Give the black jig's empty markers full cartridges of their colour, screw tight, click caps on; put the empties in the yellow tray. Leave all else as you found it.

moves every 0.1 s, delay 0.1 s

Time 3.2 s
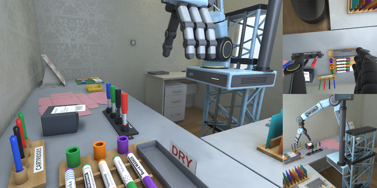C514 R525495374500600499530499405152t500408676i530590678m500590678r470590678e571376468

hold
B505500500
B518500500
B534500500
B545500500
B546500500
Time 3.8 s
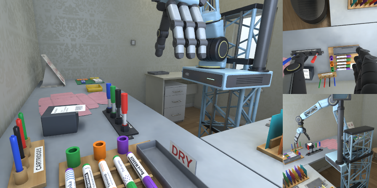C514 R513496371500600499530500405152t500408676i530590678m500590678r470590678e559376465

B539500500
B524500500
hold
hold
hold
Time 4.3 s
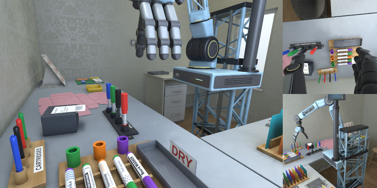C514 R503495367500600499530499405152t500408676i530590678m500590678r470590678e548376461

hold
R500500500
Ri500505498r500505498
Ri500516492r500516492
Ri500522488r500522488
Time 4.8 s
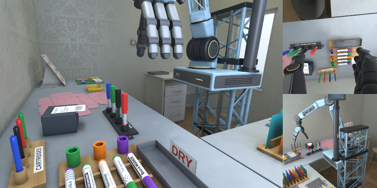C514 R503495367500600499530500405152t500408676i530595676m500590678r470595676e548376462

Ri500523486r500523486
Ri500516489r500516489
Ri500513490r500513490
Ri500509493r500509493
hold
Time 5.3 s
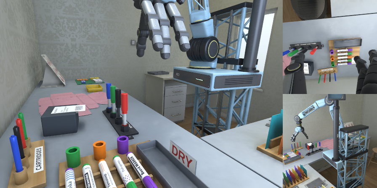C514 R503495367500600499530499405152t500407676i530622659m500590678r470622659e548376462

R499500501t500502500m500499500
R494502509500499500500t500505500m500495500
R489505519499497500500t500508500m500492500
R482508530499496499500t500510500m500490500
R477510537499495499500t500510500m500490500
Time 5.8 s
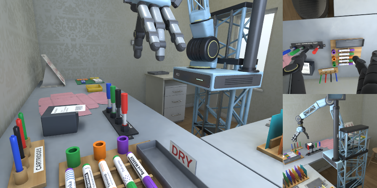C514 R499497375500600499534499406143t500415676i530625657m500582679r470625657e549375465

R475512540498494499500t500509499m500490499
R477511539498494499500t500507499m500490499
R481508531499496500500t500506499m500490499
R487506521500497500500t500506500m500489500
R493503511t500507500m500489500
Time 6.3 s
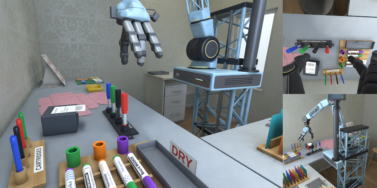C514 R488503392502600496542496409116t500426676i530625657m500566678r470625657e548374472

R497501505t500508500m500488500
Rt500509500m500488500
Rt500509500m500488500
Rt500509500m500489500
Rt500509500m500489500
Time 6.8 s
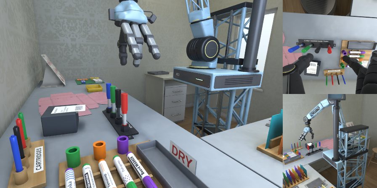C514 R487503394502600496543496410088t500437676i530625657m500548678r470625657e548374472

Rt500509500m500488500
Rt500510500m500488500
Rt500510500m500488500
Rt500510500m500490500
Rt500511500m500495500
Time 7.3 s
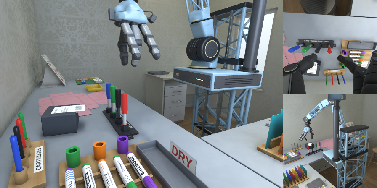C514 R487503393502600496543496410058t500450676i530625657m500532678r470625657e548374472

R500501500500501500500t500511500m500497500
R498507499500507500500t500512500
R497514498500513500500t500512500
R496519497500517500500t500503499m500495499
R495520496500518500500t500509497i500497503m500484495r500497503
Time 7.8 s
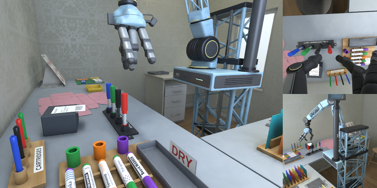C514 R486508393501600496527496404040t500465676i530625657m500528678r470625657e545375470

R495520497500519500500t500502500i500500499m500500501r500500499
R495520497500519501500t500502500i500500499m500501501r500500499
R495520497500519501500t500502501i500502498m500509502r500502498
R495519497500518501500t500502501m500505501
R495519498500518500500
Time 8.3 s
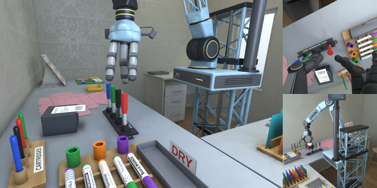C514 R483519391500600497492497400035t500469676i530625656m500527678r470625656e540378464

R496517497499516500500
R497511498499511501500
R500505499
R500501500500501500500
hold
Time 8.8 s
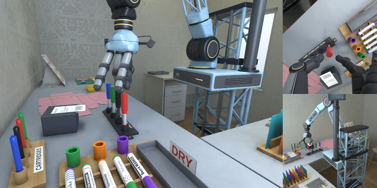C514 R482524390499600496475496403036t500469676i530625656m500528678r470625656e538380461

hold
hold
hold
hold
R501510501t500502499m500497499
R501520500t500506499i500497503m500491498r500497503
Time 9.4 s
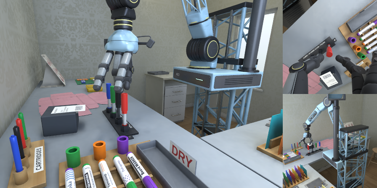C514 R481524390499600496475496403036t500469676i530625656m500528678r470625656e537380460

R500523500t500504500i500500501m500497500r500500501
R500519500t500506500m500496500
R501510500t500507500m500497501
Rt500505500
Rt500504500m500496500
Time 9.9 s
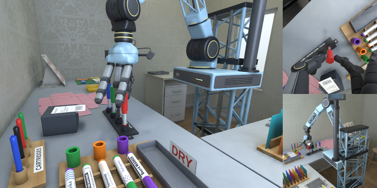C514 R482534390499600496475496403022t500477676i530624658m500522678r470624658e533383457

Rt500499500m500495500
Rt500508497i500499500m500487495r500499500
R500499500t500517493i500496503m500475489r500496503
R500498500t500525489i500493506m500466482r500493506
R500495500i500493505r500493505
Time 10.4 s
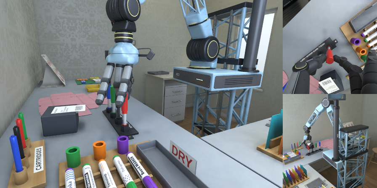C514 R482533390499600496475496403017t500479675i530616664m500518677r470616664e533383457

R500490500t500524489i500494504m500466482r500494504
R500483501i500495504m500465482r500495504
R501478501t500523490i500492505r500492505
R505468502i500492505r500492505
R513462503i500495503r500495503
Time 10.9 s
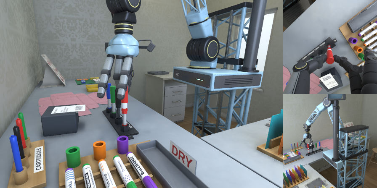C514 R483523390499600496475496403016t500479675i530606671m500519677r470606671e539379461

R528475508i500495502r500495502
R541497511
R537522509i500496502r500496502
R525539506i500494503r500494503
R511550503
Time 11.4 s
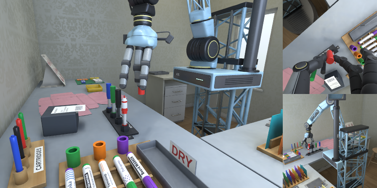C514 R499526394499600496475496403016t500479675i530600674m500519677r470600674e547376464

R503552501
R501552500
R500549501
R500538501
R500525501
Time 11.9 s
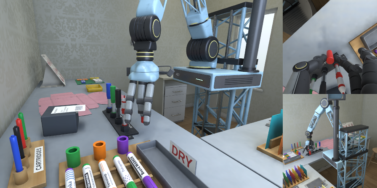C514 R500551394500600496475496403016t500479675i530596676m500518677r470596676e533385451

R500516501
R500510500
R500505499
R500501500
hold
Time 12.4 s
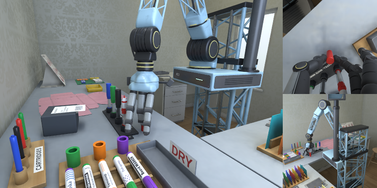C514 R500556394499600496475496403016t500479675i530596676m500518677r470596676e530388448

hold
R500500500500499500500t500518493i500499500m500473488r500499500
R500500500500498500500t500506498m500490497
Rt500499500i500501500m500500501r500501500
Ri500501500m500501500r500501500
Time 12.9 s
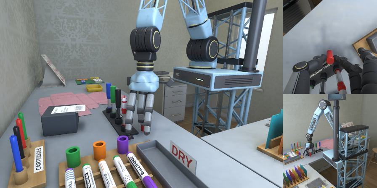C514 R499556394499600496477496403018t500478675i530595676m500520678r470595676e530388448

Rt500499500
Rm500500499
Rt500497500m500502500
Rt500493500i500509495m500507500r500509495
R500492500t500490500i500517490m500509500r500517490
R500478500t500497500i500522486m500502500r500522486
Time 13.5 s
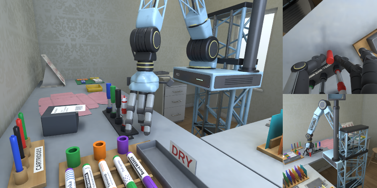C514 R499555394499600496477496403031t500472675i530603672m500526678r470603672e531387449

R500463500m500500501
R500452501i500513490m500498500r500513490
R499446500
R498445499r500505495
R486457496i500503498r500503498
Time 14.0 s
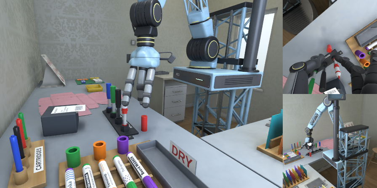C514 R499530394499600496477495403031t500472675i530623658m500526678r470623658e544377463

R467475492501501500500
R459493490
R463503490500501499500
R475504494500501500500i500502498
R487502498
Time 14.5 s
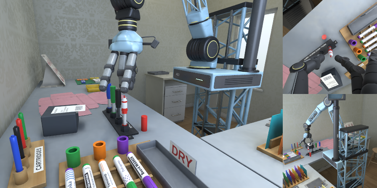C514 R483525390499600496476496403031t500472675i530623659m500526678r470625657e537380461

hold
R500500500
hold
hold
hold
R500500500500518500500
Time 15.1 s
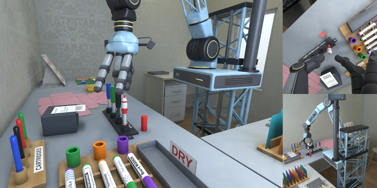C514 R482525390499600496476496403031t500472675i530623659m500526678r470625657e537380461

R501500500500535500500
R501499499500542500500
R500499500500543501500
R500500500500543501500
R501500500500542500500
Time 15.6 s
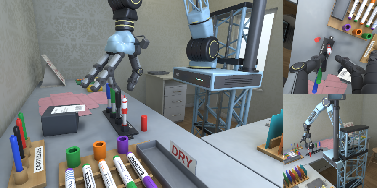C514 R482525390496600498417496445031t500472675i530623659m500526678r470625657e542380456

R500500500500542500500
R499500500500544500500
R500500500500544501500
R500500500500544501500
R501500500500544500500
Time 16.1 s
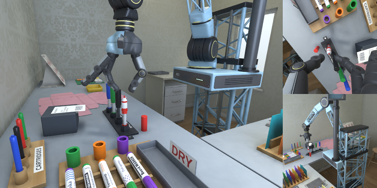C514 R482525390496600501403496522031t500472675i530623659m500526678r470625657e547380450

R500506500500531500500
R500514500501513500500
R500521501
R500526501500500500500i500502498
R500523501t500503500m500496500
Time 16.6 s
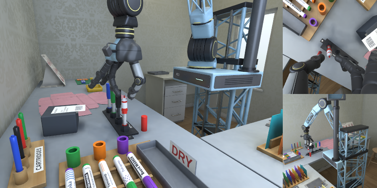C514 R482533390497600502413496549031t500472675i530623659m500526678r470625657e545383444

R500518500t500507500m500493500
R500509500t500510500m500490500
R500503500t500501500i500502498m500498499
Rt500507498i500500499m500488496r500497503
Rt500515494i500497502m500476489r500494505
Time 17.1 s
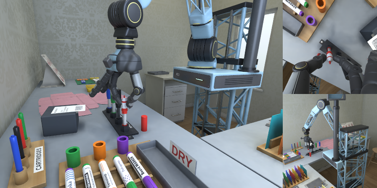C514 R482538390497600502413496549017t500478675i530621660m500518677r470624657e543385442

R500500500500499500500t500524490i500494505m500465482r500493506
R500500500500486500500i500494505r500492506
R500500500500468500500i500495504m500467483r500492506
R500500501500456500500i500496503r500492506
R500500501499453500500i500496503r500492505
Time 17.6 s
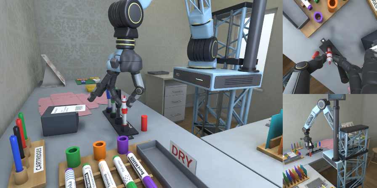C514 R482538390496600501401496511012t500480675i530611668m500516677r470613666e540385445

R500500500499453500500r500492505
R500500500500454499500i500498501r500492505
R500500500500454499500r500492505
R500500501500454500500
R500500501500453500500i500497502
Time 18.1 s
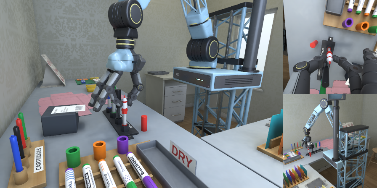C514 R482538390497600497428496431012t500480675i530608670m500516677r470601674e533384453

R500500500500453499500t500515494i500497502m500476489r500499500
R500500500500454499500t500504498i500499500m500493497r500501499
R500500501500455499500t500499500i500502499m500500501r500502499
R500500501500468500500m500501500
Rt500499500
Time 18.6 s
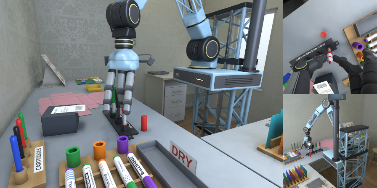C514 R482538390500600496498496400016t500479675i530608670m500518678r470602673e525386461

R500500500500512500500t500499500i500499500m500500499
R500500500500534500500t500497500m500502499
R500500499500545500500t500495500m500503500
R501500499500547500500m500503500
R500500500500547500500t500498500i500506496m500504500r500508495
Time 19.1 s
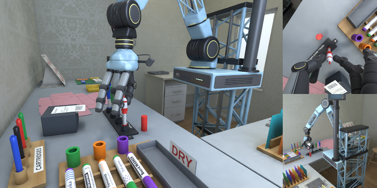C514 R482538390498600497445496417023t500475675i530607670m500521677r470602673e530385455

R500499501500547501500i500512492m500503501r500514491
R501499500500546501500t500499501i500517487r500519487
R501500500500546501500i500512490r500516487
R500500500500546500500t500504499i500505496m500494498r500507494
R500499500500546500500t500502500i500503497m500499500r500505495
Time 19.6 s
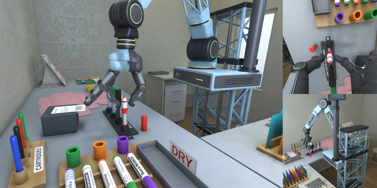C514 R482538390496600499401496488026t500474676i530621660m500523677r470622659e539384447

R500499500500546500500t500505500m500496500
R500500500501545501500m500498501
R500500500501531501500t500504501m500497501
R500500499500510500500t500501500m500498500
R499500500500485500500t500509497i500496503m500486495r500498502
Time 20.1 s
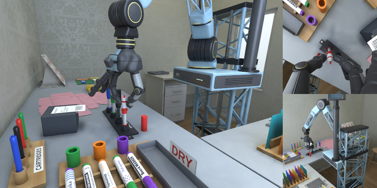C514 R482538390496600502412496548017t500479676i530624657m500519678r470624657e543385441

R500501501500465500500t500516493i500493506m500475488r500495505
R500500501500455500500t500517493i500492506m500474488r500492506
R500500501500453500500t500517493i500492506r500492506
R500500500500453499500t500517493i500492506r500492506
R500500500500453499500i500492505r500492505
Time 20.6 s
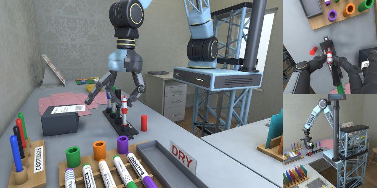C514 R482538390496600499404496473012t500481675i530614665m500516677r470615664e538384448

R500500501500453499500i500492505r500492505
R500500501499454500500i500492505r500492505
R500500500499454499500i500492505r500492505
R499500500500454499500t500510496i500496502m500485494r500497502
R499500500500453500500t500502499i500503498m500497499r500503498
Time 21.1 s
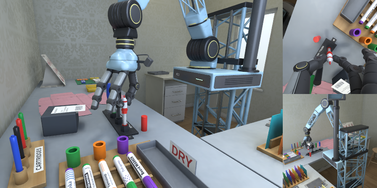C514 R482538390498600496458496409012t500480675i530602672m500516677r470604671e529385456

R500500500500456500500t500499500i500506496m500501500
R499500500500471500500i500505497r500504497
R499500500t500499500
Rt500499500m500501500
Rt500496500m500504500
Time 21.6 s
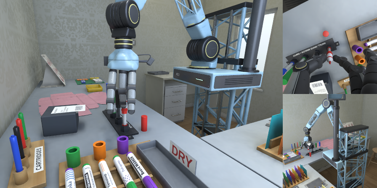C514 R482538390500600496501496400017t500478675i530608669m500519677r470609668e525386460

R500500500500500499500t500495500m500505500
Rt500496500i500501499m500504500r500501499
R500500500500507500500i500509494r500507496
R501500500500525500500i500513492m500502500r500512493
R501500500500540500500i500513491m500502501r500511493
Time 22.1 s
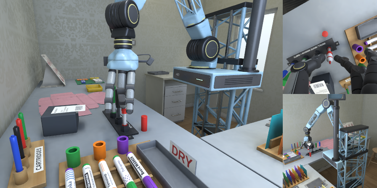C514 R482538390500600496485496401026t500474675i530615664m500523677r470616664e526386459

R500499500500546500500i500508494r500508494
R500499500500547501500i500504496
R501500500501547501500t500499500i500503497r500505496
R501500500501547500500r500503497
R500500500500546500500t500501500m500498500
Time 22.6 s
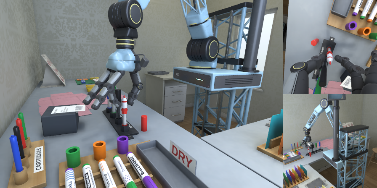C514 R482538390497600498415496448029t500473675i530624657m500525678r470623658e535384451

R499499501500546501500t500503499i500500501m500494498r500501499
R500499500500546501500t500501500i500501500m500498500r500502498
R500500499500546501500t500504500m500496500
R500500500500546500500t500503501m500497501
R500500500500539500500m500496500
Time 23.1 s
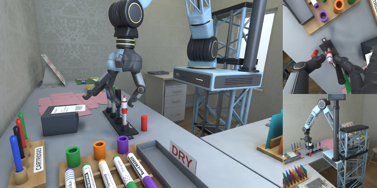C514 R482538390496600501405496531021t500476675i530624658m500520678r470621660e542385443

R500500500500521500500t500504500m500496500
R500500500501498500500t500502499i500501499m500496499
R500500501501474500500t500508497i500499501m500486495r500501499
R500500500500458500500t500514494i500495504m500477489r500497503
R500500501499453500500t500517493i500492507m500474487r500493506
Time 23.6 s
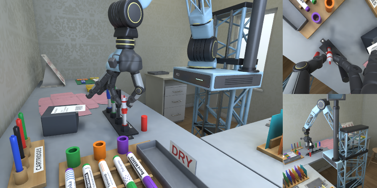C514 R482538390496600501401496517014t500479675i530621660m500516677r470620661e541385444

R501500501499453500500t500517493i500491507m500475488r500492506
R501499501500453500500t500518493i500492506m500474488r500492506
R500499500500453499500i500492506m500472487r500493505
R500500500500454499500i500492505r500493504
R500500501500454500500m500473487
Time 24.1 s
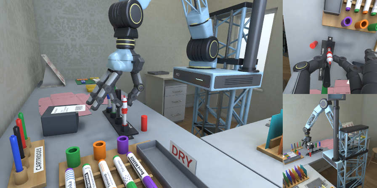C514 R482538390497600497424496435012t500480675i530609670m500516677r470609670e534384452

R500500501500454500500t500514494i500499501m500477490
R500500500500454499500t500506498i500503498m500490497r500502499
R500500500500454499500t500499500i500504498m500499500
R500500500500462499500i500502499m500501500
R500500500500481500500t500499500r500501499
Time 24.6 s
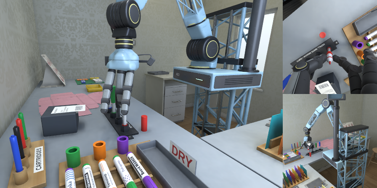C514 R482538390500600496496496400016t500479675i530610669m500518678r470608670e526386460

R500500500500505500500
R500500501500528500500t500498500m500502500
R500500500500542500500t500495500i500503498m500506500r500505497
R500499500500547500500t500494500i500506495m500507500r500510493
R500499500500547500500t500496500r500512491
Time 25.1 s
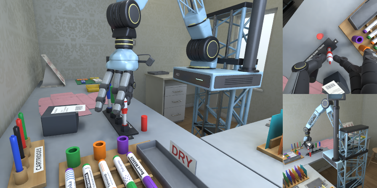C514 R482538390498600496449496414025t500475675i530612668m500523678r470613666e531385455

R500500500500547501500i500505496r500510492
R501500500500547501500i500514489m500501500r500507494
R501499500500546500500t500501500m500498500r500504496
R500499500500546500500t500503499i500511491m500494498r500501499
R499500500501546501500t500500501i500506495m500500501r500502498
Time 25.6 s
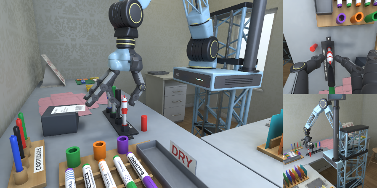C514 R482538390496600499401496484027t500474675i530622660m500524677r470623658e539384447

R500500500501546501500t500503501m500498501r500501499e511502486
R500500500500546500500t500503501m500497501
R500500501500536500500t500505500m500495500
Rt500505500m500495500
R500500499500492501500t500504499i500501499m500494498r500500501
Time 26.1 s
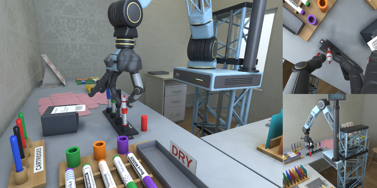C514 R482538390497600502412496548018t500478676i530623658m500519678r470624657e543385442

R499500500500470500500t500512496i500498502m500482493r500495504
R500500501500457500500t500517493i500493505m500473488r500493506
R500500500500453500500i500491508m500476489r500490508
R500499500500453500500i500491507m500477490r500493505
R500500501500454499500t500515494i500494504m500479491r500495503
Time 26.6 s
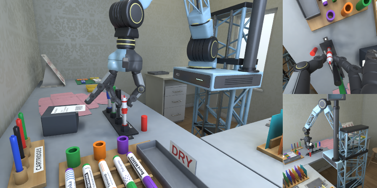C514 R482538390495600499403495478013t500480675i530613666m500516677r470611668e538384448

R500500501500454499500t500514494i500495503r500498501
R500500501500453499500t500514495i500494504m500480492r500501499
R500500500500453499500i500493504
R500500500500454499500t500510496i500495503m500485494r500504498
R500500500500454499500t500503499i500501499m500495498r500502499
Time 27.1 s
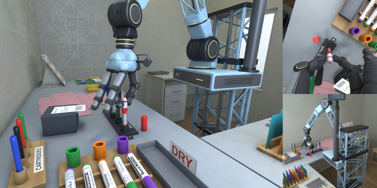C514 R482538390498600497454496411013t500480675i530604672m500517677r470603673e530385456

R500500500499454500500t500499500i500505497m500500499r500501499
R500500500499466500500m500501500
R500500501500484500500t500499500
Rr500497502
R500500500t500497500i500502498m500503500r500499501
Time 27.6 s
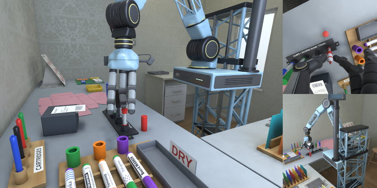C514 R482538390500600496501496400017t500478676i530609669m500519678r470604673e525386461

Rt500494500i500506495m500506500r500508495
Rt500494500i500511492m500507500r500515489
R500500500500505500500t500496500i500512491m500504500r500512492
R500500500500521500500t500499500i500509493r500513489
R500499500500538500500i500505495
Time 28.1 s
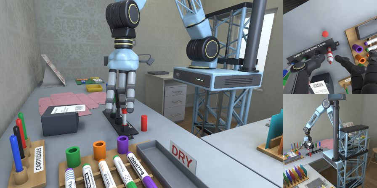C514 R482538390499600496488496401029t500473676i530621660m500525678r470616665e526386459

R501499500500546500500i500503497r500508493
R500499500500547500500i500502498r500505496
R500500500500546500500
R500500500500546501500r500501499
R500500501500546501500t500501500m500499500
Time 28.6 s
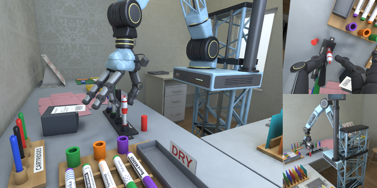C514 R482538390497600497417496445029t500473676i530624657m500525678r470624657e535384452

R500499500500547500500t500502500m500498500
R500499500500547500500t500507498i500497503m500490497r500496503
R500500500501546501500t500502500i500501500m500498500r500501500
R501500500501546501500t500504501m500497501
R500500499500542500500t500503501m500499502
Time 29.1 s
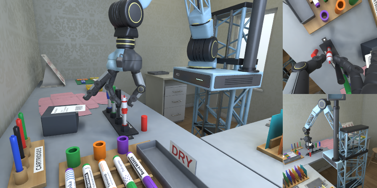C514 R482538390496600501404496528021t500477675i530624657m500521677r470624658e542384443

R500500500500524500500m500497501
R500500500500502500500t500504499i500499501m500494498r500499501
R500500500500478500500t500512495i500496504m500483492r500494505
R500500500500461500500t500515494i500493506m500478490r500493506
R499500501500454500500t500515494i500491507m500478490r500492506
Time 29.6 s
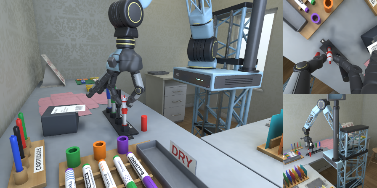C514 R482538390496600501402496520013t500480675i530621660m500517677r470620661e541384444

R500499501500453500500t500517493i500490508m500475489r500492506
R500499501500453500500i500493505m500475488r500492506
R500500500500453499500t500518492i500497502m500474488r500492505
R500500500500454499500t500517493i500498501r500492505
R500500500499454499500i500497502m500475489r500492505
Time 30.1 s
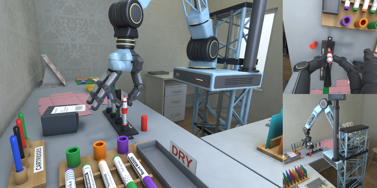C514 R482538390497600498422496438012t500481675i530609669m500516677r470608669e534384452

R500500501499454500500t500516493i500496502m500476489r500492504
R499500501500453500500t500508497i500499501m500488496r500498501
R500500500500453499500t500499500i500502499m500499500r500504497
R500500500500460499500m500501500
R499500501500478500500t500499500
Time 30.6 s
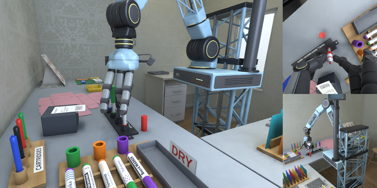C514 R482538390500600496494496400016t500479675i530609670m500518677r470606670e526386460

R500499500500500500500r500502499
R500500500500524500500t500498500m500501500
R500500500500540500500t500495500m500504500
R501499500500546500500m500504499
R501499500500547500500i500503498m500503500r500503498
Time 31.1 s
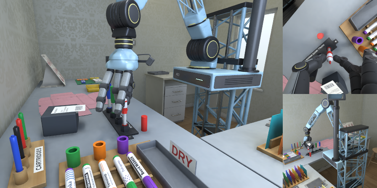C514 R482538390499600496452496412023t500475675i530609670m500521677r470608669e530385456

R500500500500547501500i500509493m500502500r500509494
R500500500500547501500t500499500i500510493m500502501r500512492
R501500500500546500500i500513489r500514490
R500499500500546500500t500503499i500509492m500496499r500507494
R500499500501546500500t500501500i500507494m500499500r500505496
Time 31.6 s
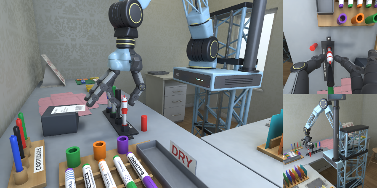C514 R482538390496600498402496480026t500474675i530622660m500523678r470623659e538384448

R500500499501546501500t500504501m500496501
R500500500500546501500t500503501
R500500500500539501500t500504501m500496501
R500500500500521500500t500502500m500499500
R500500500500498500500t500506498i500498501m500490497r500499501
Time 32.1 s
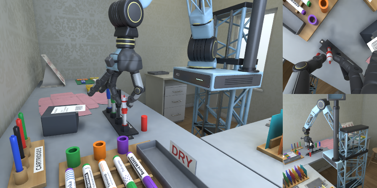C514 R482538390496600501413496548018t500478676i530625657m500519679r470625657e544385441

R499500501500474500500t500512495i500495505m500481492r500495504
R500500501500458500500t500515494i500493506m500477490r500491508
R500500500500453500500i500492506m500480491
R500499500500453500500i500492506m500481492r500492506
R500499501500454499500t500513495i500492506r500492506
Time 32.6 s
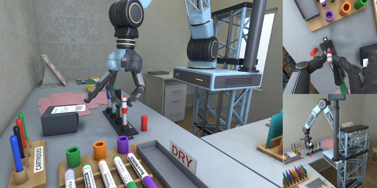C514 R482538390496600499402495482013t500480675i530615665m500516677r470615665e539384447

R500500501500454499500i500492505r500492506
R500500501500453500500i500492505r500492505e482501518
R500500500500453500500i500492505r500496502
R500500500500454499500t500511496i500494504m500484493r500499500
R500500500500454499500t500504499i500499500m500493498r500503498
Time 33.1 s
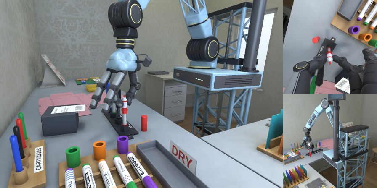C514 R482538390498600497451496413013t500480675i530604672m500516677r470606671e530385456

R500500501500454499500t500499500i500504497m500500501
R500500501500462499500m500501500
R500500500500480499500t500499500i500504498
Rt500499500m500500499
Rt500498500m500502500
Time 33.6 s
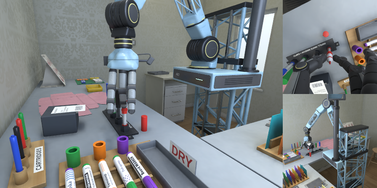C514 R482538390501600496501496400017t500478676i530609669m500518678r470609669e525386461

Rt500494500i500503498m500507500r500504498
Rt500493500i500509493r500510493
R500500500500501500500t500496500i500512491r500512491
R500500500500514501500t500499500i500512491
R500500501500533501500i500508494r500506494
R501499500500544501500i500505496r500504496
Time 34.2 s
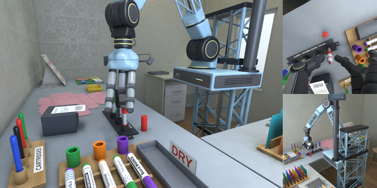C514 R482538390500600496486496401029t500472676i530621660m500525678r470621661e527385459

R500499500500546500500r500504496
R500500500500546500500
R500500500500547501500r500505496
R501499500500547501500r500505496
R500499500500546501500m500499500
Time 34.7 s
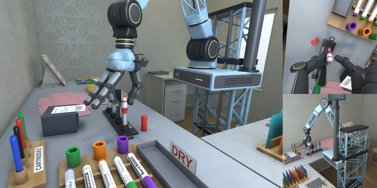C514 R482538390497600498415496447029t500473676i530625657m500525678r470622660e536384451

R499500500500546500500t500505499i500499501m500493498r500500499
R500500499500546500500t500501500i500500499m500499500r500501499
R501500500500546501500t500504500m500497500
R501500500500546501500t500504500m500498501
R500500500500532500500m500497501
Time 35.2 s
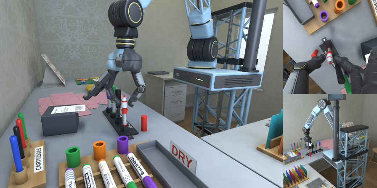C514 R482538390496600501405496530023t500475675i530621660m500522678r470622660e543384443

Rt500504500i500504496m500496500
R499500501501488500500t500502500m500496499
R500500500500466500500t500510497i500502498m500484494r500499500
R500500500500455500500t500518493i500499501m500473487r500496503
R500499501500453500500t500521491i500495504m500469485r500492506
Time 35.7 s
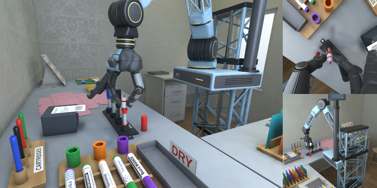C514 R482538390496600501402496519014t500480675i530619662m500517677r470620661e540384445

R500499501500453500500t500519492i500494505m500473487r500493505
R500499501500453499500i500493505r500496503
R500499500500453499500t500517493i500495503m500475489r500499501
R500500500500454499500t500516494i500497502m500476490
R500500500499454500500t500515494i500495503m500478490r500501499
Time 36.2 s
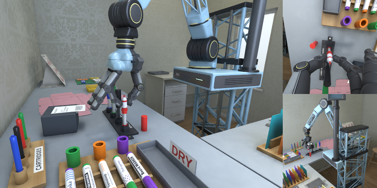C514 R482538390497600498423496436012t500481675i530609669m500516677r470608670e533384453

R499500501499454500500t500510496i500497502m500485494
R499500501500454499500t500502499i500499500m500496499r500499500
R500500500500455499500t500499500i500503498m500500499
R500500500500470499500i500503498m500501500
R500500500500490500500t500499500
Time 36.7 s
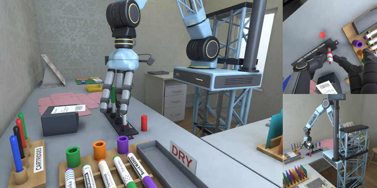C514 R482538390500600496495496400016t500479675i530608670m500518677r470607670e525386460

R500500500500514500500m500501500
R500499500500535500500t500496500m500503500
R500499500500545500500t500494500i500507495m500506500r500507495
R501500500500547501500t500495500i500511492r500511492
R501500500500547501500i500512491r500513490
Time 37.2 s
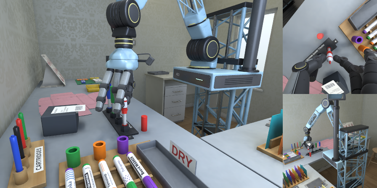C514 R482538390498600496451496413024t500475676i530612667m500522678r470610668e531384455

R500500500500547500500i500509493r500511492
R499499500500547500500i500506494r500508493
R500500500500546500500t500501500i500503497m500499500r500504496
R501499500501546501500t500506499i500500499m500491498r500499501
R500500500501546501500t500502500i500504497m500499500r500501499
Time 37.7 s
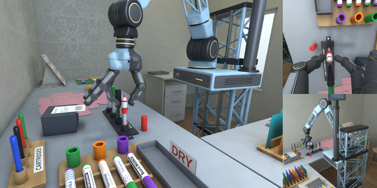C514 R482538390496600499402496482028t500473676i530621660m500524678r470623658e539384447

R500500499500546500500t500504501m500497501r500501499
R500500500500544500500t500503501m500498502
R500500500500528501500t500504501m500497501
R500500500500508501500t500503499i500502498m500496499
R500500501500483500500t500511496i500499501m500484494r500497503
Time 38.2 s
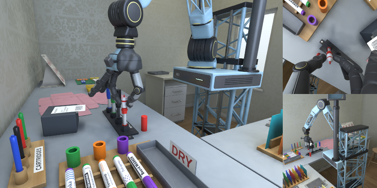C514 R482538390496600502413496548018t500478676i530623659m500519679r470624657e544385441

R500500501500463500500t500516493i500494505m500476489r500494505
R500500500500454500500t500515494i500491507m500479491r500493506
R500499500500453499500t500514495i500491507r500492506
R500499500500453499500i500492506r500492506
R500499501500454500500t500513495i500492505r500492506
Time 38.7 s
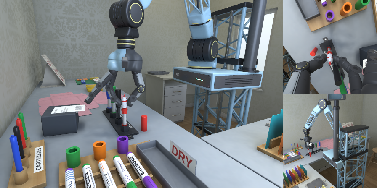C514 R482538390496600499402496480013t500480675i530614666m500517677r470616663e538384448

R500500501500454500500i500493505m500481492r500492505
R500500500500454499500i500494504r500492505
R500500500500453499500i500495503m500482493r500492505
R499500500500453499500t500507498i500498501m500490497r500498502
R499500500500454499500t500501500i500503498m500499500r500504498
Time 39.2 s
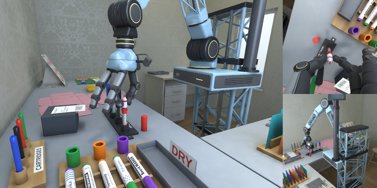C514 R482538390498600497452496412013t500480675i530604673m500517677r470605671e530385456

R499500500499457500500t500499500m500501500
R500500500499473500500r500504497
Rt500499499m500501499
R500501500500499500500
Rt500496500m500504500
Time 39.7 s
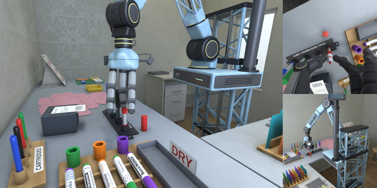C514 R482538390500600496500496400018t500478676i530608670m500519678r470610668e526386460

Rt500494500i500508494m500505500r500507495
Ri500511492r500511492
R500499500500511500500t500497500i500511491m500503500r500511492
R500499501500529500500i500510492r500508494
R500499500501542500500i500507494r500505496
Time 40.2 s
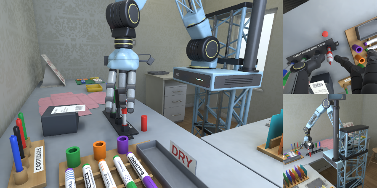C514 R482538390499600495489495401028t500473676i530618663m500524677r470620660e528385459

R501500500501546500500i500505496
R500500500500546500500i500503498
R500500500500546500500r500501499
R500499500500547501500
R501499500500547501500t500502500m500499500
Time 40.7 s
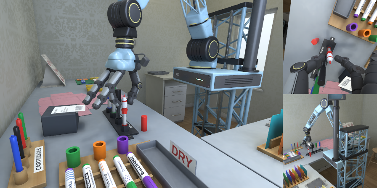C514 R482538390497600497418496444029t500473676i530624658m500524678r470624657e536384450

R501499500500546501500t500503499i500501499m500495499r500499501
R500500500500546500500t500501500i500502498m500500501r500501500
R500500500500546500500t500503501m500498501
R500500500501546500500t500504501m500497501e510502487
R500500500501536501500m500495500
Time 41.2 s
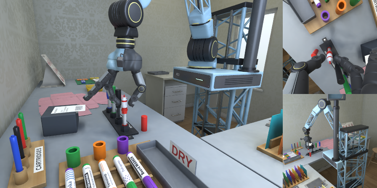C514 R482538390496600501404496527025t500475676i530622659m500523678r470625657e543384443

Rt500505500m500495500
R500500500500492500500t500508497i500501499m500489496r500499500
R500500500500470499500t500515494i500497502m500478491r500496504
R499500501500457500500t500516493i500493505m500476488r500492507
R500499501499453500500t500515494i500492506m500478490r500492507
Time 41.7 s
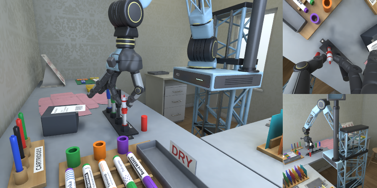C514 R482538390496600501403496522013t500480675i530618663m500517677r470620661e541384445

R500499501499453499500t500514495i500495504m500480491r500491506
R500499500500453499500i500498501r500493505
R500499500500454500500i500499500r500496503
R500499500500454500500
R500500501500454499500t500513495i500495503m500481492r500501499
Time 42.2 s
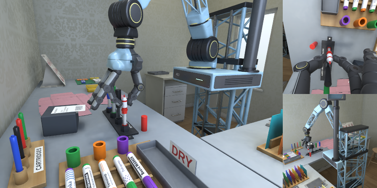C514 R482538390496600498421496439013t500480675i530608670m500516677r470607671e534384453

R500500501500453499500t500510496m500485494
R500500501500453499500t500503499i500499501m500495498r500499500
R500500500500454500500t500499500i500503498m500501500r500500501
R500500500499466500500
Rt500499500r500499501
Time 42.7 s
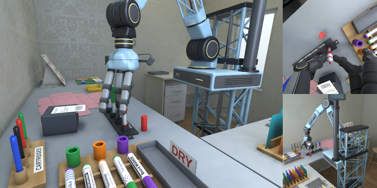C514 R482538390499600496493496400016t500479676i530607671m500518678r470608670e526386460

R500499500500510500500t500499500m500500499
R500499500500532500500t500497500m500502500r500503498
R501499500500544500500t500494500i500505496m500506500r500508495
R500500500500547500500t500493500i500511492m500506500r500512492
R500500500500547500500t500496500i500513491m500504500r500509494
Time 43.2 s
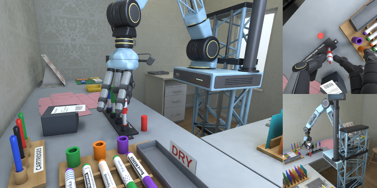C514 R482538390498600496454496411023t500475676i530610668m500522678r470609670e531384456

R500500500500547500500i500511492r500511491
R501499500500547500500i500507494r500509492
R500499500501546500500r500509492
R500500500501546501500t500505499i500500499m500494499r500503497
R500500500500546501500t500501500i500503497m500500501r500502498
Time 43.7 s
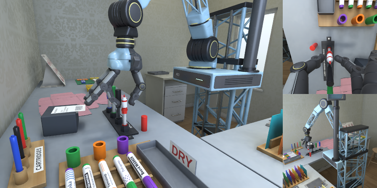C514 R482538390497600499402497478029t500472676i530621660m500524677r470623658e539384447

R500500500500546501500t500504500m500497500r500501499
R500500500500546500500t500504501m500497501
R500500500500532500500t500504500m500496500
Rt500505500m500496500
R500500501500488500500t500505498i500503497m500492497r500499501
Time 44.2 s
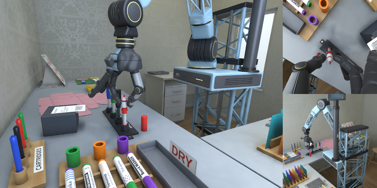C514 R482538390497600501412496548019t500477676i530621660m500519678r470624657e544385442

R500500500500466500500t500513495i500499500m500480492r500495505
R500500500500455500500t500519492i500496504m500471486r500493506
R500500500500453500500i500494505r500492506
R500499501500453500500t500518492i500494504r500492506
R500499501500453500500t500517493i500494505m500474488r500492506
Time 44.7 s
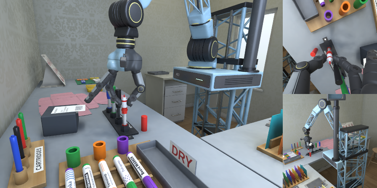C514 R482538390496600499401496484012t500480675i530615665m500516677r470616664e538384448

R500500501500454499500i500494504m500475488r500492505
R500500500500454499500i500493504m500476489r500492505
R500500500500454499500t500516494i500494504r500492505
R500500501500453500500i500494503r500492505
R500500501500453500500i500495503r500492505
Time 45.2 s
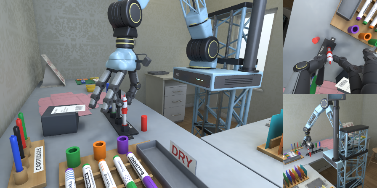C514 R482538390498600497449496414012t500481675i530605671m500516677r470605671e531385456

R500500500500455499500t500515494m500477490r500494503
R500499500500470499500i500496502
R500498500500488499500
R501498500500498500500t500514494m500478490r500497501
Ri500498501m500479491
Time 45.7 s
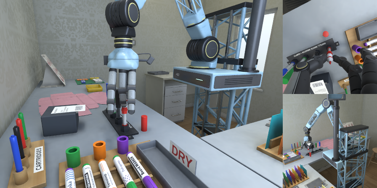C514 R482537390500600496501496400012t500481675i530599675m500516677r470598675e526386460

Rt500514495i500498501r500497501
hold
R500499500
R500493500
R500484500
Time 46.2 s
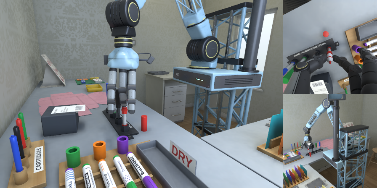C514 R482537390500600496500496400013t500481675i530597676m500516677r470594676e527385461

R500475501t500513495i500499500m500481492
R500470500t500512495
R497470499500501500500i500499500
R493475498500503499500i500498500
R484485497500508499500
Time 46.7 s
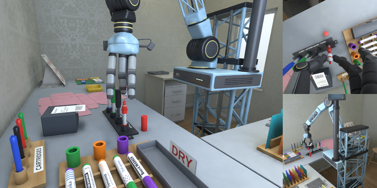C514 R481523390500600496499496400013t500480675i530596676m500516677r470594676e533381465

R476495495500514500500
R472500494500517500500
R470501493500518500500
R471506495500518501500
R474513495500518501500
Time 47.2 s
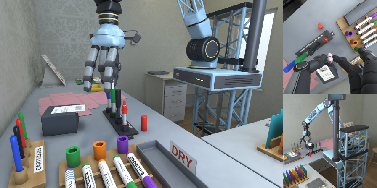C514 R468521387500600496472496404013t500480675i530594676m500516677r470594676e527385461

R482526496500512501500e479515489
R489539498e476518488
R495549499e476520485
R499552499e478521483
R501552500e479521482
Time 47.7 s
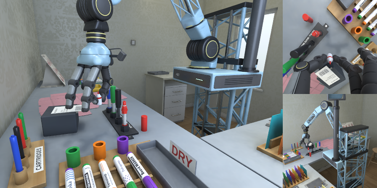C514 R460540385499600497459497409013t500480675i530594676m500516677r470594676e515395453

R501550501e481522483
R501540501e485519486
R501528501e490514490
R501517500e493508493
R500511500e496505495
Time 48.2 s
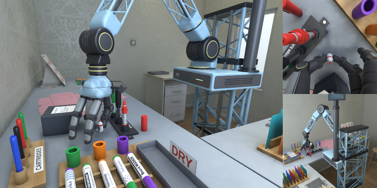C514 R461561386498600497459496409013t500480675i530594676m500516677r470594676e507404447

R500506500e498503498
Re499501500
hold
hold
R500500500t500513495m500480492
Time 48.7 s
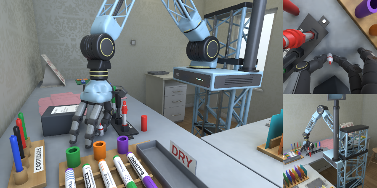C514 R461563385498600496459496409013t500481675i530594676m500516677r470594676e507404446

hold
hold
hold
R500500500
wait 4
R500501500500499500500t500507498m500488496
Rt500501500m500499500
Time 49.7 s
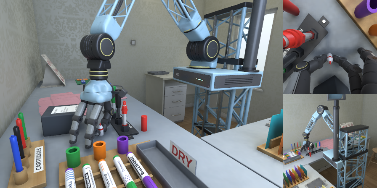C514 R461563385498600496459496409013t500481675i530594676m500517677r470594676e507404446

R500501501t500499500m500501500
hold
Rt500499500m500500499
R500501500t500499500m500501500
Rt500495500i500504498m500505500r500504498
Rt500491500i500515493m500508500r500516492
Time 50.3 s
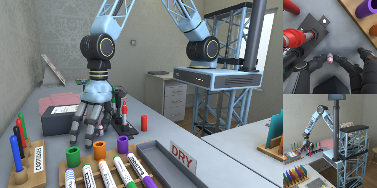C514 R461563385498600496460496409018t500479675i530594676m500520678r470595676e506404446

R500494500t500490500i500522488m500507500r500520489
R500481500t500490501i500520488m500504501r500519488
R500465500t500501500i500518487m500498500r500517487
R500453500t500512498i500507495m500485496r500508494
R500447500t500503500i500507494m500498500r500508494
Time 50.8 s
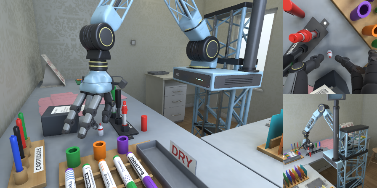C514 R461550385498600496460496409027t500473675i530622659m500523677r470621660e512398451

R500446500t500503501m500500501
R504448501500499499500t500506498i500500499m500492498r500499500
R511451502500498499500t500500501i500502498m500502501r500501499
R524465505499495500500i500504497r500503497
R539487509499491500500t500497501i500503497r500505496
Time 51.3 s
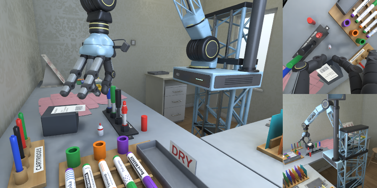C514 R466524386498600495463495407019t500477675i530622660m500520677r470621660e526385461

R543502510499490500500i500503497r500504496
R536506508499492500500r500503497
R524505505500495499500r500501499
R512503503500498499500
hold
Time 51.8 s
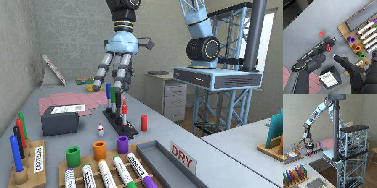C514 R482526390498600494475493403024t500475676i530624657m500522678r470625657e534380465

hold
hold
R500500500
hold
hold
R500508500t500501500m500498500
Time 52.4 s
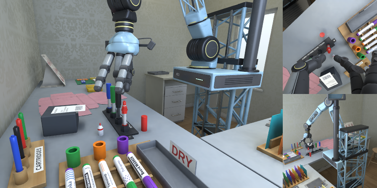C514 R482526390499600494475493403024t500475676i530624657m500522678r470625657e534380465

R500518500t500502500i500500501m500496499r500499501
R500524500500499500500t500505498i500495504m500492497r500496504
R500525500t500502500i500499500m500498500r500500499
R501521501t500504500i500501499m500497501r500501499
R500515500
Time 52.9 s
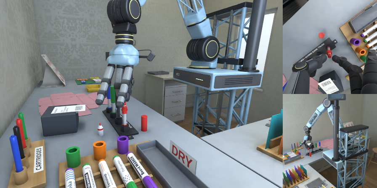C514 R482537390499600494476494403016t500479675i530619662m500518677r470621660e528384461

R500507500t500503501m500496501
Rt500504500m500496500
Rt500504500i500502498
Rt500503499i500501499m500495498r500501498
R500499500t500506498i500498502m500489496r500498501
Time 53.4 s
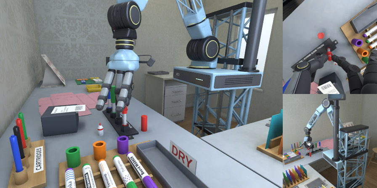C514 R482539390499600493476493403009t500482676i530622659m500515678r470622659e527385460

R500495500t500508496i500494505m500485493r500494505
R500488500i500491507m500486494r500493505
R500473501t500509496i500491507m500486494r500494504
R500459500t500509497i500494505r500496503
R500449500i500497502r500499500
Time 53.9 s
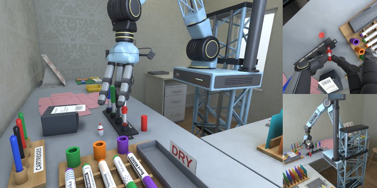C514 R482528390498600493476493403006t500483675i530610669m500512677r470607671e533381464

R499447501r500501499
R496447506i500498501
R493451515500501499500i500497502r500495503
R487465528497505498500
R481480540494509497500i500496502r500495503
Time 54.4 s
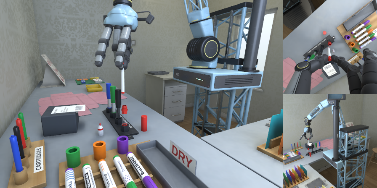C514 R479502396499600491473491404006t500483675i530607671m500512677r470605672e547373475

R477493548492510496500i500498501r500497502
R476498550492509496500
R476501551493509497500i500497501
R476501550494509497500
R477500551494509497500i500497502r500501499
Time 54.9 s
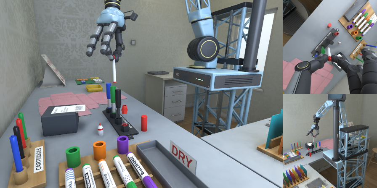C514 R467500422502597478456481412006t500483675i530602673m500512677r470602674e551371485

R476500551494509497500i500495502
R477500551493509497500
R476501550493509497500i500498501r500498501
R476501550493509497500i500497501r500497501
R477501550494509497500
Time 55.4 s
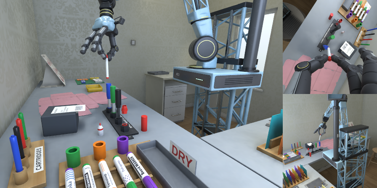C514 R454500449502593464441472424006t500483675i530598675m500512677r470601674e547372493

R477504550494508497500m500487495r500497501
R477507549494508497500r500496502
R476512549494508495500
R477514549493508494500
R477516548493507493500
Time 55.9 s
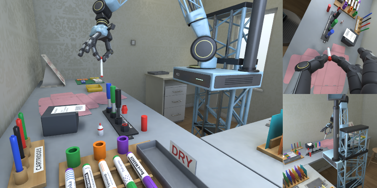C514 R442505475503588453428469437006t500483675i530594676m500513678r470596676e535378505

R478517548494507493500
R477518547494507493500
R478518547494507493500
R478519548494507493500
R477518547494507494500
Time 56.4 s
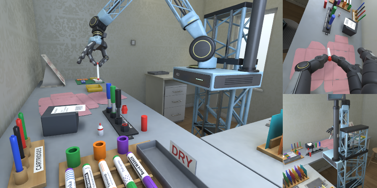C514 R430514501508581442418473450006t500484675i530594676m500513678r470596676e516391520

R477518547494507494500
R478518548494507493500
R478518547494507493500
R477518547494507494500
R478518547494507494500
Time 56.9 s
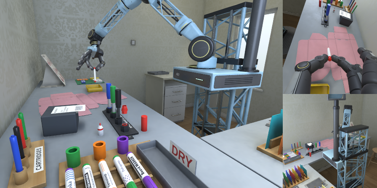C514 R418523526510573432409479464006t500484675i530594676m500513678r470596676e502410538

R478518547494507493500
R478519547494507493500
R478518546493507494500
R479517544494507494500
R480516542494507494500
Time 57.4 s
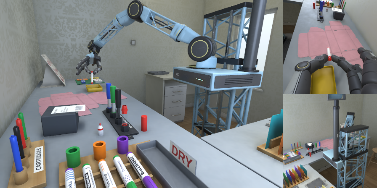C514 R407532552510563423403487478006t500484675i530594676m500513678r470596676e491437555

R481515537495506495500
R483513532495505496500
R485511529496505496500
R487510525496505496500
R489509521497504497500
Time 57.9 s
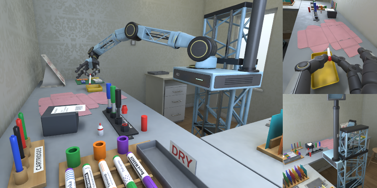C514 R398539569507556417401495488006t500484675i530594676m500513678r470596676e486467565

R490507517497503498500
R493504511498502499500
R497503506
hold
hold
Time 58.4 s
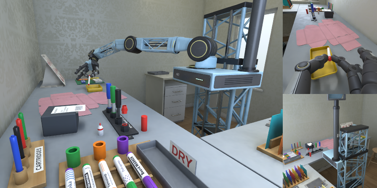C514 R396541575506553416401497491006t500484675i530594676m500513678r470596676e484484567

hold
hold
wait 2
R504509498499501500500
R507518496
R506523497500501500500
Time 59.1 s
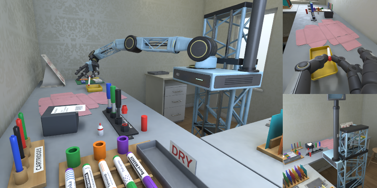C514 R397545574505552415400496492006t500484675i530594676m500513678r470596676e485481568

R502524498
R501521500
R500515502
R499510504
R500510504
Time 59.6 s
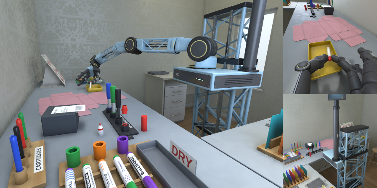C514 R397554575505553415400496492006t500484675i530594676m500513678r470596676e485488569

R500507502
hold
hold
hold
R500499500500499500500t500506498m500490496r500499500
Rt500502499m500496499
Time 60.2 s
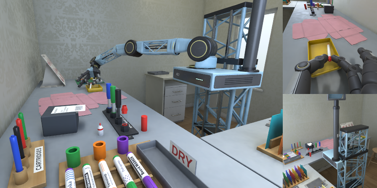C514 R397556575505553415400497492006t500484675i530594676m500513678r470596676e485491569

R500500500500499500500t500499500m500501500r500501500
R500499500r500501500
Rt500499500m500501500
Rt500499500
Rt500497500m500503500
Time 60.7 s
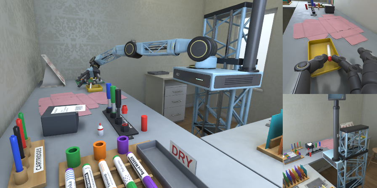C514 R397556575506553415400496491010t500482676i530594676m500515678r470596676e485493568

Rt500492500i500510495m500508500r500509495
Rt500493500i500519489r500516491
Rt500496500i500520488r500521487
Ri500519487m500502500r500519487
R500492499i500513490
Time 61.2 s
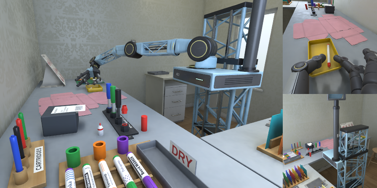C514 R397556575506553415400496491024t500475676i530612666m500522678r470613666e485493568

R500480499r500508493
R501470497501498503500i500505496
R501466492502495507500i500503498r500503497e506451501
R501463487503494509500r500504496e512445505
R502463479504493510500e518441506
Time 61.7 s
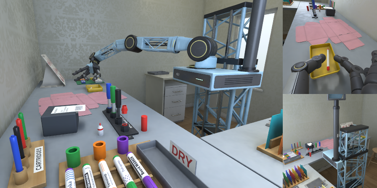C514 R398543573506554416401490486024t500475676i530625657m500522678r470621660e487473569

R504464472504492511500e519440503
R503472469504492511500r500505496
R503482472503491510500
R502491470503489510500r500503497
R503494464504488511500
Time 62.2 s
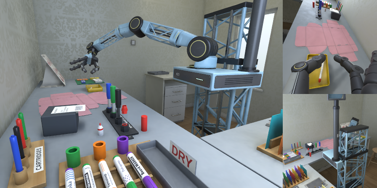C514 R399530559508561421408473470024t500475676i530624657m500522678r470625657e494449567

R505496455505487512500
R505497448505486513500
R505499445504486512500
R505499444504487512500
R506499445504487512500
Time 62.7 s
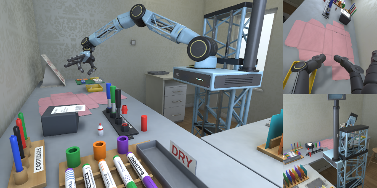C514 R401529532512569429427458447024t500475676i530624657m500522678r470625657e496431557

R506498445505487512500
R505498444504486512500
R505499445504486512500
R506499445504487512500
R506499445505487512500
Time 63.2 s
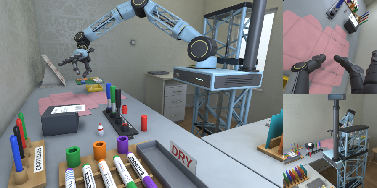C514 R404529503512578438453449428024t500475676i530624657m500522678r470625656e497418545

R506498443504487512500
R506499444504487512500
R506499445504487512500
R506499445504486512500
R505499444504485511500
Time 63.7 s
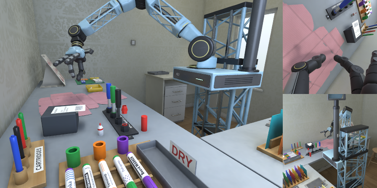C514 R407528473508585447484449416024t500475676i530624657m500522678r470625656e498410531

R505499447504485508500
R503499465503490505500
R501500487
hold
hold
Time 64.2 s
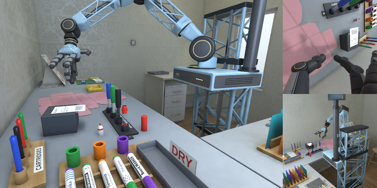C514 R408528455508588453505453412024t500475676i530624657m500522678r470625656e496409523

R503500476502494502500
R505499453504486504500
R505500441505483505500
R505500443505483505500
R506499445505483505500
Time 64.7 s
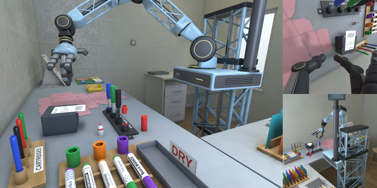C514 R410528436512591460524458412024t500475676i530624657m500522678r470625656e491410510

R505499443505483506500
R505500443505483506500
R506499444505483506500
R506499444505483505500
R506499443505483505500
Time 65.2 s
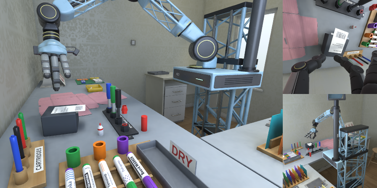C514 R413528407513595473555470422024t500475676i530624657m500522678r470625656e486414488

R505500443505483506500
R506500444505483506500
R506499444505483506500
R506500446504484506500
R505500454504484506500
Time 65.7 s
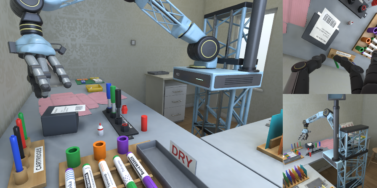C514 R415528377510599486579484441024t500475676i530624657m500522678r470625656e484422463

R504500463504484505500
R503502464504487503500
R504504461503491502500
R504505462503492501500
R503504468503492501500
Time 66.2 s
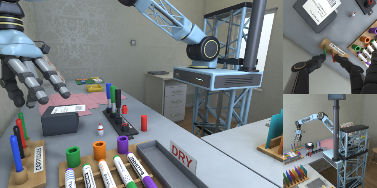C514 R417529356507600495592492461024t500475676i530624657m500522678r470625656e484433444

R502504480502495501500
R502502491500498501500
hold
hold
hold
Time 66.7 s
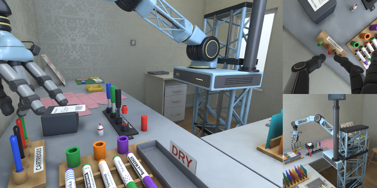C514 R418530348506600498594493467024t500475676i530624657m500522678r470625656e484437439

hold
hold
hold
R500509501t500501500m500498500
R500518501m500497499r500499501
R500521501t500505499i500496503m500492498r500495504
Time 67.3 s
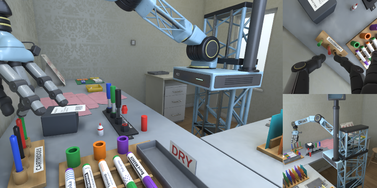C514 R418533349506600498594493467023t500475676i530624657m500522678r470625656e484438439

R500517501500499500500t500502500i500500499m500497500r500500501
R500509501t500504500i500501499m500497500
Rt500504501m500497501
hold
Rt500504500m500497500
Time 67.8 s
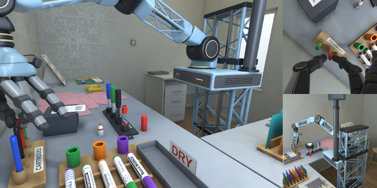C514 R418539349506600498594493468013t500480676i530625657m500516678r470624657e483440438

Rm500497499
Rt500506498i500495504m500491497r500496503
Rt500509496i500493506m500486494r500493506
Rt500508497i500493506m500488496r500492506
Rt500508497i500492506m500489496r500492506
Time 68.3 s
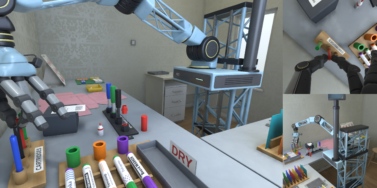C514 R418539349506600498594493468006t500483675i530620661m500512677r470620661e483440438

Ri500492506r500492506
Rt500508497i500492506m500488495r500492505
Ri500492505r500492505
R500499500i500492505m500487495r500492505
R500494500t500509497i500492505r500492505
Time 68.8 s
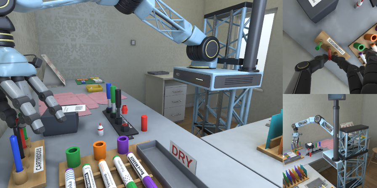C514 R418539349506600498594493468006t500483675i530608669m500512677r470608669e483440438

R500487500i500492505r500492504
R500471500i500492504r500492504
R500456500i500495502r500493504
R501448501
R502449501500501500500t500508497i500497501
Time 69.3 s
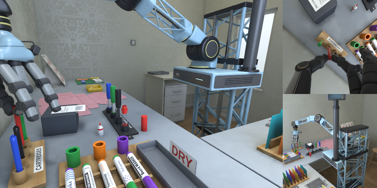C514 R418524349506600498594494468006t500484676i530598675m500513678r470597675e486433439

R507461504500503500500
R512474508501506500500
R517487513501511500500
R520494514500516499500
R525497516500519499500m500488495
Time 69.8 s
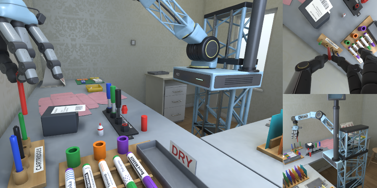C514 R424509353505600497590494456006t500483676i530595676m500513678r470595677e492420445

R527499519500520500500
R529499520500519500500
R529499520500519500500
R529499519500519499500
R529499519500519499500
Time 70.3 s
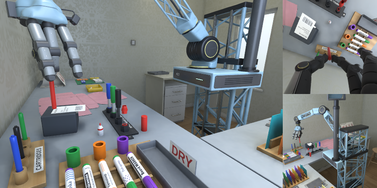C514 R439509362504600495568494427006t500483676i530595676m500513678r470595677e503403455

R528499520500519500500
R529499519500519500500
R530499519500520499500
R529500519500520499500
R529500519501519499500
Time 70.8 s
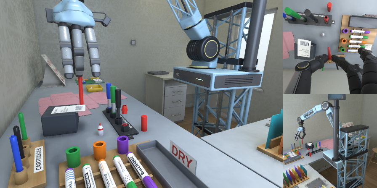C514 R455509372502600494537493407006t500483676i530595676m500513678r470595677e518390461

R529499519501519500500
R529499519500519500500
R529499520500519500500
R529499520500519499500
R528500518500519499500
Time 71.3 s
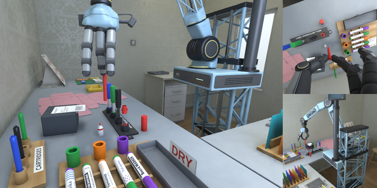C514 R470509382500600493502493400006t500483676i530595676m500513678r470595677e534380466

R523500515500518500500
R518501512501516500500
R514506509501510499500
R511512507
R506510504
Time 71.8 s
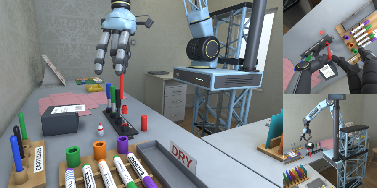C514 R481511389498600494475494403006t500483676i530595676m500513678r470595677e542376468

R503505502
R500501500500500500500
hold
R500500500
hold
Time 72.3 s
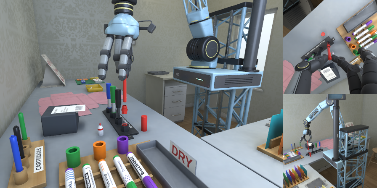C514 R482513390499600494476494403006t500483676i530595676m500513678r470595677e542377468

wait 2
R499503500
R499507499
R499507499
R500505500
R500504501
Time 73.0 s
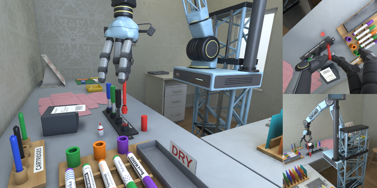C514 R482515390499600494476494403006t500483676i530595676m500513678r470595677e540377467

R500504501
R500503500
hold
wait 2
R500505500
R500513500
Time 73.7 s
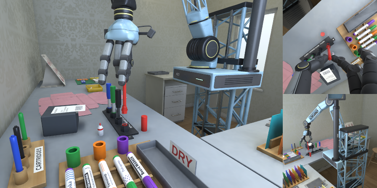C514 R482517390499600494476494403006t500483676i530595676m500513678r470595677e539378466

R500522501
R501527501
R501531501
R501531500
R501526501
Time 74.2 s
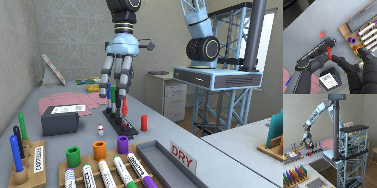C514 R482530390499600494475494403006t500484676i530595676m500513678r470595677e532382461

R501519501
R501513501
R501509501
hold
R501501500
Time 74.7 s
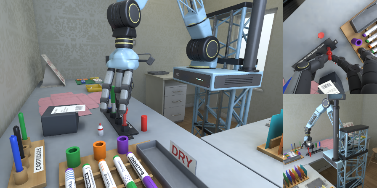C514 R482538390499600494475494403006t500484675i530595676m500513678r470595677e528385459

hold
hold
R501500500500499500500t500505498m500491496
Rt500502499m500497499
R500499501500499500500t500499500m500501500
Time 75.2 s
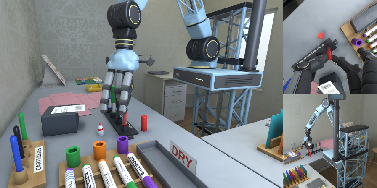C514 R482539390499600494476494403006t500484675i530595676m500513678r470595677e528385458

hold
Rt500499500
R500500500t500499500m500500499
Rt500496500m500502500
Rt500493500i500510495m500508500r500510495
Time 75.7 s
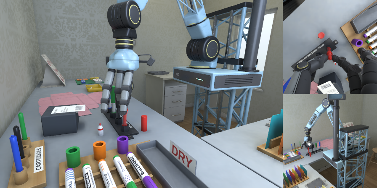C514 R482538390499600494477494403010t500482676i530595676m500515678r470595677e528385459

R500494500t500490500i500519489m500512500r500517491
R500483500i500520488m500509500r500521487
R500471500t500495500i500518488r500519487
R499461500i500512492r500511491
R491463498500502500500i500508493r500509493
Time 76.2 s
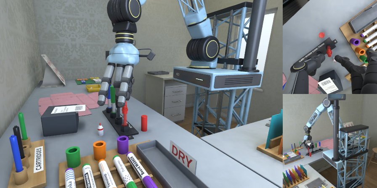C514 R482530390498600494477493403030t500472676i530618662m500526678r470618663e534381463

R477477495501506500500i500504496
R463493492502510499500i500503497r500504497
R455504490502512499500e471518487
R460516491501511500500i500505496
R473532495501507500500i500505496
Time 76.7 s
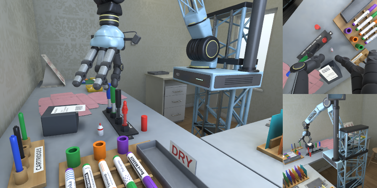C514 R466522386499600496463496407031t500472676i530621660m500526678r470624657e525386460

R487544497
R495549498i500501499
R499544500i500501499r500501499
R501533501
R501520501
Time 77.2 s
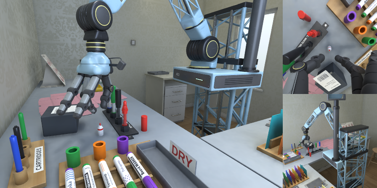C514 R460545385499600497459497409031t500472676i530623658m500526678r470624658e514396451

R501509501
Rr500502498
R501500500
hold
hold
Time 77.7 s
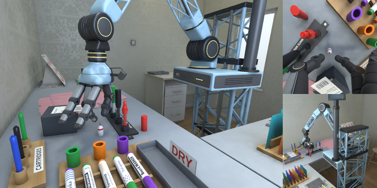C514 R461548385498600497459496409031t500472676i530623658m500526678r470623659e513397451

hold
R500509500r500502498
R500518499t500504499i500500499m500493498r500501499
R500525499t500501500i500501499m500499500r500502498
R500526500t500504499m500495499r500502498
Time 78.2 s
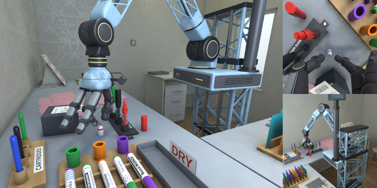C514 R460555385499600497459497409026t500473675i530621660m500523677r470622660e510400448

R501522501t500511497i500500499m500486496r500499500
R500516500t500502501i500504497m500499501r500503497
R500508500t500503501m500499502
Rt500502499i500504496m500496499r500505496
Rt500514495i500499500m500478491r500501499
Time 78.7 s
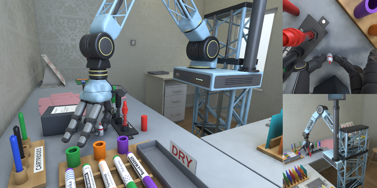C514 R461562385499600497459496409017t500478675i530622659m500518678r470621661e507404445

Rt500523490i500494505m500466482r500496503
R500499500t500523490i500493505r500491507
R500495500i500494504m500469484
R500488500t500520491i500496503m500470485r500492506
R500474500t500519492i500499500m500471486r500492505
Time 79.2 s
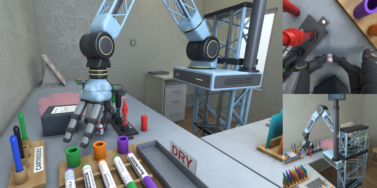C514 R461560385498600497459496409012t500480675i530607671m500516676r470613667e508403446

R500461500i500501499m500472486r500492505
R500452500t500518492m500473487r500493504
R500449500t500518493i500495503r500492504
R500448500m500474488r500493504
R501450501t500517493i500495503r500494503
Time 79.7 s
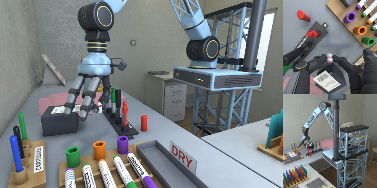C514 R461536385498600497459496409012t500480675i530605672m500516676r470601673e519391455

R506461501500497500500i500497502r500495502
R512473503500494500500i500498501m500474488
R520487505500489499500t500516493m500475488r500497501
R526496506500484499500m500475489r500498501
R529502507500482500500t500516494i500499500m500476489
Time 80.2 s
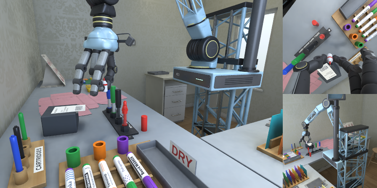C514 R469523387499600496474496404012t500480675i530601674m500516677r470595676e528384462

R530504507500482500500
R528504506500484499500i500498501
R523504505500486499500t500515494i500497501
R514503504500492499500
R506501502500497500500i500497501m500477490
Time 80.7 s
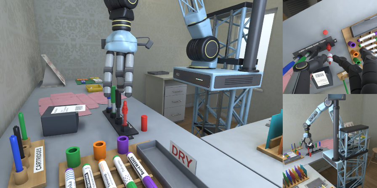C514 R482525390500600495500495400012t500480675i530598675m500516677r470594676e532381465

Rt500514494i500497501m500478490
hold
hold
hold
R501508500
R502517500
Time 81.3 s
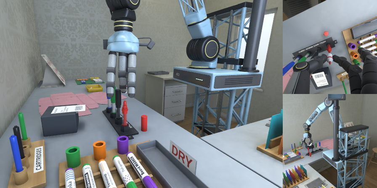C514 R482525390500600495501495400012t500480675i530595676m500516677r470594676e532381465

R501519499
R500516500
R500515501
R500514500
R500510500
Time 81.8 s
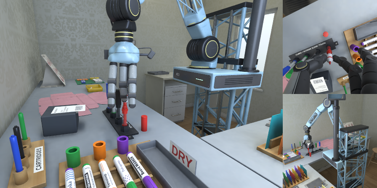C514 R482535390500600496500496400012t500480675i530595676m500516677r470594676e527384461

R501507500
R501505500
R500505500
hold
hold
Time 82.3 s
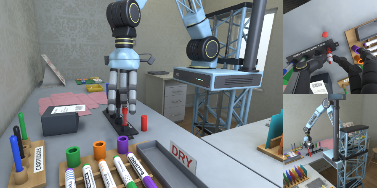C514 R482538389500600496500496400012t500481675i530595676m500516677r470594676e526386460

R500501501500519500500t500516493m500475488
R499500501500539500500t500518492m500473487
R499499500500547500500m500472487
R499499500500547500500
R499499500500547500500
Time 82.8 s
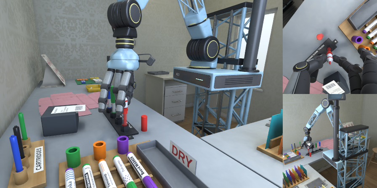C514 R482538390498600496449496414012t500481675i530595676m500516677r470594676e532384455

R499499500501546500500
R500499499501546500500
R500499499500546501500
R500499500500547501500
R500499500500547501500t500510496m500484494
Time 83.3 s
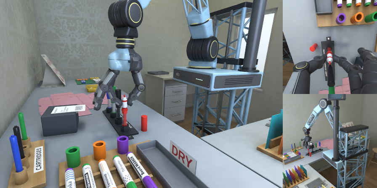C514 R482538390496600499402496483012t500481675i530595676m500516677r470594676e540384446

R500499500500546500500t500501500m500498500
R500499500500543500500t500499500m500501500
R500500500501526500500
R500500500501505500500t500500499m500500499
R500500500500481500500t500499499m500500499
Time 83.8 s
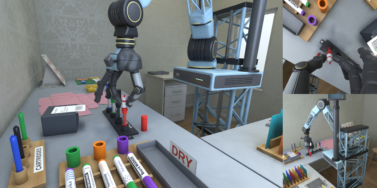C514 R482538390497600502412496548017t500479675i530595676m500519678r470594676e544385441

R500499501500462500500t500496500m500503500
R500499501500454500500t500496500m500504500
R500500500500453500500t500496500
R500500500500453499500t500498500i500513493m500503500r500514493
R500500501500453499500t500499501i500517491r500520489
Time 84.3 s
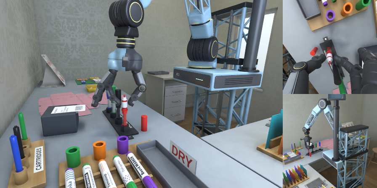C514 R482538390496600500403496478024t500475675i530595676m500522677r470595676e538384448

R500500501499454499500t500499501i500528482m500501501r500528481
R500500500499454499500i500520486m500499500r500519486
R500500500500454500500t500505499i500508494m500491498r500507494
R500500500500454500500t500502500i500504496m500498500r500504496
R500500501500454499500t500504500m500497501
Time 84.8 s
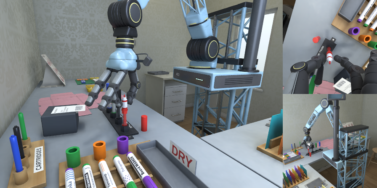C514 R482538390498600497454496411021t500475675i530622660m500519677r470622659e530384456

R499500501500458499500t500503501m500498502
R499500500500475500500t500504501m500497501
R500500500500497500500t500501500m500499499
R501500500500522500500t500506497i500497503m500488495r500498502
R501500500500539500500t500509496i500493506m500485493r500495505
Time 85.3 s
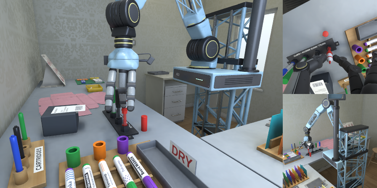C514 R482538390500600496494496400017t500478676i530624657m500518678r470624657e528385459

R501500500500546500500t500511496i500493506m500482493r500493506
R500500500500547500500t500515494i500492506m500476489r500492506
R500499501500547501500t500516493i500492506m500474488r500492506
R501499500500547501500t500517493i500492506r500492506
R501499500500547501500t500516494i500492505m500475489r500492505
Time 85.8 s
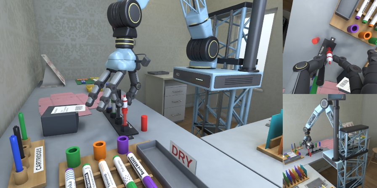C514 R482538390497600497421496439013t500480675i530614666m500516677r470615665e536384451

R500499500500546500500i500492505r500492505
R500499500500546500500i500492505r500492505
R500499500500547500500t500515494i500492505m500476489r500492505
R500499500501547501500t500514494i500492504m500478490r500492505
R500500499501540501500t500513495m500480491r500492504
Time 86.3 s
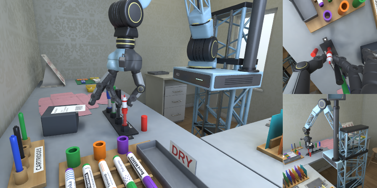C514 R482538390496600500402496522013t500480675i530602673m500516677r470603672e543384442

R500499499500523500500m500480492
Rt500512495i500496501m500481492
Ri500497501r500497501
Rm500482492
hold
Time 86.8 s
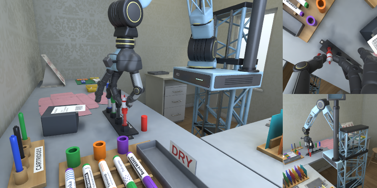C514 R482538390497600502413496549013t500480675i530595676m500516677r470594676e544385440

Rt500510496m500484493
Rt500505498m500493497
R500499500500499500500t500499500m500500501r500501500
Rm500501500
R500499501500499500500
R500500501500486500500t500499500m500500499
R500500500500467500500t500498500m500501500
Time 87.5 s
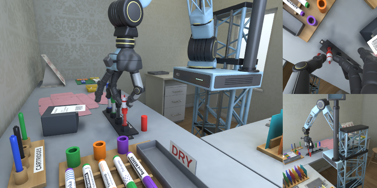C514 R482538390497600502411496546017t500478676i530595676m500518678r470595676e544385441

R500500501500456500500t500494500i500506497m500506500r500505497
R500500501500453500500t500494500i500518491m500508500r500516491
R500500500500453500500t500496500i500520489m500506500r500517490
R500500500500454499500t500499500i500516490r500516490e483500518
R500500501500454499500i500515488r500517487
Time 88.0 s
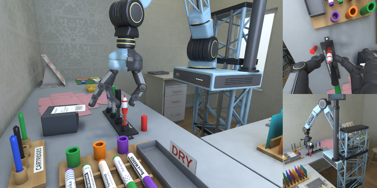C514 R482538390496600499406495466029t500472676i530612667m500525678r470610668e537384449

R499500501500454499500m500499500r500513490
R500500500500454499500t500505499i500505496m500492498r500506495
R500500500499453499500t500502500i500503497m500498500r500503497
R500500501499453499500t500504500m500496500
R500500501500455500500t500504500m500497501
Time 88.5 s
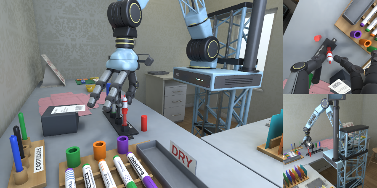C514 R482538390499600496465496406023t500475675i530623658m500521677r470623658e528385458

R500500500500470500500
R500500500500490500500t500504500i500501500m500496500
R500500500500515500500t500501500m500498499
R500500500500536500500t500507497i500496503m500486494r500499502
R500500500500546500500t500515494i500493506m500475488r500496504
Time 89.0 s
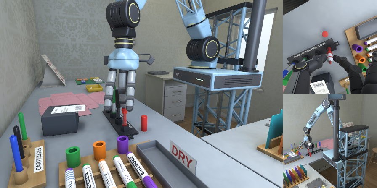C514 R482538390499600496484496401017t500479675i530625656m500519678r470624657e528385458

R500500500500547500500t500520492i500490508m500469485r500493506
R501499500500546500500t500520491i500492506m500469484r500491507
R501499500500546501500t500521491i500495504m500469485r500491507
R500499500500547501500t500520491i500498501m500470485r500495504
R500499500500547500500t500519492m500471486r500497502
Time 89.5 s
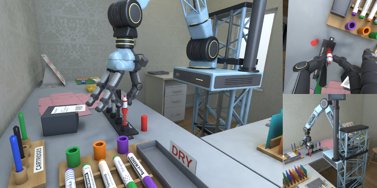C514 R482538390497600498414496449012t500480675i530609670m500516677r470610669e536384450

R500499500500546500500i500500499
R500499500500546501500t500511496i500502499m500482493
R500499500501546501500t500502499m500497499r500501499
R500499500501544500500t500499500m500501500
R500499499500529500500
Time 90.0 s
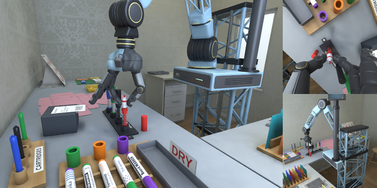C514 R482538390496600501405496532014t500479675i530606672m500517677r470608670e543385442

R500499500500508500500t500499500
R500500500500483500500m500500499
R500500500500463500500t500496499m500503499
R500500501500454500500
R500500501500453500500t500497500m500503500
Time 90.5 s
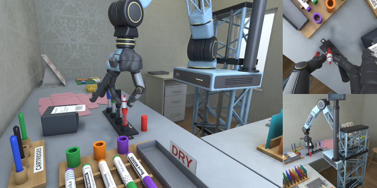C514 R482538390496600501401496515020t500477675i530607671m500520677r470609669e541384445

R500500500500453500500i500508495m500503501r500506496
R500500501500453499500t500499501m500503501r500511492
R500499501500454499500t500498501i500516487m500502501r500515488
R499500501499454499500t500499500m500499500r500510491
R500500500499454499500t500503499i500506495m500493498r500504496
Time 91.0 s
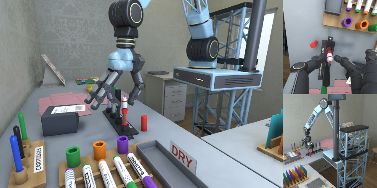C514 R482538390497600498425496434026t500474675i530618663m500523678r470621660e534384453

R500500500500454499500t500502500i500504496m500498500r500503498
R500500500500454500500t500503501i500502498m500497501
R500500500500457500500t500503501m500498501
R500500501500473500500t500503501m500497501
R499500500500490499500t500504500
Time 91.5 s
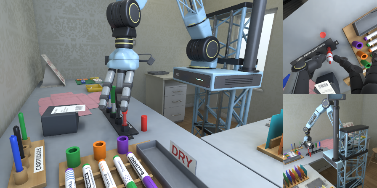C514 R482538390499600496497496400019t500477676i530624657m500519678r470625657e526386460

Rt500504498i500499501m500493497r500499501
Rt500510496i500495505m500483493r500493506
R500500501500504500500t500513494i500493506m500478490
R501500500500520501500t500514494i500492506m500477490r500492506
R501499500500537501500t500515494i500492506m500476489r500492506
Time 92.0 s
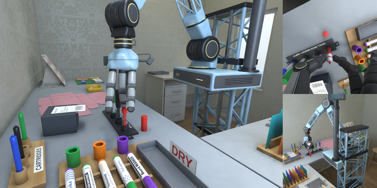C514 R482538390500600496496496400013t500480675i530619662m500516677r470619662e527385459

R501499500500545501500t500517493i500492506m500474488r500492506
R500500500500547500500i500492505r500492505
R500499501500547500500i500492505m500475488r500492505
R501499500500547500500t500516494i500492505r500492505
R501499500500546501500i500492505r500492505
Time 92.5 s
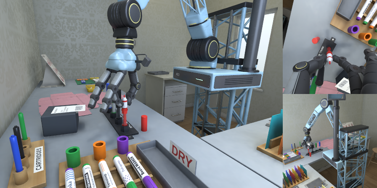C514 R482538390497600497423496437013t500480675i530607670m500516677r470607670e535384451

R500499500500546501500i500492505m500475489r500492505
R500499500500546500500i500494503m500476489r500493504
R500500500500547500500t500509497i500499500m500486495r500498501
R500500500501547500500t500501500i500504498m500499500r500504498
R500499499501543501500t500499500m500501500r500505497
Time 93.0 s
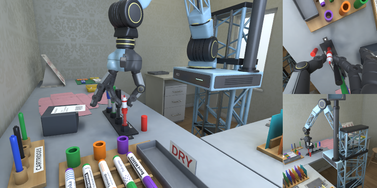C514 R482538390496600500402496518013t500480675i530599674m500516677r470599675e542385443

R500500500500526501500
R500500500500505500500t500499499m500500499
R499500501500481500500m500500499
R500500500500462500500t500496499m500504499
R501499500500454500500t500494500i500510493m500506500r500511493
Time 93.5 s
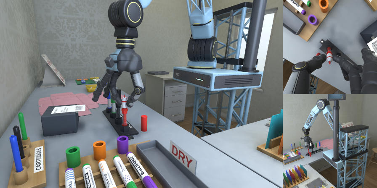C514 R482538390496600501405496531018t500477675i530604672m500518677r470603672e542384443

R500499501500453500500i500513491m500506501r500515490
R500500501500453499500t500498501i500514490r500516489
R500500501500453499500i500513490r500512491
R500500500500454499500t500499501i500510492m500499500r500508493
R500500500500454500500m500499500
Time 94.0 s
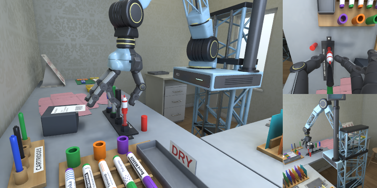C514 R482538390496600498416496446028t500473675i530620661m500524678r470621660e535384451

R499500500500454500500t500503499i500501499m500494498r500501499
R500500501500453499500t500501500i500501499m500499500r500502499
R500500501500453499500t500505500m500497500
R500500500499458499500m500498501
R500500500499476499500t500504500m500496500
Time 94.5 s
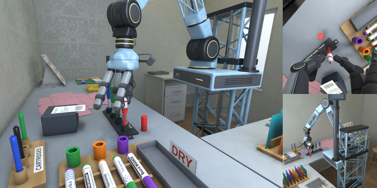C514 R482538390499600496486496401023t500475676i530624657m500521678r470625657e527385459

R499500500500498500500t500505500m500496500
R500500500500522500500t500502499m500497499
R501500500500539500500t500509496i500496504m500485494r500496503
R500500500500546500500t500517493i500493506m500474488r500493506
R500500500500547500500t500521491i500493506m500468484r500493506
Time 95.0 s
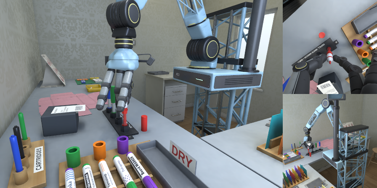C514 R482538390499600496462496408014t500479675i530623658m500517677r470623659e531385455

R500499500500547501500t500521491i500492506m500469484r500492506
R501499500501547501500t500522491i500492506m500468484r500492506
R501499500501546500500t500521491i500492506m500469484r500492506
R500499500500546500500t500520492i500492505m500470485r500492505
R500499500500546501500t500518493i500492505m500472487r500492505
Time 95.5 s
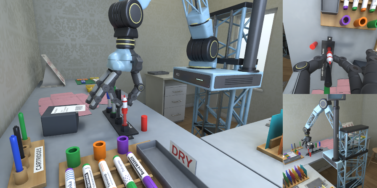C514 R482538390497600499405496470012t500481675i530611668m500516677r470612667e539384447

R500499500500547501500t500509497i500499501m500486495r500499501
R500500500500547501500t500500499i500505497m500499500r500505497
R500500500500540500500t500499500m500501500
R500499500500522500500
R500499500501500500500t500500499m500500499
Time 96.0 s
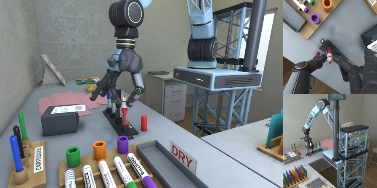C514 R482538390497600501412496547016t500479675i530611668m500518678r470611668e544385441

R500500500501476500500t500499499m500501499
R500500500500460500500t500496499m500503499
R500500501499454500500t500495500m500503500
R500500501500453500500t500497500m500503500
R500500500500453499500t500498501i500506496m500503501r500506496
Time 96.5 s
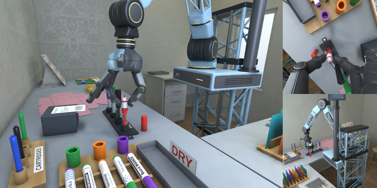C514 R482538390495600500400495492023t500475674i530612667m500521677r470612667e540384446

R500500500500453499500i500509493m500503501r500509493
R499499501500454499500t500499501i500512490m500501501r500511491e482500518
R500500501500454500500i500508493m500498500
R500500500499454500500t500499501m500500501
R500500500500454499500t500503500m500497500
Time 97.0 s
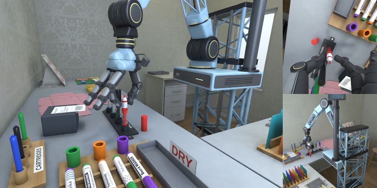C514 R482538390497600497442496419026t500473675i530624658m500523678r470622659e531384455

R499500500500454499500t500504500m500496500
R499501500500461499500t500505500m500495500
R500500501500478500500t500504500m500496500
Rt500504500
Rt500505499i500498501m500491497r500500499
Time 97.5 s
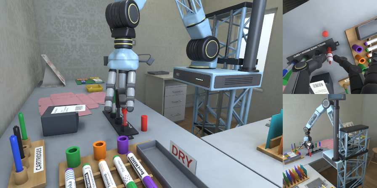C514 R482538390500600496501496400017t500478676i530624657m500519678r470624658e526386460

R500500500t500511496i500493506m500480492r500497503
R500500500500508500500t500515493i500493506m500474488r500493506
R500500500500525500500t500513494i500492506m500478490r500492507
R500499500500540500500t500513495i500492506m500479491r500491507
R501499500500546500500t500512496i500492506m500480492r500492506
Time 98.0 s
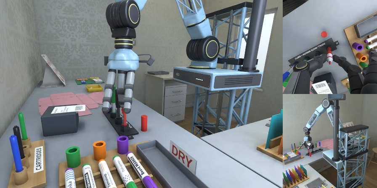C514 R482538390499600496477496403013t500480675i530616664m500516677r470616665e529385457

R501499500500547500500i500492505r500494504
R501499500500547500500i500492505
R501500500500547501500i500492505m500481492
R500500500500546501500t500511496i500492505m500483493r500497502
R500499500500546500500t500510496i500492504m500484493r500495503
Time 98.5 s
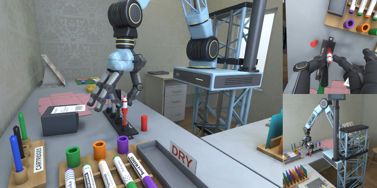C514 R482538390496600498410496456013t500480675i530604672m500516678r470608670e537384449

R500500500500546500500t500508497i500495502m500486495r500496502
R500500500500547501500t500504499i500501500m500494498r500499500
R500500500501547501500t500501500i500505498m500500501r500504498
R500500500501539500500t500499500m500501500
R500500500500520500500
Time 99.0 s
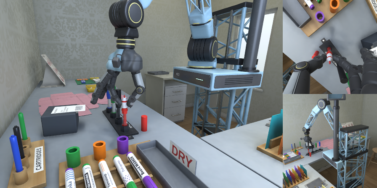C514 R482538390496600502408496539015t500479676i530602673m500517679r470607671e544385441

R500500500500497500500i500501499m500500499
R500500501500474500500t500498499m500501499
R500500500500459500500t500494499i500504497m500507499r500503498
R500499500500453500500t500493500i500513492m500508500r500509493
R500499501500453500500t500495500i500516489m500506500r500509493
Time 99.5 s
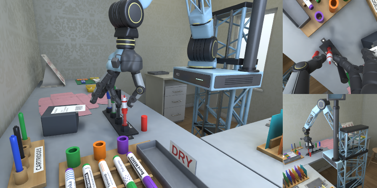C514 R482538390496600500400496508023t500475675i530605671m500521678r470609669e540384445

R500500501500454499500t500498501i500515489
R500500501500454499500i500506495r500507495
R499500500500453499500t500501500i500508493m500498500r500512490
R500500500499453499500t500503499m500495499
R500500500499454499500t500501500m500500501
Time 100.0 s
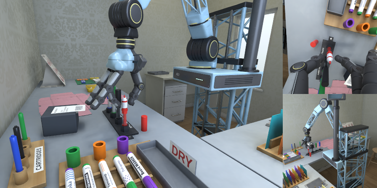C514 R482538390497600497430496429029t500472676i530620661m500525678r470618663e533384453

R500500501500454500500t500503500m500498500
R500500500500454500500t500504501m500496501
R500500500500463499500m500495500
R499500501500482499500t500504500m500495500
R500500500500505500500m500499500
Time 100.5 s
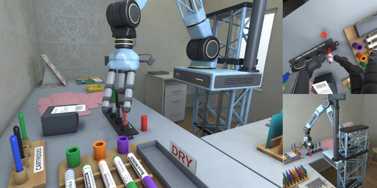C514 R482538390500600496499496400020t500476676i530622659m500520678r470622660e526386460

R501500500500528500500t500508497i500501499m500488495r500501499
R500500500500542500500t500515494i500497502m500476490r500498502
R500500500500547501500t500519492i500493505m500470486r500494505
R500499500500547501500t500519492i500492506m500471486r500492506
R500499500500546501500i500495504m500472487r500491507
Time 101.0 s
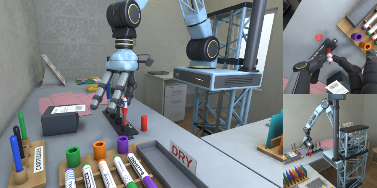C514 R482538390498600497442496419013t500480675i530614666m500516677r470618663e533384453

R500499500500546500500i500498502m500473487r500493505
R501499500500547500500t500518493m500474488r500493505
R500499500500547501500t500517493i500499501r500496503
R500499500500546501500t500513495m500479491
R500499500500546500500t500505498m500492497r500501499
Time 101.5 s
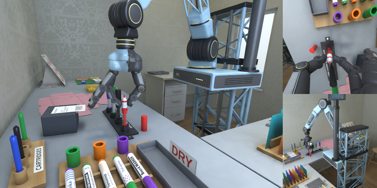C514 R482538390496600499400496493013t500480675i530609669m500516677r470608670e540384445

R500500500500546500500t500499500i500501500m500499500r500502498
R500500500501536500500i500502499m500501500
R500499500t500499500r500505497
R500499500500493500500m500500499
R500499500500470500500t500497500m500502499
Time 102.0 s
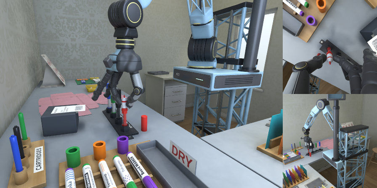C514 R482538390497600502412496547017t500478675i530609670m500519678r470606672e544385441

R500500501500457500500t500495500i500504497m500505500r500506496
R500500501500453500500t500494500i500509493m500506500r500505496
R500500501500453500500t500497501i500509493r500512491
R501500500500453499500t500499500i500510492
R500500500500454499500i500508493r500511491
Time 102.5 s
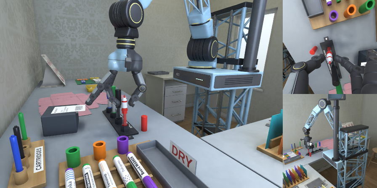C514 R482538390496600499405496470028t500473676i530617663m500524677r470614666e537384448

R499500501499454499500i500506494r500509492
R500500501499454499500t500504499i500502498m500494499r500505495
R500500500500454500500t500501501i500502498m500500501r500505495
R500500500500453500500t500504501m500497501
R500500500500453499500t500504501m500497501
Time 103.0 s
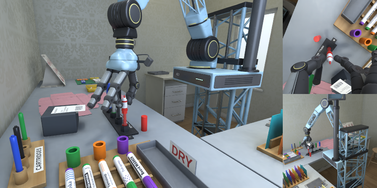C514 R482538390498600496461496408025t500475676i530624657m500523678r470619662e529385457

R499500501500466499500t500505500m500495500
R499500500500485500500t500502500m500498500
Rt500509497i500497503m500487496r500503497
Rt500516493i500494505m500477490r500499500
Rt500518493i500493506m500475489r500495504
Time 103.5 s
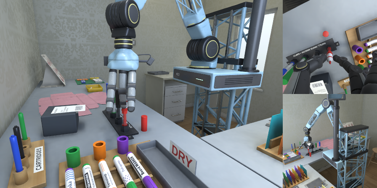C514 R482538390500600496500496400015t500479676i530623658m500517678r470619662e526386459

R501500500500512500500i500492506m500478490r500494504
R501500500500531500500t500515494i500492506m500479491r500496503
R501499500500543500500t500513495i500492506m500480492r500498502
R500499500500546500500i500492505m500481492
R500500500500547501500i500492505r500500499
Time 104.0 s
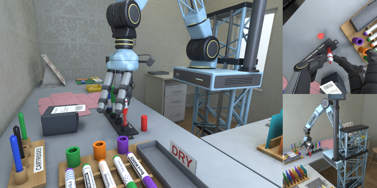C514 R482538390499600496455496411013t500481675i530612667m500517677r470609670e531385454

R500500500500547501500t500512496i500492505m500482493r500498501
R500499500500546501500i500492505r500495503
R500499500500546500500i500492504m500483493r500493504
R500500500500547500500t500511496i500493504
R500500500500547501500t500508497i500497502m500488495r500498501
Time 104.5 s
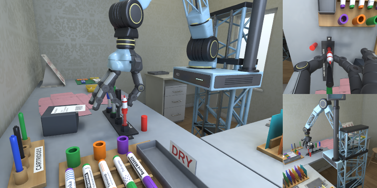C514 R482538390496600499403496477013t500481676i530600674m500517677r470603673e539384446

R500500500500546501500t500503499i500502499m500496499r500502499
R500500500500546500500t500499500i500504498m500501500r500504498
R499500500500534500500
Rt500499500
R500499500501490500500t500499500m500501500
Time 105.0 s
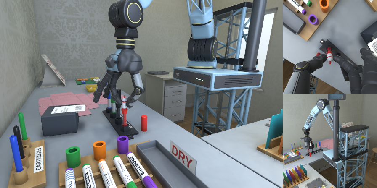C514 R482538390496600501413496548017t500479676i530601673m500519678r470605672e544385440

R500499500500468500500t500497500m500503500
R500500501500456500500t500494500i500508495m500506500r500507496
R500500501500453500500i500515490m500506500r500512492
R500500500500453500500i500516489m500504500r500511492
R500500500500453499500t500499500i500515489r500508494
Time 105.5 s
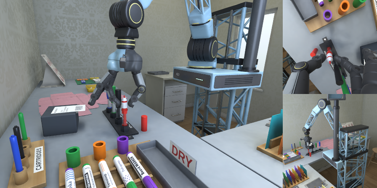C514 R482538390495600499401495485027t500474676i530611667m500524678r470613667e539384447

R500500501500454499500i500510492r500505496
R500500501500454499500t500502500i500507494m500499500r500509492
R500500500500454499500t500506498i500501499m500493498r500506495
R499500500499454500500t500503500i500502499m500497500r500505495e481503518
R499500500499453500500t500505500m500496500
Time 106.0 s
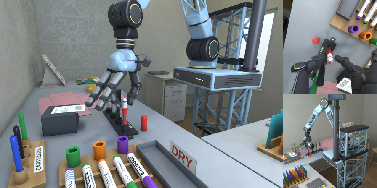C514 R482538390498600497447496415023t500476675i530623658m500522677r470621660e531385455

R500500501500454499500m500498501
R500500500500468499500t500504500m500496500
R500500500t500501500m500499500
R501500500500513500500t500507497i500497503m500490496r500503497
R500500500500534500500t500515494i500493506m500479491r500499500
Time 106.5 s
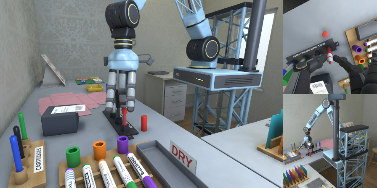C514 R482538390500600496497496400017t500479676i530625657m500519678r470619662e526386459

R500500500500545500500t500519492i500493506m500472487r500496503
R500499500500547501500t500520491i500492506m500472486r500495504
R500499500500547501500i500492506m500472486r500496503
R500499500500547500500t500519492i500492506m500473487r500497502
R500499500500546500500i500492505
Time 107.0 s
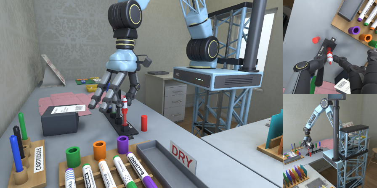C514 R482539390497600497425496434012t500481675i530614666m500517677r470611668e535384451

R500499500500546501500i500492505m500473488r500498501
R500499500501546501500t500518493i500492505r500497502
R500499500501547500500t500512496i500497502m500482493r500498501
R500499500500547500500t500503499i500502499m500495498r500501500
R500499500500545501500t500500499i500505497m500501500
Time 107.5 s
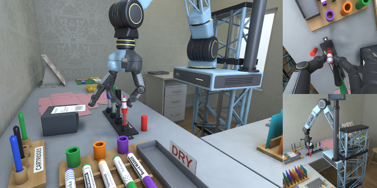C514 R482539390496600501401496515013t500481675i530604672m500517677r470607671e542384443

R500499500500530501500t500500499
R500499500500510500500t500499499m500500499
R500500501500485500500t500499500m500500499
R500500500500465500500t500496500m500503499
R500500500500455500500t500496500m500504500
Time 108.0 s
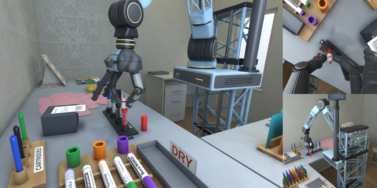C514 R482538390496600501406496534017t500479675i530609669m500519677r470609670e542384443

R500500501500453500500
R500500501500453499500t500497500i500507495r500507495
R500499500500453499500i500511492m500502501r500509493
R500500500500453500500t500499501i500515488m500502501r500515488
R500500501500453500500t500501500m500499500
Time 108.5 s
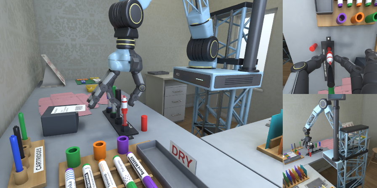C514 R482538390496600498414496449026t500474675i530616664m500523677r470615665e535384451

R500500501500454499500t500499501m500501501
R499500500500454499500t500502500m500497500
R500500500500454499500t500504500m500496500
R500500500500456499500t500505500m500495500
R500500501499471500500t500504500m500496500
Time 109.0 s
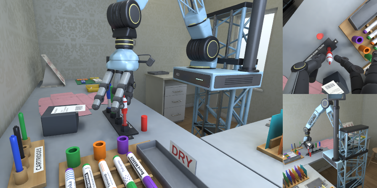C514 R482538390499600496483496402022t500476676i530625657m500521678r470625657e527386459

R500500500499489500500t500504500m500496500
Rt500499500m500495500
Rt500507498i500497502m500489496r500499501
R500500501500502500500t500516493i500493506m500476489r500495504
R500500501500514500500t500525489i500493506m500466481r500491507
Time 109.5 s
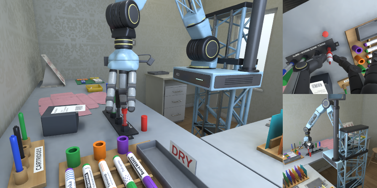C514 R482538390500600495500495400014t500479676i530623658m500516678r470624657e526386460

R500500500500529500500t500523489i500492506m500467482r500492507
R500499500501536500500t500523490i500492506m500466482r500492506
R500499500501537500500i500492506r500492506
R500499500500533500500i500492505r500492506
R500499500500528501500i500492505r500492505
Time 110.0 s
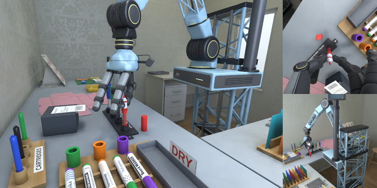C514 R482539390498600497448496415012t500481675i530612667m500516677r470612667e531385454

R500499500500526501500i500492505
R500499500500525500500i500492505r500497501
R500499500500525500500i500492504r500496502
R500499500500526500500i500494503r500494503
R500499500500526500500
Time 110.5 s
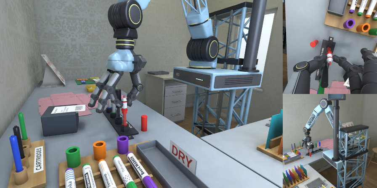C514 R482539390497600498414496449012t500481675i530599674m500516677r470604672e536384450

R500499500500525500500i500496502r500495503
R500499500500525501500r500496502
R500499500500525501500
R500499500500526500500
R500499501500525500500t500521491i500499500m500468484r500498500
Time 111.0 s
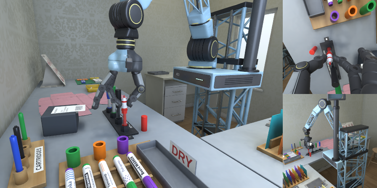C514 R482539390496600499400496494012t500481675i530595676m500516677r470597676e540384445

R501499501501519500500m500467483
R501499500501513500500t500522490m500466482
R500499500500510500500
R500500501500496500500
R500500501500493500500
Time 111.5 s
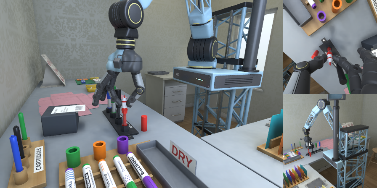C514 R482539390496600500402496521012t500481675i530594676m500516677r470595676e542384443

hold
hold
hold
R500500501500499500500t500513495m500480491
Rt500501500m500498500
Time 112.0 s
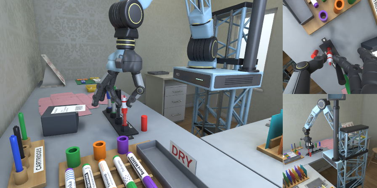C514 R482539390496600500401496514012t500481675i530594676m500516677r470595676e541384443

Rt500499500m500501500
R500500500500497499500
R500500500500480499500t500499499m500500499
R500499500500463500500m500500499
R500499501500455500500t500496500m500504500
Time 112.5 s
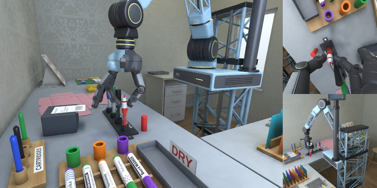C514 R482538390496600499401496485017t500478675i530594676m500519678r470595676e539384446

R500499501500453500500t500492500i500514493m500508500r500514493
R499499500500453500500i500520489r500520489
R500499500500453500500t500496500i500522487m500504500r500517490
R500499500500453499500t500499501i500516489r500515489
R500499501500454499500i500512491r500512491
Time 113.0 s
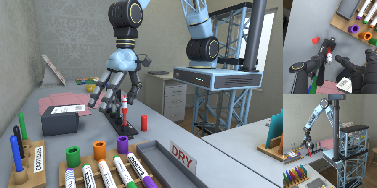C514 R482538390498600497448496414031t500472675i530617664m500526678r470614665e532384454

R499499501500467499500
R500500500500486500500i500504496r500506496
Ri500502498
hold
R500499501t500499500i500505496m500501501
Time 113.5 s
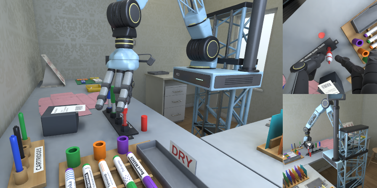C514 R482538390499600496476496403031t500472676i530621660m500526678r470624658e529385457

R500491500t500497500m500503501r500502498
R500480500i500503498r500502498
R502467501t500498500m500502500
R506458502
R520467505
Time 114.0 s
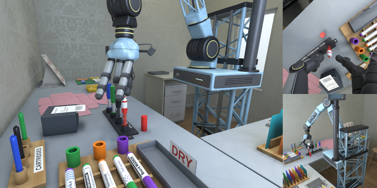C514 R483525390498600496475496403036t500469676i530624657m500529678r470623659e536380462

R536486510500500499500
R540510511r500503497
R532528509
R518541505
R507546501
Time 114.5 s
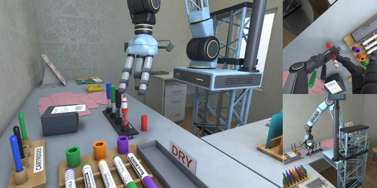C514 R499532394499600496475496403036t500469676i530624658m500529678r470623659e542377463

R502540500
R500530501
R501517501
R500507500
hold
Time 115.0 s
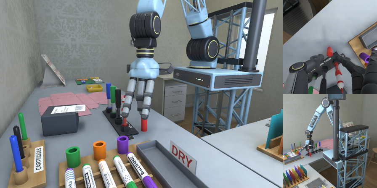C514 R499546394499600496475496403036t500469676i530624658m500529678r470622659e534383456

hold
hold
R501506500t500501500m500498500r500502498
R501514499t500504499i500499500m500494498r500501499
R500519499t500502500i500501499m500498500r500502498
R500520499t500502500m500499500r500503497
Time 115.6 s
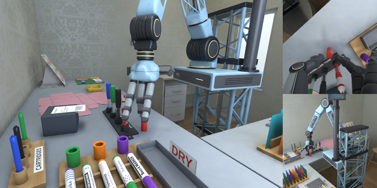C514 R500549394499600496475496403032t500471676i530622660m500526678r470621660e531385453

R501517500t500504500m500497501
R500512500t500508500m500493500
Rt500510500m500490500
Rt500506498i500501499m500491497r500502498
Rt500514495i500498502m500479491r500499500
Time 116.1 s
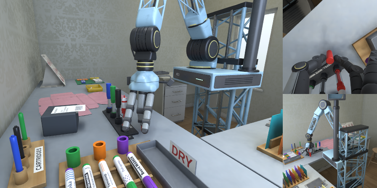C514 R500556394499600496475496403019t500478676i530623659m500520679r470621660e529388449

R500500500t500521490i500494505m500467483r500496503
R500499500t500523489i500492507m500466482r500494505
R500495500t500524490i500491507m500466483r500495504
R500488500t500523490i500493505r500496503
R500473500
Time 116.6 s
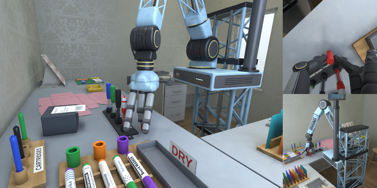C514 R500554394499600496475496403016t500480675i530613667m500519677r470612668e530387451

R500459501i500497502r500497502
R500449501i500496502
R499446500
R498446499i500496502r500499501
R494449498i500494503
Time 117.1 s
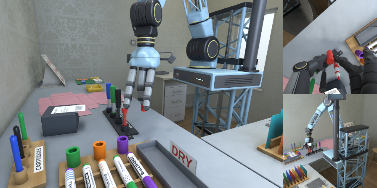C514 R499531394499600496475496403016t500480675i530606671m500519677r470608670e545376465

R478464495i500494503
R462481491i500494503
R460496490i500494503
R468502493
R482502497
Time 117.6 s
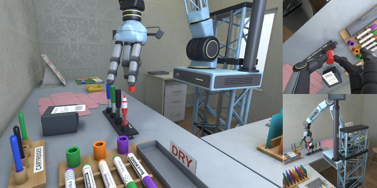C514 R485518390500600496475496403016t500480675i530598675m500519677r470606672e540378465

R492501499i500497501
hold
hold
hold
R500509500499500501500
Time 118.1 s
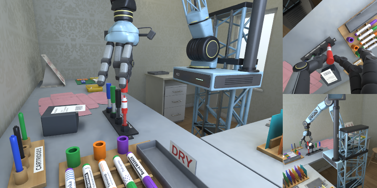C514 R482518390499600496475496403016t500480675i530594676m500519677r470606672e539378465

R501519500499500502500
R501526500
R501526500
R500522500
R500519500
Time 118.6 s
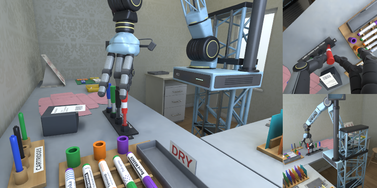C514 R482528390498600496475495403016t500480675i530594676m500519677r470606672e534381461

R500514500
R500511500
R500510501
R500510501
R500512501
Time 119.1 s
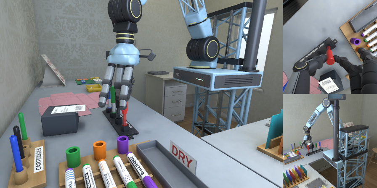C514 R482535390497600495475495403016t500480675i530594676m500519677r470606672e531383458

R500510500
R501506500
hold
hold
hold
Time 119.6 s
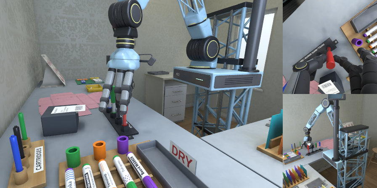C514 R482538390497600495475495403016t500480675i530594676m500519677r470606672e530384457

R500500500
hold
hold
hold
R500500500
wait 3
R500502500500499500500t500515494m500474489
Rt500505499m500492498r500501500
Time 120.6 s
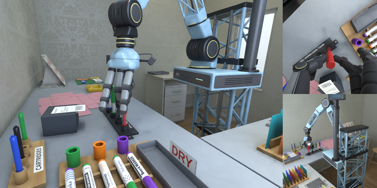C514 R482538390497600495476495403016t500480675i530594676m500519677r470606672e530384458

Rt500499500m500500501
R500502500m500501500
Rr500500501
Rt500499500m500500499r500500501
Rt500497500m500502499
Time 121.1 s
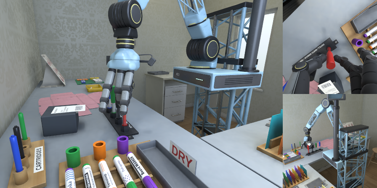C514 R482538390498600495476495403020t500478675i530594676m500521678r470607671e530384457

Rt500492500i500511494m500507499r500506496
R499495500t500491500i500519489m500508500r500512491
R500484500t500494501i500520488m500506501r500511492
R500472499500500499500i500518488m500502501
R499463496501501499500i500513490r500506495
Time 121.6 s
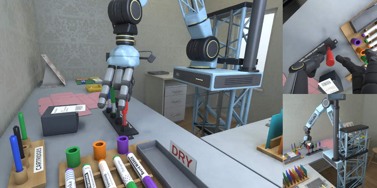C514 R482532389498600495476495403036t500470676i530615665m500529678r470613667e532382460

R497470489i500508494
R496486480i500505496r500512490
R496502481i500503498
R497509490
R500510498r500504496
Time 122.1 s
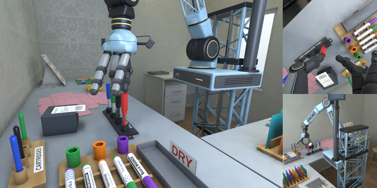C514 R480525382499600496475496403036t500470676i530625657m500529678r470624658e533383458

R501511502r500501499
R501514502
R501516503t500497501
R501517502t500495502
R500516501t500493504
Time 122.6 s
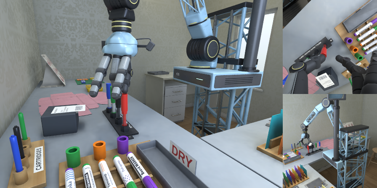C514 R481527383499600498475498403030t500476672i530624657m500529678r470625657e532383457

Rt500490505
Rt500489506
Rt500487506
R500509501t500486507
R500497501t500486507
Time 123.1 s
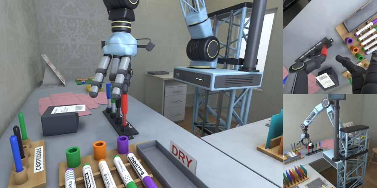C514 R481526383499600499475498403033t500473674i530624657m500529678r470625657e532383457

R496491512t500487505
R489491532
R483493546498500500500t500503498
R481498550t500507497
R481501550
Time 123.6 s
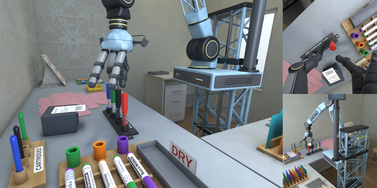C514 R475523400499600496476496403041t500464678i530624657m500529678r470625657e535379468

R481502550t500505498
R483502545
R487501535
R492501522
R496501510
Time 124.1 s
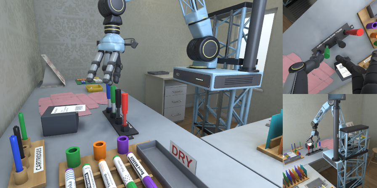C514 R467524421499600496476495403037t500469676i530624657m500529678r470625657e536377476

R498501503
hold
hold
hold
R500510500m500499500
R500520501t500505499i500498501m500492498r500498502
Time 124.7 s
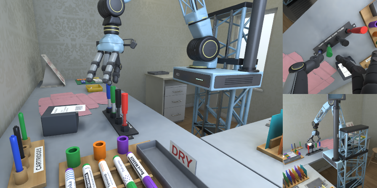C514 R467525421499600496476496403036t500469676i530624657m500528678r470625657e535378476

R500524501t500501500i500500499m500499500r500499500
R500519501t500504500i500501499m500497500
R501511501t500506500m500496501
Rt500510500m500492500r500503497
Rt500503499i500499501m500495499
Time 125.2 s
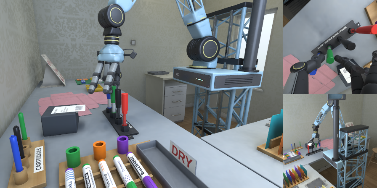C514 R467534422499600496475496403023t500475676i530625656m500522678r470619662e530380474

Rt500512496i500494505m500482493r500502498
Rt500518492i500493506m500470486r500498502
R500499500t500522491i500493506m500466483r500494504
R500497500t500522491i500492506m500466483r500494505
R500493500i500492506r500494505
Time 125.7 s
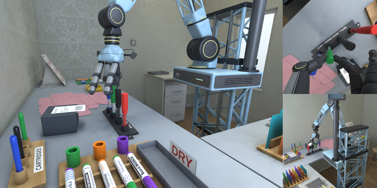C514 R467534422499600496475496403016t500479675i530617663m500519677r470614666e530380474

R500488500i500492506r500492505
R500481500i500492505r500495504
R499476500i500492505
R497468497500499499500i500492505
R493465490500497499500i500492505
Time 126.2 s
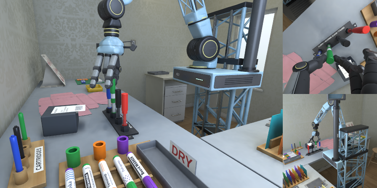C514 R466522421499600496476496403016t500479675i530605672m500519677r470605672e536377476

R482478476500493500500
R473497465500489500500
R473520466501489499500
R480536474500492500500
R490547486
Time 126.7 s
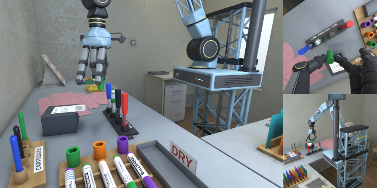C514 R455524407500600497491497400016t500479675i530599675m500519677r470606672e523384470

R497553496
R501555500
R501553500500499501500
R501542501
R501529501
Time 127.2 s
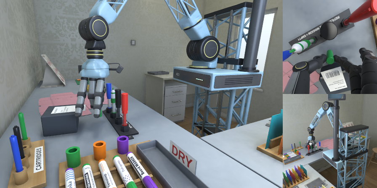C514 R454551405500600497493497400016t500479675i530599675m500519677r470606672e509396462

R501518501
R500512500
hold
hold
hold
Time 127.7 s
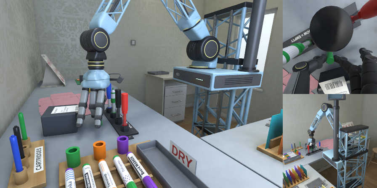C514 R454556406499600496493496400016t500479675i530599675m500519677r470606672e507398460

R500501500
R500500500
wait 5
Rt500511496m500482493r500501499
R500500501500499500500t500500499m500499500r500501500
Rt500499500m500501500
R500500500r500502499
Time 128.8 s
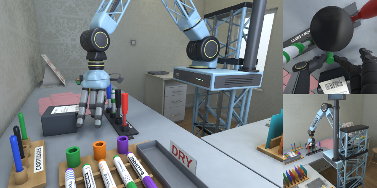C514 R454556406499600496494496400019t500478675i530599675m500520678r470605672e507398461

Rt500499500
Rm500500499r500499501
Rt500495500i500502499m500504500r500501500
Rt500492500i500513492m500508500r500509493
R500494500t500492501i500515491m500508501r500509494
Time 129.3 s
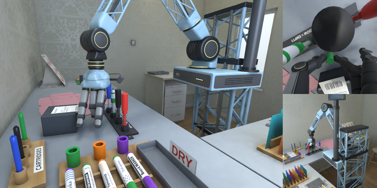C514 R454556406499600496494496400024t500475675i530600675m500523677r470606672e507398461

R500483500t500496501i500514491m500504501r500512491
R500470500t500501501i500512491m500499501r500512491
R500458500i500510491r500509492
R500452500i500509492m500498500r500507494
R500450500i500509492
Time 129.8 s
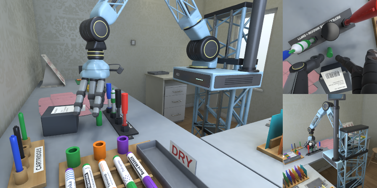C514 R454542405499600496494496400032t500471676i530618663m500527678r470622659e515390466

R504455506500502499500i500507494
R512463515500505499500i500503497
R519477525500508499500i500503497
R524494531500510499500
R523504530500510499500
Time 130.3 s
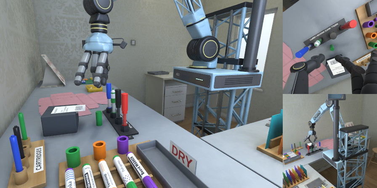C514 R460523413499600496486496401031t500472676i530623658m500526678r470625657e530380474

R517505524500508499500
R510503514500505500500
R504502506
R501500501
hold
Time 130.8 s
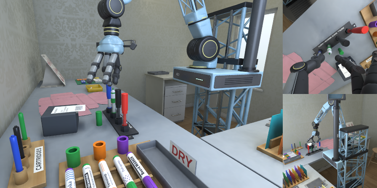C514 R467525422499600495475495403031t500472676i530625657m500526678r470625657e535378476

hold
hold
R500500500500518500500
R501500500500536500500
R501500499500542500500
R500500500500542500500
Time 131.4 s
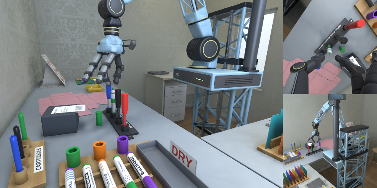C514 R467525422498600496445495417031t500472676i530625657m500526678r470625657e537377473

R500500501501543500500
R501500500501543500500
R501500499500542500500
R500500500500542500500
R500499501500543501500
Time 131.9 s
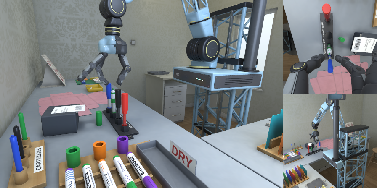C514 R467525422496600499402496481031t500472676i530625657m500526678r470625657e540377467

R500499500500543501500
R500500500500542500500
R500505500500533500500
R500513500501516500500
R500520500
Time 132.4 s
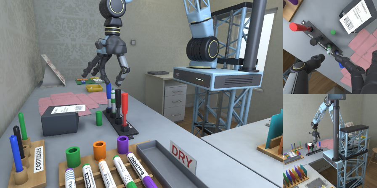C514 R467527422496600501413496548031t500472676i530625657m500526678r470625657e541378462

R499525500
R500524500t500504500m500496500
R501519500t500507500m500493500
R500511500t500510500m500490500
R500505501t500505500m500494500
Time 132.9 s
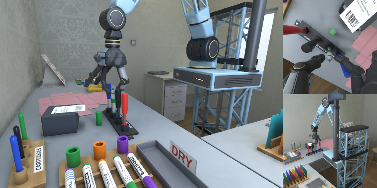C514 R467538422497600502413496549023t500476676i530625657m500522678r470625657e535382457

Rm500494500
Rt500505498i500499501m500493497r500499501
Rt500514494i500493506m500479490r500496504
R500500500500490500500t500522490m500468483r500493506
R500500500500471500500t500524489i500493506m500467482r500492507
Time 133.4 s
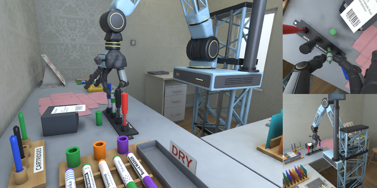C514 R467539422496600502412496547013t500480676i530622659m500516677r470623659e535382458

R500499500499458500500t500524489i500492506m500466482r500492506
R500499501499454500500i500492506r500492506
R500499501500453500500i500492506r500492506
R500499500500453500500i500492505r500492505
R500499500500453499500i500492505r500493504
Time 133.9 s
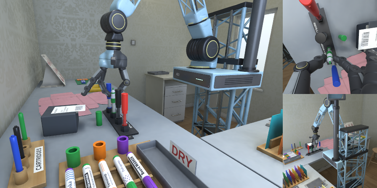C514 R467539422496600499404496471012t500481675i530611668m500516677r470611668e531381466

R500499501500453499500i500493504r500497502
R500500501500453499500t500521491i500494503m500469484r500496502
R500499501499454499500t500510496i500499500m500485494r500499501
R500500500499454499500t500499500i500504498m500499500r500501500
R500500501500464500500m500501500
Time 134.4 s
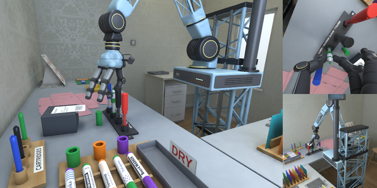C514 R467538422499600496460496408013t500481675i530602673m500517678r470605672e524383476

R500500500500482500500t500499500r500501499
Rt500499500
R500500500t500498500m500500499
Rt500494500i500503498m500505500r500504497
Rt500493500i500510493m500507500r500511492
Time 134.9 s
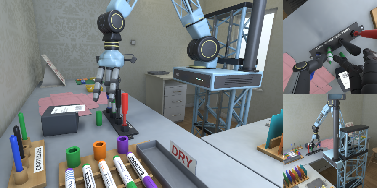C514 R467538422500600496484496401018t500478675i530607670m500519678r470606671e523383477

R500500500500503500500t500495500i500512491r500514490
R500500500500519500500i500512491m500503500r500513490
R500499500500537500500i500509493r500509493
R501499500501546500500i500506495
R501499500501547500500r500503498
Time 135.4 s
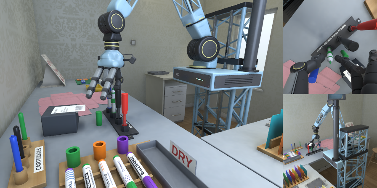C514 R467538422499600496450496414029t500473675i530623659m500525678r470623659e527382473

R500500500500546501500
R500500500500545501500i500501499
R500499500500545500500t500502500i500501499m500498500r500501499
R500499500501546500500t500503499m500494498r500501499
R500500500501546501500t500501500m500499500r500502498
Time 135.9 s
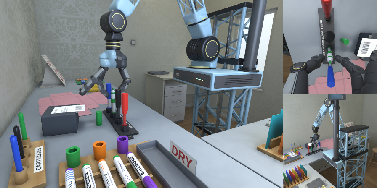C514 R467538422497600499402496482028t500473675i530623658m500525678r470623659e532381463

R500500499500546501500t500503501m500497501r500502498e507501486
R500500500500544500500t500503501m500498501
R500500501500529500500t500504501m500496501
R501500500500508500500t500505500m500495500
R500500500500483500500t500505499i500501499m500493498r500502498
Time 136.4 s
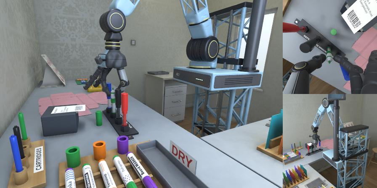C514 R467538422497600501413496549020t500477676i530623659m500520678r470622659e535382458

R500500500500464500500t500513495i500498502m500481492r500499501
R500500500500455500500t500517493i500494505m500476489r500494505
R500500500500454500500t500515494i500491507m500479491r500491507
R500499500500454500500i500491507m500479491r500491507
R500499500500454500500i500493505r500492506
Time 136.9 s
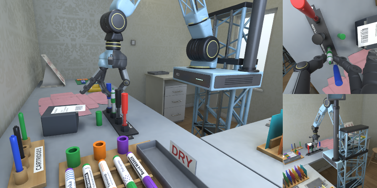C514 R467539422496600499402496482013t500480675i530614666m500517677r470615665e531381465

R500500500500455499500r500492505
R500500501500455499500t500513495i500499501m500480492r500495503
R500500500499454499500t500510496m500485494r500499501
R500500500499453499500t500503499m500495498r500503498
R500500501500455500500t500499500m500501500r500503498
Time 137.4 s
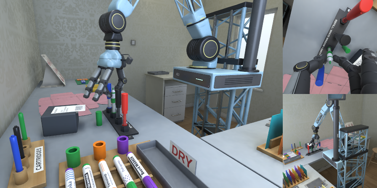C514 R467538422498600496450496414014t500480675i530608670m500517677r470609670e525383475

R500500500500470500500
R501499500t500499500r500502499
R500500500500514500500t500499500m500500499
R500500500500536500500t500497500m500502500
R501499500500546500500t500494500i500505496m500505500r500504497
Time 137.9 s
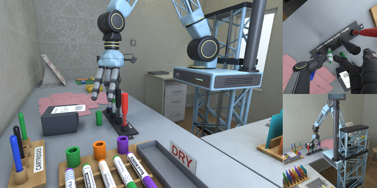C514 R467538422499600496468496405018t500478676i530608670m500520678r470612668e525383475

R500499500500547500500t500495500i500510493m500506500r500507495
R500500500500547500500i500513490m500504500r500506495
R500500500500546501500i500511491r500506495
R500499500501545501500i500508493r500508493
R501499500501545500500t500505499i500503497m500494499r500505496
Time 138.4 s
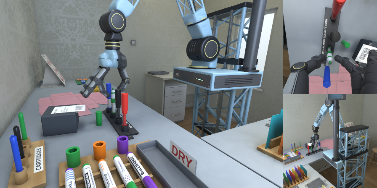C514 R467538422496600498407496464028t500473676i530621660m500525678r470619662e531381466

R500500500500546500500t500502500i500504496m500499500r500505496
R500500500500546501500t500504500m500496500
R500500500500545501500t500504501m500497501
R500500499500530500500
Rt500504500m500496500
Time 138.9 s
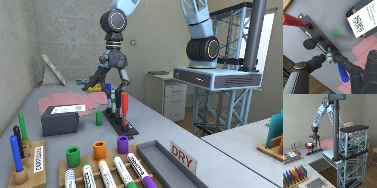C514 R467538422496600501410496544020t500477676i530620661m500520678r470624658e535382457

R500500501501486500500t500505499i500504497m500493498r500500499
R500500501500466500500t500512495i500500499m500483493r500497502
R500500501500456500500t500515493i500495504m500478490r500493506
R500500501500453500500t500513494i500492506m500481491r500493506
R500499500500453500500t500513495i500492506m500481492r500494505
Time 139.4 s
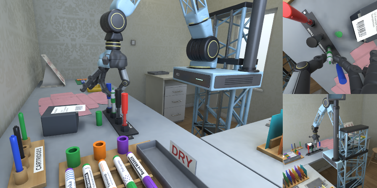C514 R467538422496600500400496501013t500481675i530619662m500517677r470616664e533381463

R500499501500454499500t500514495i500492506m500479492r500494504e488500521
R500499501500455499500t500515494i500492505m500478490
R500500501499455499500i500492505r500498502
R500500500499454499500t500511496m500483493
R500500501500453500500t500504499i500501499m500493498
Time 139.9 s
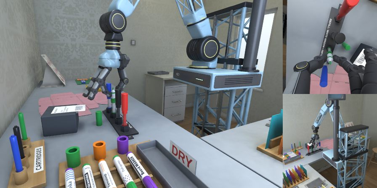C514 R467538422498600497434496425013t500481675i530607670m500517677r470607671e526382473

R500500500500454500500t500499500i500505497m500500501r500501499
R500500500500468499500m500501500
R499500501500486499500t500499500
R500500500m500500499
Rt500497500m500502500
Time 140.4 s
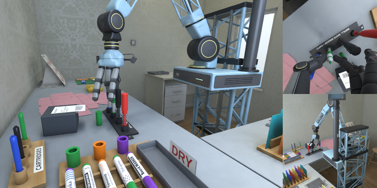C514 R467538422500600496484496401017t500479676i530611668m500519678r470608670e523383478

Rt500494500i500504497m500505500r500505497
Rt500494500i500509493m500507500r500511493
R500500500500503500500i500511492m500504500r500512491
R500500500500520500500t500498500i500509493r500507494
R500499500500537501500i500506495r500505496
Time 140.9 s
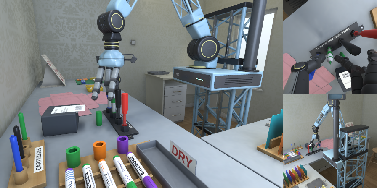C514 R467538422500600496479496402028t500473676i530620661m500525678r470617663e524383477

R501499499500545501500r500505496
R501499500500547500500i500503497
R500500501500547500500i500504496r500505496
R500500500500545501500r500504496
R500499499500545501500t500501500i500503497m500498500
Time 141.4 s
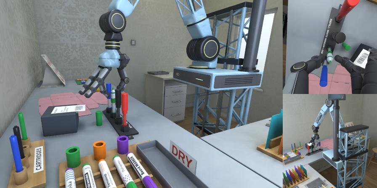C514 R467538422497600498413496451029t500473676i530622660m500525678r470622659e530381467

R500499500500546500500t500503499i500502498m500495499r500501499
R500500500501546500500t500502500i500503497m500499500r500501499
R500500500501546500500t500505500m500497500
R500500499500544500500m500497501
R500500500500528501500t500504500
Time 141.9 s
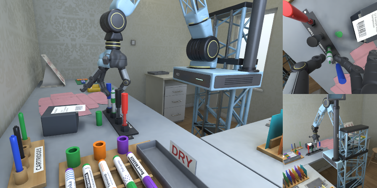C514 R467538422496600501406496533022t500476676i530620661m500522678r470624657e535382458

R500500500500508501500t500504500m500496500
R500500500500484500500t500505498i500503497m500492497r500498502
R500500501500465500500t500513495i500499500m500480491r500493506
R500500501500456500500t500519492i500496503m500471486
R500499501500454500500i500494505m500474487r500492506
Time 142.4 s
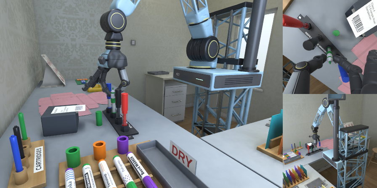C514 R467538422496600500402496517013t500480675i530617663m500517677r470621660e533381461

R500499501500454499500t500519492i500495504m500472487r500492506
R500500501500455499500i500496502m500473487r500492506
R500500500500456500500i500497502m500474488r500492505
R500499500500455500500t500517493r500492505
R500500501500454499500t500514495i500496502m500480492
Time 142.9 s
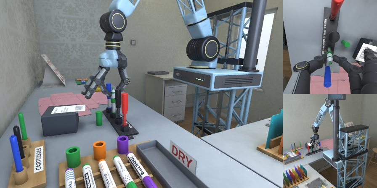C514 R467538421497600498422496438012t500481675i530609669m500516677r470609669e529382470

R500500501499453499500t500505498i500498501m500492497r500501500
R500500501499454499500t500499500i500501499m500499500r500505497e486504522
R500500501500468500500m500500499
Rt500499500i500502499m500500499
R501499499500512500500t500499500
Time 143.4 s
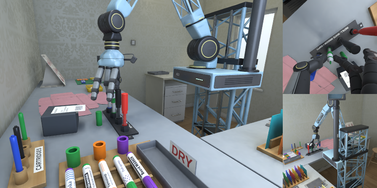C514 R467538422499600496483496402016t500480675i530609669m500519677r470611668e524383478

R500500500500534500500t500497500m500501500
R500500500500545500500t500495500m500503500
R500499500500547500500t500495500m500504500
R500499500500547500500t500497500i500504497m500503500r500503498
R500500500500546500500t500498500i500509493m500502500r500508494
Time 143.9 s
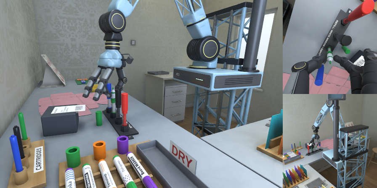C514 R466538422497600497425496433024t500475675i530609669m500522677r470611667e529382470

R501500499501545501500i500515488m500501501r500513490
R500499500501544501500t500503499i500510492m500496499r500509493
R500499500500544501500t500501501i500508493m500500501r500506494
R500500500500545500500t500504501m500497501
R500500500500546500500m500497501r500502498
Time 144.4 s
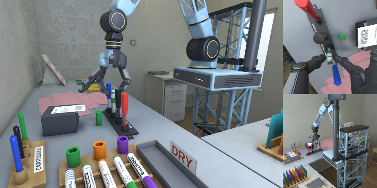C514 R467538422496600500401496511023t500475675i530623658m500522677r470623658e534381461

R500500499500534500500t500505500m500496500
Rt500503499i500500501m500496499
R500500501501490500500t500510496i500495504m500485494r500496504
R500500501501469500500t500516493i500493506m500475489r500493506
R500500501500458500500t500518492i500490509m500474487r500493506
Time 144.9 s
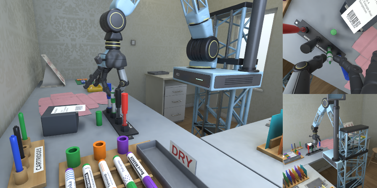C514 R467538422496600502407496537014t500479675i530622660m500517677r470623658e534382459

R500500501499455500500t500519493i500493505m500474488r500492506
R500499500499455500500t500518493i500495504r500492506
R500499500500455500500t500519493i500494504m500474488r500492506
R500500500500455499500t500518493i500493505r500492505
R500500501500455499500t500517493i500495503m500475489r500492505
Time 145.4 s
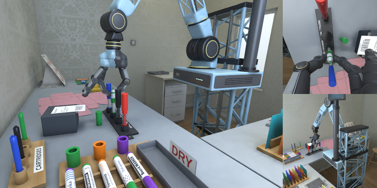C514 R467538422496600498410496456013t500481675i530610669m500516677r470612667e530382468

R500500501500454499500t500515494m500478490r500492505e487502521
R500500500500454500500t500507497i500500499m500489496r500499501
R500500500499454499500t500499500i500503498m500499500r500505497
R500500500499462499500m500501500
R500500501500480500500
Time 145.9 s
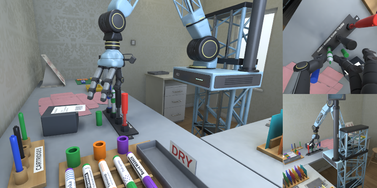C514 R467538422499600496474496404015t500479675i530607670m500518678r470608670e524383478

Rt500499500
R500500500500500500500t500498500m500500499
Rt500494500i500502499m500504500r500502499
R500500500t500494500i500509494m500506500r500508494
Rt500496500i500511492m500506500r500510492
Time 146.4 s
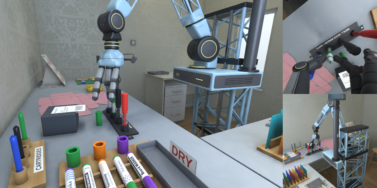C514 R467538422500600496484496401022t500476675i530610669m500521677r470612667e523383478

R500500500500509500500i500507495m500503500r500510492
R500500500500527500500i500505496r500508494
R500499500500541500500i500505495r500505496
R500499500500546500500i500506495
R500500500500547500500i500505496m500500501
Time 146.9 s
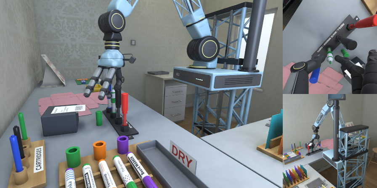C514 R467538422498600496444496417029t500473676i530620661m500525677r470624658e527382473

R501500500501546500500r500502498
R501499500501545501500r500502498
R500499500501545501500m500499500
R500500500500546500500t500504499i500498501m500493498r500501499
R500500499500547500500t500502501i500500499m500496500r500503497
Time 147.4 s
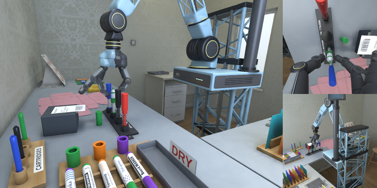C514 R467538422496600499401496488028t500473675i530625657m500525678r470622659e533381463

R500500500500547501500t500504500i500501499m500495500r500503497
R500500500501539501500t500504501m500497501
R500500500501520500500t500505500m500496500
R500500500500498500500t500502499m500497499r500503497
R500500501500475500500t500509496i500495504m500486494r500501499
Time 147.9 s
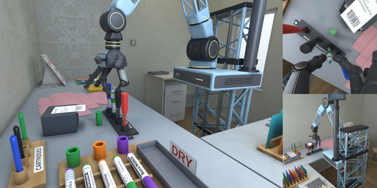C514 R467538422497600502412496548017t500478676i530625656m500519678r470621660e535382458

R500500501500460500500t500515494i500493506m500477490r500497503
R500500500500454500500t500517493i500493506m500474488r500493505
R500499500499453500500t500519492i500492506m500471486r500492506
R500499500499454499500i500492506m500472486r500492506
R500499501500455499500i500492506m500472487r500492505
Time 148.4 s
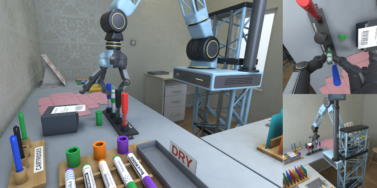C514 R467538422496600499403496475012t500480675i530616664m500516677r470613666e531381466

R500500501500455500500i500492505m500473487r500492505
R500500500500454500500t500517493i500492505m500474488r500495503
R500500500500453499500t500509496i500498502m500485494r500500501
R500500501500453499500t500501500i500504497m500498500r500504498
R500500501500460499500t500499500m500501500
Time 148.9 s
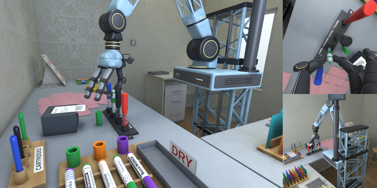C514 R467538421498600497456496410013t500480675i530608670m500516677r470607671e525383475

R500500501500478500500t500499500i500504497
R500500500500500500500t500499500
R501499500500524500500t500498500m500500499
R501500500500540500500t500495500m500503500
R500500500500546500500
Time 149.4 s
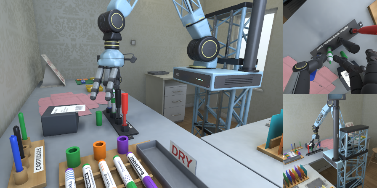C514 R467538422499600497461496408018t500478675i530613666m500520677r470610669e526382474

R500500500500547500500t500498500m500503500
R500499500500546501500t500499500i500504497r500505496e510498486
R500499500500545501500i500508494m500501500
R500499500500545500500i500509493r500505496
R500500499500545500500i500508494r500513489
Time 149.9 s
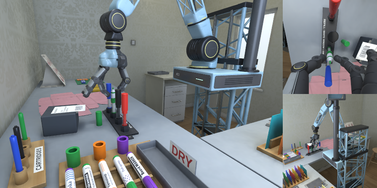C514 R467538422496600498405496470024t500475675i530618663m500523677r470611668e531381466

R500500499501545500500t500501501i500506495m500499501r500514488
R500500500501545501500t500503501m500497501
R500500500500542501500t500504501m500496501
R501500500500525500500t500505500m500495500
R500500501500503500500t500504499i500501499m500495498r500506495
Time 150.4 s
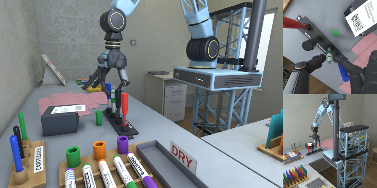C514 R467538422496600501412496547019t500477676i530623658m500520678r470619662e535382458

R500500500500479500500t500510496i500498501m500485494r500503498
R500499500500462500500t500514494i500494505m500480491r500497502
R500500501500455500500t500514494i500492507m500480491r500492507
R500499501500455500500t500514494i500493505m500479490
R500499500500455500500t500515494i500494504m500477490r500492506
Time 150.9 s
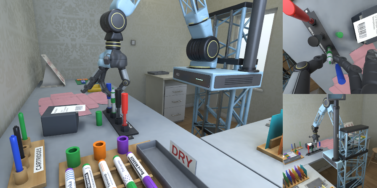C514 R467538422496600500400496496013t500480675i530615666m500517677r470616664e532381464

R500500500500455499500t500516493i500495503m500476489r500492505
R500499501500455499500i500493504r500492505
R500499501499455499500t500516494i500493504r500493504
R500499500499454500500t500511496i500496502m500482493
R500500501500453500500t500503499i500502499m500495498r500501499
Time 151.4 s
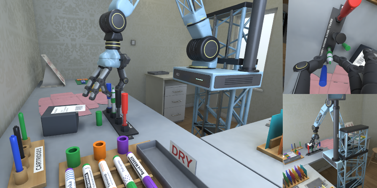C514 R467538422498600497437496423013t500481675i530605672m500517677r470605671e527382473

R500500500500455499500t500499500i500505497m500501500r500504498
R500500500500471499500
Rt500499500
R501500500500499500500t500499500m500500499
Rt500496500m500502500
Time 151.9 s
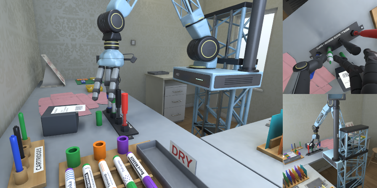C514 R467538422500600496484496401017t500479675i530609669m500519678r470609669e524383477

Rt500495500m500504500
Rt500496500m500504500
Rt500498500i500502499r500502498
R500499500500509500500t500499500i500509494m500502500r500509494
R500499500500527500500t500499500i500511491r500511492
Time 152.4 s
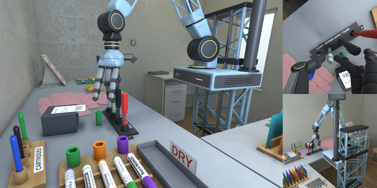C514 R467538422500600496482496402026t500474675i530610668m500523677r470609669e524383477

R500499499500541501500i500511491r500512491
R500499500500546501500i500505496m500501501r500508493
R501499500500546500500i500509492
R500500500500546500500t500499500i500505496r500503497
R500500500501545500500i500504497m500499500
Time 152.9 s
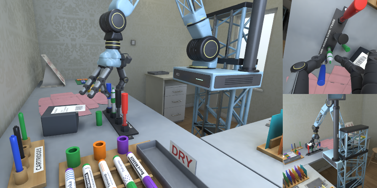C514 R467538422497600497419496441028t500474675i530623659m500525678r470621661e530381468

R500500500501545500500t500501500i500501499m500497499
R500499500500544501500t500499501m500499500
R500500500500545501500t500503500m500496500
R500500500500546500500t500504500m500496500
R500500500501540500500t500505500m500495500
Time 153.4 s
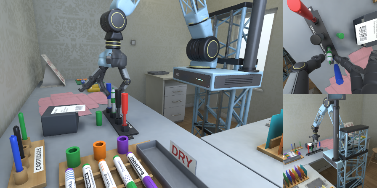C514 R467538422496600500403496522025t500474676i530623659m500522678r470621660e535381459

R500500500501522500500t500505500m500496500
R501500499500500501500t500505500m500497500e499500503
R500500500500477500500t500504499i500501499m500493498r500503497
R500499501500461500500t500511495i500498501m500481492r500499500
R500500500500455500500t500518492i500494505m500471486r500496503
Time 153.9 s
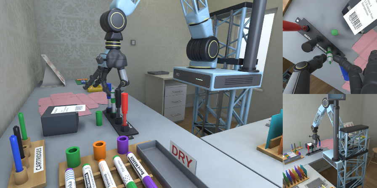C514 R467538422496600501404496528015t500479676i530622660m500517678r470620661e534381461

R500500501500455500500t500515493i500492506m500477489r500494505
R500500501500456499500t500514494i500493505m500478490r500495504
R500499500499456499500t500514495i500495503r500496503
R500499500499455499500i500499501
R500500501500454500500r500497502
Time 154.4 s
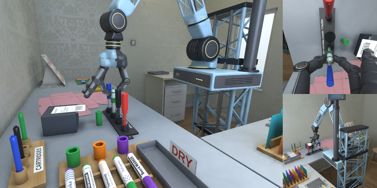C514 R467538421497600498415496447013t500480675i530606672m500516677r470611668e529382470

R500500501500453500500t500509497i500502499m500485495r500499501
R500500501500453499500t500502499m500496499r500501499
R500500501500457499500t500499500i500499501m500501500
R500500500500474499500
R500500500500495500500t500499500m500500499
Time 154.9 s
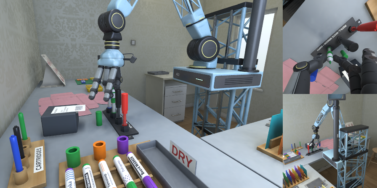C514 R467538422499600496481496402016t500479675i530607671m500519678r470607671e524383477

R500500500500519500500t500499500
R501500500500538500500t500496500i500503498m500503500r500505496
R501500500500546500500t500494500i500509494m500506500r500507495
R500499500500547501500i500515489m500507500r500513490
R500499500500547501500t500497500i500511492m500504500r500512491
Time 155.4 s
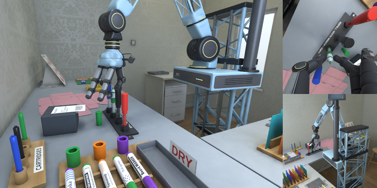C514 R467538422498600497434496425024t500475675i530608670m500522678r470608671e528382471

R500499500500546500500r500509493
R500500500500545500500i500510491m500499500r500512490
R500500500501544500500t500506498i500508493m500491497r500509492
R500500500501544500500t500502500i500509492m500498500r500510492
R500500500500545501500t500504501m500497501
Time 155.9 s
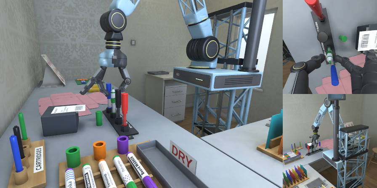C514 R467538422496600500400496499023t500475675i530618662m500521676r470618663e533381462

R500500500500544501500m500499502
R501499499500529500500t500503501m500497501
R500500499501508500500t500502500m500498500
R499500501500483500500t500507497i500502498m500489496r500500499
R500500501500464500500t500515494i500498501m500479491r500497502
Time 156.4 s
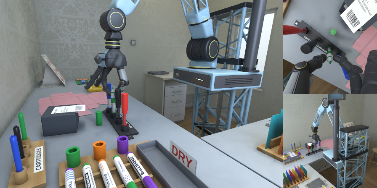C514 R467538421496600502411496545018t500478676i530621660m500519678r470623659e535382458

R500500501500456500500t500520492i500494505m500472487r500493505
R500500500500455500500i500493505r500493505
R500499501500455500500i500494504r500495503
R500500501500455499500t500517493i500496503m500475488r500498501
R500500501500455499500t500516493i500499500m500476489r500501499
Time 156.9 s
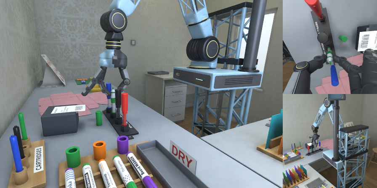C514 R467538422496600499406496467012t500481675i530608670m500516677r470607671e531381466

R500500501499455499500t500515494i500502499r500503498
R500500501499454499500t500512495m500481492e486502521
R500500501500453500500t500505499i500500501m500493498r500502499
R500500501500454500500t500499500m500499500r500501500
R500500500500468499500m500500499
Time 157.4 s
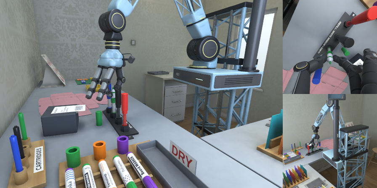C514 R467538422498600496464496407014t500480675i530609670m500517677r470605673e525382476

R499501500500486499500t500499500m500500499
Rt500499500r500499501
Rt500497500i500502498m500502500r500501500
Rt500494500i500507495m500506501r500508495
Rt500494500i500507495m500507501r500510493
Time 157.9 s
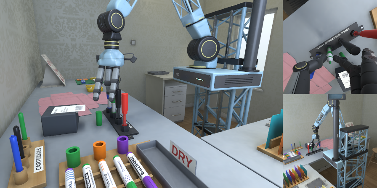C514 R467538422500600496484496401019t500478675i530606671m500520677r470605672e523383477

R501499500500505500500t500496500i500515489m500505501r500515489
R501499500500521500500i500512491r500511492
R500499500500538501500i500508494r500506495
R500499500500545501500i500505495r500506495
R500499500500545500500i500505495r500506495
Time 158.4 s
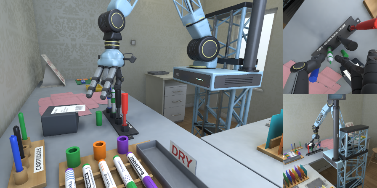C514 R467538422498600496448496415029t500473676i530619662m500525678r470618662e527382473

R500500500500545500500
R500500500500545500500r500503497
R501500500501544501500m500499500
R500499500501544501500t500503499i500499501m500494498r500500499
R500500499500545500500t500501500i500501500m500499500r500502498
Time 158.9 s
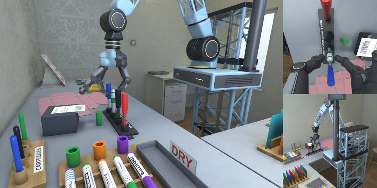C514 R467538422496600499402496481029t500473676i530624657m500525678r470622659e533381464

R500500500500545500500t500504500m500496500
R500500500501544500500m500497501
R500500499501530500500t500504501
R500500500500510501500t500504500m500496500
R500500502500486501500t500504500m500497500
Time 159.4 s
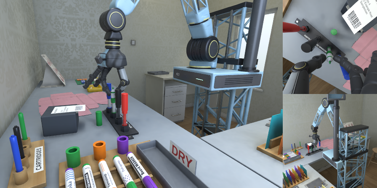C514 R467538421497600502412496548019t500477676i530625657m500520678r470621660e536382457

R500499501500466500500t500505498i500498502m500491497r500502498
R500500500500457499500t500512495i500495505m500480491r500499501
R500500500500455499500t500517493i500493506m500473487r500494505
R500500500500455500500t500515494i500492507m500477489r500492506
R500500500499455500500t500516494i500492506m500475489r500491507
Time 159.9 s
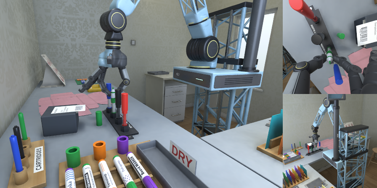C514 R467538422496600500401496485013t500480675i530620661m500516677r470618663e532381464

R500499501499455499500i500492506r500493505
R500500501500455499500i500492506r500493505e488502521
R500500500500456500500t500513495i500493505m500478491r500497502
R500500501500455500500t500506498i500499501m500490496r500501500
R500500500500454499500t500499500i500504497m500499500r500504498
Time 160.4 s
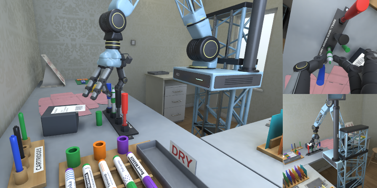C514 R467538422497600497445496416013t500481675i530609670m500517677r470608670e526382474

R500500500500465499500m500501500r500503498
R500500501499484499500t500499500
R501500500500507500500t500499500
R500500500500529500500t500498500m500501500
R501499500500541500500t500495500m500505499r500502498
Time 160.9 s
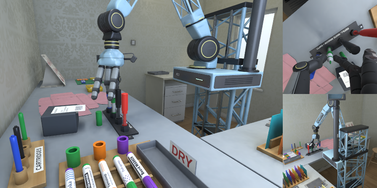C514 R467538422499600496472496404017t500479675i530611668m500519678r470612667e525383476

R500499500500545500500t500494500i500509493m500506499r500507495
R500500500500545501500m500505500r500505496
R500500500501545501500r500507495
R501499500501545500500t500500501i500510492r500511491
R500499500500544500500t500500501
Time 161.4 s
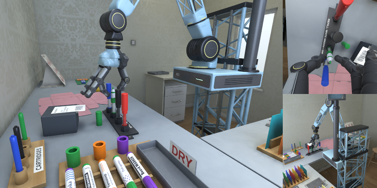C514 R467538422496600498410496456029t500473675i530617664m500525678r470616665e531381467

R500500500500544501500t500506499i500504496m500491498r500505495
R500500500500545501500t500502500i500503497m500498501r500503497
R500500499500546500500t500505500m500496501
R500500500500540500500t500504500m500498501
R500500500501522500500t500505500m500495500
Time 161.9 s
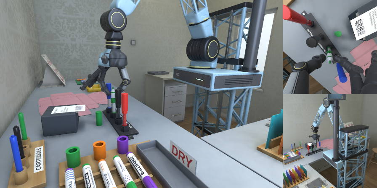C514 R467538422496600501407496538021t500476676i530624657m500521678r470624657e535381458

R500500500501501500500t500504499i500499501m500493498r500499501
R499500500500477500500t500512495i500494505m500482492r500494505
R500500501499461500500t500517492i500493506m500473487r500493506
R500500501500455500500t500516493i500492506m500476489r500492506
R500499500500455500500t500518493i500492506m500474488r500492506
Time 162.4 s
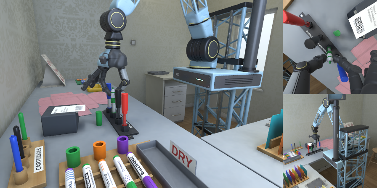C514 R467538422496600500401496512013t500480675i530619661m500516677r470619661e534381462

R500499500500455500500t500518493i500492506m500473488r500492506
R500499501499455499500i500492505r500492505
R500500500500456499500i500492505r500492505
R500500500500456500500t500516493i500492505m500474488r500492505
R500500500500455500500t500515494i500492505m500476489r500492505
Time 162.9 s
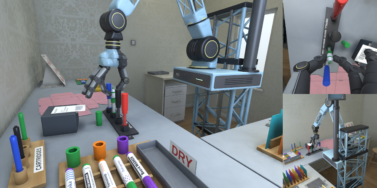C514 R467538422497600498425496434013t500481675i530607669m500517677r470607669e529382471

R500500500500454499500i500492505m500477490r500492505
R500500500500456499500t500514494i500492504r500492504e485504520
R500499500499471499500m500478490
R500498501t500514495
R501498500500499500500i500497501r500497501
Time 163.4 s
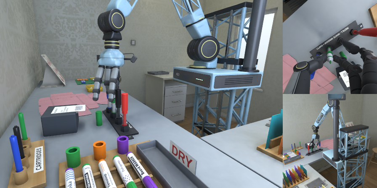C514 R466537422500600496484496401013t500481675i530597675m500517677r470597675e524383478

R501499500
hold
Rt500513495m500479491
R500499500
R500493500m500480492
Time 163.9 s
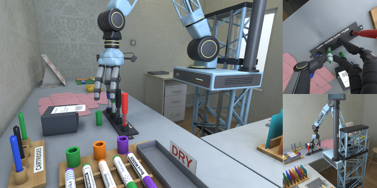C514 R467537422499600496484496401013t500480675i530594676m500517677r470594676e524383478

R500484501
R500475500t500512495
R500470499
R499471493500501500500
R497474484500503500500m500481492
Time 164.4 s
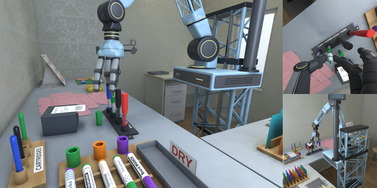C514 R467526421499600496483496401013t500480675i530594676m500517677r470594676e532378481

R495485469500506500500
R493495456500509499500
R492500450500510499500
R491502450500511500500
R493508452500511501500
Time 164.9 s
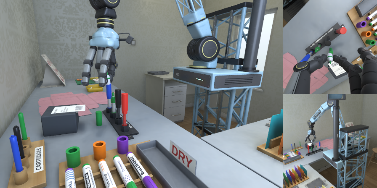C514 R463520401500600496470496405013t500480675i530594676m500517677r470594676e526383470

R494517456500510501500
R495532471
R498544487
R499550497
R500551500
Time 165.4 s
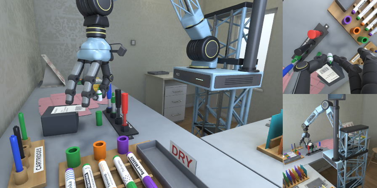C514 R461536385499600497459497409013t500480675i530594676m500517677r470594676e515394457

R501550501
R501547501
R500536501
R500525501
R500515501
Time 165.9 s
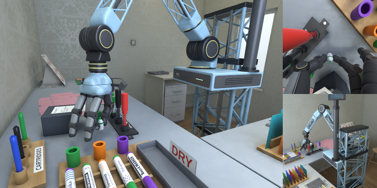C514 R461559385499600496459496409013t500481675i530594676m500517677r470594676e506404449

R500510501
R500505500
hold
Rt500513495m500480491
Rm500479491
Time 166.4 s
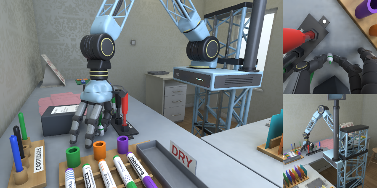C514 R461563385498600496459496409013t500480675i530594676m500517677r470594676e505405448

R500500500
hold
hold
hold
R500500500
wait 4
Rt500507497m500489496
R500501501500499500500t500501500m500499500
Rt500499500m500501500
hold
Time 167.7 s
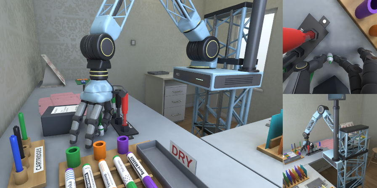C514 R461563385498600496460496408016t500479675i530594676m500519678r470594676e505405448

R500501500t500499500m500500499
Rt500499500m500500499
Rt500495500i500502499m500505500r500502499
Rt500492500i500515492m500508500r500515492
R500494500t500490500i500520489m500507501r500517491
R500481500t500491501i500520488m500504501r500517490
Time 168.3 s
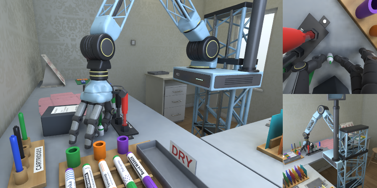C514 R461562385498600496460496408029t500473675i530606670m500525677r470605671e505404449

R500466500t500498501i500519486r500519486
R500453501t500507499i500510492m500492498r500513491
R500446500t500501500i500508494m500499500r500510492
R500444500t500503500m500497500
R500447504t500502500m500498500
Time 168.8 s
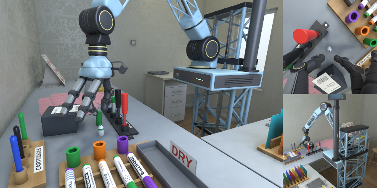C514 R461538386498600496460495408028t500472676i530624657m500523678r470624658e516393457

R502451513500499499500t500511497i500495504m500484495r500496503
R504464528500497499500t500502500i500499500m500500501r500501500
R507485543500494499500t500504499i500499501m500494499r500500501
R508501552499493500500t500497502i500503497m500508503r500503498
R509506555499493500500m500505501
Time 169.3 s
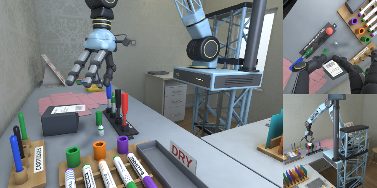C514 R463523402498600495467494406016t500478675i530624658m500517677r470625657e527382471

R509505551499494500500
R507505542500495500500t500499500
R504504529500496499500
R502502515
R500500506
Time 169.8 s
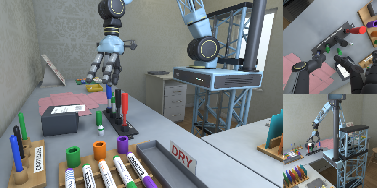C514 R467526421499600493475493403024t500475676i530624657m500522678r470625657e533378481

R501500501
hold
hold
hold
R500508500m500499500
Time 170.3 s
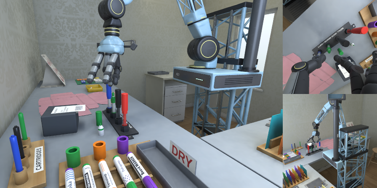C514 R467526422499600494475493403024t500475676i530624657m500522678r470625657e533378481

R501517500t500503499i500499502m500495498r500499501
R501524500t500501500i500501500m500499500r500499500
R501525500t500502500i500499501m500498500
R500521500500500501500t500504499i500496504m500494499r500498502
R500515500t500502500i500499500m500499500r500503497
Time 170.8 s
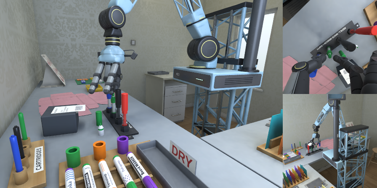C514 R467537422499600494475494403018t500477675i530622659m500519677r470620661e526382478

R500507500t500504501m500496501
Rt500503501
Rt500504501m500496501
Rt500501499m500498499
Rt500505498i500499501m500492497r500503497
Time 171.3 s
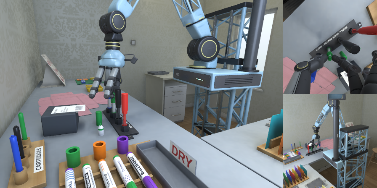C514 R467539422498600494475493403010t500482676i530624657m500515678r470620661e525383477

Rt500508497i500497503m500487495r500499501
Rt500510497i500494505m500485494r500495504
Ri500492506r500493505
Ri500492506r500492506
Ri500492506r500492505
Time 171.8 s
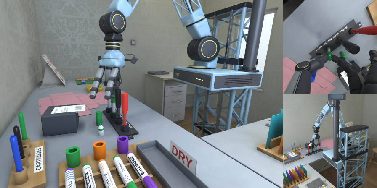C514 R467539422498600494475493403006t500484675i530616663m500513677r470613667e525383477

Ri500492505r500492505
Ri500492505
Ri500492505r500494504
R500495500i500494504r500494503
R500488500i500494504
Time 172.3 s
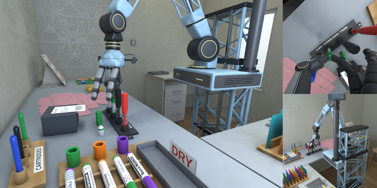C514 R467538422498600494475494403006t500484675i530605670m500513677r470603673e525382478

R500473500i500493504r500498501
R500459500i500493504r500497501
R500449500i500493504r500496501
R499447501
R497448506r500497501
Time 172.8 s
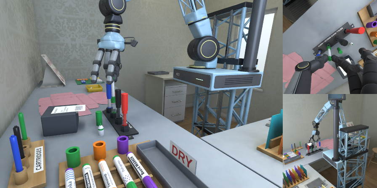C514 R467516422498600494475493403006t500484675i530596676m500513677r470596675e540375482

R494452514500501499500
R489465527496505498500
R483480537492509496500
R479492547491511496500
R477498551491511496500
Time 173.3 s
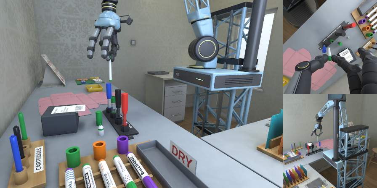C514 R460500437500599485465486408006t500484675i530595676m500513677r470595676e550372489

R478500551491511496500
R477501551492511496500
R477501551492511497500
R478501551492511497500
R479501551492511497500e484507525
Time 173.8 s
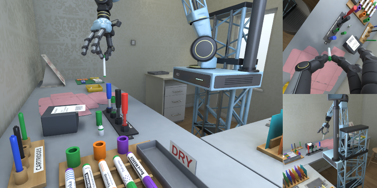C514 R449500464502595469446474420006t500484675i530595676m500513677r470595676e544373499

R477503551492511496500
R477506551492510496500
R478510550492509495500
R479515549492509493500
R479519548492509492500
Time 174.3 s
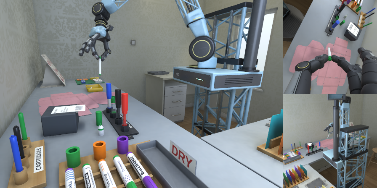C514 R437504491503589454430469436006t500484675i530595676m500513677r470595676e532380515

R479521548492509492500
R479521547493509492500
R479521547493509492500
R479522546493508492500
R479522547492508492500
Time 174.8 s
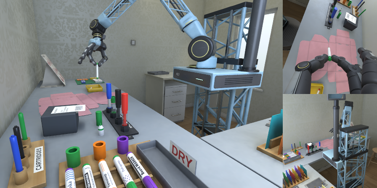C514 R426515516508580441416473452006t500484675i530595676m500513677r470595676e514396533

R479521547492509492500
R480521547492509492500
R480522546493509492500
R479522546493508492500
R479522546492508492500
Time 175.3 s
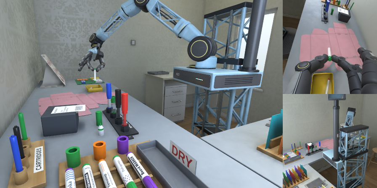C514 R415526541510570429407481469006t500484675i530595676m500513677r470595676e500420552

R481521545492509493500
R482520543493509493500e481553522
R482518539494507493500
R482518535494506494500
R485516534494507494500
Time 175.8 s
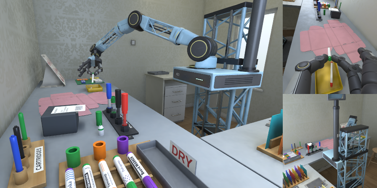C514 R405536564508558419402491484006t500484675i530595676m500513677r470595676e491451564

R487514530495506495500
R489511522496505496500
R493507512
R497501505
hold
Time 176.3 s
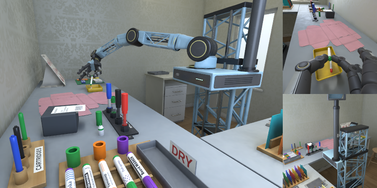C514 R401541574505553416400497491006t500484675i530595677m500513677r470595676e488471570

hold
hold
hold
R503509498499499500500
R506519498499498500500
R505525498
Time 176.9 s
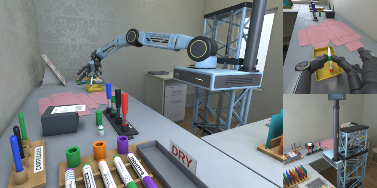C514 R402545574506553415401496490006t500484675i530595677m500513677r470595676e488473570

R502524500
R501520501
R499515502
R500511503
R500509503
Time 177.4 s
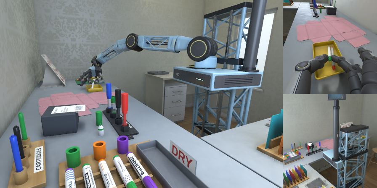C514 R402555575507552415401496490006t500484675i530595677m500513677r470595676e487481571

R500506503
hold
hold
hold
hold
R500499500501499500500t500506497m500490496
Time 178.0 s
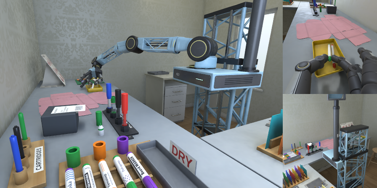C514 R402556575507552415401496490006t500484675i530595677m500513677r470595676e487483571

R500499500501498500500t500502499m500497499
Rt500499500m500501500
hold
Rt500499500m500501500
Rt500499500
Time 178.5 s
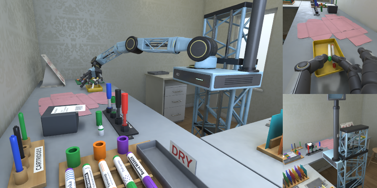C514 R402556575508553416401496488010t500482676i530595677m500515678r470595676e487484570

Rt500497500m500503500
Rt500493500i500510495m500507500r500510495
Ri500517491r500517491
Rt500496500i500521487r500517491
Rt500498500i500519487r500516489
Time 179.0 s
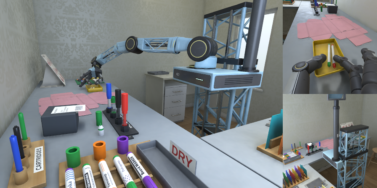C514 R402556575508553416401496488022t500476676i530610669m500522678r470609669e487484570

R500494499r500514489
R500483499i500508493r500511491
R500470496500498502500i500504496
R501461491502495507500i500503497r500504497e508455500
R501458483503493512500e512442501
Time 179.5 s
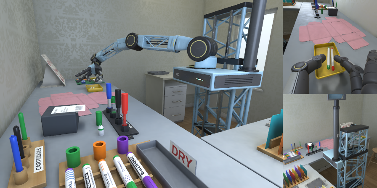C514 R402545573508554416401492485023t500475676i530620661m500522678r470624657e488473570

R502458475504492513500e517438499
R502465470504491512500i500505496
R502475470504491511500
R501485471503490510500
R501492468503488511500i500501499
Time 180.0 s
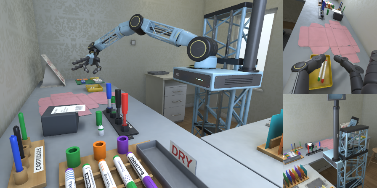C514 R403530559509562422409473468024t500475676i530625657m500522678r470625657e494446566

R501495462504487512500
R503497453505486512500
R503498446504486512500
R503499444504486513500
R503498444504486513500
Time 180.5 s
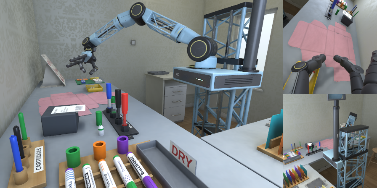C514 R404529534513570430429457444024t500475676i530625657m500522678r470625657e496430556

R503498444505486513500
R503499444505486513500
R503499444504486512500
R503499444504486512500
R503499444504486513500
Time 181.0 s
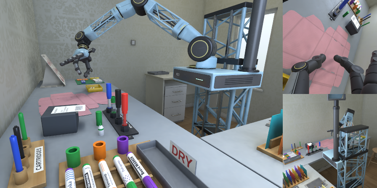C514 R405529504513578439457449425024t500475676i530625657m500522678r470625657e497418543

R504498444504486513500e503479471
R504498444505486513500e502480468
R503500443505486513500e501483470
R503499443504485512500e500487472
R503499444504485510500
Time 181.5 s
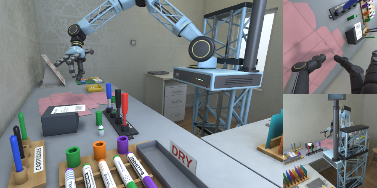C514 R407528473509586449491450414024t500475676i530625657m500522678r470625657e497409527

R503499444504484508500
R503499444505483507500
R502499444505482506500
R503500443505482505500
R503500443505482506500
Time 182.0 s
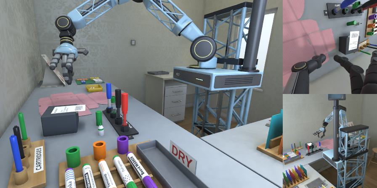C514 R408528443513591461525459413024t500475676i530625657m500522678r470625657e492409510

R503499443505483506500
R503499443505483506500
R503500444505482506500
R503499444505482506500
R503499443505482506500
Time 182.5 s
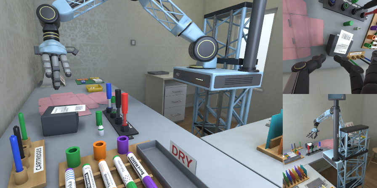C514 R409528413514596474557471423024t500475676i530625657m500522678r470625657e487412489

R503500443505483506500
R503500443505483506500
R503500444505483506500
R503500448505483506500
R503500458505483506500
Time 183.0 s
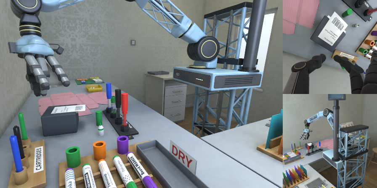C514 R411528384510599487581485444024t500475676i530625657m500522678r470625657e484421466

R502500464504484505500
R502502464503488504500
R502504461503491502500
R503504463503492501500
R502504471503492501500
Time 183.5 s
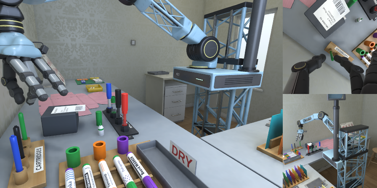C514 R412529364507600496592492463024t500475676i530625657m500522678r470625657e483431448

R501502484
R500501494
hold
R500500500500499500500
hold
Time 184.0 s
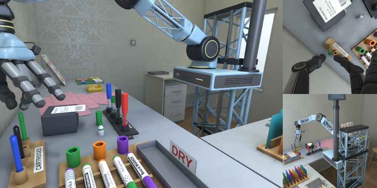C514 R412530360506600498594493467024t500475676i530625657m500522678r470625657e483434444

hold
hold
R500509499
R500519499t500503499i500498501m500495498r500498502
R500523499t500501500i500500499m500499500r500499500
R500518500t500504500i500501499m500496500
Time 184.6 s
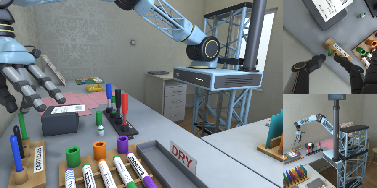C514 R412536359506600498594493467021t500476675i530623658m500520677r470625657e482437443

R501509500t500504501
Rm500496500r500503497
Rt500504500m500496500
Rt500505500m500496501
Rt500502499i500499501m500498499
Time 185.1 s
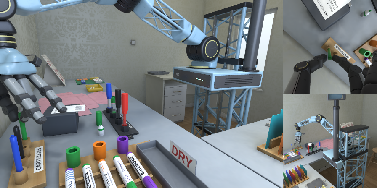C514 R412539359506600498594493467012t500481676i530625656m500516678r470620661e482438443

Rt500506498i500496504m500493497r500503498
Rt500501500i500500501m500499500r500505496
Rt500503499i500498501m500495499r500503497
Rt500506498i500496503m500491497r500498502
Rt500508497i500492506m500487495r500492506
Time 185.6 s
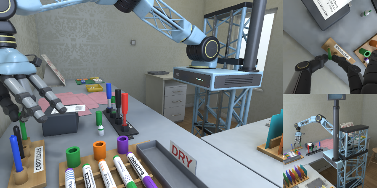C514 R412539359506600498594493467007t500483676i530622660m500514678r470622659e482438443

Rt500508497i500493506r500491507
Rt500508497i500495504r500492506
Ri500497502m500488495r500492505
R500497501t500509497i500497502r500492505
R500491501m500487495r500492505
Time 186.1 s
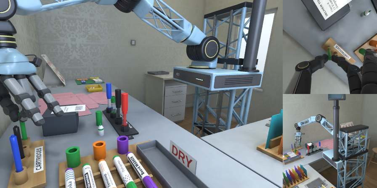C514 R412539359506600498594493467005t500484675i530610669m500513677r470610669e482437443

R500477500i500498501r500492505
R500461499i500497502r500493504
R500450500
R500446501t500507497i500497502m500488495
R503454505500502500500i500499501m500489495r500498501
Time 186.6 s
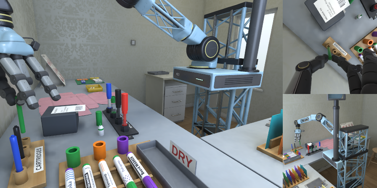C514 R412521359506600498594494467005t500485675i530607671m500513677r470600674e486430444

R508468509500504500500m500489496r500498501
R513482515500509500500t500506497m500490496r500498501
R516491520500515500500i500502499
R521497525500518500500
R524499528500519500500t500507497m500489495r500499500
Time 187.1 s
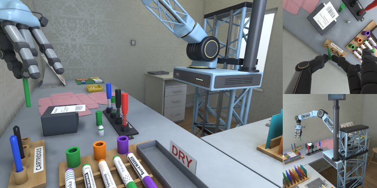C514 R418509366505600497587494452005t500484675i530607671m500513678r470598675e493415453

R525499529500520499500t500508497m500487495
R525499530500520499500r500498500
R525499530500519499500r500497501
R525499529500519500500r500498501
R525499529501519500500
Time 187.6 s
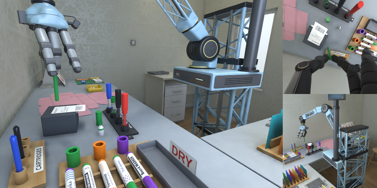C514 R432509381504600495564494424005t500484675i530607671m500513677r470595676e506398464

R525499529501520499500
R525499529500520499500
R525500529500519500500
R525499529500519500500
R525499529500519499500
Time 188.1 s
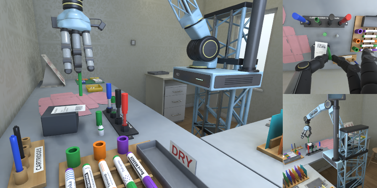C514 R445509397501600494533494406005t500484675i530607671m500513677r470595676e522385471

R525499530500519499500
R526500530501519499500
R526500529501519500500
R525500528500519500500
R522499525500519499500
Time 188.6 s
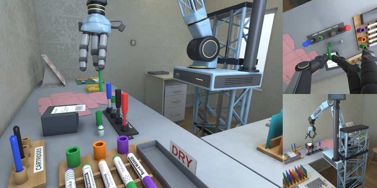C514 R459509412499600494497494400005t500484675i530607671m500513677r470595676e538376477

R517499520501517499500
R512505514501512500500
R510511511
R507511508500501499500
R503507504
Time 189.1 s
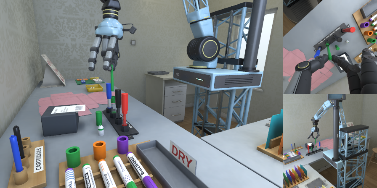C514 R467512421498600494476494403005t500484675i530607671m500513677r470595676e544374479

R500503500
hold
R500500500
hold
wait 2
R500503500499500501500
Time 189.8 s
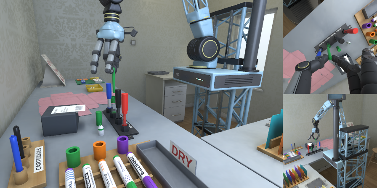C514 R467513422499600494476494403005t500484675i530607671m500513677r470595676e544374479

R500506500498500501500
R500507500
R499505500
R500504500
R500504500
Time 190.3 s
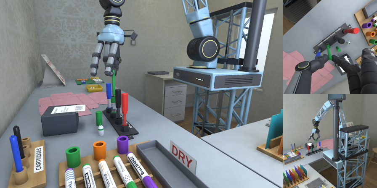C514 R467516422498600492476492403005t500484675i530607671m500513677r470595676e542375479

hold
hold
hold
hold
R500506500
R500513500
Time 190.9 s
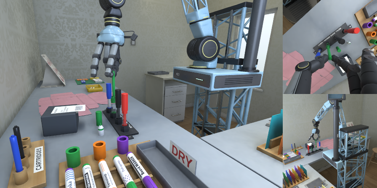C514 R467517421498600492476492403005t500484675i530607671m500513677r470595676e542375478

R500523500
R500529500501500500500t500504499m500494498
R501531501t500497502i500514489m500506503r500523486
R501530501501500500500
R501519500i500513490r500518489
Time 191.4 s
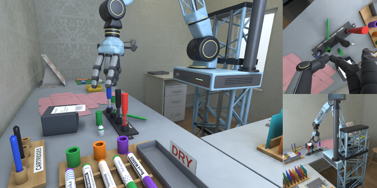C514 R467530422498600493476493403000t500487675i530611668m500509677r470605671e532379475

Ri500509493r500513490
Rr500510492
Ri500505496m500501500
R499500500t500499500i500505495
R500500500r500501499
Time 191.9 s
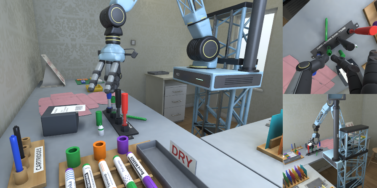C514 R467533421498600494476493403004t500485676i530621660m500513678r470624657e531380474

Ri500504496
hold
hold
hold
Ri500505496
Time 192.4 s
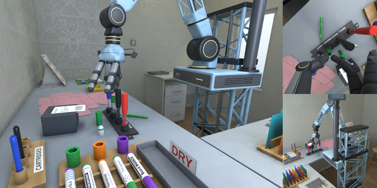C514 R467533421498600494476493403005t500485676i530621660m500513678r470625657e531380474

hold
hold
Ri500501499
hold
hold
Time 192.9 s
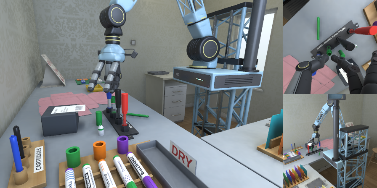C514 R467533421498600494476493403005t500485676i530625656m500513678r470625657e531380474

R500489500
R500478500
R501475500
R500481500
R499490500
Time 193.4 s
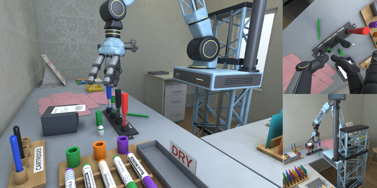C514 R467525421498600494476493403005t500485676i530625656m500513678r470625657e537377476

R500497501
hold
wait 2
Rt500489504m500511503
Rt500464508m500533506
Rt500442506m500561504
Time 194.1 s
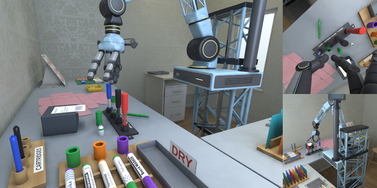C514 R467524422498600494476493403015t500480678i530625656m500518680r470625657e537377477

Rt500438499m500557500
Rt500453494m500543495
Rt500471492m500525493
Rt500487495
Rt500492496
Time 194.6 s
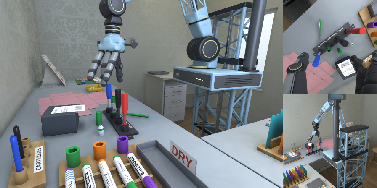C514 R467524422498600494476493403150t500413678i530625656m500586680r470625657e537377477

Rt500497498m500501499
R503498501t500502499m500495500
R505495502t500507499m500492500
R506494502t500509500m500490500
R504496501t500510499m500490499
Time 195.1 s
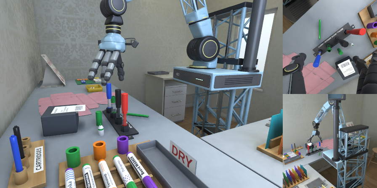C514 R469522422498600494476493403145t500414676i530625656m500583679r470625657e540376477

R502499501t500509500m500490500
R501499500t500508500m500489500
Rt500506500m500489500
Rt500506500m500489500
Rt500507500m500489500
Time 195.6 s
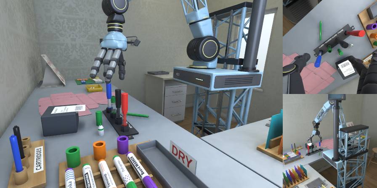C514 R470521422498600494476493403117t500426676i530625656m500566678r470625657e541375477

Rt500508499m500489500
Rt500508499m500488500 B496500500
Rt500508500m500488500 B484500500
Rt500508500m500488495 B468500500
Rt500509500m500488490 B455500500
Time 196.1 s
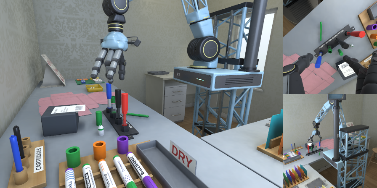C514 R473522423498600494475494403090t500436676i530625656m500550678r470625657e547375479

Rt500510500m500489485 B449500500
Rt500510500m500490487 B449500500
Rt500509499m500490492 B454500500
Rt500510494m500490496 B466500500
Rt500511489m500491498 B482500500
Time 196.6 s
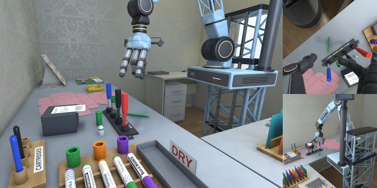C514 R498521431498600494475493403059t500449676i530625656m500532661r470625657e570375487

Rt500511485m500494499
Rt500510487m500495500
Rt500510491m500496500
Rt500508496
Rt500507499
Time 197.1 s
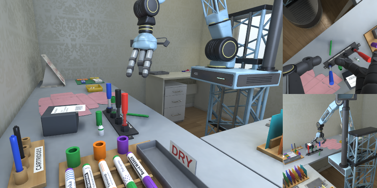C514 R500521432498600494476493403033t500467658i530625656m500522660r470625657e571375487

Rt500505501
Rt500506501
hold
Rt500501499i500499501m500497499r500499501
Rt500499500i500499500m500500501r500500501
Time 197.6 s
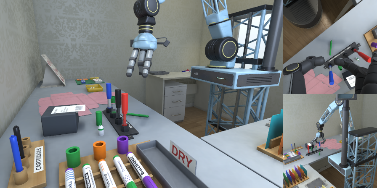C514 R500521432498600494475493403023t500474658i530625657m500521660r470625657e571375487

R502507496501501500500t500499500m500499500
R504516489503501499500t500502500m500502500
R505530486505502498500t500503500i500501499m500501500
R505541486504502499500i500501500r500501499
R504547491503501500500
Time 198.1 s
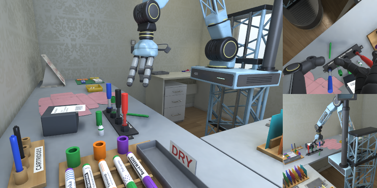C514 R502533427500600499473499404023t500476658i530625656m500521660r470624658e562380480

R502547496501500500500
R501539499
R500528501
R500515501
R500507500
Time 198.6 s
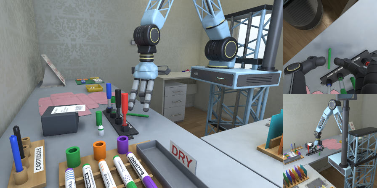C514 R502551426500600500473500404022t500476658i530625657m500521660r470624658e551388472

hold
hold
hold
R501509500
R502519500
R501525500
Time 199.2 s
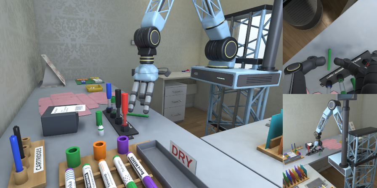C514 R503554426500600500473500404022t500476658i530625657m500521660r470624658e548390470

R500525501
R500522501
R500517500
R500509500
R500503500
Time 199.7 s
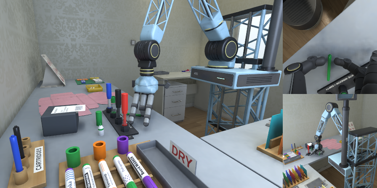C514 R503566426500600500473500404022t500476658i530625657m500521660r470624658e543396466

hold
hold
R500500501
R500501501
R500503500
R500505500
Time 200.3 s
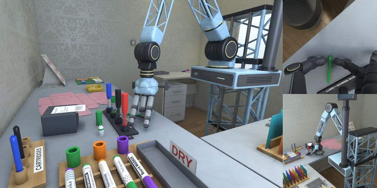C514 R503567426500600500473500404022t500476658i530625657m500521660r470624658e542396465

R500505500
R500499500r500499501
hold
hold
Rr500501499
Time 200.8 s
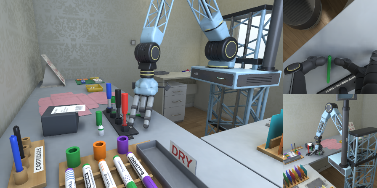C514 R503567426500600499473499404022t500476658i530625657m500521660r470624658e542396465

Rr500499501
hold
Rt500502500m500498500r500501499
R501500501t500505500m500495500
hold
Rt500504500m500495500
Rt500504500m500495500
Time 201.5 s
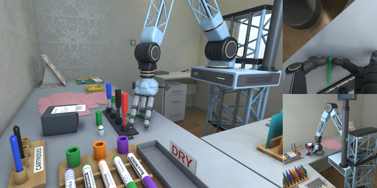C514 R503567426500600500473500404014t500480658i530625657m500517660r470624658e542396466

Rm500495500
Rt500504500m500495500
Rt500504500m500495500
Rt500504500m500495500
Rt500500499m500499499
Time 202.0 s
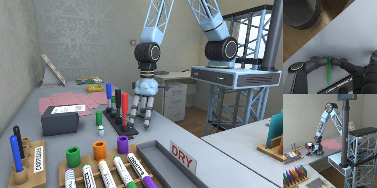C514 R503567426500600500473500404004t500484659i530625657m500511661r470624658e542396466

Rt500501498i500498501m500496497r500499500
R500501500t500502497i500494505m500495496r500495504
Ri500492506r500492506
Rt500504498i500492506r500492507
Ri500492506r500492507
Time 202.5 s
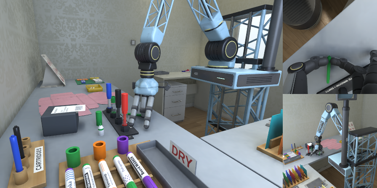C514 R503567426499600499473499404004t500484658i530618662m500511660r470620661e542396466

Ri500492505
Ri500492505r500492506
Ri500492505m500494497
Ri500493504
hold
Ri500493504
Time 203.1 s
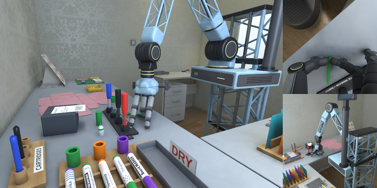C514 R503566426499600498473498404004t500484658i530607669m500511660r470619662e542396466

R500501501
R500498501
R500495501
R500493500i500495503r500493505
R500490500
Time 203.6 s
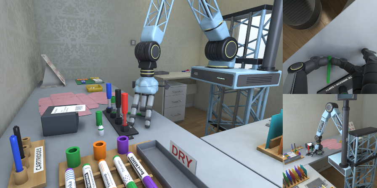C514 R503565426500600499473499404004t500484658i530602673m500511660r470614666e543395467

R500484500r500495503
R500477500
R501474500r500496502
R500476500r500496502
R500485500r500495503
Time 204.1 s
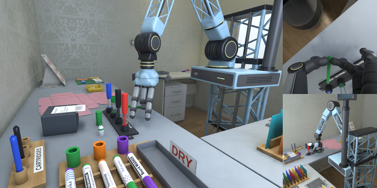C514 R503554426500600500473500404004t500484658i530600674m500511660r470607670e550389471

Rr500495503
hold
R500500500
hold
hold
R500486500
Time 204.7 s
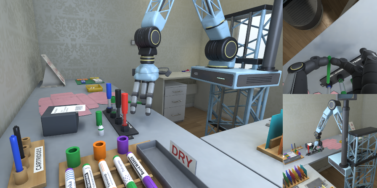C514 R503552426500600500473500404004t500484658i530600674m500511660r470601674e551388472

R500471500t500505498i500499500m500492496r500499500
R500457500i500498501r500498501
R499451500i500497502r500497501
R498450500t500505497i500497502m500491495r500496502
R498455500500502500500
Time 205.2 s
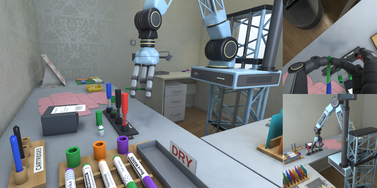C514 R503530426499600500473499404004t500484658i530597675m500511660r470598675e564379480

R494467500500507500500i500498501r500497501
R491479499500513499500
R489487499500517499500
R488490498500518500500
R488491498499519501500
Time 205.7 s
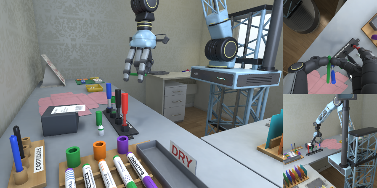C514 R498518425500600499451499413004t500484658i530595676m500511660r470595676e569377481

R487493498499519501500
R486493499499519501500
R487493499500519500500
R487493499500519500500
R487493498500519501500
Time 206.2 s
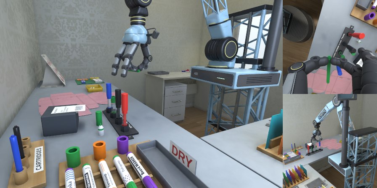C514 R491514425499600499424498436004t500484658i530595676m500511660r470595676e569377480

R487493498500519501500
R487493498500518500500
R487493499500518500500
R487492499500519501500
R487492499500519501500
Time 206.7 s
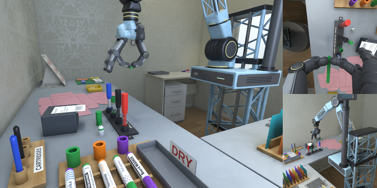C514 R484511424498600499406498466004t500484658i530595676m500511660r470595676e567379477

R487493498500519500500
R486493498500519500500
R487493498500519500500
R487493498500519501500
R487493498500519501500
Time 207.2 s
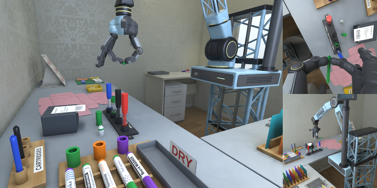C514 R477507423498600500400498502004t500484658i530595676m500511660r470595676e565380474

R487492499500519500500
R487492499500518500500
R486493498500518500500
R487493498500519501500
R489494499499518501500
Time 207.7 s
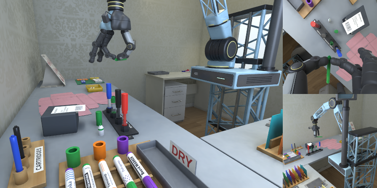C514 R470503422497600501407497536004t500484658i530595676m500511660r470595676e563382470

R492495499497514501500
R495498501491508504500
R498499502486503507500
R501499503483500509500
R501501503483499508500
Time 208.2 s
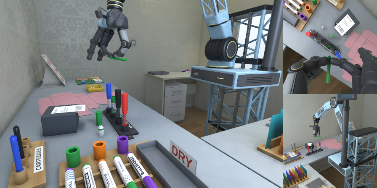C514 R467501422489598484413498549004t500484658i530595676m500511660r470595676e567379477

R501501502489499505500
hold
hold
hold
hold
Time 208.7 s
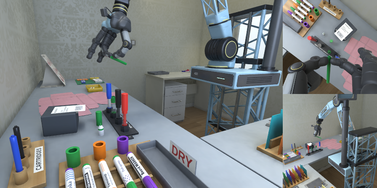C514 R467502422485595474413499549004t500484658i530595676m500511660r470595676e569377481

Re498500504
Re496500508
Re495500510
hold
Re496501509
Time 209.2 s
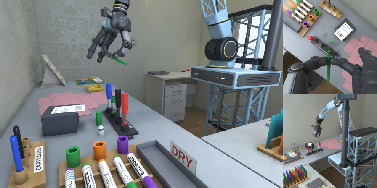C514 R467502422485595474413499549004t500484658i530595676m500511660r470595676e567377484

Re495501511
R499500501e494501511
Re495501510
Re495501510
Re495501510
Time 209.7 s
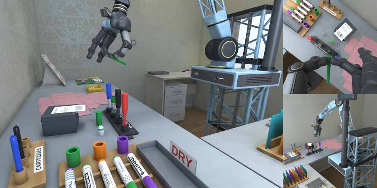C514 R467502422485595474413499549004t500484658i530595676m500511660r470595676e565378490

Re495501510
Re495501510
Re495501510
Re495502510
Re495502510
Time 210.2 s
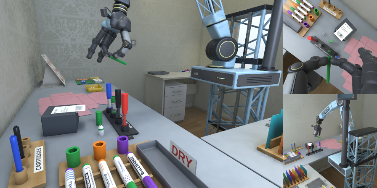C514 R467502422484595474413499549004t500484658i530595676m500511660r470595676e562378495

Re494502511
Re494502511
Re494503511
Re494503511
R500500500e494503511
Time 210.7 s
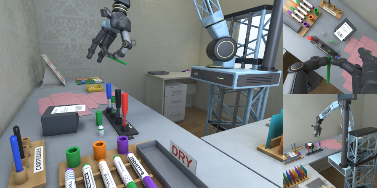C514 R467502422485595474413499549004t500484658i530595676m500511660r470595676e559380501

Re493503511
Re493504512
Re493504512
Re493504512
Re493504512
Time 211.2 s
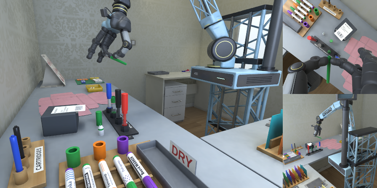C514 R467502422484595474413499549004t500484658i530595676m500511660r470595676e556382507

Re492505512
Re492505513
R500500500496500502500e497503516
R501501501490500505500
R502501502484500507500
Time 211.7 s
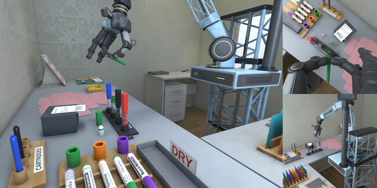C514 R467502422481593468413499549004t500484658i530595676m500511660r470595676e554383515

R501501502482500508500
R500503503482500509500
R501503502482500509500
R502503502482499508500
R501503502482499508500
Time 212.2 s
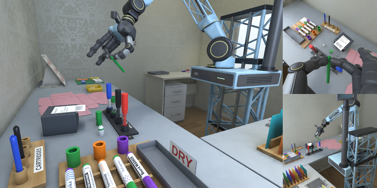C514 R467502422468575442412500548004t500484658i530595676m500511660r470595676e554388536

R500503502481500509500
R501502501481500510500
R501503501482500510500e477548553
R501503501482500509500e478549546
R502503500482500509500e478550540
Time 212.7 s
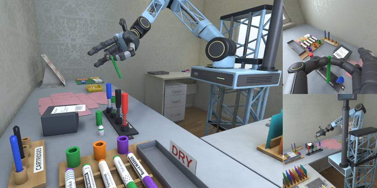C514 R467503423457546422412500548004t500484658i530595676m500511660r470595676e543409563

R501504501482500509500e479550534
R501504500482500509500e478548526
R501504500482500509500e478545519
R501504500483500509500e478543513
R501505499484501509500
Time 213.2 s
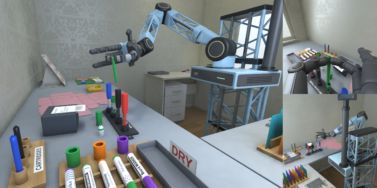C514 R467503423452512413412500548004t500484658i530595676m500511660r470595676e533432575

R501504498488506507500
R501502498494512503500
R502501497498517501500
R501502497500520500500e484470453
R499503498501521500500
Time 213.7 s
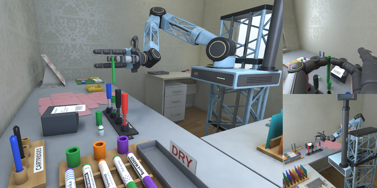C514 R467504423434499425425501566004t500484658i530595676m500511660r470595676e524433565

R500502497501521500500
R500502498500520500500
R500502498500520500500
R500502497501521500500e477505452
R500503496501521499500
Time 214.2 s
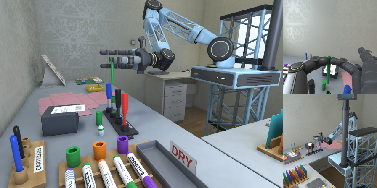C514 R467505422412499453453501588004t500484658i530595676m500511660r470595676e513432543

R501505496501518499500
R500511498501513500500
R500518499500508500500
R500525499
R500524499
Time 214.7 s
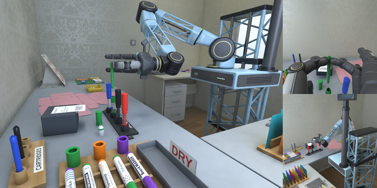C514 R467512422404500472472501596004t500484658i530595676m500511660r470595676e503441528

R500515500
hold
R500500500
hold
hold
hold
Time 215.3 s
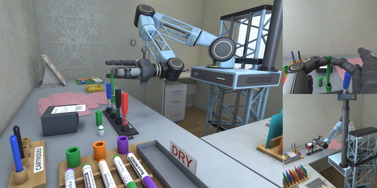C514 R467516422404500472472501596004t500484658i530595676m500511660r470595676e502444527

R501503502
R501505504
R501504504
R500502502
hold
hold
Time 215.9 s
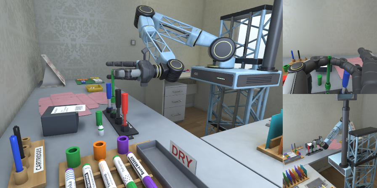C514 R467517423404500472472501596004t500484658i530595676m500511660r470595676e501445527

hold
R500502500
R500504500
R500505500
R501504500
hold
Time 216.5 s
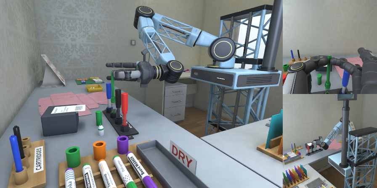C514 R467519423404500472472501596004t500484658i530595676m500511660r470595676e501447527

R500501500
hold
hold
R500502500
R500505500
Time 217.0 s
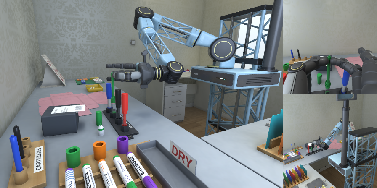C514 R467520423404500472472501596004t500484658i530595676m500511660r470595676e500447527

R500507500
R500508500
R500511500
R500514500
R500515500
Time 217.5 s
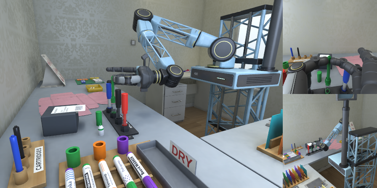C514 R467525423404500472472501596004t500484658i530595676m500511660r470595676e498452525

R500516500
R500516499
R500516499
R500515500
R500515501
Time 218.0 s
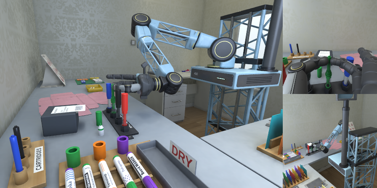C514 R467534423404500472472501596004t500484658i530595676m500511660r470595676e496459522

R500512500
R500508500
R500507500
R500506500
R500504500
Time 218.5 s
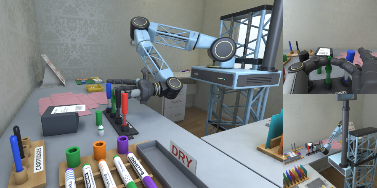C514 R467539423404500472472501596004t500484658i530595676m500511660r470595676e494463521

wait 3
Rt500503499m500496498
Rt500499500m500499500
Rm500501500
hold
Rt500498500m500502500
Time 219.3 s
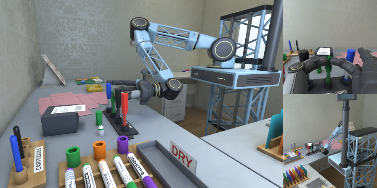C514 R467539423404500472472501596004t500483659i530595676m500511660r470595676e494464521

Rt500498500i500504498m500503500r500504498
Rt500495500i500515492m500507500r500515492
Rt500494500i500518489m500508500r500517491
Rt500496499i500516490r500516490
Ri500515489r500515490
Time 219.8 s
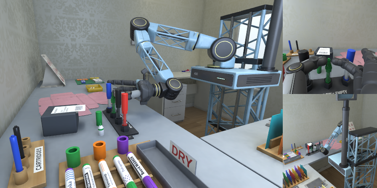C514 R467539423404500472472501596016t500478659i530609669m500518660r470609669e494464521

Ri500512491r500513490
Ri500509493
hold
Ri500502498r500504496
hold
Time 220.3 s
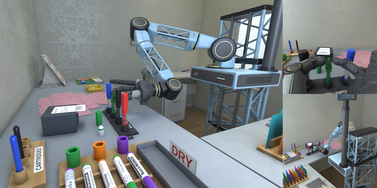C514 R467539423404500472472501596020t500477658i530624657m500520660r470621660e494464521

hold
R501491500i500503497r500503497
R502481500
R503474501
R502471501r500503497
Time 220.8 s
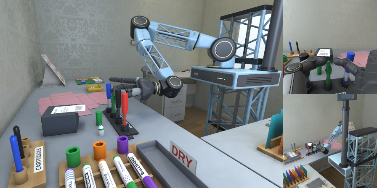C514 R467534423404500472472501596020t500477658i530622659m500520660r470620661e496458523

R502465501
R502462500e512469514
R501471500500495501500r500503497
R498482502500491501500
R498489502500486500500r500503497
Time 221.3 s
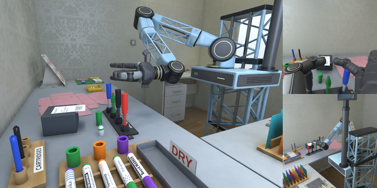C514 R468518423405500468468501595020t500477658i530622659m500520660r470619662e503443531

R499492501500482500500r500503497
R498494502500480500500r500503497
R498495503500480500500
R498495503500480500500
R497495502500480500500
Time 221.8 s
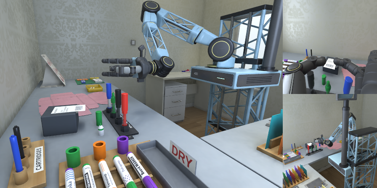C514 R467513423420499440440501580020t500477658i530622659m500520660r470616665e515433549

R497495502500479500500r500506495
R497496502500479500500
R498497502501480499500
R498498502502482499500r500505496e515510532
R499498501508489496500r500505496e517499523
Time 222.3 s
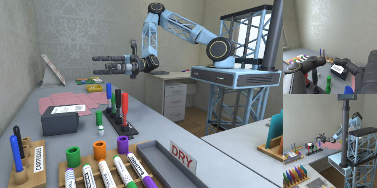C514 R467511423446500416416501554020t500477658i530622659m500520660r470618663e525434566

R500497501514496492500r500505496e522481512
R502496499517499491500r500504496e523466498
R502497498517499491500r500503497e523455483
R501497498517500490500
R502497497517500490500
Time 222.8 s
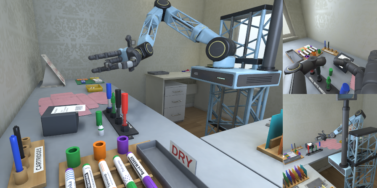C514 R467510423454529416412501548020t500477658i530622659m500520660r470624658e536416563

R502497498518500491500
R501497498518500491500
R501497497518500491500
R502498497517500491500
R501499497517500491500
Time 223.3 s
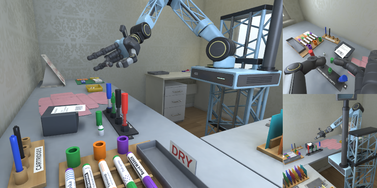C514 R468510422462561430412501548020t500477658i530622659m500520660r470624657e546398547

R501499496518500491500
R502500496518500491500
R503500495518500492500
R503500495518500492500
R502500495518501492500e495494464
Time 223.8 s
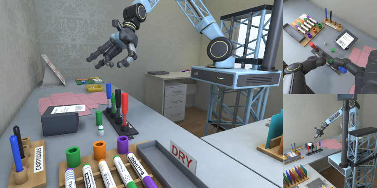C514 R470510420474584453413500549020t500477658i530622659m500520660r470625657e547390529

R502501495518501492500
R502501495518500492500
R502502494519500492500
R502503494519500492500
R502503494518500492500
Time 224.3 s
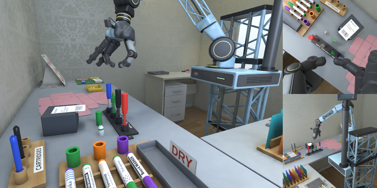C514 R472511418488598483413498549020t500477658i530622659m500520660r470625657e540392511

R502503495516500492500
R501502497510500495500
hold
hold
hold
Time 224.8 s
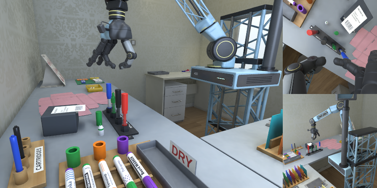C514 R473512417497600501413497549020t500477658i530622659m500520660r470625657e535395503

hold
R500501500
hold
hold
hold
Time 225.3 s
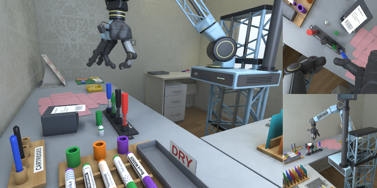C514 R473512417497600501413497549020t500477658i530622659m500520660r470625657e535395502

Rt500500501
Rt500492508m500508507
Rt500473519m500530518
Rt500447520m500548519
Rt500444512m500555511
Rt500453501m500538502
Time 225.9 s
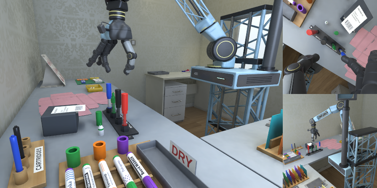C514 R473512417497600501413497549108t500435680i530622659m500566681r470625657e535395503

Rm500525497
Rt500487496
Rt500495498
R500500499500499500500t500500499i500502498m500499499
R503501497500493500500t500504500m500495500e496504502
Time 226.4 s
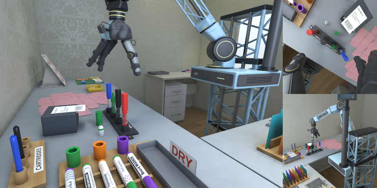C514 R473512417497600501413497549152t500409676i530622659m500589678r470625657e535395502

R506503494500486500500t500507500m500491500
R508504492500482500500t500509500i500503497m500490500
R508504491500481500500t500511500m500490500
R508504491500481500500t500509499m500490499e492506502
R508504492500482500500t500508499m500490499e492506503
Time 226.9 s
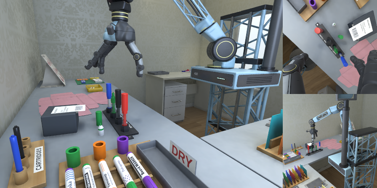C514 R476514412497600500402497519129t500422676i530621660m500574678r470625657e532398504

R508504492500482500500t500506500m500489500e493506502
R509504491500481500500t500506500m500489500e493507502
R508504491500481500500t500507500m500489500
R508504492500482500500t500508500m500489500
R508504492500482500500t500509500m500489500
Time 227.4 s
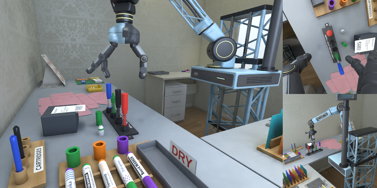C514 R481516408496600500401496485104t500431676i530621660m500558678r470625657e528401504

R508504492500481500500t500509500m500488500
R508504492500481499500t500509500m500488500e490509503
R508504491500482499500t500509500m500488500e490510503
R508504491500482500500t500509499m500488500e491509502
R508503492500482500500t500509500m500488500
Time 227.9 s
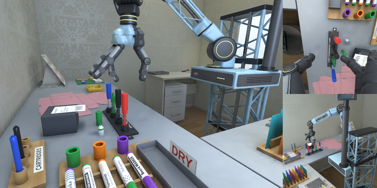C514 R485519403497600499413497451075t500443676i530621660m500541678r470625657e524406505

R508504492500482500500t500509500m500488500
R507504492500481500500t500510500m500489500
R508504491499481500500t500511500m500495500
R508504492499482499500t500512500m500496500e490511501
R508504492500482499500t500512500e490512500
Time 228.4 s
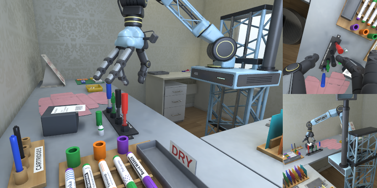C514 R489521399498600497435497424048t500456676i530621660m500528678r470625657e520410505

R508504491500482500500t500512500e491511498
R508504492500482500500t500512500e492510498
R507503493500484500500t500505498i500503498m500490497r500498502e493509498
R504502496500491500500t500501500i500504496m500499500r500501500
Rt500502500m500501501
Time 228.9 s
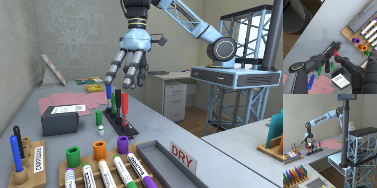C514 R493523395499600497459497409029t500469675i530622659m500521677r470624657e516415504

Rt500506499i500501499m500496499r500499501
Rt500513497i500493506m500483494r500495504
Rt500501500i500501500m500502500r500500499
Rt500498501m500508502r500503497
Rr500505496
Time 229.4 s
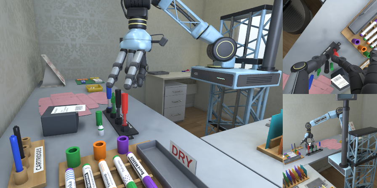C514 R493522395499600497459497409023t500474675i530623659m500520677r470619662e516415504

R501499500
Rr500504496
Rr500502498
hold
hold
B504500500
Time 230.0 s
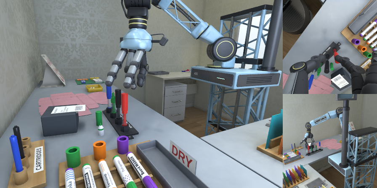C514 R493522395499600497458497409031t500472676i530624657m500526678r470625657e516415504

B516500500
B532500501
B545500501
B551500501
B551500501
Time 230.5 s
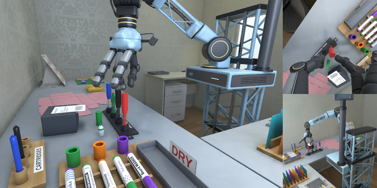C514 R479522390498600497459497409031t500472676i530624657m500526678r470625657e499415499

B545500501
B533500500
R501499501 B516500500
hold
hold
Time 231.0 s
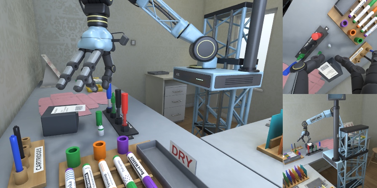C514 R462522385499600497459497409031t500472676i530625657m500526678r470625657e486415494

hold
hold
hold
hold
Re507492495
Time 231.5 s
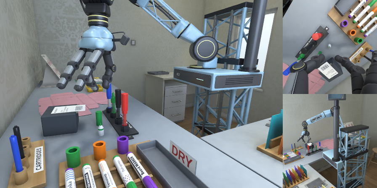C514 R463522385499600497459497409031t500472676i530625657m500526678r470625657e486415495

Re515482490
Re519478486
Re520478486
Re520480485
Re520481485
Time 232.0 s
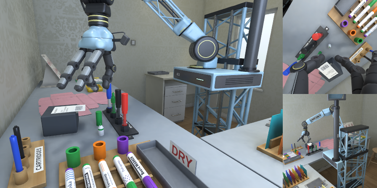C514 R463522385499600497459497409031t500472676i530625657m500526678r470625657e495404488

Re519482485
Re519484485
R500500501e519485485
Re518486485
Re518487484
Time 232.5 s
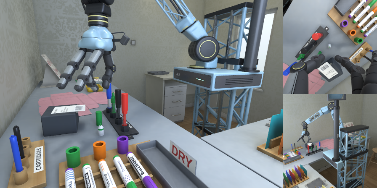C514 R463522385499600497459497409031t500472676i530625657m500526678r470625657e505396479

Re517489484
Re517490485
Re516491485
R500499501e516491485
Re516492485
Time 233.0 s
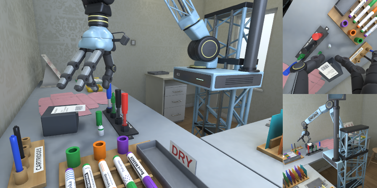C514 R463522385499600497459497409031t500472676i530625657m500526678r470625657e514391471

Re515493485
Re514495486
hold
Re505499495
hold
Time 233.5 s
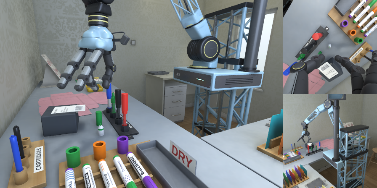C514 R463522385499600497459497409031t500472676i530625657m500526678r470625657e519388466

hold
R497507499
R494517499
R495532499
R498541500
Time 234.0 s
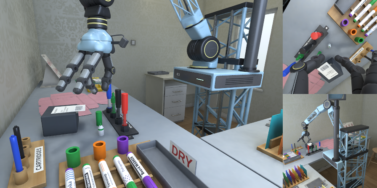C514 R461527385499600497459497409031t500472676i530625657m500526678r470625657e515392463

R500544501
R501540500
R501529500
R500519500
R500509500
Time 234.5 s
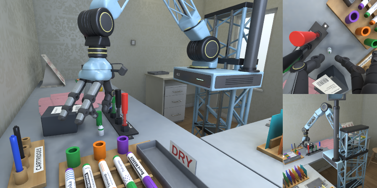C514 R461547385499600497459497409031t500472676i530625657m500526678r470625657e508399457

hold
hold
hold
hold
R500509501t500501500m500499500
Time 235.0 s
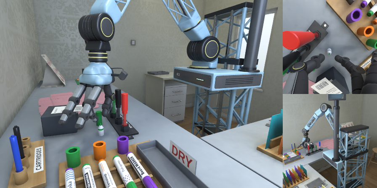C514 R461548385499600497459497409031t500472676i530625657m500526678r470625657e508399457

R500518501t500502499i500499501m500497499r500499501
R500525500t500507498i500495504m500489497r500495504
R500526500t500502500i500501500m500498500r500500499
R501522500t500503501i500501499m500498501r500501499
R500516500t500502501m500499502
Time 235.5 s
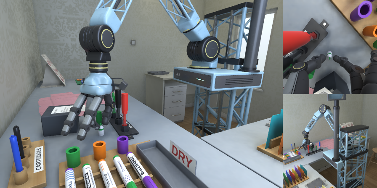C514 R461559385499600497459497409021t500475675i530623659m500520677r470622659e503405453

R500508500t500503501m500497501
Rt500504500
Rt500504499i500499501m500494498r500498502
Rt500512496i500494505m500482493r500493506
R500499500t500518493i500493506m500472487r500493506
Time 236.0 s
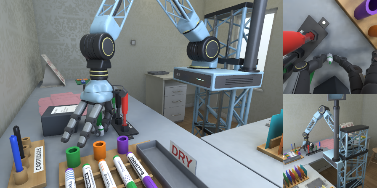C514 R461562385499600497459497409016t500479676i530624657m500518678r470624658e502406452

R500495500t500516493i500492506m500476489r500492506
R500488500t500515495i500492506m500479491r500492506
R500474500t500512495i500492506m500481492r500492506
R500461500t500511496i500492505m500483493r500492505
R500452501t500510496i500492505m500484494r500492505
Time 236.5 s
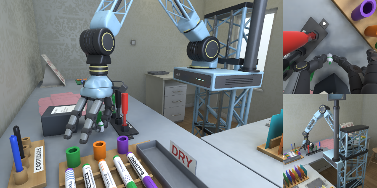C514 R461554385498600497459496409013t500480675i530612667m500516677r470612667e507401456

R500448500i500492505m500485494r500492505
R500447501t500509497i500492505m500486495r500492505e519478520
R501449503500499500500i500492505r500492505
R501459517500497500500t500508497i500493504m500487495r500494503
R504472532500493499500m500488495
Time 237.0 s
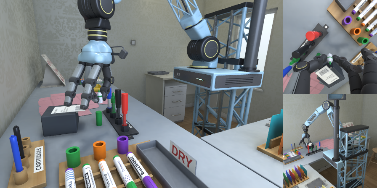C514 R461527386498600496460496408013t500480675i530600674m500517678r470600674e518389466

R507488545500491499500t500507498
R507500551500490499500m500489496r500498501
R508505551500490499500r500497501
R507505550500490499500
R506504541500491500500m500490496
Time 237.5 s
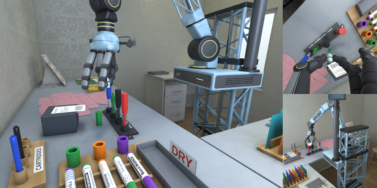C514 R465524411499600496476495403014t500480676i530597676m500517678r470596676e527381481

R505503529501494500500t500506498
R503502515m500491497
R501501506501499499500
hold
R499500500500500500500
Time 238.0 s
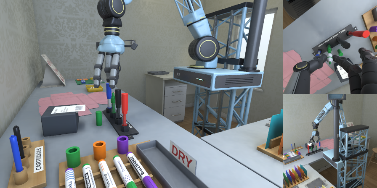C514 R467525422500600496484496401014t500480676i530597676m500517678r470594676e529380485

Rm500491497
Rt500505498m500492497
hold
hold
R500508499
R500516499t500506498m500491497
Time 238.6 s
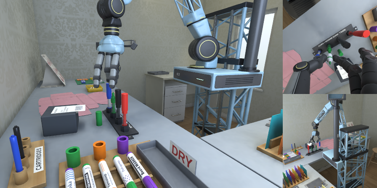C514 R467526421499600496484496401014t500479676i530597676m500517678r470594676e529380485

R500519500
R500516500
R501514500
R501514500
R500511501
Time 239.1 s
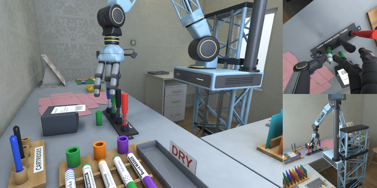C514 R467535421500600496484496401014t500479676i530597676m500517678r470594676e523383483

R500507501
R500505500
R500505500
R500503500
hold
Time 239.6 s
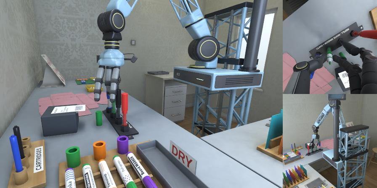C514 R467538421499600496484496401014t500480675i530597676m500517678r470594676e521384482

hold
R500500500500519500500t500507498m500489496
R500500501500539500500t500509497m500485494
R500499500500547500500
R499499500500547500500t500509497
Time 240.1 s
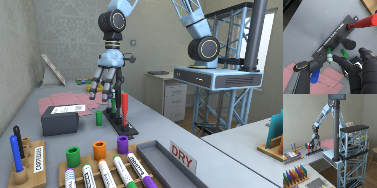C514 R467538421498600496442496418013t500480675i530597676m500517678r470594676e525383477

R499500501501547500500
R500500500501547501500e510498484
R500499500500546501500
R500499501500546500500
R500500500500547500500t500506498m500491497
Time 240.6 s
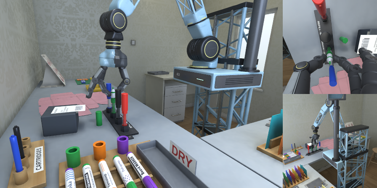C514 R467538421496600499400496491013t500480676i530597676m500517678r470594676e530382468

R500500500501547500500t500501499m500498499
R500499501501543501500t500499500m500501500
R500500500500526501500
R500499500500505500500t500499500m500501500
R500499501500482500500m500501500
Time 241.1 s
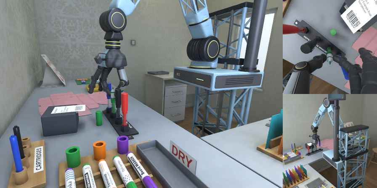C514 R467538422496600502412496547017t500478676i530597676m500518678r470594676e533382462

R500500500500464500500t500496500m500504500
R500500501500455500500t500494500i500511494m500506500r500513494
R500500501500453500500i500516490r500517491
R500500500500453499500t500497500i500516490r500520487
R500500500500453499500i500515490r500518487
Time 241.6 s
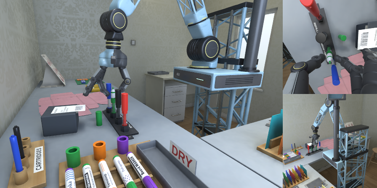C514 R467538422496600499404496471028t500472676i530610668m500524678r470610668e529382470

R499500500500454499500t500501500i500514489m500498500r500515489
R500500500499454500500t500505499i500508494m500493498r500507495
R500500500499453500500t500503500i500506495m500497500r500504497
R500500501500453499500t500505500m500496500
R499500500500457499500t500504500m500497501e485506520
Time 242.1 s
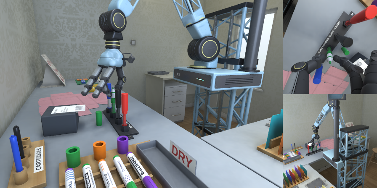C514 R467538422498600496461496408021t500476676i530624657m500520678r470624658e523383479

R500500500500474500500t500505500
R500500501500495500500t500502499m500497499
R501500500500519500500t500510496i500498502m500484493r500497503
R500501500500538500500t500517493i500494505m500472487r500493506
R501500500500547500500t500519492i500491508m500471486r500493506
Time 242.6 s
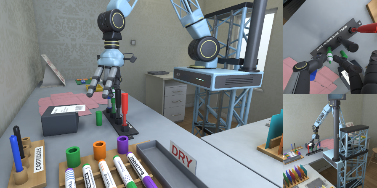C514 R466538422498600496457496410013t500480675i530623659m500517677r470622659e523383479

R501499500500548500500t500519492i500491507m500471486r500492506
R501500500500547501500i500492506r500492506
R500500499500547501500i500492506m500472487r500492506
R500499499500546500500t500517493i500492505m500473487r500492505
R500500500500546500500i500492505r500492505
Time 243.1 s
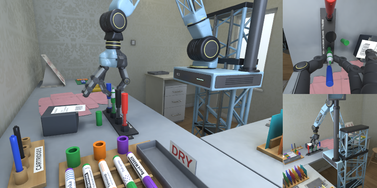C514 R467538422496600499403496476012t500480675i530610669m500516677r470610668e529382469

R500500499501547500500i500496503m500474488r500493504
R500499499501547501500i500495503r500492504
R500500499500542501500
R499499500500525501500i500501499r500494503
Rr500494503
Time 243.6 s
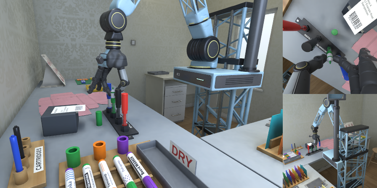C514 R467538422496600502412496548013t500480675i530598676m500516677r470600674e534382461

R499500500500501500500
Rt500516493m500475488
hold
Rt500511496i500504498m500482493
R499499499500498500500t500503499i500501499m500495498
Rt500499500i500499500m500501500r500501500
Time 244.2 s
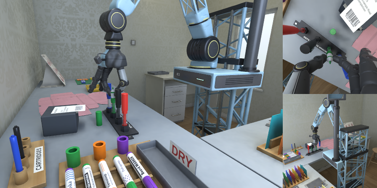C514 R467538422496600502413496549013t500480675i530604673m500516677r470595676e534382461

Ri500499501
R500500500500494500500i500496503
R500500500500478500500t500499500m500500499e495499511
R500500500500463500500t500497500i500504498m500504500r500505497
R500500501500455500500t500495500m500506500
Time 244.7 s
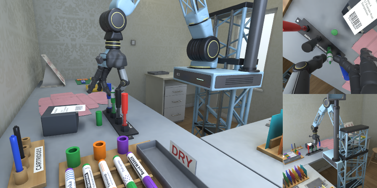C514 R467538421496600501404496529018t500478675i530599676m500519677r470597676e532382465

R500500501500453500500m500505500
R500499500500453499500i500512492m500503500r500511493
R499500500500454499500i500510493r500516490
R499500500499454499500t500501500i500519485m500499500r500522485
R500500501499453499500t500506499i500512490m500491498r500512491
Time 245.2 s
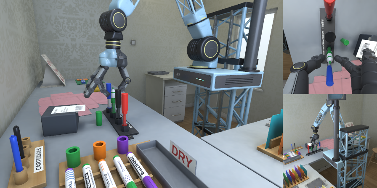C514 R467538421496600498416496446027t500473675i530612668m500524677r470612667e527382474

R500500501500453500500t500502501i500511491m500499501r500509493
R500501500500454500500t500503501m500497501
R500500500500458500500t500503501m500498502
R500500501500475499500t500505500
R500500500500497499500t500506498i500498501m500492497r500501499
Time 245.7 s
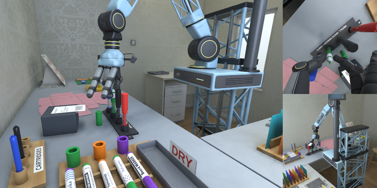C514 R466538422499600496482496402018t500478676i530625657m500519678r470623659e522384482

R500500499500522500500t500512495i500495504m500482492r500497502
R501500500500540501500t500510496i500492506m500484493r500493506
R501500500500547501500t500512496i500492506m500483493r500491507e512496485
R500499500500547500500t500514495i500492506m500478491r500493505
R500499500500547500500i500492506r500494504
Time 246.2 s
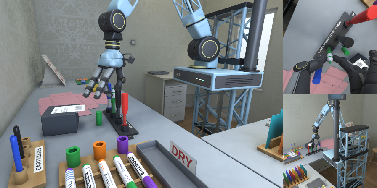C514 R467538422497600497433496426013t500481675i530616663m500517677r470614666e526383475

R500500499500547501500i500492505r500494504
R500500500500547501500t500513495i500492505m500480492r500494504
R500499500500547500500i500492505m500481492r500494504
R500499499500546500500t500507497i500498502m500490496r500499501
R500500499500546501500t500501500i500504498m500499500r500503498
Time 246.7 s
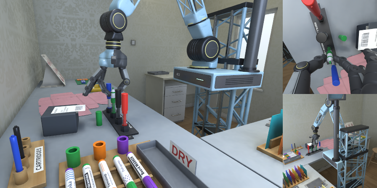C514 R467538422496600500400496504013t500481675i530605671m500517677r470605672e531382466

R499500500501541501500t500499500m500501500r500504497
R499499500501523500500r500503498
R499500500500501500500t500499500r500505496
R500500501500477500500m500501500r500505496
R500500501500461500500t500496500m500504500r500505497
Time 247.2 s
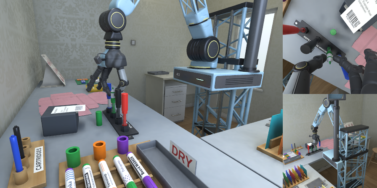C514 R467538422496600502409496542017t500478676i530610668m500518678r470607671e533382463

R500500500500454500500t500494500i500507495m500506500r500506496
R500500500500453500500t500493500i500511492r500514490
R500500501500453499500t500497500i500512491r500510492
R500500501500453499500t500501500i500510492m500501500r500513489
R500500500499454499500t500503499i500505496m500497499r500509492
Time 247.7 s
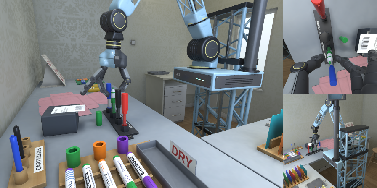C514 R467538422496600499409496459029t500472676i530621660m500524678r470615665e528382471

R500500500499454499500t500507498i500499500m500490497r500507494e486503522
R500500500500453500500t500503500i500501499m500497500r500507494
R499500501500453500500t500504500m500498501
R500500500500459499500t500503501m500504502
R500500500500477499500t500504501
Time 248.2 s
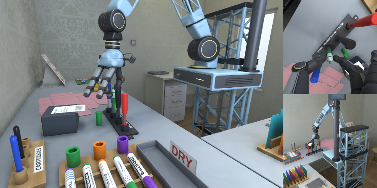C514 R467538421499600496472496404019t500477675i530625657m500520678r470623658e522384481

Rt500502500i500499501m500495499r500500499
Rt500509496i500496504m500482493r500497502
R500500500t500518492i500493506m500470487r500494505
R500500500499506500500i500492507r500492506
R500500500500523500500t500518492i500490508m500472487r500492506
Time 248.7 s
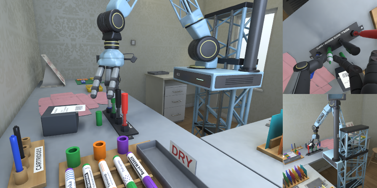C514 R467538421500600496483496401013t500480675i530619662m500517677r470621660e521384482

R500500501500539501500i500493505m500473488r500492506
R500499500500546501500i500494504r500492505
R500499500500547500500t500517493i500496503r500492505
R500500500500547500500i500495503m500474488r500492505
R500500500501547500500t500516493i500495503r500492505
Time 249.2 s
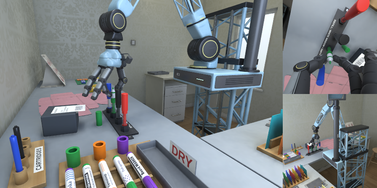C514 R467538422497600497421496439013t500481675i530610669m500517677r470608669e528382473

R500500500501547501500i500498501m500475489r500492504
R500500500500547501500i500497502m500476489r500491504
R500499500500546501500t500509497i500499501m500486495r500498501e507499486
R500500500500546500500t500501500i500499500m500499500r500504498
R499500500500541500500t500499500i500501499m500501500r500506497
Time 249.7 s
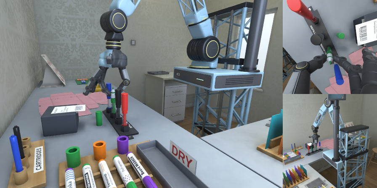C514 R467538422496600501402496521014t500480675i530605672m500517677r470599674e532382464

R500499500500523500500
R500500500501501500500t500500499
R500500501500477500500t500500499m500501499
R500500500500461500500t500496500m500504500
R500500501500454500500t500494500i500509494m500507500r500510494
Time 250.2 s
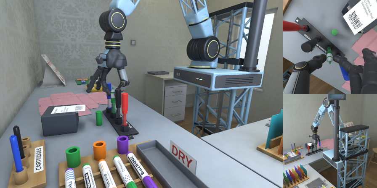C514 R467538422496600501404496528018t500478675i530606671m500519677r470604671e532382464

R500500500500453500500i500514490m500505501r500512492
R500500500500453499500t500497501i500514490r500513492
R500500501500453499500i500512490r500514490
R499500501499454499500m500499500
R500500500499454500500t500505499i500502498m500492498r500503498
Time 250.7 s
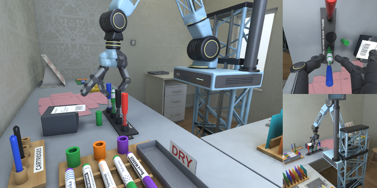C514 R467538422496600498417496444029t500472676i530622660m500525678r470622660e527382474

R500500500500454500500t500503500i500503497m500498500r500501498
R500500500500453499500t500505500i500504496m500496501r500501499
R499500500500459499500t500505500m500497501
R499500501500478500500t500505500
R501500500500500500500t500505499i500504496m500493498r500499501
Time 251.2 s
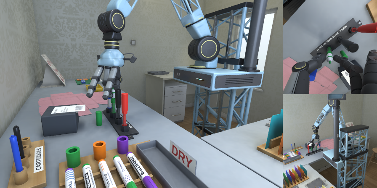C514 R466538422499600496482496402018t500478676i530620661m500519678r470625657e521384481

R501500500500524500500t500512495i500501499m500481492r500495505
R501500500500540500500t500515494i500496503m500476489r500493506e510497487
R501500500500547500500t500513495i500494505m500479491r500493506
R500499500500548501500t500513495i500494505r500490508
R500499500500547501500i500496503r500493505
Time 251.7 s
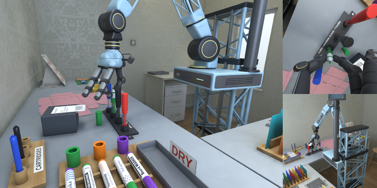C514 R467538422498600497432496427013t500481675i530613667m500517677r470616664e526383475

R501500499500547500500i500496502r500494504
R500500500500547500500i500497502
R500499500500546501500i500498501m500480492r500496503
R500499499501546501500t500506498i500501500m500490497r500499501
R500500499501547500500t500501500m500499500r500501499
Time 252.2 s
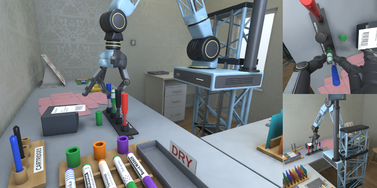C514 R467538422496600500400496506013t500481675i530608670m500517677r470608670e532382465

R499500500500539500500t500499500i500501499m500501500
R499499500500520501500
R499499500500498501500t500499499m500501499r500506496
R500500500500476500500r500506496
R500500500500460499500t500496500i500502499m500505500
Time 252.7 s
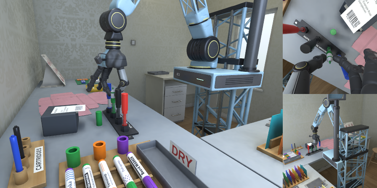C514 R467538421496600502409495541017t500478675i530609669m500519678r470607671e533382462

R500500501500454499500t500494500i500508494m500506500r500509493
R500500501500453500500t500494501i500511492
R500500501500453500500t500497500i500511491m500503500e489501521
R500500500500453499500t500500501i500509492m500501501r500514488
R500500500499454499500t500502500i500504496m500498500r500513489
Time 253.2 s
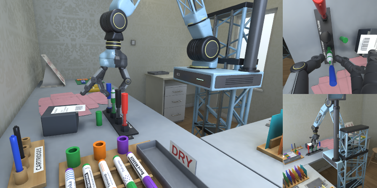C514 R467538422496600499409496458029t500473676i530621661m500524677r470611668e528382472

R500500500499454499500t500500501i500505496m500501500r500512490
R500500501500454500500t500503500m500497500
R499500500500453500500t500505500m500496500
R500500500500460499500t500506499
R500500500500479499500t500506500m500495500
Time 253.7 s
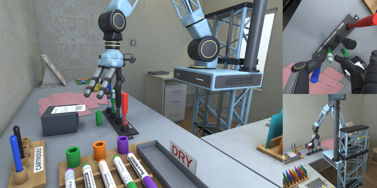C514 R467538421499600496473496404022t500476676i530624657m500522678r470622660e522384481

R500501500499494500500t500501500m500499500
Rt500508497i500498502m500488496r500501499
R500500500500501500500t500516493i500494505m500476489r500498502
R500500500t500522490i500493506m500468484r500494505
Rt500519492i500492506m500471486r500492507
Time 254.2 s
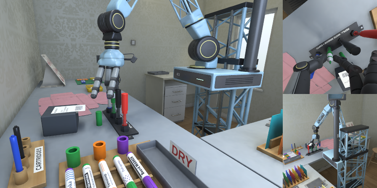C514 R466538421499600496484496401013t500480675i530621660m500517677r470620661e521384482

R501499501500507500500t500519492i500492506r500491506
R501499500500525500500i500492506m500472487r500493505
R501499500500541500500i500492505m500473487r500493505
R501499500500546500500t500518493i500492505r500492505
R500499500500547500500t500517493i500492505m500474488r500495503
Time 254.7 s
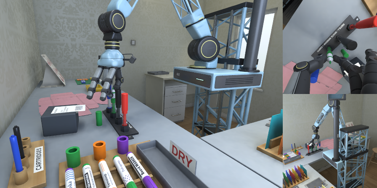C514 R467538422498600496445496416013t500481675i530609669m500517677r470609670e525383476

R500499500501547500500i500492505r500499500
R500499500501547501500i500492504m500475488r500498501
R500499499500547501500
R500499499500547501500t500516493m500475489r500495502
R500500500500546500500t500508497i500501500m500487495r500499500
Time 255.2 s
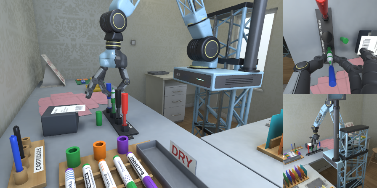C514 R467538422496600499401496489013t500481675i530598675m500517677r470603673e531382466

R500499500500546500500t500501500i500503499m500499500r500503498
R499499500501539500500t500499500m500501500r500504498e505501488
R499500500501521500500
R499500500500498501500t500500499m500500499
R500499500500475500500t500500499m500501499
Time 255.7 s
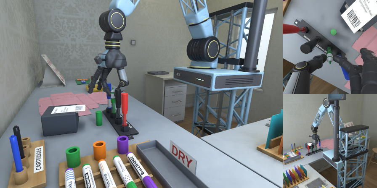C514 R467538422497600502412496548017t500478676i530601674m500519677r470605672e533382462

R500500500500460500500t500496500m500504500
R500500501500454500500
R500500501500453500500t500496499
R500500500500454499500t500498500i500507496r500506497
R500500500500454499500i500524483m500502501r500520485
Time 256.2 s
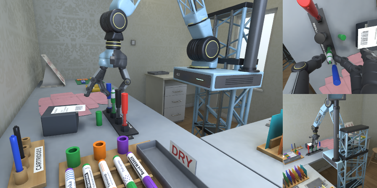C514 R467538422496600499403496474024t500475675i530601674m500522677r470605672e529382470

R500500501499453499500t500502500i500522484m500498500r500517487
R500500501499453499500t500498501i500516487m500502501r500512490
R499500500500454500500t500502501i500506495m500498501
R500500500500454500500t500503501m500496501e485505520
R501500500500461500500t500504500m500495500
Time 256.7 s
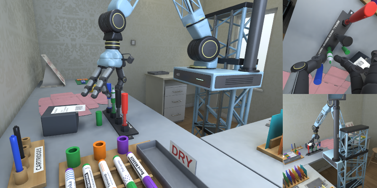C514 R467538421498600497457496410025t500474676i530625657m500522678r470622660e523384480

R499500501499479499500t500505500m500495500
R500500499500502499500t500503499m500495498
R501500500500526500500t500508497i500497503m500486495r500499501
R501500500500542500500t500513494i500493506m500478490r500495504
R501500500500547500500t500513494i500491508r500491507
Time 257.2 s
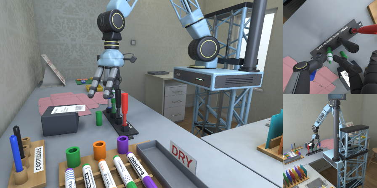C514 R467538422498600496460496409014t500479675i530624658m500517678r470622659e523383478

R500500500500548501500t500513495i500492507m500478490r500491507
R500499500501547501500t500514494i500492506m500476489r500492506
R500499500501547500500t500516494i500492506m500474488r500492505
R500500500500547500500i500494504r500492505
R501499500500546501500t500515494i500495503m500476489r500493504
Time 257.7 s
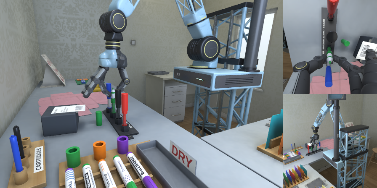C514 R467538422497600499404496473012t500480675i530611668m500516677r470609669e530382468

R500499500500546501500t500507497i500499500m500488495r500500501
R500500500500547500500t500500499i500504497m500499500r500505497
R500499500500538500500t500499500m500501500r500505497
R500499500501518500500i500503498
R500499500501495500500t500499500m500501500
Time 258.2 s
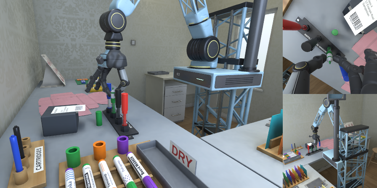C514 R467538422497600502412496548016t500478675i530611668m500518678r470610669e533382461

R500500500500472500500
R500500500500458500500t500496500m500504500
R500500501500453500500t500496499m500504499
R500500500500452500500t500497500i500501499r500501499e489501522
R500500501499453499500i500507495m500504500r500507494
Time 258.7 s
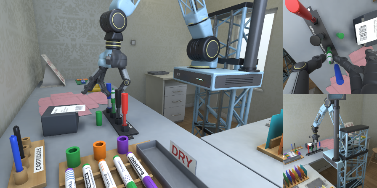C514 R467538421496600500401496488023t500475675i530612667m500521677r470610668e530382468

R500500501499454499500t500499501i500513490m500502501r500514489
R500500500500454499500i500511491m500499500
R500500500500453500500t500498501m500501501
R499500500500453500500t500502500m500498500
R500500501500454499500t500504500m500496500r500501499
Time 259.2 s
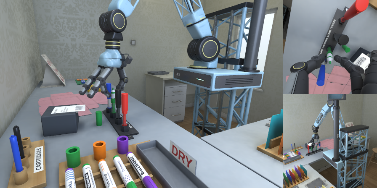C514 R467538422497600497446496416027t500473676i530624658m500523678r470624657e524383478

R500500500500464499500m500495500
R500500500499482500500t500504500m500496500
Rt500504500m500497500
Rt500504500
Rt500506498i500498502m500489496r500499500
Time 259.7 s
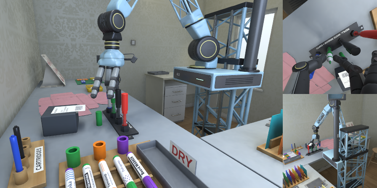C514 R467538421499600496485496401017t500478676i530624657m500519678r470623658e521384482

R500500500500511499500t500514494i500493506m500476489r500497503
R500500500501530499500t500520491m500467483r500493506
R500500501501543500500t500517492i500492506m500472486r500492506
R501500501500547501500t500518493i500492506m500471487r500491506
R500500501500547501500t500517493i500492506m500472487r500493505
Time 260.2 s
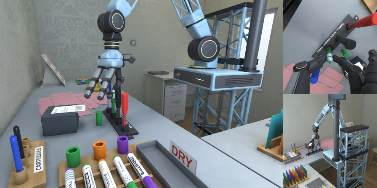C514 R467538421498600497442496419012t500481675i530616664m500516677r470615665e525383476

R500500500500546500500i500492505r500492505
R500500500501546500500i500492505m500472487r500492505
R500500500501547500500t500516493i500492505m500473487
R500500500500547501500t500514494i500493504m500476489r500495503
R500500500500546501500t500507498i500499501m500489496r500501500
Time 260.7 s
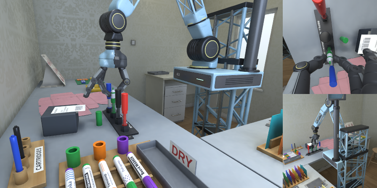C514 R467538421497600500400497492012t500481675i530605672m500516677r470604672e531382466

R500500500500546500500t500499500i500504497m500500501r500503498
R500500500500536500500m500501500
R500500500501517500500
R500500500501493500500t500500499i500502499m500501499
R499500500500470500500t500499500m500501500
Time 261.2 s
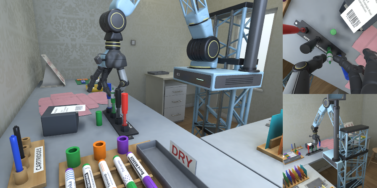C514 R467538422497600502412496547017t500478675i530607670m500519678r470606671e533382461

R500500501499456500500t500496500m500504500e491499519
R500500501500452500500t500495500
R500500501500453500500t500496500
R500499500500453499500t500498500i500508495m500503500r500509494
R500499501500453499500t500500501i500517487m500501501r500518486
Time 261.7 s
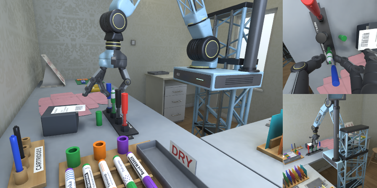C514 R467538422496600499405496470025t500474675i530608669m500522678r470606671e529382470

R500500500499454499500t500501500i500514489m500497499r500516488
R500501500499454500500t500499501i500509492m500500501r500511491
R499500500500453500500t500503500m500496500
R500500500500454499500t500504501m500496501e485506521
R500500500500466499500m500495500
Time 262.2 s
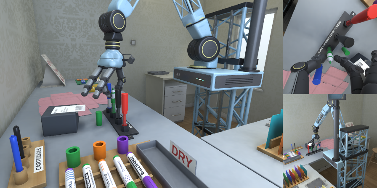C514 R467538421498600497462496407023t500475676i530624657m500521678r470624657e522384480

Rt500505500
R501500499500510500500t500502499m500495498
R500500500500532500500t500507497i500496503m500486495r500495505
R500500500500544500500t500510495i500493506m500482492r500493506
R501500500500548501500t500512495i500492506m500480491r500493506
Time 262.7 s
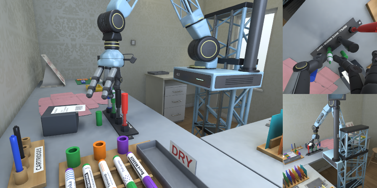C514 R467538421499600497455496411014t500479675i530622658m500517678r470623658e524384477

R501500500500548501500t500512495i500492506m500479491r500490508
R500499500500547501500t500514494i500492506m500476489r500493505
R500499501500546500500t500515494i500492505m500475489r500495503
R500499500500546500500t500516494i500492505
R500499500500546500500t500512495m500480491r500501499
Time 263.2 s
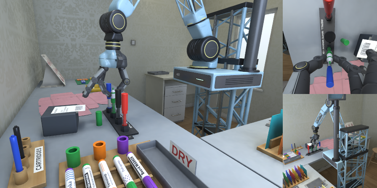C514 R467538422496600499402496478013t500480675i530610667m500516677r470606672e530382468

R500499500501547500500t500505498i500501500m500492497
R500499500501546500500t500499500i500505497m500501500
R500499500500532501500
Rt500499500m500501500
R500500500500488500500
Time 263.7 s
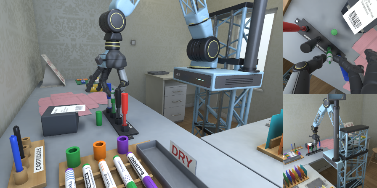C514 R467538422496600501413496548016t500478675i530612667m500518678r470603673e534382461

R500500500501466500500t500498500m500502500
R500500501500455500500t500496500m500504500
R501499501500453499500t500495499e489500521
R500500500500453499500t500497500i500504498m500504500r500508494
R499500500500453500500i500508495m500503500r500511493
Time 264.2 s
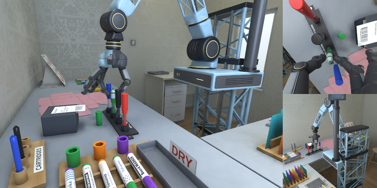C514 R467538422496600500401496484024t500474675i530612666m500521678r470603673e529382469

R500500500499453500500t500501501i500509493m500501500r500517487
R500500501499453499500i500507494r500514490
R500500501500454499500t500500501i500504496m500499500r500515488
R500500500500454500500t500503500m500496500
R500500499500455500500t500505500m500496500
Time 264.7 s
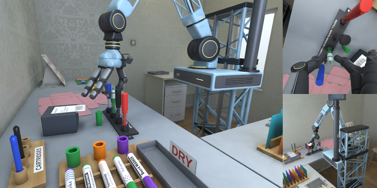C514 R467538422498600497449496414026t500474676i530620661m500523678r470620661e524383478

R499500500500469499500m500496500
R499500500500487499500t500505500m500496500
Rt500501499m500497499
Rt500509496i500502498m500485494r500498502
R500501501500502500500t500517493i500499501m500473488r500494505
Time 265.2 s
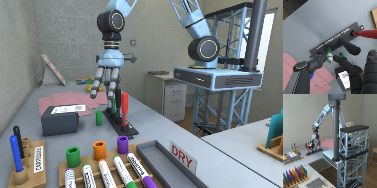C514 R467538421500600496484496401017t500479676i530620661m500518678r470625657e521385481

R501501501500516500500t500520491i500495504m500469484r500490508
R501500501500535501500t500520491i500493505m500469484
R501500500500545501500t500519492i500493505r500492506
R501500500500547500500i500493505m500470485r500492505
R501500500500548500500i500492505r500492505
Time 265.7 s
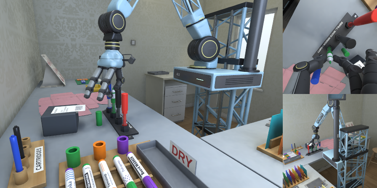C514 R466538422497600497438496421012t500481674i530612668m500517677r470614666e526383475

R501500500500548500500r500492505
R501500499500547500500r500492505
R500500499501546500500i500496502r500492505
R500500499501546501500t500514495m500477490r500495503e508499484
R500500499501547501500t500505498i500500501m500492497r500502499
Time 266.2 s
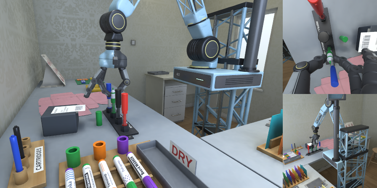C514 R467539422497600500400497497012t500481674i530603673m500517677r470601674e531382465

R500500500500546500500t500500499i500502499m500501500r500505497
R499500499500530500500t500500499
R499499500500510501500t500499500r500503498
R499499501500485500500m500500499
R500500500500465500500t500498500m500503500
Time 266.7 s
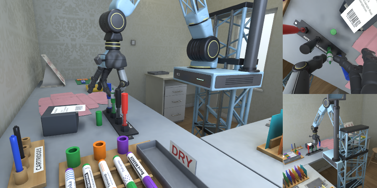C514 R467538422496600502411496546017t500478675i530604672m500519677r470605671e533382462

R500500500500455500500t500497500m500504500
R500500501500452500500t500497499m500503500
R500500501500453500500t500498500i500503498m500502500r500502498
R500500500500453499500t500498501i500511492m500502501r500510493
R500500500500453499500t500498501i500520485m500501501r500519486
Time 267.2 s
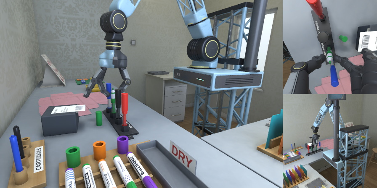C514 R467538422496600499406496465023t500475674i530606671m500522677r470607670e528382470

R499500500499454499500t500502500i500515489m500495499r500514490
R500500501499454499500t500501501i500511491m500499501r500510492
R500500501500453500500t500504501m500496501
R500500500500455500500i500502498m500497501
R500500500500471500500t500505500m500495500
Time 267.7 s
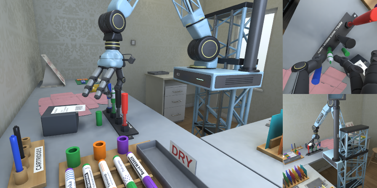C514 R467538422498600497467496406021t500476676i530624657m500520678r470624657e522384480

R500500500t500505500m500495500
Rt500502499m500496498
Rt500509496i500496504m500483493r500496503
R500500500500502499500t500518492i500493506m500471486r500493506
R500500500500513500500t500522490i500493506m500466483r500493506
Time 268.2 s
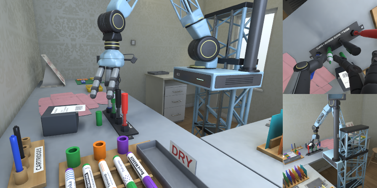C514 R467538422499600496483496402014t500480675i530623658m500517678r470622659e521384481

R500500501500526500500t500522490i500492506m500466482r500492506
R501500501500530500500t500523489i500492506m500465481r500492506
R500500501500527500500i500492506r500492506
R500499500500525500500t500522490i500492505m500465482r500492505
R500499500500525500500i500492505m500465481r500492505e505498493
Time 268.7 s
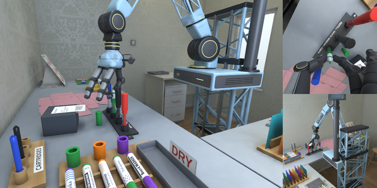C514 R467539422498600496443496418012t500481675i530611668m500516678r470611668e525383476

R500499500500525500500i500492505r500492505
R500499500500524501500i500492505r500492505
R500499500501524501500r500492504
R500499500501524500500
R500500500500491500500
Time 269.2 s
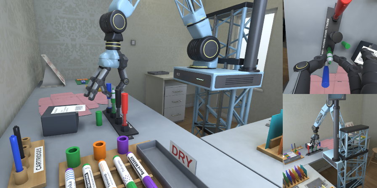C514 R466539422496600498413496452012t500481675i530600674m500516678r470599675e528382471

Rr500497501
hold
hold
hold
R502500498t500512495m500481492
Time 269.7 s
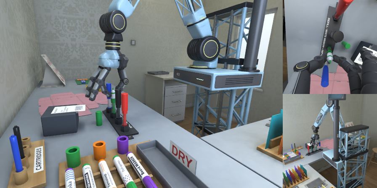C514 R466539422496600498419496442011t500481675i530600675m500516677r470595676e527382473

R502500497500500499500t500499500m500499500
R502500497m500501500
R502500497499497499500
R502499498499480500500t500500499
R501499500500463500500t500500499m500500499
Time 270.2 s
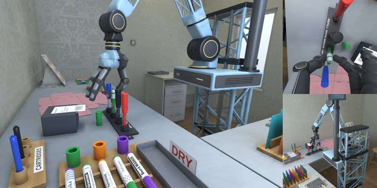C514 R467538421497600497421496439016t500479675i530600675m500518678r470595676e526382474

R500499500500455500500t500496500i500502499m500504500r500502499
R499498500500455499500t500492500i500513492m500509499r500515492
R499498500500470500500t500490501i500514491m500508500r500517491
R500499501500489500500t500494500i500514491m500505500r500516490
R501500500t500499501i500512491m500501501r500515489
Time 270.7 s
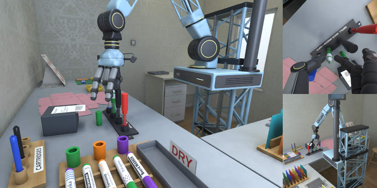C514 R467538421499600496477496403031t500471675i530611668m500526677r470609669e522384480

Ri500511491r500513490
Ri500506495r500509493
Rt500501500i500505496r500505496
R500494500t500498500i500505496m500502500r500503498
R500482500
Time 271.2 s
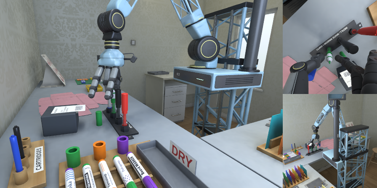C514 R467538421500600496476496403032t500471676i530621660m500526678r470623658e523384480

R499470499
R498460497
R491464489500497500500i500501499
R480480475500492499500
R472501466500489499500
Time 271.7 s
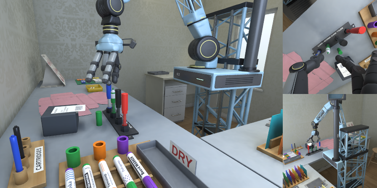C514 R464521418499600496479496402035t500469676i530624657m500528678r470625657e528380482

R472520466500489500500
R480532474500491500500
R490544486e465525487
R496547496e472521490
R501540500e481516491
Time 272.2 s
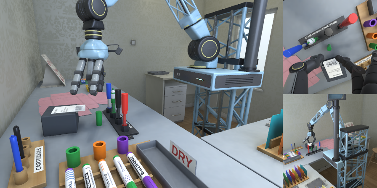C514 R454536405502600496493497400036t500469676i530625657m500528678r470625657e509393475

R501527500e489510493
R500514500e495505497
Re499501500
hold
hold
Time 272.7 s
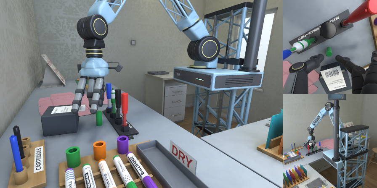C514 R454546405501600496493496400036t500469676i530625657m500528678r470625657e506396473

hold
R501507501t500502500m500499500
R501514501500500501500
R501520500
R501520500t500502500m500498500
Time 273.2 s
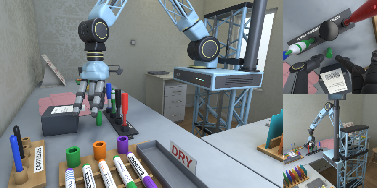C514 R454551405500600496493496400033t500471676i530625657m500527678r470625657e504398471

R500517500t500505500m500495500
R500512500t500508500m500491500
Rt500505500m500494500
Rt500506500m500494500
Rt500501499m500498499
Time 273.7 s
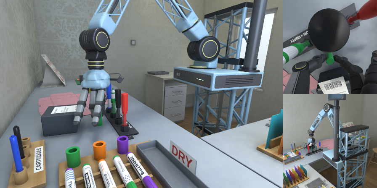C514 R454556405500600496493496400021t500477676i530625657m500521679r470625657e502401469

Rt500509496i500497503m500485494r500498502
Rt500518493i500493506m500472487r500494505
R500495500t500524489i500493506m500464481r500491507
R500487500i500492506r500492507
R500471500t500523490i500492506m500465482r500492506
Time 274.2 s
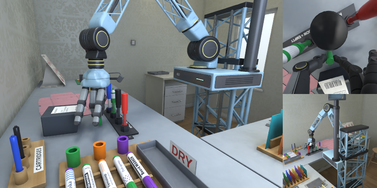C514 R454554405500600496493496400016t500479675i530618663m500518677r470617663e503400470

R499456500i500492506r500492506
R499447500i500492505r500492505
R500445501i500492505r500492505
R502445502i500492505r500493504
R505448507500501499500i500492505r500492504
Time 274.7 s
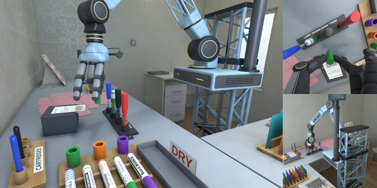C514 R455527405499600496493496400016t500479675i530606671m500518677r470606671e516388477

R516465521500506499500
R526484534500511499500r500494503
R527497536500512499500r500494503
R521501528501510500500
R512503516
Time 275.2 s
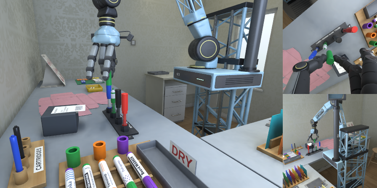C514 R465518420499600496478495403016t500479675i530600675m500518677r470596676e534378484

R506501507501502499500
R501500502500501499500
R499500501
hold
hold
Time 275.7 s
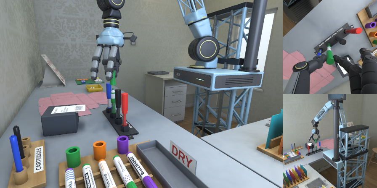C514 R467518421499600496476496403016t500479675i530600675m500518677r470595676e535377484

R500509500499500501500
R501518501
R501524501
R500525500
R500522500
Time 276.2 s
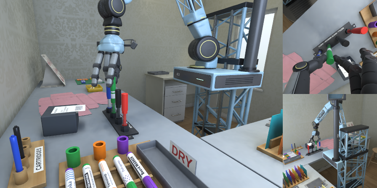C514 R467527422499600495476495403016t500479675i530600675m500518677r470595676e530380483

R500519500
R501514500
R501509500
R500504500
hold
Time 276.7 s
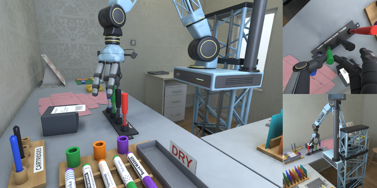C514 R467534422498600495476495403016t500479675i530600675m500518677r470595676e526382481

hold
R500500500499499500500t500517493m500473488
R500500500499498500500t500506498m500490497
R500500500500499500500t500499500m500500501
Rm500501500
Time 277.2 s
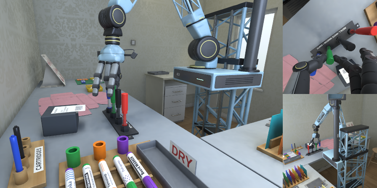C514 R467534422498600494477494403018t500478675i530600675m500519678r470595676e526382482

Rt500499500
Rm500500499
Rt500497499m500502499
Rt500493500i500508495m500507500r500510495
R500492500t500491500i500514491m500509500r500517491
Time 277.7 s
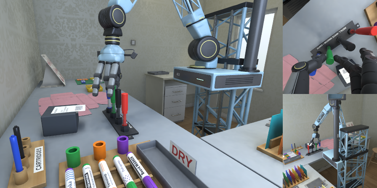C514 R467534422498600495477494403025t500475675i530601674m500523677r470597676e526382482

R500480500501501500500t500494501i500519487m500506501r500523486e510494506
R499475493r500518487e510494503
R496479482501501499500i500512491r500510492
R495491478i500507494r500505496
R497503485i500505496r500503497
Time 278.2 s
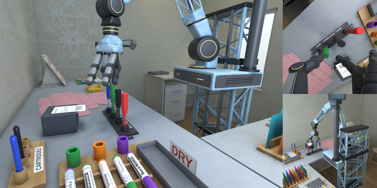C514 R466524415499600496476496403037t500469676i530622659m500529678r470618663e528380481

R499510495r500505496
R500511500r500505496
R501514501r500508493
R501517502r500505496
R501518502t500498502
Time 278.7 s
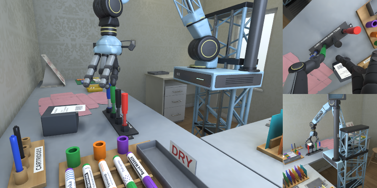C514 R466526415499600498475498403034t500472674i530625657m500529678r470624657e526382479

R500517500
Rt500495504
Rt500494505
Rt500493505
R500510499
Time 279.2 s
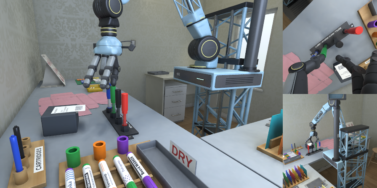C514 R466526415500600499476499403033t500473674i530625657m500529678r470625657e526382479

R500500500t500492506
R497494511t500492505
R492491528
R488493540t500498500
R487499543t500503498
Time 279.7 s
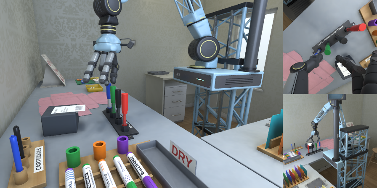C514 R463523425499600496476496403041t500465679i530625657m500529678r470625657e530379485

R489502536t500504497
R492502526
R496501515
R498501506
hold
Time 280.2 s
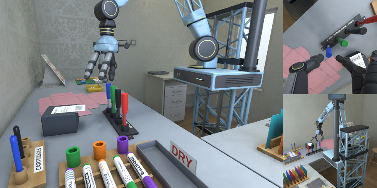C514 R459524437499600496476496403036t500469676i530625657m500529678r470625657e531379490

hold
R500500500
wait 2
R500502500t500501500m500499500
R500511500t500503499m500497499
R500520501t500507498i500498502m500491497r500497503
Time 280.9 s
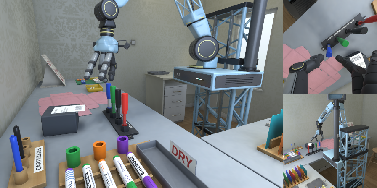C514 R459526437499600496476496403035t500470676i530625657m500528678r470625657e529379490

R500522501t500503500i500500499m500497500r500500499
R500518501t500505501m500496501
R501510500t500507501m500495502r500501499
Rt500504500i500503497m500496500
R501500500t500506500m500495500
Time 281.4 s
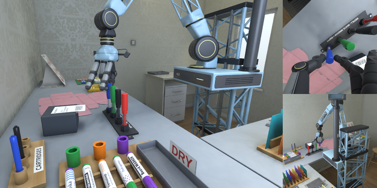C514 R459533437499600496476496403021t500477676i530620661m500520678r470622660e524382489

Rt500505498m500492497
Rt500514494i500501499m500479491r500499501
Rt500522490i500497502m500467483r500495504
R500498500t500524489i500494505m500464481r500491507
R500494500i500494505r500491507
R500489500i500496503r500492506
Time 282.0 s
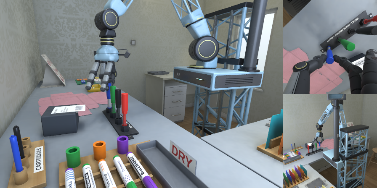C514 R459533437499600496476496403016t500479675i530613667m500518677r470616664e525382489

R500482500i500496502r500492505
R500477501i500497502r500492505
R502469507i500498501r500493504
R504464517i500495503r500493504
R508475532
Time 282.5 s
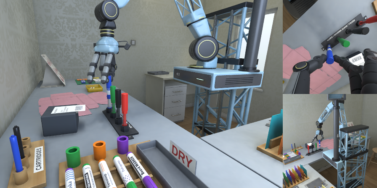C514 R460521439499600496476496403016t500479675i530608670m500518677r470605672e536376491

R511491546i500495503r500494503
R512502553
R513506551i500497502r500496502
R511520540
R507537527r500497501
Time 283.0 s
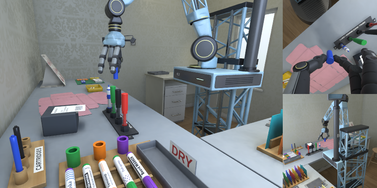C514 R466518463499600495476495403016t500479675i530602673m500518677r470598675e547373497

R502549514i500500499
R501553505
R501552500
R501550499i500496502r500499500e457522499
R500540499i500494503e466519498
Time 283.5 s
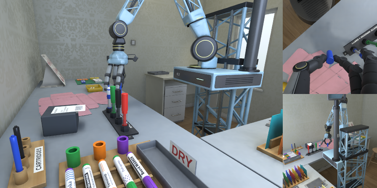C514 R467545469500600496476496403016t500479675i530602673m500518677r470595676e525382500

R500528499e476514496
R500517499
R501510500
R500505500
hold
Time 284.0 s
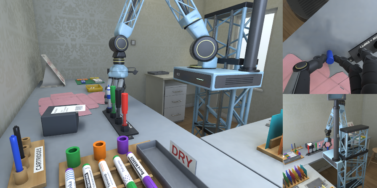C514 R467556468499600496476496403016t500479675i530596676m500518677r470594676e517386499

hold
R500501500500499500500t500512496m500481493
Rt500499500m500499500
R500500500500499500500m500501500
hold
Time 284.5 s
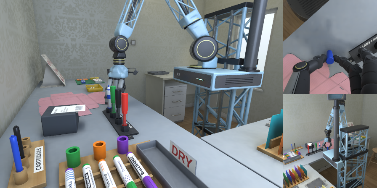C514 R467556468499600496477496403018t500478676i530596676m500519678r470594676e517386499

Rt500500499
Rt500499500i500502499m500501500r500502499
Rt500495500i500504498m500505500r500504498
Rt500491500i500516491m500509500r500517491
R500493500i500519489r500520489
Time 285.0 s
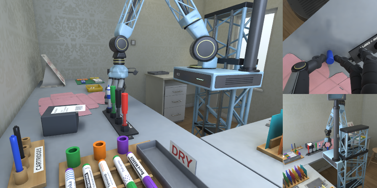C514 R467556468499600496477496403028t500473675i530601673m500525678r470599674e517386499

R500482500t500498500i500518488m500501500r500517490
R501468500i500514490r500514490
R500457500i500509492r500510492
R500451500i500506495m500499500r500508493
R499450500i500504497
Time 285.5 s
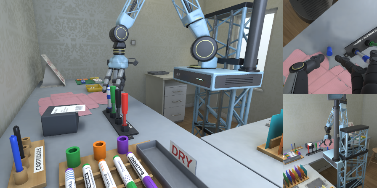C514 R467539468498600496477496403032t500471675i530622659m500526678r470622659e533378500

R497455492
R494463480
R491478466
R489493457i500501499r500501500
R487503453500501499500
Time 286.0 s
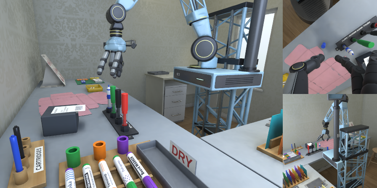C514 R464523456499600496477496403031t500471675i530623658m500526678r470625657e540375496

R487506453i500502498
R491505461
R494503472
R496501483500500501500
R498501493
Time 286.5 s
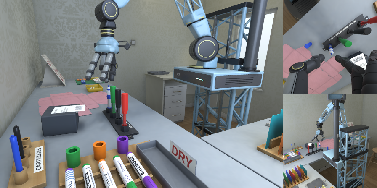C514 R459525438499600497476497403031t500471675i530623659m500526678r470625657e530379490

hold
R500500501
hold
hold
hold
R500500500500519500500
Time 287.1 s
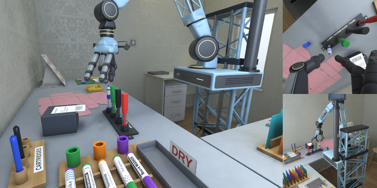C514 R459525437499600497476496403031t500471675i530623659m500526678r470625657e530379490

R500500500500537500500
R501499500500544500500
R501499500500544500500
R500500500500543501500
R500500499500542501500
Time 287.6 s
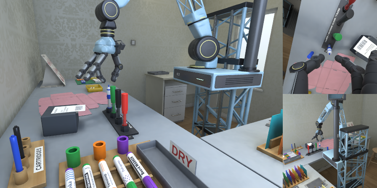C514 R459525437497600497420496440031t500471675i530623659m500526678r470625657e534378483

R500500500500542500500
R500500500500543500500
R500500500501543500500
R500499500501542500500e503500491
R500500500500542501500
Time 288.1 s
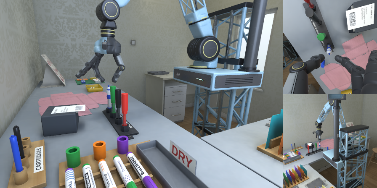C514 R459525437497600501401497515031t500471675i530623659m500526678r470625657e536377477

R500500500500543501500
R500505499500532500500
R500513500500514500500
R499522501
R500525500t500499500i500502498
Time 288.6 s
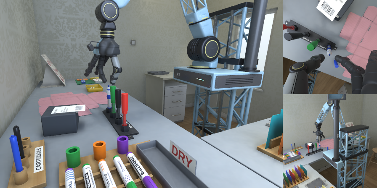C514 R459529437497600502422496563031t500471675i530623659m500526678r470625657e534379472

R501524499t500503500m500497500
R501518500t500506500m500493500
R501510501t500510500m500490500
R500504501t500504500m500498500
Rt500506499i500501499m500490497r500498502
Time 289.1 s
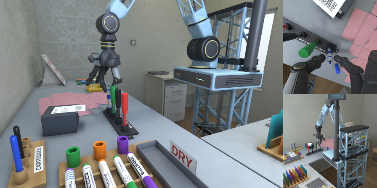C514 R459538437497600502422496562018t500477675i530622659m500519678r470625657e529382470

Rt500513495i500498502m500478491r500495504
Rt500522490i500494504m500466483r500492507
R500499500500488500500t500522490i500492506m500468483r500493506
R500499499500470500500t500523490i500492506m500467483r500492506
R500499500500457500500i500496503r500492506
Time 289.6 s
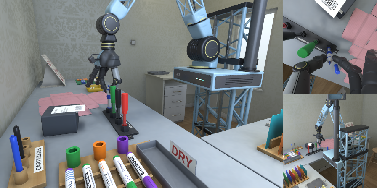C514 R459539437496600502414496552013t500480675i530611668m500516677r470618663e528382472

R500499500500453500500i500499501r500492505
R500499500500453500500r500492505
R500499501500454499500r500493505e491502522
R500499501500454499500i500499500r500492505
R500500501500453499500r500495503
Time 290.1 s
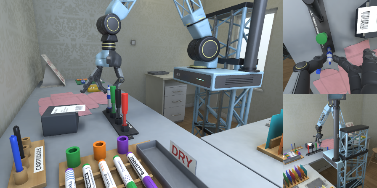C514 R459538437496600499405496469012t500480675i530609670m500516677r470607671e525383482

R500500500499453500500i500499500r500500499
R500500500499454500500t500517493i500498501m500475488r500502499
R499500500500454499500t500506498i500500501m500491497r500501500
R499500500500454499500t500499500m500500501
R499500500500466500500i500501500m500501500
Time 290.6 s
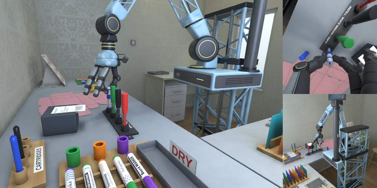C514 R459538437499600497463496407014t500479675i530607671m500516677r470605672e519385492

hold
R501500499500510500500t500500499m500500499
R501500500500532500500t500498500m500502500e506496489
R501499500500544500500t500496500m500504500
R500500500500547500500t500496500m500504500
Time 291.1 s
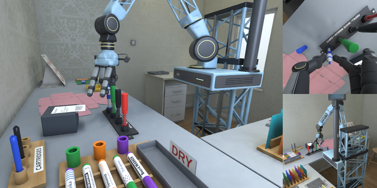C514 R459538437498600497455496411019t500477675i530608671m500519677r470603673e521384490

R500500500500547500500t500498500i500503498m500504500r500504497
R500500500500547500500t500499500i500509493m500503500r500511492
R500499500500546500500t500499501
R500499500501546500500i500515488r500518486
R500500500501546501500t500503500i500512490m500494499r500512491
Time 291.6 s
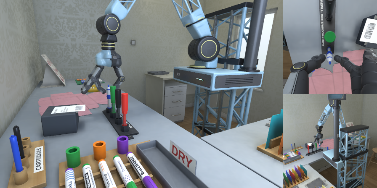C514 R459538437497600499403496477026t500474675i530611668m500523677r470612667e526382479

R500500499500546501500t500501500i500512490m500500501r500510492
R501499500500546500500t500504500m500497501
R500499500500546500500t500504500m500497501
R500500500501532500500t500504500
Rt500504500m500496500
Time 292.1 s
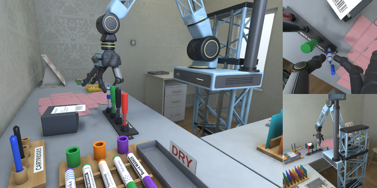C514 R459538437497600502418496558019t500477676i530625657m500520678r470624657e529382469

R500500500500488500500t500506498i500498502m500490496r500499501
R500500501500467500500t500512495i500495505m500479491r500496504e495500515
R500500501500455500500t500515493i500491508m500475488r500491507
R500500500500452500500t500514494i500491507m500477490r500491507
R500500500499453500500t500515494i500492506m500476489r500492506
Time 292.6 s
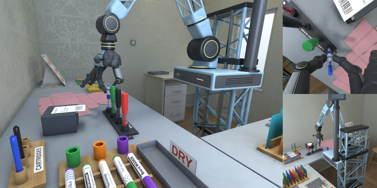C514 R459538437496600501402496517013t500481675i530619662m500516677r470618663e527382476

R500500500499454500500t500516494i500492506m500474489r500492506
R500500501500454499500i500492505m500474488r500492505
R500500500500453499500i500492505r500492505
R500500500500453499500i500494504m500476489r500492505
R500500501499454500500t500510497m500484494r500496502e488505524
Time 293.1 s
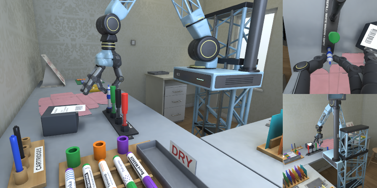C514 R459538437497600498424496436012t500481675i530607671m500516677r470607670e523383486

R500500500499454500500t500502499i500502499m500496499r500502499
R499500501500455500500t500499500i500503498m500501500r500505497
R499501500500469500500
Rt500499500
R500500500500498499500i500501499m500501500
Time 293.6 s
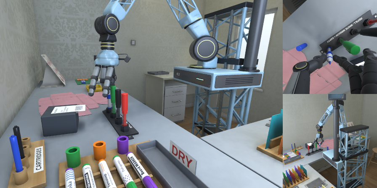C514 R459538437499600496484496401016t500479675i530608670m500518678r470608670e518385495

Rt500497500m500503500
Rt500494500i500507495m500507500r500507495
Rt500493500i500511492m500506500r500511492
Rt500496500i500512491r500513490
R500500500500509500500t500499500i500509492r500510492
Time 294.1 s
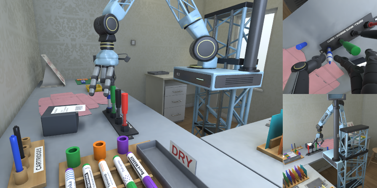C514 R459538437500600496484496401028t500473675i530616664m500524678r470616664e518386495

R500500500500527501500i500506495
R501500500500541501500r500504497
R501499500500546500500i500503498
R500499500500547500500
R499499500501547500500
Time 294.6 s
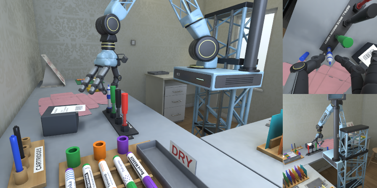C514 R459538437498600497431496428029t500473675i530625657m500525678r470625657e523383485

R500499499501546501500
R500500500500546501500t500502500m500499500e508498483
R501500500500546500500m500496499
R500500501500546500500t500500501m500500501
R500500499501546500500t500502500m500497500
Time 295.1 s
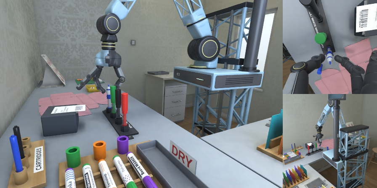C514 R459538437496600500400496507026t500474675i530624658m500523677r470625657e527382475

R500499500501547500500t500504500m500496500
R500499500500538501500t500505500m500495500
R500500500500518501500t500505500m500495500
R500500500500495500500t500505500
R500500500500472500500t500506498i500499501m500490496r500498501
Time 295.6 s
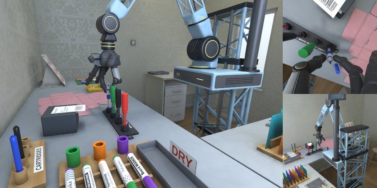C514 R459538437497600502421496561017t500478676i530624658m500519678r470625657e529382470

R500500500500457500500t500513495i500495504m500479491r500495504
R500500501500453500500t500515493i500491507m500475488r500493506
R500500501500453500500t500514494i500492507m500478490r500492506e492501521
R500500501500453500500t500515494i500492506m500478490r500492506
R500500501500454499500i500492506m500477490r500492506
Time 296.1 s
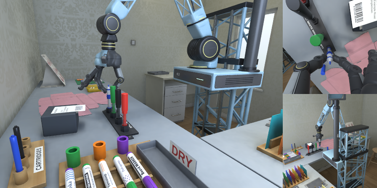C514 R459538437496600500401496487013t500481675i530616664m500517677r470616664e526382479

R500500500500454499500i500492505r500492505
R500500500499454499500i500492505r500492505
R500500500499454500500t500512495i500495503m500481492
R500500500500453500500t500505499i500501499m500493498r500502499
R500500500500453500500t500499500i500505497m500500501r500505497
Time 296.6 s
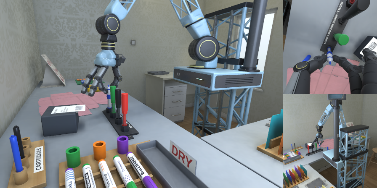C514 R459538437497600497445496416013t500480675i530605671m500517677r470606670e521384489

R499500500500465499500m500501500r500505497e489507520
R499500500500484499500
R500500500500507500500t500499499m500500499
R501500500500530500500t500498499m500502499
R501500500500543500500t500495500i500504497m500506500r500504497
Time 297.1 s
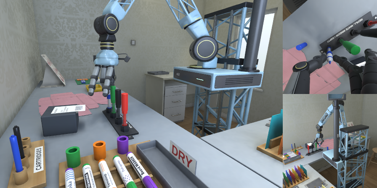C514 R459538437499600496472496404017t500478675i530611668m500519677r470611667e520385492

R500500500500547501500t500495500i500508494m500507500r500509494
R500500500500547501500t500496501i500510492m500505501r500510492
R500499500500547500500i500509492r500508493
R500499500500546500500i500507494r500505495
R500500500501546500500t500501500i500505496m500498500r500504496
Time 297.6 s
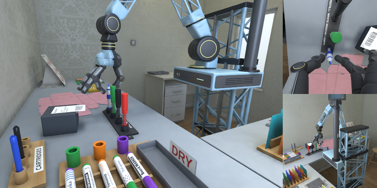C514 R459538437497600498409496460029t500473676i530621660m500525678r470621660e525382481

R501500499501546500500t500503499i500501499m500494498r500501499
R500500499500546501500t500501500i500501499m500499500r500502499
R500499500500546501500t500504500m500497500
R500499500501546500500i500501499m500498501e505500485
R500500500501534500500t500504500m500496500
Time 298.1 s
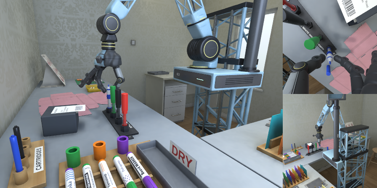C514 R459538437496600501410496543023t500475675i530625657m500522678r470625656e529382471

Rt500504500m500496500
R500500500500490500500t500501500m500497499
R500500500500468500500t500509497i500496504m500486495r500497503
R500500500500456500500t500517493i500493506m500473488r500494505
R501500501499453500500t500523490i500493506m500466483r500492507
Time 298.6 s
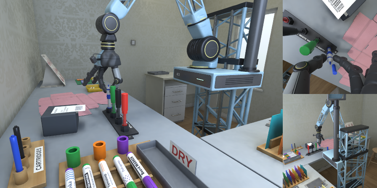C514 R459538437496600502407496536014t500479675i530623658m500517677r470624658e528382473

R500500501499453499500t500521490i500492506m500469484r500492506
R500499501500454499500t500521491i500492506m500469485r500492506
R500499500500454500500t500519492i500492506m500471486r500492506
R500500500500453500500i500492505m500472486r500492505
R500500500499453500500t500518492i500492505m500473487r500492505e489504524
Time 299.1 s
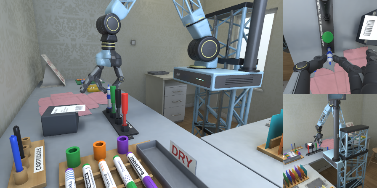C514 R459538437496600498413496452012t500481675i530611668m500516677r470612667e524383483

R499500500499454499500t500513495i500496503m500481492r500496503
R499500501500454499500t500504499i500502499m500494498r500503498
R499500500500454500500t500499500i500505497m500500501r500505497
R500500500500468500500m500501500
R500500500500486500500r500503498
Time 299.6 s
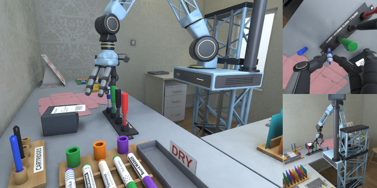C514 R459538437499600496478496402016t500479675i530609669m500518678r470610669e519385494

Rt500499499m500501499
Rt500497499m500503499
Rt500496500m500505500
Rm500503500
R500500500500503500500i500506495m500503501r500506496
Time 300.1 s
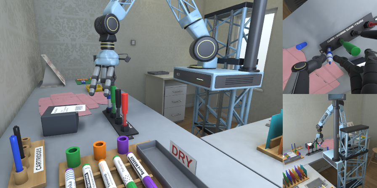C514 R459538437499600496484496401022t500476675i530611668m500521677r470612667e519385494

R500500501500518500500t500498501i500510492m500502501r500509493
R500500500500535500500i500511491m500502501r500510492
R500499499500545500500i500508493m500502501r500507494
R500499500500547500500t500499500i500505496r500505496
R501499500500546500500m500501500
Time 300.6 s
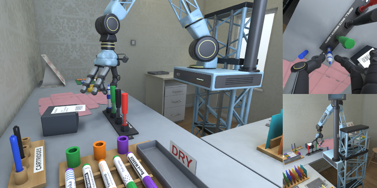C514 R459538437498600497437496423027t500474676i530622659m500524678r470622659e523383486

R500499500500546501500i500502499
R500500500500546501500m500499500r500501499e508497483
R500500500500547500500t500502500m500496499
R500500500500547500500t500500501m500499500
R501500499501546500500t500503500m500497500
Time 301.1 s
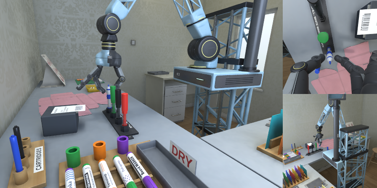C514 R459538437496600499400496499026t500474676i530624658m500523678r470623659e527382476

R501500500501546500500t500505500i500501499m500496500
R500499500500544500500
R499499500500528501500t500505500m500495500
R500500500501507501500t500503499i500501499m500496499r500501499
R500500500500483500500t500510496i500499501m500485494r500499501
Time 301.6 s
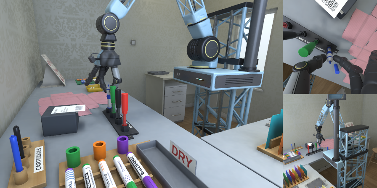C514 R459538437497600502422496562017t500479676i530623659m500519678r470623659e529382469

R500500500500464500500t500517493i500495504m500474488r500495504
R500500501500454500500t500518492i500492507m500472486r500492507
R500500500500452500500i500491507m500474488r500491507e492501521
R500500501500453499500t500517493i500492506r500492506
R500499501500454499500i500492506r500492506
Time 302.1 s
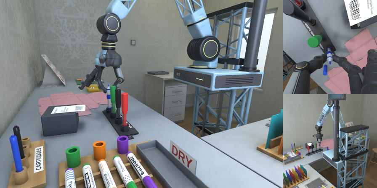C514 R459538437495600500400495496012t500481675i530615666m500516677r470614666e526382478

R500500500500454499500i500493505m500475489r500493505
R500500500499454500500t500516494r500495503
R500500500499453500500i500499501r500499501
R500500500500453499500t500509497m500486495
R500500500500454499500t500501500i500502499m500498500r500502499
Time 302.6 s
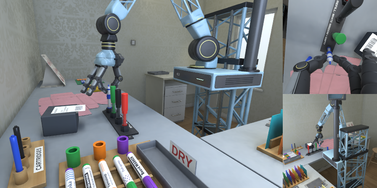C514 R459538437497600497438496421012t500481675i530608670m500516677r470607671e522384488

R500500501500457500500t500499500m500501500r500501499e488507523
R500500501500474500500
R499500500500495500500t500499499m500500499
R500500499500519500500t500499499m500500499
R501500500500538500500t500495499m500504499
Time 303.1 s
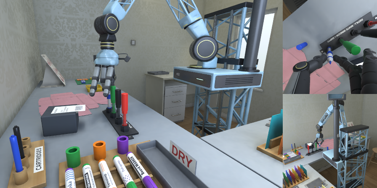C514 R459538437499600496478496403017t500478675i530609670m500519677r470604673e519385493

R501500500500546500500t500495500r500505497
R500500500500547500500t500496500
R500500500500547500500t500498501i500507495m500503501r500511493
R500499500500547501500i500509493r500507495
R500499499500546501500t500499501i500515488r500516487
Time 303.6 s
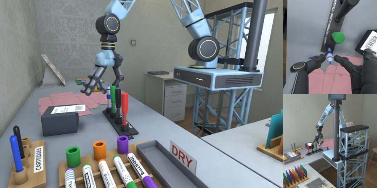C514 R459538437497600498412496452026t500474675i530612667m500523677r470610669e525382482

R500500500500546500500t500501500i500510491m500499500
R500500500501546500500t500505499i500506495m500491498r500510492
R500499500501546500500t500502500i500504496m500498500r500507493
R500499499500547501500t500504501m500497501
R500500500500542501500t500503501m500498502
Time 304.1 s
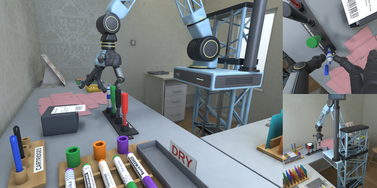C514 R459538437496600501407496536020t500476675i530621661m500520677r470621660e529382471

R501500500500524500500t500504501i500504496m500497501
R500500500500503500500t500504499i500504496m500494498r500505496
R500500501500479500500t500511496i500501499m500483493r500502498e496500510
R500500500500460500500t500510496i500496503m500485494r500496503
R500500500500453500500t500511496i500494505m500485494r500492506
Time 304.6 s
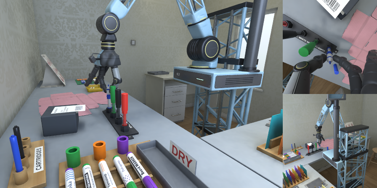C514 R459538437496600502411496545014t500480676i530619662m500517678r470620661e528382473

R500500501500453500500i500494505m500484494r500493505
R500500500500453500500i500496503r500496503
R500500500500453499500i500496502
R500500500500454499500
R500500501500454500500e490504523
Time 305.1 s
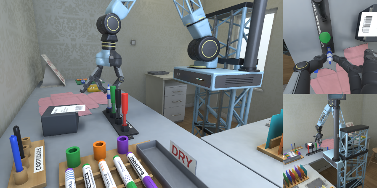C514 R459538437496600499409496459013t500480676i530609670m500517678r470608670e524382482

R500500501499454500500t500509497i500494503m500486495r500499500
R500500501499454499500t500504499i500497502m500493498r500499500
R500500500500453499500t500499500i500501500m500499500
R500500500500459500500m500500499r500500501
R500501500500477500500t500499500m500501500r500498502
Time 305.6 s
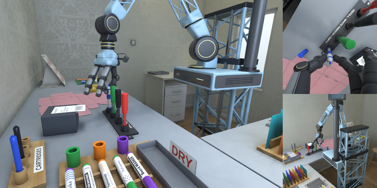C514 R459538437499600496471496404015t500479676i530607671m500518678r470608670e519385494

Rt500499500
Rt500498500m500501500r500501500
R500500500t500494500i500502499m500505500r500504498
R500500500500500500500t500493500i500509493m500506500r500508494
Rt500496500r500513490
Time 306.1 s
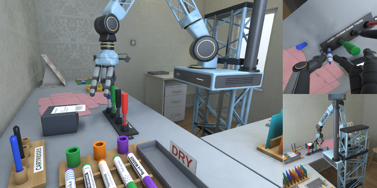C514 R459538437499600496484496401022t500475676i530610669m500521678r470608670e518385494

R500500500500509500500r500513489
R500499501500528500500i500507495r500510492
R500499500500543500500r500506495
R500499499500547500500r500504497
R500500500500547500500i500505496
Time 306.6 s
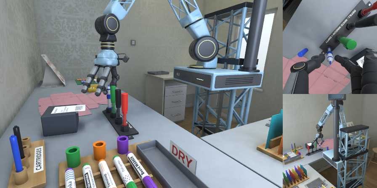C514 R459538437498600497442496418029t500472676i530616665m500525678r470623658e522383487

R500499500500547501500i500505496
R501499500500546501500i500505496
R501500500501546500500t500501500i500506495m500498500
R500500500501546500500t500505499i500503497m500493498r500499501e506499483
R500499500500546500500t500503500i500503497m500497500r500499500
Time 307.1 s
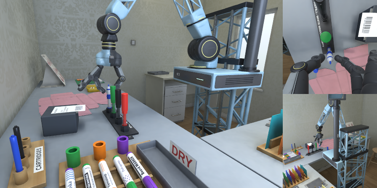C514 R459538437496600500400496492028t500473676i530622659m500524678r470625657e527382477

R500499500500546501500t500505500m500496500
R500500500500547501500t500505500m500497501r500501499
R500500499501536500500t500505500m500496500
Rt500503499m500495499r500504496
R500500500500492500500t500511496i500495504m500482493r500500499
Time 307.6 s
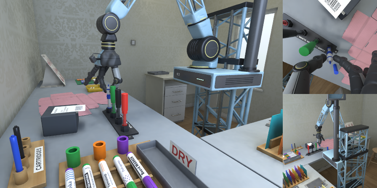C514 R459538437497600503422496562017t500479676i530624657m500519678r470622660e529382469

R500500501500470500500t500519492i500493506m500472486r500496503
R500500500500457500500t500517493i500493506m500474488r500494505
R500500500500453500500i500492506m500476489r500494504
R500499500499453500500t500515494i500492506m500478490r500495503
R500500501499454499500t500514495i500492506m500479491r500496503
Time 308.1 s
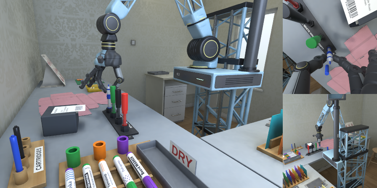C514 R459538437496600500400495503013t500480675i530615664m500516677r470612667e527382477

R500500501500454499500i500492505m500480492r500492505
R500500500500453500500t500513495i500492505e490503522
R500500500500453500500i500492505r500497502
R500500501500454499500t500510496i500495503m500485494r500499500
R500500500500454499500t500503499i500501499m500495498r500502499
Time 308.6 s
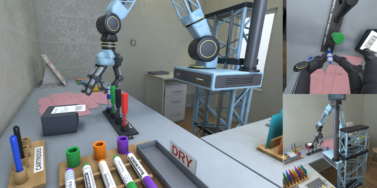C514 R459538437497600497433496426013t500480675i530604672m500517678r470605672e522383488

R500500500499454499500t500499500i500505497m500500499
R500500500499466500500i500505497m500501500
Rt500499500
R501500500500510500500t500499500m500500499
R500500500500532500500t500497500m500502500
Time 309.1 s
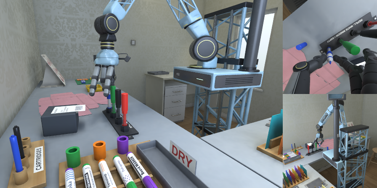C514 R459538437499600496481496402017t500479676i530607670m500519678r470606671e519385493

R500500500500544500500t500494500i500506496m500506500r500506496
R500499500500547500500t500495500i500511492r500510493
R500499500500547500500i500513490r500514490
R500499500501546500500i500511492r500512490e509497482
R501500500501546500500i500507494r500506495
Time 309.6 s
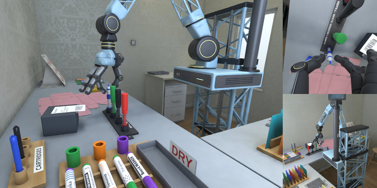C514 R459538437497600497416496446028t500473676i530618662m500525678r470617664e525382483

R500500500500547500500i500504496m500499500r500506494
R500500499500547501500t500504499i500499500m500493498r500505496
R500500499501546501500t500501500i500502498m500499500r500506495
R500500500501546500500t500504500i500502499m500497500
R500499500500546500500t500504500m500498501
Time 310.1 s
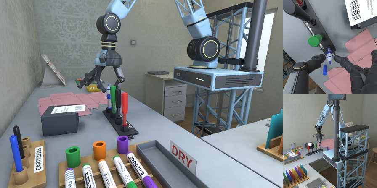C514 R459538437496600501404496529024t500475675i530623658m500522677r470622659e528382472

R500499500500532500500m500497501
Rt500504500m500496500
R500501501500487500500t500502500m500496499
R500501501500466500500t500510497i500497503m500485494r500497503
R500500501500455500500t500518492i500493506m500473487r500494506
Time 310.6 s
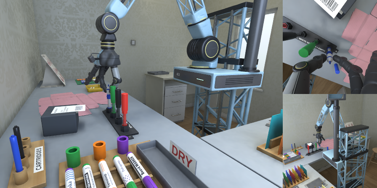C514 R459538437497600502413496550016t500479676i530625657m500518678r470625657e529382472

R500500500500453500500t500522490i500491507m500468484r500492507e493500520
R500499500500453500500t500520491i500492506m500471485r500491507
R500499500499454500500i500492506m500471486r500491507
R500500500499454500500i500492505r500492506
R500499500500453499500t500519492i500492505r500493505
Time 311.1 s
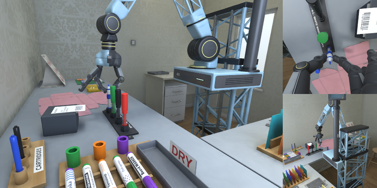C514 R459538437496600498406496466012t500481675i530614666m500516677r470613667e525382482

R500499501500453499500i500492505m500472487r500496503
R500500500500454499500t500512495i500497502m500481492r500499500
R500500501499454500500t500503499i500502499m500495499r500502498e488506523
R500500500499455500500t500499500i500505497m500499500r500503498
R500500501500469500500m500501500
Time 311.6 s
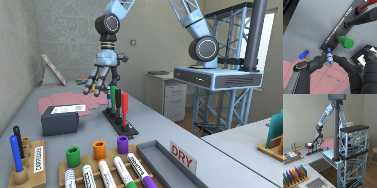C514 R459538437498600496465496406014t500480675i530607670m500517677r470605672e520385493

Rt500499500
R500500500500498500500t500499500m500500499
R500500500t500496500m500503500
Rt500495499m500504499
Rt500497500
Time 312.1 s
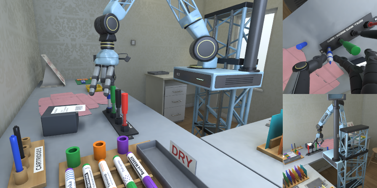C514 R459538437499600496484496401019t500477675i530610668m500520677r470611668e519385494

R500500500500505500500t500498500i500507495m500503500r500506495
R500500500500522500500t500499501i500510492r500510492
R500499500500538500500t500498501i500511492m500502501
R501499500500545500500i500508493m500502501r500509493
R501499500500546500500i500505496r500509492
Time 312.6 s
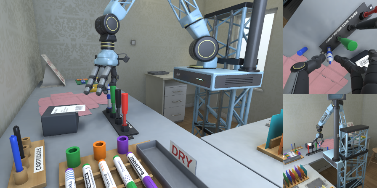C514 R459538437498600496448496415027t500474675i530621660m500524677r470617663e522383488

R500500500500546500500r500505496
R500499500501547500500i500505496r500504496
R500500500501547500500t500501500i500503497m500499500e508498483
R500500499500546501500t500502499m500497499r500501499
R500500500500546501500t500501500m500500501
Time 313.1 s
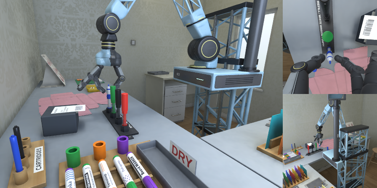C514 R459538437496600499401496485027t500474676i530624657m500524678r470624657e527382478

R500499500500546500500t500504500m500497500
R500499500500546500500m500496501
R500500500501542500500t500504500m500495500
R500500499501524500500t500504500m500495500
R500500500500503500500t500501500m500497499
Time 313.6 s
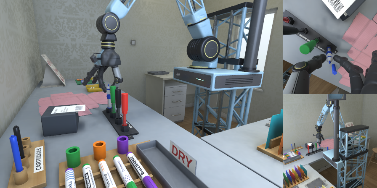C514 R459538437497600502421496561019t500478675i530625657m500520678r470624657e530382469

R500500502500479500500t500508498i500496503m500486495r500496503
R500500501500461500500t500516493i500493506m500474488r500493506
R500500500500453500500t500521491i500493506m500470485r500493506
R500500500500452500500t500518492i500492506m500473487r500492506
R500500500500453500500t500517493i500492506m500474488r500492506
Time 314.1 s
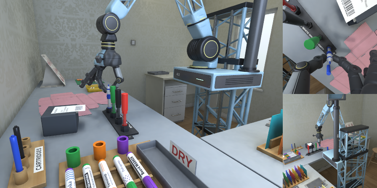C514 R459538437496600500401496510012t500480675i530618662m500516677r470618663e527382476

R500500500499454499500t500516494i500492506m500475489r500492506e490501523
R500500500499454499500i500492505m500476489r500492505
R500500501500454500500t500515494i500492505m500477490r500492505
R500500500500453500500t500514495i500492505m500479491r500492505
R500500500500453499500t500507498i500499501m500489496r500499501
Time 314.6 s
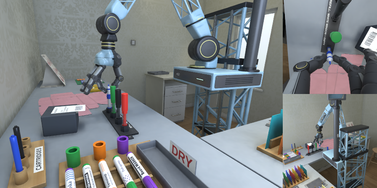C514 R459538437497600497428496431012t500480675i530606670m500516677r470606671e523383487

R500500501499454499500t500499500i500505497m500499500r500505497
R500500501499460500500m500501500e489507522
R500500500500478500500
R500500500500500500500t500499499m500500499
R501500499500523500500t500498500m500500499
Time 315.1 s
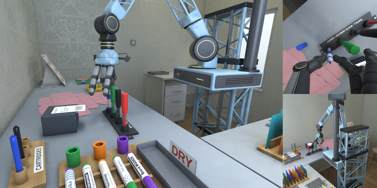C514 R459538437499600496482496402017t500479675i530610669m500518678r470609669e519385494

R500500500500540500500t500495500i500502499m500505500r500502499
R500500500500547500500t500494500i500508494m500507500r500508494
R500500500500547500500i500511492m500506501r500511492
R500499500500547500500t500498501i500511492r500511491
R500499500501547500500i500507494
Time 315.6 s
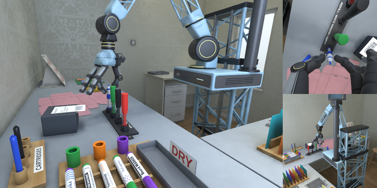C514 R459538437497600497420496440028t500473675i530619662m500525678r470619662e524382483

R501500500501546500500i500504496m500499500r500504496
R500500500501546501500t500502499i500503497m500496499
R500499500500546501500t500501500m500499500
R500499499500546500500t500504500m500497500e506499485
R500500500500546500500t500504500m500496500
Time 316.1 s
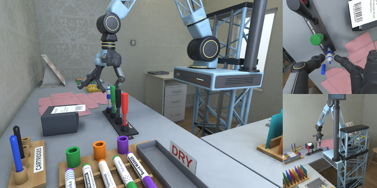C514 R459538437496600500403496523026t500474676i530620661m500523678r470620661e528381473

R500500500501539500500t500505500
R500500500501521500500t500505500m500496500
R500500500500498500500t500503499m500496499r500504496
R500500501500474500500t500510496i500501499m500484494r500502499
R500500501500458500500t500517492i500497502m500473487r500498502
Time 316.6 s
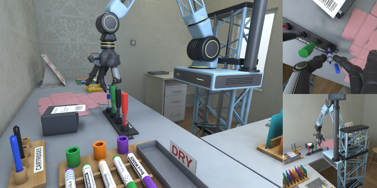C514 R459538437497600502417496555016t500479676i530621661m500519678r470620661e529382471

R500500500500453500500t500520491i500494505m500470485r500494505
R500500500499453500500t500520492i500493505r500492506
R500499500499453500500t500520491i500495503m500470485r500492506
R500499501500454500500t500521491i500496503m500469485r500493505e491502523
R500500500500454500500t500520491i500493504r500493505
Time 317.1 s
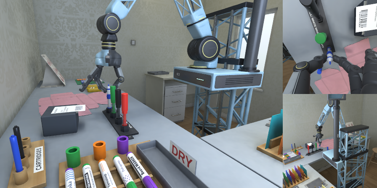C514 R459538437496600499404496472012t500481675i530610668m500516677r470612667e526382481

R500500500500454499500
R500500500500453499500t500519492i500496502m500471486r500497502
R500500500499453499500i500495503r500500499
R500500501499454499500i500494503r500501499
R499500501500463500500t500518492m500472486r500499500
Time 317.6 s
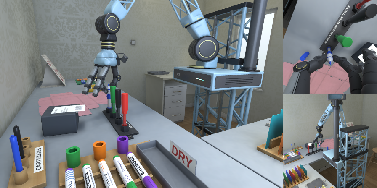C514 R459538437499600496459496409012t500481675i530603673m500516677r470606671e520385492

R499499500500481500500r500495503
R500498500500495500500i500497501m500472487
Ri500497501r500495503
R501499500500500500500
hold
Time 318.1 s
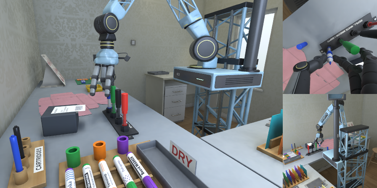C514 R459537437499600496484496401012t500481675i530596676m500516677r470601674e519385494

R500500500
hold
R500500500
R501493500
R500484500
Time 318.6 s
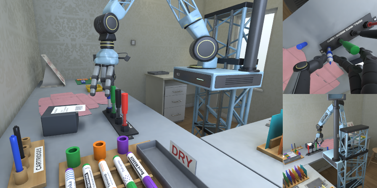C514 R459537437500600496484496401012t500481675i530595676m500516677r470601674e520385494

R500474500
R500468500
R506469504500498500500
R515476508500496499500
R528486515500493499500
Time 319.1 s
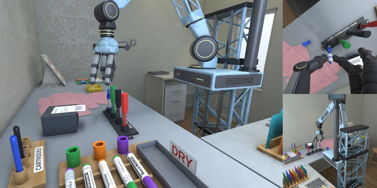C514 R461523438499600496486496401012t500481675i530595676m500516677r470601674e532378496

R540495521500489500500
R546502524500486500500
R546508523500486499500
R534524518500490499500
R520540511500495499500e476508507
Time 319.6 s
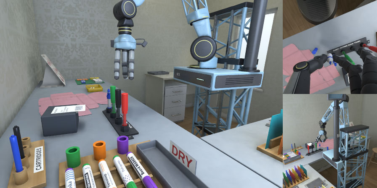C514 R482523449500600496507496400012t500481675i530595676m500516677r470601674e549372497

R508551505e454516507
R502554501e447521499
R501553499e449523490
R500550499e453523484
R500541500e464519482
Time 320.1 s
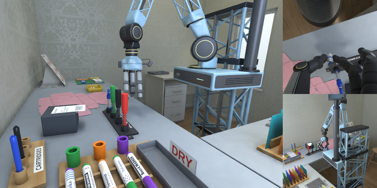C514 R486550451502600496510496401012t500481675i530595676m500516677r470601674e523383496

R500529500e476514484
R500518500e486509488
R500511500e491505491
R500506500e496502494
Rt500517493i500499500m500473487e499501497
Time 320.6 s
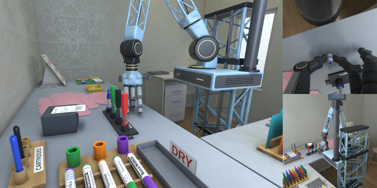C514 R486563451501600496510495401012t500481675i530595676m500516677r470601674e514388491

hold
hold
R500500500500499500500t500511496m500483493
R500500500500498500500t500502499m500497499
Rt500499500m500501500
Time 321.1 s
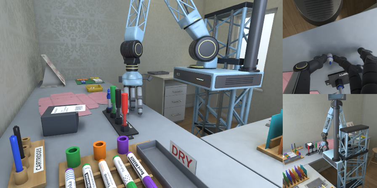C514 R486563451501600495510495401013t500481675i530594676m500517677r470601674e515388491

hold
Rt500499500
Rt500499500m500500499
Rt500496500m500503500
Rt500493500i500513494m500507500r500511493
R500491500t500493501i500520489m500507501r500517489
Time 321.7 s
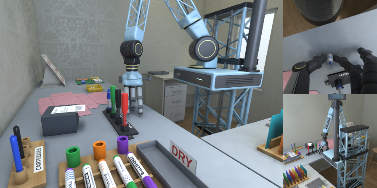C514 R486563451501600496511496401022t500476675i530597675m500521677r470602673e514388491

R500478500t500498501i500528482m500502501r500523483
R500463501t500503500i500519486m500495500r500515488
R500453501t500499500i500512491m500501500r500508493
R499447500t500502500m500499500
R499446499t500508498i500499501m500489496r500502498
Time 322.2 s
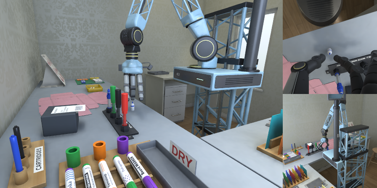C514 R486543451500600496511496401026t500474675i530624657m500523678r470621660e533378499

R497449498t500499500i500499501m500501500r500502498
R493453496500501499500t500501500i500500499m500499500r500503497
R481468490500506500500t500498501m500505502r500505496
R469486484499513500500t500499501
R458500479499518499500
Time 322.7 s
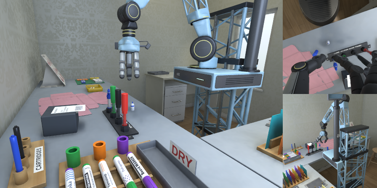C514 R478523447500600495502495400023t500476675i530624657m500522677r470623658e546373498

R454505477499519499500i500500501
R460506479499516500500
R469505483499512501500i500500501
R481503490499508501500
R491501496
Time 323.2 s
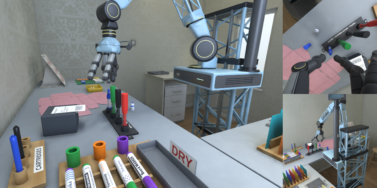C514 R460526438500600494476494403024t500475676i530625657m500522678r470625657e528380496

R498500499
hold
R500500500500500501500
hold
hold
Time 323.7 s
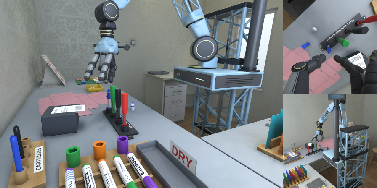C514 R459526437499600494475494403024t500475676i530624658m500522678r470625657e528380496

R500508500t500501500e492504503
R499518500m500499500
R499524501t500505498i500499501m500494498r500497502
R500525500t500503500i500501499m500498500r500499500
R500521500t500504500m500497501r500501499
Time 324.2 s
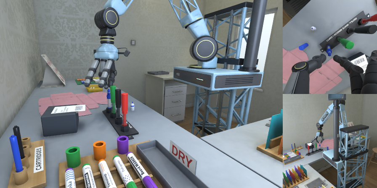C514 R459535437499600494475494403017t500478675i530624658m500519677r470623658e521384496

R500515500t500503501m500498501
R500507500t500504501m500496501
Rt500504500m500495500
Rt500502499i500501499m500498499r500499501
Rt500505498i500499500m500493497r500496503
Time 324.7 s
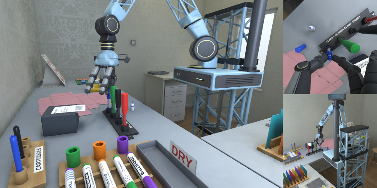C514 R459539437499600494475493403010t500482676i530623658m500515678r470625656e519385495

R500499500t500508497i500496504m500488495r500493506
R500495500t500510497i500492506m500486495r500493506
R500488500i500492506r500492506
R500473500i500492506r500492506
R500458500t500508497i500492505r500492506
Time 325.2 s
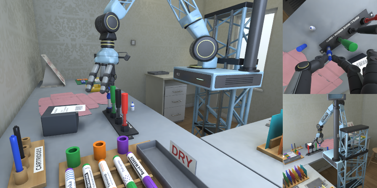C514 R459533437498600494475493403006t500484675i530613667m500513677r470615665e523383496

R500449500i500492505r500492505
R499449503i500493504r500492505
R494459515497503499500i500493504r500492505
R489473529495506498500i500493504r500492505
R486489536494507498500i500494503r500492504
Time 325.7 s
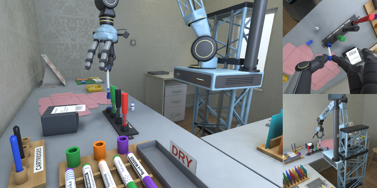C514 R457510444498599490471490405006t500484675i530602673m500513677r470603672e539375499

R485501535495506497500
R486507534494508495500i500497501r500496502
R485509537493510493500i500497501r500496502
R483511543492511492500e480514534
R480512548492511492500
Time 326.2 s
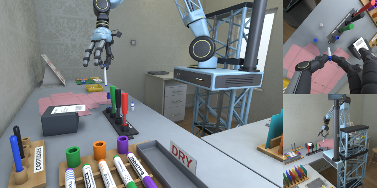C514 R449513463505597478455482412006t500484675i530596676m500513677r470595676e534379512

R479513551491511492500
R480513551491511492500
R480513551492511492500
R480513551492511492500
R480514550492511492500
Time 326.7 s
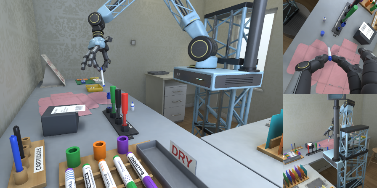C514 R438520490513591460436477427006t500484675i530596676m500513677r470595677e523391533

R480514550492511492500
R480514551492511492500
R480513550492511492500
R480513550492511492500
R480514550492511492500e485540536
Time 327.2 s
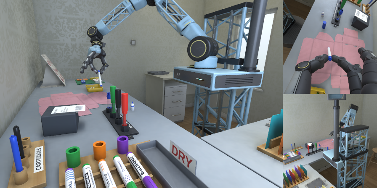C514 R427526517516581444419478445006t500484675i530596676m500513677r470595677e513408552

R480514550492511492500
R480514550491511492500
R480513549491511492500
R481514550492511492500
R481514550492511492500
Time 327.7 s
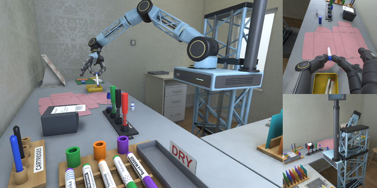C514 R417533544515568429407485466006t500484675i530596676m500513677r470595677e506432568

R481514549492511492500
R481514547492511493500
R481513545492510493500
R484511538493508494500
R487509530495507495500
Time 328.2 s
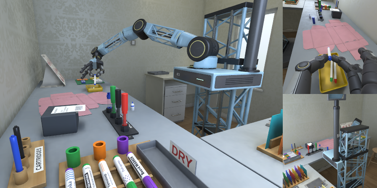C514 R407540569509555417401494485006t500484675i530596676m500513677r470595677e498462577

R492505518497505497500
R496502507
hold
R500499499500500500500
hold
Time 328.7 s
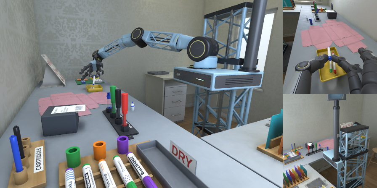C514 R405541574507553415401497490006t500484675i530596676m500513677r470595677e496470578

hold
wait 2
R499509500500499500500
R499519501500498500500
R499526501
R500524501500499500500
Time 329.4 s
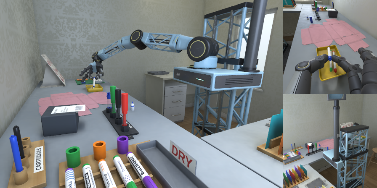C514 R405548575509553415401497488006t500484675i530596676m500513677r470595677e494476577

R500518501
R499514501
R500511503
R500510503
R499506503
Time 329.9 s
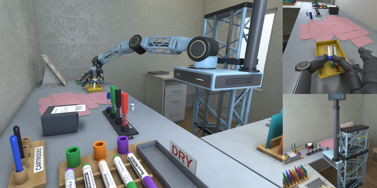C514 R405555576509553415401497487006t500484675i530596676m500513677r470595677e493484577

hold
R500500500
hold
Rt500506497i500499500m500491496
R500500500500499500500t500502499m500497499
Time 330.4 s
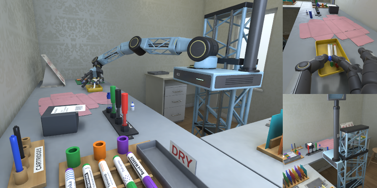C514 R405556576509553415401497487006t500484675i530595676m500513677r470595677e492485576

Rt500499500i500501500m500501500
Ri500501500
Rt500499500
Rt500499500m500501500
Rt500497500m500503500
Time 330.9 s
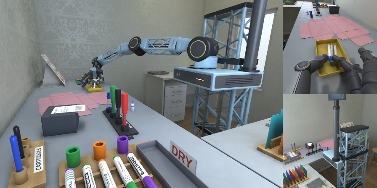C514 R405556576510553416401497486010t500482676i530596676m500515678r470595677e492486576

Rt500493500i500509495m500507500r500510495
Ri500517490r500517491
Ri500519488r500519489
Ri500516489r500516489
Ri500512492r500513490
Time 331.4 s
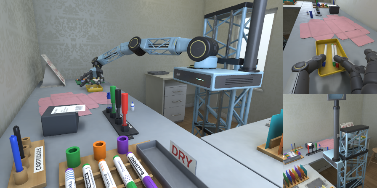C514 R405556576510553416401497486023t500476676i530614665m500522678r470613666e492486576

R500494500i500508494r500510492
R500482499i500506495r500507494
R501469496501498502500
R502460491502495507500i500505496r500502498
R502457483503493511500e515445504
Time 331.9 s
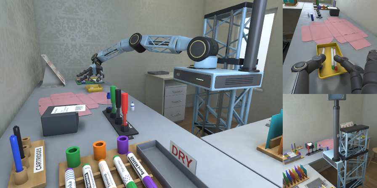C514 R405545574510554417402492483024t500475676i530621661m500522678r470624657e494474577

R503457473503493512500e518441503
R504465468503493511500
R504477469503492510500
R503487469503490509500
R503493464503489510500
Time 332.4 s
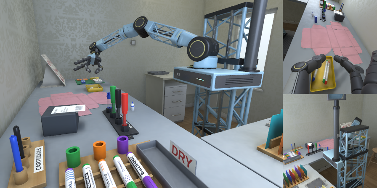C514 R407530559511561422409475468024t500475676i530625657m500522678r470624657e501449575

R504495456503488511500
R506497450503487512500
R506499446503488511500
R507499445504488511500
R507498446504488511500
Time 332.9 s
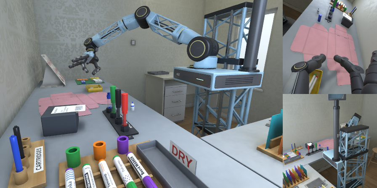C514 R409529532515568429425460446024t500475676i530625657m500522678r470624657e503433567

R506498446503488511500
R506499445503488511500
R507499445503488511500
R507499445503489511500
R506499446503489511500
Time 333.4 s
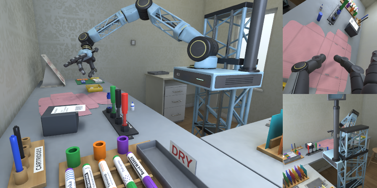C514 R412528503515576437448451429024t500475676i530625657m500522678r470624657e504422557

R506499446503488511500e499485482
R507499445503488511500e498486481
R507499445503488511500e498486479
R507499445504488511500e497487476
R507499445503488511500
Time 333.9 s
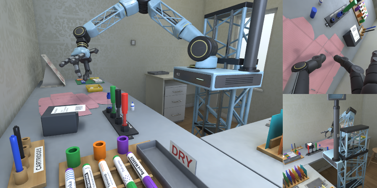C514 R416528473513583445476449418024t500475676i530625657m500522678r470624657e502415545

R507499446503489511500
R506499446503488511500
R506499445504486509500
R505499455503488505500
R503500477
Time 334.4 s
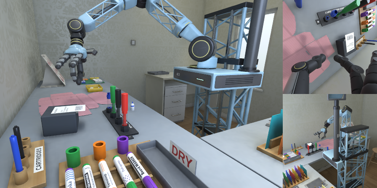C514 R419528445511588453504452412024t500475676i530625657m500522678r470624657e497411530

R501500496500499501500
R500499502
hold
hold
R502500478502494502500
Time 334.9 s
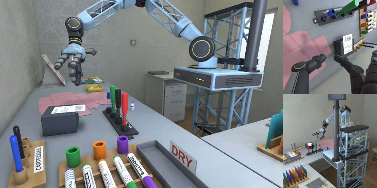C514 R419528444510588453506453412024t500475676i530625657m500522678r470624657e497410530

R505500455503488504500
R506501441505485505500
R506500444505484505500
R506499445504484505500
R506499444504485505500
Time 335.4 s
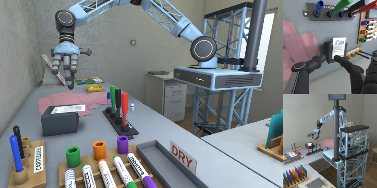C514 R422528417514592463532460414024t500475676i530625657m500522678r470624657e490412511

R506499444504485505500
R507499444504485505500
R507500445504485506500
R507499445504485506500
R506499445504485505500
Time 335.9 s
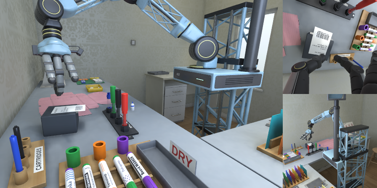C514 R425528388514596475559471424024t500475676i530625657m500522678r470624657e484417486

R506500445504485505500
R507500445504485506500
R507500444504485506500
R507500444504485505500
R506501447504485505500
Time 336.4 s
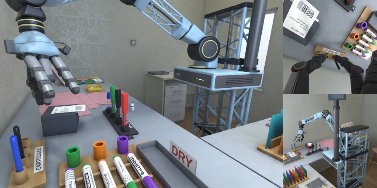C514 R428528358512598486580482442024t500475676i530625657m500522678r470624657e482427459

R506500455504485506500
R505500462504486506500
R504501463503489504500
R505503459503492502500
R505506462503493501500
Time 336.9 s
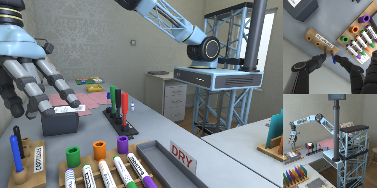C514 R430529336507600495592492461024t500475676i530625657m500522678r470624657e486439436

R504506469502493501500
R502503482501495501500
R501501492
hold
hold
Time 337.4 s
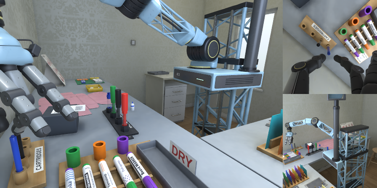C514 R432531327507600498594493468024t500475676i530625657m500522678r470624657e488447425

hold
hold
R498509501m500499500
R497518502t500503499i500498502m500495498r500498502
R498521501t500501500i500499500m500499500r500501500
R499517501t500504500m500497500e495508502
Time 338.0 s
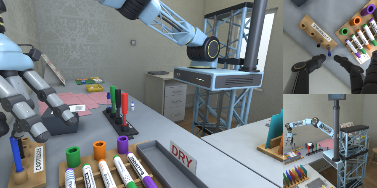C514 R431536327507600498594493468021t500476675i530624657m500520677r470624658e487449425

R500509500m500498501e496506502
Rt500504501i500503497m500497501
Rt500504500m500496500r500501499
R500500501t500504500m500495500
Rt500501499m500498499
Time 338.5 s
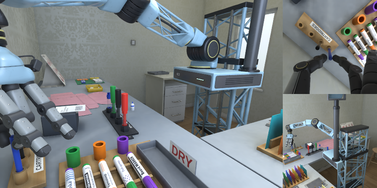C514 R431539327506600498594493468013t500481676i530620661m500517678r470623658e486451426

Rt500505499i500503497m500493498r500499500
Rt500502500i500505496m500498500r500502498
Rt500501500m500498500r500502498
Rt500504498i500503498m500493497r500502498
Rt500507497i500496503m500487495r500497503
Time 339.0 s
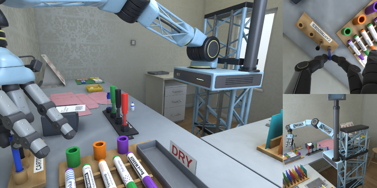C514 R431539327506600498594493468009t500482676i530622660m500514678r470621660e486451426

Rt500508496i500491507m500487494r500493505
Rt500508497r500492506
R500499500i500492506m500488495r500492505
R500496500t500508497i500492505r500492505
R500490500i500492505r500492505
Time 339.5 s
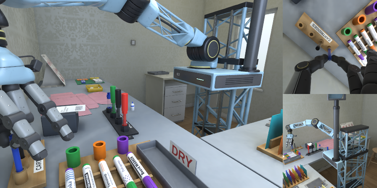C514 R431539327506600498594493468005t500484675i530613667m500512677r470611668e486450426

R500476500i500492505r500492505
R500461500i500492505r500492505
R500451500i500492504
R500449501
R501456506
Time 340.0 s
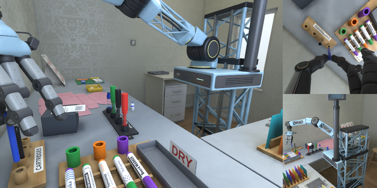C514 R431521327506600498594493468005t500484675i530600674m500512677r470600675e490443426

R504467514500502500500i500496502
R506480523500508500500
R507490532500514500500
R509497540500517500500
R511499546500518500500e502461546
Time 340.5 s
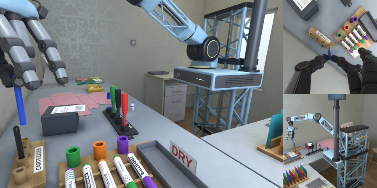C514 R433509338505600497589494455005t500484675i530595676m500512677r470599675e491426441

R512499549500519499500
R512499549500519499500
R512499549500519499500
R512499549500519499500
R511499549501518499500
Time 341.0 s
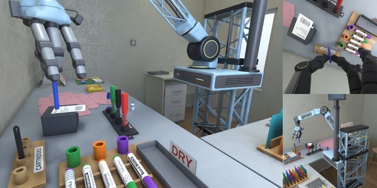C514 R440509364504600495568494427005t500484675i530595676m500512677r470599675e498406463

R512499548501518499500
R512499548500518499500
R512499549500519500500
R511499549500519500500
R512499548501518499500
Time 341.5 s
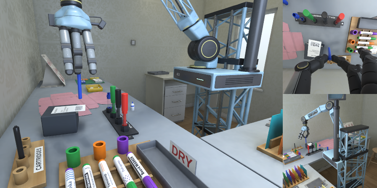C514 R447509390502600494538493408005t500484675i530595676m500512677r470599675e512390478

R512499548501518499500
R512500548500519500500
R513499548500519500500
R512499548501518499500
R511500548501518499500
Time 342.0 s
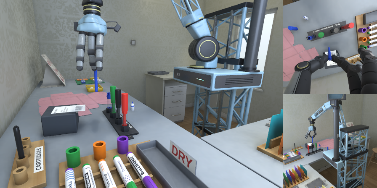C514 R453509416499600493505493400005t500484675i530595676m500512677r470599675e529380487

R511500545500517499500
R510499536500515500500
R506500525501513500500
R504506517501508499500
R503513513
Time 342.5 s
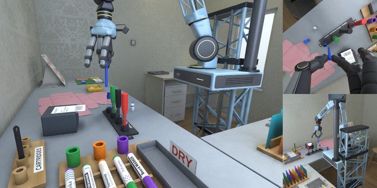C514 R458509435498600494477493403005t500484675i530595676m500512677r470599675e540375491

R501512509
R501506503501500500500
hold
hold
hold
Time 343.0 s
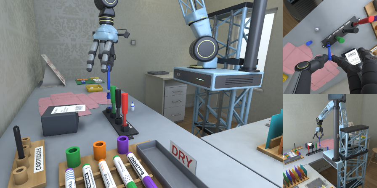C514 R459513438499600494476494403005t500484675i530595677m500512677r470599675e539375491

R500503500
R500507500
R499507500
R499505500
R500504500
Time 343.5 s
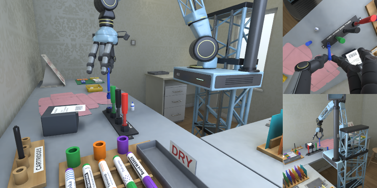C514 R458515438499600494476494403005t500484675i530595677m500512677r470599675e537376491

R500504500
hold
hold
hold
R501505501e496501504
R501511501
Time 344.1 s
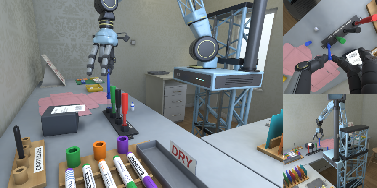C514 R458517437499600494476494403005t500484675i530595677m500512677r470599675e535377492

R500519500
R500525499
R501529500499500500500
R501530500
R500527500
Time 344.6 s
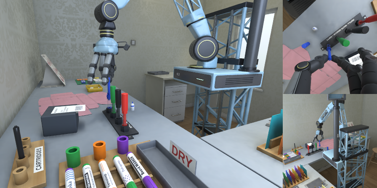C514 R459529438499600494476494403005t500484675i530595677m500512677r470599675e526381491

R501524500
R501517500
R501510501
R501505501
hold
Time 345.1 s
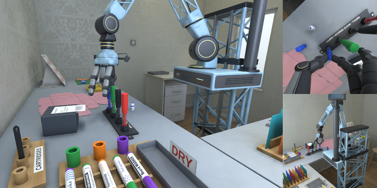C514 R459538438499600494476493403005t500484675i530595677m500513677r470599675e521384490

R500500500
hold
Rt500506498m500491496
R500499500500499500500t500502499m500497499
Rt500499500m500501500
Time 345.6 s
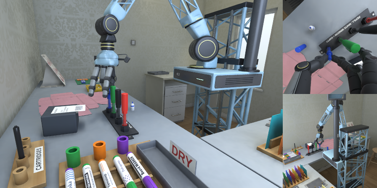C514 R459539437499600494476493403006t500484675i530595677m500513677r470599675e521384490

hold
Rt500499500
Rt500499500m500501500
Rt500497500m500503500
Rt500492500i500510495m500509500r500508495
Rt500490500i500517491m500510500r500514491
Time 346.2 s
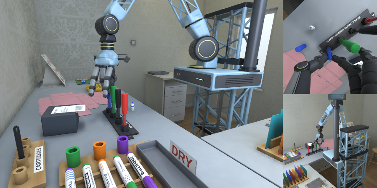C514 R459538437499600494476493403012t500481675i530595676m500516677r470599675e521384490

R500494500i500522486r500519487
R500482500i500519487r500515489
R501469501t500498501i500511491r500512491
R502461501i500508493r500508494
R507465503500497500500m500501501
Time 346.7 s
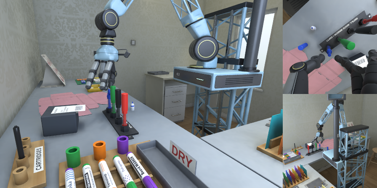C514 R459529438498600493477493403030t500472676i530620661m500525678r470622660e529379492

R516479508501494500500i500504497
R527491514501490500500r500501499
R538497519501486499500
R543501521501484499500r500502498
R542505521501483500500
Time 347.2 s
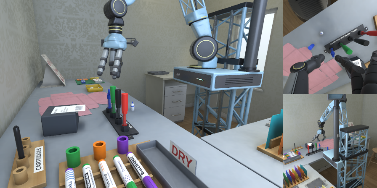C514 R472521444499600495494494400031t500472676i530625657m500526678r470623659e546373494

R535516517501486499500
R523531512501492499500
R511543507r500503497
R504548502
R502543500
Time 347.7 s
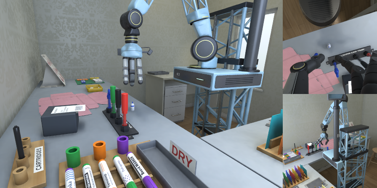C514 R485536451500600496510496401031t500472676i530625657m500526678r470623659e539375494

R501534500
R500520500
R500508500
hold
R500500500
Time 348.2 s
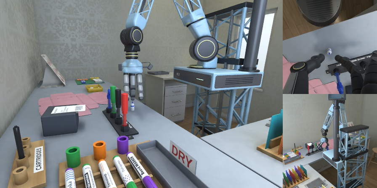C514 R486548451501600496510496401031t500472676i530625657m500526678r470622659e529379492

hold
hold
hold
R500509500t500502499m500496499r500502498
R500518500t500505498i500498502m500492497r500500499
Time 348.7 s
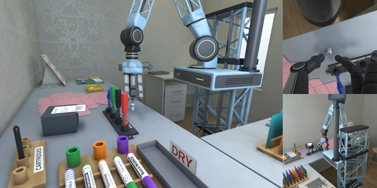C514 R486550451500600496510496401031t500472676i530625657m500526678r470622659e528380492

R500525500t500502499i500499500m500497499r500502498
R500525500t500501500i500500499
R501522500t500503501m500498502
R500516500
R500508501t500504501m500496501r500504496
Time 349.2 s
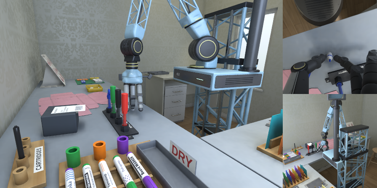C514 R486562451501600496510496401021t500476676i530620662m500521678r470621661e517386487

Rt500505500m500497500
Rt500505499i500504496m500491497r500503497
Rt500511496i500501500m500482493r500499501
R500499499i500496503m500483493r500495504
R500495500t500509497i500493505m500487495r500493506
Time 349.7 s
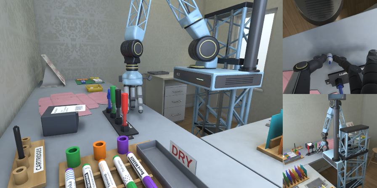C514 R486562451500600496510496401013t500479676i530618663m500516678r470618663e517387486

R500487500t500507498i500492506m500489496r500492506
R500472500i500492505r500493505
R500458500t500506498i500492505m500490497
R500449500i500492505m500491497r500499501
R500445500t500505498i500492505m500492497
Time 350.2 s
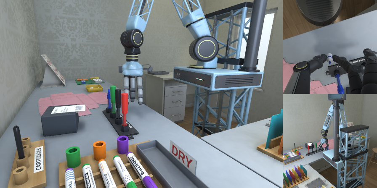C514 R486545451500600496510496401014t500479676i530606671m500516678r470607671e532378493

R498444499m500493497
R494448497500501499500t500504499i500498501m500494498r500502498
R480464490500505499500i500501499r500503498
R464481482500510499500t500505498m500493497r500502499
R453496477500513499500i500500499r500498501
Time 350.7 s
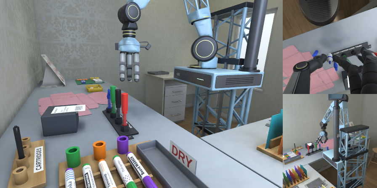C514 R478523447500600496503496400014t500479676i530602673m500517678r470611668e547373494

R452503477500514500500i500498501m500493498r500500499e455517498
R460505480500512500500m500492497r500500499e461516497
R470505485500509501500t500507498i500497502m500489496r500496502e472512495
R483503491500505501500i500496502m500488496r500492505
R493501496r500492505
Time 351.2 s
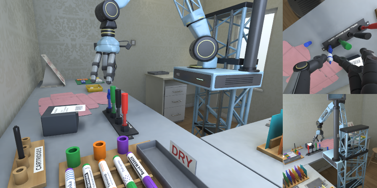C514 R459525438500600496484496401014t500480675i530599675m500517678r470606671e529380492

Ri500497501r500492504
Rt500506498i500497501m500490497
Rt500505498m500492497r500496502
Rt500504498i500501500m500493497r500498501
Rt500503499i500504498m500494498r500501499
Ri500506497r500504498
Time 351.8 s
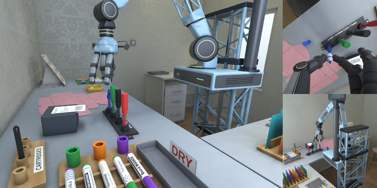C514 R459525437499600496484496401014t500479676i530597676m500517678r470597675e529380492

R500501500t500506498i500505497m500491497
R501508499i500501500r500501500
R501516499i500497501r500497501
R501518499t500505498i500495502m500492497r500496502
R500516500
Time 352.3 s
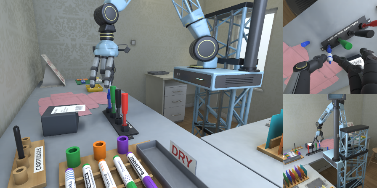C514 R459530437500600496484496401014t500479676i530597675m500517678r470598675e525381492

R501514500
R501514500
R500510500
R500507500t500506498i500499501m500491497r500498500
R500505500
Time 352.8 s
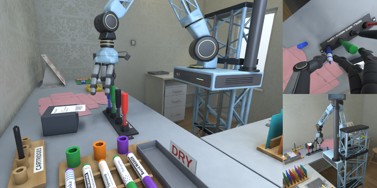C514 R459537437499600496484496401014t500479675i530596675m500517678r470596676e521384491

R500505500
hold
hold
R500500500500519500500t500507498m500489496
R500500500500539500500t500509497m500486495
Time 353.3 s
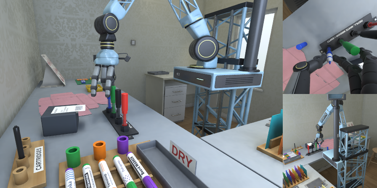C514 R459538437499600496474496403014t500479675i530595676m500516678r470595676e521384489

R500500500500547501500
R500500500501547501500r500500501
R500500500501546500500m500487495
R500500500500546500500
R500500500500547500500
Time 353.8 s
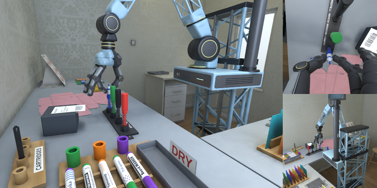C514 R459538437497600498410496457013t500479675i530595676m500516678r470595676e526382478

R500500500500547500500
R500500500501546500500
R500500500501546501500t500505499m500493498
R500500500501546501500t500501500m500499500e506501485
R500500500500543500500t500499500m500501500
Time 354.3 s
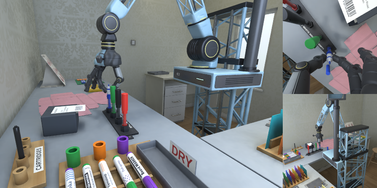C514 R459538437496600502409496542014t500479676i530595676m500517678r470595676e530381469

R500500500500527500500
R500500500500506500500t500499499m500501499
R500500500500481500500t500499500m500501500
R500500500500462500500t500495500m500504500
R500500500500453500500t500494500i500514492m500507500r500515492
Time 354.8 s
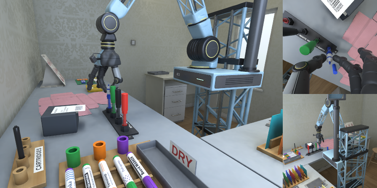C514 R459538437497600502408496538019t500477676i530595676m500519678r470595676e530382470

R500500500500452500500i500520489r500522487
R500500501500453500500t500498500i500522486m500504500r500522486
R500500501500454499500i500517488r500514490
R500500500499454499500t500501500i500512490m500499500r500511491
R500500500499454499500i500507494m500497499
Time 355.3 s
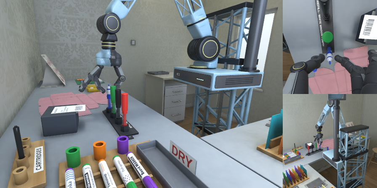C514 R459538437496600499412496453029t500472676i530621660m500525678r470620661e526382479

R500500501500454500500t500506498i500499501m500490497r500500499
R500500500500454500500t500502500i500501499m500498500r500502498
R500500500499453499500t500504500m500497501
R499500500499458499500t500503501m500499502
R499500501500476500500m500497501
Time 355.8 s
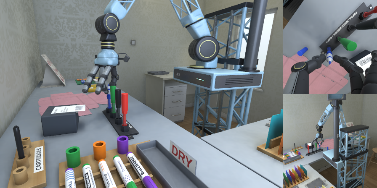C514 R459538437499600496477496403020t500477675i530624657m500520678r470624657e521384489

R500500500500497500500t500504500m500497500
R501500499500522500500t500503499i500500501m500493498r500499501e503498494
R501500500500540500500t500509496i500495504m500484493r500494505
R501500500500546500500t500514494i500493506m500477489r500493506
R501500500500547500500t500513495i500492506m500479490r500492506
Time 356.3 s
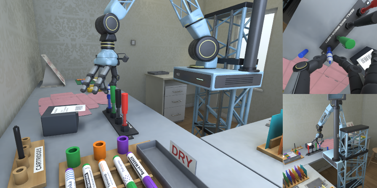C514 R459538437498600497440496420013t500480675i530620660m500516677r470620660e523383485

R500499500500547501500t500515495i500492506m500476490r500492506
R500499500501547501500t500516494i500492506m500474489r500492506
R500499500501546500500i500492505m500474488r500492505
R500499500500546500500t500515494i500492505m500476489r500492505
R500500500500546500500t500513495i500492505m500478490r500492505
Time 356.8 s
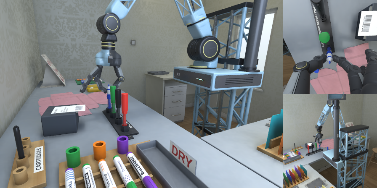C514 R459538437496600500400496495012t500480675i530609669m500516678r470608669e528381474

R500500500501546500500t500512495i500492505m500480491r500492505
R500500499501547500500t500511496i500492505m500481492r500492505
R500499499500541501500i500491504m500483493r500492504
R500499500500523501500t500511496i500493503
R499500500i500495502r500496502
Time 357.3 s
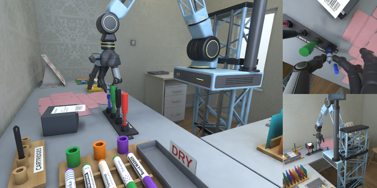C514 R459538437497600502422496562013t500479675i530596675m500516678r470597675e531382466

R499500500t500510496m500484493r500497501
R500500500500500500500
hold
hold
R500499500500499500500t500507498m500489496
R500499500500498500500t500502499m500497499
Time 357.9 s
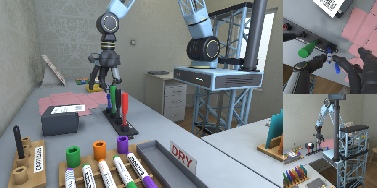C514 R459538437497600503422496562013t500479675i530595676m500516678r470594676e531382466

Rt500499500m500501500
R500499500500496500500
R500500500500481500500t500499500
R500500500500463500500t500499500m500500499
R500500501500454500500t500496500m500503500
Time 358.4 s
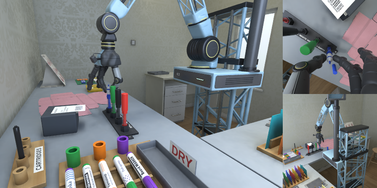C514 R459538437496600502407496537017t500477676i530595676m500518678r470594676e530381469

R500500501500453499500t500493500i500513494m500508500r500513494e492500521
R500500500500454499500i500517491r500517491
R499500500499454499500t500497500i500520488m500505500r500520488
R500500500499453500500t500501500i500520485m500499500r500521485
R500500501500453500500t500503499i500514489m500494498r500514489
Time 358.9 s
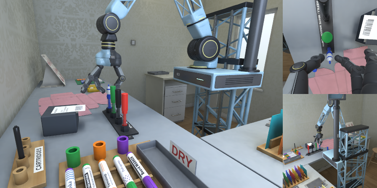C514 R459538437496600498412496453030t500472676i530615664m500525678r470616664e526382479

R500500501500454500500t500501500i500509493m500499500r500509493
R500500500500454499500t500503500i500504497m500498500
R500500500500454499500t500504501m500497501
R499500500499458500500
R500500500499475500500t500504500m500496500
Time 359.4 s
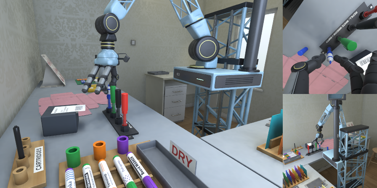C514 R459538437499600496477496403021t500476676i530625657m500520678r470625657e522384489

R500500501500497500500t500505500m500497500
R500500500500522500500t500506498i500498501m500490497r500499501
R501500500500540500500t500513495i500495504m500479491r500495504
R501500500500547500500t500515494i500492506m500476489r500491507e508496483
R501500499500547500500t500515494i500492506r500492507
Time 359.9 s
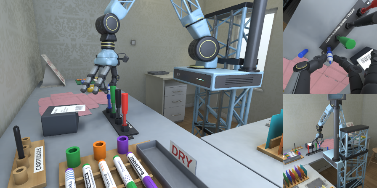C514 R459538437497600497440496420013t500480675i530620660m500517677r470620661e524383484

R500499500500547500500i500492506m500477490r500492506
R500499500501547500500i500492506r500492506
R500500500501546500500i500492505r500492506
R500499500500546501500i500492505m500478491r500492505
R500499500500546501500t500513495i500492505m500480492
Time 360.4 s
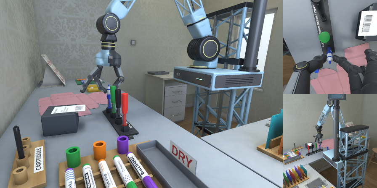C514 R459538437496600500400496494013t500480675i530608669m500516677r470609670e528381474

R500500499500546500500t500507498i500499501m500490497r500499500
R499500499500547500500t500499500i500505497m500500499r500505497
R499499500501541500500m500501500
R500500500501522500500
R500500500500500500500t500500499m500501500
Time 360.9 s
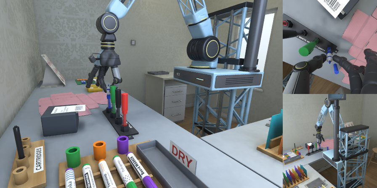C514 R459538437497600503421496561017t500478676i530610668m500518678r470611668e531382466

R500500500500477500500t500499500
R500500500500460500500t500495500i500502499m500505500r500502499
R500500500500453500500t500494500i500508495m500506500r500508494
R500499501500453500500t500496500i500510493r500508493
R500500501499453500500i500509493r500509492e492501522
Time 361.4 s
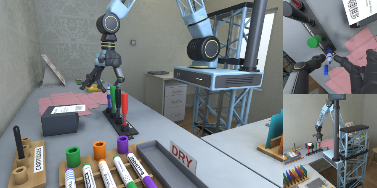C514 R459538437496600501400496500027t500473676i530618663m500524678r470615665e529381472

R500500500499453499500i500506495r500509492
R500500501500454499500t500501500i500504496m500499500r500509492
R500500500500454500500t500502499m500496499
R500500500500454500500t500500501i500502498m500501500
R500500501499454499500t500503500m500498500
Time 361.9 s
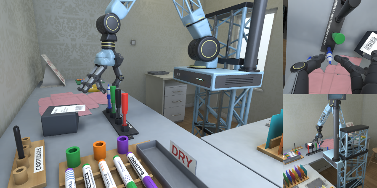C514 R459538437497600498436496423025t500474675i530624657m500523677r470620661e524382483

R500500500499454499500t500504501m500497501
R499500500500461500500t500505500
R500500500500478500500t500505500m500496500
Rt500504499i500499501m500495499
Rt500511496i500495505m500483493r500502498
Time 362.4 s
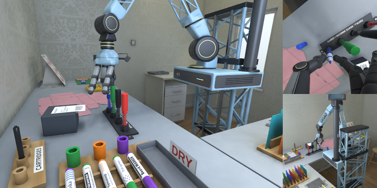C514 R459538437499600496485496401017t500479676i530625657m500519678r470620661e521384489

Rt500519492i500493506m500472487r500498501
R500500500500508500500t500519492i500493506m500471486r500495504
R500500501500525500500i500492506m500473487r500494505
R500499500500540500500t500517493i500492506m500474488r500496503e508496486
R500499500500546500500t500516493i500492506r500497502
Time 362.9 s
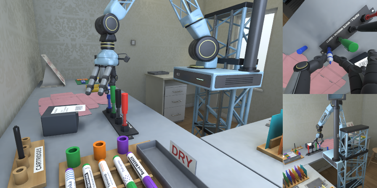C514 R459538437498600496453496412013t500481675i530614665m500517677r470611668e523383486

R500500500500547500500i500492505m500475489r500497502
R500500500501547501500t500515494i500492505
R500499500501547501500i500494504m500476490r500497502
R500499499500546500500i500493504
R500500500500546500500
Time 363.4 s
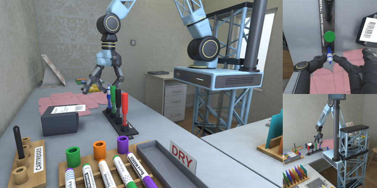C514 R459538437496600499402496479013t500481675i530604672m500517677r470607671e527382476

R500500500500547500500t500513495i500498501m500479491
R500500499501547501500t500506498i500502499m500491497
R500500500501546500500t500499500i500504498m500499500r500501500
R500500500500538500500m500501500
R499500500500520500500
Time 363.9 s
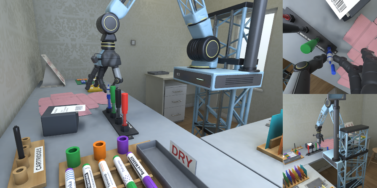C514 R459538437497600502418497558016t500479676i530604672m500518678r470608671e531382466

R500500500500498500500t500499500m500501500
R500500500500475500500t500499500m500502500
R500500500500459500500t500495500i500504498m500505500r500504497e495499518
R500500501500453500500t500494500i500512492m500505500r500506496
R500500501500453500500t500496500i500515489r500513490
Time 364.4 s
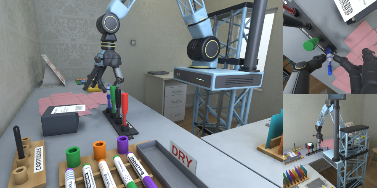C514 R459538437496600501401496516024t500475676i530609669m500523678r470607671e529382472

R500499500500453500500r500512491
R500500500500453500500t500499500i500509493m500501500
R500500501499454499500t500501500i500508493m500499500r500511490
R500500500499454499500t500503499i500505495m500494498r500508493
R500500500500454500500t500502500i500504497m500498500r500508493
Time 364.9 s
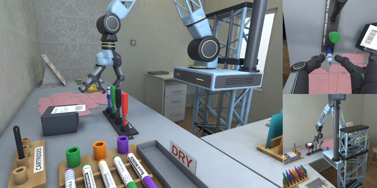C514 R459538437497600497425496434026t500474676i530623659m500523678r470618663e525382481

R500500500500454500500t500504500m500496500
R500500500500453499500
R499500501500462499500t500504500m500496500
R500500501500482500500t500504500m500496500
R501500500500505500500t500505499i500499501m500493498
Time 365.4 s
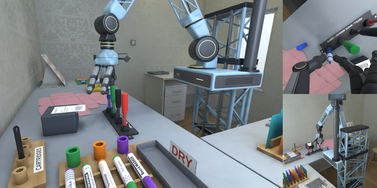C514 R459538437499600496483496401017t500478676i530624657m500519678r470621660e521384489

R501500499500528500500t500513495i500494505m500479491r500499500e504498492
R500501500500543500500t500521491i500493506m500468484r500495504
R500500500500547500500t500519491i500492506m500470485r500492506
R500499500500547500500t500518492i500492506m500472486r500494505
R500500500500546501500t500517493i500492506m500473488r500496503
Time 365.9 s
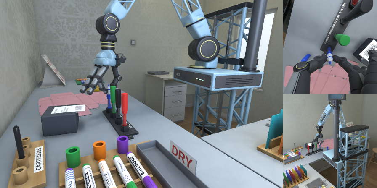C514 R459538437497600498423496436012t500481675i530616664m500516677r470611669e525382482

R500499500500546501500i500492505m500474488r500498501
R500499500500547500500i500492505
R500500500500547500500t500516493i500492505
R500500500501546500500t500513495m500479491r500498501
R500500499501546500500t500505498i500501500m500492497r500499500
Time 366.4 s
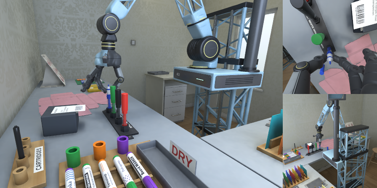C514 R459538437496600500402496517012t500481675i530604672m500517677r470608670e529382471

R500500499501546501500t500499500i500504497m500500501r500501500
R500499500500536501500m500501500
R500499500500517500500
R500500501500493500500t500499500m500500499
R500500500500470500500t500498500m500502500
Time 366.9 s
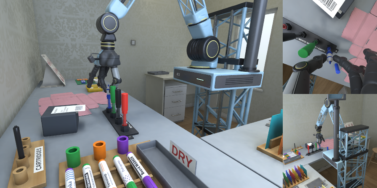C514 R459538437497600502418496558017t500479675i530608669m500519677r470608670e531382466

R500500500500456500500t500495500i500505497m500506500r500505496
R500500501500453500500t500494500i500509494m500507500
R500500501500453500500t500496500i500511493m500505500r500513490
R500500500500453499500i500510492m500502500
R500500500500453499500i500507494r500511492e490502522
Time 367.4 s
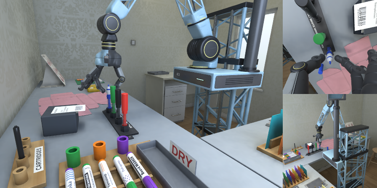C514 R459538437496600500403496477029t500473675i530621661m500525678r470615665e528382475

R500500500499454499500t500501501i500504496m500498501r500510491
R500499501499454500500t500503499i500504496m500494498r500506495
R500500500500454500500t500500501i500506495m500500501r500505495
R500501500500454500500t500503500m500498500
R500501500500454499500t500504501m500497501r500501499
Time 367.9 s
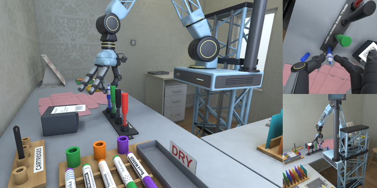C514 R459538437498600497455496411026t500474676i530622660m500523678r470624658e523383486

R499500501500466499500
R500499500499484500500t500505500m500495500
Rt500505498m500493497r500499501
R500500500t500513495i500496503m500481492r500493506
Rt500517493i500492507m500475489
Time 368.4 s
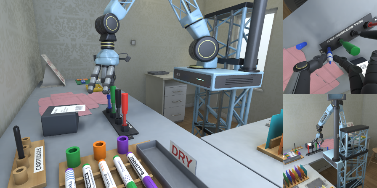C514 R459538437499600496485496401014t500480675i530624658m500517677r470623658e521384490

Ri500492507r500493506
R500500501500505500500t500517493i500492506m500475489r500492506
R500500500501521500500i500492506m500476489r500492506
R500500500501538500500t500515494i500492505m500477490r500492506
R501500499500546500500i500492505m500478491r500492505
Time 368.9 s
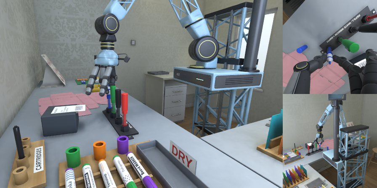C514 R459538437498600497456496410012t500481675i530611668m500516677r470612667e523383486

R501499500500547500500i500492505m500479491r500492505
R500500500500546500500t500514494i500492505r500493504
R500500500500546500500i500493504m500479491r500493504
R500500500501547501500
R500500500501547501500t500513495m500480492r500495502
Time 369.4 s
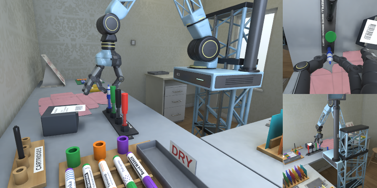C514 R459538437496600499403496476013t500481675i530600674m500517677r470601674e527382475

R500500499500546500500i500498501
R500500500500546500500t500507497i500499500m500490496r500499500
R500500500501546500500t500500499i500501500m500499500r500503499e504500485
R500500499501542500500t500499500m500501500
R500500500500525500500
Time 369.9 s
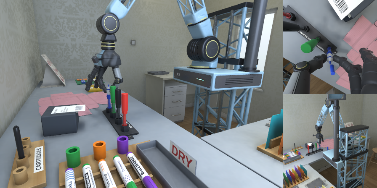C514 R459538437497600502418496556016t500479675i530601674m500518678r470601674e530382467

R500499500500503501500t500499500
R500499501500478500500m500501500
R500500501500461500500t500495500i500501499m500505500r500501499
R500500501500454500500t500495500i500510494m500506500r500512492
R500500500500453500500t500494500i500516489r500515490
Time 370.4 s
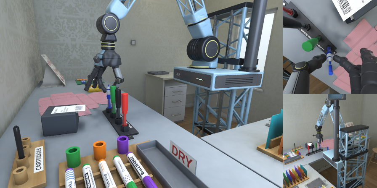C514 R459538437496600501402496519023t500476675i530603673m500522678r470603672e529381471

R500500500500453499500t500497500i500516488r500516489
R500500500500453499500i500509493r500513490
R500500500499453500500t500501500i500512490m500499500r500510492
R500500500499454500500t500502499m500497499r500506495
R500500501500454499500t500508498i500506495m500487496r500498502
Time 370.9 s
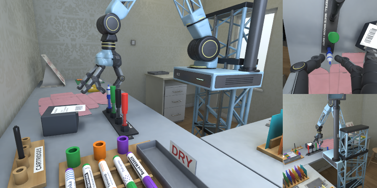C514 R459538437496600498422496437027t500473675i530619662m500524677r470623658e525382481

R500500500500454499500t500502501i500506495m500498501r500501499
R500500500500454499500t500503501m500499502
R500500501499460500500t500502501m500505502
R500500500499477500500t500504500
R500500500500499500500t500502499m500495498
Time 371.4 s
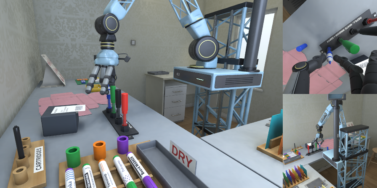C514 R459538437499600496483496402021t500478676i530623658m500522678r470624657e521384489

R500500499500524500500t500509497i500498501m500482494r500495504
R500500500500541500500t500517493i500495504m500470487r500493506e507497486
R501500500500547500500t500522490i500492507m500466483r500492506
R501500500500547500500i500493505r500492506
R501500500500546500500i500494504r500492506
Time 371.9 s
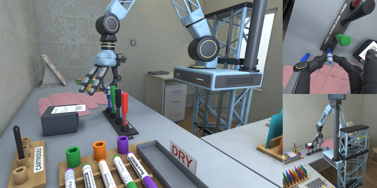C514 R459538437497600497426496433012t500481675i530614666m500516676r470616664e525382482

R500500500501546500500i500495503m500468484r500492505
R500499500501547500500t500520491i500492505m500469485r500492505
R500499500501547501500i500492505r500492505
R500500500500546501500t500518492i500493504m500472487r500493504
R500500500500546500500t500508497i500500499m500487495r500499501
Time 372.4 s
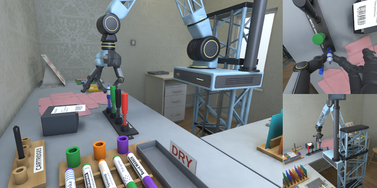C514 R459538437496600500401496514012t500481675i530604672m500516677r470604671e529382471

R500499500500546500500t500499500i500505497m500499500r500504497
R500500500501539500500m500501500
R500500500501521500500i500504498
R500500500500498500500t500500499m500500499
R500499500500474500500t500499500m500501500
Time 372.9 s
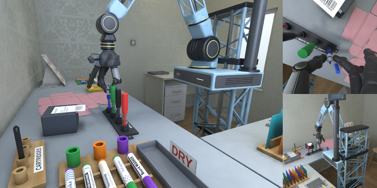C514 R459538437497600502419496559017t500479675i530609669m500519677r470608668e531382466

R500500500500458500500t500496500m500503500
R500500500500453500500t500496500m500503500
R500500501499453500500
R500499501499454500500t500498500i500507495m500503500r500507496e492500523
R500500500500454500500t500499501i500511492m500503501r500509494
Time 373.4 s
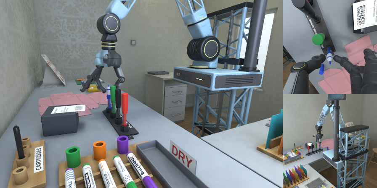C514 R459538437496600499402496481024t500475675i530610669m500522677r470610668e528381475

R500500500500453499500t500498501i500515488m500502501r500515489
R500500500500453499500t500502500i500509493m500496499r500509493
R499500501499454500500t500501500i500506495m500499500r500508494
R500500500499454500500t500504500m500496500
R500500500500454499500t500504500i500501499
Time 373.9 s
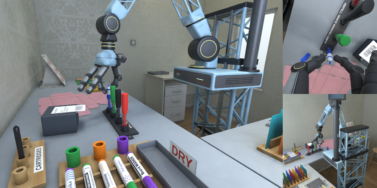C514 R459538437498600496452496413023t500475675i530624658m500522677r470625657e523383485

R500500500500462499500m500497501
R499500500500481500500t500504500m500496500
R500500500500495500500t500502500i500501499m500497499r500499501
Rt500509497i500499501m500485494r500496503
Rt500518492i500495504m500473487r500493506
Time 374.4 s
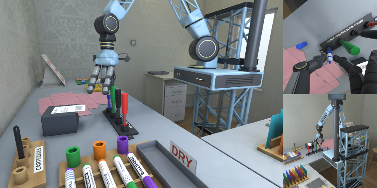C514 R459538437499600496485496401015t500479676i530623659m500517677r470624658e521384489

R501501501500509500500t500521491i500492507m500470485r500492507
R501500501500528500500i500491507r500492506
R501500500500542500500i500492506m500471486r500492506
R501500500500546500500t500518492i500492506r500492506
R500500500500547501500i500493505m500472487r500492505
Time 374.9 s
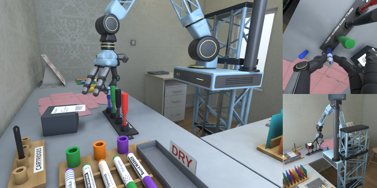C514 R459538437498600497437496422012t500481675i530611668m500516677r470612667e524383483

R500500500501547501500m500473487r500492505
R500500500501547500500t500517493i500499501r500495503
R500500500500547500500m500473488r500494503
R500500500500546500500e506499485
R500500500500546500500t500515494m500477490
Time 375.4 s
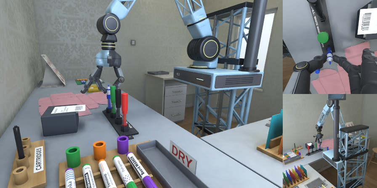C514 R459538437496600500400496498012t500481675i530607671m500517677r470602673e528382473

R500500500500546501500t500506498m500490497r500501499
R500500500501546501500t500499500m500499500r500504498
R500500500501537500500m500501500
R500500500500519500500t500499500
R500500500500496500500m500500499
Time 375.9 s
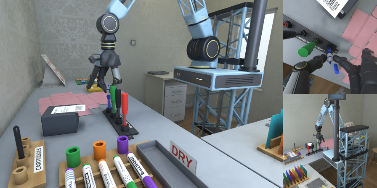C514 R459538437497600502422496562017t500479675i530607671m500518678r470605672e531382465

R500500500500472500500t500498500m500502500
R500500500500457500500t500496499m500504499
R500500501500453500500t500495499i500501499
R500500500500453500500t500497500i500504497m500503500r500503498
R500500500500454499500t500498501i500507495m500502501r500511492
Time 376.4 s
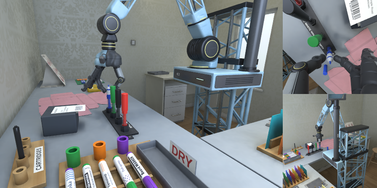C514 R459538437496600500400496496024t500475674i530605672m500522677r470605671e528381473

R500500500500454499500i500515489m500502501r500515490
R500500501499453499500t500500501i500519485m500501501r500517487
R500500500499453500500t500502500i500514488m500496499r500510492e490503524
R500500501499454500500t500500501i500509492m500500501r500506495
R500500501500454499500t500503500m500497500
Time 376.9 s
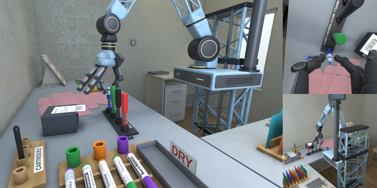C514 R459538437497600497438496421024t500475676i530620661m500522677r470624658e524383484

R500500500500454499500t500504501m500497501r500501499
R499500499500465500500t500505500m500495500
R500500500500484500500t500505500m500496500
R500500500500507500500t500508497i500502498m500488496r500497502
R500500500500530500500t500515494i500498501m500478490r500493506
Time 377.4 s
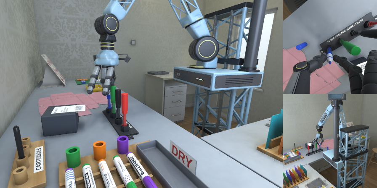C514 R459538437499600496478496403016t500479676i530621660m500518678r470624657e521384489

R501500500500543500500t500516493i500494505m500475489r500493506
R501500500500547500500t500515494i500493505m500478490r500492506
R500499500500547501500i500494504m500478491r500492506
R500499500500547501500t500514495i500496503r500492506
R500499500500547500500i500499500r500492505
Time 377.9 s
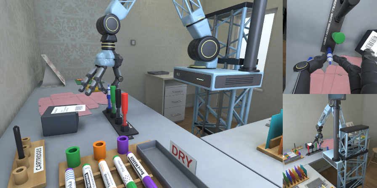C514 R459539437496600498412496452013t500481675i530607671m500517677r470612667e526382478

R500500500500546500500i500502499m500479491r500492505
R500500500501546500500t500513495r500492505
R500499500501546500500t500510496i500498501m500485494r500495503
R500500499500546501500t500503499i500498501m500495498r500501499
R500500500500546501500t500499500m500501500r500505497
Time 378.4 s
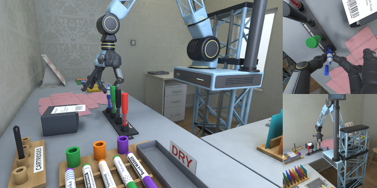C514 R459539437496600501407496536014t500480675i530606671m500517678r470603672e530382468

R500499500501534500500r500505497
R500499500501515500500t500499500
R500500500500490500500t500499500i500501500m500500499e498499507
R500500501500468500500t500497500m500502500
R500500501500456500500t500494500i500506496m500506500r500506496
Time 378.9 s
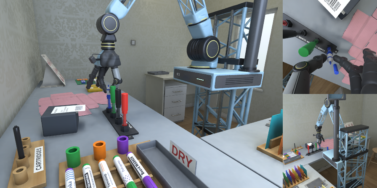C514 R459538437496600502410496544018t500478676i530608670m500520677r470608669e530382468

R501500500500453500500t500494500i500509494r500511492
R500500500499453499500t500496500m500504500r500513491
R499500500499453499500i500507494r500510492
R500500500500454500500i500505496r500507495
R501500500500454500500t500501500i500510492m500498500
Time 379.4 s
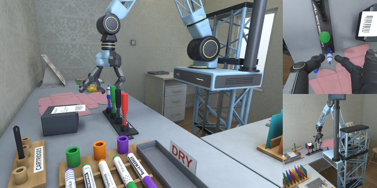C514 R459538437496600499409496459029t500473676i530615665m500525678r470622659e527382477

R500500500500454499500t500506498i500508493m500491497r500499501
R499500501499454499500t500503500i500507494m500498500r500502499
R500500501499454500500t500505501m500497501
R500500501500454500500t500503501m500499502
R500500500500467500500t500504501m500497501
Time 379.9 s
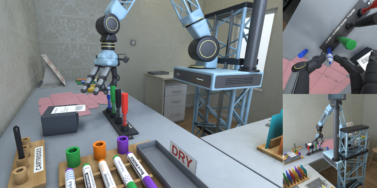C514 R459538437498600496472496404020t500477676i530624658m500520678r470624658e522384487

R499500499500486500500t500505500m500495500
Rt500503499m500496499
R500500500t500512495i500497502m500482492r500499501
Rt500520491i500494506m500470485r500495504
R500500500500511499500t500523489i500492506m500466482r500491507e500500500
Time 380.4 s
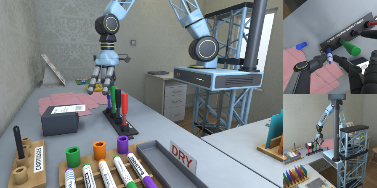C514 R459538437499600496484496401013t500480676i530621660m500517677r470622660e521384489

R500500500500526499500t500524489i500492506m500465482r500491507
R500499500500536500500i500492506r500492506
R501499500500538501500i500492505r500492505
R500499500500534501500i500492505r500492505
R500499500500529500500i500492505r500492505
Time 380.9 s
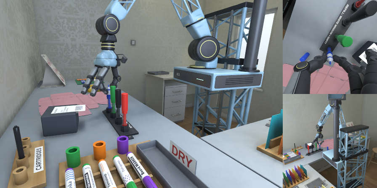C514 R459539437497600497432496427012t500481675i530609668m500516677r470608669e524383482

R500499500500526500500i500492505r500492505
R500499500500525500500i500492505r500493504
R500499500500525500500i500491504
R500499500500525500500
R500499500501525500500i500495502r500497501
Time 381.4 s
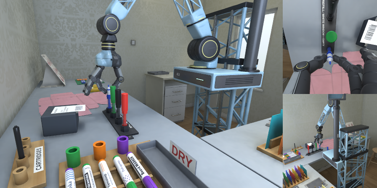C514 R459539437497600498406496466012t500481675i530597675m500516677r470600674e527382477

R500499500501525500500
R500499500500526501500
R500500500500500500500r500497501
hold
hold
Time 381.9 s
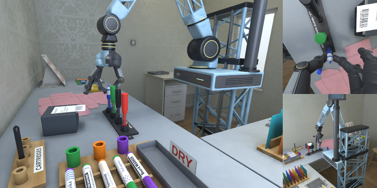C514 R459539437496600499401496484012t500481675i530595676m500516677r470595676e527382474

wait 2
Rt500522490m500467483
Rt500511496m500483493
R500500500500499500500t500499500m500499500
Rm500501500
R501500500500496500500
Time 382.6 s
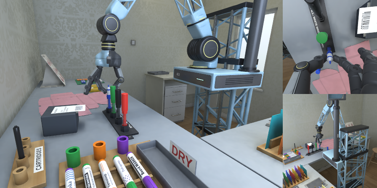C514 R459539437496600499402496483014t500480676i530595676m500517678r470595676e527382474

R501500500500481500500t500500499
R500499500500464500500t500499500m500501500
R500499501500456500500t500494500i500504498m500505500r500504498
R500499501500455500500t500491500i500515492m500508499r500515492
R500499500500455499500t500493500i500517491m500507500r500520489
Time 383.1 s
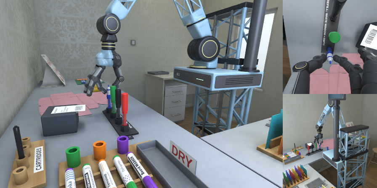C514 R459538437497600498424496436021t500477675i530597675m500521678r470596675e525382481

R499499500500454499500t500497500i500516490m500503500r500520488
R499500500499460500500i500514490r500515489
R500500500499478500500i500513490r500510492
Ri500509493
Ri500505496r500505496
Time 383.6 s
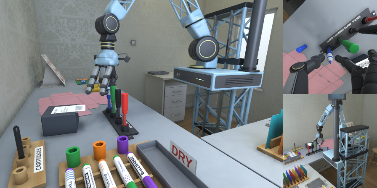C514 R459538437499600496476496403031t500472675i530621660m500526678r470620661e522384488

Ri500502498r500503497
R500495501500500500500t500497500m500503500r500502498
R500483500i500501499
R501470502
R502460505
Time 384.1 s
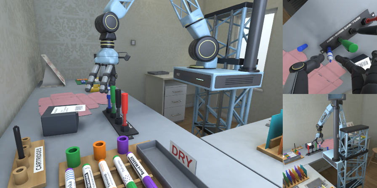C514 R459533437499600496476496403035t500470676i530624657m500528678r470624657e527381489

R503462515
R508477532
R511493547
R512500552
R512507549
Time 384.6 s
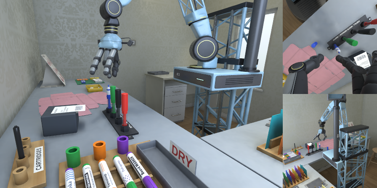C514 R463521453498600496476495403037t500469676i530625657m500529678r470624657e542374495

R511520541
R507533530
R503543515
R502545504
R501538500e467515503
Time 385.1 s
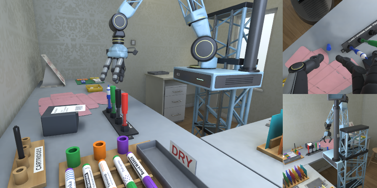C514 R467536469499600496476496403037t500469676i530625657m500529678r470624657e533378499

R500525500
R500512500
hold
hold
R500500500
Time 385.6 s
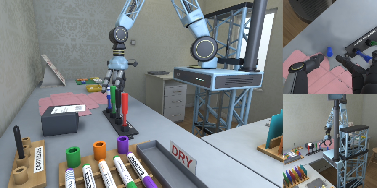C514 R467545468499600496476496403037t500469676i530625657m500529678r470624657e527381500

hold
hold
hold
R500506500t500502500m500498500
R501514499t500504499i500499502m500493498r500499501
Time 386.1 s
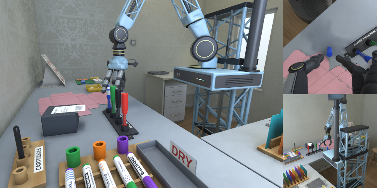C514 R467546468499600496476496403036t500469676i530625657m500529678r470624657e526382500

R501519499t500501500i500501500m500499500r500500499
R501520500t500502500i500499501m500497500r500499500
R500517500t500509498i500497503m500487497r500496504
R500512500t500502501i500500499m500499501r500501499
R500506500500500500500t500504501i500501499m500498501
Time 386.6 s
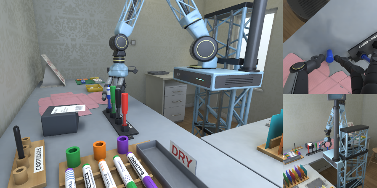C514 R467556468499600496475496403021t500475675i530623659m500519676r470623658e518386498

Rt500501500i500501499m500499500r500501499
R500500500t500512496i500496504m500482493r500500499
Rt500521492i500493506m500468486r500497502
Rt500523490i500493506m500467484r500493505
Ri500492506r500494505
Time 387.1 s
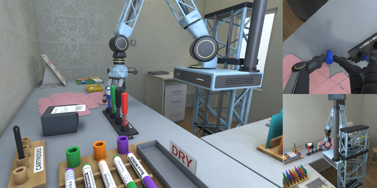C514 R467556468499600496475496403016t500477675i530619662m500517676r470613666e518386498

R500497501t500523490i500492506r500497502
R500492500i500492506m500468484r500499501
R500480500t500522491i500492505r500498501
R500464500i500492505r500496502
R500451500
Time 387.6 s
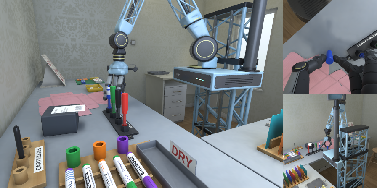C514 R467547468499600496476496403016t500478675i530607671m500517676r470608670e525382499

R500446500i500493504r500495503
R499445498r500494503
R499445496
R496455484
R491473466i500498501r500496502
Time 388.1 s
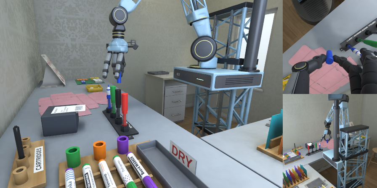C514 R467519466498600496476496403016t500478675i530600674m500517676r470600674e548372497

R486490452
R485499447i500498501r500496502
R488503451
R490503460
R493502473
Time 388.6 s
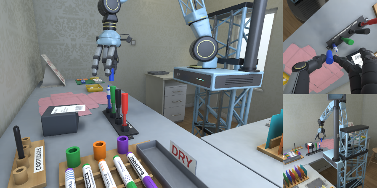C514 R460518441500600497476497403016t500478675i530598675m500517676r470596676e537376491

R496501487
hold
R500500500
hold
hold
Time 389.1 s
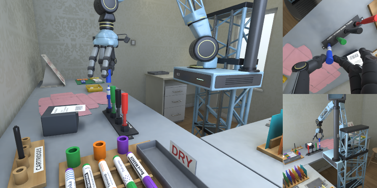C514 R459518437499600496476496403016t500478675i530598675m500517676r470596676e535377490

hold
R500508500
R500518500
R500524500
R500524500
R501522499
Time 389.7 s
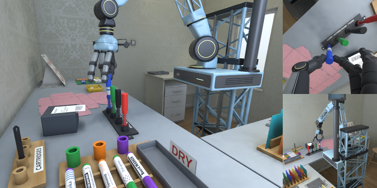C514 R459526437499600496475496403016t500478675i530598675m500517676r470596676e529380490

R500519500
R500513500
R500509500
hold
hold
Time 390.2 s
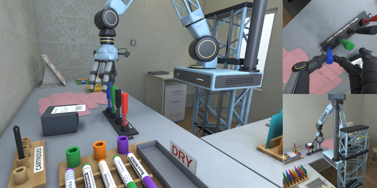C514 R459534437499600496476496403016t500478675i530598675m500517676r470596676e524382489

hold
hold
R500500500501499500500t500517493i500499500m500475489r500499500
Rt500506498m500491497
R500500500500499500500t500499500i500501500m500499500r500501500
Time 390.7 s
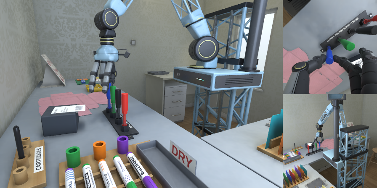C514 R459533437499600497476497403016t500478675i530597675m500517676r470595676e524382488

Ri500501500m500501500r500501500
Rt500499500
Rt500499500
Rt500497500m500502500
Rt500493500i500508495m500507500r500509495
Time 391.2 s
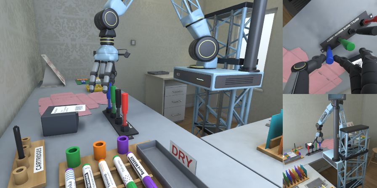C514 R459533437499600496477496403021t500475675i530598675m500520677r470596676e524382489

R500495500t500493500i500514491m500510500r500516491
R500483500500501500500t500495501i500516490m500507501r500517490
R499475495t500499501i500516489r500516489
R498477484t500500501i500513490r500512491
R496488479i500509492r500510491
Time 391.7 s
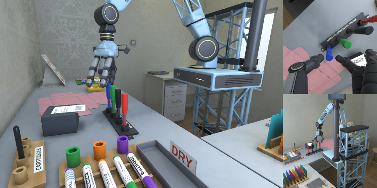C514 R459526436499600496476496403036t500469676i530617664m500529678r470616665e529380488

R497501484i500506495
R498509493500501500500r500503497e489506499
R500512499r500505496
R501513502r500505496
R501516502t500498501r500505496
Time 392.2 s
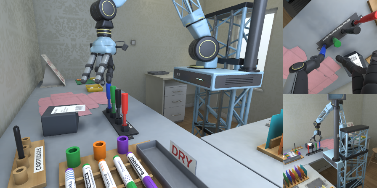C514 R458526430499600498475497403034t500471675i530625657m500529678r470622659e526381487

R501517502r500501499
R500516501t500494503
R500516500t500492504
Rt500491505
Rt500490505
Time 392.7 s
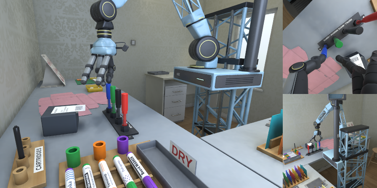C514 R458527431499600499475499403031t500475673i530625657m500529678r470624657e525382486

R500510500t500484505m500504500
R500498500t500478505m500507500
R503483502t500473504m500511500
R510466507t500476502m500509500
R519457510t500496499
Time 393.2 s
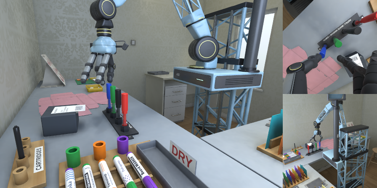C514 R459522431499600498475498403060t500454678i530625657m500537678r470624657e533378488

R527462513t500506498
R527472513
R521481511t500506499
R512489506
R505496503t500502500
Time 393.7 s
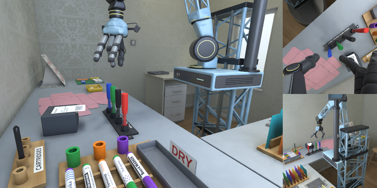C514 R471506437498600496475496403061t500456676i530625657m500540678r470624657e553371490

R501499501
hold
hold
hold
hold
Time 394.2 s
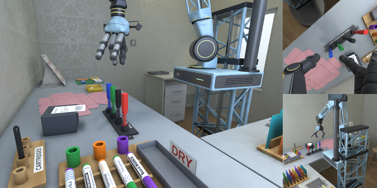C514 R471505437499600497475496403060t500457676i530625657m500540678r470624657e554371490

hold
hold
hold
hold
hold
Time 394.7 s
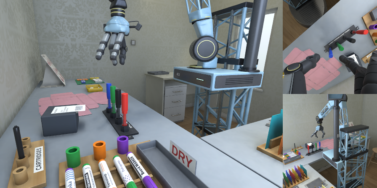C514 R471505437499600497475496403060t500457676i530625657m500540678r470624657e554371490

hold
hold
hold
hold
hold
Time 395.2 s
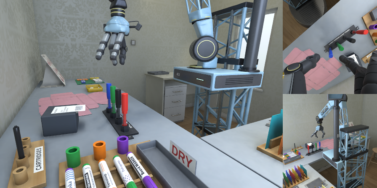C514 R471505437499600497475496403060t500457676i530625657m500540678r470624657e554371490

done
